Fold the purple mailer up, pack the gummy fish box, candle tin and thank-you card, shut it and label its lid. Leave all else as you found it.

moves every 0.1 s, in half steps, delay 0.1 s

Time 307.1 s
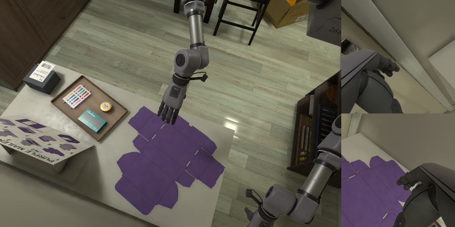C566 R519695340500600500465500406096t515488623i526605624m505606625r484606622l460602603e532613438 L588722230500600500535500594096t515512623i526395624m505394625r484394622l460398603e654640303

hold
Lm500502500
Lm500519499r501511501l500502501
Lm500544485r504542494l505524507
Lm500554462r505563467l511553495
Li500501500m500540457r503549448l512560467
Lm500517470r501521458l507537454
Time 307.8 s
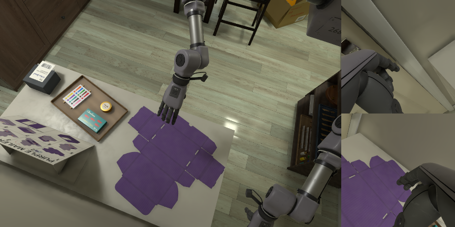C566 R519695340500600500465500406096t515488623i526605624m505606625r484606622l460602603e532613438 L588722230500600500535500594073t515512623i526395625m505452590r489458590l472453596e654640303

Lm500504488r500503480l501509467
Li500499500m500501494r500501493l499498485
Lm500500495r500500495l500499494
Rm500498500
Rm500481499r501490501l500498501
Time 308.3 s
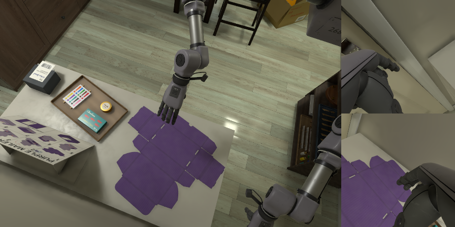C566 R519695340500600500465500406096t515488623i526605624m505606625r484606622l460602603e532613438 L588722231500600500535500594072t515512623i526395624m505457575r489461567l473462561e654640303

Rm500456485r504458494l505476507
Rm500445462r505437467l511447495
Ri500499500m500460457r503450447l512441467
Rm500484470r501479458l507463454
Rm500496488r500498478l501491467
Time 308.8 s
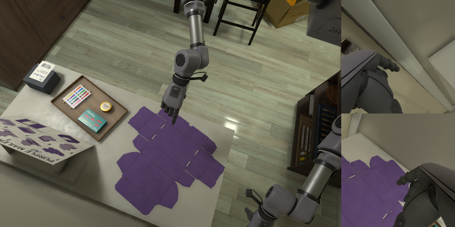C566 R519695340500600500465500406071t515488623i526604625m505544581r489539574l473537576e532613438 L588722230500600500535500594072t515512623i526395625m505457574r489460566l473463560e654640303

Ri500501500m500499494r500500492l499502486
Ri500499501m500500495r500500496l500501494 Li500501500
R508500497498494499500t500503501i499492501 L496506498491504505500t500497501i500504501
R520500489498484499500t500507501i499488501 L492514494480510511500t500493501i499507501
R530500487496478498500t500510501i499488500 L493520495473514517500t500490501i499509501
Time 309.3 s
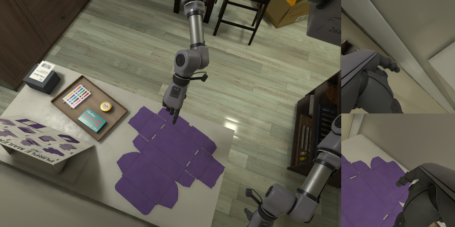C566 R521695340500600499470499405064t515491624i525596626m505544574r489540566l473538560e533615438 L587724230496600494538507592066t515509624i525399626m505457574r489460566l473463560e655641304

R531500483494476498500t500511500i499490495 L496518494470514520500t500489500i499510500
R530502485496476498500t500510498i499490491 L498514499468514519500t500490498i499510497
R531502483496476498500t500510493i499491487 L499510502468514519500t500490493i499510493
R534500482496476498500t500510489i500496493 L506506507468514519500t500490489i499509489
R531500483494476498500t500510486i500496493 L511504509468512519500t500490486i499509487
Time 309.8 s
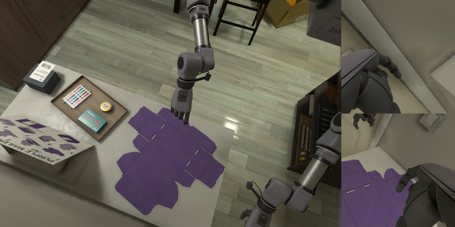C566 R529696335502600496490496401038t515509618i524580613m505544574r489540566l473538560e538621438 L586726228478593469545538581039t515491618i524418619m505457574r489460566l473463560e660647308

R530500485495478496500t500506498i500496499r500500499l500500499 L517502512468512519500t500496493i500503493
R530500485497478497500t501513501i499486494m500500498r500500497l500500498 L520498515468514519500t500497496i500501497
R531500483496476498500t500501497i500499499m500500501r500501500l500500499 L526496520468514519500t500494499i499505498m500500499r500499499l500500499
R531502483496476498500t501506493i500496497m500500499r500501500 L533496525470516520500t500499498i500502498m500500501r500499500
R531500483496476498500t500495495i501507501m500500501r500500501l500500501 L540494528470516520500t500497499i500503499m500500499r500500499
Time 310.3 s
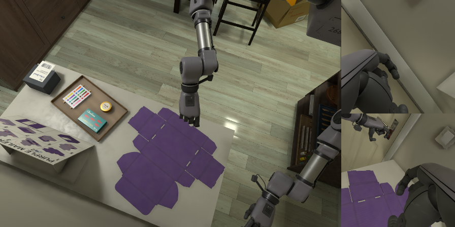C566 R537696331505600493511492401024t516520610i523573609m505544574r489541565l473538559e541627436 L590725232460576449546565561027t515482609i523425610m505457574r489460566l473463559e667653313

R531500483494476498500 L548492531470518520500t500501499i500499500m500500501r500500501
R531500483494476498500 L556492537471520518500t500501500i500498500
R530502485497476497500i500501500 L565494541471522516500t500502500i500498500
R531500483497476497500 L578496542475526513500
R531500483496476498500 L587498541478530510500
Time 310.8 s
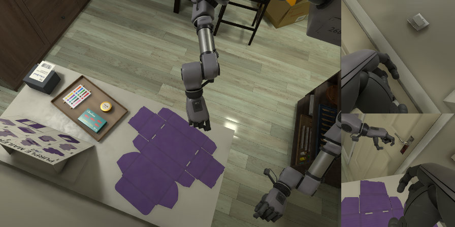C566 R545696327508599491530489405029t516516608i524577609m505544574r489540566l473538559e543632433 L603723240442556441543583536029t515484608i524423609m505457575r489460566l473463559e677657317

R531500483496476498500 L596500539484534506500
R531502483496476498500 L605500534488536502500
R529502484497476497500 L605500523494536493500
R530500485497476497500 L606502513499536487500
R531500483496476498500 L600498501504532480500
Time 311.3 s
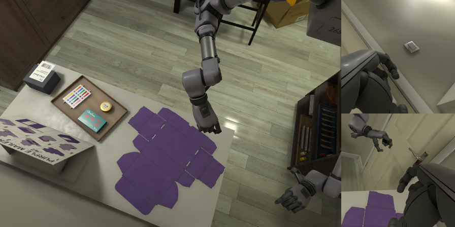C566 R553696322512599490551485415030t516516608i524577609m505544574r489540566l473538559e549642425 L630723250425552458552585512029t515484608i524423609m505457575r489460566l473463559e699660321

R531500483494476498500 L593490492508528475500
R531502483494476498500 L582482487508526471500
R529500482496478498500 L570472484507524468500
R529500482496478498500 L553460488505522467500
R530500485497476497500 L538450497504520469500
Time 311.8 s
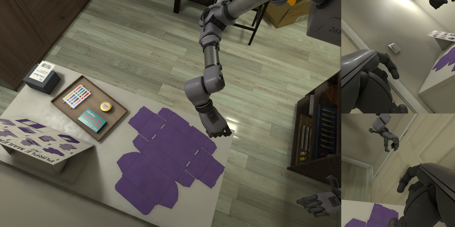C566 R562696318516598488567480428030t516516608i524577609m505544574r489540566l473538559e556650417 L650718248434572479573568502029t515484608i524423609m505457575r489460566l473463559e715658323

R530502485497476497500 L522444514504522469500
R530502480496476498500 L511442531503524468500
R531502483496476498500 L498444549504526471500
R530500485496476498500 L491450566505526474500
R530500485496476498500 L494456576507526473500
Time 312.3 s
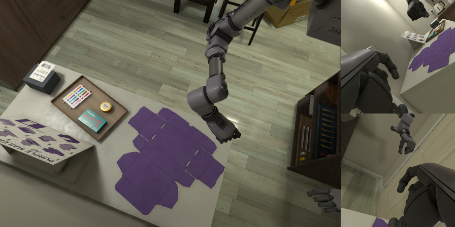C566 R569697314520597489579477443030t516516608i524577609m505544574r489540566l473538559e562656409 L653706256450586492587549488029t515484608i524423609m505457575r489460567l473463559e720658328

R529500482496476498500 L500462582507526473500
R529500482496476498500 L506468587510526472500
R529500482496478498500 L512474590512526472500
R523500488498482499500 L510482567509520480500
L505490535505510489500
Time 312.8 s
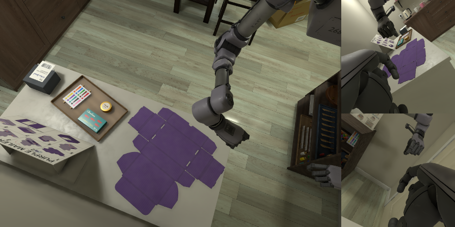C566 R577697310524597490589474463030t516516608i524577609m505544574r489540566l473538559e572661395 L656697279474596507592526470029t515484608i524423609m505457575r489460567l473463559e717661341

hold
hold
R500500500
hold
L500500500 B500499499
B502492495
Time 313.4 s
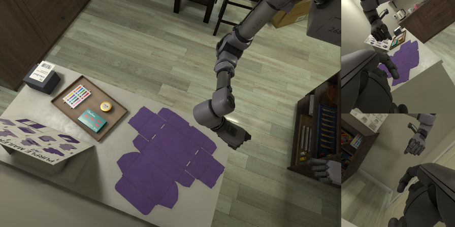C566 R577697309524597490589474463030t516516608i524577609m505544574r489540566l473538559e572662394 L656697280476597508592525470029t515484608i524423609m505457575r489460567l473463559e716661341

B505481486
B508467476
B510455467
B512445462
B514438456
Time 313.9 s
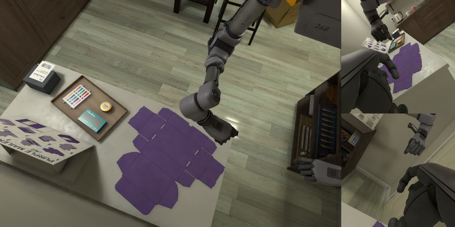C566 R559697317523597488586474457030t516516608i524577609m505544574r489540566l473538559e556662404 L635697282477597510589525463029t515484608i524423609m505457575r489460567l473463559e695661337

B514436454
B514435453
B513437455
B512443459
B510452465
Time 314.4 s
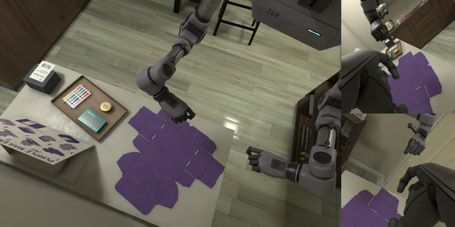C566 R517697338521597485578474443030t516516608i524577609m505544574r489540566l473538559e530662424 L586697291478597514582526449029t515484608i524423609m505457575r489460567l473463559e656661336

B508464474
B506476482
B503489492
hold
hold
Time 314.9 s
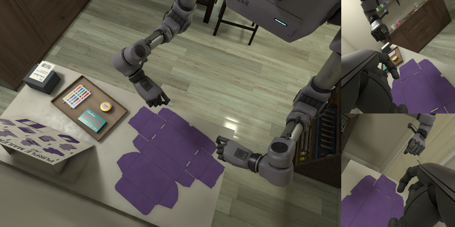C566 R500697350520597483574474438030t516516608i524577609m505544574r489540566l473538559e521662432 L566697298479597515578526443029t515484608i524423609m505457575r489460567l473463559e642661337

hold
hold
hold
hold
R500504500 L500504500
R500514500e500514500 L500514500e500514500
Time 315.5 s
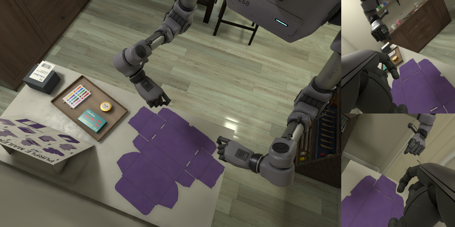C566 R501697349520597483574474438030t516516608i524577609m505544574r489540566l473538559e521662432 L567697298479597515578526443029t515484608i524423609m505457575r489460567l473463559e643661337

R500530500e500532500 L500530500e500532500
R500546500e500544500 L500544500e500544500
R500554500e503546499 L500554500e497546503
R500554500e503546499 L500554500e497546503
R500546500e500544500 L500548500e499544502
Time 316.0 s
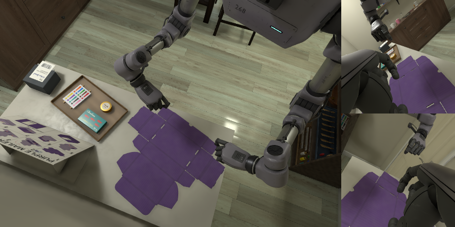C566 R501707349520597483574474438030t516516608i524577609m505544574r489540566l473538559e522671431 L567707298479597515578526443029t515484608i524423609m505457575r489460567l473463559e642671338

R500542500e500544500 L500544500e500544500
R500542500e500544500 L500542500e500544500
R500540500e500542500 L500540500e500542500
R500534500e499542502 L500534500e503542499
R500520500e497532503 L500520500e503532497
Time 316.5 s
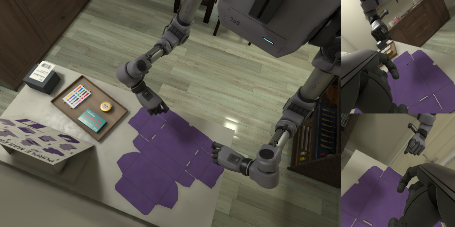C566 R501717349520597483574474438030t516516608i524577609m505544574r489540566l473538559e522680431 L567717298479597515578526443029t515484608i524423609m505457575r489460567l473463559e642680338

hold
hold
R500500500
L500500500
L500502500
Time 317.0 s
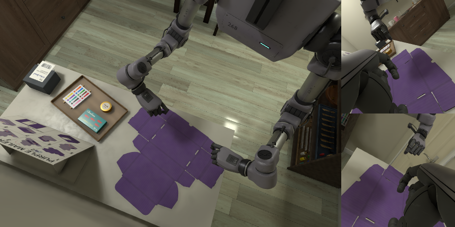C566 R501720349520597483574474438030t516516608i524577609m505544574r489540566l473538559e521684432 L567720298479597515578526443029t515484608i524423609m505457575r489460567l473463559e643684337

R507528509501500503500 L501528513499500497500
R514566523504500506500 L504566532496500494500
R521592537508500508500 L506592548493500491500
R521598537508500508500 L507598551493500491500
R520596535507500509500 L504594545493500491500
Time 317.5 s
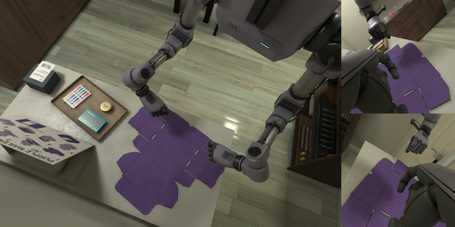C566 R504736355516598487575480437030t516516608i524577609m505544574r489540566l473538559e529685433 L568736305484598512580520443029t515484608i524423609m505457575r489460567l473463559e637686349

R520596535507500509500 L507594544493500491500
R515578526506500507500 L505576535494500493500
R506550511 L502550516
R501532498 L497532501
R502526496 L498526499
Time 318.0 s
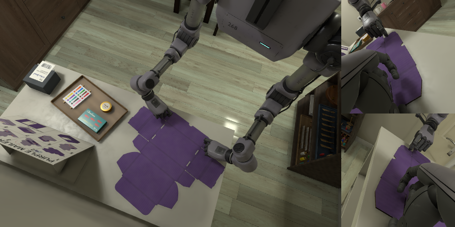C566 R507753360511599491576486437029t516516608i524577609m505544574r489540566l473538559e534686432 L569753312489599509580514442029t516484608i524423609m505457575r489460567l473463559e631686356

R502522501 L499520502
Rt498499501
Rt497499501 Lt498501501
R508518501t496498501 L501518507t497502501
R508518501497500497500t496497502
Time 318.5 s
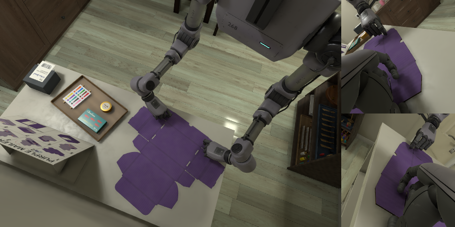C566 R506753360509599493576488436028t518518607i524577609m505544574r489540566l473538559e535686431 L569753311491599507581512442028t517483607i524423609m505457575r489460567l473463559e630686357

R506512501t495497502 L501512507t496503502
R506506501 L499504506
R511502496t495497502 L493502510
R518502488 L484502513
R524504480 L491504507
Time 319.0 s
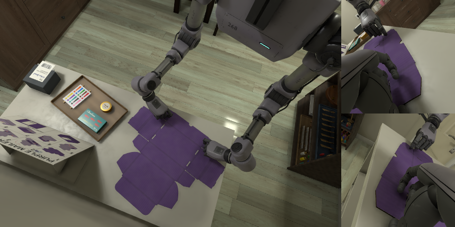C566 R507753360509599492576488436030t514515608i524577609m505544574r489540566l473538559e536686431 L568753312490599507581512442030t514485608i524423609m505457575r489460567l473463559e630686358

R528504479 L509504495
R528494479t500501501 L515492491
R525478482 L509476495
R515464489497500497500t501504499 L493462506t500498500
R513456490497500497500t501505498 L483456514504500506500t501496499
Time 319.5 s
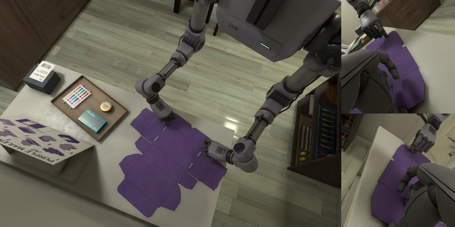C566 R512749356510599491576487436034t513511611i524577609m505544574r489540566l473538559e541686428 L569749312490599508580513442034t513489611i524423609m505457575r489460567l473463559e632686358

R520458483496500494500t502506498 L478458517t501495498
R527462479496500494500t502507497 L476462520505502504500t502493497
R509480495499500497500t502508497 L493480506502500501500t502492497
R479510519504500502500t501508497 L525510482500500496500
R468542530507500505500 L536542476497500492500t501495498
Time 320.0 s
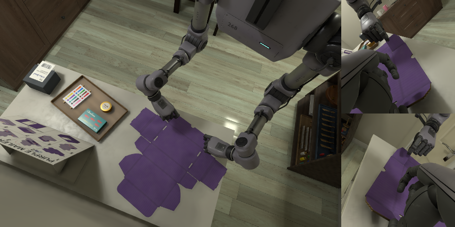C566 R513743356511599491576486436027t516518608i524577609m505544574r489540566l473538559e543686429 L568743312489599508580514442028t516482608i524423609m505457575r489460567l473463559e632686359

R475560518506500507500t500499500 L523558482494500493500t500501500
R502540496500500500500t500497501 L497542503500500500500
R526502481493500491500t500497501 L476504520507500509500t500503501
R535468474486500483500t500498501 L465468526512500518500
R538456473481500479500 L464454528516500524500
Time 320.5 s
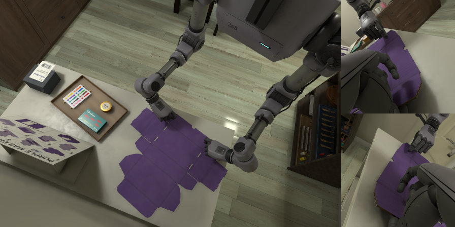C566 R514748355514598489575482437029t516516608i524577609m505544574r489540566l473538559e541686428 L567748313486598511580518442029t516484608i524423609m505457575r489460567l473463559e632686358

R536456472479500478500 L464456528518500525500
R539464469482500477500 L461464531518500525500
R539480469483500478500 L460480533517500522500t499500500
R542494468483500480500 L460494533517500522500
R539510469483500480500 L461510531517500522500
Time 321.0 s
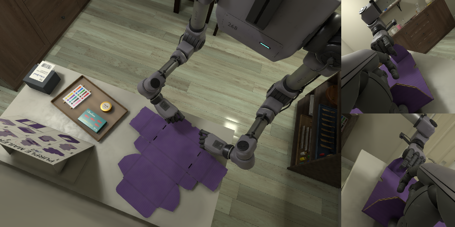C566 R525740347532591473570459442031t516514609i524577609m505544574r489540566l473538559e542686428 L557740322466591524574542447032t515486609i524423609m505456575r489460567l473463559e632686358

R537520470483500480500 L462520527515500522500t500497499
R530532476486500483500 L468532523512500518500
R526538481488500486500t499501499 L472538521510500513500
R519508486497500497500 L483508514503500503500
R507460494507500509500 L494458504493500491500
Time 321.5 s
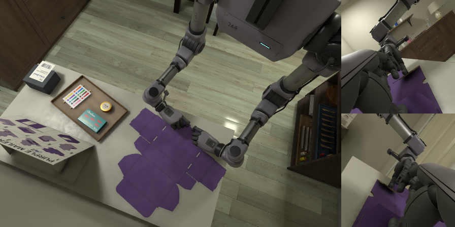C566 R532745340543583464564444447029t515516608i524577609m505544574r489540566l473538559e542686423 L548745328455583533567555451029t515484608i524423609m505457575r489460567l473463559e627686357

R492428508514500517500 L511426494486500481500
R477422518519500521500 L525422482483500478500
R455444533519500521500 L541444465484500476500
R436470547518500523500 L561472450484500476500t500501500
R425498529516500520500 L544498434487500479500
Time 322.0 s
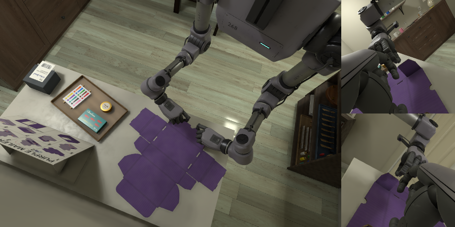C566 R524731347527594477572465440029t515516608i524577609m505544574r489540566l473538559e545686428 L557731321472594520576535445029t515484608i524423609m505457575r489460567l473463559e630686362

R424514485512500512500 L505514422490500487500
R419520450508500508500 L473520410493500491500
R420520442505500509500 L465520409492500492500
R424522448507500509500 L467522414493500491500
R426522449507500509500 L469522415493500491500
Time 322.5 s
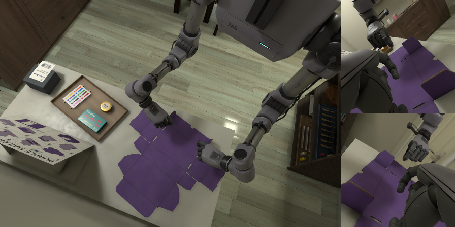C566 R504736339519597485574476438029t515516608i524577609m505544574r489540566l473538559e530687416 L554736300481597514579524443030t515484608i524423609m505457575r489460567l473463559e623687343

R423520445505500509500 L465520413494500493500
R422522447505500509500 L465520413492500492500
R426520449508500508500 L469522415492500492500
R428520450507500509500 L468520417492500492500
R447514460 L477514438
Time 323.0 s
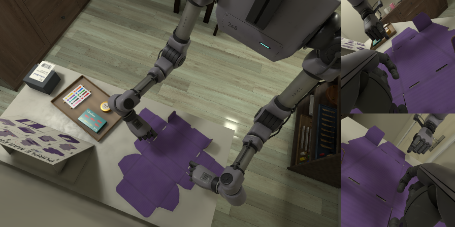C566 R485741325512599490576484437029t515516608i524577609m505544574r489540566l473538559e514682397 L546741278488599510580516442030t515484608i524423609m505457575r489460567l473463559e609682324

R475506483 L488506471497500497500
R497502501
hold
R501500498
hold
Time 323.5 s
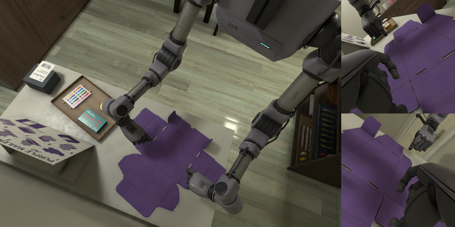C566 R481742323511599491576486437029t515516608i524577609m505544574r489540566l473538559e511680394 L544742274489599508580514442030t515484608i524423609m505457575r489460567l473463559e606680320

hold
R501502498
hold
hold
hold
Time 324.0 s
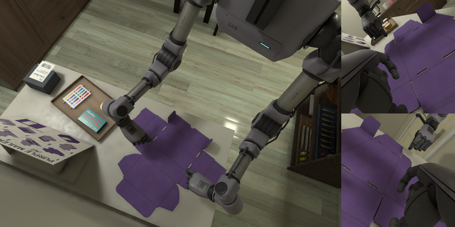C566 R481742323511599491576486437029t515516608i524577609m505544574r489540566l473538559e511680394 L544742274489599508580514442030t515484608i524423609m505457575r489460567l473463559e606680320

R500524500502502501500 L496524500
R501548498 L492548499
R501554498 L494556499
R498542499 L498544499
R500528500 L497528501
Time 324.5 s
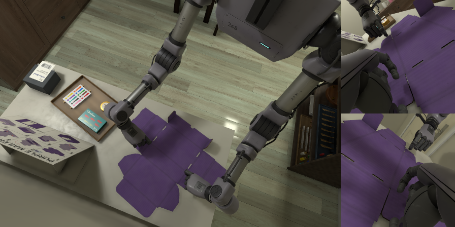C566 R481752322511599491576486436029t515516608i524577609m505544574r489540566l473538559e510678391 L543752274489599509580514442030t515484608i524423609m505457575r489460567l473463559e603678317

R503516499 L497514503
R510506491 L490504509
R519502486t500499501 L483502514
R521488487 L485488515
R517470492 L488470512t500499500
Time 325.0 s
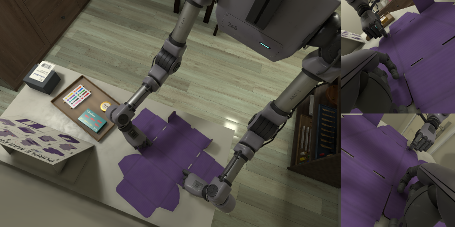C566 R483752321510599492576487436032t515513609i524577609m505544574r489540566l473538559e511678389 L541752275490599508580513442032t515487609i524423609m505457575r489460567l473463559e601678318

R515458489497500497500 L486458513503502503500t500497499
R520456484495500496500t500504498 L480456516504502506500t500495498
R526460481496500494500t500505498 L475460522504500506500
R526466481496500494500t500506497 L475464522t499494498
R502488501501500498500t500506497 L501488503501500498500t499493498
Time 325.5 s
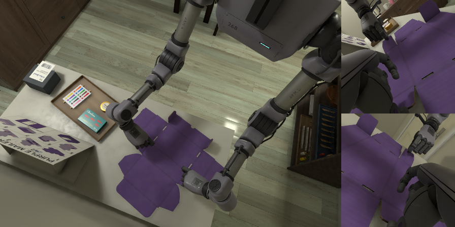C566 R486742318511599490575485436032t516513609i524577609m505544574r489540566l473538559e515680391 L538742278487599508580515442032t516486609i524423609m505457575r489460567l473463559e602680323

R475518524505500504500t499506498 L528518479498500495500
R469548526508498508500 L535550474495500491500t499496499
R485556511t499499501 L514558487496500494500t500501501
R512530492497500497500t500497501 L490532509503502503500t500503501
R529490478489500489500 L471490522510500513500
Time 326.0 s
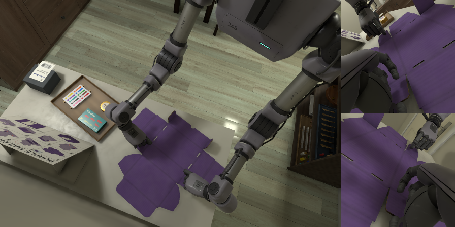C566 R483751321509599493576488436028t515517608i524577609m505544574r489540566l473538559e512679390 L542751275491599507580512441028t515482608i524423609m505457575r489460567l473463559e602679319

R536464472484500482500 L464462528514500519500
R536454472481500479500 L463454530517500522500
R536458472482500477500 L463456530518500525500t501500500
R542468468480500476500 L461468531518500525500
R542484468482500477500t500500501 L460484533517500522500
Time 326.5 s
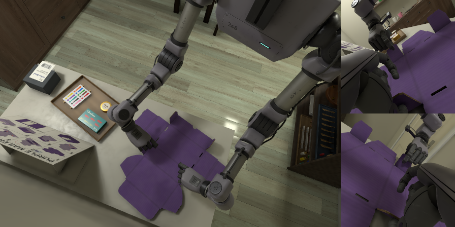C566 R493741313526594478572466439030t515516608i524577609m505544574r489540566l473538559e513680391 L532741283472594520576534444030t516485609i524423609m505457575r489460567l473463559e603679321

R539498469483500480500 L460498533517500522500
R537512470484500480500 L462510532515500522500
R533522473484500482500t500501500 L466522524514500519500
R529536478487500484500 L469534522513500516500
R524536480490500487500 L474536519510500513500t499499500
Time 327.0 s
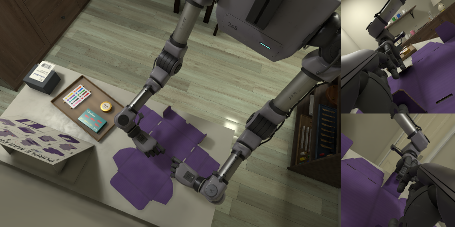C566 R503744306541584465564446446030t515516609i524577609m505544574r489540566l473538559e510676385 L522744291457584532568554450030t516485608i524423609m505457575r489459567l473463559e597676316

R514504487499500497500 L486504512501500503500
R511476500506500507500 L494468508494500493500r500501500
R501448509508500512500 L505446504491500485500
R484432513513500516500 L515434489488500482500
R469430522517500520500 L529432473485500478500
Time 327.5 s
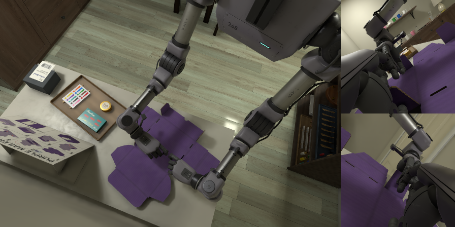C566 R503737305536588469567453443029t516516609i524577609m505544574r489540566l473538559e517680388 L521737291462588528571547448030t515484609i524423609m505457575r489460566l473463559e599679323

R449452539519500521500 L552454459482500477500
R437482560517500520500 L571482452483500478500t501499499
R445506579514500517500 L587506465488500482500
R463518593512500512500 L600518484491500485500
R476524601509500508500 L607524500492500488500t500501500
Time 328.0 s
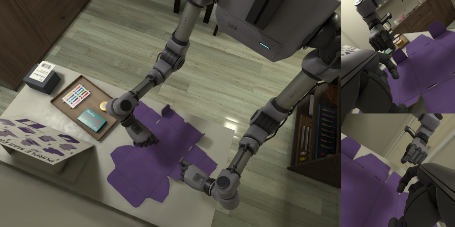C566 R490732322521596482573473438029t515516609i524577609m505544574r489540566l473538559e515683400 L541732282478596516577528443028t516483608i524423609m505457575r489460566l473463559e610682325

R475524600507500509500 L602524500493500491500t500501501
R474524597507500509500 L601522498493500491500
R475524598509500508500 L603524498494500489500
R475524598509500508500 L603524498494500489500
R477520588508500508500 L591522500493500491500
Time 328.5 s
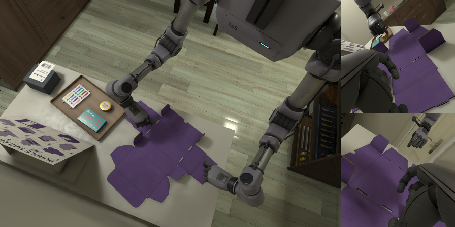C566 R484739348513599489575483436029t515516609i524577609m505544574r489540566l473538559e513684422 L567738282487599510580517442029t516484609i524423609m505457575r489460566l473463559e632684328

R485512556 L556512500
R494504519501498503500 L520504500
R496500498
hold
R505502498 L491502501
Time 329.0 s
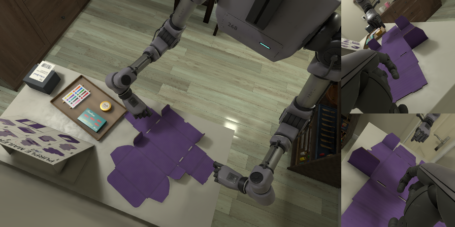C566 R481740355511599491576486436029t515516609i524577609m505544574r489540566l473538559e512683428 L575740281489599508580514441029t516484609i524423609m505457575r489460566l473463559e639683328

R518508488497502497500 L456502501500502500500
R530512476494504493500 L418502500
R536516472494504493500 L396504499502502501500
R539516471494502493500 L394504498502504501500
R541516470492502492500 L396504499
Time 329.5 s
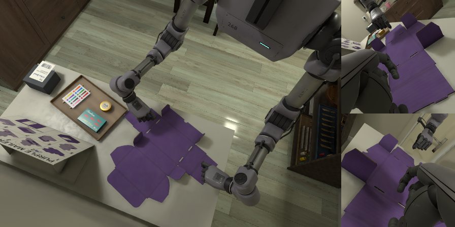C566 R489743349515598487574480435029t515516609i524577609m505544574r489540566l473538559e517684424 L555741281488599510579515440029t516484609i524423609m505457575r489460566l473463559e618684327

R537514470492502492500 L400502501
R540516472494504493500 L395504501499502502500
R536518472494504493500 L405502498499504502500
R523526482 L442500499
R507532494 L478504501
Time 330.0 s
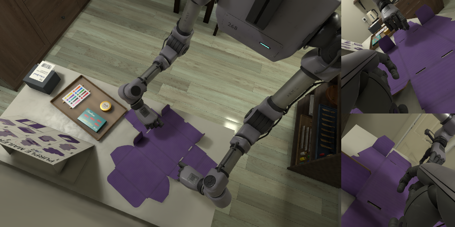C566 R498748342520596481571473435029t515516609i524577609m505544574r489540566l473538559e523686419 L532742281488599510577516438029t516484609i524423609m505457575r489460566l473463559e597679324

R502532501 L489520511501498503500
R500524500 L481530518503500503500
R502516501 L472518525506500507500
R504514502t498498501 L471500527507500509500
Rt498497501 L475486524508498512500
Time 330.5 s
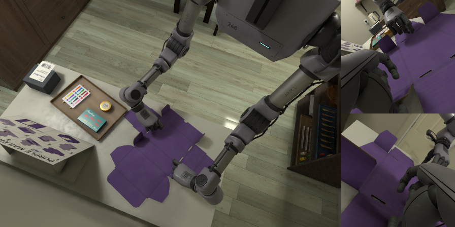C566 R497752342519597482571474434027t517519607i524577609m505544574r489540566l473538559e523686418 L527745286484598514576521439029t516484609i524423609m505457575r489460566l473463559e594678324

Rt497496501 L479480519510500513500
L475474522513500516500
Rt497495501 L467474527517500520500
Rt496495501 L462486534518500523500
Rt496494501 L462500532517500522500
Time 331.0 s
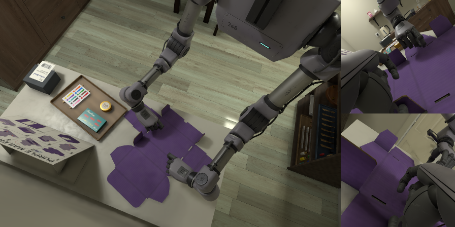C566 R497751342519597482571474434027t517518608i524577609m505544574r489540566l473538559e523686418 L518740293469592525572540443030t516484609i524423609m505457575r489460566l473463559e593678325

L465512531516500520500
Rt496494501 L469522528514500517500t499499499
Rt496493501 L473534523513500516500
L479536519508500512500
L487510510503500503500
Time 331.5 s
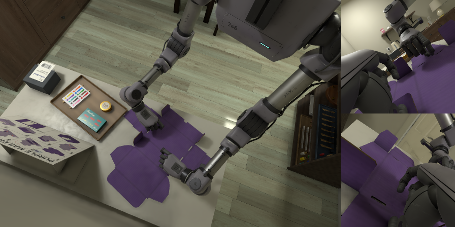C566 R498751342518597482571474434028t516518608i524577609m505544574r489540566l473538559e523686418 L511745300457583535565555448029t515484608i524423609m505457575r489460566l473463559e589674319

Rt496492501 L496476505496500494500
L503458503493500491500
R504512502t495492501 L508448497490500487500t501501500
R502502501497498497500 L515438485487500484500t501501501
R501490503t495492500 L532438470483500480500
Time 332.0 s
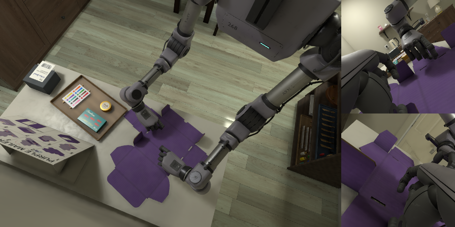C566 R498751342519597483571474434030t515515609i524577609m505544574r489540566l473538559e523686418 L511736299464589529569546445029t516484608i524423609m505457575r489460566l473463559e591678328

R499470502 L554460456482500477500
R492458508t500500499 L573486451483500478500
R473466528501500503500t503505499 L592508463488500482500
R455482550507500505500t504506499 L600520484492500488500
R448488560507500505500 L601524498493500491500
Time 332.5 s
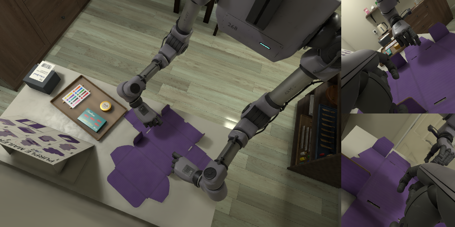C566 R493744347518597484571476434031t514514609i524577609m505544574r489540566l473538559e519685425 L531732290479596517575527440030t516484609i524423609m505457575r489460566l473463559e601682330

R444488559506500507500 L604524497493500491500
R445488557506500507500 L603524494493500491500
R446490555508500508500 L601524493493500491500
R444490559508500508500 L603524494491502490500
R455490550506500507500 L587520496493502491500
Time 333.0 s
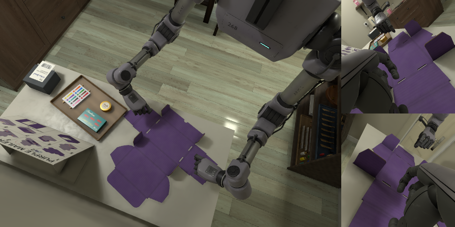C566 R479741363512599489572484433029t515516608i524577609m505544574r489540566l473538559e508680437 L558738288487599510577516438030t516484609i524423609m505457575r489460566l473463559e622685333

R475494528 L546512498
L514504497
hold
hold
hold
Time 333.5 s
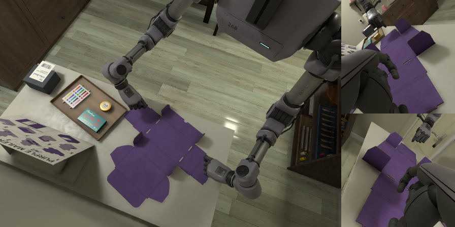C566 R475740366510599490573486433029t515516608i524577609m505544574r489540566l473538559e506678440 L564740288489599509577514438030t516484609i524423609m505457575r489460566l473463559e627685333

hold
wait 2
R488530502 L505530498
R478558501 L509558493
R483564499 L507564494
R494552499 L503552497
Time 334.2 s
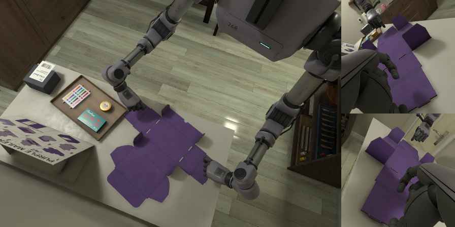C566 R472749366511599490573486433029t515516608i524577609m505544574r489540566l473538559e505679435 L565749287489599509577514438030t516484609i524423609m505457575r489460566l473463559e626685332

R500534500 L499534502
R503518499 L497518503
R511506489 L488506508
R523506482 L485504515t499500500
R529504473500498500500 L501504507500498500500
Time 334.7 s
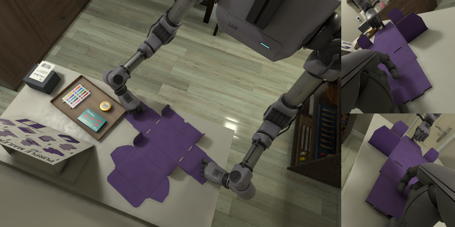C566 R474753365509599491573487433029t516516608i524577609m505544574r489540566l473538559e507681431 L563753288490599508577513438030t516485608i524423609m505457575r489460566l473463559e623685333

R533504468499496497500t499500501 L525504493502496501500t499499500
R540506458497496497500 L539504484502496501500
R542506457497496497500t499503500 L541504481502496501500
R541506459499496497500 L539504484501496503500
R539504460499496497500t499504500 L537502485501496503500
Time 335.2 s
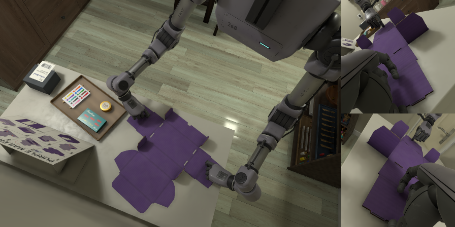C566 R480753357509599492575488435032t516513609i524577609m505544574r489540566l473538559e512683425 L571753284489599508579513440030t515485608i524423609m505457575r489460566l473463559e630684330

R532488470 L522486494t500498500
R524470480t498505499 L503468503502498501500
R520450484497500497500 L480450516503498503500t500496499
R527440477495500496500t499507498 L470442524505500504500
R539444469494500493500 L460444533506500507500t500493497
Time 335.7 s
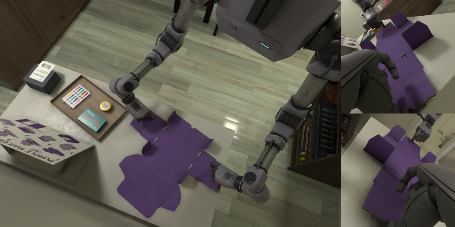C566 R485744352510599491576486436033t515513609i524577609m505544574r489540566l473538559e515684424 L573744283489599508580513442034t515489610i524423609m505457575r489460566l473463559e635684330

R541456470t500508498 L457454534t500491497
R509478495t500508498 L488478512t500491497
R472498525501500498500t500507498 L528500481502502501500t500493498
R448516541502500501500t500504499 L551518461501502498500t500497499
R451526538501500503500t500498501 L550526460499500497500t500503501
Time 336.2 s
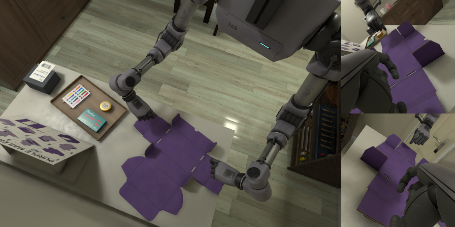C566 R484739353512599491576485436024t515521607i524577609m505544574r489540566l473538559e513683427 L574739283488599509580515442025t516480607i524423609m505457575r489460566l473463559e638683329

R470522524501500503500t500496501 L532522477
R488510512t500495501 Lt500504501
L501500498t500502501
hold
R503502499 L502504496
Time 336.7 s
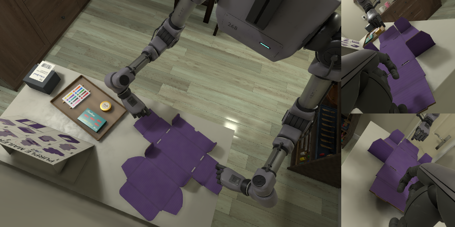C566 R480742357511599491576486436029t515516608i524577609m505544574r489540566l473538559e510682429 L578742280489599509580514442029t515484608i524423609m505457575r489460566l473463559e641682326

R518516488500502500500 L512518483500502500500
R535534478500504500500 L520532469500504500500
R541542474 L510540481
R528538479 L487538505
R497524503 L466526529
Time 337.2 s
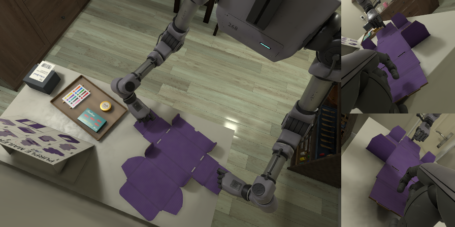C566 R487750352511599491575486435029t515516608i524577609m505544574r489540566l473538559e517685423 L579750276489599509579514440029t515484609i524423609m505457575r489460566l473463559e637682323

R471510522 L461510531
R467504525 L477504518
R482506516 L493506506498500499500
R509510495503500503500 L493508506495500496500
R526512481509500510500 L477510518491500490500
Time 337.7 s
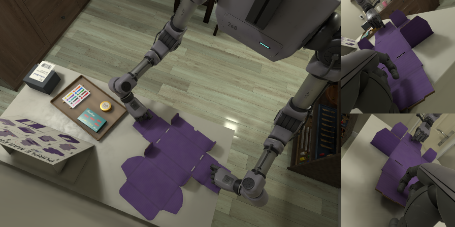C566 R483752355510599491575487435029t515516608i524577609m505544574r489540566l473538559e514684424 L574752281490599507579513440029t515484609i524423609m505457575r489460566l473463559e632684327

R533508473513500514500 L466508529487502484500
R537504470517500520500 L463504530485500478500
R534498471518500523500 L466500529484500476500
R537494470519500521500 L465496531483500478500
R541498470517500516500t500504499 L461500535486500481500t499496499
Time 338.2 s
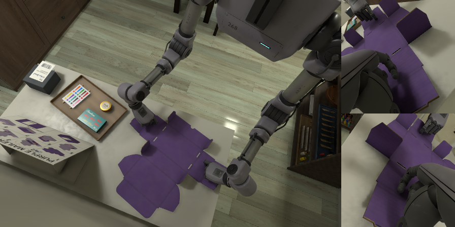C566 R488752350492599506575510435035t516510609i524577609m505544574r489540566l473538559e529686414 L568751285508599493579490440035t517490610i524423609m505457575r489460566l473463559e619686339

R540504473511502511500t499507499 L466504533492500488500t498493498
R518504493499502497500t498510498 L490506518504500502500t498490497
R494504515487500484500t497512497 L519508495513500514500t497489496
R471502533481498474500t498513496 L543506475521500522500t497490496
R451486542479500473500 L555486458522500525500
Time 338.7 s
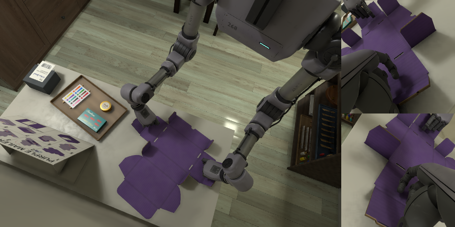C566 R488750351493600506575509434028t515517608i524577609m505544574r489540566l473538559e530687414 L568750285507600494579491440027t515482607i524423609m505457575r489460566l473463559e618686341

R447466543480500476500t500502499 L551466457519500526500t500500501
R457450534483500480500t500496501 L541450465517500522500t501504502
R486426512484500482500t500495502 L516426487514500519500
R513408490486500483500 L490408509513500516500t501503501
R537424470488500486500 L462426532512500514500
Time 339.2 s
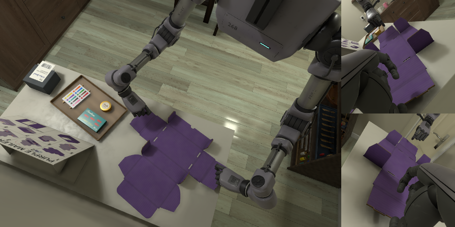C566 R482735356513599488574483435028t515517608i524577609m505544574r489540566l473538559e510681433 L575735280487599510579517440028t515483608i524423609m505457575r489460566l473463559e641682325

R552456455491500490500 L444456544511500511500
R561472448491500490500 L435472550509500510500
R563474444491500490500 L435474550507500509500
R564474447493500491500 L434476552507500509500
R558476451493500491500 L441478547507500509500
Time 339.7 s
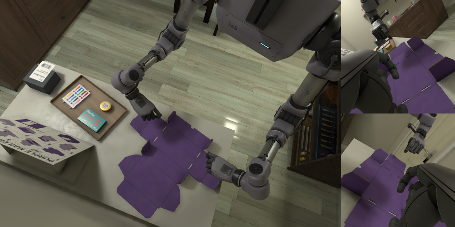C566 R497726343521596482572472436029t515516608i524577609m505544574r489540566l473538559e520685425 L559726292478596517577528442029t516484608i524423609m505457575r489460566l473463559e632685333

R538484468 L461484529
hold
hold
hold
hold
hold
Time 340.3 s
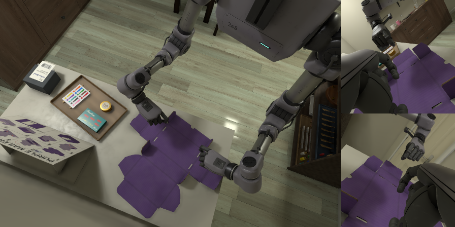C566 R501724339523595480571469437029t515516608i524577609m505544574r489540566l473538559e524686422 L554723296476595518576531442029t516484608i524423609m505457575r489460566l473463559e628686337

L502502501
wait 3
Lt500501501i500499502
Lt500504508i500493510m500499511
Lt499513514i501483515m500488532
Lt499523513i502478511m500459546
Lt500523506i501483504m500446537
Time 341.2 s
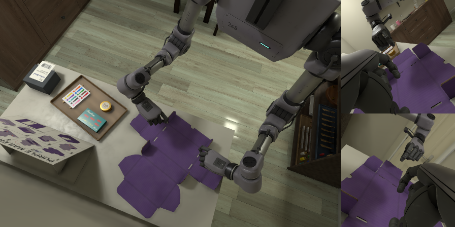C566 R501724339523595480571469437029t515516608i524577609m505544574r489540566l473538559e524686422 L555724296476595518576531442048t515493620i525409623m505451599r489460566l473463559e628686337

Lm500452516
Li500496500m500473502
hold
hold
hold
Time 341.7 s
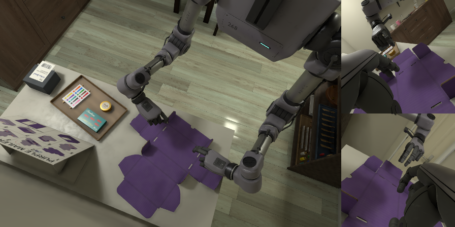C566 R501724339523595480571469437029t515516608i524577609m505544574r489540566l473538559e524686422 L555724296476595518576531442096t515512623i526395624m505394625r489460566l473463559e628686337

Rt501499501i500501502m500500501
Rt500495508i500507510m500501512
Rt500486514i501518515m500511532
Rt500477513i502522512m500541546
Rt500478506i501517504m500554535
Ri501507500m500548516
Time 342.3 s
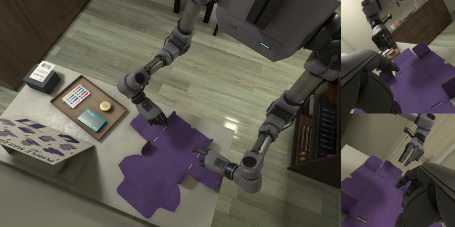C566 R501724339523595480571469437082t515494624i526601625m505580623r489540566l473538559e524686422 L555724296476595518576531442096t515512623i526395624m505394625r489460566l473463559e628686337

Rt500494499i500504499m500526502
Rm500511500
hold
hold
R522516470495498496500t500509502i499493501m500496500 L512506529491498501500t500491502i499506501m500504500
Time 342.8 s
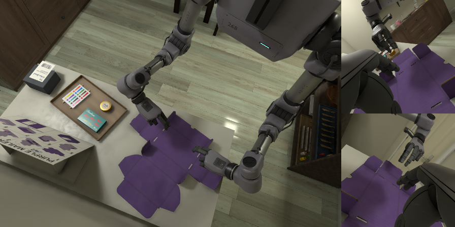C566 R501724339523595480571469437096t515488623i526605624m505606625r489540566l473538559e524686422 L555724296476595518576531442096t515512623i526395624m505394625r489460566l473463559e628686337

R541530439491498490500t500512502i499489501m500492500 L523510558482494501500t500488502i499509501m500507500
R556538424490498487500t500514501i499488501m500489500 L535514576478492501500t500486501i499511500m500510500
R553536427489498489500t500511500i499490500m500489500 L531512574478490501500t500489500i499510500m500510500
R549536425489498489500t500510500i499490500m500489500 L528512573478490501500t500490500i499510500m500510500
R547534431489498489500t500509500i499490500m500490500 L527512568478492499500t500491500i499510500m500511500
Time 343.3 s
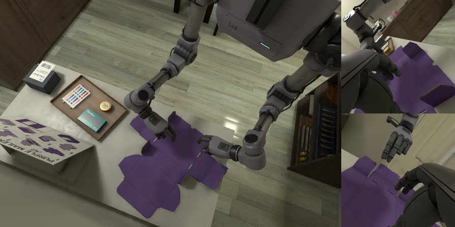C566 R514732322533590472569457442069t515506625i524588626m505591625r489540566l473538559e531686405 L561727312474596499580521443070t515494625i524411626m505407625r489460566l473463559e633685364

R531522457t500510500i499489500m500490500 L519508543t500490500i499510500m500511500
R512506483t500511500i499489500m500489500 L506502516496498500500t500489500i499510500m500511500
Rt500510500i499489500m500489500 Lt500490500i499510500m500511500
Rt500509500i499495500m500489500 Lt500491500i499511500m500511500
Rt500508500i499495500 Lt500492500i499505500m500511500
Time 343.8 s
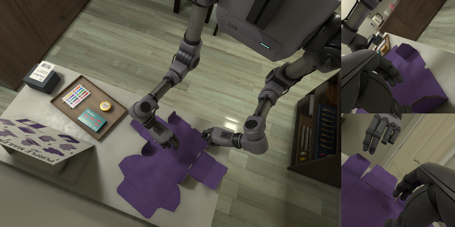C566 R518735316536588470568453443037t515521625i523572626m505574625r489540566l473538559e533685400 L564728317474596493581518444037t515479625i523428626m505425625r489460566l473463559e633682374

Rt500503500i500496500m500495500 Lt500497500i500505500m500505500
Ri500498500m500499500 Lt500500499i500502500m500501500
Rt500506498i500496499m500496499r500500499l500500499 Lt500495498i500505499m500502499r500500499
R500514500t500502500i500499500m500498500r500500501l500500501 L503508499t500498500i500501500m500502500r500500501
R501538498500498500500t500504499i500497499m500498499r500500501l500500499 L506522496500498500500t500495499i500503499m500503499r500500499
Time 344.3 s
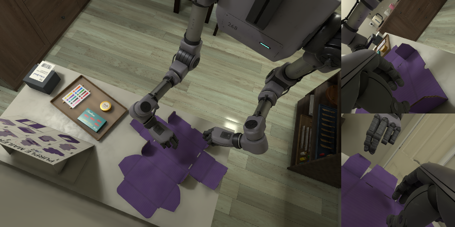C566 R518736316536589470568453443024t515528624i522567625m505568625r489540565l473538559e533685400 L564728317474596493581518444025t515473624i522434625m505432625r489460566l473463559e633682374

R501552498t501509498i500495499m500496499r500500498l500500498 L506532496t501489497i500506498m500506498r500500497l500499498
R501552498t500498500i500501500m500499500r500500499l500500501 L505536498t500502500i500499500m500500501r500500501l500500501
R498540499500500500500m500501501r500500501l500500501 L500530500m500498501r500500502l500500501
R499532502 L500526500t499507502r500500502
R497526501r500500501 L500520500m500499500
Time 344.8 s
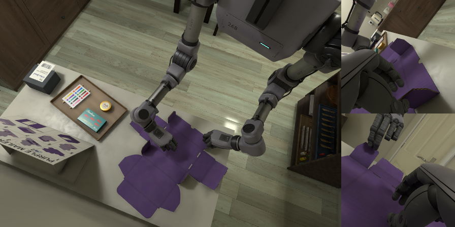C566 R518747315537588470568453444024t515528624i522567625m505567625r489540566l473538559e529684397 L565736317474596493581518445025t515473624i522433625m505433625r489460566l473462559e635683373

R500524500 L500516500
R504522500t498494502
R509518499t497490503 L503502499
Rt496486504
Rt496483505
Rt495481505
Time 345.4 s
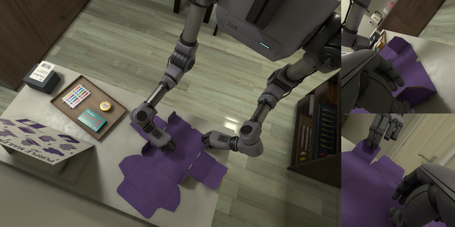C566 R517749316536589471569454444016t518537621i522568625m505567625r489540566l473538559e527684396 L564738317474596493581518445026t515474624i522433625m505432625r489460566l473462559e635683372

Rt495479505
Rt494477504
Rt494475504 L507498499
Rt493473503
Rt493471503
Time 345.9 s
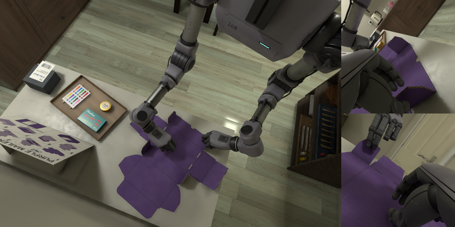C566 R517748315536589471569454444017t517535623i522568625m505567625r489540566l473538559e528684396 L565738317474596493581518445026t515474624i522433625m505432625r489460566l473462559e636683372

Rt492470503
Rt492469503
Rt491468502 Lt500498500i500501500m500502500
Rt491466502 Lt500495500i500504500m500505500
Rt491465501
Rt490464501 Lt500496500i500504500m500505500
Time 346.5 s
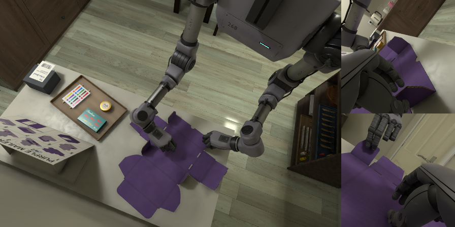C566 R517748315536588471568453444020t517533623i522568625m505567625r489540566l473538559e528684396 L565738317474596493581518445019t515470624i522436625m505437625r489460566l473462559e636683372

Rt490464501 Lt500496500i500504500m500505500
Rt490463500 Lt500496500i500504500m500505500
Rt490463500 Lt500496500i500504500m500505500
Rt489462500 Lt500496500i500504500m500505500
Lt500496500i500504500m500505500
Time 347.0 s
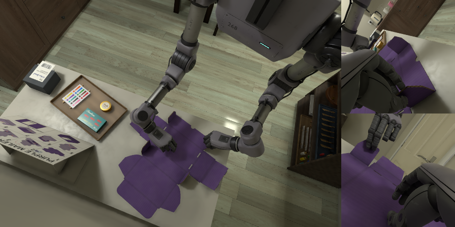C566 R518748315536588471568453444021t517531623i522568625m505567625r489540566l473538559e528684396 L565738317474596492581518445006t515464624i521442625m505444625r489460566l473462559e636683372

Rt489463500 Lt500496500i500505500m500505500
Li500505500m500504500
Rt489464499 Lt500501500i500505500m500500499
Lt501492497i500502498m500504497r500500499
Rt489465500 Lt502481493i500506497m500509495r500500497l500500498
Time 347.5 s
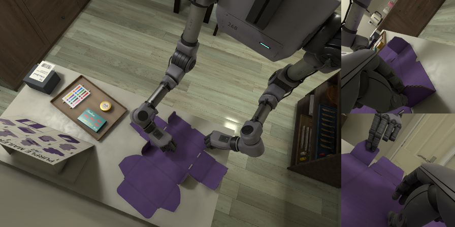C566 R518748315536588471568453444022t516531622i522568625m505567625r489540566l473538559e528684396 L565738317474596492581518445001t515463625i521448625m505447625r489460566l473462559e636683372

Rt489466501 Lt503472488i499510495m500513493
Rt489467501 Lt503473488i499511495m500514493r500500497l500500497
Rt489466501 Li499512494m500515492r500500497
Lt504475488r500500497l500500498
Li499511495r500500497l500500498
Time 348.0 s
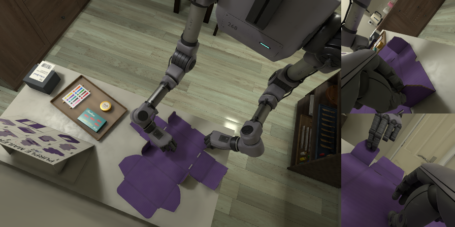C566 R518748315537588471568453444021t516531623i522568625m505567625r489540566l473538559e528684396 L565738317474596492581518445000t514460624i521448624m505447625r489460561l473462556e636683372

Lr500499497l500500498
hold
Lr500499498l500499498
hold
Rt490466501 L500498500t505475488r500499498l500499498
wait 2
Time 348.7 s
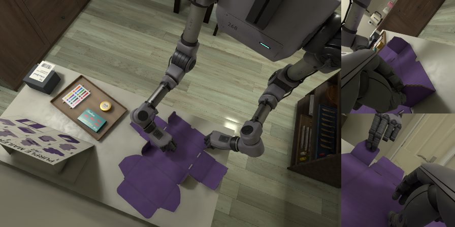C566 R518748315536588471568453444021t516531623i522568625m505567625r489540566l473538559e528684396 L565738317474596492581518445000t515460624i521448624m505447625r488458556l473461552e636683372

L499500502r500499499l500499499
L495502502
L492502503503500499500
L487502494514502493500
L486500483525504487500
L484500476530506485500
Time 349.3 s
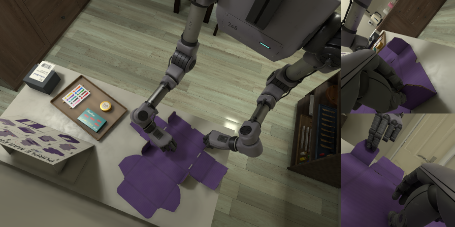C566 R518748315536588471568453444021t515531623i522568625m505567625r489540566l473538559e528684396 L563738317477597499581519445000t515460623i521448624m505447625r488457555l472460551e632684368

L485502474532506486500
L486504477530506487500
L489506480524506489500
L488508482522506490500
Rt491465501 L490508483520504489500
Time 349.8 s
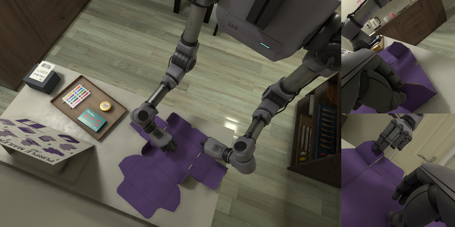C566 R518748315536588471568453444021t515531623i522568625m505567625r489540566l473538559e528684396 L561737313489596524580523445000t516459623i521447625m505447625r488457555l472460551e625687351

L490510483520504489500
L489512485521504492500t503477489i499513494m500516491l500499500
L490514483521504492500
L490514483518504493500
L490516483508502497500
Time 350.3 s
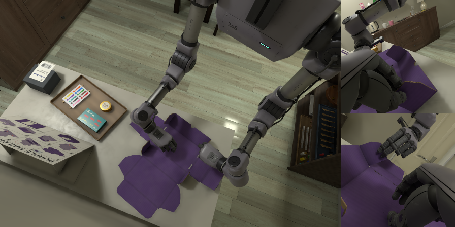C566 R518748315536588471568453444022t516531623i522568625m505567625r489540566l473538559e528684396 L558737310498591541580527446000t516458623i521446625m505447625r488457555l472459551e619686339

L488520482498498504500
L486524481492496508500t502478490i499515493
L487526479490494509500
L488530482490494509500t502480491m500518489
L488532482489496511500
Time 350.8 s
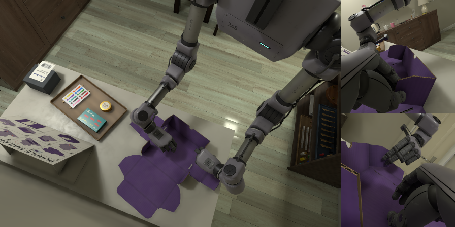C566 R518748315536588471568453444022t516531623i522568625m505567625r489540566l473538559e528684396 L555740305494591540579529446000t516457622i521445625m505446626r488457555l472459551e617686336

L487538484489496511500
L489538485490496509500
L493528491493496506500t501481492m500519488
Rt490466500
hold
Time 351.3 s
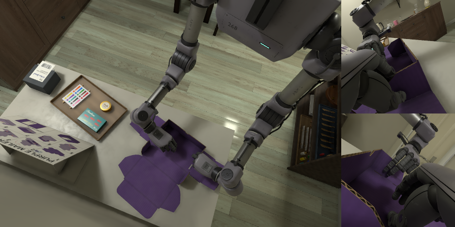C566 R518748315536588471568453444022t516531623i522568625m505567625r489540566l473538559e528684396 L552746301487593534579531446000t516457622i521446625m505446627r488457555l472459551e616685333

hold
Rt491467501
Rt491468502
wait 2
Lt501482492i499514494
Rt491467501 L499498502t500491497i499507498m500509495
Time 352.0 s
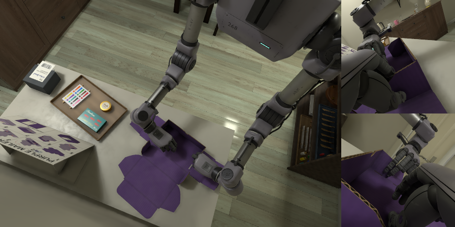C566 R518748315536588471568453444022t515531622i522568625m505567625r489540566l473538559e528684396 L552746301486593534579531446000t516457622i521446625m505446627r488457555l472459551e616685333

L501488503500500500500t500501500i500500501m500499500
Rt491466501 Li500499500
Rt491467502 L498496499
R501514503t491466502 L498496499t500500499i500499499m500500499
R501506503 L500486500t500501500m500499500
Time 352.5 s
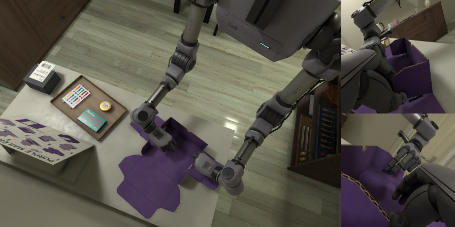C566 R518748315537588471568453444023t515530622i522568625m505567625r489540566l473538559e528684396 L552744301486593534579531446001t516459623i521443625m505444627r488457555l472459551e616685334

R500486504t492467501 L502460501496500505500t500506500i500495499m500494499r500501501l500500501
R498462506 L501430498493498512500t499511501i501491500m500489499r500501505l500501504
R499436506t496478499 L499410497490496518500t499512501i501490500m500490499r500503506l501503506
R498420499t502505501 L499412497494496519500i501494501r500502507l501502506
R476436496509498504500t506523501 L481450505497496518500t500504501r500501505
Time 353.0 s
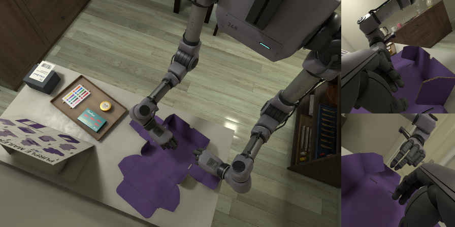C566 R518735316536589471568454444052t508501624i522568625m505567625r489540566l473538559e532685399 L551727300476593528576535446024t515472624i522433625m505433625r489460562l473462557e624686337

R450466494521496507500t507524500 L462498517501496513500t500502501r500500504l500500502
R433484493527496509500t505517499 L452524525502498510500
R431488492528496510500 L452528525501498509500
R436488492528498512500 L455528524501498509500l500500501
R435488494528498512500 L455528524501498509500
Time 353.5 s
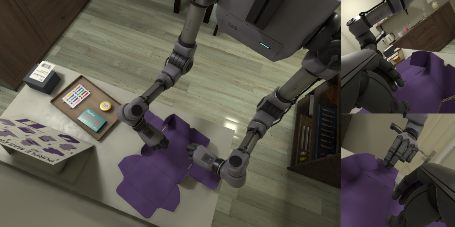C566 R503730315529595491573472438027t515526624i522568625m505567625r489540566l473538559e522681390 L540730305467590527574543448026t515474625i522433625m505432625r489460566l473462559e617686343

R435490494528496512500 L453526523501498509500
R438490493526496511500 L456524522499498508500
R461492494517498507500 L473516512
hold
hold
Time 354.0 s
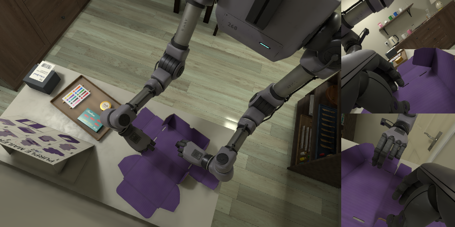C566 R491728314523597508576488436027t515526624i522568625m505567625r489540566l473538559e514676381 L532735310462588527572547449026t515474625i522433625m505432625r489460566l473462560e611686345

L502500501
R500504500 L499504502
R502514505 L500524504
R504528511500502500500 L503546508502502501500
R504534511 L501552507
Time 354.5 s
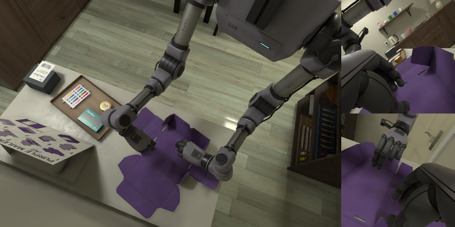C566 R491730315523597508576488436027t515526624i522568625m505567625r489540566l473538559e514676382 L532739310462588527572547449026t515474625i522433625m505432625r489460566l473462560e610686345

R502534505 L501548503
R500530500 L500538500
R498526499 L500530500
R500520500 L500524500
R500514500 L500524500
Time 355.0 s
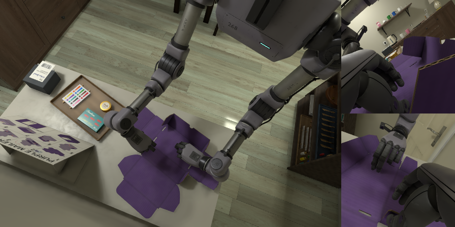C566 R492738315523597508575487435027t515526624i522568625m505567625r489540566l473538559e513676381 L532747310462588528572547448021t516469623i522433625m505432625r489460566l473462560e609685341

R499506502 L498520506t498506501
L497516507t497510502
Lt497513503
Lt497516504
Lt496518504
Lt496520504
R498500504 L499514508t495521504
Lt495523504
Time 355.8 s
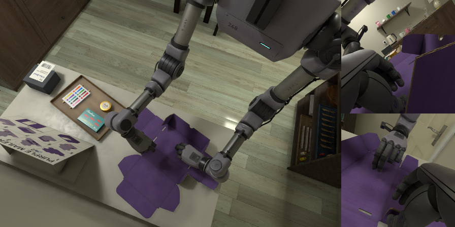C566 R492738316523597508575488435027t515526624i522568625m505567625r489540566l473538559e513676381 L532748310462588528572547448018t517465622i522433625m505432625r489460566l473462560e609685341

R498500504 Lt495525504
Lt494526504
Lt494527504
Lt494529503
Rt500502500i500497500m500496500 Lt493530503
Rt500504500i500496500m500495500 Lt493531502
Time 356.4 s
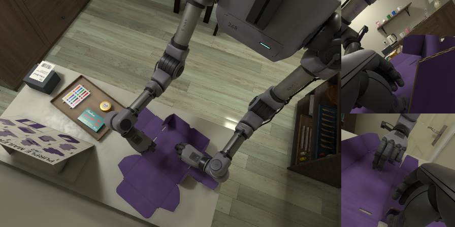C566 R492738316523597508575488435026t515526624i522567625m505567625r489540566l473538559e513676381 L532748310462588528572547448019t517467623i522433625m505432625r489460566l473462560e609685341

Ri500496500m500495500 Lt493533502
Rt500504500i500496500m500495500 Lt492533501
R499498502t500504500i500496500m500495500 Lt492534501
Rt500504500i500496500m500495500 Lt492535500
R499500502t500504500i500495500m500494500 Lt492536500
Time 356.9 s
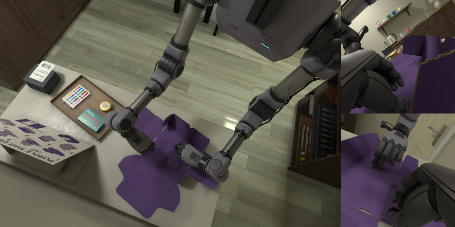C566 R492738316523597508575488435012t515532624i522560625m505558626r489540566l473538559e513676382 L532747310462588528572547449020t517468624i522433625m505432625r489460566l473462560e609685341

Rt500504500i500495500m500494500 Lt491536500
Rt500504500i500495500m500494500 Lt491535500
Rt500504500i500495500 Lt491534500
Ri500495500
Rt500506498i500498499m500496498r500500499 Lt491533500
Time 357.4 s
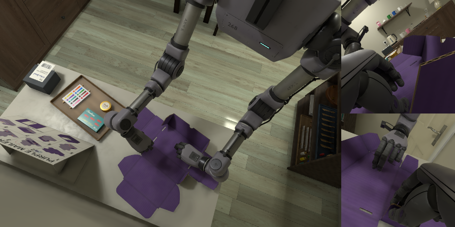C566 R491738316523597508575488435002t515536625i521554626m505552626r489540566l473538559e513676381 L532747311462588528572547449022t516469623i522433625m505432625r489460566l473462560e609685341

Rt501516494i500494497m500491495r500500497l500500498
Rt503525489i499490495m500486492
Rt504526488i499489494m500486491r500500497l500500497
Ri499488495m500484491r500500497
Rr500500497l500500498 Lt492534501
Rr500500497l500500498
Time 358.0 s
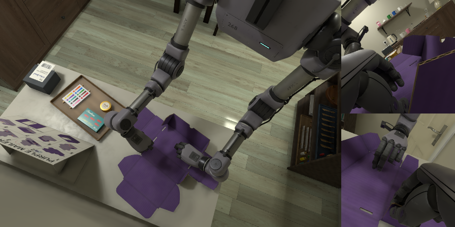C566 R491739316523597508575488435000t515539624i521551624m505551626r489540562l473538556e513676381 L532748311462588528572547449022t516469622i522433625m505432625r489460566l473462560e609685341

Rr500501497l500500498
hold
Rr500501498l500501498 Lt492535501
R501498498
Rr500501498l500501498
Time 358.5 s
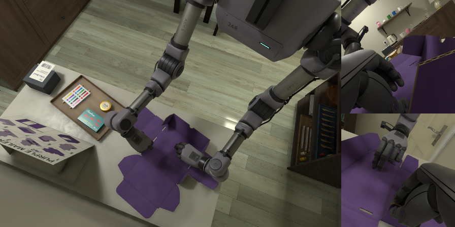C566 R492738316523597508575488435000t515539624i521551625m505551626r488541557l473538553e513676381 L532748311462588528572547449022t516470623i522433625m505432625r489460566l473462560e609685341

Lt492536501
hold
Rr500501499l500501499
hold
R499500502
R500502504499500502500
R504502511489502511500
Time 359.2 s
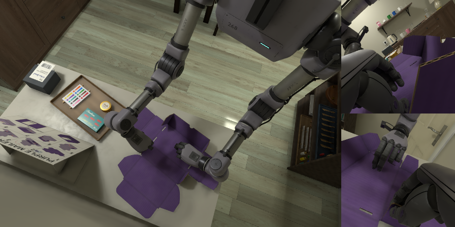C566 R491738316522597508575488435000t515539624i521551625m505551626r488543555l472540551e513676382 L532747311462588528572547449022t516470623i522433625m505432625r489460566l473462560e609685342

R513502516479504519500
R518502523472506525500 Lt491535500
R520504524470506524500
R518504523473504521500i499489495m500483490l500501500 Lt490535500
R517506520480504517500
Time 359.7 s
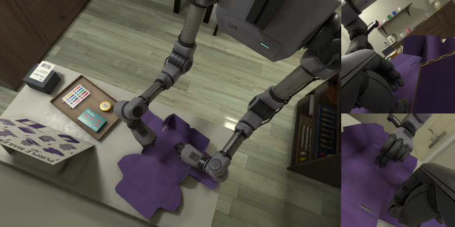C566 R494738319503599485575488435000t514539624i521551625m505552626r488543555l472540551e527684396 L532747311462588528572547449022t516470623i522433625m505432625r489460566l473462560e609685341

R514508519482504516500 Lt490535500
R514508519482504516500
R516510520482502516500 L506516502t490534500
R517510520480504517500 L506512502
R517512520479504519500 L506508502t490534500
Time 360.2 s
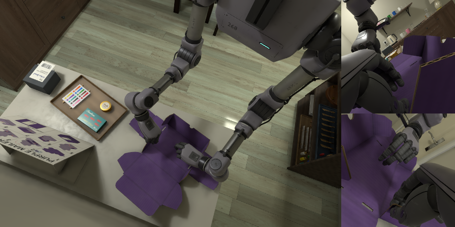C566 R495738321488594468575488435000t514539624i521551624m505552626r488543555l472541551e537686406 L531747311462588528572547449024t516472623i522433625m505432625r489460566l473462560e609685342

R518512519480504517500 L506498501
R512510512487502510500t506525489i499490496m500482489 L505470498t491531500
R509510510 L509442499t494525499
R507512509499500502500 L519432502t500507500
R510514513498500504500 L531440498t507480501
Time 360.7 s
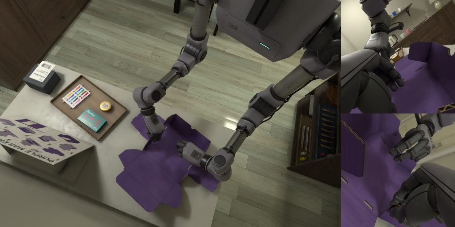C566 R497739323479589459575488435000t514539624i521551625m505552626r488543555l472541551e543686412 L533737311462588527572547448054t507501624i522433625m505432625r489460566l473462560e611686346

R513518514497502503500 L543446497500500500500t508474501
R515520515 L545450497t506479500
R513520516500500500500 L544456493
R513522516 L549464488501500498500t501496499
R513524514 L550468484
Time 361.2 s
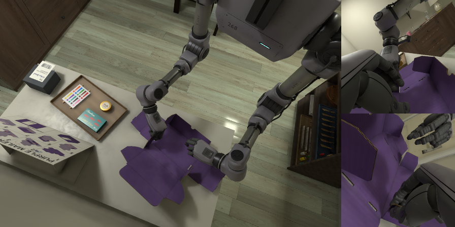C566 R499740326477587457575488436000t514539624i521551625m505551626r488543555l472541551e546686416 L544725308462589527572546448027t515475625i522433625m505432625r489460566l473462560e623687346

R513526516 L551470483499500497500
R514532519t507526488i499491495 L563472470
R517538522 L570476463499500497500
R517544520 L553486473
R514542519
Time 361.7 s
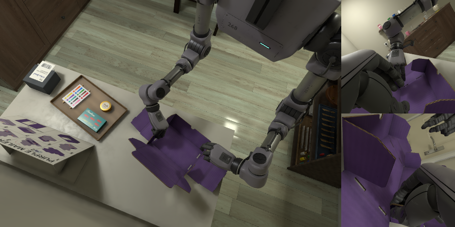C566 R502745329477587456576488436000t514539624i521551624m505551625r488543555l472541551e548686419 L559718301464590525573544448026t515474624i522433625m505432625r489460566l473462560e641684337

R504530515
hold
hold
hold
hold
hold
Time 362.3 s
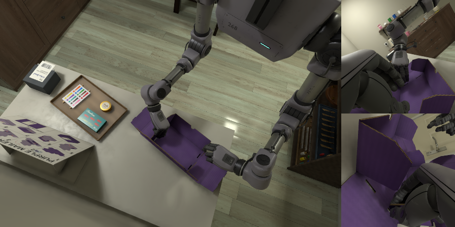C566 R503747330476587456576488436000t514538624i521551624m505551625r488543554l472541551e548686420 L559718301464590526573544448026t515474624i522433625m505432625r489460566l473462560e642684337

hold
L501502503
hold
Rt508527488i499492497
L500502500
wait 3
Lt504498501i500495500m500499500
Lt528485497i502481501m500488503r500501507l500501501
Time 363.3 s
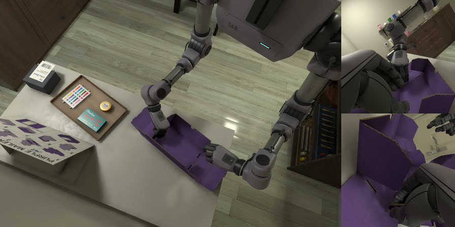C566 R503747330477587456576488436000t514538624i521551624m505551625r488543554l472541551e548686420 L559719301464590526573544448026t515474624i522433625m505432625r489460566l473462560e641684337

Lt547466485i505453493m500458503r500492533l500501514
Lt545449468i507436476m500430487r497451553l496477540
Lt518443458i505450474m500435476r492407531l487433536
Lt492454465i503476483m500463479r492410498l483419508
Li501492492r495448480l487442485
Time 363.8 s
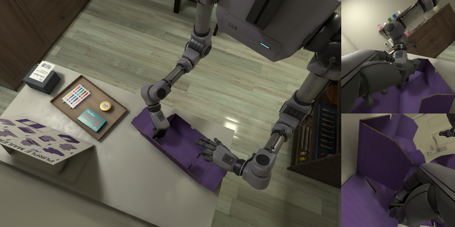C566 R503747330477587456576488436000t514538624i521551624m505551625r488543554l472541551e548686420 L559719301464590526573544448038t570413587i529363604m505357612r483390620l465418605e641684337

Rt509527487 Lt490490494i501495495m500493493
Lt495497498r499493493l499494493
Lt502504503
Lt502504503
Lt502503503l500499500
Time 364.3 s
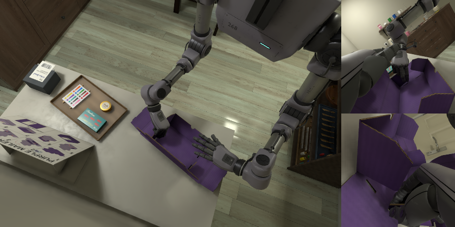C566 R503747330477587456576488436000t515538624i521551624m505551625r488543554l472541551e548686420 L559719301464590526573544448033t559400577i530356597m505347602r480356598l456379585e641684337

Lt503502502
hold
Lt503502501
Lt503502500
Lt503503499
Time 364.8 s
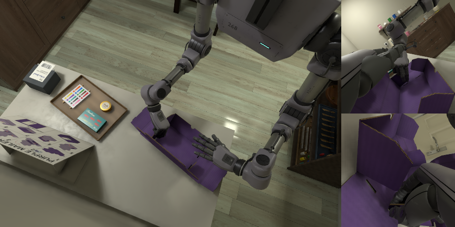C566 R503747330477587456576488436000t515538624i521551624m505551625r488543554l472541551e548686420 L559719301464590526573544448036t562402579i530356597m505347602r480356598l456378586e641684337

Lt503503499
Lt502504499
Lt502504499
Lt502505499
Lt503505499
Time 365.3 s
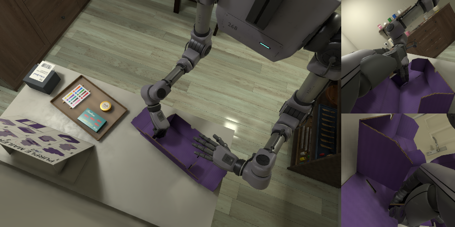C566 R503747330477587456576488436000t515538624i521551624m505551625r488543554l472541551e548686420 L559719301464590526573544448041t566407578i530356597m505347602r480356598l456378586e641684337

L503518508502496501500t503506499
L507548520505490504500t504506498
L511572531508484508500t507507499
L511580531509482510500t506506499
L511582531507482509500
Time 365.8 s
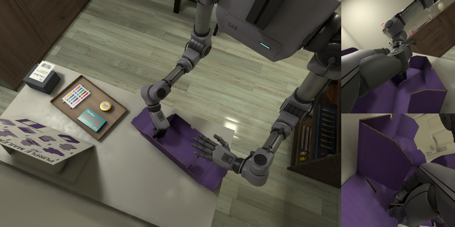C566 R503747330477587456576488436000t515538624i521551624m505551625r488543554l472541551e548686420 L560729305459587526575549456050t572417576i530356597m505347602r480356598l456378586e644684343

L511580531507482509500t502502500
L509572525505484509500
L507562514
L501550503t499500500
L498542499
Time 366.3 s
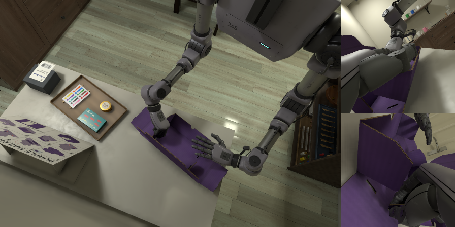C566 R503747330477587456576488436000t515538624i521551624m505551625r488543554l472541551e548686420 L562747311450583525576556467053t575420576i530356597m505347602r480356598l456378586e643684346

L491534492497500503500
L475524472487500510500t499500500
Rt508528487i499494497 L467518460481500514500
L470514463482500512500t498499499m500501501
L474516469485500509500t499500499i500502502
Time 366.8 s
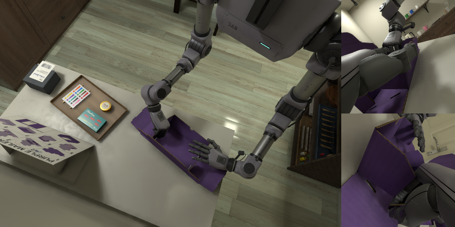C566 R503747330476587456576488436000t515538624i521550624m505551625r488544555l472541551e548686420 L556752304444581518572559462055t575420576i531354594m505346602r480356598l456378586e637685340

L474518474489500506500t501501499
L476516475491500505500t502503499
L479514478494500504500t502503500
L486514487500500500500t501503501
L496512500508500491500t497500502
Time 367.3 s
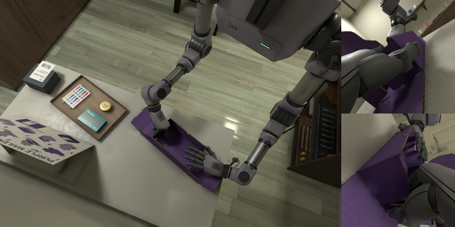C566 R503747330476587456576489436000t515538624i521550624m505551625r488544555l472541551e548686420 L550754297440579513569559458059t579424574i531355595m505346602r480356598l456378586e630685333

L504512511515500485500t494498503
L506516516519500482500t491493500
L504516515515500485500t489490499i500501500
L502516512509498489500t486488497i500501501
Lt485488498l501503505
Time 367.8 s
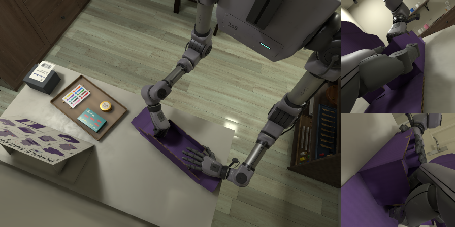C566 R503747330476587456576489436000t515538624i521550624m505550625r488543555l472541551e548686420 L551755299447582521574557464055t576421575i530356595m505346602r480356598l455373578e629685334

Li500501501
Rt508529486i500495498m500484490 Lt489493500
R501506503t504515495i500497499m500492496
R502500501t499500500i500499500m500499500
R503498499t500499500i500500499m500501500
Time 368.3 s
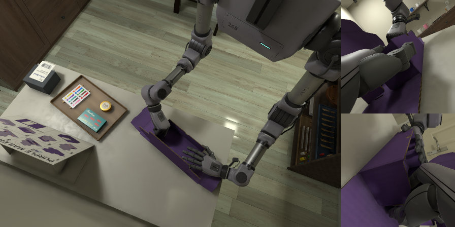C566 R503747330476587456576489436000t515537624i521551624m505551625r488543555l472541551e549686419 L551755299447582521574557463052t575418575i530356595m505346602r480356598l454372576e629685334

Ri500501500
Rt501500500
Rt501500499i500502500m500501499
Rt501496500i500505500m500505500
Rt500495500i501507501m500509500r500498505l500498504
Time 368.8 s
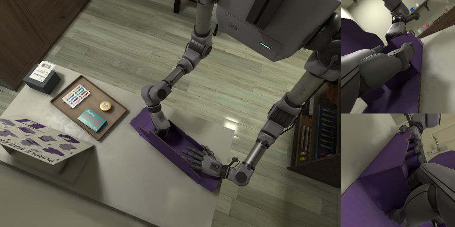C566 R503747330478588457575488435003t515534624i521552624m505553625r488543555l472541551e548686419 L551755299447582521574557464051t573417575i530356595m505346602r480356598l454372577e629685334

Rt500496500i501507501r500498507l500499504
Rt499500500r500498508l500499504
Rt500502500r500499505l500499504 L501514503507500494500
Ri500501500r500499504l500499504
Ri500501500r500500502l500499503
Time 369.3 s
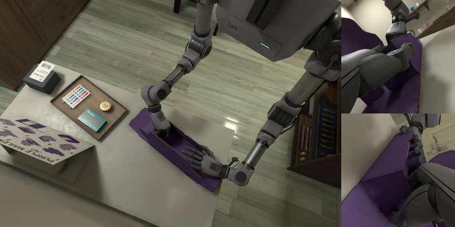C566 R503747330478588458575488435014t515531624i522560625m505561625r489540564l473538557e548686419 L550755299447582522574557464050t572416575i530356594m505346602r480356598l454372577e628685334

hold
R499478502502500496500t500504500i500497500m500497500
R498442506505498489500t500501500i500496500m500495500
R495420507508498482500i500496500
R495428507509496478500i500496500m500495500
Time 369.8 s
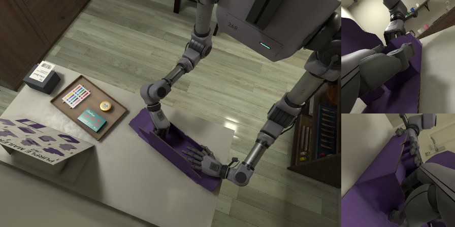C566 R503740331482590459575486436010t515533625i521558625m505558625r489540566l473538559e547686419 L551755299447582522574557464050t572416575i530356594m505346602r480356598l454372577e628685334

R498438506508496475500i500496500m500495500
R497446507508496477500i500496500m500495500 Lt506508501
R493446510508496477500t500501500i500497500m500499500 Lt506508502
R487446514507494479500t501509498i500497499m500498499 Lt506508502
R483446519507494479500t500502500i500499500m500499500 Lt503504500l501502504
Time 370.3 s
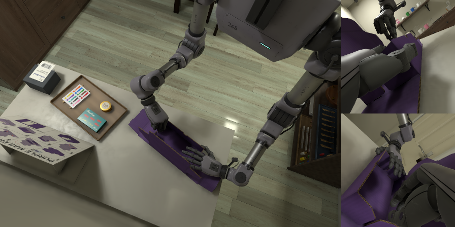C566 R503724333502594466573475437004t515533624i521553625m505552625r489540566l473538559e536687421 L550755299447582522574557464056t577422577i530356594m505346602r480356598l454372577e628685334

R481446520506494481500t500504500i500499500 Lt499499499
R474458526505496483500t500503501 Lt497496498
R460480537503496482500i500499500 Lt495496499
R447496547503496484500t500505500 Lt496497499
R441500551503496484500t501510497i500495499m500495498r500500499 Lt498498500l500502503
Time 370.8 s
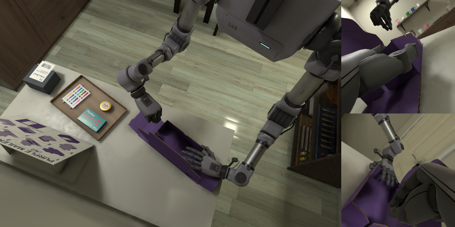C566 R496715340518594470571467439000t515540625i521552625m505551625r489540566l473538559e515683431 L551755299447582522574557464055t574421575i530356594m505346602r480356598l454372577e628685334

R443518552498498484500t502520492i499489496m500490495r500500497l500500498 Lt498498500
R446550555493504482500t502520491i499488495 Lt496498499
R446574560489508480500t501510496i499493497m500497498r500500497l500500497 Lt498499499
R446582560487508479500t500501499i500498499m500501500r500500497 Lt500501499i500502501
R444582559484508480500l500500498 L503514503t501502499l500502503
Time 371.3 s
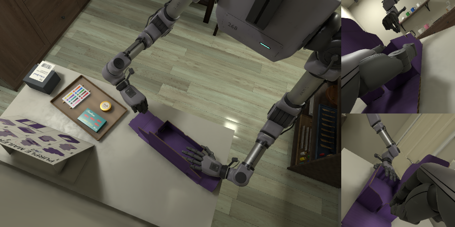C566 R482725354532588465564453439000t515543624i521551626m505548624r489540562l473538556e500675442 L550755299447582522574557464053t573419575i530356595m505346602r480356598l454372576e628685334

R444582559484508480500r500501498l500501498 Lt501503499
R459564545489508485500 Lt500502500
R479534524 Lt498497501l501503505
R497510507 Lt497497501i500501501
Rr500500501 Lt496496500l500501502
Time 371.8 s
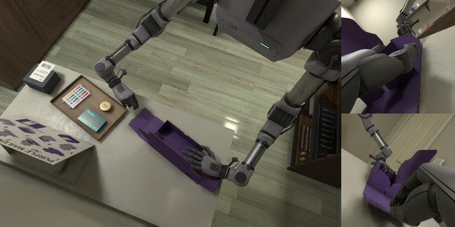C566 R473739364541579455554439441000t515541624i521552625m505549624r488541560l473539554e494674436 L550755299447582522574557464055t574422574i530357595m505346602r480356598l454372576e628685334

Rl500500501 Lt495497499l500501502
Lt497499499
Rm500499500 Lt499501500
Lt501502500i500501500l501503505
Lt501503500
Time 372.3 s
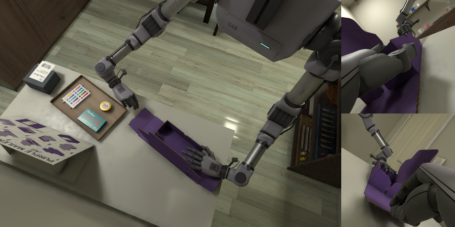C566 R473739364540580455554440441000t515541624i521552625m505549624r488541561l473539555e494674436 L551755299447582522574557465053t572420574i530357594m505346602r480356598l454371574e628685334

Lt502503500
hold
R502506501499504497500 L503510503t496495500i500501501
R504522502493516495500 Lt497495501
R506538502490526493500
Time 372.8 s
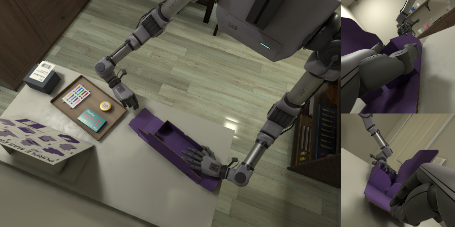C566 R473740364540579454552439440000t515541624i521552625m505549625r488541561l473539555e494674436 L550756299448582522574557465054t573421574i530357594m505346602r480356598l454371575e628685334

R507546505489532491500 Lt495496500
R512540498489530491500 Lt494497499i500501501
R530526480488518493500 Lt496498499i500502501
R551512461489508495500 Lt498500499
R567504446 Lt500501500i500501500
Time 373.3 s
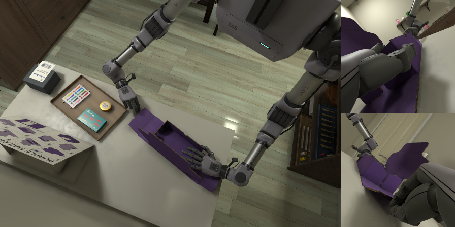C566 R477748361534571438534429438000t515541624i521551625m505549625r488541561l473539555e500677434 L551756300448582523574557465051t571419574i530358594m505346602r480356598l454371575e628685333

R569502447498500499500 Lt501503500
R549500462 Lt500499501
R525494478500498500500 Lt496498500i500501501
R514486488502492501500 Lt494496499
R513476486504484502500 Lt496498499i500502501
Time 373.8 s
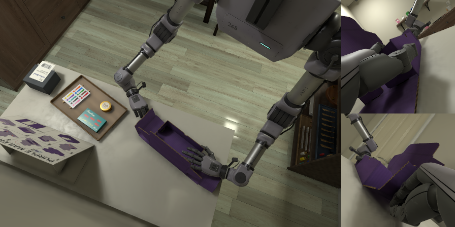C566 R489748351535570437534428439000t515541624i521551625m505548625r488541561l473539555e508680434 L551756300448582523574557465052t572420575i530358593m505346602r480356598l454371575e628685334

R514468482505476504500
R515464480503472503500 Lt498500500
R520464478502470501500 Lt499501500
R524466475502470501500
R527468472502474501500
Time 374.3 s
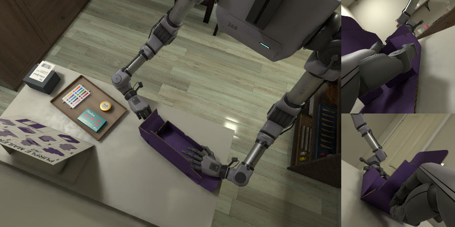C566 R494739347546572448548430447000t515541624i521551625m505548624r488541561l473539555e507681429 L551756300448582522574557465053t572421574i530360593m505346602r480356598l454371575e628685334

R527472472500480500500
R529478473499488497500i500497499
R527484479497494497500
R518492488
hold
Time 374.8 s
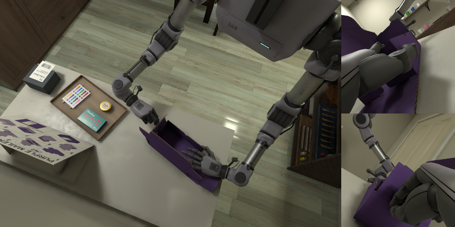C566 R501734341553571454553429454000t515541624i521551625m505548624r488541561l473539555e510683424 L551756300448582522574557465053t572421574i530360593m505346602r480356598l454371575e628685334

hold
hold
hold
R502502496499500497500t500503499i500499500m500501500
R505502493t500494500i501508501m500509501r500499502l500499501
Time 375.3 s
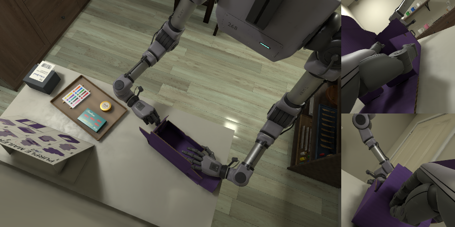C566 R501734341554570453553429454000t515541624i521551625m505549625r488541561l473539555e510683424 L551756300448582522574557465053t572421574i530360593m505346602r480356598l454371575e628685334

R506502492497500497500t500481500i502518501m500519501r500499504l500499503
R505502493497500497500t500476500i502523501m500522501r500499505l500499504
R505500493t500481500i502523500m500520500
R507498494i502520499m500515500
R513500490t500497500i502517499m500513500
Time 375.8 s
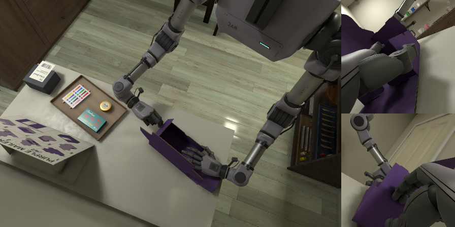C566 R502733339555568452551427455042t515516624i523572625m505574625r489540566l473538559e510683422 L550756300448582523574557465053t571421574i530360593m505346602r480356598l454371575e628685333

R515500491i501514499m500509500 Lt498497500
R515500489503500503500i501512500m500507501 Lt495495500
R516498487506500507500 Lt492494499i500502501
R520498483507500509500 Lt492495499
R523498482509500510500i501508501m500503502 Lt496498499
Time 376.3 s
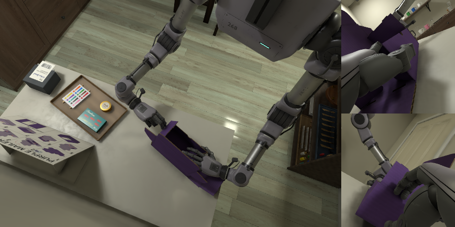C566 R504733337553572454554430453049t515516624i523579624m505580624r489540566l473538559e513684422 L551756299447582523574557465048t567417574i530360593m505346602r480356598l454371575e628685333

R528498479513500514500 Lt500501500
R526498481516500518500i500505501 Lt506503501
R523500482517500520500i500502501m500500501 Lt506505501
R522506483519500521500i500503501m500501501 Lt504505500
R519510486519500521500 Lt504506501
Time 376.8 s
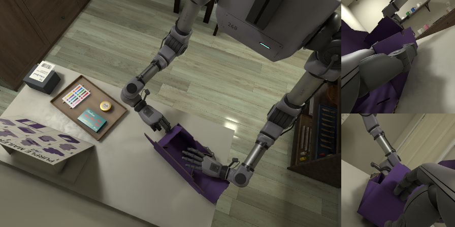C566 R509733333541584465563446445045t515516624i523576625m505576625r489540566l473538559e523686419 L552757299448582524574557465053t573422574i530361594m505346602r480356598l455373579e628685332

R515514491517500520500i501508501 Lt501503500l500501501
R512518492516500520500 Lt497499500l500501501
R514522493516500518500i501511501m500507501 Lt494496499
R513524495512500512500i501511502m500507502 Lt495495499
Ri501513502m500508503
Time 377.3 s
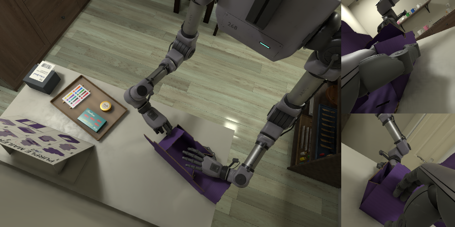C566 R510734332529592474570462440044t515516624i523573624m505575623r489540566l473538559e530686415 L552757299448582525574557465054t572423573i530361594m505346602r480356598l455374580e628685332

R511526496i501514502
Ri501515501 Ll500500501
Ri501516501m500508504
R512524497m500509504 Lt497499501l500501502
R508518501504510502500i502517501 L494508504
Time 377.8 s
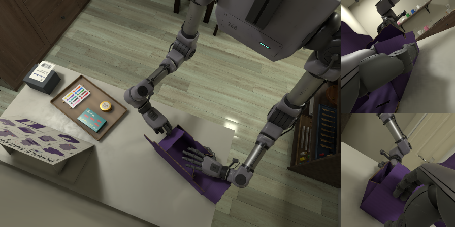C566 R509734332529592474570461440044t515516624i523574625m505576624r489540566l473538559e530687415 L552756299448582525574558465053t572422573i530361594m505346602r480356598l455373579e628685332

R507512505502518496500i502518501m500509504 L494512504t497499502
R506506507495514491500
R506502502488506486500i502517500m500507503
R507498499484500482500 L494510504
R509492495479500478500
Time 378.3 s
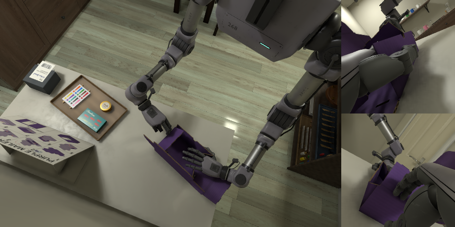C566 R509734334533588466561452437048t515516624i523578626m505580627r489540566l473538559e528686421 L552757299448582524574557464053t571422574i530361594m505346602r480356598l455373579e628685332

R513490490476500475500i501511499m500504500 Lt499498499
R514488487474500474500i500496500m500502500 Lt500498497
R515488485475500476500i499488500m500500499
R516492483478500480500i499487500m500498499 Lt501498497
R518498484m500498499 Lt500499499
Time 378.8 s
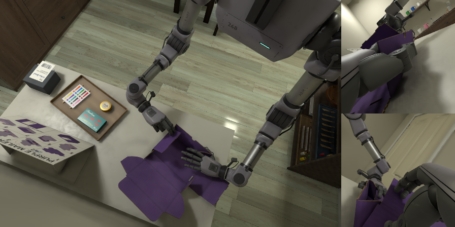C566 R514730329551568448548427451051t515516624i524581626m505582627r489540566l473538559e522686422 L551758300449583524575556466051t570420571i530361594m505346602r480356598l455375582e627685332

R515504485m500498499 Lt499500501
R510506491502500501500m500497499 Lt497501503
Lt495501504
R500500500 Lt495500504
Ri500499500m500499500 Lt496499502
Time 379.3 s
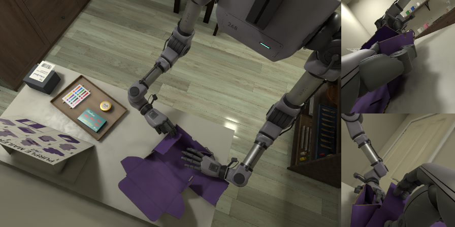C566 R516730327552567447547426452047t515516624i523578626m505579625r489540566l473538559e524686420 L551758300449583524575556466052t566421575i530361594m505346602r480356598l455375582e627685332

Lt498498499
Lt500497496
R501502503i500500499 L501500503t500497496 B501502500
R499502506 L501500507t500498496 B502503498
R501502509 L502500512498498499500t500498496 B504505497
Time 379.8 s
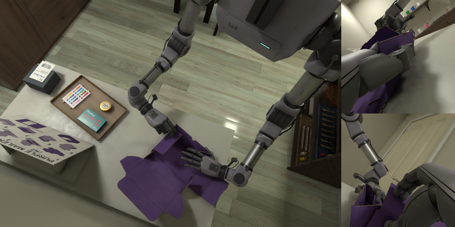C566 R516730328552567447547426452047t515516624i523578625m505578625r489540566l473538559e524686420 L551758300449583524575556466049t566418572i530361594m505346602r480356598l455375582e627685332

R499500513500498500500 L500500515t500499498 B505507496
R499500517i500500501 L500500520500498500500t499500500 B507509495
R500502520500496500500m500499500 L502500520t498501503 B508510494
R499502522 L500500526500496500500 B509511493
R497500523 L500500530 B510512493
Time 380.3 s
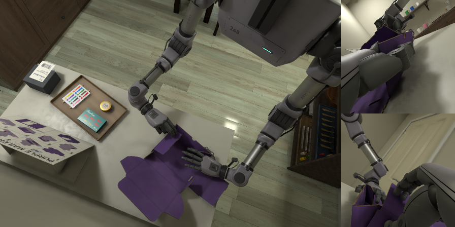C566 R516731328552567447547426452047t515516624i523578626m505578625r489540566l473538559e525686419 L551758300449583523575556465049t566418572i530361594m505346602r480356598l455375582e629686332

R499500523500498500500 L501500529500496500500t499500501 B511513493
R499502523500496500500 L502500527 B510512493
R499502522500496500500 L502500525500496500500 B510512493
R499500522500496500500 L502502527 B509511493
R500500520i500500499 L501500524 B508511494
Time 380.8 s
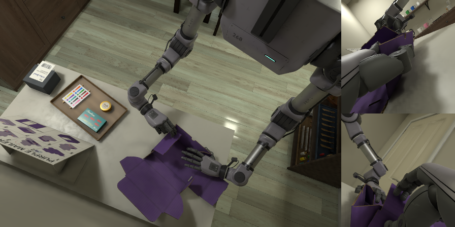C566 R516730328552567447547425452047t515516624i523578626m505577625r489540566l473538559e526685417 L551758300449583523575556466050t565418573i530361594m505346602r480356598l455375582e633686330

R499500517 L500500520500498500500 B507509495
R500502515500498500500 L502500516 B506507496
R500502511 L502500512 B505505497
Ri500500501 L499500508 B503503498
R501500503
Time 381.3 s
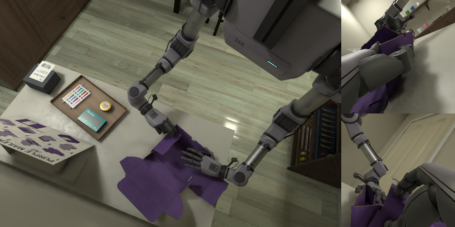C566 R516731327552567447547425452047t515516624i523578625m505578625r489540566l473538559e527684416 L551758300449583523575556465050t565418573i530361594m505346602r480356598l455375582e634686329

hold
hold
hold
L513486501
R500500500 L530472502
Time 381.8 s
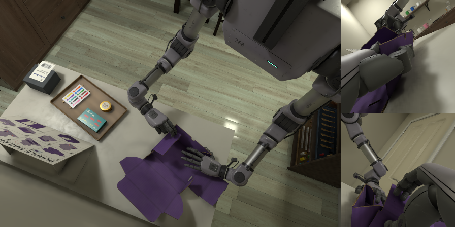C566 R516730328552567447547425452047t515516624i523578626m505577625r489540566l473538559e527684416 L551757300449583523575556465050t565418573i530361594m505346602r480356598l455375582e635686329

Ri500499499 L546462504
L553458503
L556450502
L555440498
L543426490
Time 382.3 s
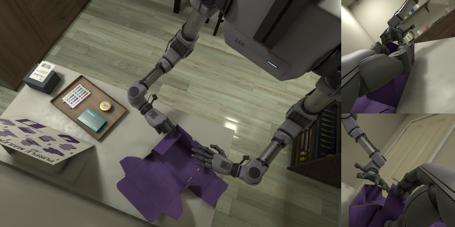C566 R516730328552567447547425452046t515516624i523577625m505578625r489540566l473538559e527684416 L563747301449583523575556465049t565418573i530361594m505346602r480356598l455375582e648684333

L526422485
Ri500500501 L509448489
Rm500501500
hold
L500500500
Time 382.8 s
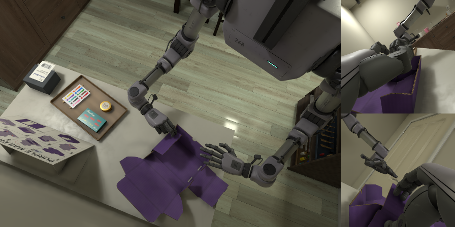C566 R516730328552567447547425452047t515516624i523578626m505578625r489540566l473538559e527684416 L568734299449583523575556465049t564418573i530361594m505346601r480356598l455375582e660679331

Rm500499500
Rm500499500
Ri500500499 Lt506507507i499503506m500502502
Lt511528526i498516519m500512511r501506506l500501502
Lt496556544i497523525m500529519r502518515l502507509
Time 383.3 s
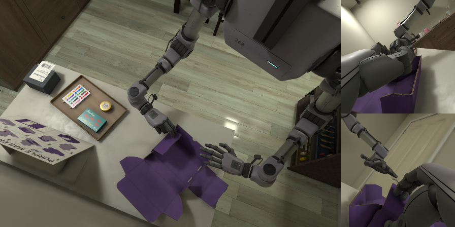C566 R516730328552567447547425452047t515516624i523578625m505578625r489540566l473538559e527684416 L568734298449583523575556465054t571427583i529366602m505350606r480357599l455375582e660679331

Lt459576543i497524521m500532518r502522517l503511513
Lt443563525i498519513m500532512r502523514l504518517
Lt458540505i499513506m500520505r502517508
Lr501514506
Ri500500501 Lt492507498l501505503
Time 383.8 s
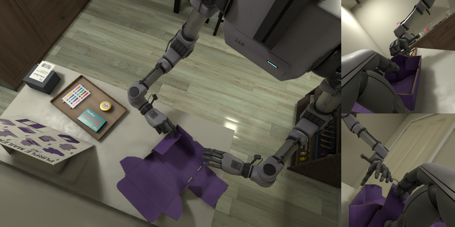C566 R516730328552567447547425452047t515516624i523578625m505578625r489540566l473538559e527684416 L568734298449583523575556465096t521509624i526396625m505392625r483387619l459394601e660679331

Rm500501500 L495498496t494497500i500501500m500503500r501506502l501504502
L475486476499506497500t496492501i500503500m500506500r501507500l501505503
L452474455497510497500t499489501i500505499m500508500r501509500l501505502
L431468449497514497500t500488501i500506499m500510500r501510500l501505502
Ri500499499m500499500 L422474458498516495500m500510500r501510500l502507503
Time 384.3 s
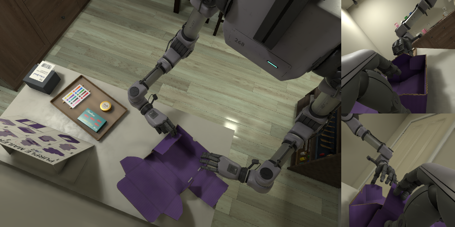C566 R516730328552567447547425452047t515516624i523578626m505578625r489540566l473538559e527684416 L560730291452584525574554460081t515501626i525406626m505402625r485402622l462405606e651683325

L417484475496518494500i500505499m500511500r501510500l501506503
L414494492496518494500t500498498i499507499m500511500r501510500l502507502
L415504510496516494500t500495499i499509500m500511500r501511500l502509501
L418512524496516494500t500492500i499510500m500505500r501510500l502509500
L423520539496516494500t500490500i499506500m500505500r500505500l501507499
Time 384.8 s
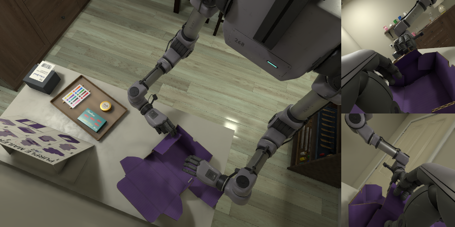C566 R516730328552567447547425452047t515516624i523577625m505578625r489540566l473538559e527684416 L539730291460587529569549448058t515491624i524418625m505418625r486419622l465419610e622687323

L432528547498514495500t500496500i500504500m500504500r500503500l500501499
L459540535t500497500l500501500
L486548513t500498500i500502500m500501500
L503548499498500499500t500489499i499507500m500503500
L503544497t500498500i500501500m500501500
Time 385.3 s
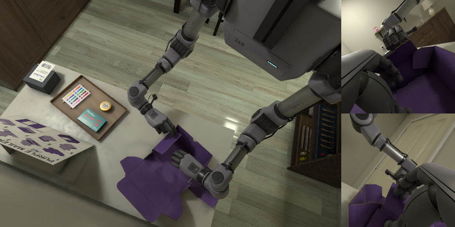C566 R516730328552567447547425452047t515516624i523577625m505578625r489540566l473538559e527684416 L530740297464588531567547443045t515483624i523424625m505422625r486422622l465422609e609685325

L500538500i500498500
L502532501m500499500
L501522498m500499500
L501518498
L499520502t499503500
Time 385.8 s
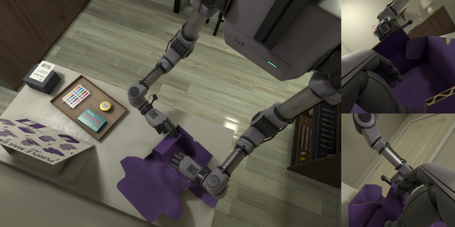C566 R516730327552567447547425452046t515516624i523577625m505577625r489540566l473538559e527684416 L530746296464588530567547442042t517479624i523422625m505423625r486422622l465422609e608685322

L499522506t497506501
L497520507t496509501
Lt496512502
Lt495515502
Rm500501500 Lt494517502
R496498505t500501500i500499500m500498500 Lt493518502
R483486514500498500500t500505500i500496500m500495500 Lt493520502
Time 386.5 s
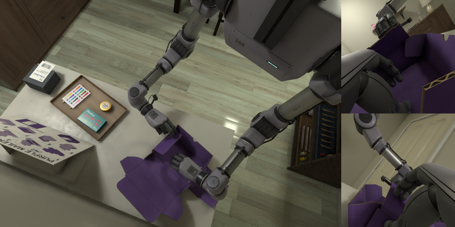C566 R516730327552567447547425452046t515516624i523577625m505578625r489540566l473538559e527684416 L530747296465589530568546442038t518476623i523422625m505422625r486422622l465422609e608685322

R468476530502496501500t500508500i499492500m500491500 Lt492521502
R451476544t500504500i500496500m500495500 Lt492523502
R440486553503500503500t500503500i500496500m500495500 Lt491524501
R433500556505500504500t500503500i500497500 Lt491525501
R430508557508500508500 Lt490526500
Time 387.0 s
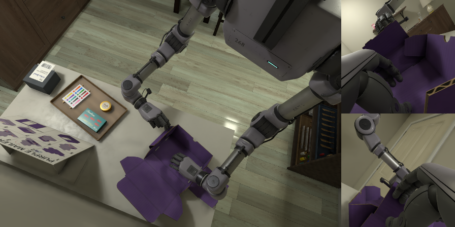C566 R506726336552568448549427452032t515522624i523570625m505569625r489540566l473538559e516680424 L530746296466589530568546442040t518478624i523422625m505422625r486422622l465422609e608685323

R428504556509500508500t501500500i500501500 Lt490527499
R434490548509500510500t501507499i500498500m500496499r500500499l500500499 L499522508t489528499
R458458517506502516500t500501500i500500501m500499500r500500501l500500501 Lt489528498
R490424483506506522500t500504499i500499500m500498499r500501500l500500501 Lt489529498
R513412460505508524500t501512497i500494498m500495498r500500498l500500498
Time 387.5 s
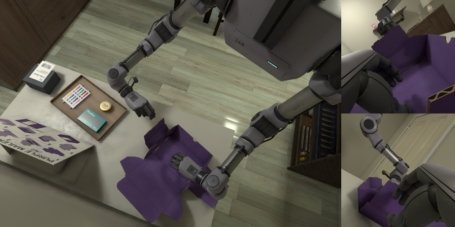C566 R491722345544577453555436447025t515527624i522568625m505566625r489540566l473538559e507673434 L530746297466589530568546443043t517480624i523422625m505422625r486422622l465422609e608685323

R516414452504508526500t500499501i500499500m500502501r500500499l500500499 Lt489528498
R516426448504508530500r500500501l500500501 Lt489528498
R516442448504508532500
R517464446502510531500m500501500r500500501l500500501
R515482445504510532500t500499500 Lt489527498
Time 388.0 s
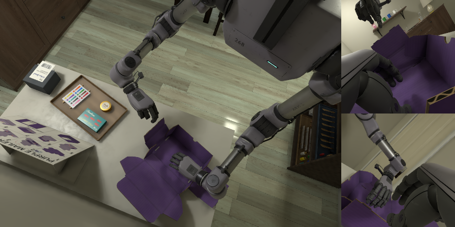C566 R494704333519587455566454440025t515527625i522567625m505567626r489540566l473538560e513676433 L530746297466589530568546443043t516480623i523422625m505422625r486422622l465422609e608685323

R515506444504510532500 Lt489526498
R515526445506510533500 Lt489525498
R514550447506510533500 Lt490523499
R517566446506510533500 Lt490521499
R517580451507508529500 Lt491519499
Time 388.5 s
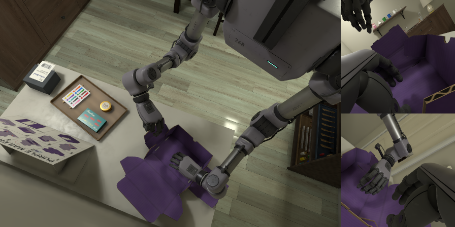C566 R497710319490590457570475433026t515526625i522567625m505567625r489540566l473538560e541687406 L530747297466589530568546443043t515480622i523422625m505422625r486422622l465422609e608685323

R514582458506508527500 Lt491518500
R508554477504504517500 Lt492516500
R503524493 Lt493515501
hold
hold
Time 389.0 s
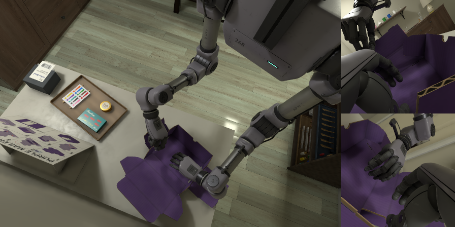C566 R499723312476589460569488429026t515526625i522567625m505567625r489540566l473538560e553686396 L530747297465589530568546443042t515479620i523422625m505422625r486422622l465422609e608685323

hold
Lt494515502
R497502501
R495502502 Lt495515502
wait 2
Lt495515502
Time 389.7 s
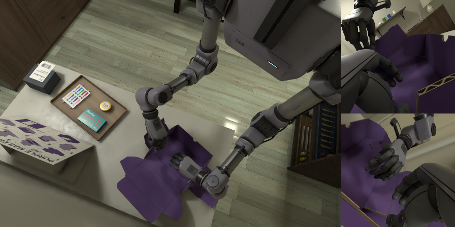C566 R498723312476589461569488429026t515526625i522567625m505567625r489540566l473538560e552686396 L530747297465589530568546442042t516479620i523422625m505422625r486422622l465422609e608685323

hold
Lt495514502
Lt495514502
hold
hold
Lt496513502
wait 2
Lt496512503
hold
R499502502 Lt496512503
R503514499
R507530494500502500500
R503540497
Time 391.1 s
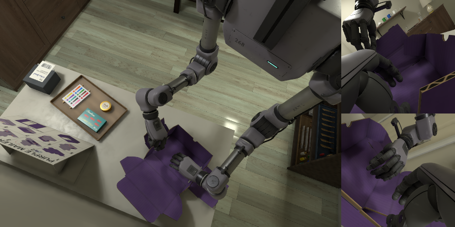C566 R499726311475589461569487429026t515526625i522567625m505567625r489540566l473538560e553686396 L530747296465589530568546442041t516478620i523422625m505422625r486422622l465422609e608685322

R496544505
R492540509 Lt495513503
R493536506 Lt495514503
R497530503
R499524502 Lt494515503
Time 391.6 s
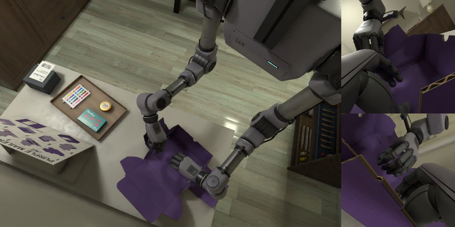C566 R498736312475589461569487429026t515526625i522567625m505567625r489540566l473538560e551686398 L530747296465589530568546442040t517477621i523422625m505422625r486422622l465422609e608685322

R498518504
R498512504 Lt494516503
R498508504 Lt494518502
Lt493519502
Lt493520502
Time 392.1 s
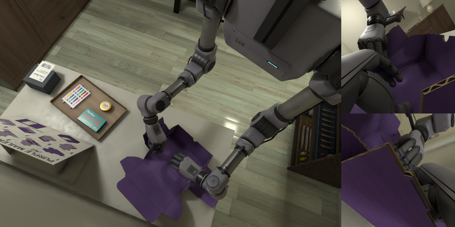C566 R498739312475589461569487429026t515526625i522567625m505567625r489540566l473538560e551686398 L530747296465589530568546442040t517477622i523422625m505422625r486422622l465422609e608685322

Lt493521502
Lt493521502
R497500501 Lt492522501
Rt500504500i500497500m500497500 Lt492523501
Rt500506500i500495500m500495500 Lt492524501
Ri500495500m500495500
Rt500505500i500495500m500495500 Lt491525500
Rt500505500i500495500m500495500 Lt491526500
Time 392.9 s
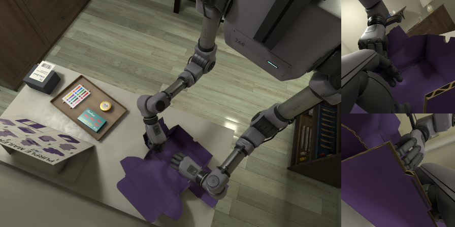C566 R498739312475589461569488429016t515532625i522562625m505562625r489540566l473538560e551686398 L530746296466589530568546443041t517478623i523422625m505422625r486422622l465422609e608685323

Rt500505500i499495500m500495500
Rt500505500i499494500m500495500 Lt491527499
Rt500505500i499494500m500495500 Lt490527499
Rt500505500i499494500m500495500 Lt490528499
Rt500503499i500498499m500498499
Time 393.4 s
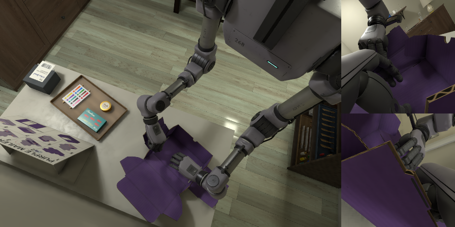C566 R498739312475589461569488429001t515538625i521554626m505555626r489540566l473538560e551686398 L530746297466589530568546443042t516480623i523422625m505422625r486422622l465422609e608685323

Rt501514494i500494497m500494496r500500498l500500498 Lt490527499
Rt503524489i499490495m500489494r500500497 Lt490527498
Rt504528487i499487494m500487493r500500497l500500497 Lt490528498
Rt504526488m500487493r500500497 Lt490527498
Ri499486494m500486493r500500497l500500498 Lt490526499
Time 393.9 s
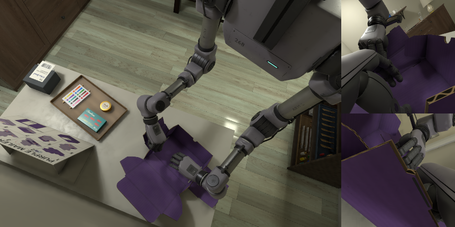C566 R498739312475589461569488429000t514541624i521552625m505554625r489540562l473538557e551686398 L530746297465589530568546443044t516481623i523422625m505422625r486422622l465422609e608685323

Rr500500497l500500498 Lt490525499
Ri499487494r500500497l500500498 Lt490524499
Lt490523499
Rr500501497l500501498 Lt491521499
R499496502 Lt491520499
Lt492519500
Rt505526487m500487492r500501499l500501498 Lt492517500
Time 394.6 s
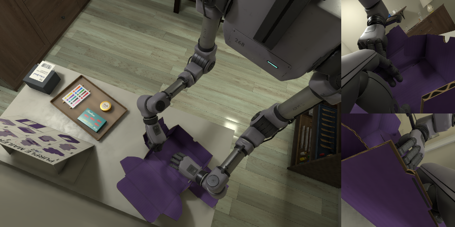C566 R498739312475589461569488429000t514541624i521552625m505554625r488541557l473538553e551686398 L530747297465589530568546443043t515480621i523422625m505422625r486422622l465422609e608685323

Lt493516501
Lt493515501
Lt494514501
hold
R499502502499500502500 L497508501
R502508501498502504500 L498496499501502503500
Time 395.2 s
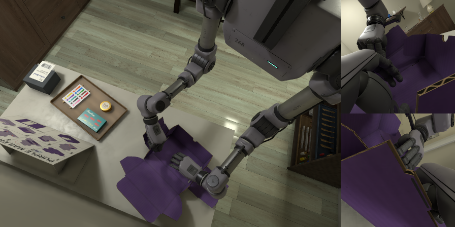C566 R498739312475589461569488429000t515541624i521552625m505554625r488542556l472539551e551686398 L530747297465589530568546443042t515479620i523422625m505422625r486422622l465422609e608685323

R506514507 L499464497t495514501
R512518512 L503434497t497511501
R513520514500500500500 L519426495t502499502
R512522514 L536442492t504492503
R511522511 L548450486t504491502
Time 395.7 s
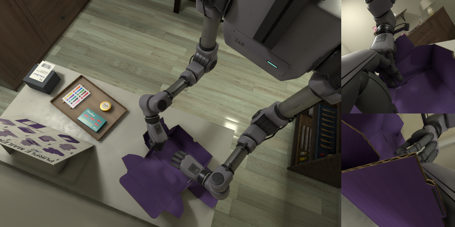C566 R499740313473587459569488428000t514541623i521552625m505554624r488542556l472539551e553686400 L532735296465588530567547442054t511491622i523422625m505422625r486422622l465422609e613686326

R511522511 L550450484t503495501
R511524511 L551456483
R512528512 L550462480501502498500
R512528512 L548466479499500497500
R511528511t507526488m500488495r500501499l500501499 L549466477
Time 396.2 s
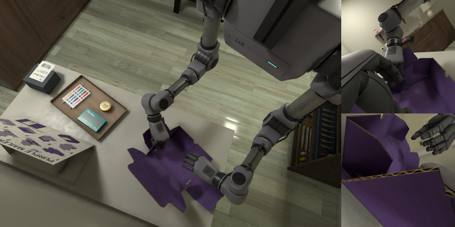C566 R502743316473587459569488429000t514541623i521552625m505554623r488542556l472539551e555686402 L544724291465589530567546442047t515484624i523422625m505422625r486422622l465422609e626687322

R511532511 L558472466499500497500
R514536513 L567476455497502497500
R511530509 L550484465
L522494483
hold
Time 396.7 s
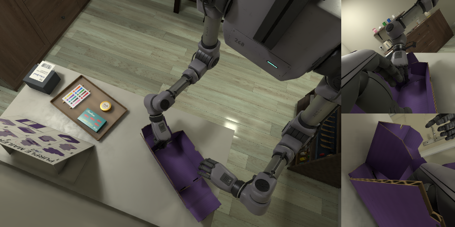C566 R504747317473587459569488429000t514541623i521553625m505553624r488543555l472540550e556686404 L557718283467590528568543440047t515484624i523422625m505422625r486422622l465422609e640684313

hold
hold
hold
hold
L493518482497498497500t500497500i500503500m500503500r500503500l501503500
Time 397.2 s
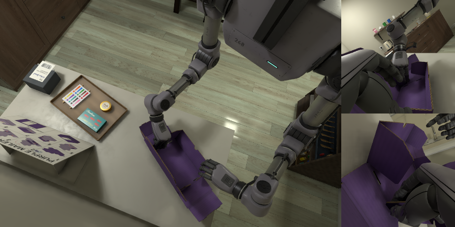C566 R504747317473587459569488428000t514541623i521553625m505553624r488543555l472540550e556685404 L557718283467590529567544441047t515484624i523422625m505422625r486422622l465422609e640684313

L485534463496494494500t500495500i500505500m500505500r500505500l501504500
L481542453494494493500i500505500m500505500r500505500l501504500
Rt507526488i499485494 L483542454493494491500t500496500i500505500m500505500r500505500l501504500
L482544451493494491500t500497500i500505500m500505500r500505500l501505500
L479544452492494492500t500497500i500505500m500505500r500505500
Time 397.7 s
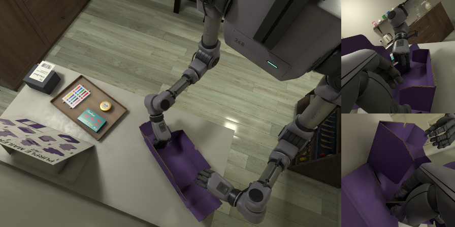C566 R504747317473587459569488428000t515541623i521553625m505553624r488543555l472540550e556685404 L553727273471593524572538442035t515479624i523429625m505429625r487429622l467427609e630684307

L481544453492496492500t500497500i500499500m500505500r500506500l501505500
L481542457492496492500t500496500m500505500r500506500l501505500
Ri499485493m500489496 L490542472m500505500r501506500l501505500
L496546489t500496500m500505500r501506500l501505500
L502546501t500496500m500505500r501506500l501505500
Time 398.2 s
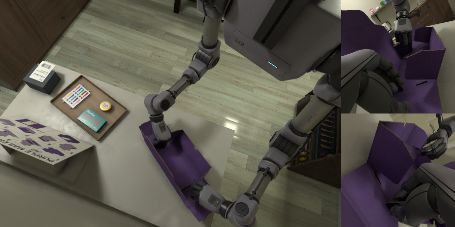C566 R504747317473587459569488428000t515541624i521553625m505553624r488543555l472540550e556685404 L549737263475595519576531443027t515475624i523429625m505436625r488437622l468434609e622683302

L501544503t500496500m500505500r501506500l501506500
R502510505 L502540501t500496500m500505500r501506500l501506500
R502508505 L500534500t500496500m500505500r501506500l501506500
L499528502t500496500m500505500l501506500
R501506507 L500522504t500496500m500505500
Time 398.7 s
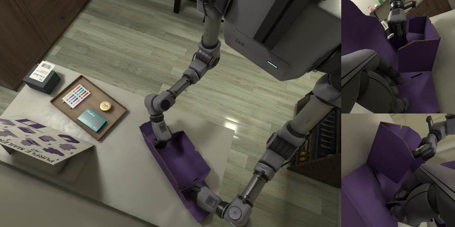C566 R504747317472587459569488428000t514541624i521552625m505554625r488543556l472540550e556685404 L550748262475595519576531443016t515467624i523429625m505445625r489447622l470444610e618682300

L507518514t499498501m500504500
L514514528t499500501
L524514545t500500502l500501500
L534512558t501500502
R504508506 L538512564t501500502
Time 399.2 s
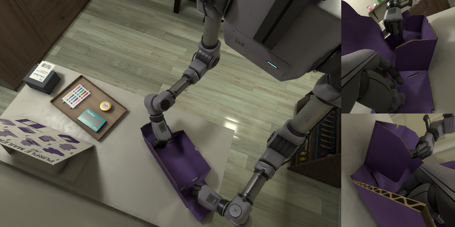C566 R504747317473587459569488428000t515541624i521552625m505553625r488543555l472540550e556685404 L552749266475595518576531443004t514458623i523428625m505449626r489449622l471448610e623684306

L539512567t501502501i500501500r500496500l499497500
L535510565t502494498i499507499m500505498r500498500
L531510561t503484493i499513497m500508496
R504512506 L519508543t504478489i499515496m500510495
R502514505 Ll500501500
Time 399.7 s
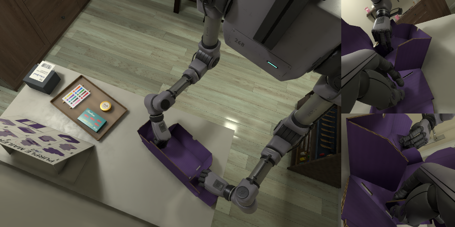C566 R504747317473587459569488428000t515541624i521553625m505553625r488543555l472540550e556685404 L560749279475595518576531443000t516451622i522436624m505449625r489446622l470445610e632686317

R503514503 L504502506
L505492504
R503514503 L503460499
L501424494502500501500m500505497
R501514503 L509402495504502506500
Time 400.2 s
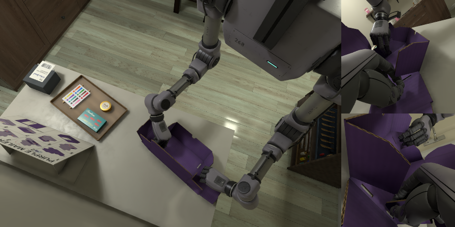C566 R504747318472587459569488428000t515541624i521553625m505553625r488543555l472540550e556685404 L561744281475595518576531443000t517446620i522438624m505453624r489447622l470446610e635686318

L517396507511504511500t501490495i500506498m500504498
L507396518513502514500t498512505i500498502m500497502r500503500l500502500
L490408528513502514500i500499502
L487440525509500510500i500501501m500497501
Lt498507502i500505500
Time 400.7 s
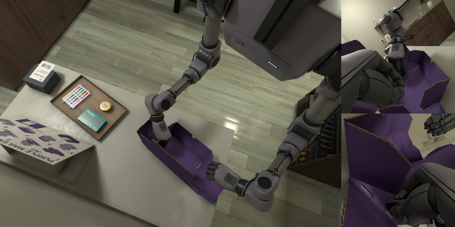C566 R504747318472587459569488428000t515541624i521553625m505553625r488543555l472540550e556685404 L561719285466591526571542444000t517452623i522436626m505452625r489449622l471448610e646683316

Li499505500
Rt508526488m500489494 Li500505500
Li499506500
Li499506500
R500500500500500500500 Li499507499
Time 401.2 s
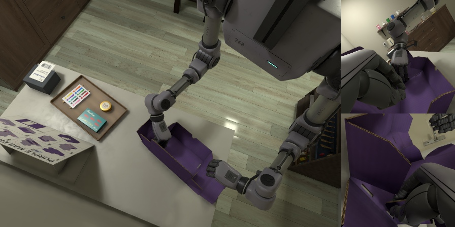C566 R504747318472587459569488429000t515541624i521553625m505553625r488543555l472540550e556685404 L560719286466590526571543445000t516455623i521443626m505451625r489449622l471448610e646683316

Lt499500499i500503498m500499500
Lt499497499i500503499m500501500
Li500502499
Lm500501500
R503508503
R504518506504500495500 Lt500497499
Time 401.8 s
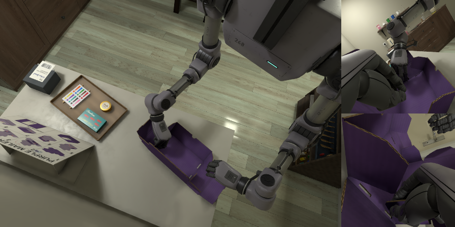C566 R504746317471586458569488429000t516541624i521553625m505553625r488543555l472540550e557685404 L560718286466590527571543445000t516457624i521446626m505450625r489449622l471448610e646683316

R506524507505500493500
R506520507505500493500
Rt503526488i499486494m500488494
hold
L501500503
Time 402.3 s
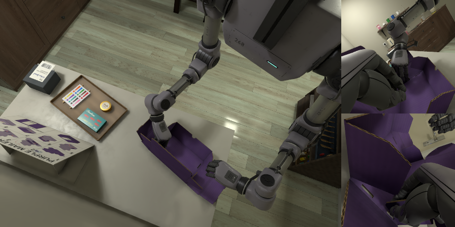C566 R504747318473587459569488429000t514541624i521553625m505553624r488543554l472540550e556685404 L560719286466590527571543445000t516456624i521446626m505450625r489449622l471448610e646683316

hold
Lt501497499i500500499
Lt514492498i501487502m500496502r500497501
Lt535480489i505450498m500465507r498478505l499493501
Lt543467476i507429484m500425498r495448501l493468500
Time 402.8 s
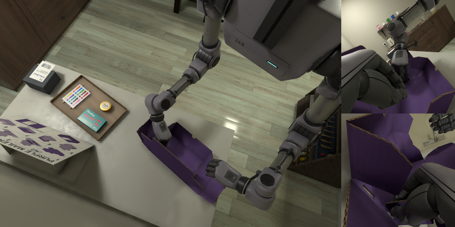C566 R504747318472587459569488428000t513540624i521552625m505553624r488543554l472540550e556685404 L560719286466590527571543445001t533449621i523426628m505440629r488443624l471446610e646683317

Lt531459464i507434472m500413480r493427486l488445488
Lt508461462i504461474m500440474r493432472l488446479
Lt493473474m500474482l493466480
Lt490486488i501493493m500491492
Lt495496497m500493493r499495495l499495494
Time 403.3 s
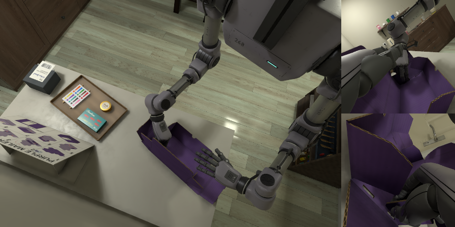C566 R504747318472587459569488428000t513540624i521552625m505553624r488543554l472540550e556685404 L560718286466590527571543445028t559398575i530358598m505351607r480357600l457382590e646683317

Lt502505503i500499499l499497496
Lt502504502
Lt502505502
Lt502505500
Lt502505500
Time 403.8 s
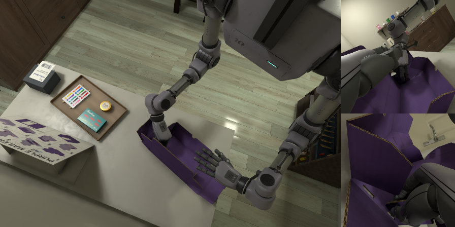C566 R504747318472587459569488428000t513540624i521552625m505553624r488543554l472540550e556685404 L560718286466590527571543445036t559403577i530357597m505347602r480355598l456379586e646683317

Lt502505499
Lt503506498
Lt506507499
Lt510509500
Lt512509500
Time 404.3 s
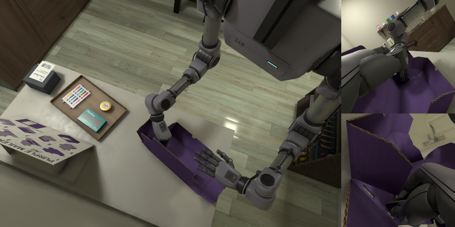C566 R504747318472587459569488428000t513540624i521552625m505553624r488543554l472540550e556685404 L560718286466590527571543445046t566413576i530357597m505347602r480355598l456379586e646683317

Lt509507500
hold
hold
L510534513505492504500
L518566523508484508500
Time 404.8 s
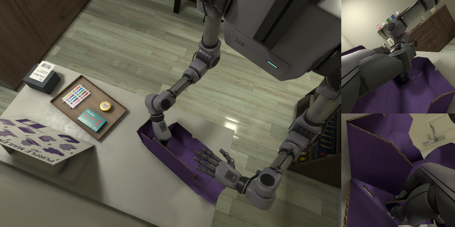C566 R504747318473587459569488429000t513540624i521552625m505553624r488543554l472540550e557685404 L560720286464589527572545447053t575420576i530357597m505347602r480355598l456379586e647683318

L525584533509480508500
L523582532509480508500t499500500
L523584532509480508500
L522582529508480508500
L516570520505488504500t499499500
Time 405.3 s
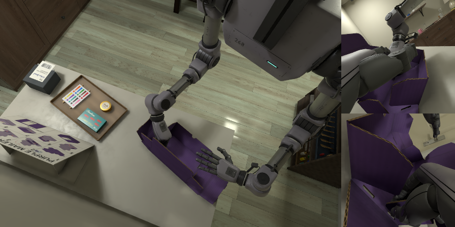C566 R504747318472587459569488428000t513540624i521552625m505553624r488543554l472540550e556685404 L566742294453584527576554464053t574420576i530357597m505347602r480355598l456379586e653682326

L508556508
L500546500
L498536499
L491518505
L480506511498500499500t499500499
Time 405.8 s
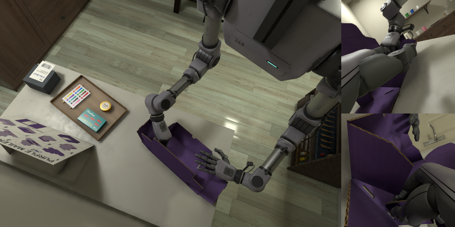C566 R504747318472587459569488428000t513540624i521552625m505553624r488543554l472540550e557685404 L566752295452583527576555466052t573419576i530357597m505346601r480355598l456379586e648683325

L470504513495500502500
L464506508493500506500
L466512492488500508500t499500500
L469512476487500510500t499500500m500501501
L483512480491500507500t500501500
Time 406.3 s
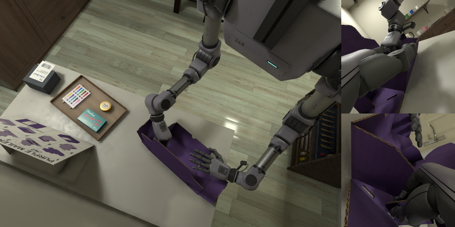C566 R504747318472587459569488428000t513540624i521552625m505553624r488543554l472540550e557685404 L558752295446581522572558462053t573418574i530356596m505346601r480355598l456379586e642685326

L492514488t502504502
Lt501506503
L497514497496498498500t500506505
Lt498504505
Lt495502504
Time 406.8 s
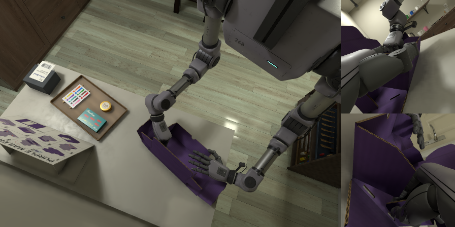C566 R504748318472587459569488428000t513540624i521552625m505552624r488543554l472540550e556685404 L557751294445581521572558462056t575422574i530356595m505346602r480355598l456379586e642685325

Lt493499504
Lt496494498
L499512497t491491497
L504502502t488490495m500501501
L511490509499500497500t490493497
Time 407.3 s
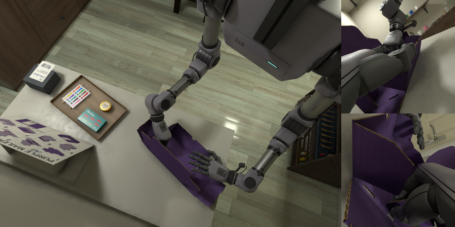C566 R504748318472587459569488428000t513540624i521553625m505552624r488543554l472540550e556685404 L557751293445581520572558461049t567415572i530356595m505347602r480355598l456379586e642685325

L516482513508504492500t495498499
L518480510515510485500t505504502
L514486504514510487500t508506503
Lt508505503
hold
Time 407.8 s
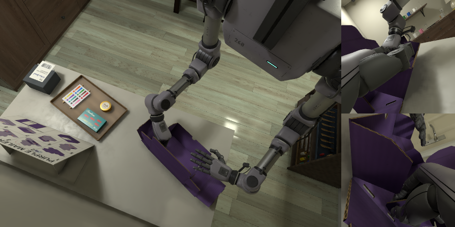C566 R504748318473587459569488428000t513540624i521553625m505552624r488543554l472540550e556685404 L560748295453583529574555462051t569418574i530357597m505347602r480355598l456379586e643685325

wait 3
L500500500
L499500502
hold
Lt499500500
hold
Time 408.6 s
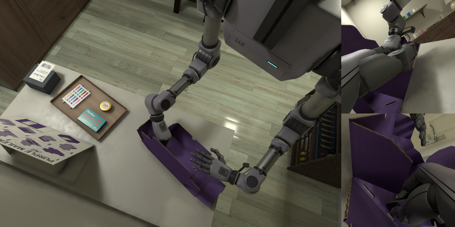C566 R504748318473587459569488428000t513540624i521553625m505552624r488543554l472540550e556685404 L560748295453583529574555462052t570419574i530357597m505347602r480355598l456379586e643685325

Lt501500500
Lt513508501
Lt522516500
Lt519515500
Lt514514498
Lt510513498
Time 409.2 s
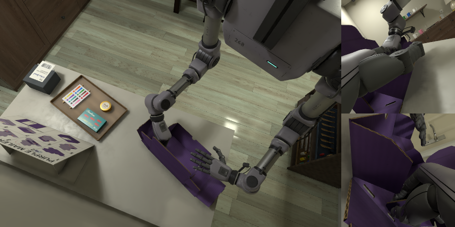C566 R504748318473587459569488428000t513540624i521553625m505552624r488543554l472540550e556685404 L560748295453583529574555462065t589432575i530357597m505347602r480355598l456379586e643685325

Lt509512497
Lt507511497
hold
hold
hold
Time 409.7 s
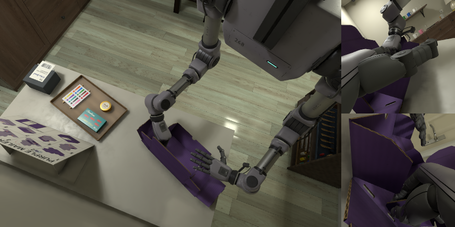C566 R504748318473587459569488428000t513540624i521553625m505552624r488543554l472540550e556685404 L560748295453583529574555462082t602449571i530357597m505347602r480355598l456379586e643685325

L508508506503500497500t501501500
L515514511505500493500t501501500
L513518510t501502500
L505518504
L493514495497500503500
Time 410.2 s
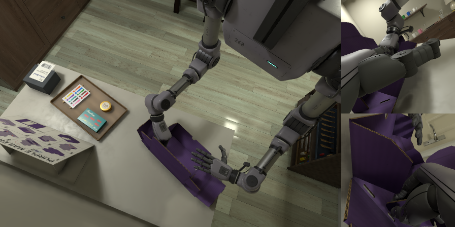C566 R504748318473587459569488428000t513540624i521553625m505552624r488543554l472540550e556685404 L562751297455584531576554463084t604451571i530357597m505347602r480355598l456379586e643685326

L488510488492500508500
L483510484490500509500
L478512480489500511500
L475512478490500509500
L476510479491500507500
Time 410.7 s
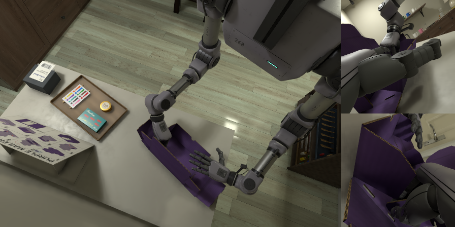C566 R504748318473587459569488428000t513540624i521553625m505552624r488543554l472540550e556685404 L557752293449582525571557459086t604452571i530357596m505346601r480355598l456379586e639685322

L486510487494500504500m500501501
L495510496m500501501
hold
hold
L490508493494498504500
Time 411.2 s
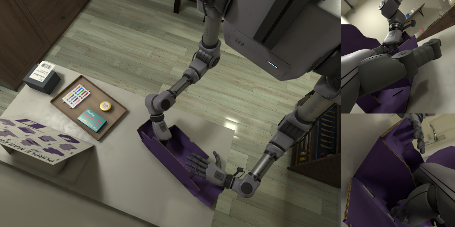C566 R504748318473587459569488428000t513540624i521553625m505552624r488543554l472540550e556685404 L554752290446581523569558457086t604452571i530356595m505348603r480355598l456379586e637686320

L478508484490496509500
L473510476487498510500i500501501
L474512474490500509500
L476514475493500506500
L480514481
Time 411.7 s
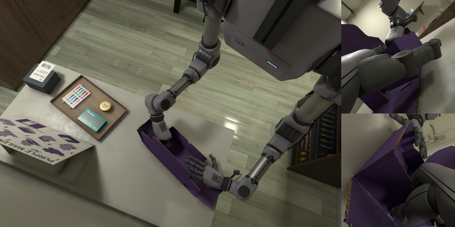C566 R504748318472587459569488428000t513540624i521553625m505552624r488543554l472540550e556685404 L548753284441579517566559454085t604452571i530356595m505348603r480355598l456379586e631686316

L492512494504500495500
L501512507513500486500
L507512514517500481500
L507514514517500481500
L506512511
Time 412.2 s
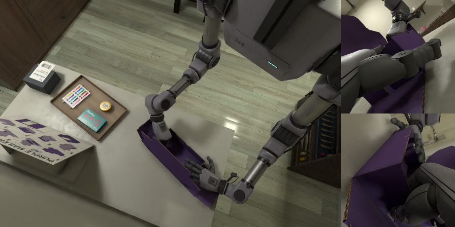C566 R504748318473587459569488428000t513540624i521553625m505552624r488543554l472540550e556685404 L547755285447582524571557459085t604452571i530356595m505348603r480355598l456378585e628686314

L503512508505500493500i499500500
Ll501503504
L503512503l501503504
Li499500500l502503504
Lt505511496i499500500l502503504
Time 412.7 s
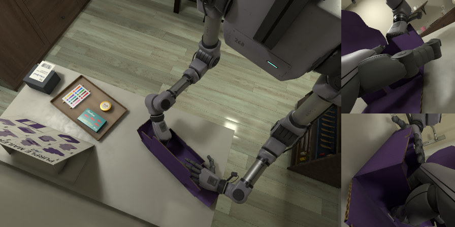C566 R504748318472587459569488428000t513540624i521553625m505552624r488543554l472540550e556685404 L548755285449582525572557460086t604452571i531355594m505348603r480355598l455376582e628686315

Lt503507497i499500501l502503504
Lt494489503i499501501l502503504
Lt489481506i499501502l502503504
Lt489481505i499501501l502503504
Lt487482504i499500501l503502504
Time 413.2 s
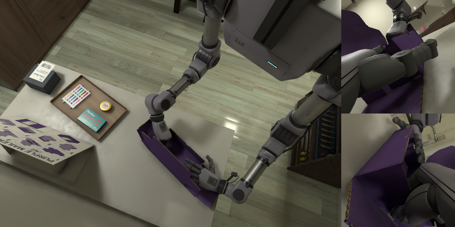C566 R504748318472587459569488428000t513540624i521553625m505552624r488543554l472540550e556685404 L548755285449582525572557460076t597442574i531354594m505348603r480355598l455376582e628686315

Lt486483503i498501501l503502504
Li498501501l503503504
Li498500500l503503504
Li498500500l503503504
Li498501501l503502504
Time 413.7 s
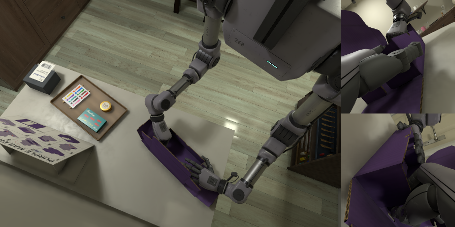C566 R504748318472587459569488428000t513540624i521553625m505552624r488543554l472540550e556685404 L548755285449582525572557460059t584425576i531354593m505348603r480355598l455376582e628686315

Li497501502l504502504
Lt501501500i497500501l504503504
Li497500500l504503504
Rt503519492i499490496m500492496 Li497501501l504502504
R503508503t501506498i500497499m500498499 Li497501502l504501503
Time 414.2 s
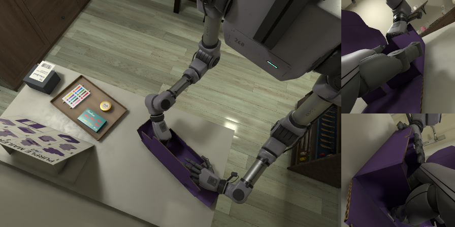C566 R504748318472587459569488428000t513540624i521553626m505552624r488543554l472540550e556685404 L548755285449582526572557460059t584425576i531354593m505348603r480355598l455375581e628686315

R501504503t500499500i500501500m500501500r500500501 Li497500501l505502504
Rr500500501 Li497500500l505503505
R500498504i500501500m500501500r500500499 Li496501501l505503504
R502474512503500493500t501500500r500500499 Li496501501l505502504
R501444518506498487500t500497500i500503500m500503500r500500499 Li496500501l506502504
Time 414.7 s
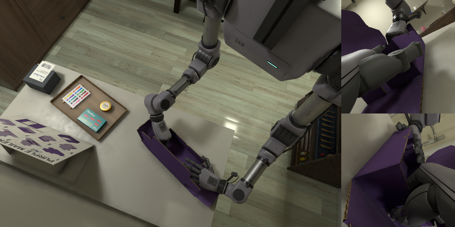C566 R504746319475588460568487428002t513538624i521555626m505554625r488543554l472540550e556686405 L548755285449582525572557460059t584426576i531355593m505348603r480355598l455376581e628686315

R498416519508496477500t501493500i501508500m500508500r500498504l500499503 Li496500501l506502504
R495406517509494469500t501490500i501510500m500511500r500498505l501498505 Li496500501l506503504
R494416515507494468500t502489500i501511499m500512500r500498509l501498506 Li495501502l506502504
R496432515505494472500t501489500i501511499m500511500r500499508l500499505 Li495501502l506501503
R496444514504496476500t501489500i501511500m500511500l500500504 Li495502502l506501503
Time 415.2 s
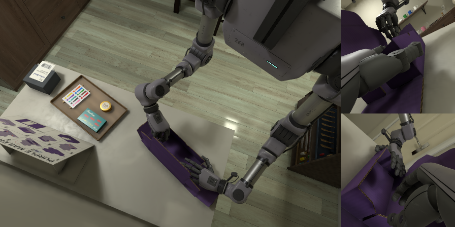C566 R504725323497594465567476430029t515525624i522568625m505569625r489540563l473538557e546686409 L548755285449582526572557460060t584426576i531354593m505348603r480355598l455375581e628686315

R491442516503496477500t500491500i501510500m500509500r500500503 Li495501501l507502504
R483430525499494478500l500500501 Li495500500l507502504
R473422538492494477500 Li495500500l507502504
R464424550487494475500 Li495500501l507502504
R459440554484494471500 Li495501501l507502504
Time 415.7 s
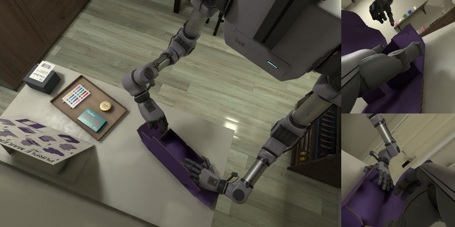C566 R500707330517591462564461434047t515516624i523578625m505578625r489540566l473538559e522681426 L548755285449582526572557460059t584426576i531355594m505348603r480355598l455376582e628686315

R456472557483494469500 Li495501501l508502504
R453506560483494469500 Li494501501l508502504
R453544560482496471500 Li495500501l508501503
R457572554484496471500 Li494500501l508501503
R465588546487496475500 Li494500501l508501503
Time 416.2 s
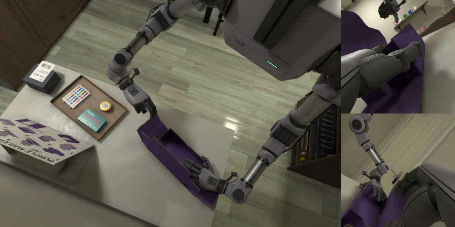C566 R490710344540578452554437444047t515516624i523578625m505578625r489540566l473538559e503668440 L548755285449582526572557460059t584426576i530356594m505348603r480355598l455376582e628686315

R468594539489496480500 Li494501501l508501504
R474598535490496483500 Li494501501l508501504
R479592528493496486500 Li494500501l509502504
R492558514497496492500 Li494499500l509502504
Li494500501l509502504
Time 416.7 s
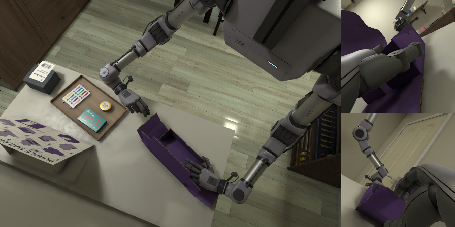C566 R484730351552566446546425452047t515516624i523578625m505578625r489540566l473538559e502674426 L548755285449582525572557460059t584426576i530356594m505348603r480355598l455376582e628686315

Li494501502l509501503
Li494501502l509501503
Li494501501l509501503
Li494501501l509501503
R501502503 Li494501501l509501503
Li494500501l509501503
R502502501 Li493500501l509500503
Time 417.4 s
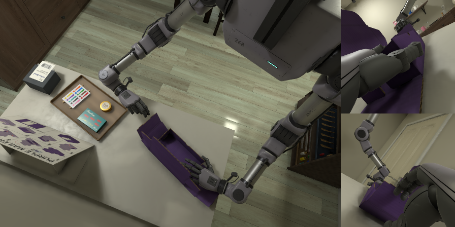C566 R484731352552567447546426452047t515516624i523578625m505578625r489540566l473538559e501674423 L548755285450582526572557460058t584426576i530357595m505348603r480355598l456377583e628686315

Li493501501l509500503
Li493501501l510501503
Li493500500l510502504
R514510488 Li493499500l510501504
R533526468 Li493500501l510500503
R547518457 Li493501501l510501503
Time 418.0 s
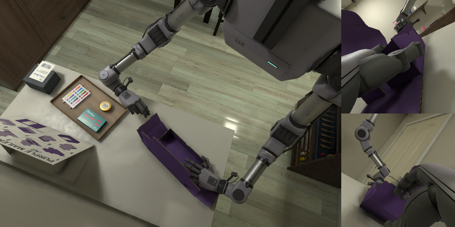C566 R486733350552567447546426452047t515516624i523578625m505578625r489540566l473538559e503676420 L548755285449582526572557460058t584426576i530357595m505348603r480355598l455376582e628686315

R547490457 Li493501501l510502504
R543470462 Li493500500l510501504
R543468462 Li493500500l510501503
R548476455 Li493500500l510501504
R551484452 Li492500500l510501504
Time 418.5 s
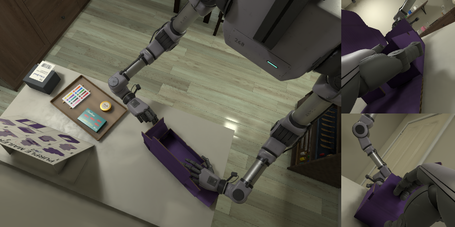C566 R497729339552567447546426452047t515516624i523578625m505578625r489540566l473538559e513680421 L548755285449582526572557460058t584426576i530358595m505348603r480355598l455377582e628686315

R549492456 Li492500501l510501503
R547498457 L503512503i492499500l511502504
R540510463i500500501 Li492500500l511501504
R531522472 L503512503i492500501l510500503
R521524481508500508500 Li492500501l510501503
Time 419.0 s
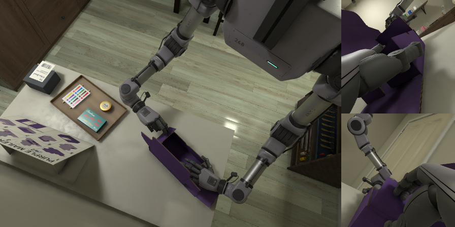C566 R509729328553567447546426452047t515516624i523578625m505578625r489540566l473538559e521684414 L548755285449582525572557460058t584426576i530358595m505348603r480355598l455376582e628686314

R515520485518500519500 L502514505i492500500l511502504
R513514486526500526500m500500501 Li492500500l511501504
R512514488529500528500 Li492500501l511500503
R511514489528502527500 L505512504i492500501r498500499l511501504
R508516492525502524500 Li492500501r499499499l511502504
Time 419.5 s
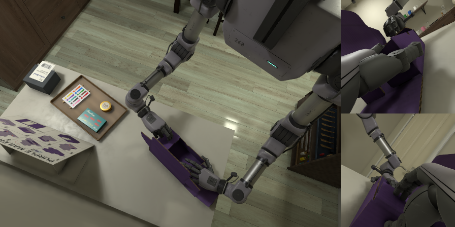C566 R512734324539583461558444440047t515515624i523578626m505578625r489540566l473538559e531686410 L548756285449582525572557460058t584426576i530357594m505348603r480355598l455376582e628686314

R509518495522500520500 Li492500501r499499499l511502504
R509520495521500518500t500501500 Li492500501r498498498l511501504
R505516498516500513500 Li491501501r500500501l510500503
R504510500t501502500 Li491501501r500500501l510500503
Li491500500l511501504
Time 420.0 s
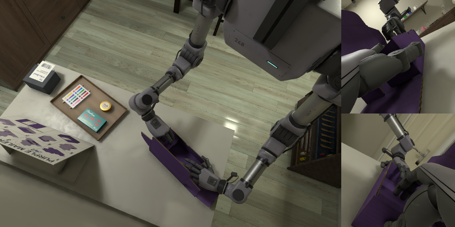C566 R512738323526593474564463432048t515515624i523578626m505578625r489540566l473538559e538687405 L548756285449582525572557460058t584426576i530357594m505348603r480355598l455377582e628686314

Ri500500499 Li491499500l511501504
Rt501501500i500499499 Li491500500l511501504
R501504503497500497500t501508499i500495499m500496499r500500499 Li492500501r498499498l511501504
R499506506494500493500t500508499l500500499 Li492500501r498499498l511502504
R497510507494500493500r500500498l500500498 Li492500500r498498498l511502504
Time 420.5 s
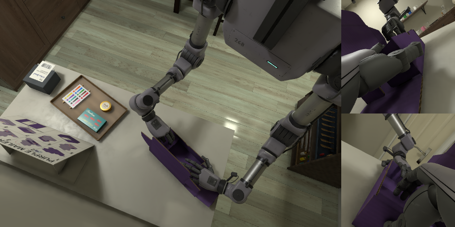C566 R512738323527593473564462433046t515516624i523576625m505578625r489540565l473538559e537687405 L548756285449582525572557460058t584426576i530357593m505348603r480356599l455376582e628686314

R497512507 Li492500501r498497497l511501504
R498512506i500496500m500496499 Li492500501r498498497l511500503
R499512506m500495499r500500499 Li491500500r500500501l510500503
R497512507 Li491500500l511501504
R496510509t501504500i500495500 Li491500500l511501504
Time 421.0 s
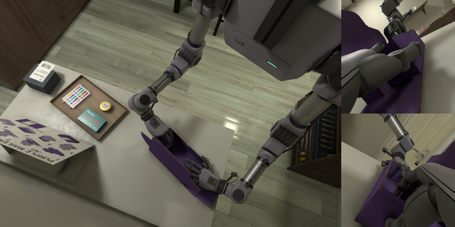C566 R511740324528592472563460433039t515521623i523574625m505575625r489541563l473538557e535686406 L548756285449582525572557460058t584426576i530357593m505348603r480355598l455376581e628686314

R496508509m500497500 Li491499500l511502504
R497506507t500504500i500496499m500497500 Li490499500l511501504
R497506507i500496499m500496500 Li490500500l511501504
R497508507t500503500i500496500 Li490500501l510501503
R496508509t500503500i500495500 Li490500500l511501504
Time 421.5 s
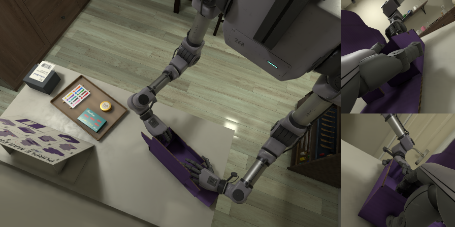C566 R510741325528591471563460434032t515524624i523571625m505572625r489541562l473538557e534686407 L548756285449582525572557460058t584426576i530357592m505348603r480355598l455376581e628686314

R495508511m500496499 Li490499500l511501504
R496510509 Li490500500l511501504
R496510509501500498500 Li490499500l511501504
Li490499500l511501504
Li490499500l511501504
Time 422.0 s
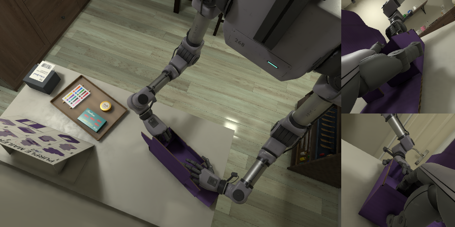C566 R510741326528591471563459434031t515526624i523571626m505572625r489541562l473538557e534686408 L548756285449582525572557460058t584426576i530357592m505348603r480355598l455376581e628686314

Li489500500l511501504
Li489500500l511502504
Li489499500l511502504
R499516508 Li489499500l511501504
R501526507t499501500 Li489500500l511500503
R501534507503500499500t500502499i500496499m500497499 Li489500501l511500503
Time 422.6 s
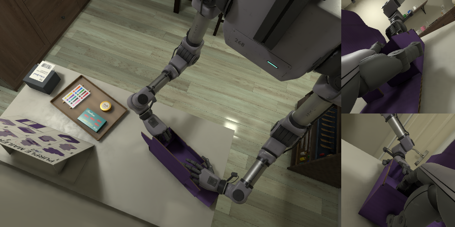C566 R510741325528591470563459435030t515526624i523571626m505571625r488542561l473538557e534686408 L548756285449582525572557460058t584426576i530357591m505348603r480355598l455376581e628686314

R501540509 Li489499500l511501504
R501542509510500502500 Li489499500l511501504
R503542508520502509500 Li489500500l511501504
R504542506528502512500t500503500 Li488500500l511501504
R504542506530502511500t500505499i500495499m500496499l500500499 Li488499500l511501504
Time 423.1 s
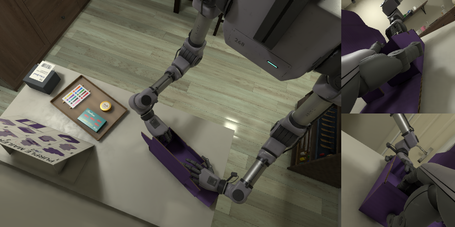C566 R510742325518595475567469432028t515527623i523570625m505570624r488543559l473538557e539687405 L548756285449582525572557460058t584426576i530357590m505348603r480355598l455376581e628686314

R504538506529500513500t500506499i500495499r500497503 Li488499500l511501504
R503536508529502513500t501507499i500495499m500496499 Li488499500l511501504
R503536508530502511500t501508499i500495500m500496500 Li488500500l511501504
R503532508528502510500t501509498i500495499m500496499 Li488499500l511502504
R502528510522500505500t501510498i500495499m500496499l500500499 Li488499500l511502504
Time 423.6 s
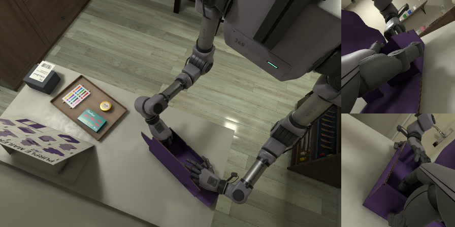C566 R510744325501600494569495428019t515531623i522564624m505565624r488542556l473538556e550686395 L548756285449582525572557460058t584426576i530357590m505348603r480355598l455376581e628686314

R503528508t501511497i500494499m500495499r500499505 Li488499500l511501503
Rt501512497 Li487500500l511500503
Rt501513496i499493498m500494499r500499505l500501499 Li487500500l511500503
Rt501515496i499493498 Li487499500l511500503
Rt502516495i499492498m500493498 Li487499500l511501504
R502518512505500493500t502517495 Li487499500l511501504
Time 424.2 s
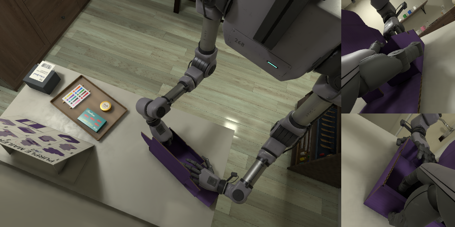C566 R510744325500600497569498428018t515531623i522564624m505564624r488542555l473539555e551686393 L548756285449582525572557460058t584426576i530357589m505348603r480355598l455377581e628686314

R502504512502500490500 Li487500500l511501504
R500498511494500484500t502520493i499489497m500491497r500500503l500500499 Li487499500l511501504
R499494513485500478500t503521492i499488496m500489496 Li487499499l511501504
R497496512481500474500t503523491i499488496m500489496 Li487499499l511501504
R494500508481500474500t503525490i499488496 Li487499500l511501504
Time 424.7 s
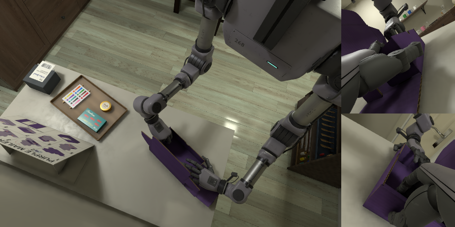C566 R510743326511599488569483429015t515531624i522561624m505562624r488543559l473539554e544687399 L548756285449582525572557460058t584426576i530357589m505348603r480355598l455377581e628686314

R495512507484500480500t504527490m500490496r500499500 Li487499500l511501504
R498526506t504529489i499488497m500489496l500500499 Li487499500l511501504
R501532503503502499500t504530488i499487496m500489495 Li487499500l511501504
R504532502513502506500i499486495m500487495r500498500 Li487499500l511501504
R506534502519502510500t504531487i499485494m500487494r500498500 Li487499499l511501504
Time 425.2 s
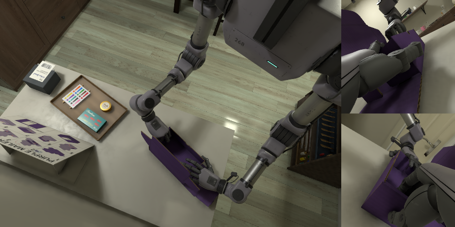C566 R509743326515597483568477431015t515531624i522561625m505561624r488544558l473539553e541687402 L548756285449582525572557460058t584426576i530357589m505348603r480355598l455376581e627685314

R507534503521502511500 Li488499499l511501504
R507534503523502512500t504533486i499484494m500486494r500499501l500501499 Li488499500l511501504
R507532503522502514500 Li488499500l511501504
R507532505519502510500t504535484i499484494m500485494r500500501 Li488499500l511501504
R504532506511500505500t505536483i499484494 Li488499500l511501504
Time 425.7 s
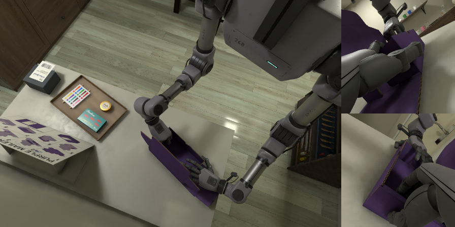C566 R510744325502600497569496428015t515530624i522559624m505561623r488543557l472540552e550686393 L548756285449582525572557460058t584426576i531357588m505348603r480355598l455376581e628686314

R503530508t505538482i499484494 Li488499500l511501504
R502530510 Li488499500l511501503
Rt505540481i499483494m500484494l500500499 Li488499500l511501504
Li488499500l511501503
R502524510503500499500 Li488499500l511501503
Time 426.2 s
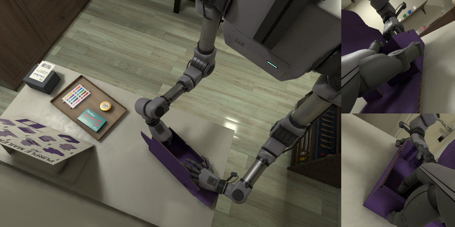C566 R510744325502600497569497428015t515530624i522559624m505560623r488543557l472540551e550686393 L548756285449582525572557460058t584426576i531357588m505348603r480355598l455376581e628686314

R502510510500500496500 Li488499500l511501503
R502502510493500491500 Li488499500l511500503
R501498509486500483500 Li488499500l510500503
R498498510480500476500 Li488499500l511500503
R496502509478500475500t506539480m500488493r500499499l500501500 Li488499500l511501504
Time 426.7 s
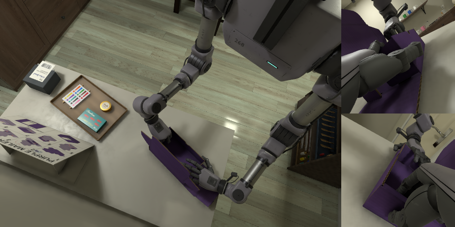C566 R510743326511599489569484429010t514531624i521556624m505557623r488544557l472540551e544687399 L548756285450583526572556460058t584426576i531357588m505348603r480355598l455377581e628686314

R497512507483502480500 Li488499500l511501504
R500526504 Li488499500l511501503
R503534503502502496500 Li488499500l511501503
R504536502512502503500 Li488499500l511500503
R506536502519502506500 Li488500500l510500503
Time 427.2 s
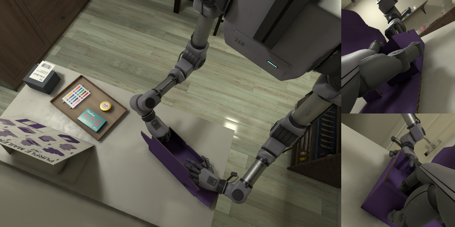C566 R509743326513598482569478431010t515531624i521556624m505557623r488544556l472541551e542687402 L548756285450582526572557460058t584426576i531357588m505348603r480355598l455377581e627685314

R507536503520504509500 Li488500500l510500503
R509536504522504509500 Li488499500l511501504
R509534504522502509500 Li489498499l511501504
R509534504519502506500 Li489499500l511501504
Li488500500l511501503
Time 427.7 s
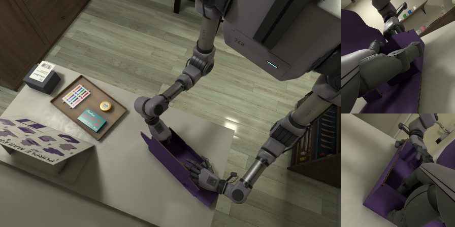C566 R509744325501600497569497428010t515532624i521556623m505557621r488543554l472541551e550686393 L548756285449582525572557460059t584426576i531357587m505348603r480355598l455377581e627686314

Li488500500l511501503
Li489499500l510501503
Li489499500l510500503
R506524507 Li489499500l510500503
R505510509501500494500 Li489499500l510500503
R505502509493498486500 Li489499500l510501504
R502498510484498480500 Li489499500l510501504
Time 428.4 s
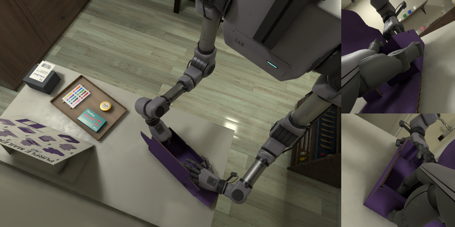C566 R509743326503600497569496428009t514532624i521556623m505556622r488543555l472541551e548686395 L548756285450582525572557460058t584426576i531357587m505348603r480355598l455377580e628686314

R501498509480500476500 Li489499500l510501504
R499502508478502475500 Li489499500l510501503
R498512506483502480500 Li489500500l510501503
R498526504490502487500 Li489500500l510501503
R501534503502502494500 Li489499500l510500503
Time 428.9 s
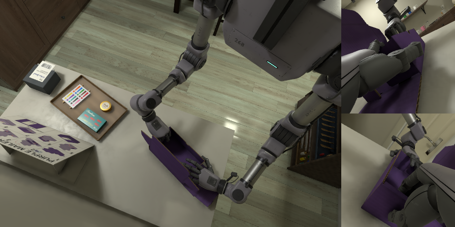C566 R510743326517597481568475431009t515531624i521555623m505555622r488545557l472541551e540687403 L548756285450583526572556460058t584426576i531357587m505348603r480355598l455377581e627686314

R504536502512504503500 Li489499500l510500503
R506536502519504506500 Li489499500l510501503
R507536503521502507500 Li489499500l510501504
R509536504521502507500 Li489499500l510501503
R509536504522502509500 Li489499500l510501503
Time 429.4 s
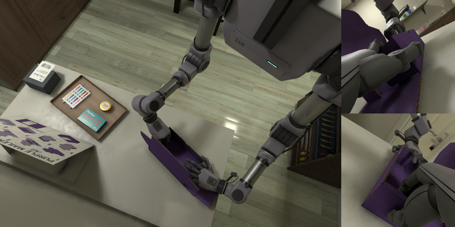C566 R509743325506599490570489429009t516532624i521555623m505555622r488543554l472541551e547686396 L547756285450583526572556460058t584426576i531357587m505348603r480355598l455377581e627686314

R509534504517502505500 Li489499500l510501503
R508532506511502500500 Li489500500l510500503
Li489500500l510500503
Li489499500l510500503
Li489499500l510501503
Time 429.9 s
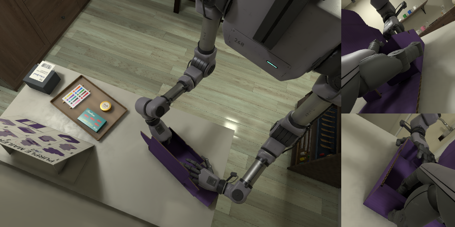C566 R509744325500600497569498428008t515532624i521555623m505556621r488543553l472541551e550686393 L547756285450582526572557460058t584426576i531357587m505348603r480355598l455377581e627686314

R506524507502500494500 Li489499500l510501503
R506512507498500490500 Li489500500l510501503
R505504509495500487500 Li489499500l510500503
R505500509493500486500 Li489499500l510500503
R504500506494500489500 Li489499500l510500503
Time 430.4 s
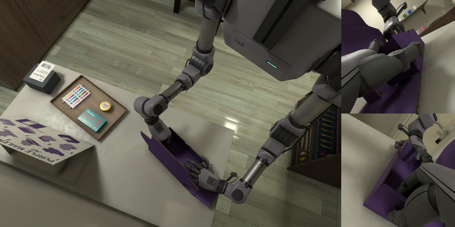C566 R509743326505600494569493428008t515532624i521555623m505556621r488544555l472541551e548686395 L548756285450583526572556460058t584426576i531357586m505348603r480355598l455377581e627686314

R503504503 Li489500500l510501503
R501510503 Li489499500l510501503
R501516503 Li489499500l510501503
R503520503 Li490499500l509500503
R503520503501502494500 Li489500501l509500503
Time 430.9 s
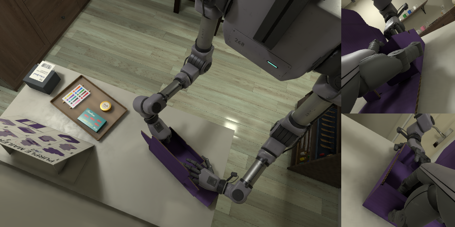C566 R510743326506599492569490429008t515532624i521555623m505555622r488544555l472541551e547686397 L548756285450583526572556460058t584426576i531357586m505348603r480355598l455377581e627686314

Li489500500l509501503
Li489499500l510501503
Li490499500l509501503
R503516503504502495500 Li490499500l509501503
R504512502509502499500 Li489499500l509501503
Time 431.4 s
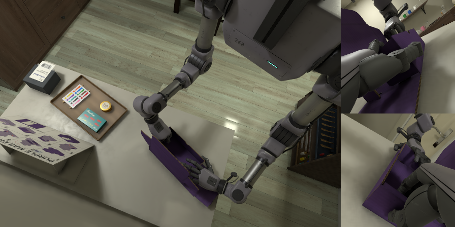C566 R510743326506599492569490429008t515532624i521555623m505555622r488544555l472541551e547686397 L548756285450583526572556460058t584426576i531357586m505348603r480355598l456377581e627686314

R504506502 Li489499500l509501503
R503500503499500491500 Li489499500l509500503
R500500504494500489500 Li489500501l509500503
R501504503 Li489500500l509501503
R501510503 Li489499500l509501503
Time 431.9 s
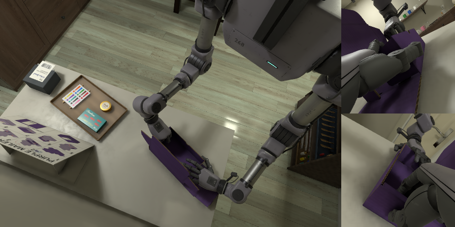C566 R510743326508599492569489429008t515532624i521555623m505555622r488544556l472541551e546687397 L548756285450583526572556460058t584426576i531357587m505348603r480355598l455377581e627686314

R501516503 Li490499500l509501503
R501520503 Li490499500l509500503
Li489500500l509500503
Li489499500l509501503
Li490499500l509501503
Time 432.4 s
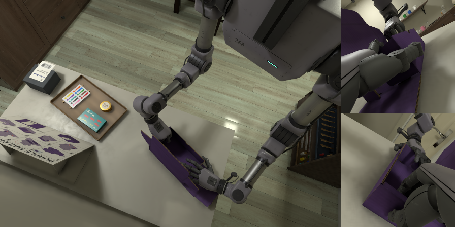C566 R510743326506599491570489429008t515532624i521555623m505555622r488544555l472541551e547686397 L548756285450583526572556460058t584426576i531357586m505348603r480355598l456377581e627686314

Li490499500l509501503
R503516503t504532486i499491496m500493497 L503502503501500498500t502502500i498501502l502500501
R503506503t503524491i500495498m500497499 L506490502497500501500i498501501l502500501
R503500503t502518494i500498499m500499500 L512482503i498500501l502500501
R501496503t501514496i500499500m500501501 L517478507499500502500t502502500
R500494500t501510497i500499500 L517484507
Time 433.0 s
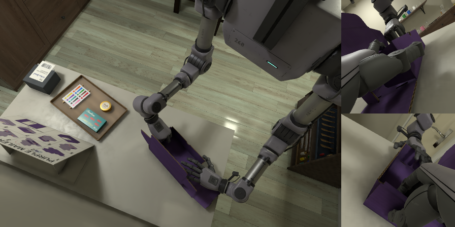C566 R510743326508599492569489429009t516532624i521557624m505557623r488544556l472541551e546687397 L550753286449583524572556459060t587428576i531357588m505348603r480355598l456378582e631686317

R500496500t500508498m500501501 L511494505t502502500
R500506500t500505498i500498499 L505500498
R500518500t500504499i500498499 L500502496499500502500
R500526500t500504499i500499500 L495502491496500505500
R501532503t500506499i500498500r500499502 L489504489493500506500
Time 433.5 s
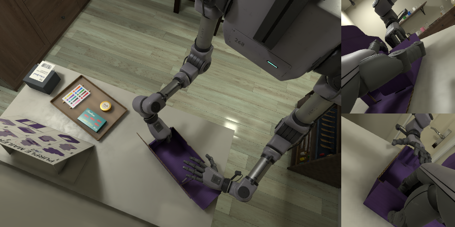C566 R510743326508599491569488429011t516531624i521558624m505558624r488543554l472541551e546686397 L551752286448582524571557459062t589429576i531357588m505348603r480355598l456378582e633686317

R501536503i500499500m500501500l500499501 L488506486
L488506488
Rr500500505l500499501 L492508492503500497500
L497510501508500492500i500501500
Rl500500501 L501510507508500491500
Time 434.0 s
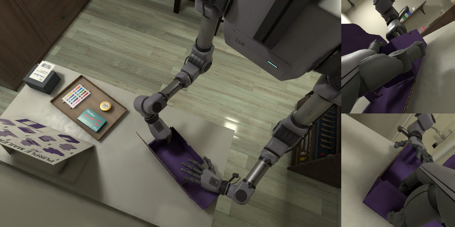C566 R510744326506599489569489429013t516530624i521557624m505559624r488542553l472539552e547686398 L549754284448582524571557459062t589430576i530358588m505348603r480355598l456378582e629685314

Rr500500506 L501510509508500492500i500501501
L499510508
L497508507503500497500
Rr500499505 L497506507
L499506506502500496500
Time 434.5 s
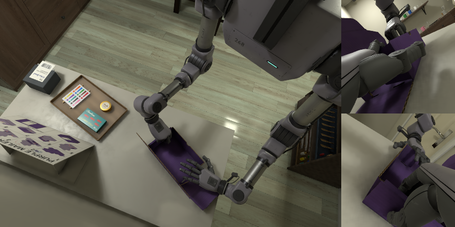C566 R509743325505599489569489429013t516530624i521557624m505559624r488542553l472540553e547686397 L548756285451583527573556461062t589430576i530358588m505348603r480355598l456377582e627686314

Ri500501500
hold
hold
R505524509497502503500
R506518507488504517500i500499500
R510516507483504523500r500499505
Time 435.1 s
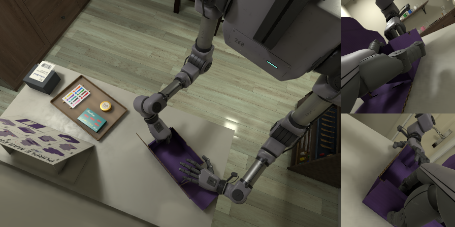C566 R509744325500599486569490429012t516532624i521559624m505559624r488543554l472540553e550686399 L548756285452583528573556461062t589430576i530358587m505348603r480355598l456377582e627686314

R512514507482504527500i500499500
R511514505480504526500
R509514504481504524500t500505499
R506512502487502516500
R506510502
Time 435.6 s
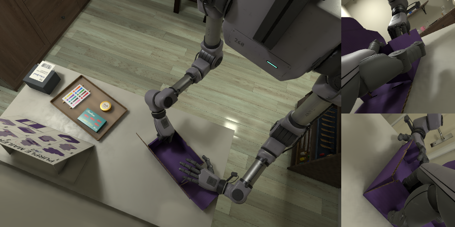C566 R509744325478593471569494428012t515532624i522559625m505559624r488542558l472540553e562684405 L548756286452583528574556461062t589430576i530358588m505348603r480355598l456377582e627686314

hold
hold
Rt501509498i500497499m500498500l500499501
R503508503497500497500t502522492i499490497m500492497
R502508505491500492500t505536483i499483493m500486493
R499508506483500484500t506541477i498481491m500484491r500500499l500501499
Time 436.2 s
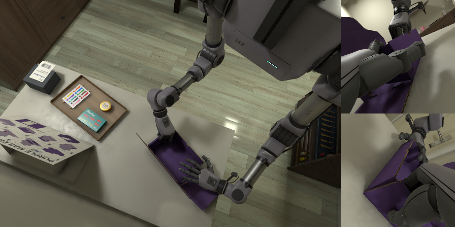C566 R509744325478592467569491428009t516533624i521557624m505556623r488542558l473539554e560684407 L548756286452583528574556461062t589430576i530358588m505348603r480355598l456377582e627686314

R499508506479500478500t506542477i498480491m500484491r500500498l500501498
R499508506477500477500m500485492r500500499
R499510506479500478500i499482492
R499510506482500481500m500485491l500501499
R500510504488500486500r500499499
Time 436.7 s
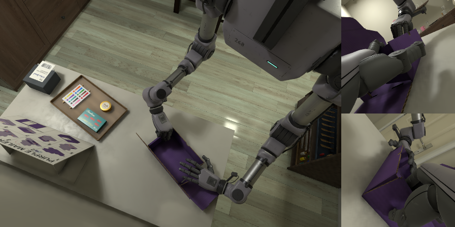C566 R509744326491588453566470431005t515535624i521554624m505556624r488546559l472540552e550685417 L548756286452583528574556461062t589430576i530358588m505348603r480355598l456377582e627686314

hold
hold
Li499500501
Li499500501
R504508500502500496500 Li499501501
R504508500514496497500t508539479i499484492m500484490r500499499 Li499501501
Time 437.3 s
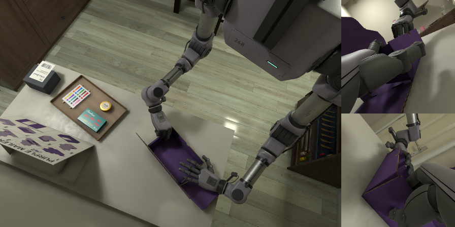C566 R508744326493587451565467432005t515535623i521554624m505556624r488546559l472541551e548685418 L548756286452583528574556461062t589430576i531357587m505348603r480355598l456377582e627686314

R505508498528494497500 Li499501501
R503508497532496496500 Li499501501
R503508497528498495500t508538480r500499499 Li499501501
R503508499527498494500 Li499501501l501500501
R503510499530496491500r500499499 Li499500501
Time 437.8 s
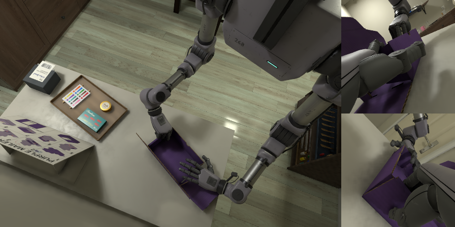C566 R509744326493594466568479430004t515535624i521555624m505555624r488544556l472541551e551686410 L548756286452583528574556461062t589430576i530358587m505348603r480355598l456377582e627686314

R503510499534496486500 Li499500501
R503512499536498483500m500486491 Li499501501l501501501
R502512501526500485500 Li499501501l501501501
Rt505539479m500488492 Li499501501l501500501
R502514505 Li499500501
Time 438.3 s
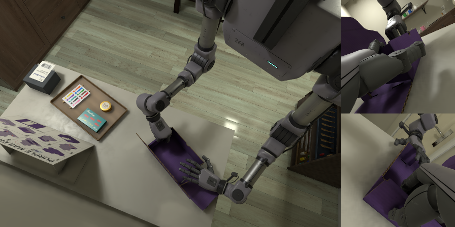C566 R509744326498599487569492428004t515534624i521554624m505553623r488543553l472541551e550686399 L548756285452583527574555461062t589430576i530358587m505348603r480355598l456378582e627686314

Li499500501
R502514505507500490500t506536481i499486493m500490494 Li499501501l501501501
R502518505511500485500t505529487i499490495m500493496 Li499501501l501501501
R500522504513500480500t504521492i500494497m500497498l500500499 Li498501501l501501501
R500526504512500481500t503517494i500497498m500499499 Li499500501m500501501l501500500
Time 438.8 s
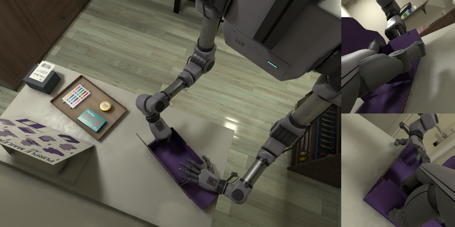C566 R509744326501599489569491429005t514533624i521554624m505553623r488543553l472541551e548686397 L548756286452583527574556461062t589430576i530358588m505348603r480355598l456377582e627686314

R501532507t502515495i500499499m500501500 Li499500501l501500500
R503534508t502513496i500499500m500502501 Li498501501l501500500
Rt502512497i500501501 Li498501501l501500501
Rt502511497m500502501l500500501 Li498501501l501500501
R504534511t502510497i500501500 Li498500501l501501501
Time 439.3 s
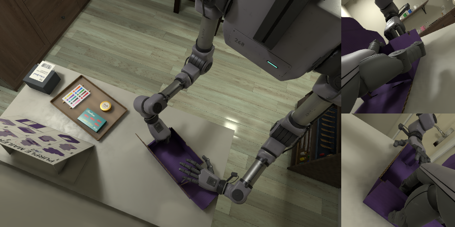C566 R508743325503599490570491429009t514531625i521555624m505556623r488543552l472541551e547686397 L548756285452583527574556461061t589430576i530358587m505348603r480355598l455377582e627686314

Rt502510497i500501500r500500504 Li498500501l501501501
Rt502509497m500501500l500499501 Li498501501l501500501
Rt502509498m500501501r500500505 Li498501501l501500500
Ri500501500 Li498501501l501500501
Rl500500501 Li498500501m500501501l501501501
Rr500500506 Li498500501l501501501
Rt502508498 Li498500501l501501501
Li498501501l501500500
Rr500500506 Li498501501l501500500
Rl500499501 Li498501501l501500500
Li498501501l501500501
Li498501501m501500500l501500501
Li498501501m501500500l501501501
Rm500501500 Li498500501m501500500l501501501
Li498500500m501500500l501500501
Li498500501m501500500l501500500
Li498501501m501500500l501500501
Li498501501m501500500l501501501
Li498501501m501500500l501500501
Li498500500m501500500l501501501
Li498500500m501500500l501500501
Li498500500m501500500l501501501
Li498500501m501500500l501500501
Li498500501m501500500l501501501
Li498501501m501500500l501501501
Li498500501m500501501l501501501
Li498500501l501500500
Li498500501l501500500
Li498501501l501500500
Li498501501l501500501
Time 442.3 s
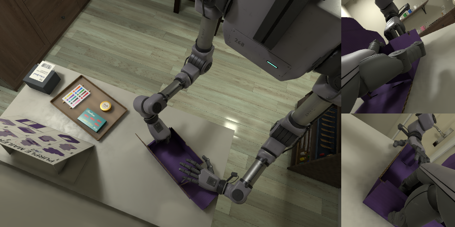C566 R508743325503599490569490429011t514531625i521556624m505558625r488542552l473539553e547686397 L548756285452583527574555461061t589430576i530358588m505349604r480355598l456377582e627686314

Li498501501l501500501
Li498500500l501500501
Li498500500l501501501
Li498500500l501501501
Li498501501l501501501
Li498501501l501500500
Li498500501l501500500
Li498500501l501500501
Li498500501l501500501
Li498501501m501500500l501501501
Li498501501m501500500l501501501
Li498501500m501500500l501501501
Li498500500m501501501l501500500
Li498500500m501501501
Li498500501m501501500
Li498500501m501500500
Li498500501m501499500
Li498500501m500501501l501500501
Li498500500l501500501
Li498500500l501500501
Li498501501m500499500l501501501
Li498501501l501501501
Li498501501m501500500
Li498500500m500502501
Li498500500
Li498500500
Li498500501m501499500
Li498500501m501499500
Li498500501m501500500
Li498500500m501501501
Li498500500m501501501
Li498500500m501501500
Li497501501m501501500
Li497501501m501500500
Li498500501m500501501
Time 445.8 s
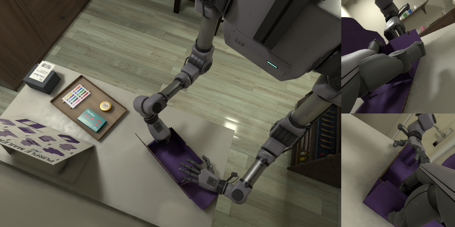C566 R508743325503599490569490429011t514531625i521556624m505558625r488542552l473539553e547686397 L548756285452583527574555461059t589430576i530358587m505352606r480355598l456378583e627686314

Li498500500
Li498500500m501501501
Li498500501m501500500
Li498500501m501500500
Li498500501m501501500
Li498501501m501501500
Li498501500m500501501
Li498500500m500501501
Li498500500
Li498500501m501500500
Li498500501m501500499
Li498500501m501500499
Li498500501m500501500l500500499
Li498501501m500500501l500500499
Li498501501l500499500
Li498500500l500500501
Li498500500m501500500
Li498500500m501500500
Li498500501m501500500
Li498500501m501501500
Li498500501m501501500
Li498501501
Li498501501
Li498500500
Li498500500
Li498500500
Li498500501
Li498500501
Li498500501
L503504503i498501501
L503496499499506502500i498501501
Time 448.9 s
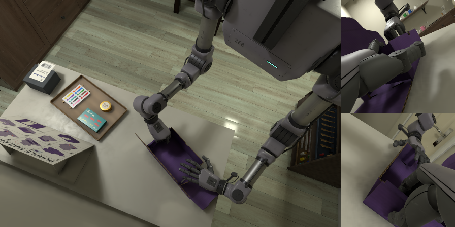C566 R508743325503599490569490429011t514531625i521556624m505558625r488542552l473539553e547686397 L548756285452583527574556461059t589430576i530358587m505354606r480355598l456378582e627686314

L501482494496514505500i498500500
L496476485493512506500
L492480477496506505500
L492492477
L490500478
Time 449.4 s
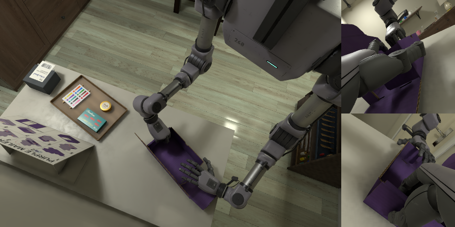C566 R508743325504599490569490429011t514531625i521556624m505558625r488542552l473539553e547686397 L546752281451582528568557454059t589430576i530358587m505354607r480355598l456378583e625685310

L494508489501500498500
L496514498502500496500
L501516507502500496500
L502516512503500497500
Rt501508498 L499512513504500495500
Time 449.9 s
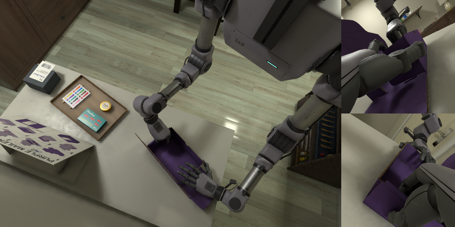C566 R508743325503599490569490429011t514531625i521556624m505558625r488542553l473539553e547686397 L545754281452583529569556455059t589430576i530358587m505354607r480355598l456377582e622684308

L497510512
L499510513502500494500l500501501
L501512513505500493500
L502512512
hold
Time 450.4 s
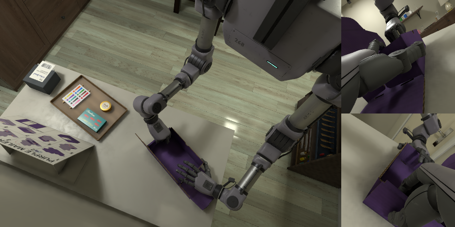C566 R508743325503599490569490429011t514531625i521556624m505558625r488542553l473539553e547686397 L544755283453583531570556456059t589430576i530358587m505354607r480354597l455374578e621684309

Lr501500501
Ll500502503
Lr501501502
Lr501502503
Lr502503504
Lr502502503l500502502
Lr502502503l500501501
Lr502502503l500501501
L504510506r502502503l500501501
Lr503502503l500501502
Lr503502503l499501502
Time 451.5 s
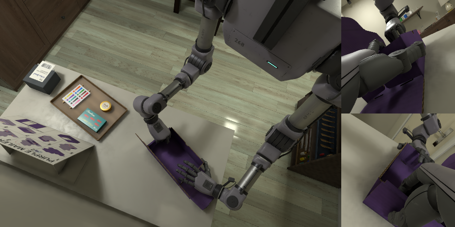C566 R508743325503599490569490429011t514531625i521556624m505558625r488542553l473539553e547686397 L544755283453583531570556456059t589430576i530358587m505354607r480352594l455374577e621685309

Lr503502503l499500501
Lr503502503l499501501
Lr503502503l499502502
Lr503502503l499502502
R505526509 Lr503502503l499501501
R504518506 Lr503502503l499500500
R505514504 Lr503502503l499501501
R504510502 L505512504r503502503l499501501
R504508502r500499505 Lr503502503l499501501
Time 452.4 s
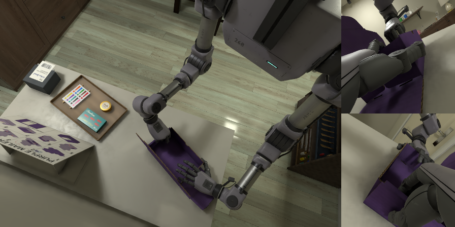C566 R508743326505600491569490428010t514532624i521556624m505558625r488543554l473539553e546687397 L544755283453583531570556456059t589430576i530358587m505354607r480352594l455374577e621685309

Lr503502502l499501501
L504512502r503502502l499501501
Lr503502502l498501501
Lr503501501l498501501
Li499501501r503500501l498501501
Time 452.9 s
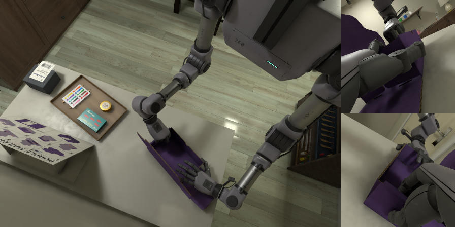C566 R508743326506599492569490428010t514532624i521556624m505558625r488542556l473539553e546686396 L544755283453583531570556456059t589430576i530358587m505354607r480353595l455374577e621685309

R504510502502500494500t502510497i500498500m500498499 Li499501501r503500501l498501500
R503508503498496490500t503522492i499492497m500492496 Li499500501r503501501l498501500
R500508504493494486500t505535484i499486494m500486493 Li499500500r503502503l498500501
R500510504487494484500t506539479i499484492m500486492r500500501l500501499 Li499500500r503502503l498500501
R499510506487498484500t506540479i499484493m500487493l500501498 Li499500500r503501502l498501501
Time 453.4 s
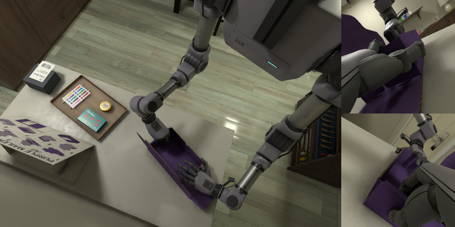C566 R508743326513598487570482431005t514534624i521554624m505553623r488543557l473539553e541687399 L544755283453583531570556456059t589430576i530358587m505354607r480353595l454373576e621684309

R500510504r500500499 Li499500500r503501502l499502502
Ri499484493r500499499 Li499500500r503501502l499501501
Li499500501r503501502l498501500
Li498500501r503502502l499501500
Li498500501r503502503l499501501
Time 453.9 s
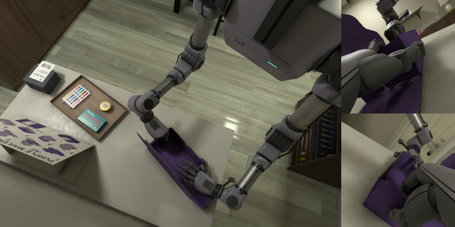C566 R508742326516597484570477432004t514535624i521554624m505553623r488545558l472540552e539687401 L544756283454583531570556456059t589430576i531358587m505354607r480353595l455374575e621684309

Li498501501r503501502l499501501
L503510503i498501501r503500501l499501502
Li498500500r503502503l499501501
R504514502506502501500 Li498500500r503502503l499500501
R504518502514502508500 Li498500500r503502503l499500501
R504522500519502512500 Li498500500r503502503l499501501
R504526500519500512500 Li498500500r503502502l499501501
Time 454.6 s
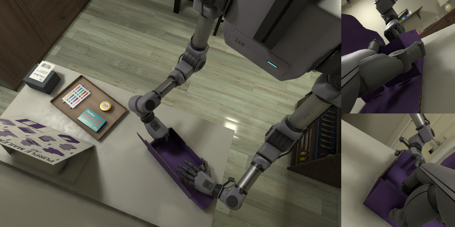C566 R508743326511599489571485431003t514535624i521554624m505553623r488544556l472540552e543687397 L544755283454583531570556456059t589430576i530358587m505354607r479352593l454372575e620684309

R504528500515500511500 Li498500500r503501502l499501501
R504530502512500507500 Li497500501r503501502l499501501
Li497500501r503501502l499501501
Li497500501r503501502l499501501
Li497500501r503501502l499500500
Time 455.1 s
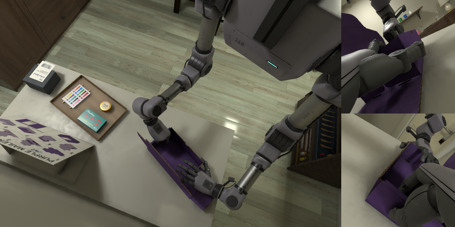C566 R508743326502600497572496430003t515536623i521554624m505553622r488543555l472540552e547686393 L544756283454583531570556456059t589430576i531358587m505354607r479352593l455373576e620684309

Li497500501r503501502l499500500
Rt505535482i499485493m500488494r500500501l500501499 Li497501501r503501502l499501501
R503530503500500496500t504528488i499489495m500492497 Li497501500r503502502l499501501
R502532505499500493500t503521493i499493497m500496499 Li497500500r503502502l499501501
R502534505498500490500t502517495i500495498m500498500 Li497500500r503501501l499501501
R502534505498502490500t501513496i500496499m500499500 Li497500501r503499500l499501501
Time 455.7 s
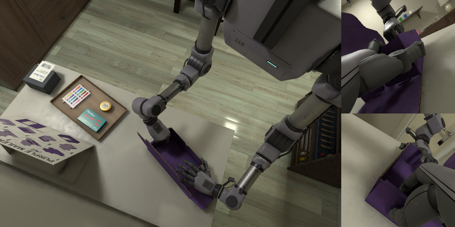C566 R508744326504600494572493431004t515535624i521554624m505554623r488544555l472541551e546686395 L544756283454583532571556456059t589430576i531358586m505354607r480353595l454373574e620684308

R502534505499502491500t501512496i500498499 Li497501501r503499500l499501502
Rt501511497i500499500m500501501 Li497501501r503500501l499501502
R501532507t501510498 Li497500500r503502503l499501501
R501532507t500509498 Li497499500r503502503l499501501
Ri500499500m500501500 Li497500500r503502502l499500500
Rt500509498i500501500r500499502l500499501 L504510506502498496500i497500501r503501501l499500501
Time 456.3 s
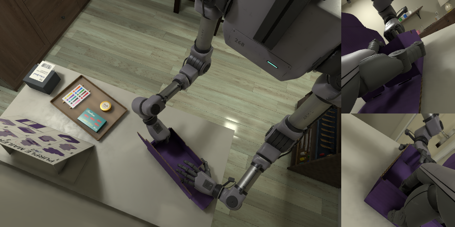C566 R508744325505600492572491431007t515532625i521554624m505554624r488543554l472541551e545686396 L544756283454583531571556456059t589430576i531358586m505354607r479352593l454373575e620684308

Rt500508498m500501500r500499503 L510508513502494496500i497501501r503500501l499501501
L517508520502488496500i497500501r503499500l500502502
Rl500500501 L523508527501486498500i497500500r503500501l500502502
Rr500499504 L525506528500486500500i497500500r503501501l499501501
Rl500499501 L517504520i499500500r500500499
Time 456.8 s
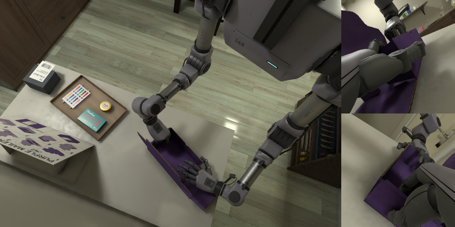C566 R508744325504600491572491431008t515532625i521555624m505555624r488543554l472540552e545686396 L547756286453583528574555462059t589430576i530358586m505354607r480352594l454372573e627686316

L509500510500496500500i499500500r500499499
L503488503
L506476502497500501500
L506450501
L507426494
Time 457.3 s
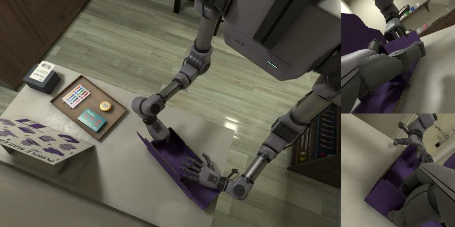C566 R508744325504600491572491431008t515533625i521555624m505555624r488543554l473539553e545687396 L549754288452584526576555464059t589430576i530358586m505354607r479352593l454373575e630686319

Rr500499505 L518412484498500504500
L530408471
Rl500500501 L543412460
L547424457499502502500
L532452470
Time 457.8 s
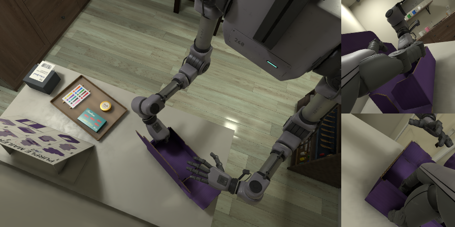C566 R507744326505600491571490431007t515533624i521556624m505555624r488542553l473539553e545687396 L554733283451583525575555463059t589430576i530358586m505354607r479352593l454373575e644684318

L514480487
hold
hold
hold
hold
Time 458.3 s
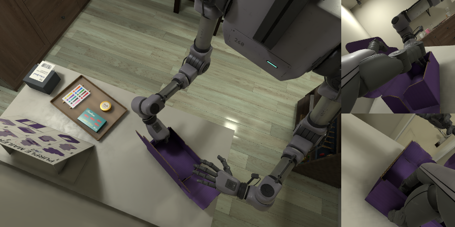C566 R507744326505600491571491431007t515533624i521556624m505555624r488542553l473539554e545686396 L558726279450583525574556462059t589430576i530358586m505354607r479352593l454373575e650682314

L503502497
hold
L505500498
hold
hold
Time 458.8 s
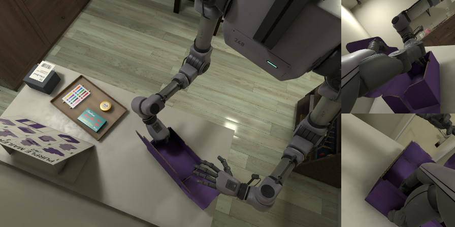C566 R507744326505600491571491431007t515533624i521556624m505555624r488542553l473539554e545686396 L558726278450583525574556462059t589430576i530358586m505354607r479352593l454373575e650682313

hold
Lt501502502i500501503
Lt500519516i499505512m500506505r501508509l500501502
Lt486544535i497521528m500517511r505545528l505520519
Lt458562542i496528531m500525514r508589514l513560523
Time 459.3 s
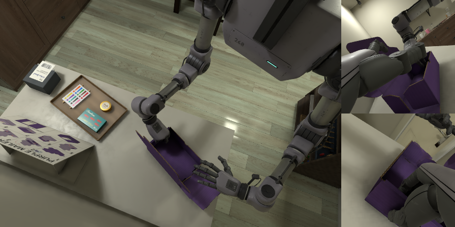C566 R507744326505600491571491431007t515533624i521556624m505555624r488542553l473539554e545686396 L558726278450583525574556462067t589441587i530361594m505358610r480358600l455374577e650682313

Lt435559530i497529524m500529513r508594468l517582495
Lt442538512m500523508r504558449l513564464
Lt470519501i499510505r501517463
Lt488508498l501505482
Lt494504499r500500494
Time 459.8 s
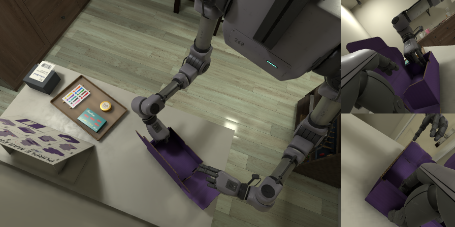C566 R507744326505600491571491431007t515533624i521556624m505555624r488542553l473539554e545686396 L558726278450583525574556462096t520510624i526394624m505393625r489460571l473463562e650682313

R505528504504500491500t500506498i500501500m500502500r500501505 Ll500500499
R502524505502502490500t500502499i500504501m500505501r500499505l500499502
R500520504t500498500i501508501m500508502r500498510l500499505 Lr500500499
R501518503t500496500i501508501m500507501r500498512
R501512503t500496500r500498513l500500504
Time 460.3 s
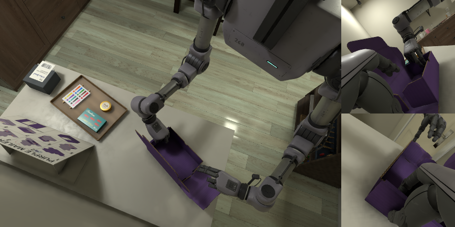C566 R507744326506599490571489430013t515532624i522560625m505560625r488542554l473538556e544687397 L558726278450583525574556462096t515513623i526396625m505393625r489460567l473463560e650682313

R500506504r500499512
R500500504t500499500r500500510
R504492502505500493500r500501508
R504492500r500501507
R503494499 L500502500
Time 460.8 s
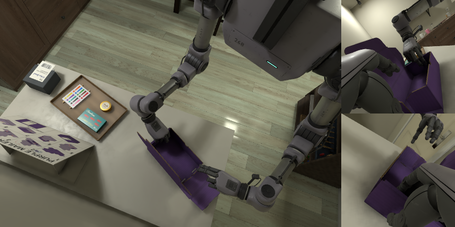C566 R507741326508599491570488430021t515528624i522565626m505565625r489540568l473538560e543687397 L558726278450583525574556462096t515513623i526396625m505393625r489460566l473463560e650682313

Rr500500499
Rr500500497
R500502500r500500496
hold
hold
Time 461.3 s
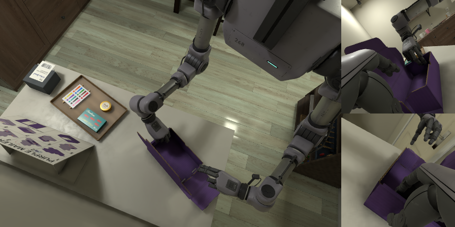C566 R508741326509599492570488430021t515528624i522565626m505565625r489540567l473538560e543687397 L558726278450583525574556462096t515513623i526396625m505393625r489460566l473463560e650682313

R498502499
hold
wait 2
R504478500498510499500t500502500i500498500 L506504492t500495502i500503501m500504500
R506454501497520497500t500506499i500496499m500498499r500500498l500500499 L512508483t500493502i500505501m500505500
R510438498492516492500t500501500i500499500m500499500r500500499l500499500 L514510478502502501500i500504500m500505500
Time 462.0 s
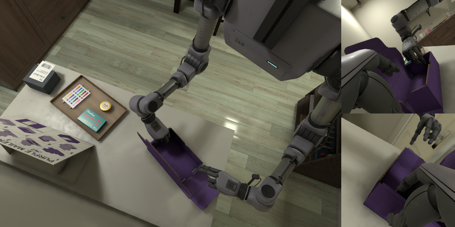C566 R508738326509599491567487427020t515529624i522564626m505565625r489540566l473538560e545687399 L559727277450583525574556462096t515510624i526398626m505396625r489460566l473463560e651681312

R508438491488506488500i500501500 L513510480t500495500i500502499m500505500
R514454467482500486500 L511510479i500503499m500505500
R523474442479500482500 L512510481500502500500t500497500i500505500m500505500
R530486426476500479500 L513510480t500496500i499506500m500505500
R530490426477500482500 L513510480503502499500t500496500i499506500m500505500
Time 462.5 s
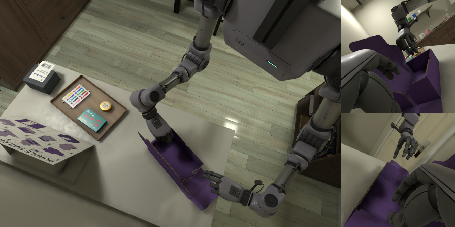C566 R512727317520595477561470427019t515530624i522564625m505564625r489540565l473537560e544687397 L562729272450582527573557462083t515503625i525406625m505404625r489460566l473463560e651680306

R532510440486500487500 L513510480t500496500i500505500m500505500
R536534450 L513510480502500501500t500496500i499506500m500505500
R529556469 L513510480t500496500i499506500m500505500
R516570483 L512510481t500496500i499505500m500505500
R506580496 L512510481501500503500t500496500i499505500m500505500
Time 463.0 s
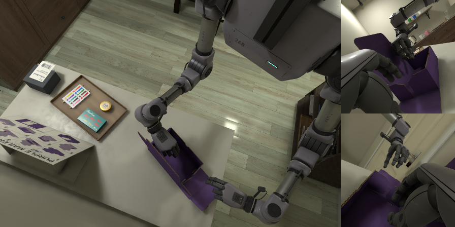C566 R520732304528591470558459430019t515530624i522564625m505564625r489540565l473537560e547686389 L565732268450582528573557462069t515496625i524414625m505411625r489460566l473463560e650679303

R501578498 L513510480t500496500i500505500m500505500
R499566502 L514510478t500496500i500505500m500505500
R499548502 L513510480502500501500t499496500i500505500m500505500
R500534500 L513510480501500503500t499496500i500505500m500505500
R504536500 L515510480t500496500i500505500m500505500
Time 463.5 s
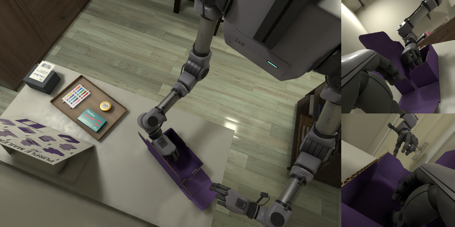C566 R520749304527591469558459430012t517537622i522564625m505564625r489540565l473537560e542685387 L569734262449581529572559463054t515490625i523423625m505420625r489460566l473463560e649677297

R508530501t497488504 L516510478499498502500t500496500i500505500m500505500
Rt496481506 L515510480t500496500i500505500m500505500
R510518502t495476508 L517510481501498503500t500496500i500505500m500505500
Rt495472508 L517508481501498503500t500495500i500505500m500505500
Rt495468508 L518508479501498503500t500495500i500505500m500505500
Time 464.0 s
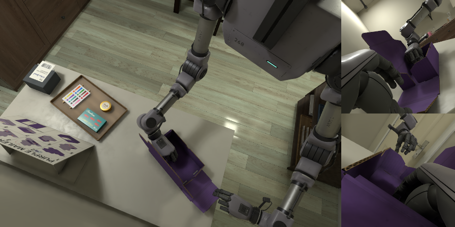C566 R519750304527591469558459430002t518546619i522564625m505564625r489540565l473537560e541685387 L572737257446579529571561464040t515484625i522431625m505428625r489460566l473463560e648676293

Rt494465508 L518510479499498502500t500495500i500505500m500505500
Rt493462507 L516510478499498502500t500495500i500505500m500505500
Rt493459506 L514510482501498503500t500494500i500505500m500505500
Rt492458505 L509506489t500494500i500505500m500505500
Rt492457505 L506502496t500494500i500505500m500505500
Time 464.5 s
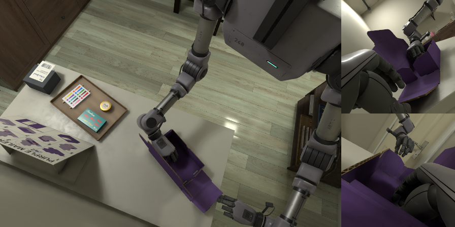C566 R520750303528591469558458430005t518543620i522564625m505564625r489540565l473537560e541685386 L575739252444578528570563466026t515477625i522438625m505435625r489460566l473463560e645675289

Rt491456504 Lt500494500i500505500m500505500
Rt491456504 Lt500494500i499505500m500505500
Rt491454503 Lt500494500i499505500m500505500
Lt500494500i499506500m500505500
L501500503t500494500m500506500
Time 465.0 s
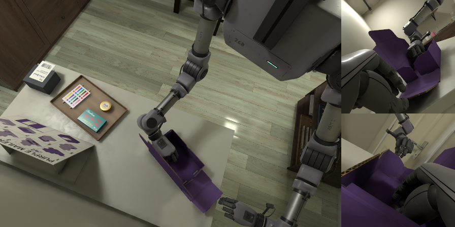C566 R520749303528591469558458430008t518541620i522564625m505564625r489540565l473537560e541685386 L575739252444578528570563466007t515467625i521446626m505443626r489460566l473463560e645675289

Rt491456504 L500498504t500494500m500505500
R502528510501500503500 Lt500494500
Rt490456504 Lt500498499i500501499m500501499
Rt490456503 Lt500494498i500503499m500503499r500500498l500500498
Lt501494498m500503499r500500497
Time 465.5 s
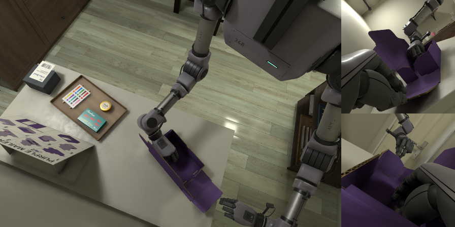C566 R520749303528591469558458430008t518541621i522564625m505564625r489540565l473537560e541685387 L575739252444578528570563466000t515461625i521449626m505449625r489460566l473463560e645675289

Lt501495499r500500497l500500497
Rt490456503 L503508497499498502500r500500497
L510520487501494503500r500499498l500499498
Rt489456503 L510536487502490505500t500496499i500502499m500501500
L504546495503486508500t500497499
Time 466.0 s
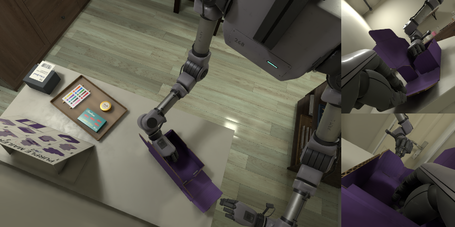C566 R520749303528591469558458430008t517541620i522564625m505564625r489540565l473537560e541685387 L576741250442577527570564468000t515460625i521449626m505451625r489459562l473462556e642674287

L488542517505492509500
L469526537504502511500m500501499
Rt490456504 L451510553502512510500t501496499
L442506564503514508500i500502499
L446504560503512503500
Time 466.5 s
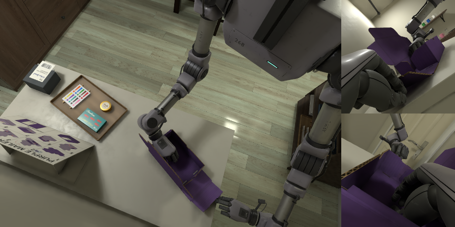C566 R520749303528591469558458430009t517540620i522564625m505564625r489540565l473537560e542685387 L569748257436571529564571470000t515460625i521449625m505451625r489459562l473462556e632676288

L466500540
R503526508 L482490521498506499500r500500499
L489484515499510497500l500500499
L486476513498518495500
L480468517498524495500t501495498
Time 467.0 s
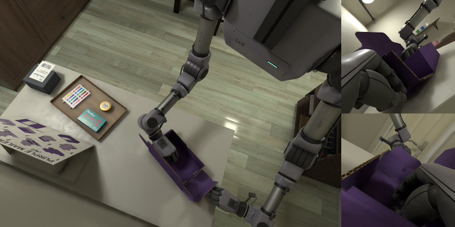C566 R520749303528591469558458430009t517539620i522564625m505564625r489540565l473537560e542685387 L563747265438570534561571466000t515460625i521450625m505451625r489459561l473462555e632679292

L475464522499530497500
L475464524500530500500
L474466526500530500500
L473470528500526500500
Rt491457504 L470472529500520500500
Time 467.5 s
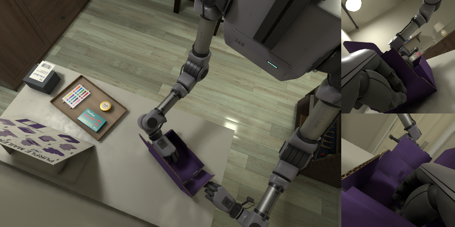C566 R520749303528591469558458430009t517539620i522564625m505564625r489540565l473537560e542685387 L557737271450572548552569450000t515460624i521449625m505452624r489459561l473462555e625679293

L474480530502510501500
L481486524504502502500
L491494516
hold
Lt500496499i500501500
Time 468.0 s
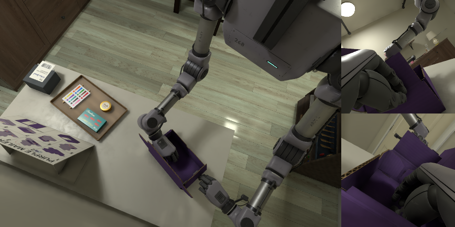C566 R520749303528591469558458430009t517540621i522564625m505564625r489540565l473537560e542685387 L552733276452571552548570448000t515460624i521450625m505451625r489459561l473462555e624680296

hold
L499502502t500499499i500499500m500498500
L497504503501500503500t500509500i501487501m500487501r500500502l500500502
L496504505503500503500t500521500i502478501m500478501r500501505l500501504
L495504507505500504500t501523500i502476500m500476500r500501505l500501504
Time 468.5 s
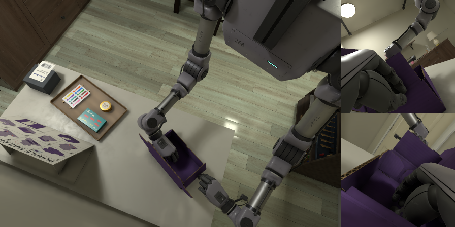C566 R520749303528591469558458430009t517540621i522564625m505564625r489540565l473537560e542685387 L551733276451570552547572449014t514468624i522440626m505439626r489460563l473462557e623680295

L497502507i502479499m500484500
L496500509502500501500i501485499
L493500510t500502500i501489499
Rt490457503 L493500512i501493500m500499500
L493500512499500497500
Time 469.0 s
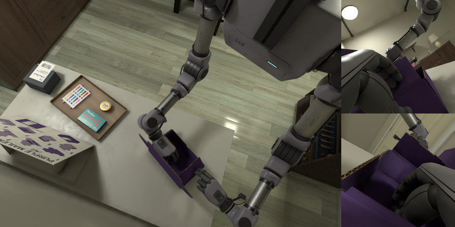C566 R520749303528591469558458430009t517540621i522564625m505564625r489540565l473537560e542685387 L550733277450568554546573450048t515484624i524418624m505424625r489460566l473463559e622680295

L492498514495500496500i500501501
L488498517494500493500i500504501m500497501
L486498518491500492500i499505500m500496501
L484500522488500488500i500504500m500495501
L481500524485500485500
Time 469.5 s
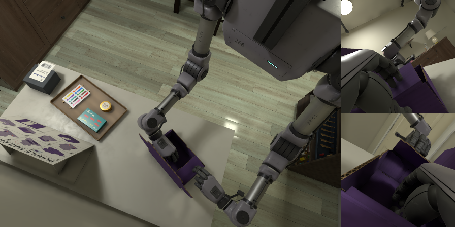C566 R520749303528591469558458430009t517540621i522564625m505564625r489540565l473537560e542685387 L547732281455575549551567445047t515484624i523421625m505423624r489460566l473463559e622683301

L481502524483500484500m500496501
L482504521480500481500
L488508519478500480500m500498501
L490512513480500481500m500499501
L493516510481500483500t500496500i500501500m500501500
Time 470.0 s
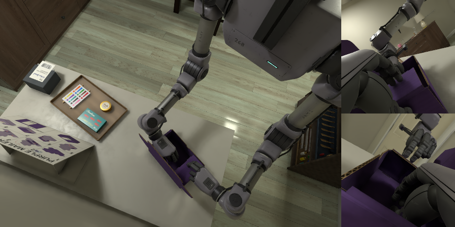C566 R520749303528591469558458430009t517540621i522564625m505564625r489540565l473537560e542685387 L544734284468588535560548435050t515485624i523422625m505419625r489460566l473463559e619685312

L494520508483500484500t500493500i500503500m500503500r500500497l500499498
L496518509486500487500m500503499l500500497
L497512507492500492500r500500497
Lr500500497l500500498
Lt501497499i500499500m500499500l500499498
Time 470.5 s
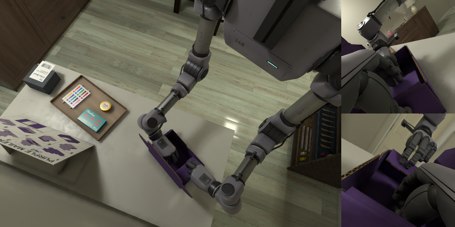C566 R520749303528591469558458430009t517540621i522564625m505564625r489540565l473537560e542685387 L544737285476594526564535431045t514483624i523424625m505422625r489460562l473462556e615685316

Lt501498500r500499499
Ll500499500
Lr500499501l500500501
L500504504504500502500t501492499i500502500m500502500r500500501
L502506501508500506500r500500501
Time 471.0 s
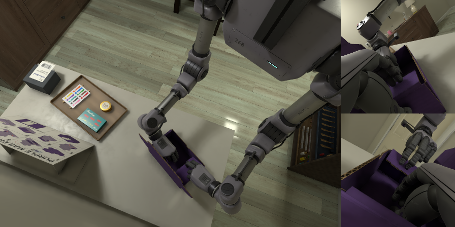C566 R520749303528591469558458430009t517540621i522564625m505564625r489540565l473537560e542685387 L544737285476593526564536432047t515484624i523424625m505421625r489459562l473462556e615685316

L504510500508500508500m500503500l500500501
L505512498
L504512500i500503500
L504512500502500501500t501496500
L504512500r500500501
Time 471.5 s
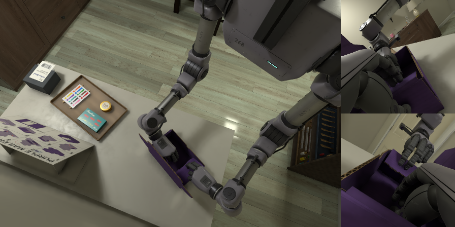C566 R520749303528591469558458430009t517540621i522564625m505564625r489540565l473537560e542685387 L544739284473592529562540433041t515479624i523424625m505423625r489459562l473462557e617685313

L505512498t500496500i500505499m500504499
L505508498i500505499
L507506499t500496500i500505500
L507506499m500502500
L506508496t500496500i500504500m500502500
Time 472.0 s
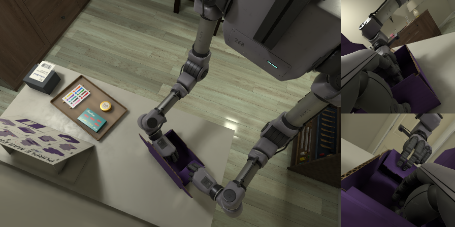C566 R520749303528591469558458430009t517540621i522564625m505564625r489540565l473537560e542685387 L545740283473592529562540433035t515477624i523427625m505426624r489459563l473462557e617685312

L506508496t501496499i500504499m500503500
L506506496i500505499m500503500
Lt500497500
L505504498
hold
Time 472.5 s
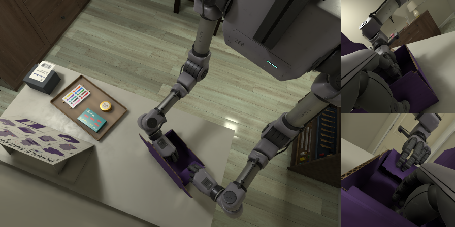C566 R520749303528591469558458430009t517540621i522564625m505564625r489540565l473537560e542685387 L546740282472591530562541433032t515474624i523427625m505426625r489459563l473462557e617685311

hold
L504514500
L504526502
L506530502
L506536502500500496500t500498500i500504500
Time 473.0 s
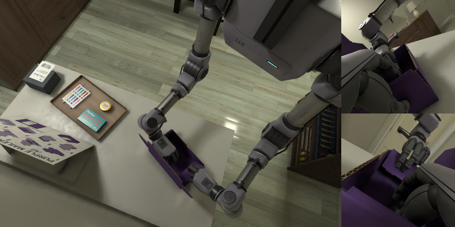C566 R520749303528591469558458430009t517540621i522564625m505564625r489540565l473537560e542685387 L546741282471591529561541433031t515474624i523427625m505427625r488458561l473462557e617685311

L505536504494500489500
L504536506487498479500
L503536508485498474500t500498499
L503534508486498472500t500496499i500505499m500503500
L504534506486498472500
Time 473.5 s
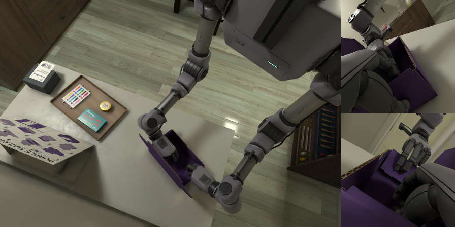C566 R520749303528591469558458430009t517540620i522564625m505564625r489540565l473537560e542685387 L545742282480597514565524428027t515472623i523430625m505429624r488457558l473462557e614686319

L504534506486500472500t500496499m500503500
L504532506489500474500t500494499i500504500m500503500r500502505
L504528506492500477500t500494499
L507526505498498484500t501492498i500504499m500503499
L507524503502500490500t501491498i500505499m500504499l500500499
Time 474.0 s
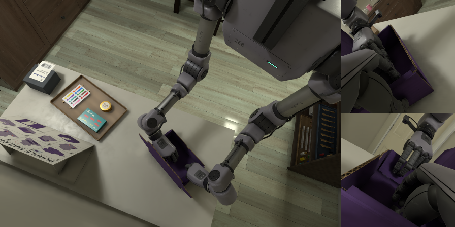C566 R520749303528591469558458430009t517540620i522564625m505564625r489540565l473537560e542685387 L545744282495600500568503427021t515470623i522435625m505433624r488458556l473462557e606685327

Lt501490498m500504499r500501505
Lt501489497i500505499
Lt501487497i500505499m500504499
Rt491456503 Lt502486496i500505499m500504499l500500499
Lt502485496i500505499m500504499
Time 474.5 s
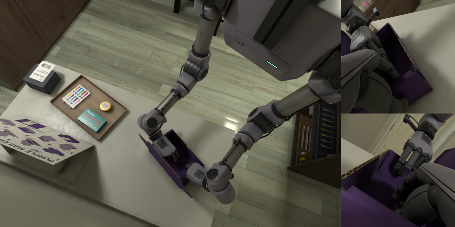C566 R520749303528591469558458430009t517540620i522564625m505564625r489540565l473537560e542685387 L545744282496600499567502426014t515468623i522439624m505438623r488457557l473462555e606685327

Lt502483495i500505499m500504499r500502504
Lt502482494i500506498m500504498r500502503
Rt491457504 L505516504501498507500t502481494i499507498m500505498
L505508504492496518500t503480493
L505506504490496524500t502479492m500505498l500500499
L504506506492498523500t502477492i499508497m500506498r500501501
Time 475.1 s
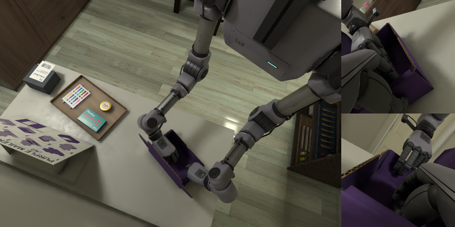C566 R520749303528591469558458430009t517539621i522564625m505564625r489540565l473537560e542686387 L545743282488599494568503427011t516467623i522441624m505440623r488458559l473462555e610686330

Rt490457503 L504504506495498522500t502477491i499508497m500507497
L504504506496498520500t502476491i499509497
L501504507497498527500t502475490m500506498
L504504506498496534500i499508498r500500499l500499499
L505504504503496534500t503474488i499508497m500508497
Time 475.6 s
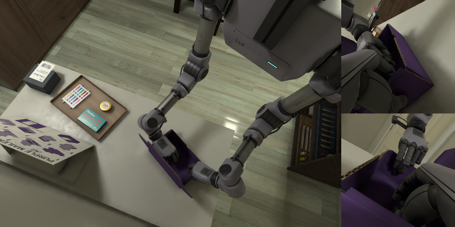C566 R520749303528591469558458430010t517539621i522564625m505564625r489540565l473537560e542685387 L546743281469594488567512427005t515463623i521445623m505443623r488458559l473462554e621687332

L503504503510498528500t503474488i499509496m500509495
L501502503517500522500t504473487i499510495m500511494
L499502502519500521500t504473487i499511496
L499502502515500515500t505472486m500513493r500500499
L498502504509500510500
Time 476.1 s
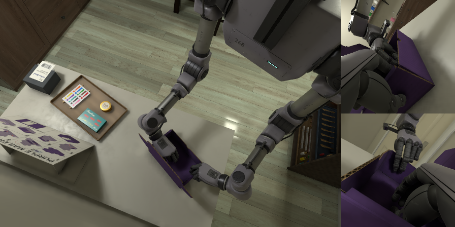C566 R520749303528591469558458430010t516539621i522564625m505564625r489540565l473537560e542685387 L547744281451587496564533431004t514462622i521444624m505441624r488458558l472461553e630687325

Lt505471486i499513494m500515492l500500499
L496502505503500503500t505470485i499514494m500516491
Rt491457503
L496500505t506468483i499514493m500517490r500499499
hold
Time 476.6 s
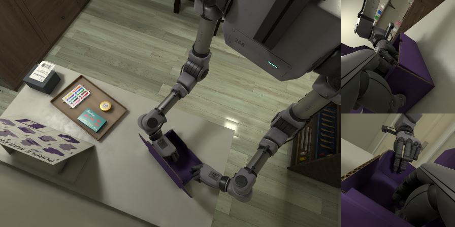C566 R520749303527591469558458430010t516539621i522564625m505564625r489540565l473537560e542685387 L547744281449586498563536432004t513462622i521444624m505441624r488458557l472461552e631686324

L496500505502500496500t507467482i499515493m500518489l500499499
L494500504498502488500
L494500504497504481500
L494500504498504480500
Rt492457503 L494500504501504478500
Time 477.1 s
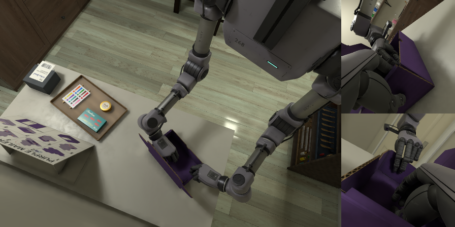C566 R520749303527591469558458430010t517539621i522564625m505564625r489540565l473537560e542685387 L547743281457590498565529430004t514461622i521444624m505442624r488457556l472460551e626687326

L494502504501504478500
L494502504501504477500
L494504504501504477500
L494508504504504471500
L494510504504504465500m500515491
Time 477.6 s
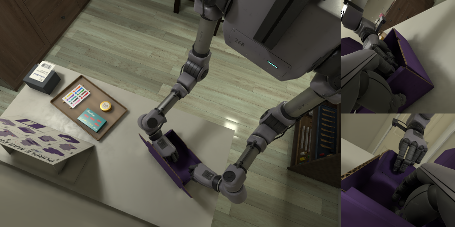C566 R520749303527591469558458430010t517539620i522564625m505564625r489540565l473537560e542685386 L546743281475597498567516427004t514462623i521444624m505443623r488457555l472460551e616686327

L492512503506502466500
L494516504510500472500
L497518503510500481500t506465481m500512494r500500501
Rt492457504 L499518502508500486500
L499518502
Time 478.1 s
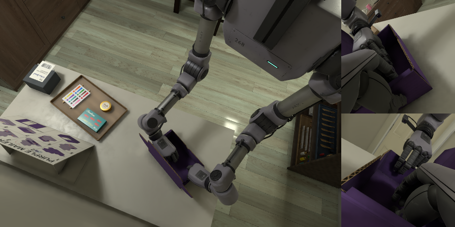C566 R520749303527591469558458430010t517539620i522564625m505564625r489540565l473537560e542685386 L546743281494600500567504426004t514463623i521445624m505445622r488457554l472460551e607685326

hold
hold
L499520502511498496500t505472487i499510496m500507497
L499522502512498498500t503479492i500506498m500504499l500500499
L502524501513498499500t503484495i500503499m500501500
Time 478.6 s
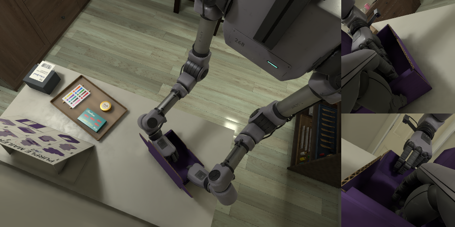C566 R520749303527591469558458430010t517539621i522564625m505564625r489540565l473537560e542685386 L546743281493600501567505426004t514464624i521445624m505445622r488457553l472460551e607685326

L502526501515498500500t502488496i500501499m500499500
Lt502490497i500499500m500498501
Lt502491497m500498501
L502526501t502493498i500499500m500498501
Li500499500l500500501
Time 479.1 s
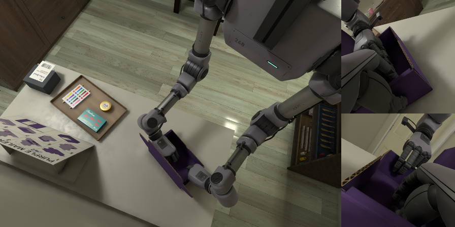C566 R520749303527591469558458430009t517539621i522564625m505564625r489540565l473537560e542685386 L546743282491599504566509426008t514466624i521444624m505442623r488457554l472460550e609685324

Lt501493498r500500502
R501522507502502501500 L502516501509498495500t501490497i500501500
R502510505502504501500 L502502501511498496500i500501500m500501500
R500508504501496503500 L504498511511494496500t502489497i500501500
R496512509501482503500 L511500524508486497500i500502499
R490516513501472503500 L514500539505478498500m500502499
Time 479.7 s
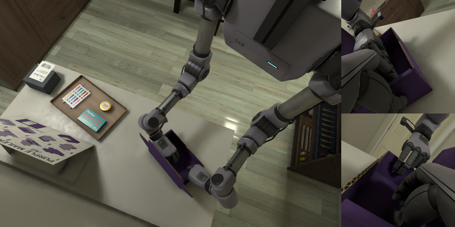C566 R521748302528591469559458431016t517533624i522564625m505564625r489540565l473537560e541685385 L546743282492599506569510428007t514464623i521443624m505442624r488457556l472460551e610686325

R490518518501468503500t491464500 L517502546503474499500i500503499
R488518517501466503500 L514504549503474499500
R490522518502466501500t492468500 L510504552502476501500
R493522517503474499500t494470500 L508504538502482501500i500504499m500503499
Rt497471500 Lt502494498i499506498
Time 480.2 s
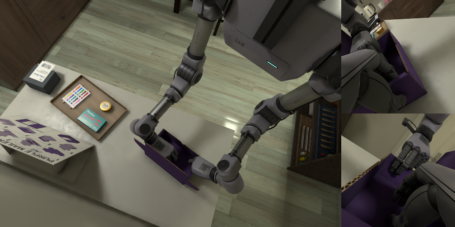C566 R518747304534591478576459449021t511528624i522564625m505564625r489540565l473537560e532683377 L549743293490599506582511444006t515462623i521441625m505441624r488457556l472460551e615685340

Rt499472501
Rt500473501 Lm500504498
Rt500474502
Rt501474502
Rt502476502i500501500m500501500 Lt501495499m500503499
Rt503496500i500498499m500498499l500500499 Lt501497499i500502499m500501499
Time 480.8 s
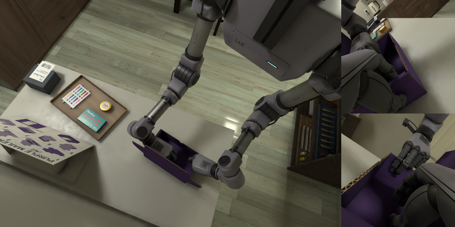C566 R518747304535591479577459451020t512529624i522564625m505564625r489540565l473537560e531682377 L549743293490599506583512446006t515462623i521442625m505441624r488457556l472460551e616685341

R508524512t503506499i500495499m500496499r500500497l500500498 Lt500499500i500499500m500499500
R509522510501500498500t504511497i499493498m500493498l500500497 L507502505502500501500t500501500
Rt504509498i500494498m500494498r500500497 L506500502503500503500i500499500m500499500
R509510504t501488504i500505501m500505501r500500503l500500502 L504492502506500507500t500501500i500499500m500499500
Rt500482506m500507502 L501480498507500509500t500502499i500498500m500498500
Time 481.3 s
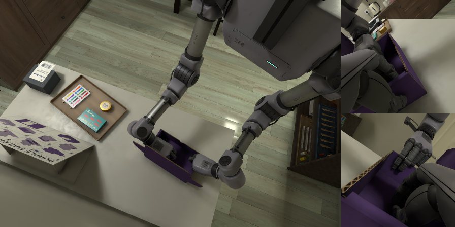C566 R518750305535591479577459451000t516544619i521557623m505557623r489540562l473537557e531683377 L550742294489599507583514446009t514464624i522440625m505440624r488457556l472460551e617686340

Rt499479506 L503464497508500512500t500507500i501494501m500494501r500501501l500501501
Rt498477506r500500501 L505448498511500515500t501509501i501493501m500493501r500501505l500501504
R496508509t497475505i500501500 L511438496510500517500r500501505l501502505
R487510514t497473505 L516430494510500517500i500497500r500501505l500502505
R475512522t496472504 L524430489511500515500t500502500r500501505l500501504
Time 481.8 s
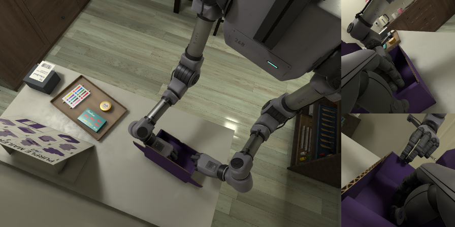C566 R518749305535591479577459451010t517539622i522564625m505564625r489540566l473537560e531682377 L550732293478597514581526448025t515472624i522433626m505433625r488458560l473461555e624686337

R461512529t496470504 L535434480509500510500r500502504l500500503
R455512535t496468504 L543446475508502508500r500501503l500500502
R452512536t495466504 L548456475506502507500
R461512531t495464503 L536474481
R469512526t495463503 L519488491
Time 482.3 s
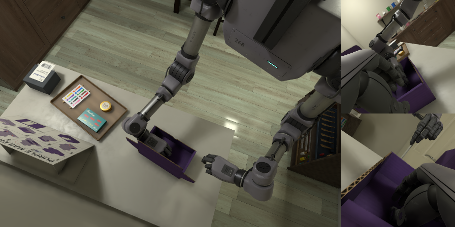C566 R509749310536591478577458451012t517538622i522565625m505564625r489540566l473537560e523682381 L560715287469593520578537449027t515474624i522432625m505432625r489460566l473462559e647684322

R481506520t495463503 L502500501
R491496516t495463502
R497482512t495464501
R493466512t496469500
R486450513t498480500
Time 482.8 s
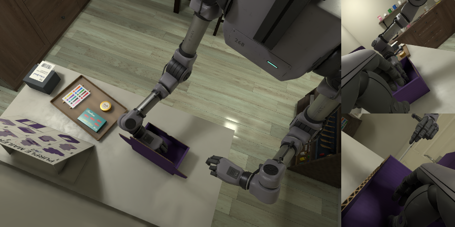C566 R506745313535591479577459451038t512512625i522565625m505564625r489540566l473537560e523683384 L561714287469593521578537449027t515474624i522432625m505432625r489460566l473462559e648683321

R483438510t501509501
R478434510t503525500
R474432515t503525499
R466436523t502516498
R461444525t501507499
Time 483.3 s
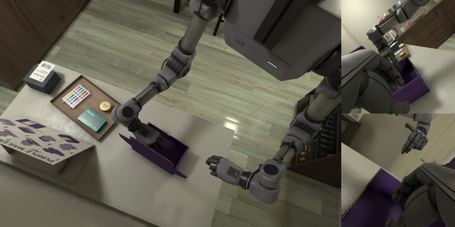C566 R501729316535591479577460451025t514524625i522565625m505564625r489540566l473537560e520683391 L561714287469593521578537449027t515474624i522432625m505432625r489460566l473462559e648683321

R468464519
R483484508
hold
hold
hold
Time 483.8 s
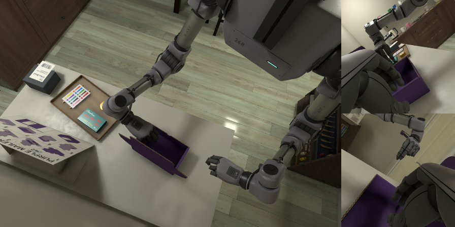C566 R496723319535591479577459451021t515528624i522565625m505564625r489540566l473537560e516682393 L561714287469593521578537449027t515474624i522432625m505432625r489460566l473462559e648683321

hold
hold
L499502497
hold
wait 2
R496502509512510498500t500497500i500504500m500504500 L527494472501498503500
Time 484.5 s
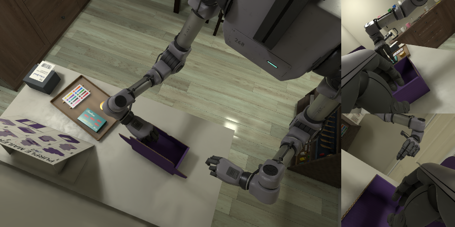C566 R496723319535591479577459451021t515528624i522565625m505564625r489540566l473537560e516682393 L561715287469593521578537449027t515474624i522432625m505432625r489460566l473462559e648683320

R490504519524520499500t500493500i501507500m500508500 L555486443503496503500
R490506524531524498500t500490500i501510500m500510500 L576482424503496503500
R487504525529524497500t500489500i501511500m500511500 L573482427503496503500
R484504528529526499500t500489500i501511500m500511500 L569482430502496505500
R486504527529526499500t500489500i501510500m500511500 L565484434502498505500
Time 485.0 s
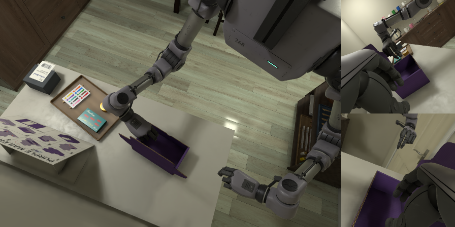C566 R493724325534594493566471431045t515517624i523577625m505577625r489540566l473537560e516683398 L575711272466592521578540452028t515474624i522432625m505432625r489460566l473462559e672666297

R489506526528526501500t500489500i501510500m500511500 L544490458
R484506528528526501500t500489500i501511500m500511500 L516496483
R483506530528526501500t500489500i501511500m500511500 L500502500
R483506530528528501500
R486506527528528501500
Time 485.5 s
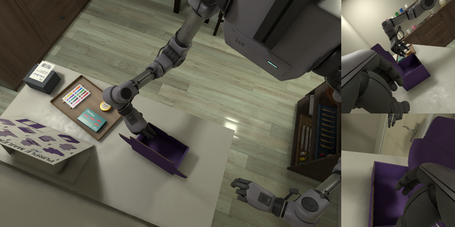C566 R489725333534594508548491413080t515499624i525595625m505595625r489540566l473537560e517683404 L582709265464591522577542453028t515474624i522432625m505432625r489460566l473462559e677659291

R486506527527528503500
R486506529527528503500
R486506529524528504500
R485506530524528504500
R484506532524528504500
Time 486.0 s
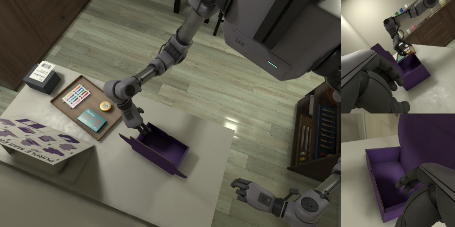C566 R485726340536591521524513404084t514497624i525596625m505597625r489540566l473537560e519684408 L583709265464591522577542453028t515474624i522432625m505432625r489460566l473462559e677659291

R484506532525528507500
R484506532524530506500
R485506530523530508500
R483506534523530508500
R483506534522530509500
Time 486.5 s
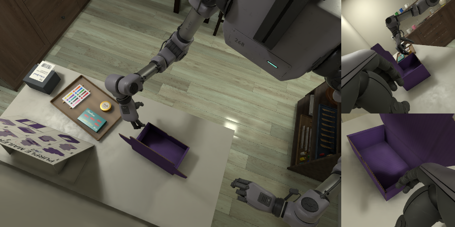C566 R481728349538587530497534406084t514497624i525596625m505597625r489540566l473537560e520684412 L582709265464591522577542453028t515474624i522432625m505432625r489460566l473462559e677659291

R482506536522530509500
R482508536521530511500
R482508536520530513500
R482506536520530513500
R482506538518530514500
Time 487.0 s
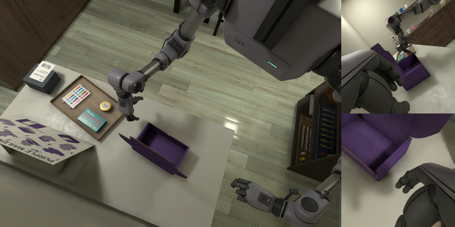C566 R477730358539585536469549419084t514497624i525596625m505597625r489540566l473537560e523684417 L583709265464591522577542453028t515474624i522432625m505432625r489460566l473462559e677659291

R481506540517530516500
R481508544518530519500
R482508542516528518500
R482508542516528520500 L500500500
R478508545513528521500
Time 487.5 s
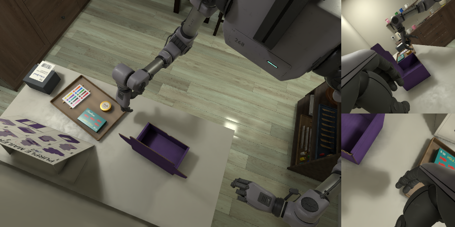C566 R472731369537585538442553438084t514497624i525596625m505597625r489540566l473537560e526683422 L583709265464591522577542453028t515474624i522432625m505432625r489460566l473462559e677659292

R480508548512530523500
R479508550511528524500
R478508551509526525500
R476508555508526527500
R474508561504526530500
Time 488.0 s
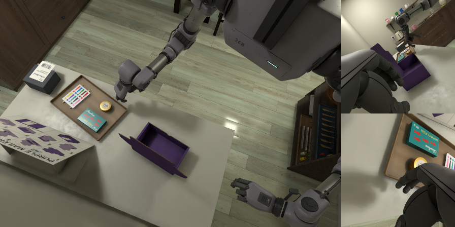C566 R467733380530588538421545459084t514497624i525596625m505597625r489540566l473537560e530682429 L583709265464591522577542453028t515474624i522432625m505432625r489460566l473462559e677659292

R473510563502524531500
R474512567499522532500
R471512573497518532500
R467512582495516533500
R461514590488514532500
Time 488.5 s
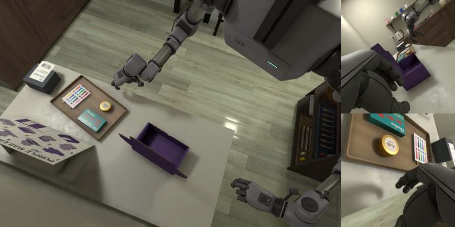C566 R459736397513593534405521478084t514497624i525596625m505597625r489540566l473537560e533675444 L583709265464591522577542453028t515474624i522432625m505432625r489460566l473462559e677659292

R459516600482510532500
R457516606477506527500
R455516605475502518500
R453516606473498508500
R451516603474496500500
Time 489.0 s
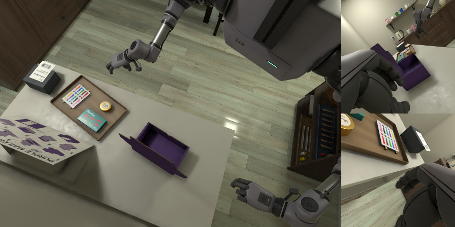C566 R446740423492598517401495484084t515497624i525596625m505597625r489540566l473537560e522649471 L583709265464591522577542453028t515474624i522432625m505432625r489460566l473462559e677659292

R455514594477496492500
R459512580480498487500
R467510566484500487500
R483508540491500490500
hold
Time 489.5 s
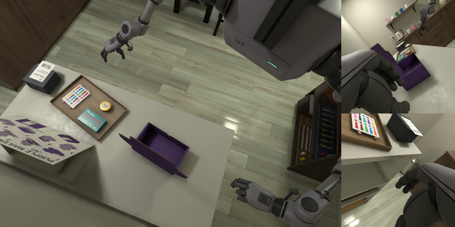C566 R437744444499600500402499482084t515497624i525596625m505597625r489540566l473537560e510637473 L582709265464591522577542453028t515474624i522432625m505432625r489460566l473462559e677659292

hold
hold
hold
hold
R501498498
R500496500
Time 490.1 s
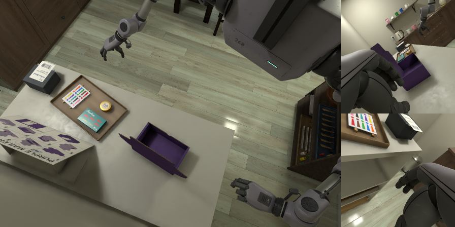C566 R437744444501600499402500482084t515497624i525596625m505597625r489540566l473537560e509637473 L583709265464591522577542453028t515474624i522432625m505432625r489460566l473462559e677659292

hold
hold
hold
R500498500 L500498500
R498488499e498488499 L500486500e502486501
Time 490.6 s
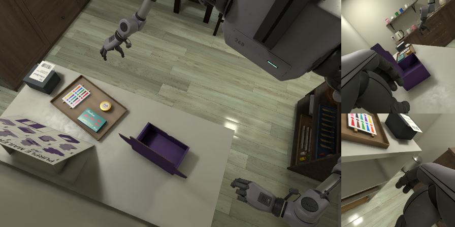C566 R437743444501600499402500482084t515497624i525596625m505597625r489540566l473537560e509636474 L583709265464591522577542453028t515474624i522432625m505432625r489460566l473462559e677659291

R498470499e498470499 L500470500e502468501
R500454500e496452500 L500456500e503454499
R502448501e492442503 L500450500e503450497
R502452501e493446501 L500452500e503452497
R500460500e503462499 L500458500e499458502
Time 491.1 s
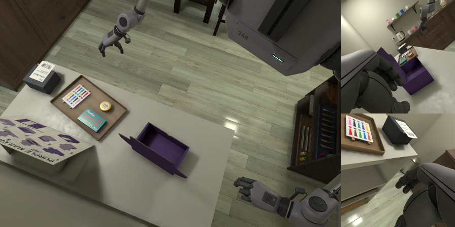C566 R437733444500600499402500482084t515497624i525596625m505597625r489540566l473537560e507624474 L583698265464591522577542453028t515474624i522432625m505432625r489460566l473462559e678648291

R500476500e512484497 L500476500e495474507
hold
hold
hold
hold
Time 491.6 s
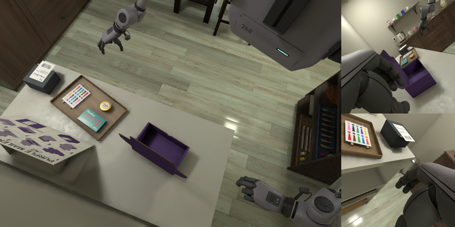C566 R437730444501600499402500482084t515497624i525596625m505597625r489540566l473537560e509622474 L583695265464591522577542453028t515474624i522432625m505432625r489460566l473462559e677645292

hold
B499499505
B496496516
B493491533
B489487548
B487483560
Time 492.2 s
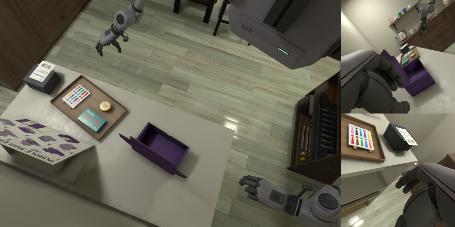C566 R432730438501600499403500476084t515497624i525596625m505597625r489540566l473537560e500622471 L589695268463591520580542457028t515474624i522432625m505432625r489460566l473462559e682645303

B485481570
B484479574
B485480573
B486481568
B488484559
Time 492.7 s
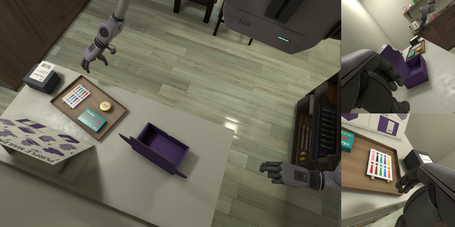C566 R418730409501600499412500453084t515497624i525596625m505597625r489540566l473537560e475622457 L612695283459591510588542479028t515474624i522432625m505432625r489460566l473462559e694645340

B490487546
B493492532
B496496515
B497498511
B493497520
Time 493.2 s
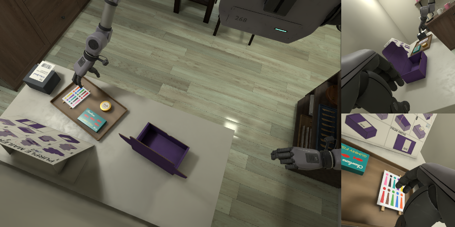C566 R413730394501600500418500443084t515497624i525596625m505597625r489540566l473537560e467622451 L621695292458591505590542490028t515474624i522432625m505432625r489460566l473462559e696645356

B488495538
B483492553
B479489565
B477488570
B476487574
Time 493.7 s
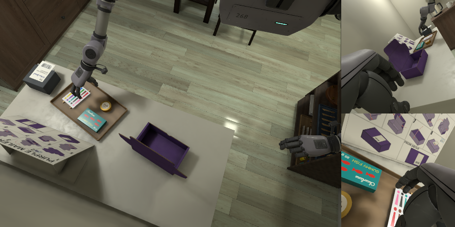C566 R414730374501600499429500430084t515497624i525596625m505597625r489540566l473537560e455622437 L636695308458591498591542505028t515474624i522432625m505432625r489460566l473462559e698645388

B477488570
B479489564
B483491553
B488494539
B494497522
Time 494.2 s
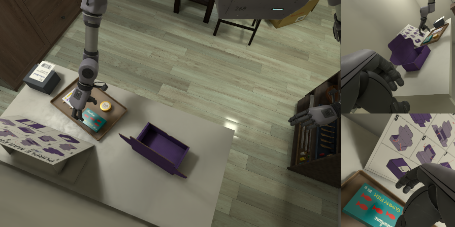C566 R419730348501600500446500416084t515497624i525596625m505597625r489540566l473537560e446622420 L650695334460591488587542525028t515474624i522432625m505432625r489460566l473462559e694645423

hold
hold
hold
L500500500
hold
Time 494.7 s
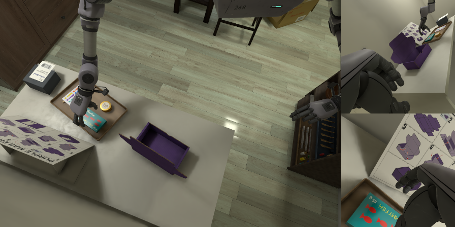C566 R420730345501600500448500414084t515497624i525596625m505597625r489540566l473537560e446622419 L651695336460591487587542527028t515474624i522432625m505432625r489460566l473462559e694645425

hold
R495528507499504502500
R492558514501508503500
R498574514502508501500
R502568505502504501500
R500554500
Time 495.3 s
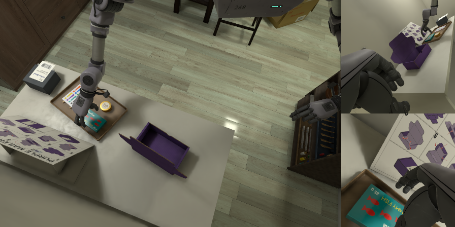C566 R419740347501600500445500416084t515497624i525596625m505597625r489540566l473537560e457639421 L652695337460591487587542527028t515474624i522432625m505432625r489460566l473462559e694645425

R502542501
R500526500
R499514497
R500508500
R501506503
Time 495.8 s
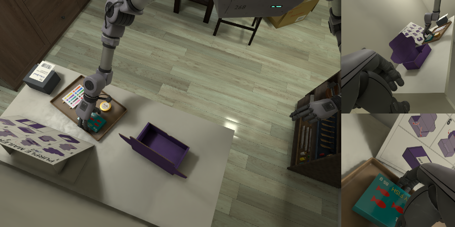C566 R419748347500600500445500417083t515497624i525596625m505594625r489540566l473537560e462645418 L651695337460591487587542527028t515474624i522432625m505432625r489460566l473462559e694645425

Rm500504500
hold
Rm500505501
Rm500506501
Rt500501500i500499500m500502501
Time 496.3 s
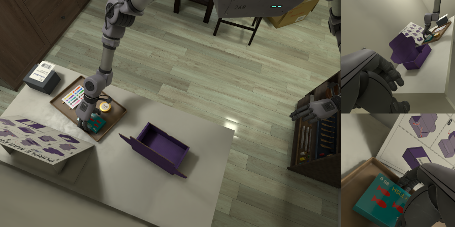C566 R419748347499600500444499417083t515497624i525596625m505595625r489540566l473537560e462646418 L651695337460591487587542527028t515474624i522432625m505432625r489460566l473462559e694645425

Rt500505500i500495500m500496500
Rt500506500i499494500
Rt500505500i499494500m500496499
Rt500505500i499494500m500495500
Rt500501500i500499500m500495500
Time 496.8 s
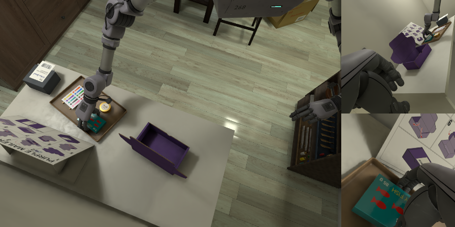C566 R419748346499600500445499417073t515503624i524591625m505591625r489540566l473537560e462646418 L651695336460591487587542527028t515474624i522432625m505432625r489460566l473462559e694645425

Rt501502500i500498500m500499500
Rt501510501i500495501m500497500r500500499l500501499
Rt501517500i499491500m500494499r500500497l500500497
Rt500519499i499489500m500491499
Rt500518499r500500497l500500497
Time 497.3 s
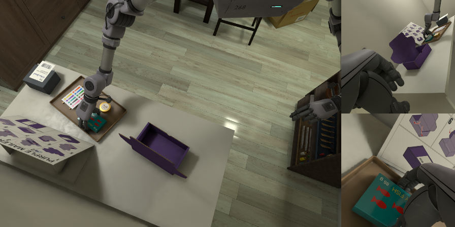C566 R420749347500600500445500417070t515505625i524590625m505590625r489540565l473538558e462646418 L651695336460591487587542527028t515474624i522432625m505432625r489460566l473462559e694645425

Rr500500497
Rl500500498
Rr500500497l500500498
hold
Rr500501497l500501498
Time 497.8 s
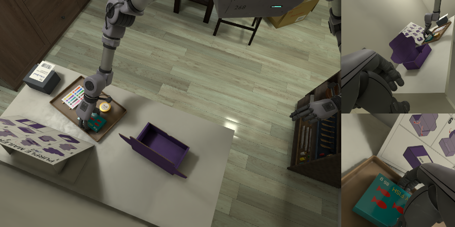C566 R420749347500600500445500417069t514505624i524590625m505590625r489540560l473538554e462646418 L651695336460591487587542527028t515474624i522432625m505432625r489460566l473462559e694645425

R499492502
R499480502
R498456499r500501498l500501498
R498432499
R524426495
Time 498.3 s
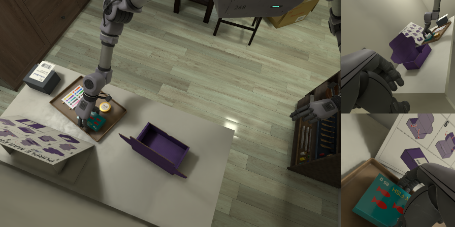C566 R420743347500600500445500417069t514505624i524589625m505590625r488542557l473539552e456637422 L652695337460591487587542527028t515474624i522432625m505432625r489460566l473462559e694645425

R564442493
R598462485
R607470483
R603472479500498500500
R601474478t503518499r500501500l500501500
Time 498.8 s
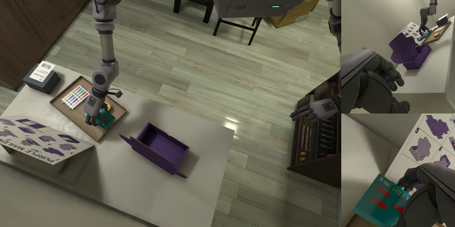C566 R438730344500600500445500417069t514505624i524589625m505590625r488542556l472539551e453629427 L651695337460591487587542527028t515474624i522432625m505432625r489460566l473462559e694645425

R603476472
R602480470501498498500
R603484463
R599486462
R601490456
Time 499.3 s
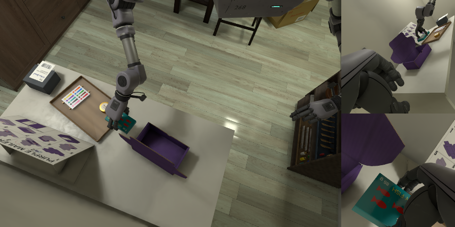C566 R464725337500600500446500416069t515505624i524589625m505590625r488543556l472540551e470646432 L651695337460591487587542527028t515474624i522432625m505432625r489460566l473462559e694645425

R598494455500498500500
R596498450t500518499
R595504445
R592508442
R591512441500498500500
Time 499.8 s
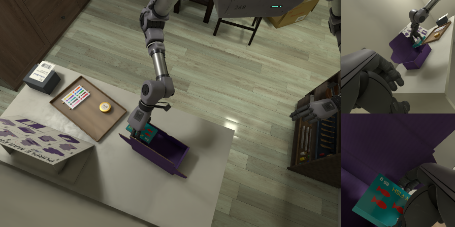C566 R489724324500600500446500416069t514505624i524589625m505590625r488543556l472540551e503666425 L651695337460591487587542527028t515474624i522432625m505432625r489460566l473462559e694645425

R565510454
R533504475
R504500495
hold
hold
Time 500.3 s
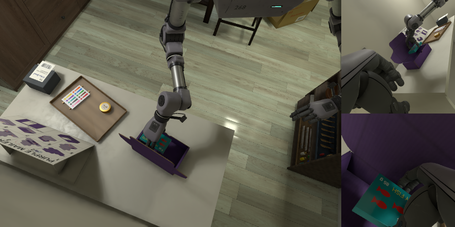C566 R500726317500600500447500415069t514505624i524589625m505590625r488543556l472540551e514670419 L651695337460591487587542527028t515474624i522432625m505432625r489460566l473462559e694645425

hold
hold
R497500501
hold
hold
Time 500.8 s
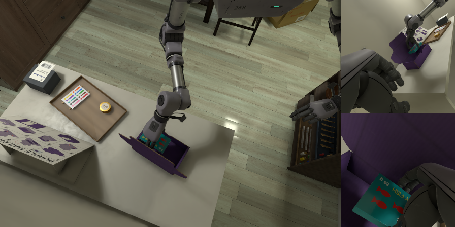C566 R500726317500600500447500415069t514505624i524589625m505590625r488543556l472540551e514670419 L651695337460591487587542527028t515474624i522432625m505432625r489460566l473462559e694645425

hold
R499528497500498500500
R496558494500496500500
R496582494
R498582495t502518499
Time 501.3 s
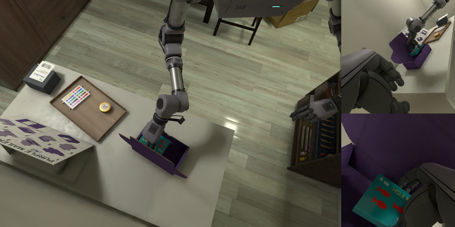C566 R499736316500600500449500414069t514505624i524589625m505590625r488543556l472540551e513670417 L651695337460591487587542527028t515474624i522432625m505432625r489460566l473462559e694645425

R501572498
R502550501
R500532500
R500518500
hold
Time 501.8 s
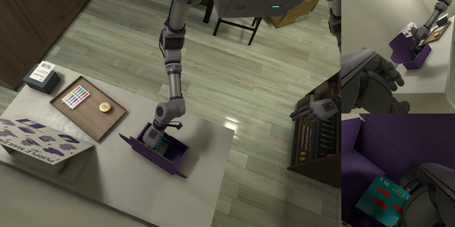C566 R499748316500600500449500414069t515505624i524589625m505590625r488543556l472540551e514671413 L651695337460591487587542527028t515474624i522432625m505432625r489460566l473462559e694645425

R500500500
hold
R500500500
Rt501513500i499492500m500493500
R500504500t500504500i500497500m500498500
R500506500t500499500i500501500m500501500
hold
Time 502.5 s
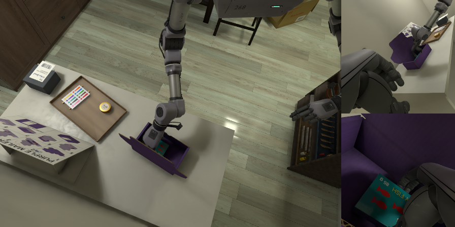C566 R499749316500600500449500414072t514503624i524590625m505590625r488543556l472540551e514671413 L651695337460591487587542527028t515474624i522432625m505432625r489460566l473462559e694645425

Ri500501500m500501500
R500500500t501500500i500501500m500502500
R500494500t500498500i500503500m500504500
R500478500t500493500i501506500m500508500r500499503l500499502
R500456500t500494500i500505500m500505500r500498506l500499504
R501426503t501497500i500502500m500502500r500497507l500499504
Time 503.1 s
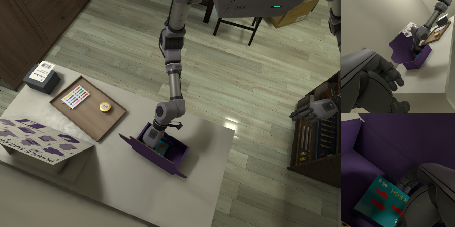C566 R499746316500600500449500414083t514498624i525596625m505597625r488542558l472540552e514671413 L651695337460591487587542527028t515474624i522432625m505432625r489460566l473462559e694645425

R502408505m500499500r500498506l500499505
R502436505r500499504l500499504
R501474503t500501500l500499503
Rl500499502
Rr500500501
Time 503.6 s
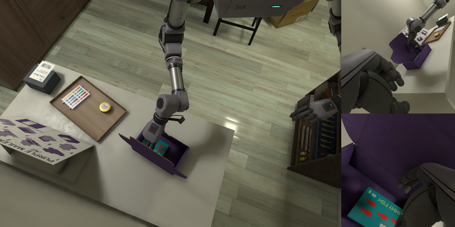C566 R500732317500600500449500414084t515497624i525596625m505597625r489540565l473538559e513670418 L651695337460591487587542527028t515474624i522432625m505432625r489460566l473462559e694645425

hold
hold
R475482518496514498500t500505500i500495500m500496500
R450464535493528497500t500505501i500497501m500498501
R436456547493534497500t500514501i499493501m500493500r500500498l500500498
R439460546493534497500t500501500i500498500m500497500r500501500l500501500
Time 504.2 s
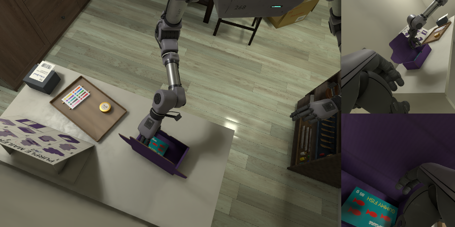C566 R492726322501600496436498423073t515504625i525592626m505593626r489540566l473537559e506667424 L651695337460591488587542527028t515474624i522432625m505432625r489460566l473462559e694645425

R440464544492536499500t500506500i500497500m500497500r500500499
R438468548492536499500t500495499i500501499m500501500r500500501l500500501
R439474546492536499500i500501500
R439476546493536497500
R440482544493534497500
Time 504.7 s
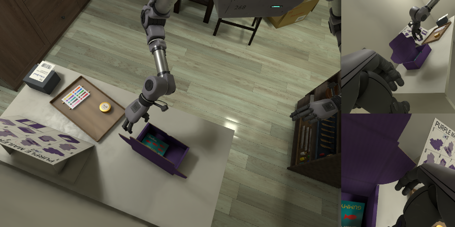C566 R476718333501599488415495447073t515503624i525591626m505591625r489540566l473538559e490658433 L651695337460591487587542527028t515474624i522432625m505432625r489460566l473462559e694645425

R440486544493534497500
R439492546492536499500
R439496546492536499500
R440500544493534497500
R440504544493534497500
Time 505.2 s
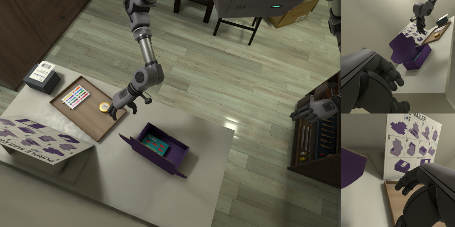C566 R461716345499598481403495476074t515503624i525591626m505591625r489540566l473538559e473645437 L652695337460591487587542527028t515474624i522432625m505432625r489460566l473462559e694645425

R440508544492536499500
R442514545492536499500
R441518547493536497500
R439522546493536497500
R440526544493534497500
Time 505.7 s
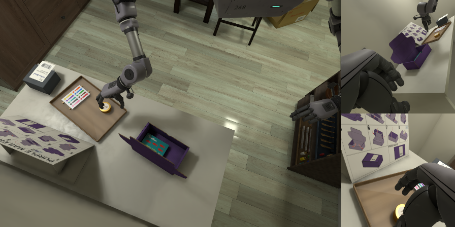C566 R445720356495597475400497507074t515503624i525591626m505591625r489540566l473538559e462635437 L651695337460591487587542527028t515474624i522432625m505432625r489460566l473462559e694645425

R439530546493536497500
R439534546494536498500
R445536542494532499500
R465524526496520500500
R489508511498508499500
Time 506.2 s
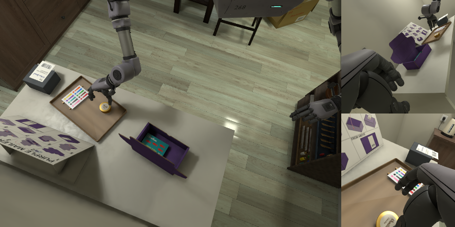C566 R431728366489595471406500534074t515503624i525591626m505591625r489540566l473538559e460633436 L651695337460591487587542527028t515474624i522432625m505432625r489460566l473462559e694645425

hold
hold
R500500500
hold
R503520499
R509554495
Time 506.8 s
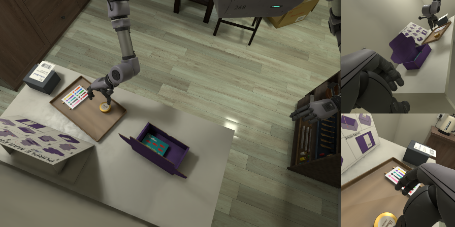C566 R431729366489595471406500535074t515503624i525591626m505591625r489540566l473538559e461634436 L651695337460591487587542527028t515474624i522432625m505432625r489460566l473462559e694645425

R513578495
R511576496
R503560499
R499540502
R499528502
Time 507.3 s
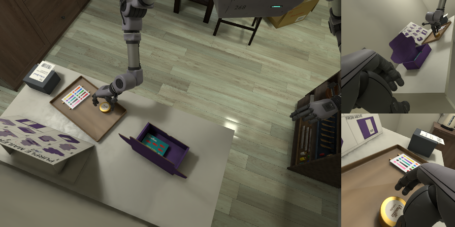C566 R433745365489595471406500535074t515503624i525591626m505591625r489540566l473538559e475649433 L651695337460591487587542527028t515474624i522432625m505432625r489460566l473462559e694645425

R500516500
R500508500
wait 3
R500500500
Rt500503500m500498500
Rt500506500i500496500m500495500
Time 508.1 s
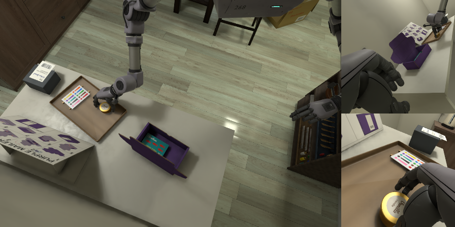C566 R433748366489595471406500535073t515503624i525591626m505591625r489540566l473538559e476651432 L651695337460591487587542527028t515474624i522432625m505432625r489460566l473462559e694645425

Rt500506500m500495500
Rt500506500i500496500m500495500
Rt500505500i500496500m500495500
Rt500505500i500496500m500495500
Rt500504500i500496500m500495500
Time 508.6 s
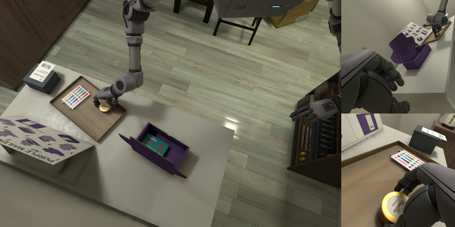C566 R433748366489595471406500535057t515512624i524585626m505583625r489540566l473538559e476651432 L651695337460591487587542527028t515474624i522432625m505432625r489460566l473462559e694645425

Rt500504500i500496500m500495500
Rt500499500i500495500m500500499
Ri500495500m500501500
Ri500499500
Rt500508500i500498500m500496500r500500499
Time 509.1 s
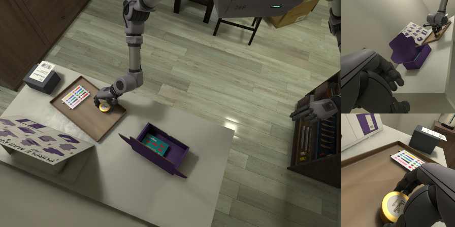C566 R433748366489595471406500535055t515511624i523580626m505582625r489540566l473538559e476651432 L651695337460591487587542527028t515474624i522432625m505432625r489460566l473462559e694645425

Rt501515499i500496499m500493499r500500497l500500497
Rt501519498i499492499m500491498
Rr500500497
Rt501518497i499490499m500490498r500500497l500500498
Ri499491499l500500498
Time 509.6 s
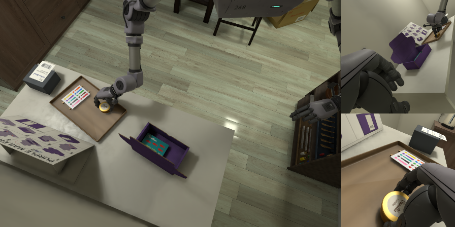C566 R433748366489595471406500535051t515514624i523580625m505580625r489540562l473538556e476651432 L651695337460591487587542527028t515474624i522432625m505432625r489460566l473462559e694645425

Rr500500497l500500498
Rl500501498
R500498500r500501497l500501498
R500486500
R500470500r500501498l500501498
R497444501
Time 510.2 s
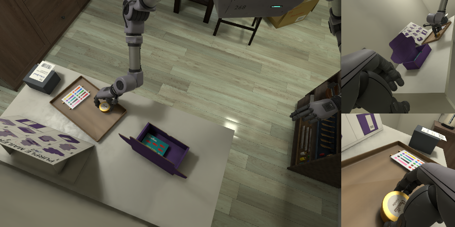C566 R433746365489595471406500535050t515514624i523580625m505580625r488541557l473539553e474649433 L652695337460591487587542527028t515474624i522432625m505432625r489460566l473462559e694645425

R503430497500498500500
R526446481500486500500r500501499l500501499
R550474465500472500500
R565492456500464500500
R565492454500462500500
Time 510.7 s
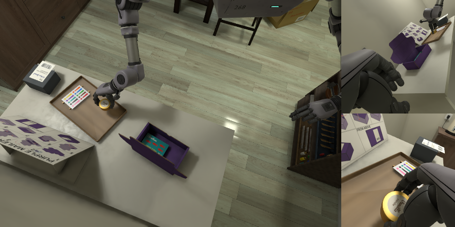C566 R440734361493595470403500523050t515514624i523580625m505580625r488542556l472540551e471644437 L652695337460591487587542527028t515474624i522432625m505432625r489460566l473462559e694645425

R564492451500462500500
R565492454498462499500
R565494456498462499500
R565492454500462500500
R564492453501462498500
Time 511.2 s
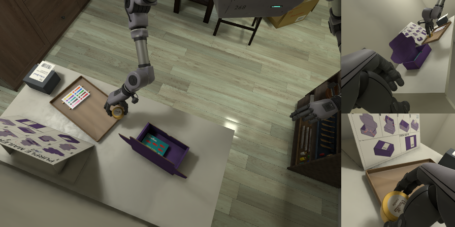C566 R457733349503595469401499489050t515514624i523580625m505580625r488542556l472540551e480649438 L651695337460591487587542527028t515474624i522432625m505432625r489460566l473462559e694645425

R566492452501462498500
R564492453498462499500
R564492453498464499500
R565492454498462499500
R564490453500462500500
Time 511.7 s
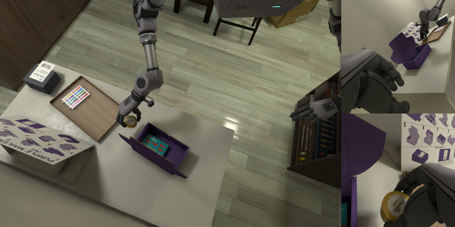C566 R474731337513595472410500457050t515514624i523580625m505580625r488542556l472540551e488655437 L651695337460591487587542527028t515474624i522432625m505432625r489460566l473462559e694645425

R564492453500462500500
R564492451501462498500
R566492452501462498500
R564490453498464499500
R565492454498464499500
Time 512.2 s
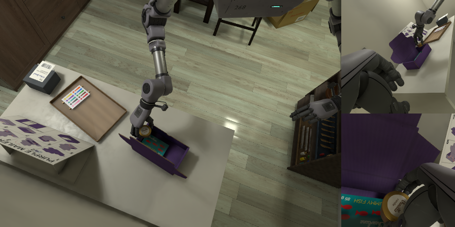C566 R491729325521595478429500430050t515514624i523580625m505580625r488542556l472540551e497662431 L651695337460591487587542527028t515474624i522432625m505432625r489460566l473462559e694645425

R566492452500462500500
R564490451500462500500
R564490453500462500500
R565490454501462498500
R566492452501462498500
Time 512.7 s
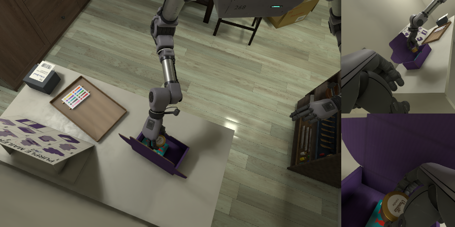C566 R508727313527595486456500410050t515514624i523580625m505580625r488542556l472540551e507668421 L651695337460591487587542527028t515474624i522432625m505432625r489460566l473462559e694645425

R564492451500462500500
R560492456500464500500
R540494472500476500500
hold
hold
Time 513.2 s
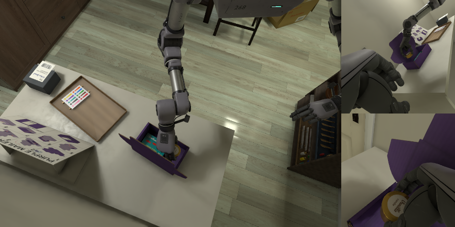C566 R521725304530595494481500402050t515514624i523580625m505580625r488542556l472540551e513671412 L652695336460591487587542527028t515474624i522432625m505432625r489460566l473462559e694645425

hold
R495528496
R494558493
R493580495
R497582497
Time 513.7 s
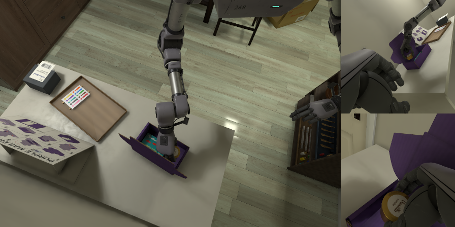C566 R520733303530595494481500402050t515514624i523580625m505580625r488542556l472540551e513672409 L651695337460591487587542527028t515474624i522432625m505432625r489460566l473462559e694645425

R498570499
R500554500
R500530500
R500518500
R500506500
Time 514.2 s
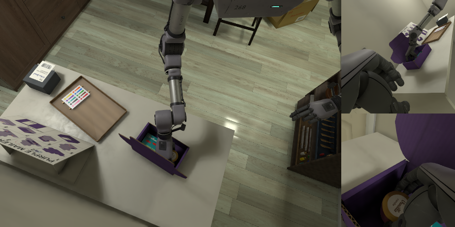C566 R520747303530595494481500402050t515514624i523580625m505580625r488542556l472540551e514672405 L651695337460591487587542527028t515474624i522432625m505432625r489460566l473462559e694645425

hold
hold
R500504500t501509499i500495499m500495499
R500506500t499500500i500499500m500499500
Rt500499500i500501500m500501500
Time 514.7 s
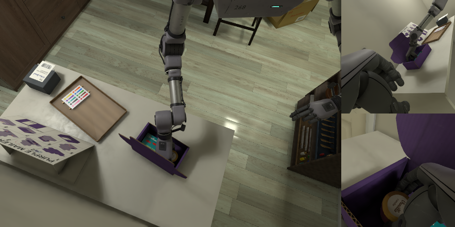C566 R520748303530595494481500402052t515513624i523580625m505580625r488542556l472540551e514672405 L651695337460591487587542527028t515474624i522432625m505432625r489460566l473462559e694645425

Ri500501500
Ri500501500m500501500
R500494500t500499500i500502500m500502500
R500476500t500495500i500505500m500505500
R500456500t500492500i501506500m500507500r500498505l500499504
R501426503t500495500m500504500r500497506l501497505
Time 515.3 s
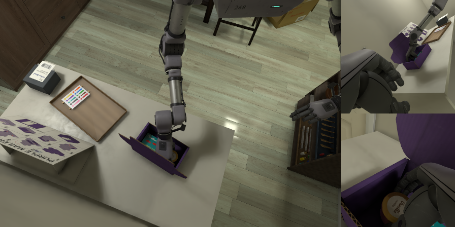C566 R520745303530595494481500402060t515509624i524584625m505585625r488542556l472540551e514672407 L651695337460591487587542527028t515474624i522432625m505432625r489460566l473462559e694645425

R502412505r500499508l501498506
R502432505r500500505l500499504
R501472503r500500504l500500503
Rl500500502
hold
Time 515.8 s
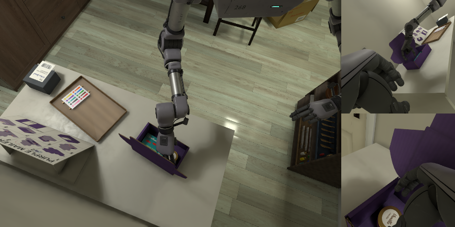C566 R521731304530595494481500402067t515506624i524587625m505588625r489540565l473538558e513671411 L651695337460591487587542527028t515474624i522432625m505432625r489460566l473462559e694645425

hold
hold
R473494532502514501500t500497500i500504500m500503500
R446488564506530502500t500493500i501507500m500507500
R430488583507538503500t500490500i501509500m500510500
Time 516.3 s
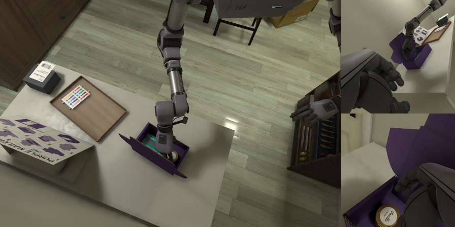C566 R517730307529595493475501403071t515504624i524590625m505590625r489540566l473538559e512671413 L652695336460591487587542527028t515474624i522432625m505432625r489460566l473462559e694645425

R433486576506538502500t500489500i501508500m500510500
R432486573506538502500t500492500i501506501m500508500
R428488576507538503500i500505500
R425490573507538503500
R425492568507538503500
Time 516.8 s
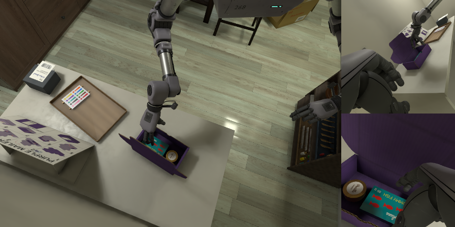C566 R497726329524597489442506419096t515491624i526602625m505602625r489540566l473538559e498661434 L651695337460591487587542527028t515474624i522432625m505432625r489460566l473462559e694645425

R424492565507538503500
R425492564507538505500
R421494562507538505500
R423496558507536503500
R419496557507538503500
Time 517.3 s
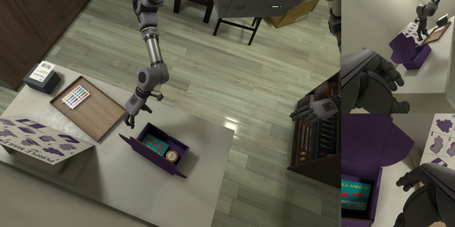C566 R477725345517598488418508443096t515491624i526603625m505603625r489540566l473538559e481648442 L652695337460591487587542527028t515474624i522432625m505432625r489460566l473462559e694645425

R419496557507538503500
R418498554507538503500
R418500550507536505500
R416500549507538505500
R414502548507538503500
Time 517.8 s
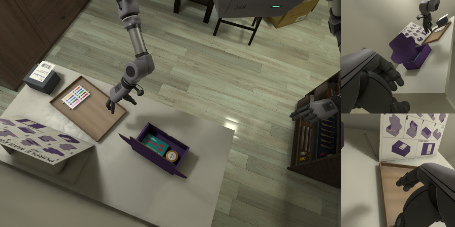C566 R456724358511599489404508473096t515491624i526603625m505603625r489540566l473538559e463633440 L651695337460591487587542527028t515474624i522432625m505432625r489460566l473462559e694645425

R413502545507538503500
R410502542507538503500
R411504540507536503500
R410504538507536505500
R409506535507538505500
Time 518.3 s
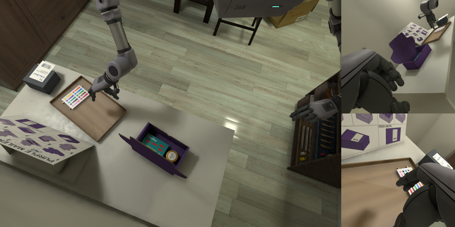C566 R435725368506599492400506503096t515491624i526603625m505603625r489540566l473538559e450620431 L651695337460591487587542527028t515474624i522432625m505432625r489460566l473462559e694645425

R409506535507538503500
R406508532507536503500
R404508531507538503500
R403510528507538503500
R402510526507538503500
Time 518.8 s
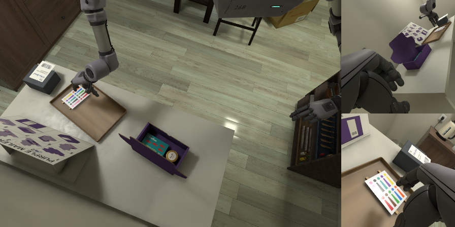C566 R408727378501600497408502540096t515491624i526603625m505603625r489540566l473538559e443615420 L651695337460591487587542527028t515474624i522432625m505432625r489460566l473462559e694645425

R398512524507536503500
R404512520507534503500
R442508512506522502500
R481504505
hold
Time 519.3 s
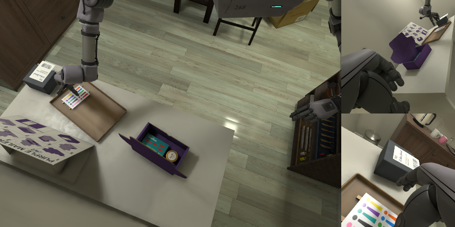C566 R390730382500600501420499560096t515491624i526603625m505603625r489540566l473538559e446624415 L651695336460591487587542527028t515474624i522432625m505432625r489460566l473462559e694645425

hold
R500500500
hold
R502520496499502502500t501498499i500502499m500502500
R507554488499506502500
R513578484500506500500t500498500
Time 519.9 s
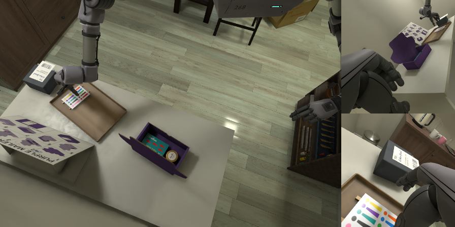C566 R390732382498600501420498560096t515490624i526603625m505604625r489540566l473538559e450632415 L651695337460591487587542527028t515474624i522432625m505432625r489460566l473462559e694645425

R512578488
R503562497
R502546501
R502530501
R501518498
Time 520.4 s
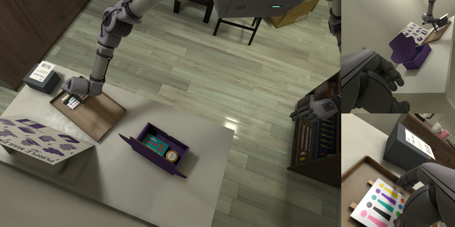C566 R392748380499600501422499562096t515489623i526604624m505604625r489540566l473538559e462649405 L651695337460591487587542527028t515474624i522432625m505432625r489460566l473462559e694645425

R500510500
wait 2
Rm500501500
hold
Rt500506501i499495501m500498500
Rt500509501i499492501m500494500
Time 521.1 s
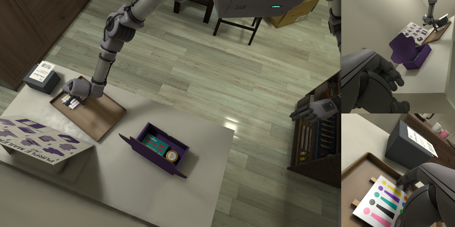C566 R392749380498600502422498562096t515489623i526604624m505604625r489540566l473538559e463650404 L651695337460591487587542527028t515474624i522432625m505432625r489460566l473462559e694645425

hold
Rt500509501i499495500m500494501
R502504501t501508501i500495500m500494501
Rt501507501i500495500m500494501
Rt501503500i500499500
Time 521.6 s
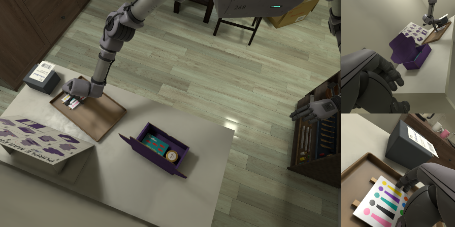C566 R392749380499600501421498562086t514496624i525594625m505599625r489540566l473538559e463650404 L651695337460591487587542527028t515474624i522432625m505432625r489460566l473462559e694645425

Ri500501500m500495500
Rm500495500
Rm500495500
Rm500494500
hold
Rm500494501
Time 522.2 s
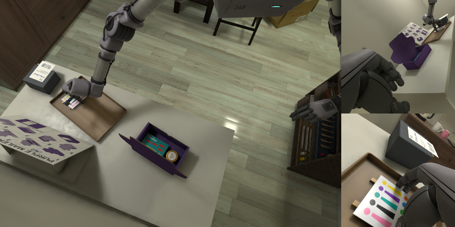C566 R392749380499600501421498562083t515496624i525595625m505594625r489540566l473538559e463650404 L651695337460591487587542527028t515474624i522432625m505432625r489460566l473462559e694645425

Rt500507501i500498500m500498500
Ri500497500r500501498l500500498
Rr500500497
Rt501507501r500500497l500500498
Rr500500498l500501498
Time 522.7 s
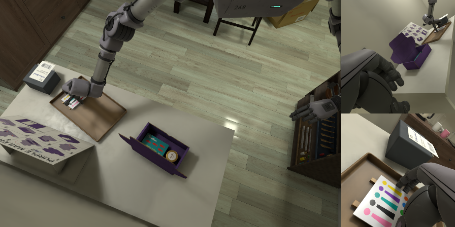C566 R392749380499600501422498562082t514497624i525594625m505594625r489540563l473538557e463650404 L651695337460591487587542527028t515474624i522432625m505432625r489460566l473462559e694645425

hold
R504502502
R504492502
R502474501
R497446501
R502426496500498500500
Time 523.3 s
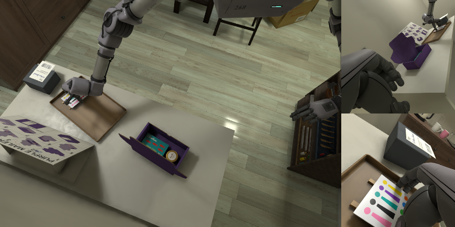C566 R392744380498600501422498562081t515498624i525594625m505594625r489540562l473539556e458644410 L652695337460591487587542527028t515474624i522432625m505432625r489460566l473462559e694645425

R534438486501486498500
R572460474501472498500
R594476468501464498500
R593478466501462498500
R587478463499464497500
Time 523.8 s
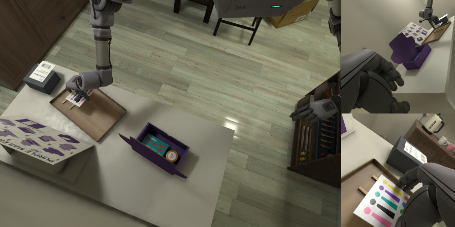C566 R408733374498600501410497543081t515498624i525594625m505594625r489540562l473539556e451630421 L652695337460591487587542527028t515474624i522432625m505432625r489460566l473462559e694645425

R588480462499464497500
R588482462499462497500
R586486461500462500500t499506501i500497501m500497501r500501499
R585486458500464500500
R586488456498464499500
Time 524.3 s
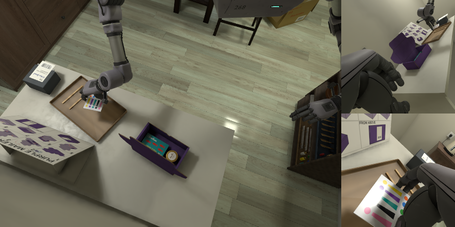C566 R430728364498600501401498512081t514498624i525594625m505594625r489541562l473539556e456633428 L651695337460591487587542527028t515474624i522432625m505432625r489460566l473462559e694645425

R584488456499464497500
R584488456501462498500
R581490452500462500500
R581492452498462499500
R581494452498464499500
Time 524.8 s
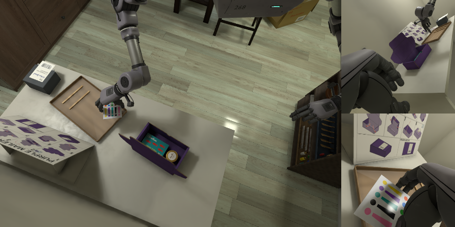C566 R451725352498600500402498478081t514498624i525594626m505594626r488541561l473539556e469645433 L651695337460591487587542527028t515474624i522432625m505432625r489460566l473462559e694645425

R578494451500464500500
R578496449500464500500t501506500
R579498447498464499500
R577500448498464499500
R577500446501462498500
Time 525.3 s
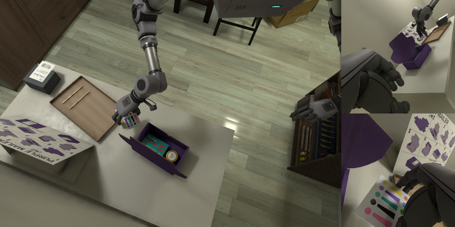C566 R471724339498600499414498449081t514498624i525594626m505594626r488541561l473539556e488658432 L651695337460591487587542527028t515474624i522432625m505432625r489460566l473462559e694645425

R576502443501462498500
R575502443498464499500
R575506441498464499500
R573506442500464500500
R572508437500462500500
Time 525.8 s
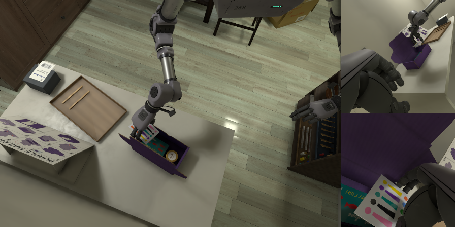C566 R490725324498600499435498424081t514498624i525594626m505594626r488541561l473539556e506667425 L651695337460591487587542527028t515474624i522432625m505432625r489460566l473462559e694645425

R568506442499466497500
R544506462499478497500
hold
R500502500500498500500
hold
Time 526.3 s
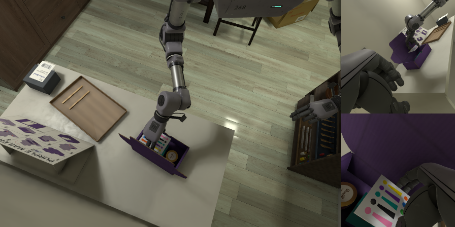C566 R500726316499600499449498414081t514498624i525594626m505594626r488541561l473539556e514670419 L651695337460591487587542527028t515474624i522432625m505432625r489460566l473462559e694645425

hold
R499518497
R498538495
R498562495
R498574495
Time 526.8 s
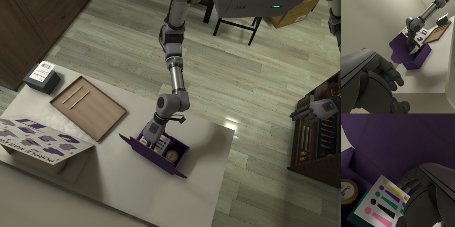C566 R500733315499600499449498414081t514498624i525594626m505594626r488541561l473539556e514670417 L651695336460591487587542527028t515474624i522432625m505432625r489460566l473462559e694645425

R499570497
R500552500
R500532500
R500518500
R500508500
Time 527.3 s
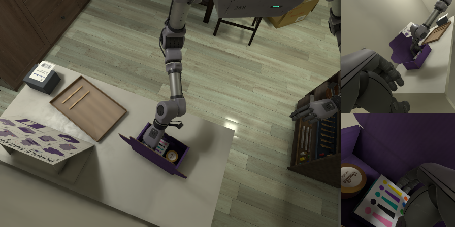C566 R499745315499600499449498414081t514498624i525594626m505594626r488541561l473539556e514671414 L651695337460591487587542527028t515474624i522432625m505432625r489460566l473462559e694645425

hold
hold
R500502500t501503501i500498500m500498500
R500506500t500499500i500499500m500499500
Ri500501500m500501500
hold
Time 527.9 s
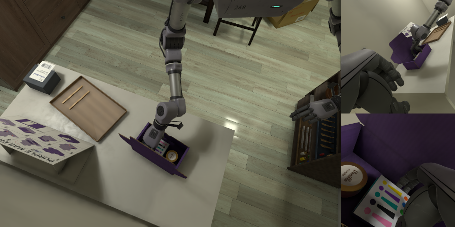C566 R499746315499600499449498414083t515497624i525594625m505594626r488541561l473539556e514671413 L651695337460591487587542527028t515474624i522432625m505432625r489460566l473462559e694645425

R500498500t500499500i500502500m500502500
R500492500m500502500
R500476500t500495500i500505500m500506500
R500456500t500495500i500505500m500508499r500499502l500499502
R501428503t500497500i500503500m500508499r500499503l500499503
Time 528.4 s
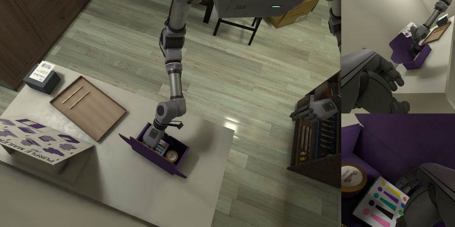C566 R499744315499600499449498414088t514494624i525598625m505598626r488541561l473539556e514671414 L651695337460591487587542527028t515474624i522432625m505432625r489460566l473462559e694645425

R501410503m500506499r500499504
R501432503t501501501
Rl500500501
Rm500499500
R500500500m500497500
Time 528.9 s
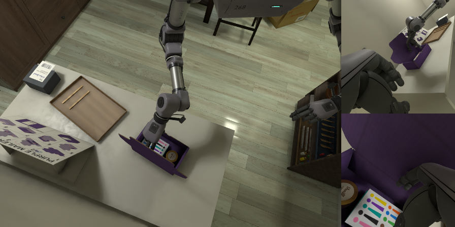C566 R500729316499600499449498414096t515492624i526601625m505606625r489540566l473538559e514670418 L651695337460591487587542527028t515474624i522432625m505432625r489460566l473462559e694645425

R500498500498498499500t500502500i500498500 L495500496t500499500i500502500m500501500
R503494503494486498500t500505500i499495500m500495500 L473506476499506508500t500496500i500505500m500504500
R504488506490474493500i500495500m500494501 L446512453497512516500
R501484509486468492500t500504500i500495500m500494501 L426514438496516520500t500496500i500505500m500504500
R501482507486466492500t500505500i500495500m500494500 L425512437497516518500t500496500i500505500m500504500
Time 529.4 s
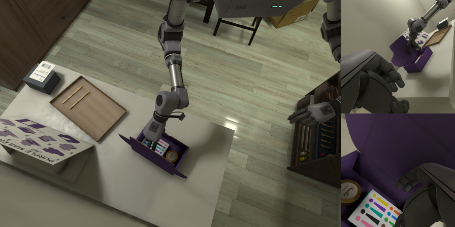C566 R500728316502600494459495409085t515497624i525596626m505599625r489540566l473538559e509668423 L644697330453587489585549522020t515471624i522436625m505436625r489460566l473462559e680658415

R507484509486466492500i500495500m500495500 L429512437497516518500i500505500m500504500
R507482509484464491500t500505500i500495500m500495500 L428514434498516519500t500497500i499506500m500504500
R505482509484466491500t500505500i500495500m500495500 L429514437498516519500t500496500i499506500m500504500
R503484508486466492500i500495500m500495500 L428514439497516518500i499506499m500504500
R504484506487466490500t500504500i500495500m500495500 L431514438497514518500t500496500i499506499m500504500
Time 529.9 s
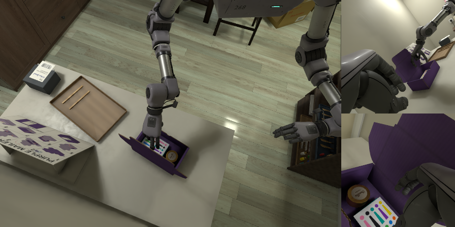C566 R502724318510598484485486402072t515503625i524589625m505591625r489540566l473538559e498663429 L627700316438578494578562510009t515466624i521444626m505441625r489460566l473462559e662667396

R503484508487464490500t499504500i500495500m500495500 L434512441497514516500t500496500i500504500m500504500
R503482508484464491500t499504500i500495500m500495500 L456508461498508510500t500496500m500505500
R503482508484466491500t500504500i500495500m500495500 Lt500496500m500505500
R506486511487466490500t500504500i500495500m500495500 L502502501t500496500
R505486509487464490500t500504500i500495500m500495500 L502500501500500500500t500497499i500502499m500501499
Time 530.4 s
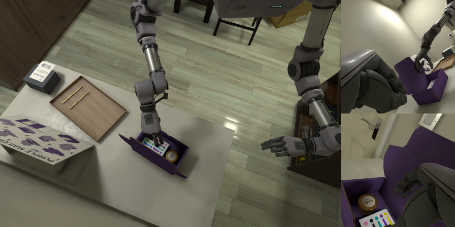C566 R503719320523595477513473404058t515509625i524581625m505584625r489540566l473538559e481655430 L613702305429571499571571502000t515461624i521449626m505448625r489460566l473462559e650665378

R502484505486464492500t500504500i500495500m500495500 Lt502484494i499509496m500507496r500500498l500500499
R502484505486466492500t500504500i500495500m500495500 Lt503479491i499511495m500509495r500500497l500500497
R504486506488470493500t500504500i500495500m500495500 Lt502489496i499506497m500505498r500500497
R502488505490474493500t500504500i500495500m500495500 Lt501498500i500502500m500499501r500500497l500500498
R502490505492476494500t500504500i500495500m500495500 Lr500500497l500500498
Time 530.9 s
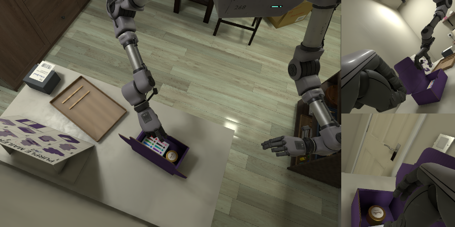C566 R505715321537589474539460417043t515516625i523572625m505575625r489540566l473538559e458640420 L613702305429571499571571501000t515458624i521449625m505452624r489460563l473462557e650665379

R503486503492472494500t500505500i499495500m500495500 Lt500498499r500500497l500500498
R503482503489468491500t500505500i499495500m500495500 Lr500499498l500499498
R506480502487464490500t500505500i499495500m500495500 Li500502499m500501500r500499500l500499500
R506482502485464489500t500505500i499494500m500495500 L500500500i500502499
R505482504486464492500t500505500i499494500m500495500
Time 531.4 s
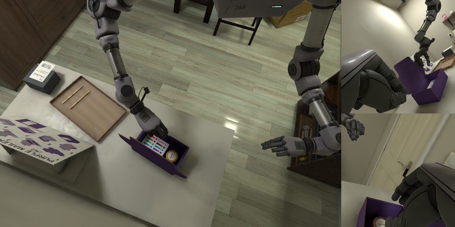C566 R506712323547585476554451432029t515522625i522565626m505567625r489540566l473538559e450634410 L613702305429571499571571502000t515460624i521450626m505451625r488459560l473462554e650665379

R502484505486464492500t500505500i499494500m500495500
R502484505486464492500t500506500i499494500m500495500
R505486504487466490500t500506500i499494500m500495500
R507484505486466492500t500505500i499494500m500495500 Li500499500
R507484505488466493500t500506500i500495500m500494500
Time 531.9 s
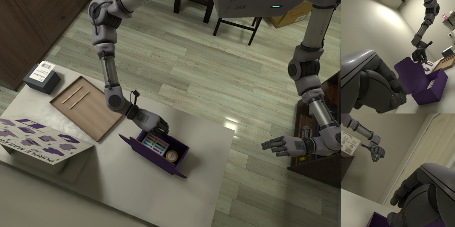C566 R508707324561578483568438461011t515531625i521555626m505559626r489540566l473538559e452638403 L613702305429571499571571502000t514461624i521451625m505451625r488459560l473461555e650665379

R505484504488466493500t500506500m500494500
R505486504486466492500t500506500i500498499m500494500
R505486504486466492500t500506500
R505486504488468493500t500506500
R504490502493478497500t500505498i500498499m500497498 Lt500496499
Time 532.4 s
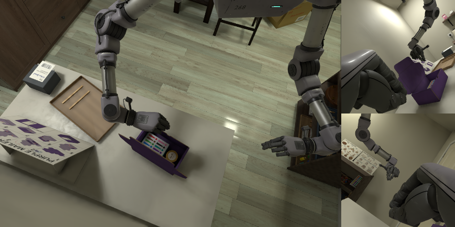C566 R510703326569572492571431488000t515538625i521551625m505551626r489540566l473538559e456643397 L613702305429571499571571502000t514461624i521451625m505451625r488459560l473461555e650665379

Rt501512496i499493498m500495497r500500498l500500498 Li500498500
Rt501505498i500496499m500498499r500500497 Li500498500
Rt501503499i500497499r500500497l500500497 Lt500497499i500498500
Rr500500497 Li500498500r500500501
Rr500501498l500501498 Li500498500
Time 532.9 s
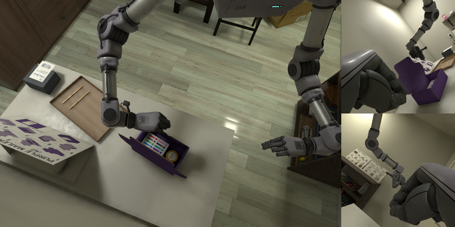C566 R510702326570571497571430497000t515541624i521551626m505549625r489540563l473538557e458645394 L613702305429571499571571502000t514461624i521451625m505451625r488459560l473461555e650665378

Lt500497498i500498500
R503500499 Li500498500
Li500498500
Li500498500
Li500498500r500500499
Li500498500
Li500498500 B501500496
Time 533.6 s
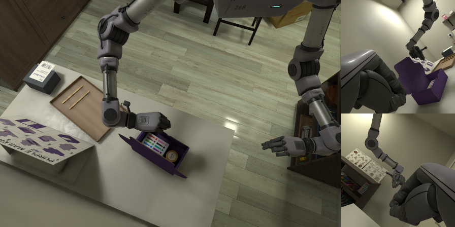C566 R511702326570571497571430497000t515541624i521551626m505549625r489541561l473539555e458646394 L613702305429571499571571502000t514461623i521451625m505451625r488459560l473461555e650665378

Li500498500 B503500486
Lt501496499i500498500 B506499472
Li500498500 B509498457
Li500498500 B511497444
Li500498500 B513497435
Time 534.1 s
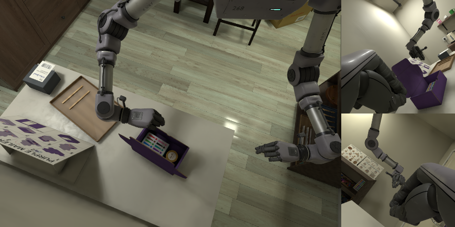C566 R501702331570571489570430489000t515541624i521551626m505549625r489541561l473539555e456645404 L601702298429571507570571493000t514461624i521451625m505451625r488459560l473461555e645665367

Li500498500 B515497427
Li500498500 B516497423
B515497424
B515496425
B513497433
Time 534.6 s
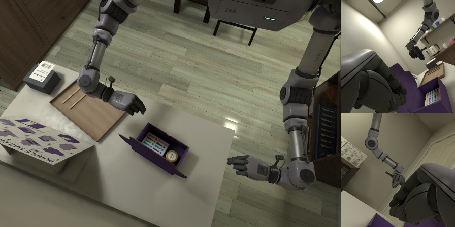C566 R481702345564571471565430471000t515541624i521551626m505549625r489541561l473539555e457645428 L568702288434571525566571475000t514461624i521451625m505451625r488459560l473461555e629665342

B512497441
B509498454
B507499467
B503499483
hold
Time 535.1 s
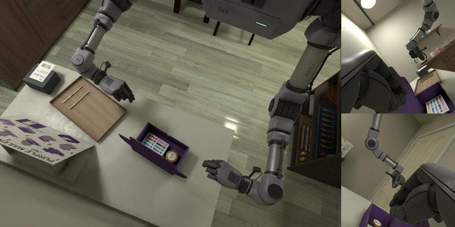C566 R471702356559571461559430461000t515541624i521551626m505549625r489541561l473539555e460645441 L549702286438571535562571465000t514461624i521451625m505451625r488459560l473461555e618665330

Li500497500
Li500497500
hold
Lt500497499i500498500
Li500498500
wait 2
R500502500 L500502500
R500512500e500512500 L500512500e500512500
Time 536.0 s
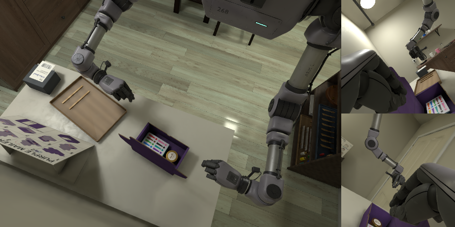C566 R471702356559571461560430461000t515541624i521551626m505549625r489541561l473539555e460646441 L549702286438571535562571466000t514461624i521451625m505451625r488459560l473461555e618665331

R500528500e500528500 L500528500e500530500
R500544500e500544500 L500544500e500542500
R500546500e501546498 L500546500e500544500
R500544500e500544500 L500544500e500544500
R500530500e497532503 L500530500e502538501
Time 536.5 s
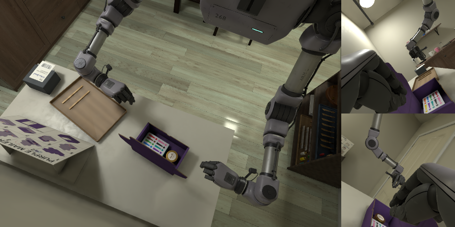C566 R471711356559571461559429461000t515541624i521551626m505549625r489541561l473539555e461655441 L549711286438571535562571466000t514461624i521451625m505451625r488459560l473461555e618674331

R500514500
hold
hold
L500502500
hold
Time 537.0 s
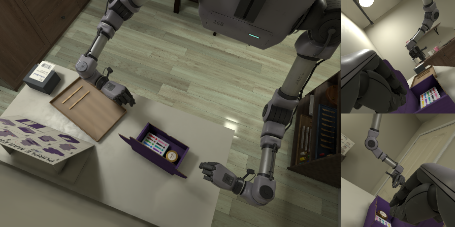C566 R471714356559571461560430461000t515541624i521551626m505549625r489541561l473539555e460657441 L549713286438571535562571466000t514461624i521451625m505451625r488459560l473461555e618677331

R496500489 L497500497
R481500459 L488500482i500498500
R465500429 L480500470500498500500
R457500412500498500500 L477498462
R459500413 L478500465
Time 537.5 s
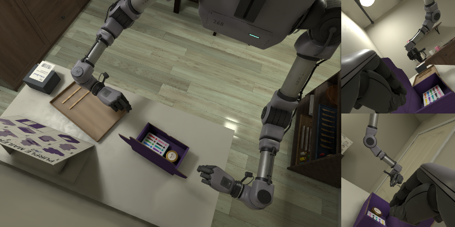C566 R465714344559571462559429462000t515541624i521551626m505549625r489541561l473539555e461663429 L546713281438570534562571466000t514461624i521451625m505451625r488459560l473461555e614674326

R459500413 L476500464
R459500413 L476498464498498499500
R457500412 L476498464
R463500423 L481500468500498500500
R480500455499498502500 L487500479
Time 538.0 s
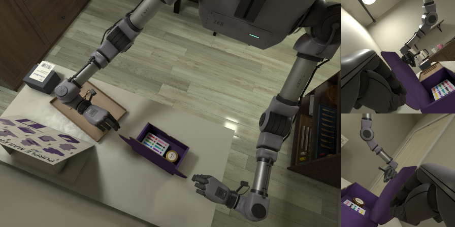C566 R455714322560570462559429462000t515541624i521551626m505549625r489541561l473539555e461664399 L540713272437570533562571467000t514461624i521451625m505451625r488459560l473461555e606667315

R494500484
R501502503502500501500
hold
R498500499
Li500498500
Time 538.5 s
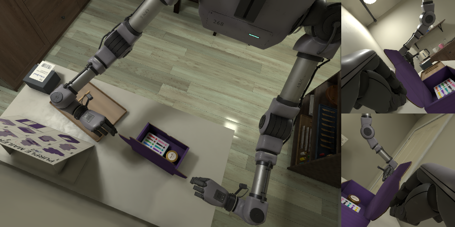C566 R454714320560571463560429462000t515541624i521551626m505549625r489541561l473539555e460663395 L539713271437570533562571467000t514461624i521451625m505451625r488459560l473461555e605665314

hold
R504500500 L495500502
R519500495500504500500 L476500509500504500500
R531500494500506500500 L463500515
R529500493 L466500514500504500500
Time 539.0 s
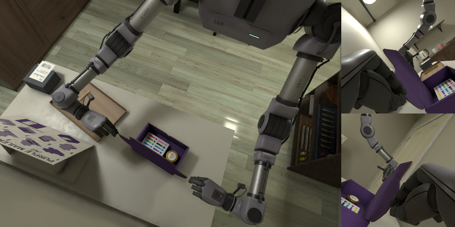C566 R457714320559571461559429461000t515541624i521551626m505549625r489541561l473539555e462665399 L535713272438570534561571466000t514461624i521451625m505451625r488459560l473461555e602665314

R518500493 L482500512
R509500493 L496500515
L505500524i500497500
Rt501508498i499494498m500497499 L509502530500504500500i500497500
L507500529500508500500t501493498i500500499m500501499r500500501
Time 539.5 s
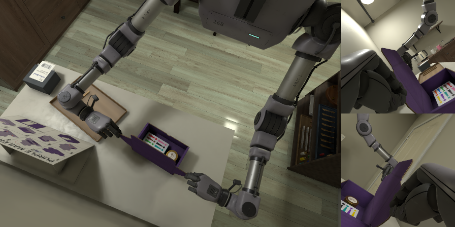C566 R460714319559571461559429461000t515540624i521550625m505548625r489541561l473539555e463666400 L535713277439571535561571465000t514461623i520454624m505452624r488459560l473461555e603669319

Rr500500501l500500501 L504500532500512500500r500501502l500500501
Rt501508497 L498500534500516500500
L493502536500518500500t502492498i500500499
L484500532499520502500r500500501
L478500532501520503500t502491498l500501501
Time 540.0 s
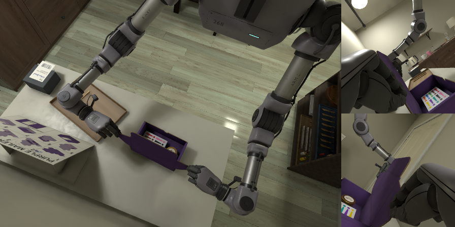C566 R459713319559571461559430460000t514538625i520548625m505546624r489541562l473539556e463666400 L536713284444571542558570458000t514462624i520455624m505455623r489460562l473461556e602670321

L470500530501520503500
L462500532501516503500t502489498i500501500
L462498527500512500500t503489497
L461500525t502488497i500505498
Ri500497499 L472496510498500499500i500503499m500499501
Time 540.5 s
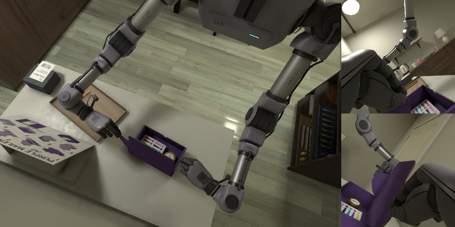C566 R460714319559571461559429461000t514540624i520547624m505546624r489541562l473539556e463666400 L529713291449571549551571451000t514461624i521452625m505455623r489459563l473462557e595668321

L499488482500486500500t502488496i500504498m500501500r500500499l500499499
L522484464500476500500m500501500
L523490471
L509496489t502486495i500506497m500502499r500500499l500500499
Lt501496499i500501500m500498501r500500497l500500498
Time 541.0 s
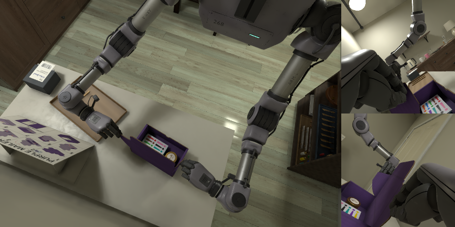C566 R460714319559571461559429461000t515540624i520547625m505547624r489541562l473539556e463667400 L530711287444571543556571457000t515459624i521450625m505453623r489459562l473461556e598670323

Lt501497499
Li500501500r500499499
Li500501499
Lr500500501l500500501
L496500498500498500500t500496498r500500501
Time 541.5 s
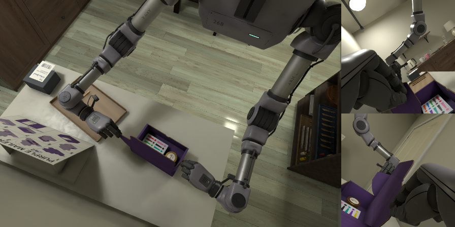C566 R460714319559571461559429461000t515540624i520547625m505547624r489541562l473539556e463667400 L530711287444571543556571457000t515459624i521449625m505452624r488459560l473461554e598670322

L481500483
L466500468500498500500
L461496475
R500500500 L472498495
R508498508500498500500 L487502510
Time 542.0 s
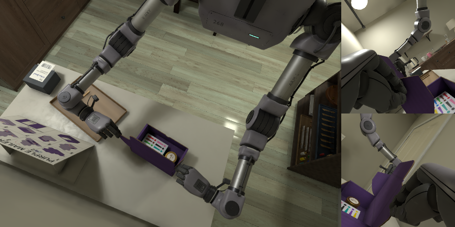C566 R460714318559571461559429461000t515540624i520546624m505547624r489541562l473539556e463667400 L524711282444571543556571458000t514460624i521450625m505453623r488459561l473461555e593664316

R517498512500496500500 Lt501496499
R522498514498494499500
R525500517498492499500 Lm500496502
R530500517498488499500
R533500514500486500500
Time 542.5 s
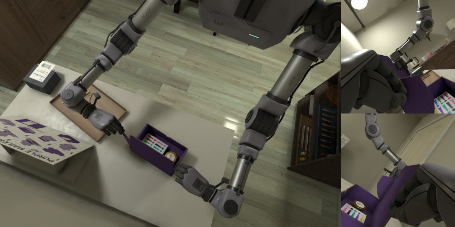C566 R464713323561571464561430464000t514539625i520547624m505545623r489541562l473539556e464668404 L523711283443571543556571458000t515461624i521450625m505455623r488459561l473461555e592664316

R534500508500482500500
R535500504498480499500
R535500495498480499500 Lt500496499
R534500493500480500500t502510497i500497499m500501500r500500501 L497500503
R536500487500484500500t501509498i500497499m500503501r500499500
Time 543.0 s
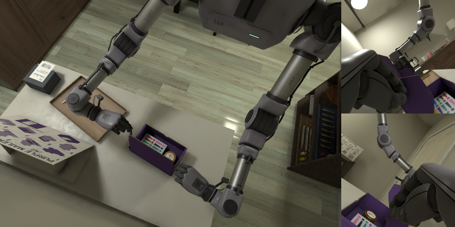C566 R472714325566571475566430475000t514539625i520548625m505545623r489541562l473539556e468670400 L523711283443571543556571458000t515460624i521450625m505453623r488459561l473461555e592664317

R535500484500488500500t501509497i500498499 Lt501497498
R536500481t501509497r500500499
R531498478t501508498i500499499r500501500
R520498484t502510497i500498499
Rt501505499i500501500m500503501r500501498l500500498
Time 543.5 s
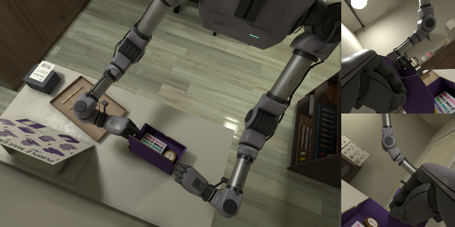C566 R480714321567571478567429478000t514540625i520548625m505546623r489541562l473538556e472672396 L523711283444571543557571458000t515461623i521450625m505453623r488459561l473461555e592664317

Rt501503499i500502500m500504501r500499500l500500501
Rr500499502 Li500501500
Ri500502500m500502501l500500503
R500500500i500502500l500500502 L500502500
R485500509t500497499i501509501m500508502r500500501 L514502493t500503500i501494501m500491502r500500501l500500501
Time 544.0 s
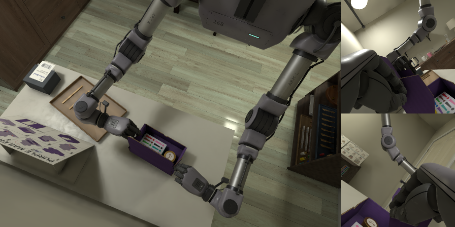C566 R480714321567571478567429478000t514539625i520548625m505548624r489540563l473538557e473672396 L523711283443571543556571458000t515461623i521450625m505453623r488459561l473461555e592664317

R468500519t500484500i502520503m500521503r500500502l500500502 L532502481t500516501i502483502m500482502r500501503l500501503
R453500528t500475500i503527501m500529502r500500502 L549500473t500526501i503473501m500474501r500501505l500501504
R448500530501500498500t500478500i502523499m500523500r500500502l500500502 L550498469500498500500t500523500i502475499m500475500
R447496521509510495500i501514498m500518498 L533496479509490495500t500513500i502483499
R453490508517520490500m500512498 L506492492517484492500i501494499r500500501
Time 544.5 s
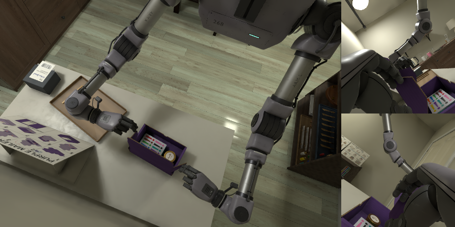C566 R469713326568570478565429475049t514514625i523578626m505579625r489540566l473538560e466668398 L532710277443570542559571461051t515487624i523421625m505421625r489460566l473462559e598663313

R463486499523526488500t501499500m500509499 L491492501522480490500t500501500
R469486496523528488500m500501500 L489490500523478488500
R476486490523530488500m500496501 L491490501523476488500t500499500
R482486486521528487500m500494501 L488490502523476488500
R489484480521530487500 L489490500524476489500
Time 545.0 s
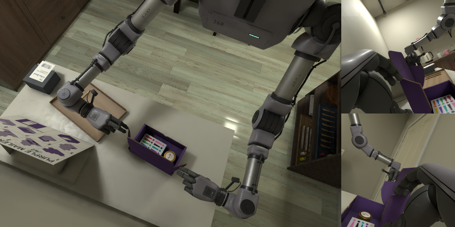C566 R462709324569567475548430447053t515513624i524580625m505582625r489540566l473538560e462666404 L530708277442568545571569487053t515487624i524420625m505419625r489460566l473462559e602670321

R497484477521530487500 L487490499523476488500
R505486474523530486500 L489490500523476488500
R511486470523528486500 L488490502523476488500
R520486463521528487500 L489490500522476490500
R525486461520528489500 L489490500522478490500
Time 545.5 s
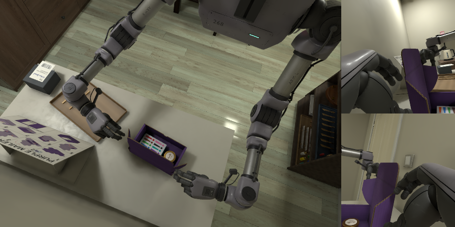C566 R463705317570565470524439424052t515513624i524580625m505580625r489540566l473538560e464668412 L527705277440565546578561516053t515487624i524419625m505419625r489460566l473462559e604675330

R519490476514520493500 L496494500514486493500
L498498499
L498500499500498500500
hold
R502500496 L497500503
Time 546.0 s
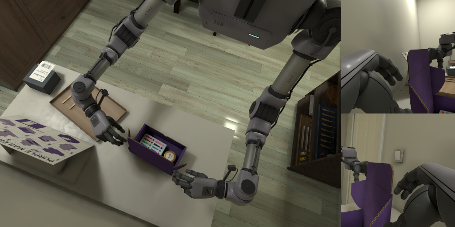C566 R465704314570564468515444419052t515513624i524581625m505580625r489540566l473538560e466669414 L526704277439564546578557525053t515487624i524419625m505419625r489460566l473462559e604676332

R517500477501498498500 L477500512503494499500
R532498455502494496500 L453500523503490499500
R541498455 L447500527503492499500
R537500470 L458498521
R536504498496496505500 L481502529495504502500
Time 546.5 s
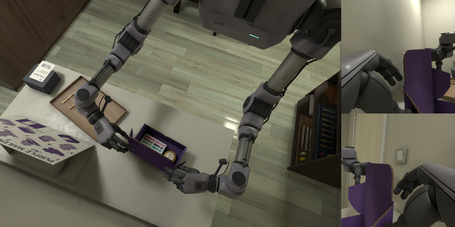C566 R472704306572563471517444419054t515511624i524581625m505580625r489540566l473538560e471673407 L517704281437564544577556530054t514488624i524419625m505419625r489460566l473462559e598677338

R535508519490490509500 L498508540488510503500
R537514535485486511500t501503500 L511514550484514506500t501498500
R538520544483484510500 L517518553481516509500
R535526545481484509500 L521526553480516511500t502498500
R530530546481484509500t501503500 L523530549482516512500
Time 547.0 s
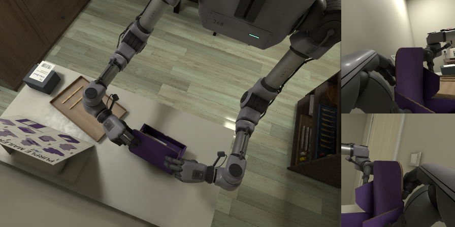C566 R481708314569566471531437429053t514512624i524581625m505580625r489540566l473538560e474674413 L519708293438567542576563512053t514487624i524419625m505419625r489460566l473462559e599680346

R526534541480484511500t501503500 L522534544483516510500
R523538538482484512500t501503500i500499500 L520538539479516508500t502498501
R520542535483486514500 L519544536477514508500
R514544532483488514500 L520546530480512507500
R509546530485490515500t501502500i500498500 L518546523481510505500t500499500
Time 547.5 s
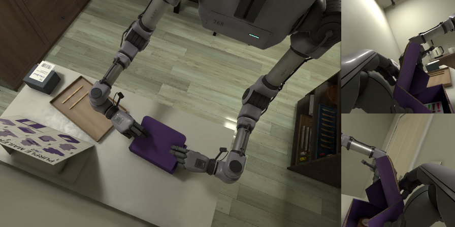C566 R486717323565569468547431445052t515514624i524581625m505580625r489540566l473538560e477676416 L525718302438569537572569491052t516486625i524419625m505419625r489460566l473462559e602682350

R503544523490492513500 L518544514484508502500i500501500
R486536513489494504500 L519536495491506507500
R469530506486496492500 L525530478498502514500
R471530501489500491500t499500500 L520528474501500513500t499501499
R487536499495500496500t499499500i500497500 L507534488501500507500i500502500
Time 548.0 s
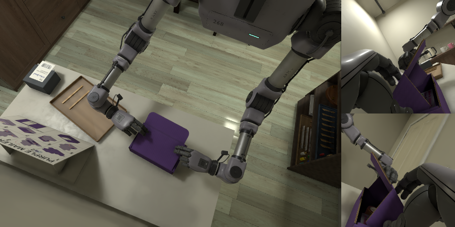C566 R482726326565567464550426454050t516515624i524581625m505580625r489540566l473538560e476675413 L529726301434567535566573483052t516485625i524418625m505419625r489460566l473462559e605681346

R504530500t499498500 L494530504t499501500i500503500
R514520493t498492501 L490518509
R513514484499500502500t497487502i500501500 L497506516500496500500i500503500
R507512475498502504500t496484502 L508502527501492503500i500503501
R497512471498502506500t495481502 L508504538502490505500t501499500
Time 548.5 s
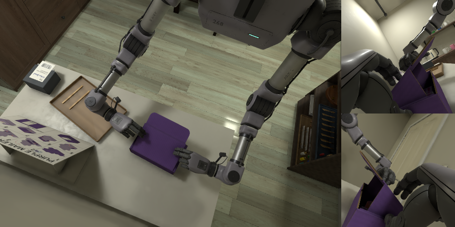C566 R480729324564567463551427455040t520525623i523580625m505580625r489540566l473538560e476675406 L529730302432565533564575485055t514489624i524419625m505419625r489460566l473462559e606681345

R494512467498502506500t493479501 L503504543501490507500t502492500i500503500m500503500r500500499
R495512465496502505500t490476501 L501504544503492508500t503490500r500500497l500500498
R498512464496504505500t489474501 L499502543503492508500
R500514465496504505500t488473500 L495502541502490510500r500500497l500500497
R502514466496502505500t487471500 L493502541502490510500t501492500r500499498
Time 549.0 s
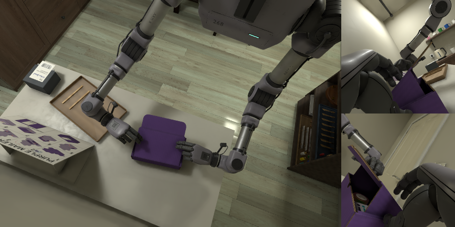C566 R477728317561570462554429455042t519523623i523580625m505580625r489540566l473538560e475674399 L530730311426562528562578491053t515488624i524419626m505422625r489460563l473462557e611684357

R499514476t487470499 L501500529r500499498l500499498
R496512489497502501500t488469499 L510494513r500499498
R488492497t488468498 L521474502t500494500r500499497l500499498
R475452498t503505501 L529450499t500496500i500505500m500502500
R454430502t508518502 L541432500t499504500i500501500m500499500r500501505l500501505
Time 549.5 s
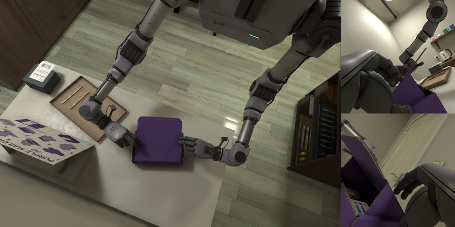C566 R473726313559570461555429456071t507494623i523580625m505580625r489540566l473538560e473672397 L534725314424560526560580493044t516481624i523421625m505423625r488458559l473461554e615685363

R444426504t508519502 L555426499t499506500i500498500m500497500r500501506l500501505
R458448502 L544448499r500501505l500501504
Lr500501503
Lt500501500
hold
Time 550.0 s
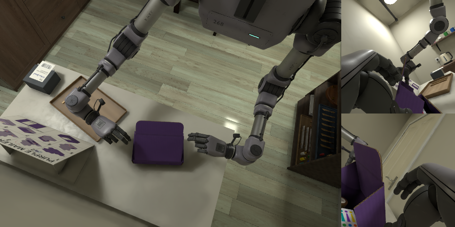C566 R465715314559570461555429456052t515513624i523580625m505580625r489540566l473538560e467669399 L541715314424559526560580493052t515487624i524420625m505420625r489460566l473463559e624685367

R502498501500502500500i500499500m500499500 L499500497t500498500i500501500m500501500
R523486512498512499500t500503500i500495500m500495500 L486502472496496498500t500495500i500505500m500505500
R549472528498524499500t500504500 L471504442493494497500
R570462541498534499500t500504500i500495500m500495500 L454512430491494496500t500495500i500505500m500505500
R576454541496538498500t500504500i500495500m500495500 L440524431492494494500t500496500i500505500m500505500
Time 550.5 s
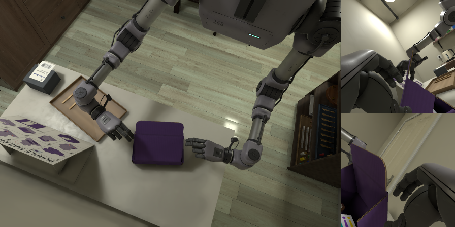C566 R473711318553570452548429449044t515516624i523575625m505575625r489540566l473538560e470672419 L536716304424561522561579492042t515482624i523425625m505425625r489460566l473463559e618685359

R579452540497538497500t500504500i500495500m500496500 L431534442492494494500t500496500i500505500m500505500
R580452541497538497500t500504500i500495500m500496500 L425540446492494494500t500496500i499505500m500505500
R580452541497538497500t500505500i500495500m500496500 L426544453493494495500t500496500i499505500m500505500
R579454540494536498500t500505500i500495500m500496500 L425546457493494495500t500496500i499505500m500505500
R574456536494534498500t500505500i500495500m500496500 L429546463493496495500t500496500i499506500m500505500
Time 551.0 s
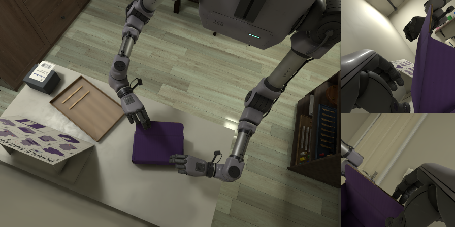C566 R492698328535569436528427437030t515523625i522567625m505568625r489540566l473538560e481667450 L517726291426565515564576490028t515476624i522433626m505433625r489460566l473463559e601680343

R567460531496532498500t500505500i500495500m500496500 L435542468495496496500t500495500i499506500m500505500
R557464524497528497500t500505500i500495500m500496500 L446538473495496496500t500495500i499506500m500505500
R534478517498518499500t500505500i500495500m500496500 L468524484t500495500i499506500m500505500
Rt500505500i499495500m500496500 L487510494t500495500i499506500m500505500
R500500500500500500500t500505500i499495500m500496500 L497504501t500495500i499506500m500505500
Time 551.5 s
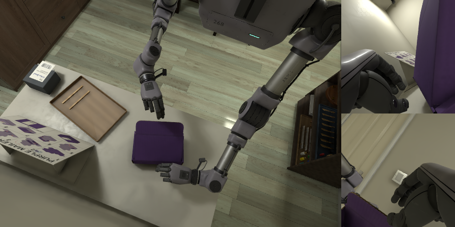C566 R503691333522567429515426435015t515530625i522559626m505562625r489540566l473538560e507669460 L506734285427567512566574489012t515469624i521442626m505441625r489460566l473463559e590670327

Rt500505500i499494500m500495500 L499502502500500500500t500495500i499507500m500505500
Rt500505500i499494500m500495500 L500500500t500495500m500505500
Rt500505500i499494500m500495500 Lt500495500i500504499m500505500
Rt500505500m500495500 Lt500495500m500504500
Rt500505500i500498499m500495500 L500500500t500495500
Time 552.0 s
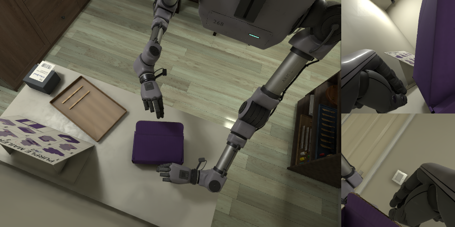C566 R503691333523567429514426435000t515538625i521551626m505555625r489540566l473538560e507669460 L506734285427567512566574489000t515461625i521449625m505448625r489460566l473463559e590670328

Rt500504500m500498500 Lt501495498i500503499m500503499r500500499
Rt501509497i500496498m500497498r500500499l500500499 Lt502482493i499510496m500508496r500500498l500500499
Rt501506498i500499499m500498499r500500497l500500498 Lt503478490i499512495m500510494r500500497l500500497
Rl500500498 Lt502488495i499507497m500505497r500500497
Rl500500498 Lt501498499i500503499m500501500r500500497l500500498
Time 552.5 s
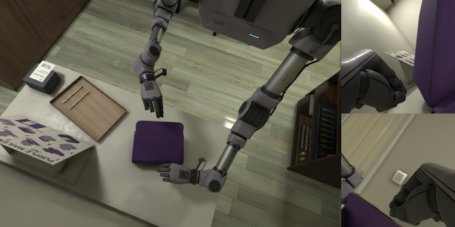C566 R503691333523567429514426435000t514540625i521549625m505551624r489540564l473538558e507669460 L506734285427567512566574489000t515457623i521449625m505452624r489460563l473463557e590670328

Rr500500499 Lt501499499i500502499m500500501r500500497l500500498
Rl500500499 Lt500498499r500500497l500500498
Rt501505498i500501499 Lr500499498l500499498
Lm500500499l500499499
Lr500499500l500499500
Rr500500499l500500499 Lm500501499
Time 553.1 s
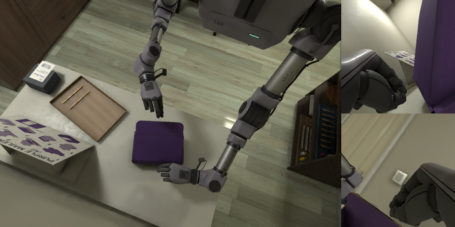C566 R503691333523567429514426435000t514539624i521549625m505550624r489540563l473538557e507669460 L506734285427567512566574489000t515459624i521449625m505451624r488459560l473462554e590670327

R499504497 L500504504
R500514485r500501498 L502516516r500500501
R502524475l500501499 L502526527
R502524479 L501522524
R501526498498500499500 L499514517
R499536523494500499500i500501500
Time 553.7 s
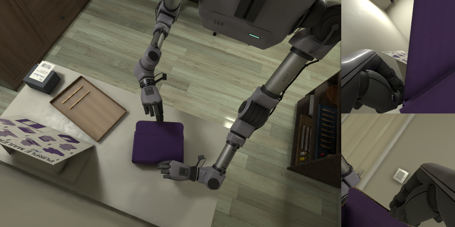C566 R503695329523567429514426435000t514540624i521549625m505550624r488541561l473539555e510672455 L507738289427567512566574489000t515459624i521449625m505451624r489459561l473461554e590671328

R501550538489500500500
R501556538487502499500t501508497i500496498m500498499r500500501
R500554526486502498500i500495498l500499501
R497548512484502497500
R497542503484502497500
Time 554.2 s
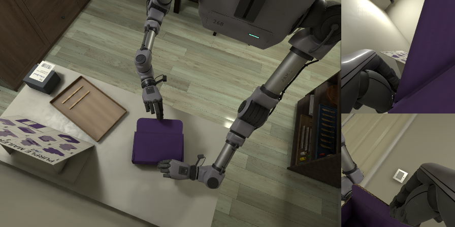C566 R504707337523559422513419443000t514538624i520546624m505550623r488541561l473538555e497667461 L506738290427567511566574489000t515459624i521449625m505451624r489459561l473461554e590670328

R498526495488502497500r500499501
R499516491t502511497i500498499m500499500
hold
hold
hold
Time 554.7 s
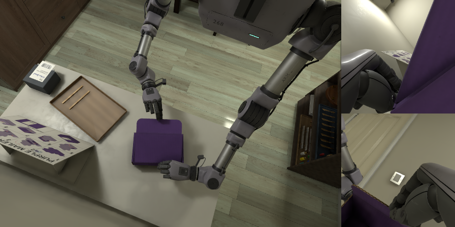C566 R503710337523553418511415448000t513537625i520545624m505550624r489540562l473538556e498668459 L506738289427567511566574489000t514459624i521450625m505451624r489459561l473461554e590670328

R501524483502500501500t502510498
R500538474504500502500t501504499i500499500 Li500501500
R501542468502502501500t500501500i500501501m500501500
R501530472496502500500t500501499
R502526481487502499500t500501499i500501500m500502501
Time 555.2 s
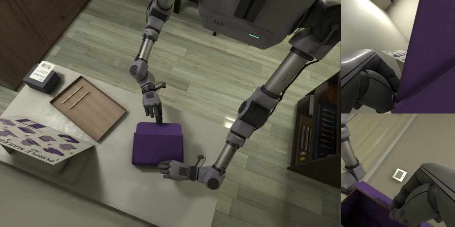C566 R503716334522554419511416447000t513534625i520546624m505549623r489540562l473538556e502673453 L506738289427567511566574489000t514460624i521449625m505451624r488459561l473461554e590671328

R501526483481502498500t500501499m500503501
R499526482477502497500t501500499i500503501m500505502
R500522480476504496500t501497499i501508501m500510502r500500501l500500501
R501514478t502495499i501513501m500514503r500500502l500500502
R501504477t501497500i501512501m500515504r500500503l500500503
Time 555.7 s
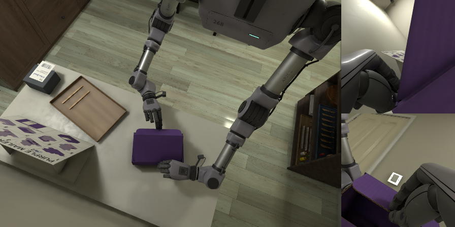C566 R503721329521538410508408463005t514532624i521551625m505553622r489540563l473538556e505678442 L506738289427567511566574489000t514460624i521449625m505451624r489459561l473461554e590671328

R500502480506498501500t501500500m500513504
R500504485514496502500t501502500m500509503
Rt501503500i500501500r500500501
Rm500503502
Rm500501502
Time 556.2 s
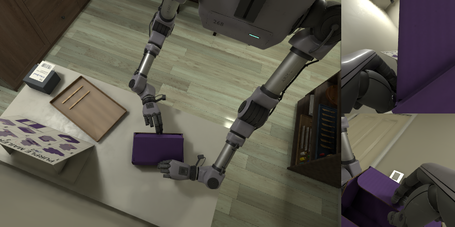C566 R503722326522543412510410458017t515532624i522561625m505566625r489540566l473538559e505678442 L506738290427567512566574489000t514460624i521449625m505451624r489459561l473461554e590671328

Rm500500502
Rm500499501
R502500501503500499500t500498500i500503500m500501501
R502494512504500500500t500494500i501506500m500505500
R500486526508498501500t500491500i501509500m500509500
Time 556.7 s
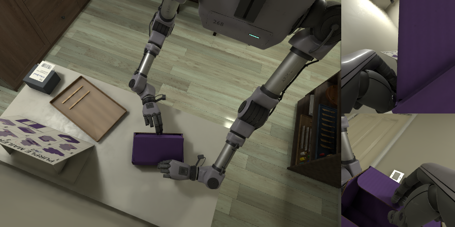C566 R503722326521544413509410457018t515531624i522562625m505566627r489540566l473538559e505678443 L506738290427567512566574489000t514460624i521449625m505451624r488459561l473461554e590671328

R498476536521496502500t500489500i501510500m500514499
R498468534533494503500t500489500i501511500m500516499
R499456528535494504500m500513499
R498446519532494503500
R499442506528494501500m500498500
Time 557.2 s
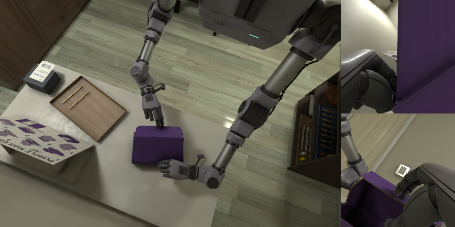C566 R503715334524563426514422439049t515517624i523577625m505585625r489540566l473538559e502670457 L506738290427567512566574489000t514459624i521449626m505451624r489459561l473461554e590671329

R502440486522494499500m500493500
R505444467519496497500m500493500
R508446460517496496500
R508456462514496497500m500498500
R502482475 Lt501496500i500503499
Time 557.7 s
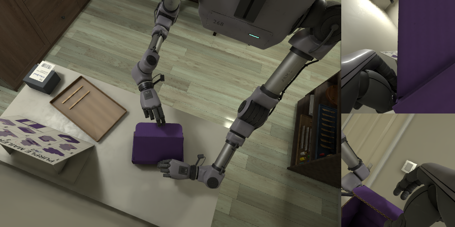C566 R504700329529574440516434427047t515516624i523578625m505579625r489540566l473538559e512675450 L506738290427567512566574489000t514459624i521449626m505451624r488459561l473461554e590671329

R500500485
R502506496 Lt501496499
hold
R500502500 Ll500500501
hold
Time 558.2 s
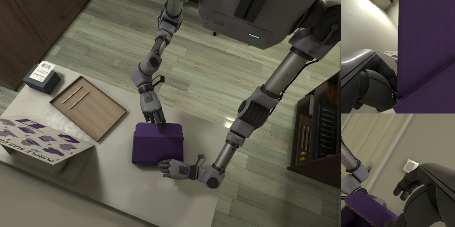C566 R504700327529575441517435425047t515516624i523578625m505578625r489540566l473538559e514677448 L506738290427567512566574489000t515459624i521449626m505451625r488459561l473461554e590671329

R499498491500498500500
R499492471500496500500
R498498460 Lt500497499i500502499
R498522469496500500500
R499542487
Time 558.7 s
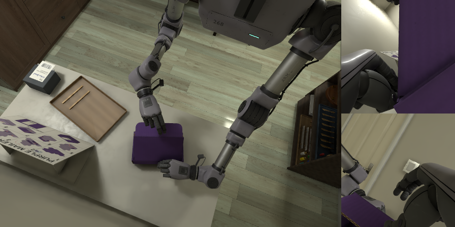C566 R504699321530575441518435426047t515516624i523578625m505578625r489540566l473538559e514679442 L506738290427567512566574489000t515459624i521449626m505451625r488459561l473461555e590671329

R499542491500500500500
R499532482509496499500
R500522480519494497500t499499500
R499516482524492495500 Lt501496499i500503499
R499514482527492494500
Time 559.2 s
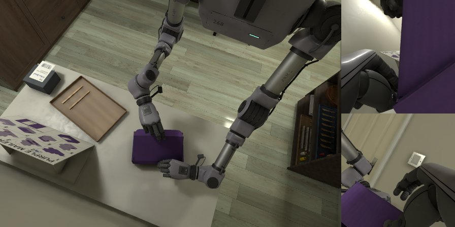C566 R504708317534580450519442421047t516516624i523578625m505578625r489540566l473538559e515682433 L506738290427567512566574489000t515459624i521449625m505451625r488459561l473461555e590671329

R499514482528492495500t499499501
R502514486530494500500
R503514488531498504500 Lt500497499
R503514488533500505500t498502500
R501514487534500508500t498504500
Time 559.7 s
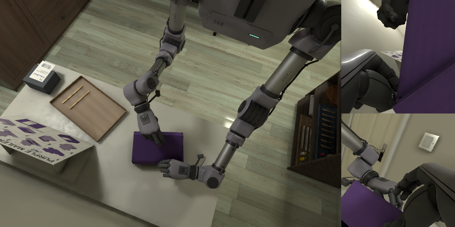C566 R504712315535590474522465409050t516513625i523578625m505578625r489540566l473538559e519684419 L506738290427567512566574489000t515459624i521449625m505451625r489459561l473461555e590671329

R501514487534500508500
R503514488534500508500t498505499
R502514490534500508500t498506499
R501518494522498505500
R499526506498498499500t498507499
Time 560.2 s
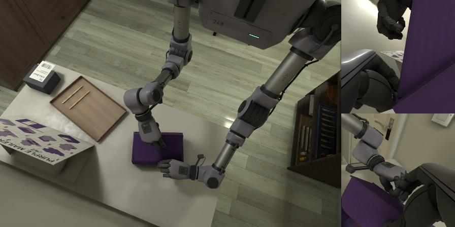C566 R504716314530595499524492403050t515513624i523578625m505578625r489540566l473538559e525684403 L506738290427567512566574489000t515459624i521449625m505451625r489459561l473461555e590671329

R498532519478500495500
R498530521473502493500t498508499
R498524514475502493500
R498522510478500495500t498507500
R500524511476500494500t498507500
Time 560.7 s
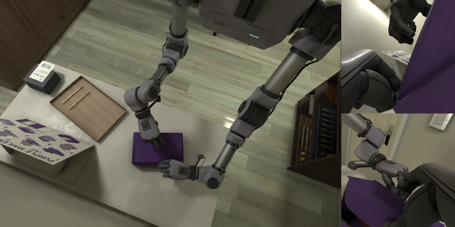C566 R504722317535592483523474406048t515515624i523578625m505578625r489540566l473538559e520685417 L506738290427567512566574489000t515459624i521449625m505451625r489459561l473461555e590671328

R499528513470500494500t498507500
R499534517468500493500t498508500 Li500502500
R498536521472502495500
R498530519482502497500 Li500502499
R499520513490502498500
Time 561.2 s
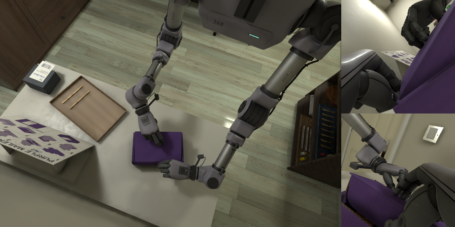C566 R504729321538585463521453414047t514517625i523578625m505581625r489540566l473538559e513683429 L506738290427567512566574489000t515459624i521449626m505451625r489459561l473461555e590671328

R500508504t500504499m500496500 Lt500497499
R501504503500500500500m500495500
Rm500494500r500499500 Lt501497499i500500499
Rt500505499 Li500499500r500500501
Rm500493499
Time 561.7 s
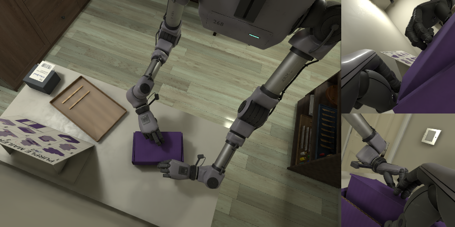C566 R504729321538584461521451415049t514516624i523578625m505581626r489540566l473538559e512683430 L506738290427567512566574489000t514460624i521451625m505451624r489459561l473461555e590671329

Rt500505499m500492499
hold
R495502502506500501500t500502500i500503500m500495499
R478494499520500504500t500498500i501506500m500499499
R466492498532498507500t500495500i501508500m500501499 Lr500500499
R472498503534500508500t500495500m500501499 Lt500497498
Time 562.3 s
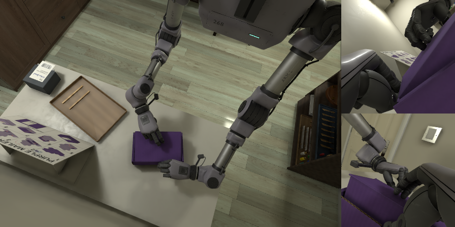C566 R502729321537587468522458412056t515512624i524582625m505583625r489540566l473538559e511683427 L507738290427567512566574489000t514460624i521451625m505451624r489459562l473461555e590671329

R487510510530500506500t500496500m500501500
R499520517522500505500
R500524515514500504500m500498500
R502524512508500501500
R501524509m500495500 Li500498500
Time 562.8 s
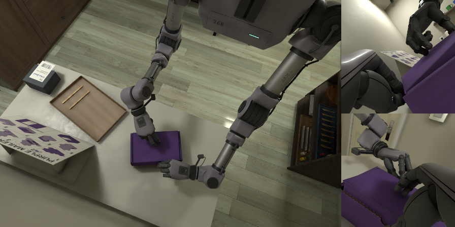C566 R499731323534593484523476406065t515507624i524586625m505589625r489540566l473538559e513684424 L506738290427567512566574489000t514461623i521451625m505452624r489459561l473461555e590671329

R500520504 Li500498500
R500510504m500495500 L507498499i500498500
R500488504500500500500 L526492489500498500500i500498500
R499468506496500498500m500495500 L544482484500496500500i500498500
R501454507490500498500m500499500 L547464487i500498500
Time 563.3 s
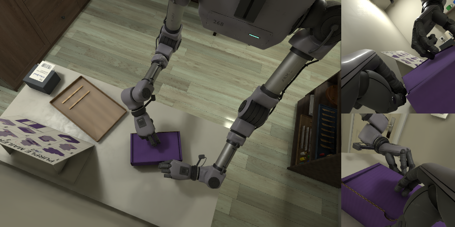C566 R499732325534593485523476406063t515507624i524586625m505584625r489540566l473538559e512684425 L510737289427567511566574490000t514461623i521451625m505452624r489459561l473461555e594674333

R501452509485500496500m500502500 L540450493i500498500
R500452511483500495500m500503500 L534446497i500498500
R500458511483500495500 L529452497i500498500
R499476506 L519472497i500498500
Li500498500
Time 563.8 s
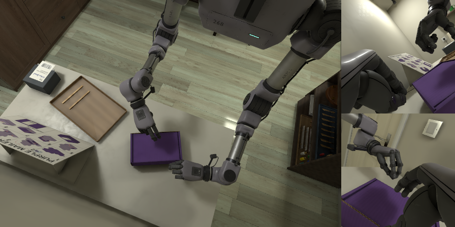C566 R499721326537589474522464409064t515507624i524586625m505586625r489540566l473538559e508682433 L519726287427567510567574490000t514461623i521451625m505452624r489459561l473461555e601680343

Lt500497499i500498500
L500500500
R491496507496500498500t500503500i500498500m500498500 L510496502
R461486529488500493500t500506500i499494500m500494500 L543486507500504496500
R435476550480498487500t500509500i499491500m500491500 L571478513498508490500
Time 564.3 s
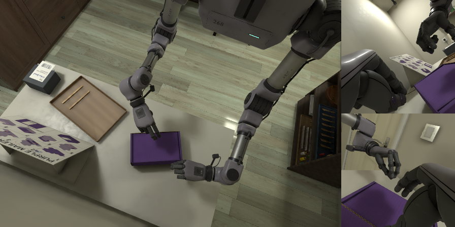C566 R498720327537588472522462410063t515508624i524586625m505586625r489540566l473538559e506681435 L520725287426567510566574490000t514461623i521451625m505452624r488459561l473461555e603680344

R422472560477498483500t500511500i499490500m500489500 L582474516498510490500
R427472554477498483500t500511500i499490500m500489500 L577474513499510493500
R429474550478498484500t500504500i500497500m500498500r500501499 L578474512499510491500
R429476550478498484500t500498500i500499500m500500501r500501500 L575476513499510491500
R426474551478500484500t500499500i500497500m500498500 L574476514497510492500
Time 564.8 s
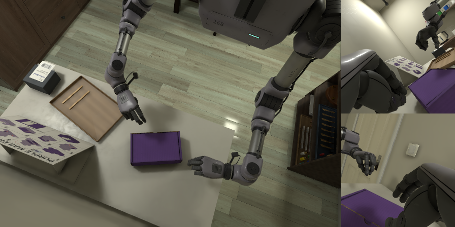C566 R480712341549575456518442420037t515521624i523573626m505573625r489540566l473538559e466656452 L542718291434573515572568483000t514461623i521451625m505452624r488459561l473461555e621683350

R420470555475500483500t500501500i500499500m500499500 L584474512498510490500
R433474545478500486500t501512498i500494499m500495498r500500499l500500499 L589472516498510490500
R463486525t500501500i500499500m500499500r500499500l500500501 L591472515498510490500
Rt500501500i500499500 L590472514498512490500
Rt500508498i500495499m500496499r500500499l500500499 L590472514499512491500
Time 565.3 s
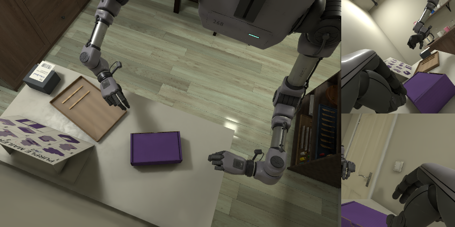C566 R466706350556563446511430430030t515525624i522569625m505570625r489540566l473538559e457647452 L564711295442579518575561475000t514461623i521451625m505452624r488459561l473461555e643680350

Rt500500501i500501500m500499500r500501500l500499500 L567478511501510494500
Rt500498501 L534488506500504496500
R498500499m500502501r500500501l500500501 L506498502
Ri500501500
hold
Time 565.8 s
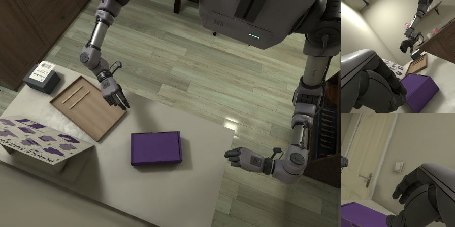C566 R466706350556563446511429430030t515524625i523570625m505569625r489540566l473537560e457647451 L575708297446582520577557471000t514461623i521451625m505452624r488459561l473461555e653676349

B501497498
B503487490
B505472479
B507458469
B509447461
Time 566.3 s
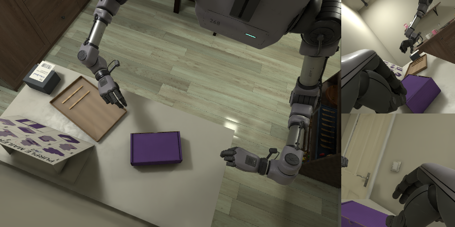C566 R458706355554562444508429430031t515524625i523570625m505570625r489540566l473538560e450647459 L565707298447582522576557468000t514461623i521451625m505452624r488459561l473461555e640676347

L497500501 B510440456
B511436453
B510438455
B509445459
B508454465
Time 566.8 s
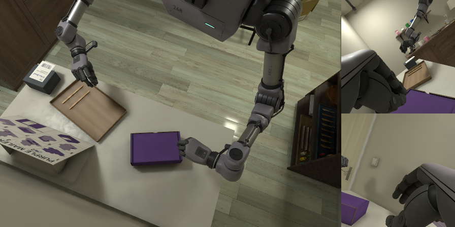C566 R422706382544563436498429429031t515524625i523570625m505570625r489540566l473538560e431647486 L518708309451582530570557457000t514461623i521451625m505452624r489459561l473461555e601676346

B506467475
Li500497500 B504482486
B502492493
B506489490
Li500498500 B512476481
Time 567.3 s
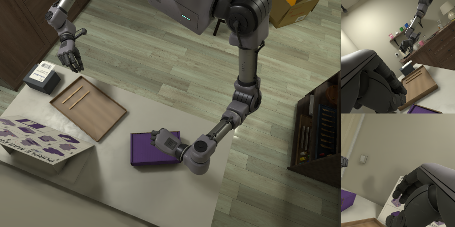C566 R409706395540562433493429430031t515524625i523570625m505570625r489540566l473538560e426647496 L500708315454582533567557452000t514461623i521451625m505452624r489459561l473461555e587676346

B518462470
B522451462
B525444457
B527440454
B526442456
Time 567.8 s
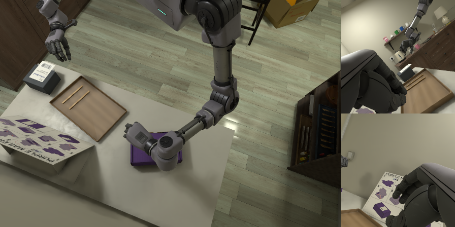C566 R384706415532563429484429431031t515524625i523570625m505570625r489540566l473538560e412647515 L465708325458582539560557444000t514461623i521451625m505452624r489459561l473461555e552676345

B523447459
B520455465
B515467474
B509481484
hold
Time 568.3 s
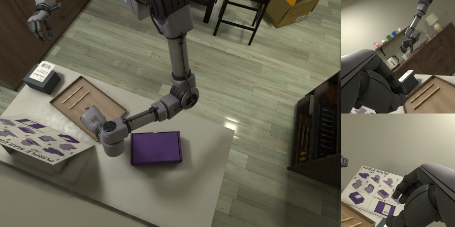C566 R361706439523563426476429433031t515524625i523570625m505570625r489540566l473538560e402647532 L431708339463582544553557437000t514461623i521451625m505452624r489459561l473461555e524676348

hold
hold
hold
hold
hold
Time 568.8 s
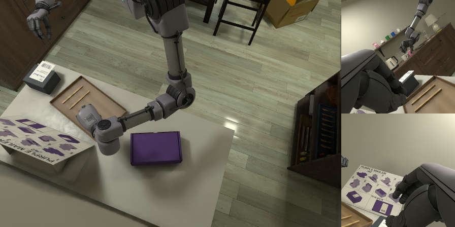C566 R360706440522563425475429434031t515524625i523570625m505570625r489540566l473538560e402647533 L429708340463582544553557437000t514461623i521451625m505452624r489459561l473461555e522676348

R499532491489500504500
R498566484480500507500
R502586475475500509500
R499582476476500509500
R494576478479500508500
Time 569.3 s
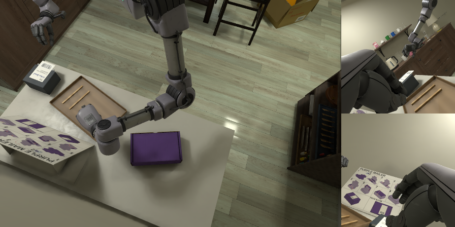C566 R360719437519553417479420444031t515524625i523570625m505570625r489540566l473538560e407666516 L429708340463582544553557437000t514461623i521451625m505452624r489459561l473461555e522676348

R492570477482500507500
R493564475484498506500
R492546477489498504500
R492524477
R489510474
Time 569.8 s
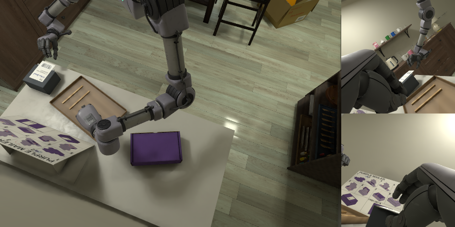C566 R358733430517541410484411457031t515524625i523570625m505570625r489540566l473538560e397674492 L429707340463582544553557437000t514461623i521451625m505452624r489459561l473461555e522676348

R485504463
R482500455
R482500455
R489500474
Li500497500
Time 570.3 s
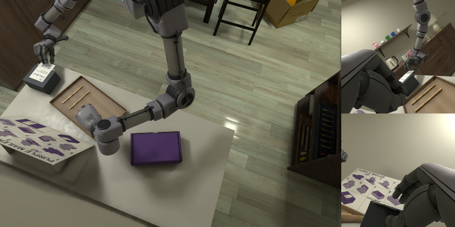C566 R355734421518541411484412456031t515524625i523570625m505570625r489540566l473538560e394674485 L429708340463582544552557437000t514461623i521451625m505452624r489459561l473461555e522676348

hold
hold
Rt500503500i500499500m500498500 Li500498500
Rt500506500i500496500m500495500 Li500498500
Rt500506500
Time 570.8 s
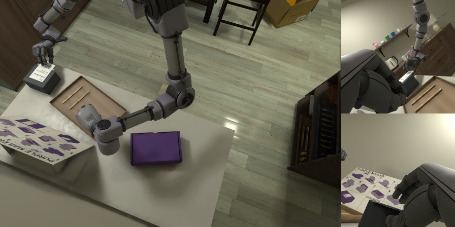C566 R354734420517542411484412456026t515527625i522569625m505567625r489540566l473538560e394674485 L429708340463582544552557437000t514461623i521451625m505452624r489459561l473461555e522676348

Rt500505500i500496500m500495500
Rt500505500i500496500m500495500
Rt500505500i500496500m500495500
Rt500505500i500496500m500495500
Rt500505500i500496500m500495500
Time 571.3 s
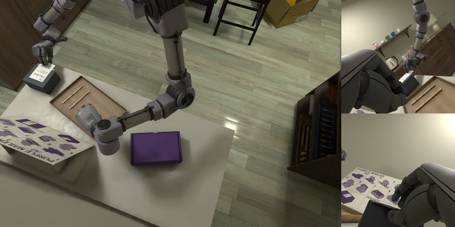C566 R354734420517542411484412456011t515535625i522562625m505560625r489540566l473538560e394674485 L429708340463582544552557437000t514461623i521451625m505452624r489459561l473461555e522676348

Rt500505500i500496500m500495500
Rt500505500i500495500m500495500
Rt500506499i500495500m500500499
Rt500502499i500495500m500500499
Ri500495500
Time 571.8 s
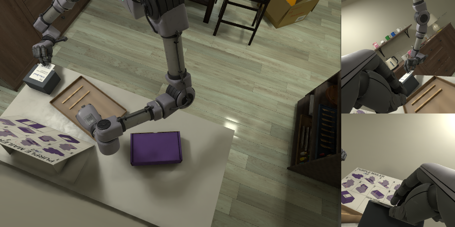C566 R354734420517541411484412456001t515540625i521555625m505558626r489540566l473538560e394674485 L429708340463582544552557437000t514461623i521451625m505452624r489459561l473461555e522676348

Rt500502500i500499500
Rt501510497i500498498m500495498r500500499l500500499
Rt502517495i500496498m500493497r500500497l500500497
Rt502518493i499492497m500490496
Rt501516494i499491497r500500497l500500497
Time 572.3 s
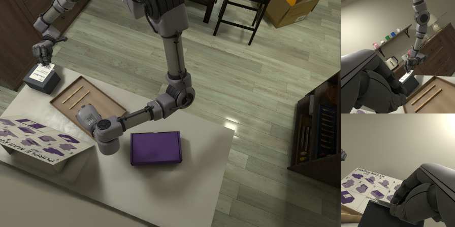C566 R354734420517541411484412456000t516544624i521555625m505558626r489540564l473538557e394674485 L429708340463582544552557437000t514461623i521451625m505452624r489459561l473461555e522676348

Rt501514494m500490495r500500497l500500498
Ri499491496l500500498
Rr500500497l500500498
Rl500501498
R498494499r500501497l500501498
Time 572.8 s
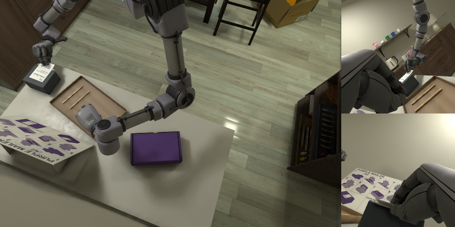C566 R354734420517541411484411456000t515544624i521554625m505558625r489540559l473538554e394674485 L429708340463582544552557437000t514461623i521451625m505452624r488459561l473461555e522676348

R499484497r500501497l500501498
R498470495
R497460492
R494450489m500495498r500501499l500501499
R493442482
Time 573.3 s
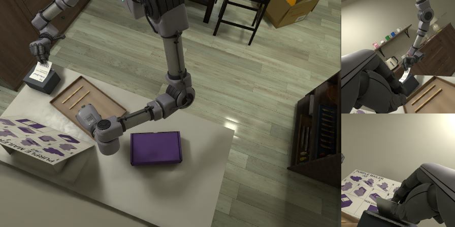C566 R354726418518542411484412456000t515544623i521555625m505555624r488542556l472539552e400674494 L429708340463582544552557437000t514461623i521451625m505452624r489459561l473461555e522676348

R493436482
R496432485
R498426499
R507424505
R524448473500502500500
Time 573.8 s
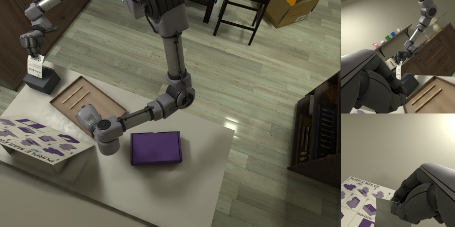C566 R353708416517542411484412455000t515544623i521555625m505555625r488542556l472540551e404670507 L429707340463582544552557437000t514461623i521451625m505452624r489459561l473461555e522676348

R541478430
R551496402501502498500
R550498399
R547498405503502499500
R547498405
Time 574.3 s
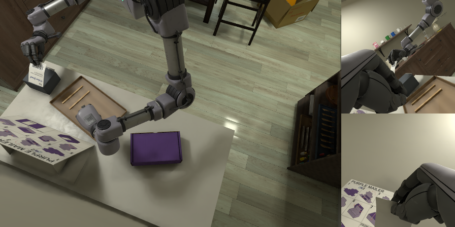C566 R364705395517543411483413455000t515544623i521555625m505555625r488542556l472540551e415678497 L429708340463582544552557437000t514461623i521451625m505452624r489459561l473461555e522676348

R549498401503502499500
R549498401
R547498405503502499500
R546498407
R549498406504502502500
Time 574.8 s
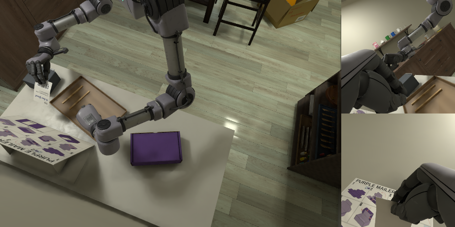C566 R377705370516544412481413454000t515544623i521555625m505555625r488542556l472540551e430685474 L429708340463582544552557437000t514461623i521451625m505452624r488459561l473461555e522676348

R545498410
R531498442503500499500 Li500497500
hold
R499500502
hold
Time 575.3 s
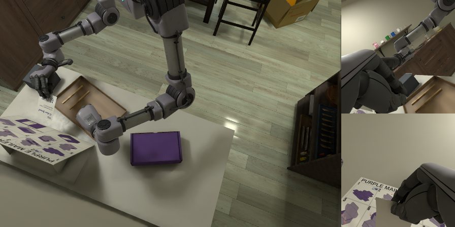C566 R383705358516545412481414452000t515544623i521555625m505555625r488542556l472540551e437685462 L429708341463582544552557437000t514461623i521451625m505452624r489459561l473461555e522676348

B499501501
Li500498500 B494507507
Rt503513495i499490496r500501500 B485518519
B474530533
B465539544
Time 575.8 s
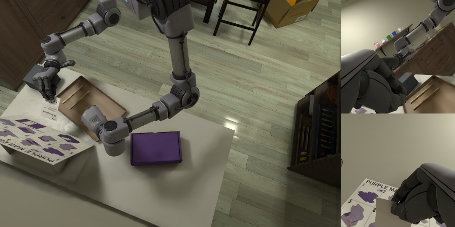C566 R390704354519546413483414452000t515544623i521555625m505555625r488543556l472540551e440685460 L436707338462582543554557439000t514461623i521451625m505452624r489459561l473461555e527676348

B461544548
B461544548
B465539543
B474529533
B485517520
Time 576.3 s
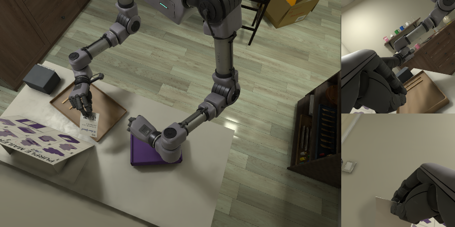C566 R435705336533545417491414449000t515544623i521555625m505555625r488543556l472540551e466685449 L484708328455582535564557449000t514461623i521451625m505452624r489459561l473461555e573676355

B494508510
B494512513
B488525525
B480539539
B474549548
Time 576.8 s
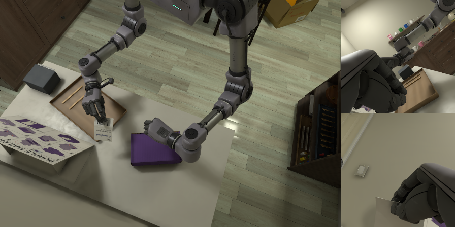C566 R449704330538545419494414449000t515544623i521555625m505555625r488543556l472540551e472685446 L497708325453582533567557453000t514461623i521451625m505452624r488459561l473461555e583676357

B472552552
B473549549
B478540540
Li500497500 B485529529
B493514514
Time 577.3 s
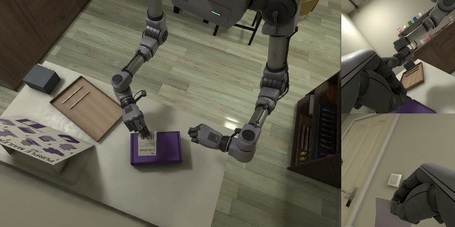C566 R493705317551545427502414449000t515544623i521555625m505555625r488543556l472540551e496685435 L542708320448582525574557464000t514461623i521451625m505452624r489459561l473461555e621676365

hold
hold
hold
Li500498500
hold
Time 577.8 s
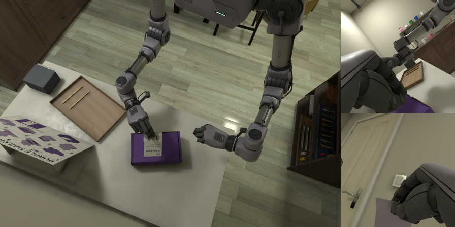C566 R496704316552545427503414449000t515544623i521555625m505555625r488543556l472540551e500685433 L544708320448582524574557465000t514461623i521451625m505452624r489459561l473461555e626676367

hold
R500502500 L472512484500490504500
R498504499 L447524466503480508500
R496506500 L429532459504476511500
R496506498 L431530458502476510500
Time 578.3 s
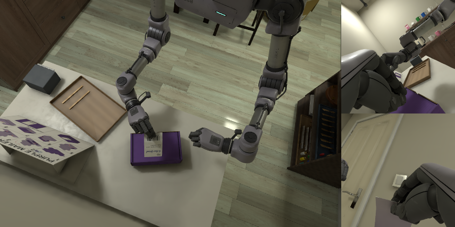C566 R495705316552545427503414449000t515544623i521555625m505555625r488543556l472540551e499685433 L535711314442579520575561474000t514461623i521451625m505452624r489459561l473461555e617679367

R500506500 L433530458502474512500
R498504499 L433530458502474512500
R498506499 L433530458502474510500
R498506499 L437530460501476509500
L461518475499484506500
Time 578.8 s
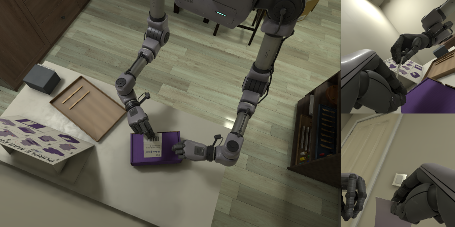C566 R495706315552545427503414449000t515544623i521555625m505555625r488543556l472540551e499685433 L518719303432573508572569492000t514461623i521451625m505452624r489459561l473461555e601682365

L484508491
R500500500
Rt502512495i499489495m500495498
hold
hold
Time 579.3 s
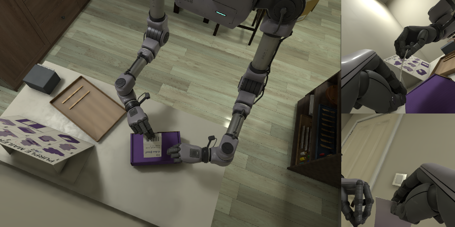C566 R495707316552545427503414449000t515544623i521554625m505555625r488543556l472540551e498685433 L516720302431572506572570494000t514461623i521451625m505452624r489459561l473461555e599682365

hold
R499500502 Li500497500
Li500497500
hold
hold
R500530500 L486502496
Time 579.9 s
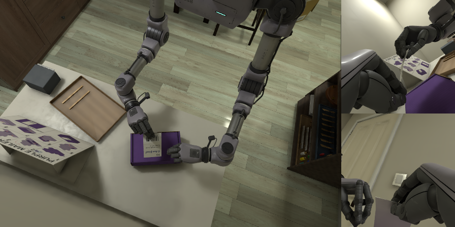C566 R495707316552545427503414449000t515544623i521554625m505555625r488543556l472540551e498685433 L516720302431572506572570494000t514461623i521451625m505452624r489459561l473461555e599682365

R500556500 L470506494i500498500
R498558499 L457510495
R498544499 L454512496
R500538511 L456514496
R499538522 L458514497
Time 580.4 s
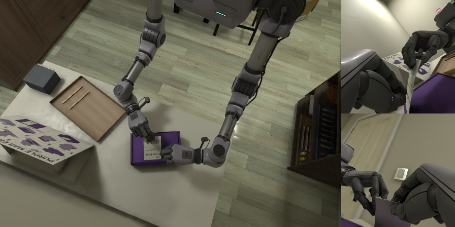C566 R495719316552545427503414449000t515544623i521554625m505555625r488543556l472540551e494685430 L506722301431572506571570494000t514461623i521451625m505452624r489459561l473461555e590682363

R498536525 L461516499
R498534521 L467518497
R499530513 L475522498
R499526508 L482526497
R500518504 L490530498
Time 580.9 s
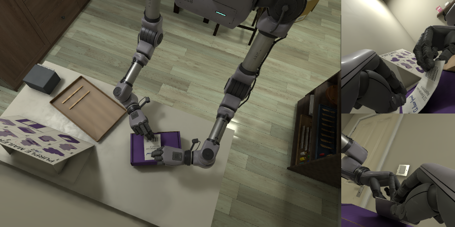C566 R494727321552545427503414449000t515544623i521554625m505555625r488543556l472540551e491685431 L499727300431572506571570494000t514461623i521451625m505452624r489459561l473461555e583680360

R501510503 L494528498
R500504500 L498532499
R501502498 L499532502i500498500
L499528517t501488494i500506496m500507496
R501502498 L497522532t503478487i499515492m500515491r500500499l500500499
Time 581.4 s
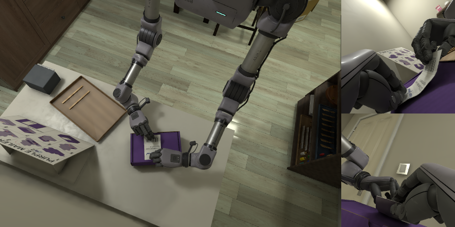C566 R495729321552545427503414449000t516544623i521555625m505554625r488543556l472540551e490684430 L498733300430571505571570494000t514453620i521447627m505449625r488459561l473461555e580678357

R501502498 L496520544t504476486i498521490m500517490r500499498l500499498
R501502498 L499518548t503481491i499517493m500514493r500499498
R502500496t501512495i499488495m500497498 L503518545t503486494i499514494m500512494
R501500498 L503518538t503490497i499512496m500509496
L503518529t502496499i499510496m500507497r500500501l500501501
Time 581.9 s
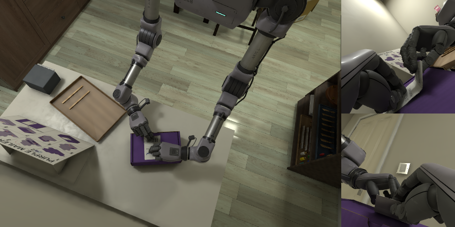C566 R495729320552545427503414449000t516544623i521555625m505554624r488543556l472540551e490684429 L497733307430571504571570493000t514451620i521447626m505449625r488458558l472460553e581681365

Rt500513495m500499500 Lt502502502i499508498m500505499r500501502
Lm500505498r500501503l500501502
Li499506498
Rt500510496i499490496 Lt502500501m500506497l500500502
R500500504t500503499i500497499m500499500 Lt503498500i499507497l500500501
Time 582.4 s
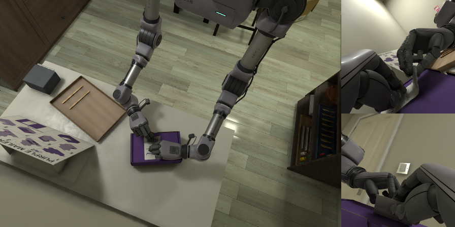C566 R495729320552546427503414449000t516543624i521555625m505554625r488543556l472540551e490684429 L497733308430571504571570493000t513451621i521447626m505448626r489459562l473462556e581682366

R499498506t500499500i500501500m500501500 Lt503497500i499508497m500507497
Lt503496499i499509496m500508496
R499500508i500501500m500502500 Lt502501501m500506497
R501500509t501501499i500502500m500502500
R500500511t501499499i500503500m500504500 Lr500500501
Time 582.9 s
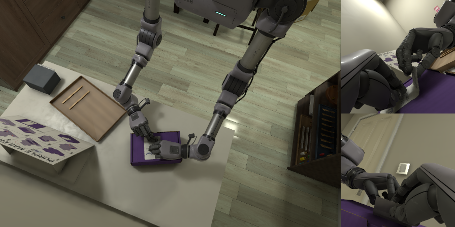C566 R495729320552545427503414449002t515539624i521557625m505555625r488543556l472540551e490684429 L497733308430571505571570494000t513451621i521447626m505448626r489459562l473462556e581682366

R499500517t501495499i501506500m500506500r500499503l500499502 Li499507497
R498500525t501494499i500504500r500498506l500499504 Lt503499500
R498500534t501496499r500497507l500499505 Lt502500500i499509497m500507497
R499500539t502499499r500498506l500499505 Lt502501501m500506497
R499498532r500499504l500499504
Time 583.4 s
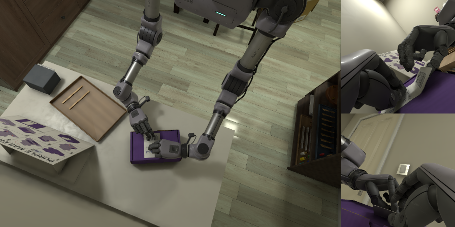C566 R494728324551545427503414449019t513528624i522562625m505561625r489540563l473539556e490685433 L497733310430571506571571494000t514451621i521446627m505447626r489459562l473462556e581682366

Rt504504499
Rt505505499
Rt505506499r500500501l500500501
Rt505506499 Ll500500501
R499496506t505506499
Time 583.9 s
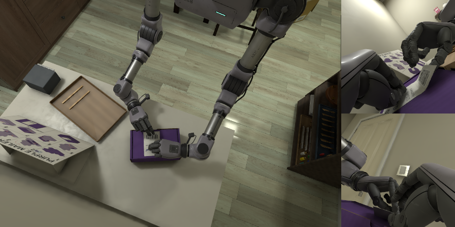C566 R494728327551545427503414449017t514529624i522562625m505561625r489540566l473538559e491685436 L497733310430571506570571494000t514451621i521446627m505447626r489459562l473462556e581682367

R500492504t505506499
R499490506
R500490511t504506499
R500492520m500500501
R501494529t505508499
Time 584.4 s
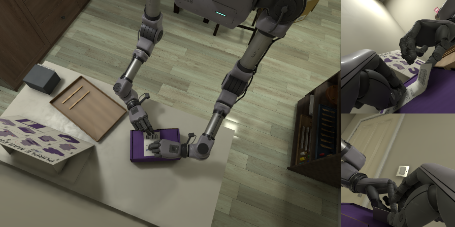C566 R494726327551545427503414449019t514528625i522562625m505562625r489540566l473538560e491685437 L497733310430571506570571494000t514451621i521446627m505447626r489459562l473462557e581682367

R499496539t505510498
R497496542
R497496532
Rt498499500
R502502501t497495501
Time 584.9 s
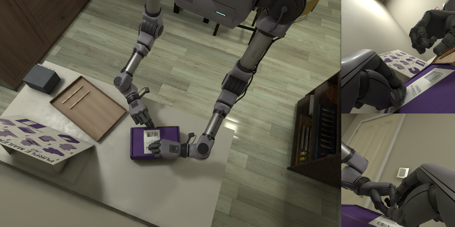C566 R494725334552545427503414449009t519537623i522562625m505561626r489540566l473538560e492685444 L497733310430571506570571494000t514450621i521446627m505447626r489459562l473462557e581682366

Rt497495501
R500498504t499495501i500502501m500502500 L503516508
R499486522t499494500i500505500m500505500 L499514528
R497474542t500491500i501508500m500508500 L494514554502498496500
R493460558t500490500i501510500m500510500 L493512577i499509497
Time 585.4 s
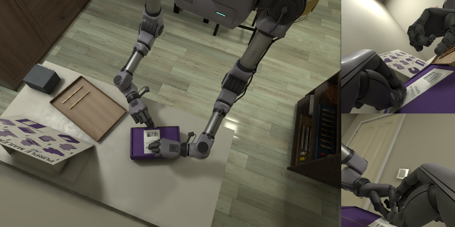C566 R493723337552545427503414449024t515528624i522567625m505566626r489540566l473538560e492684449 L496733313430571505571570494000t513451621i521446627m505447626r489459562l473462557e581683371

R485450555t500489500i501511500m500511500 L494512580i499508497
R477448543t500489500i501510500m500511500 L497512573i499509497
R472450534 L500506565t502500500i499507497
R470458529 L504484545l500500499
R471464522 L512456518t503498500i499508497m500507497
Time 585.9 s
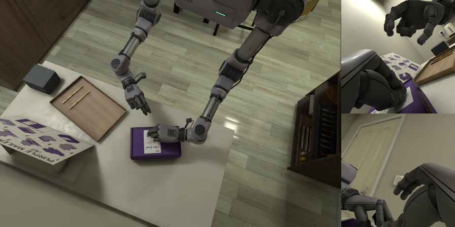C566 R487710348552546428504414448051t515514624i523580625m505580626r489540566l473538560e487681464 L495732329431572505572569495000t513454622i521448626m505449626r489459562l473462557e581684388

R473472512 L531428494t503494498m500506497r500500499
R476478505 L550424484t503493498i499507497m500506497
R487490505 L541448491t503492497
R495496502 Lt502499500i500504498m500503498r500500497l500500498
L500498500t501502500i500502499m500501499
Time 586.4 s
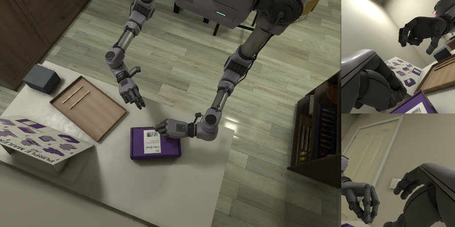C566 R483706350552545427503414449052t515513624i523580625m505581626r489540566l473538560e481679468 L503719328431572505572569495000t514455623i521449626m505450626r489459561l473462556e588685392

Li500501499r500500499
L505498498t501502500i500498500m500501499
L521480496t500507501i501492502m500494500r500500502l500500501
L543460490t500519502i502483502m500483501r500501504l500501504
L566450487t500525501i502478501m500482500r500501506l500501505
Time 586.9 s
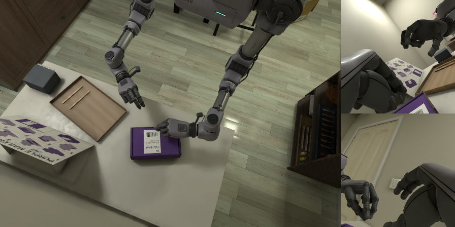C566 R482705350552545427503414449052t515513624i523580625m505581626r489540566l473538560e481679468 L507715327431572505572569495006t514464623i521442628m505443626r489459561l473462556e592685392

L577452487t500519500i502481498m500481500
L576462489t501510500
L569472490m500494500
L544486493i500499500
hold
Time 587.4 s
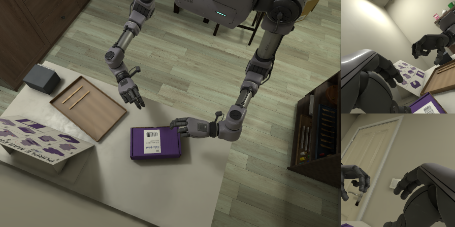C566 R483706350552545427503414449052t515513624i523580625m505581626r489540566l473538560e481679468 L524706324431572505572569494044t515483624i523424626m505424626r489460566l473463559e614682387

L500500500t500499500
Li500501500m500501500
hold
hold
hold
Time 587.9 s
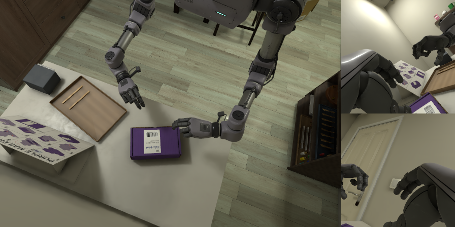C566 R483706350552545427503414449052t515513624i523580625m505581626r489540566l473538560e481679468 L524706324431572505572569495042t515482624i523425626m505425626r489460566l473463559e615682387

hold
hold
hold
hold
hold
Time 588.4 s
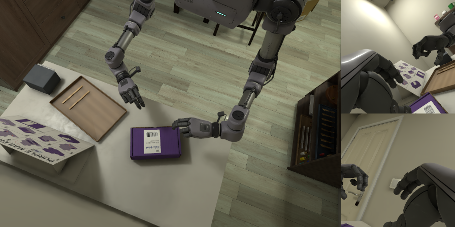C566 R483706350552545427503414449052t515513624i523580625m505581626r489540566l473538560e481679468 L524706324431572505572569495042t515482624i523425626m505425626r489460566l473463559e615682387

hold
hold
hold
hold
hold
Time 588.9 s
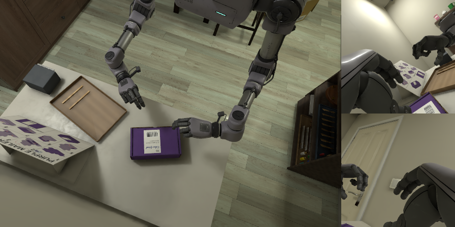C566 R483706350552545427503414449052t515513624i523580625m505581626r489540566l473538560e481679468 L524706324431572505572569495042t515482624i523425626m505425626r489460566l473463559e615682387

done
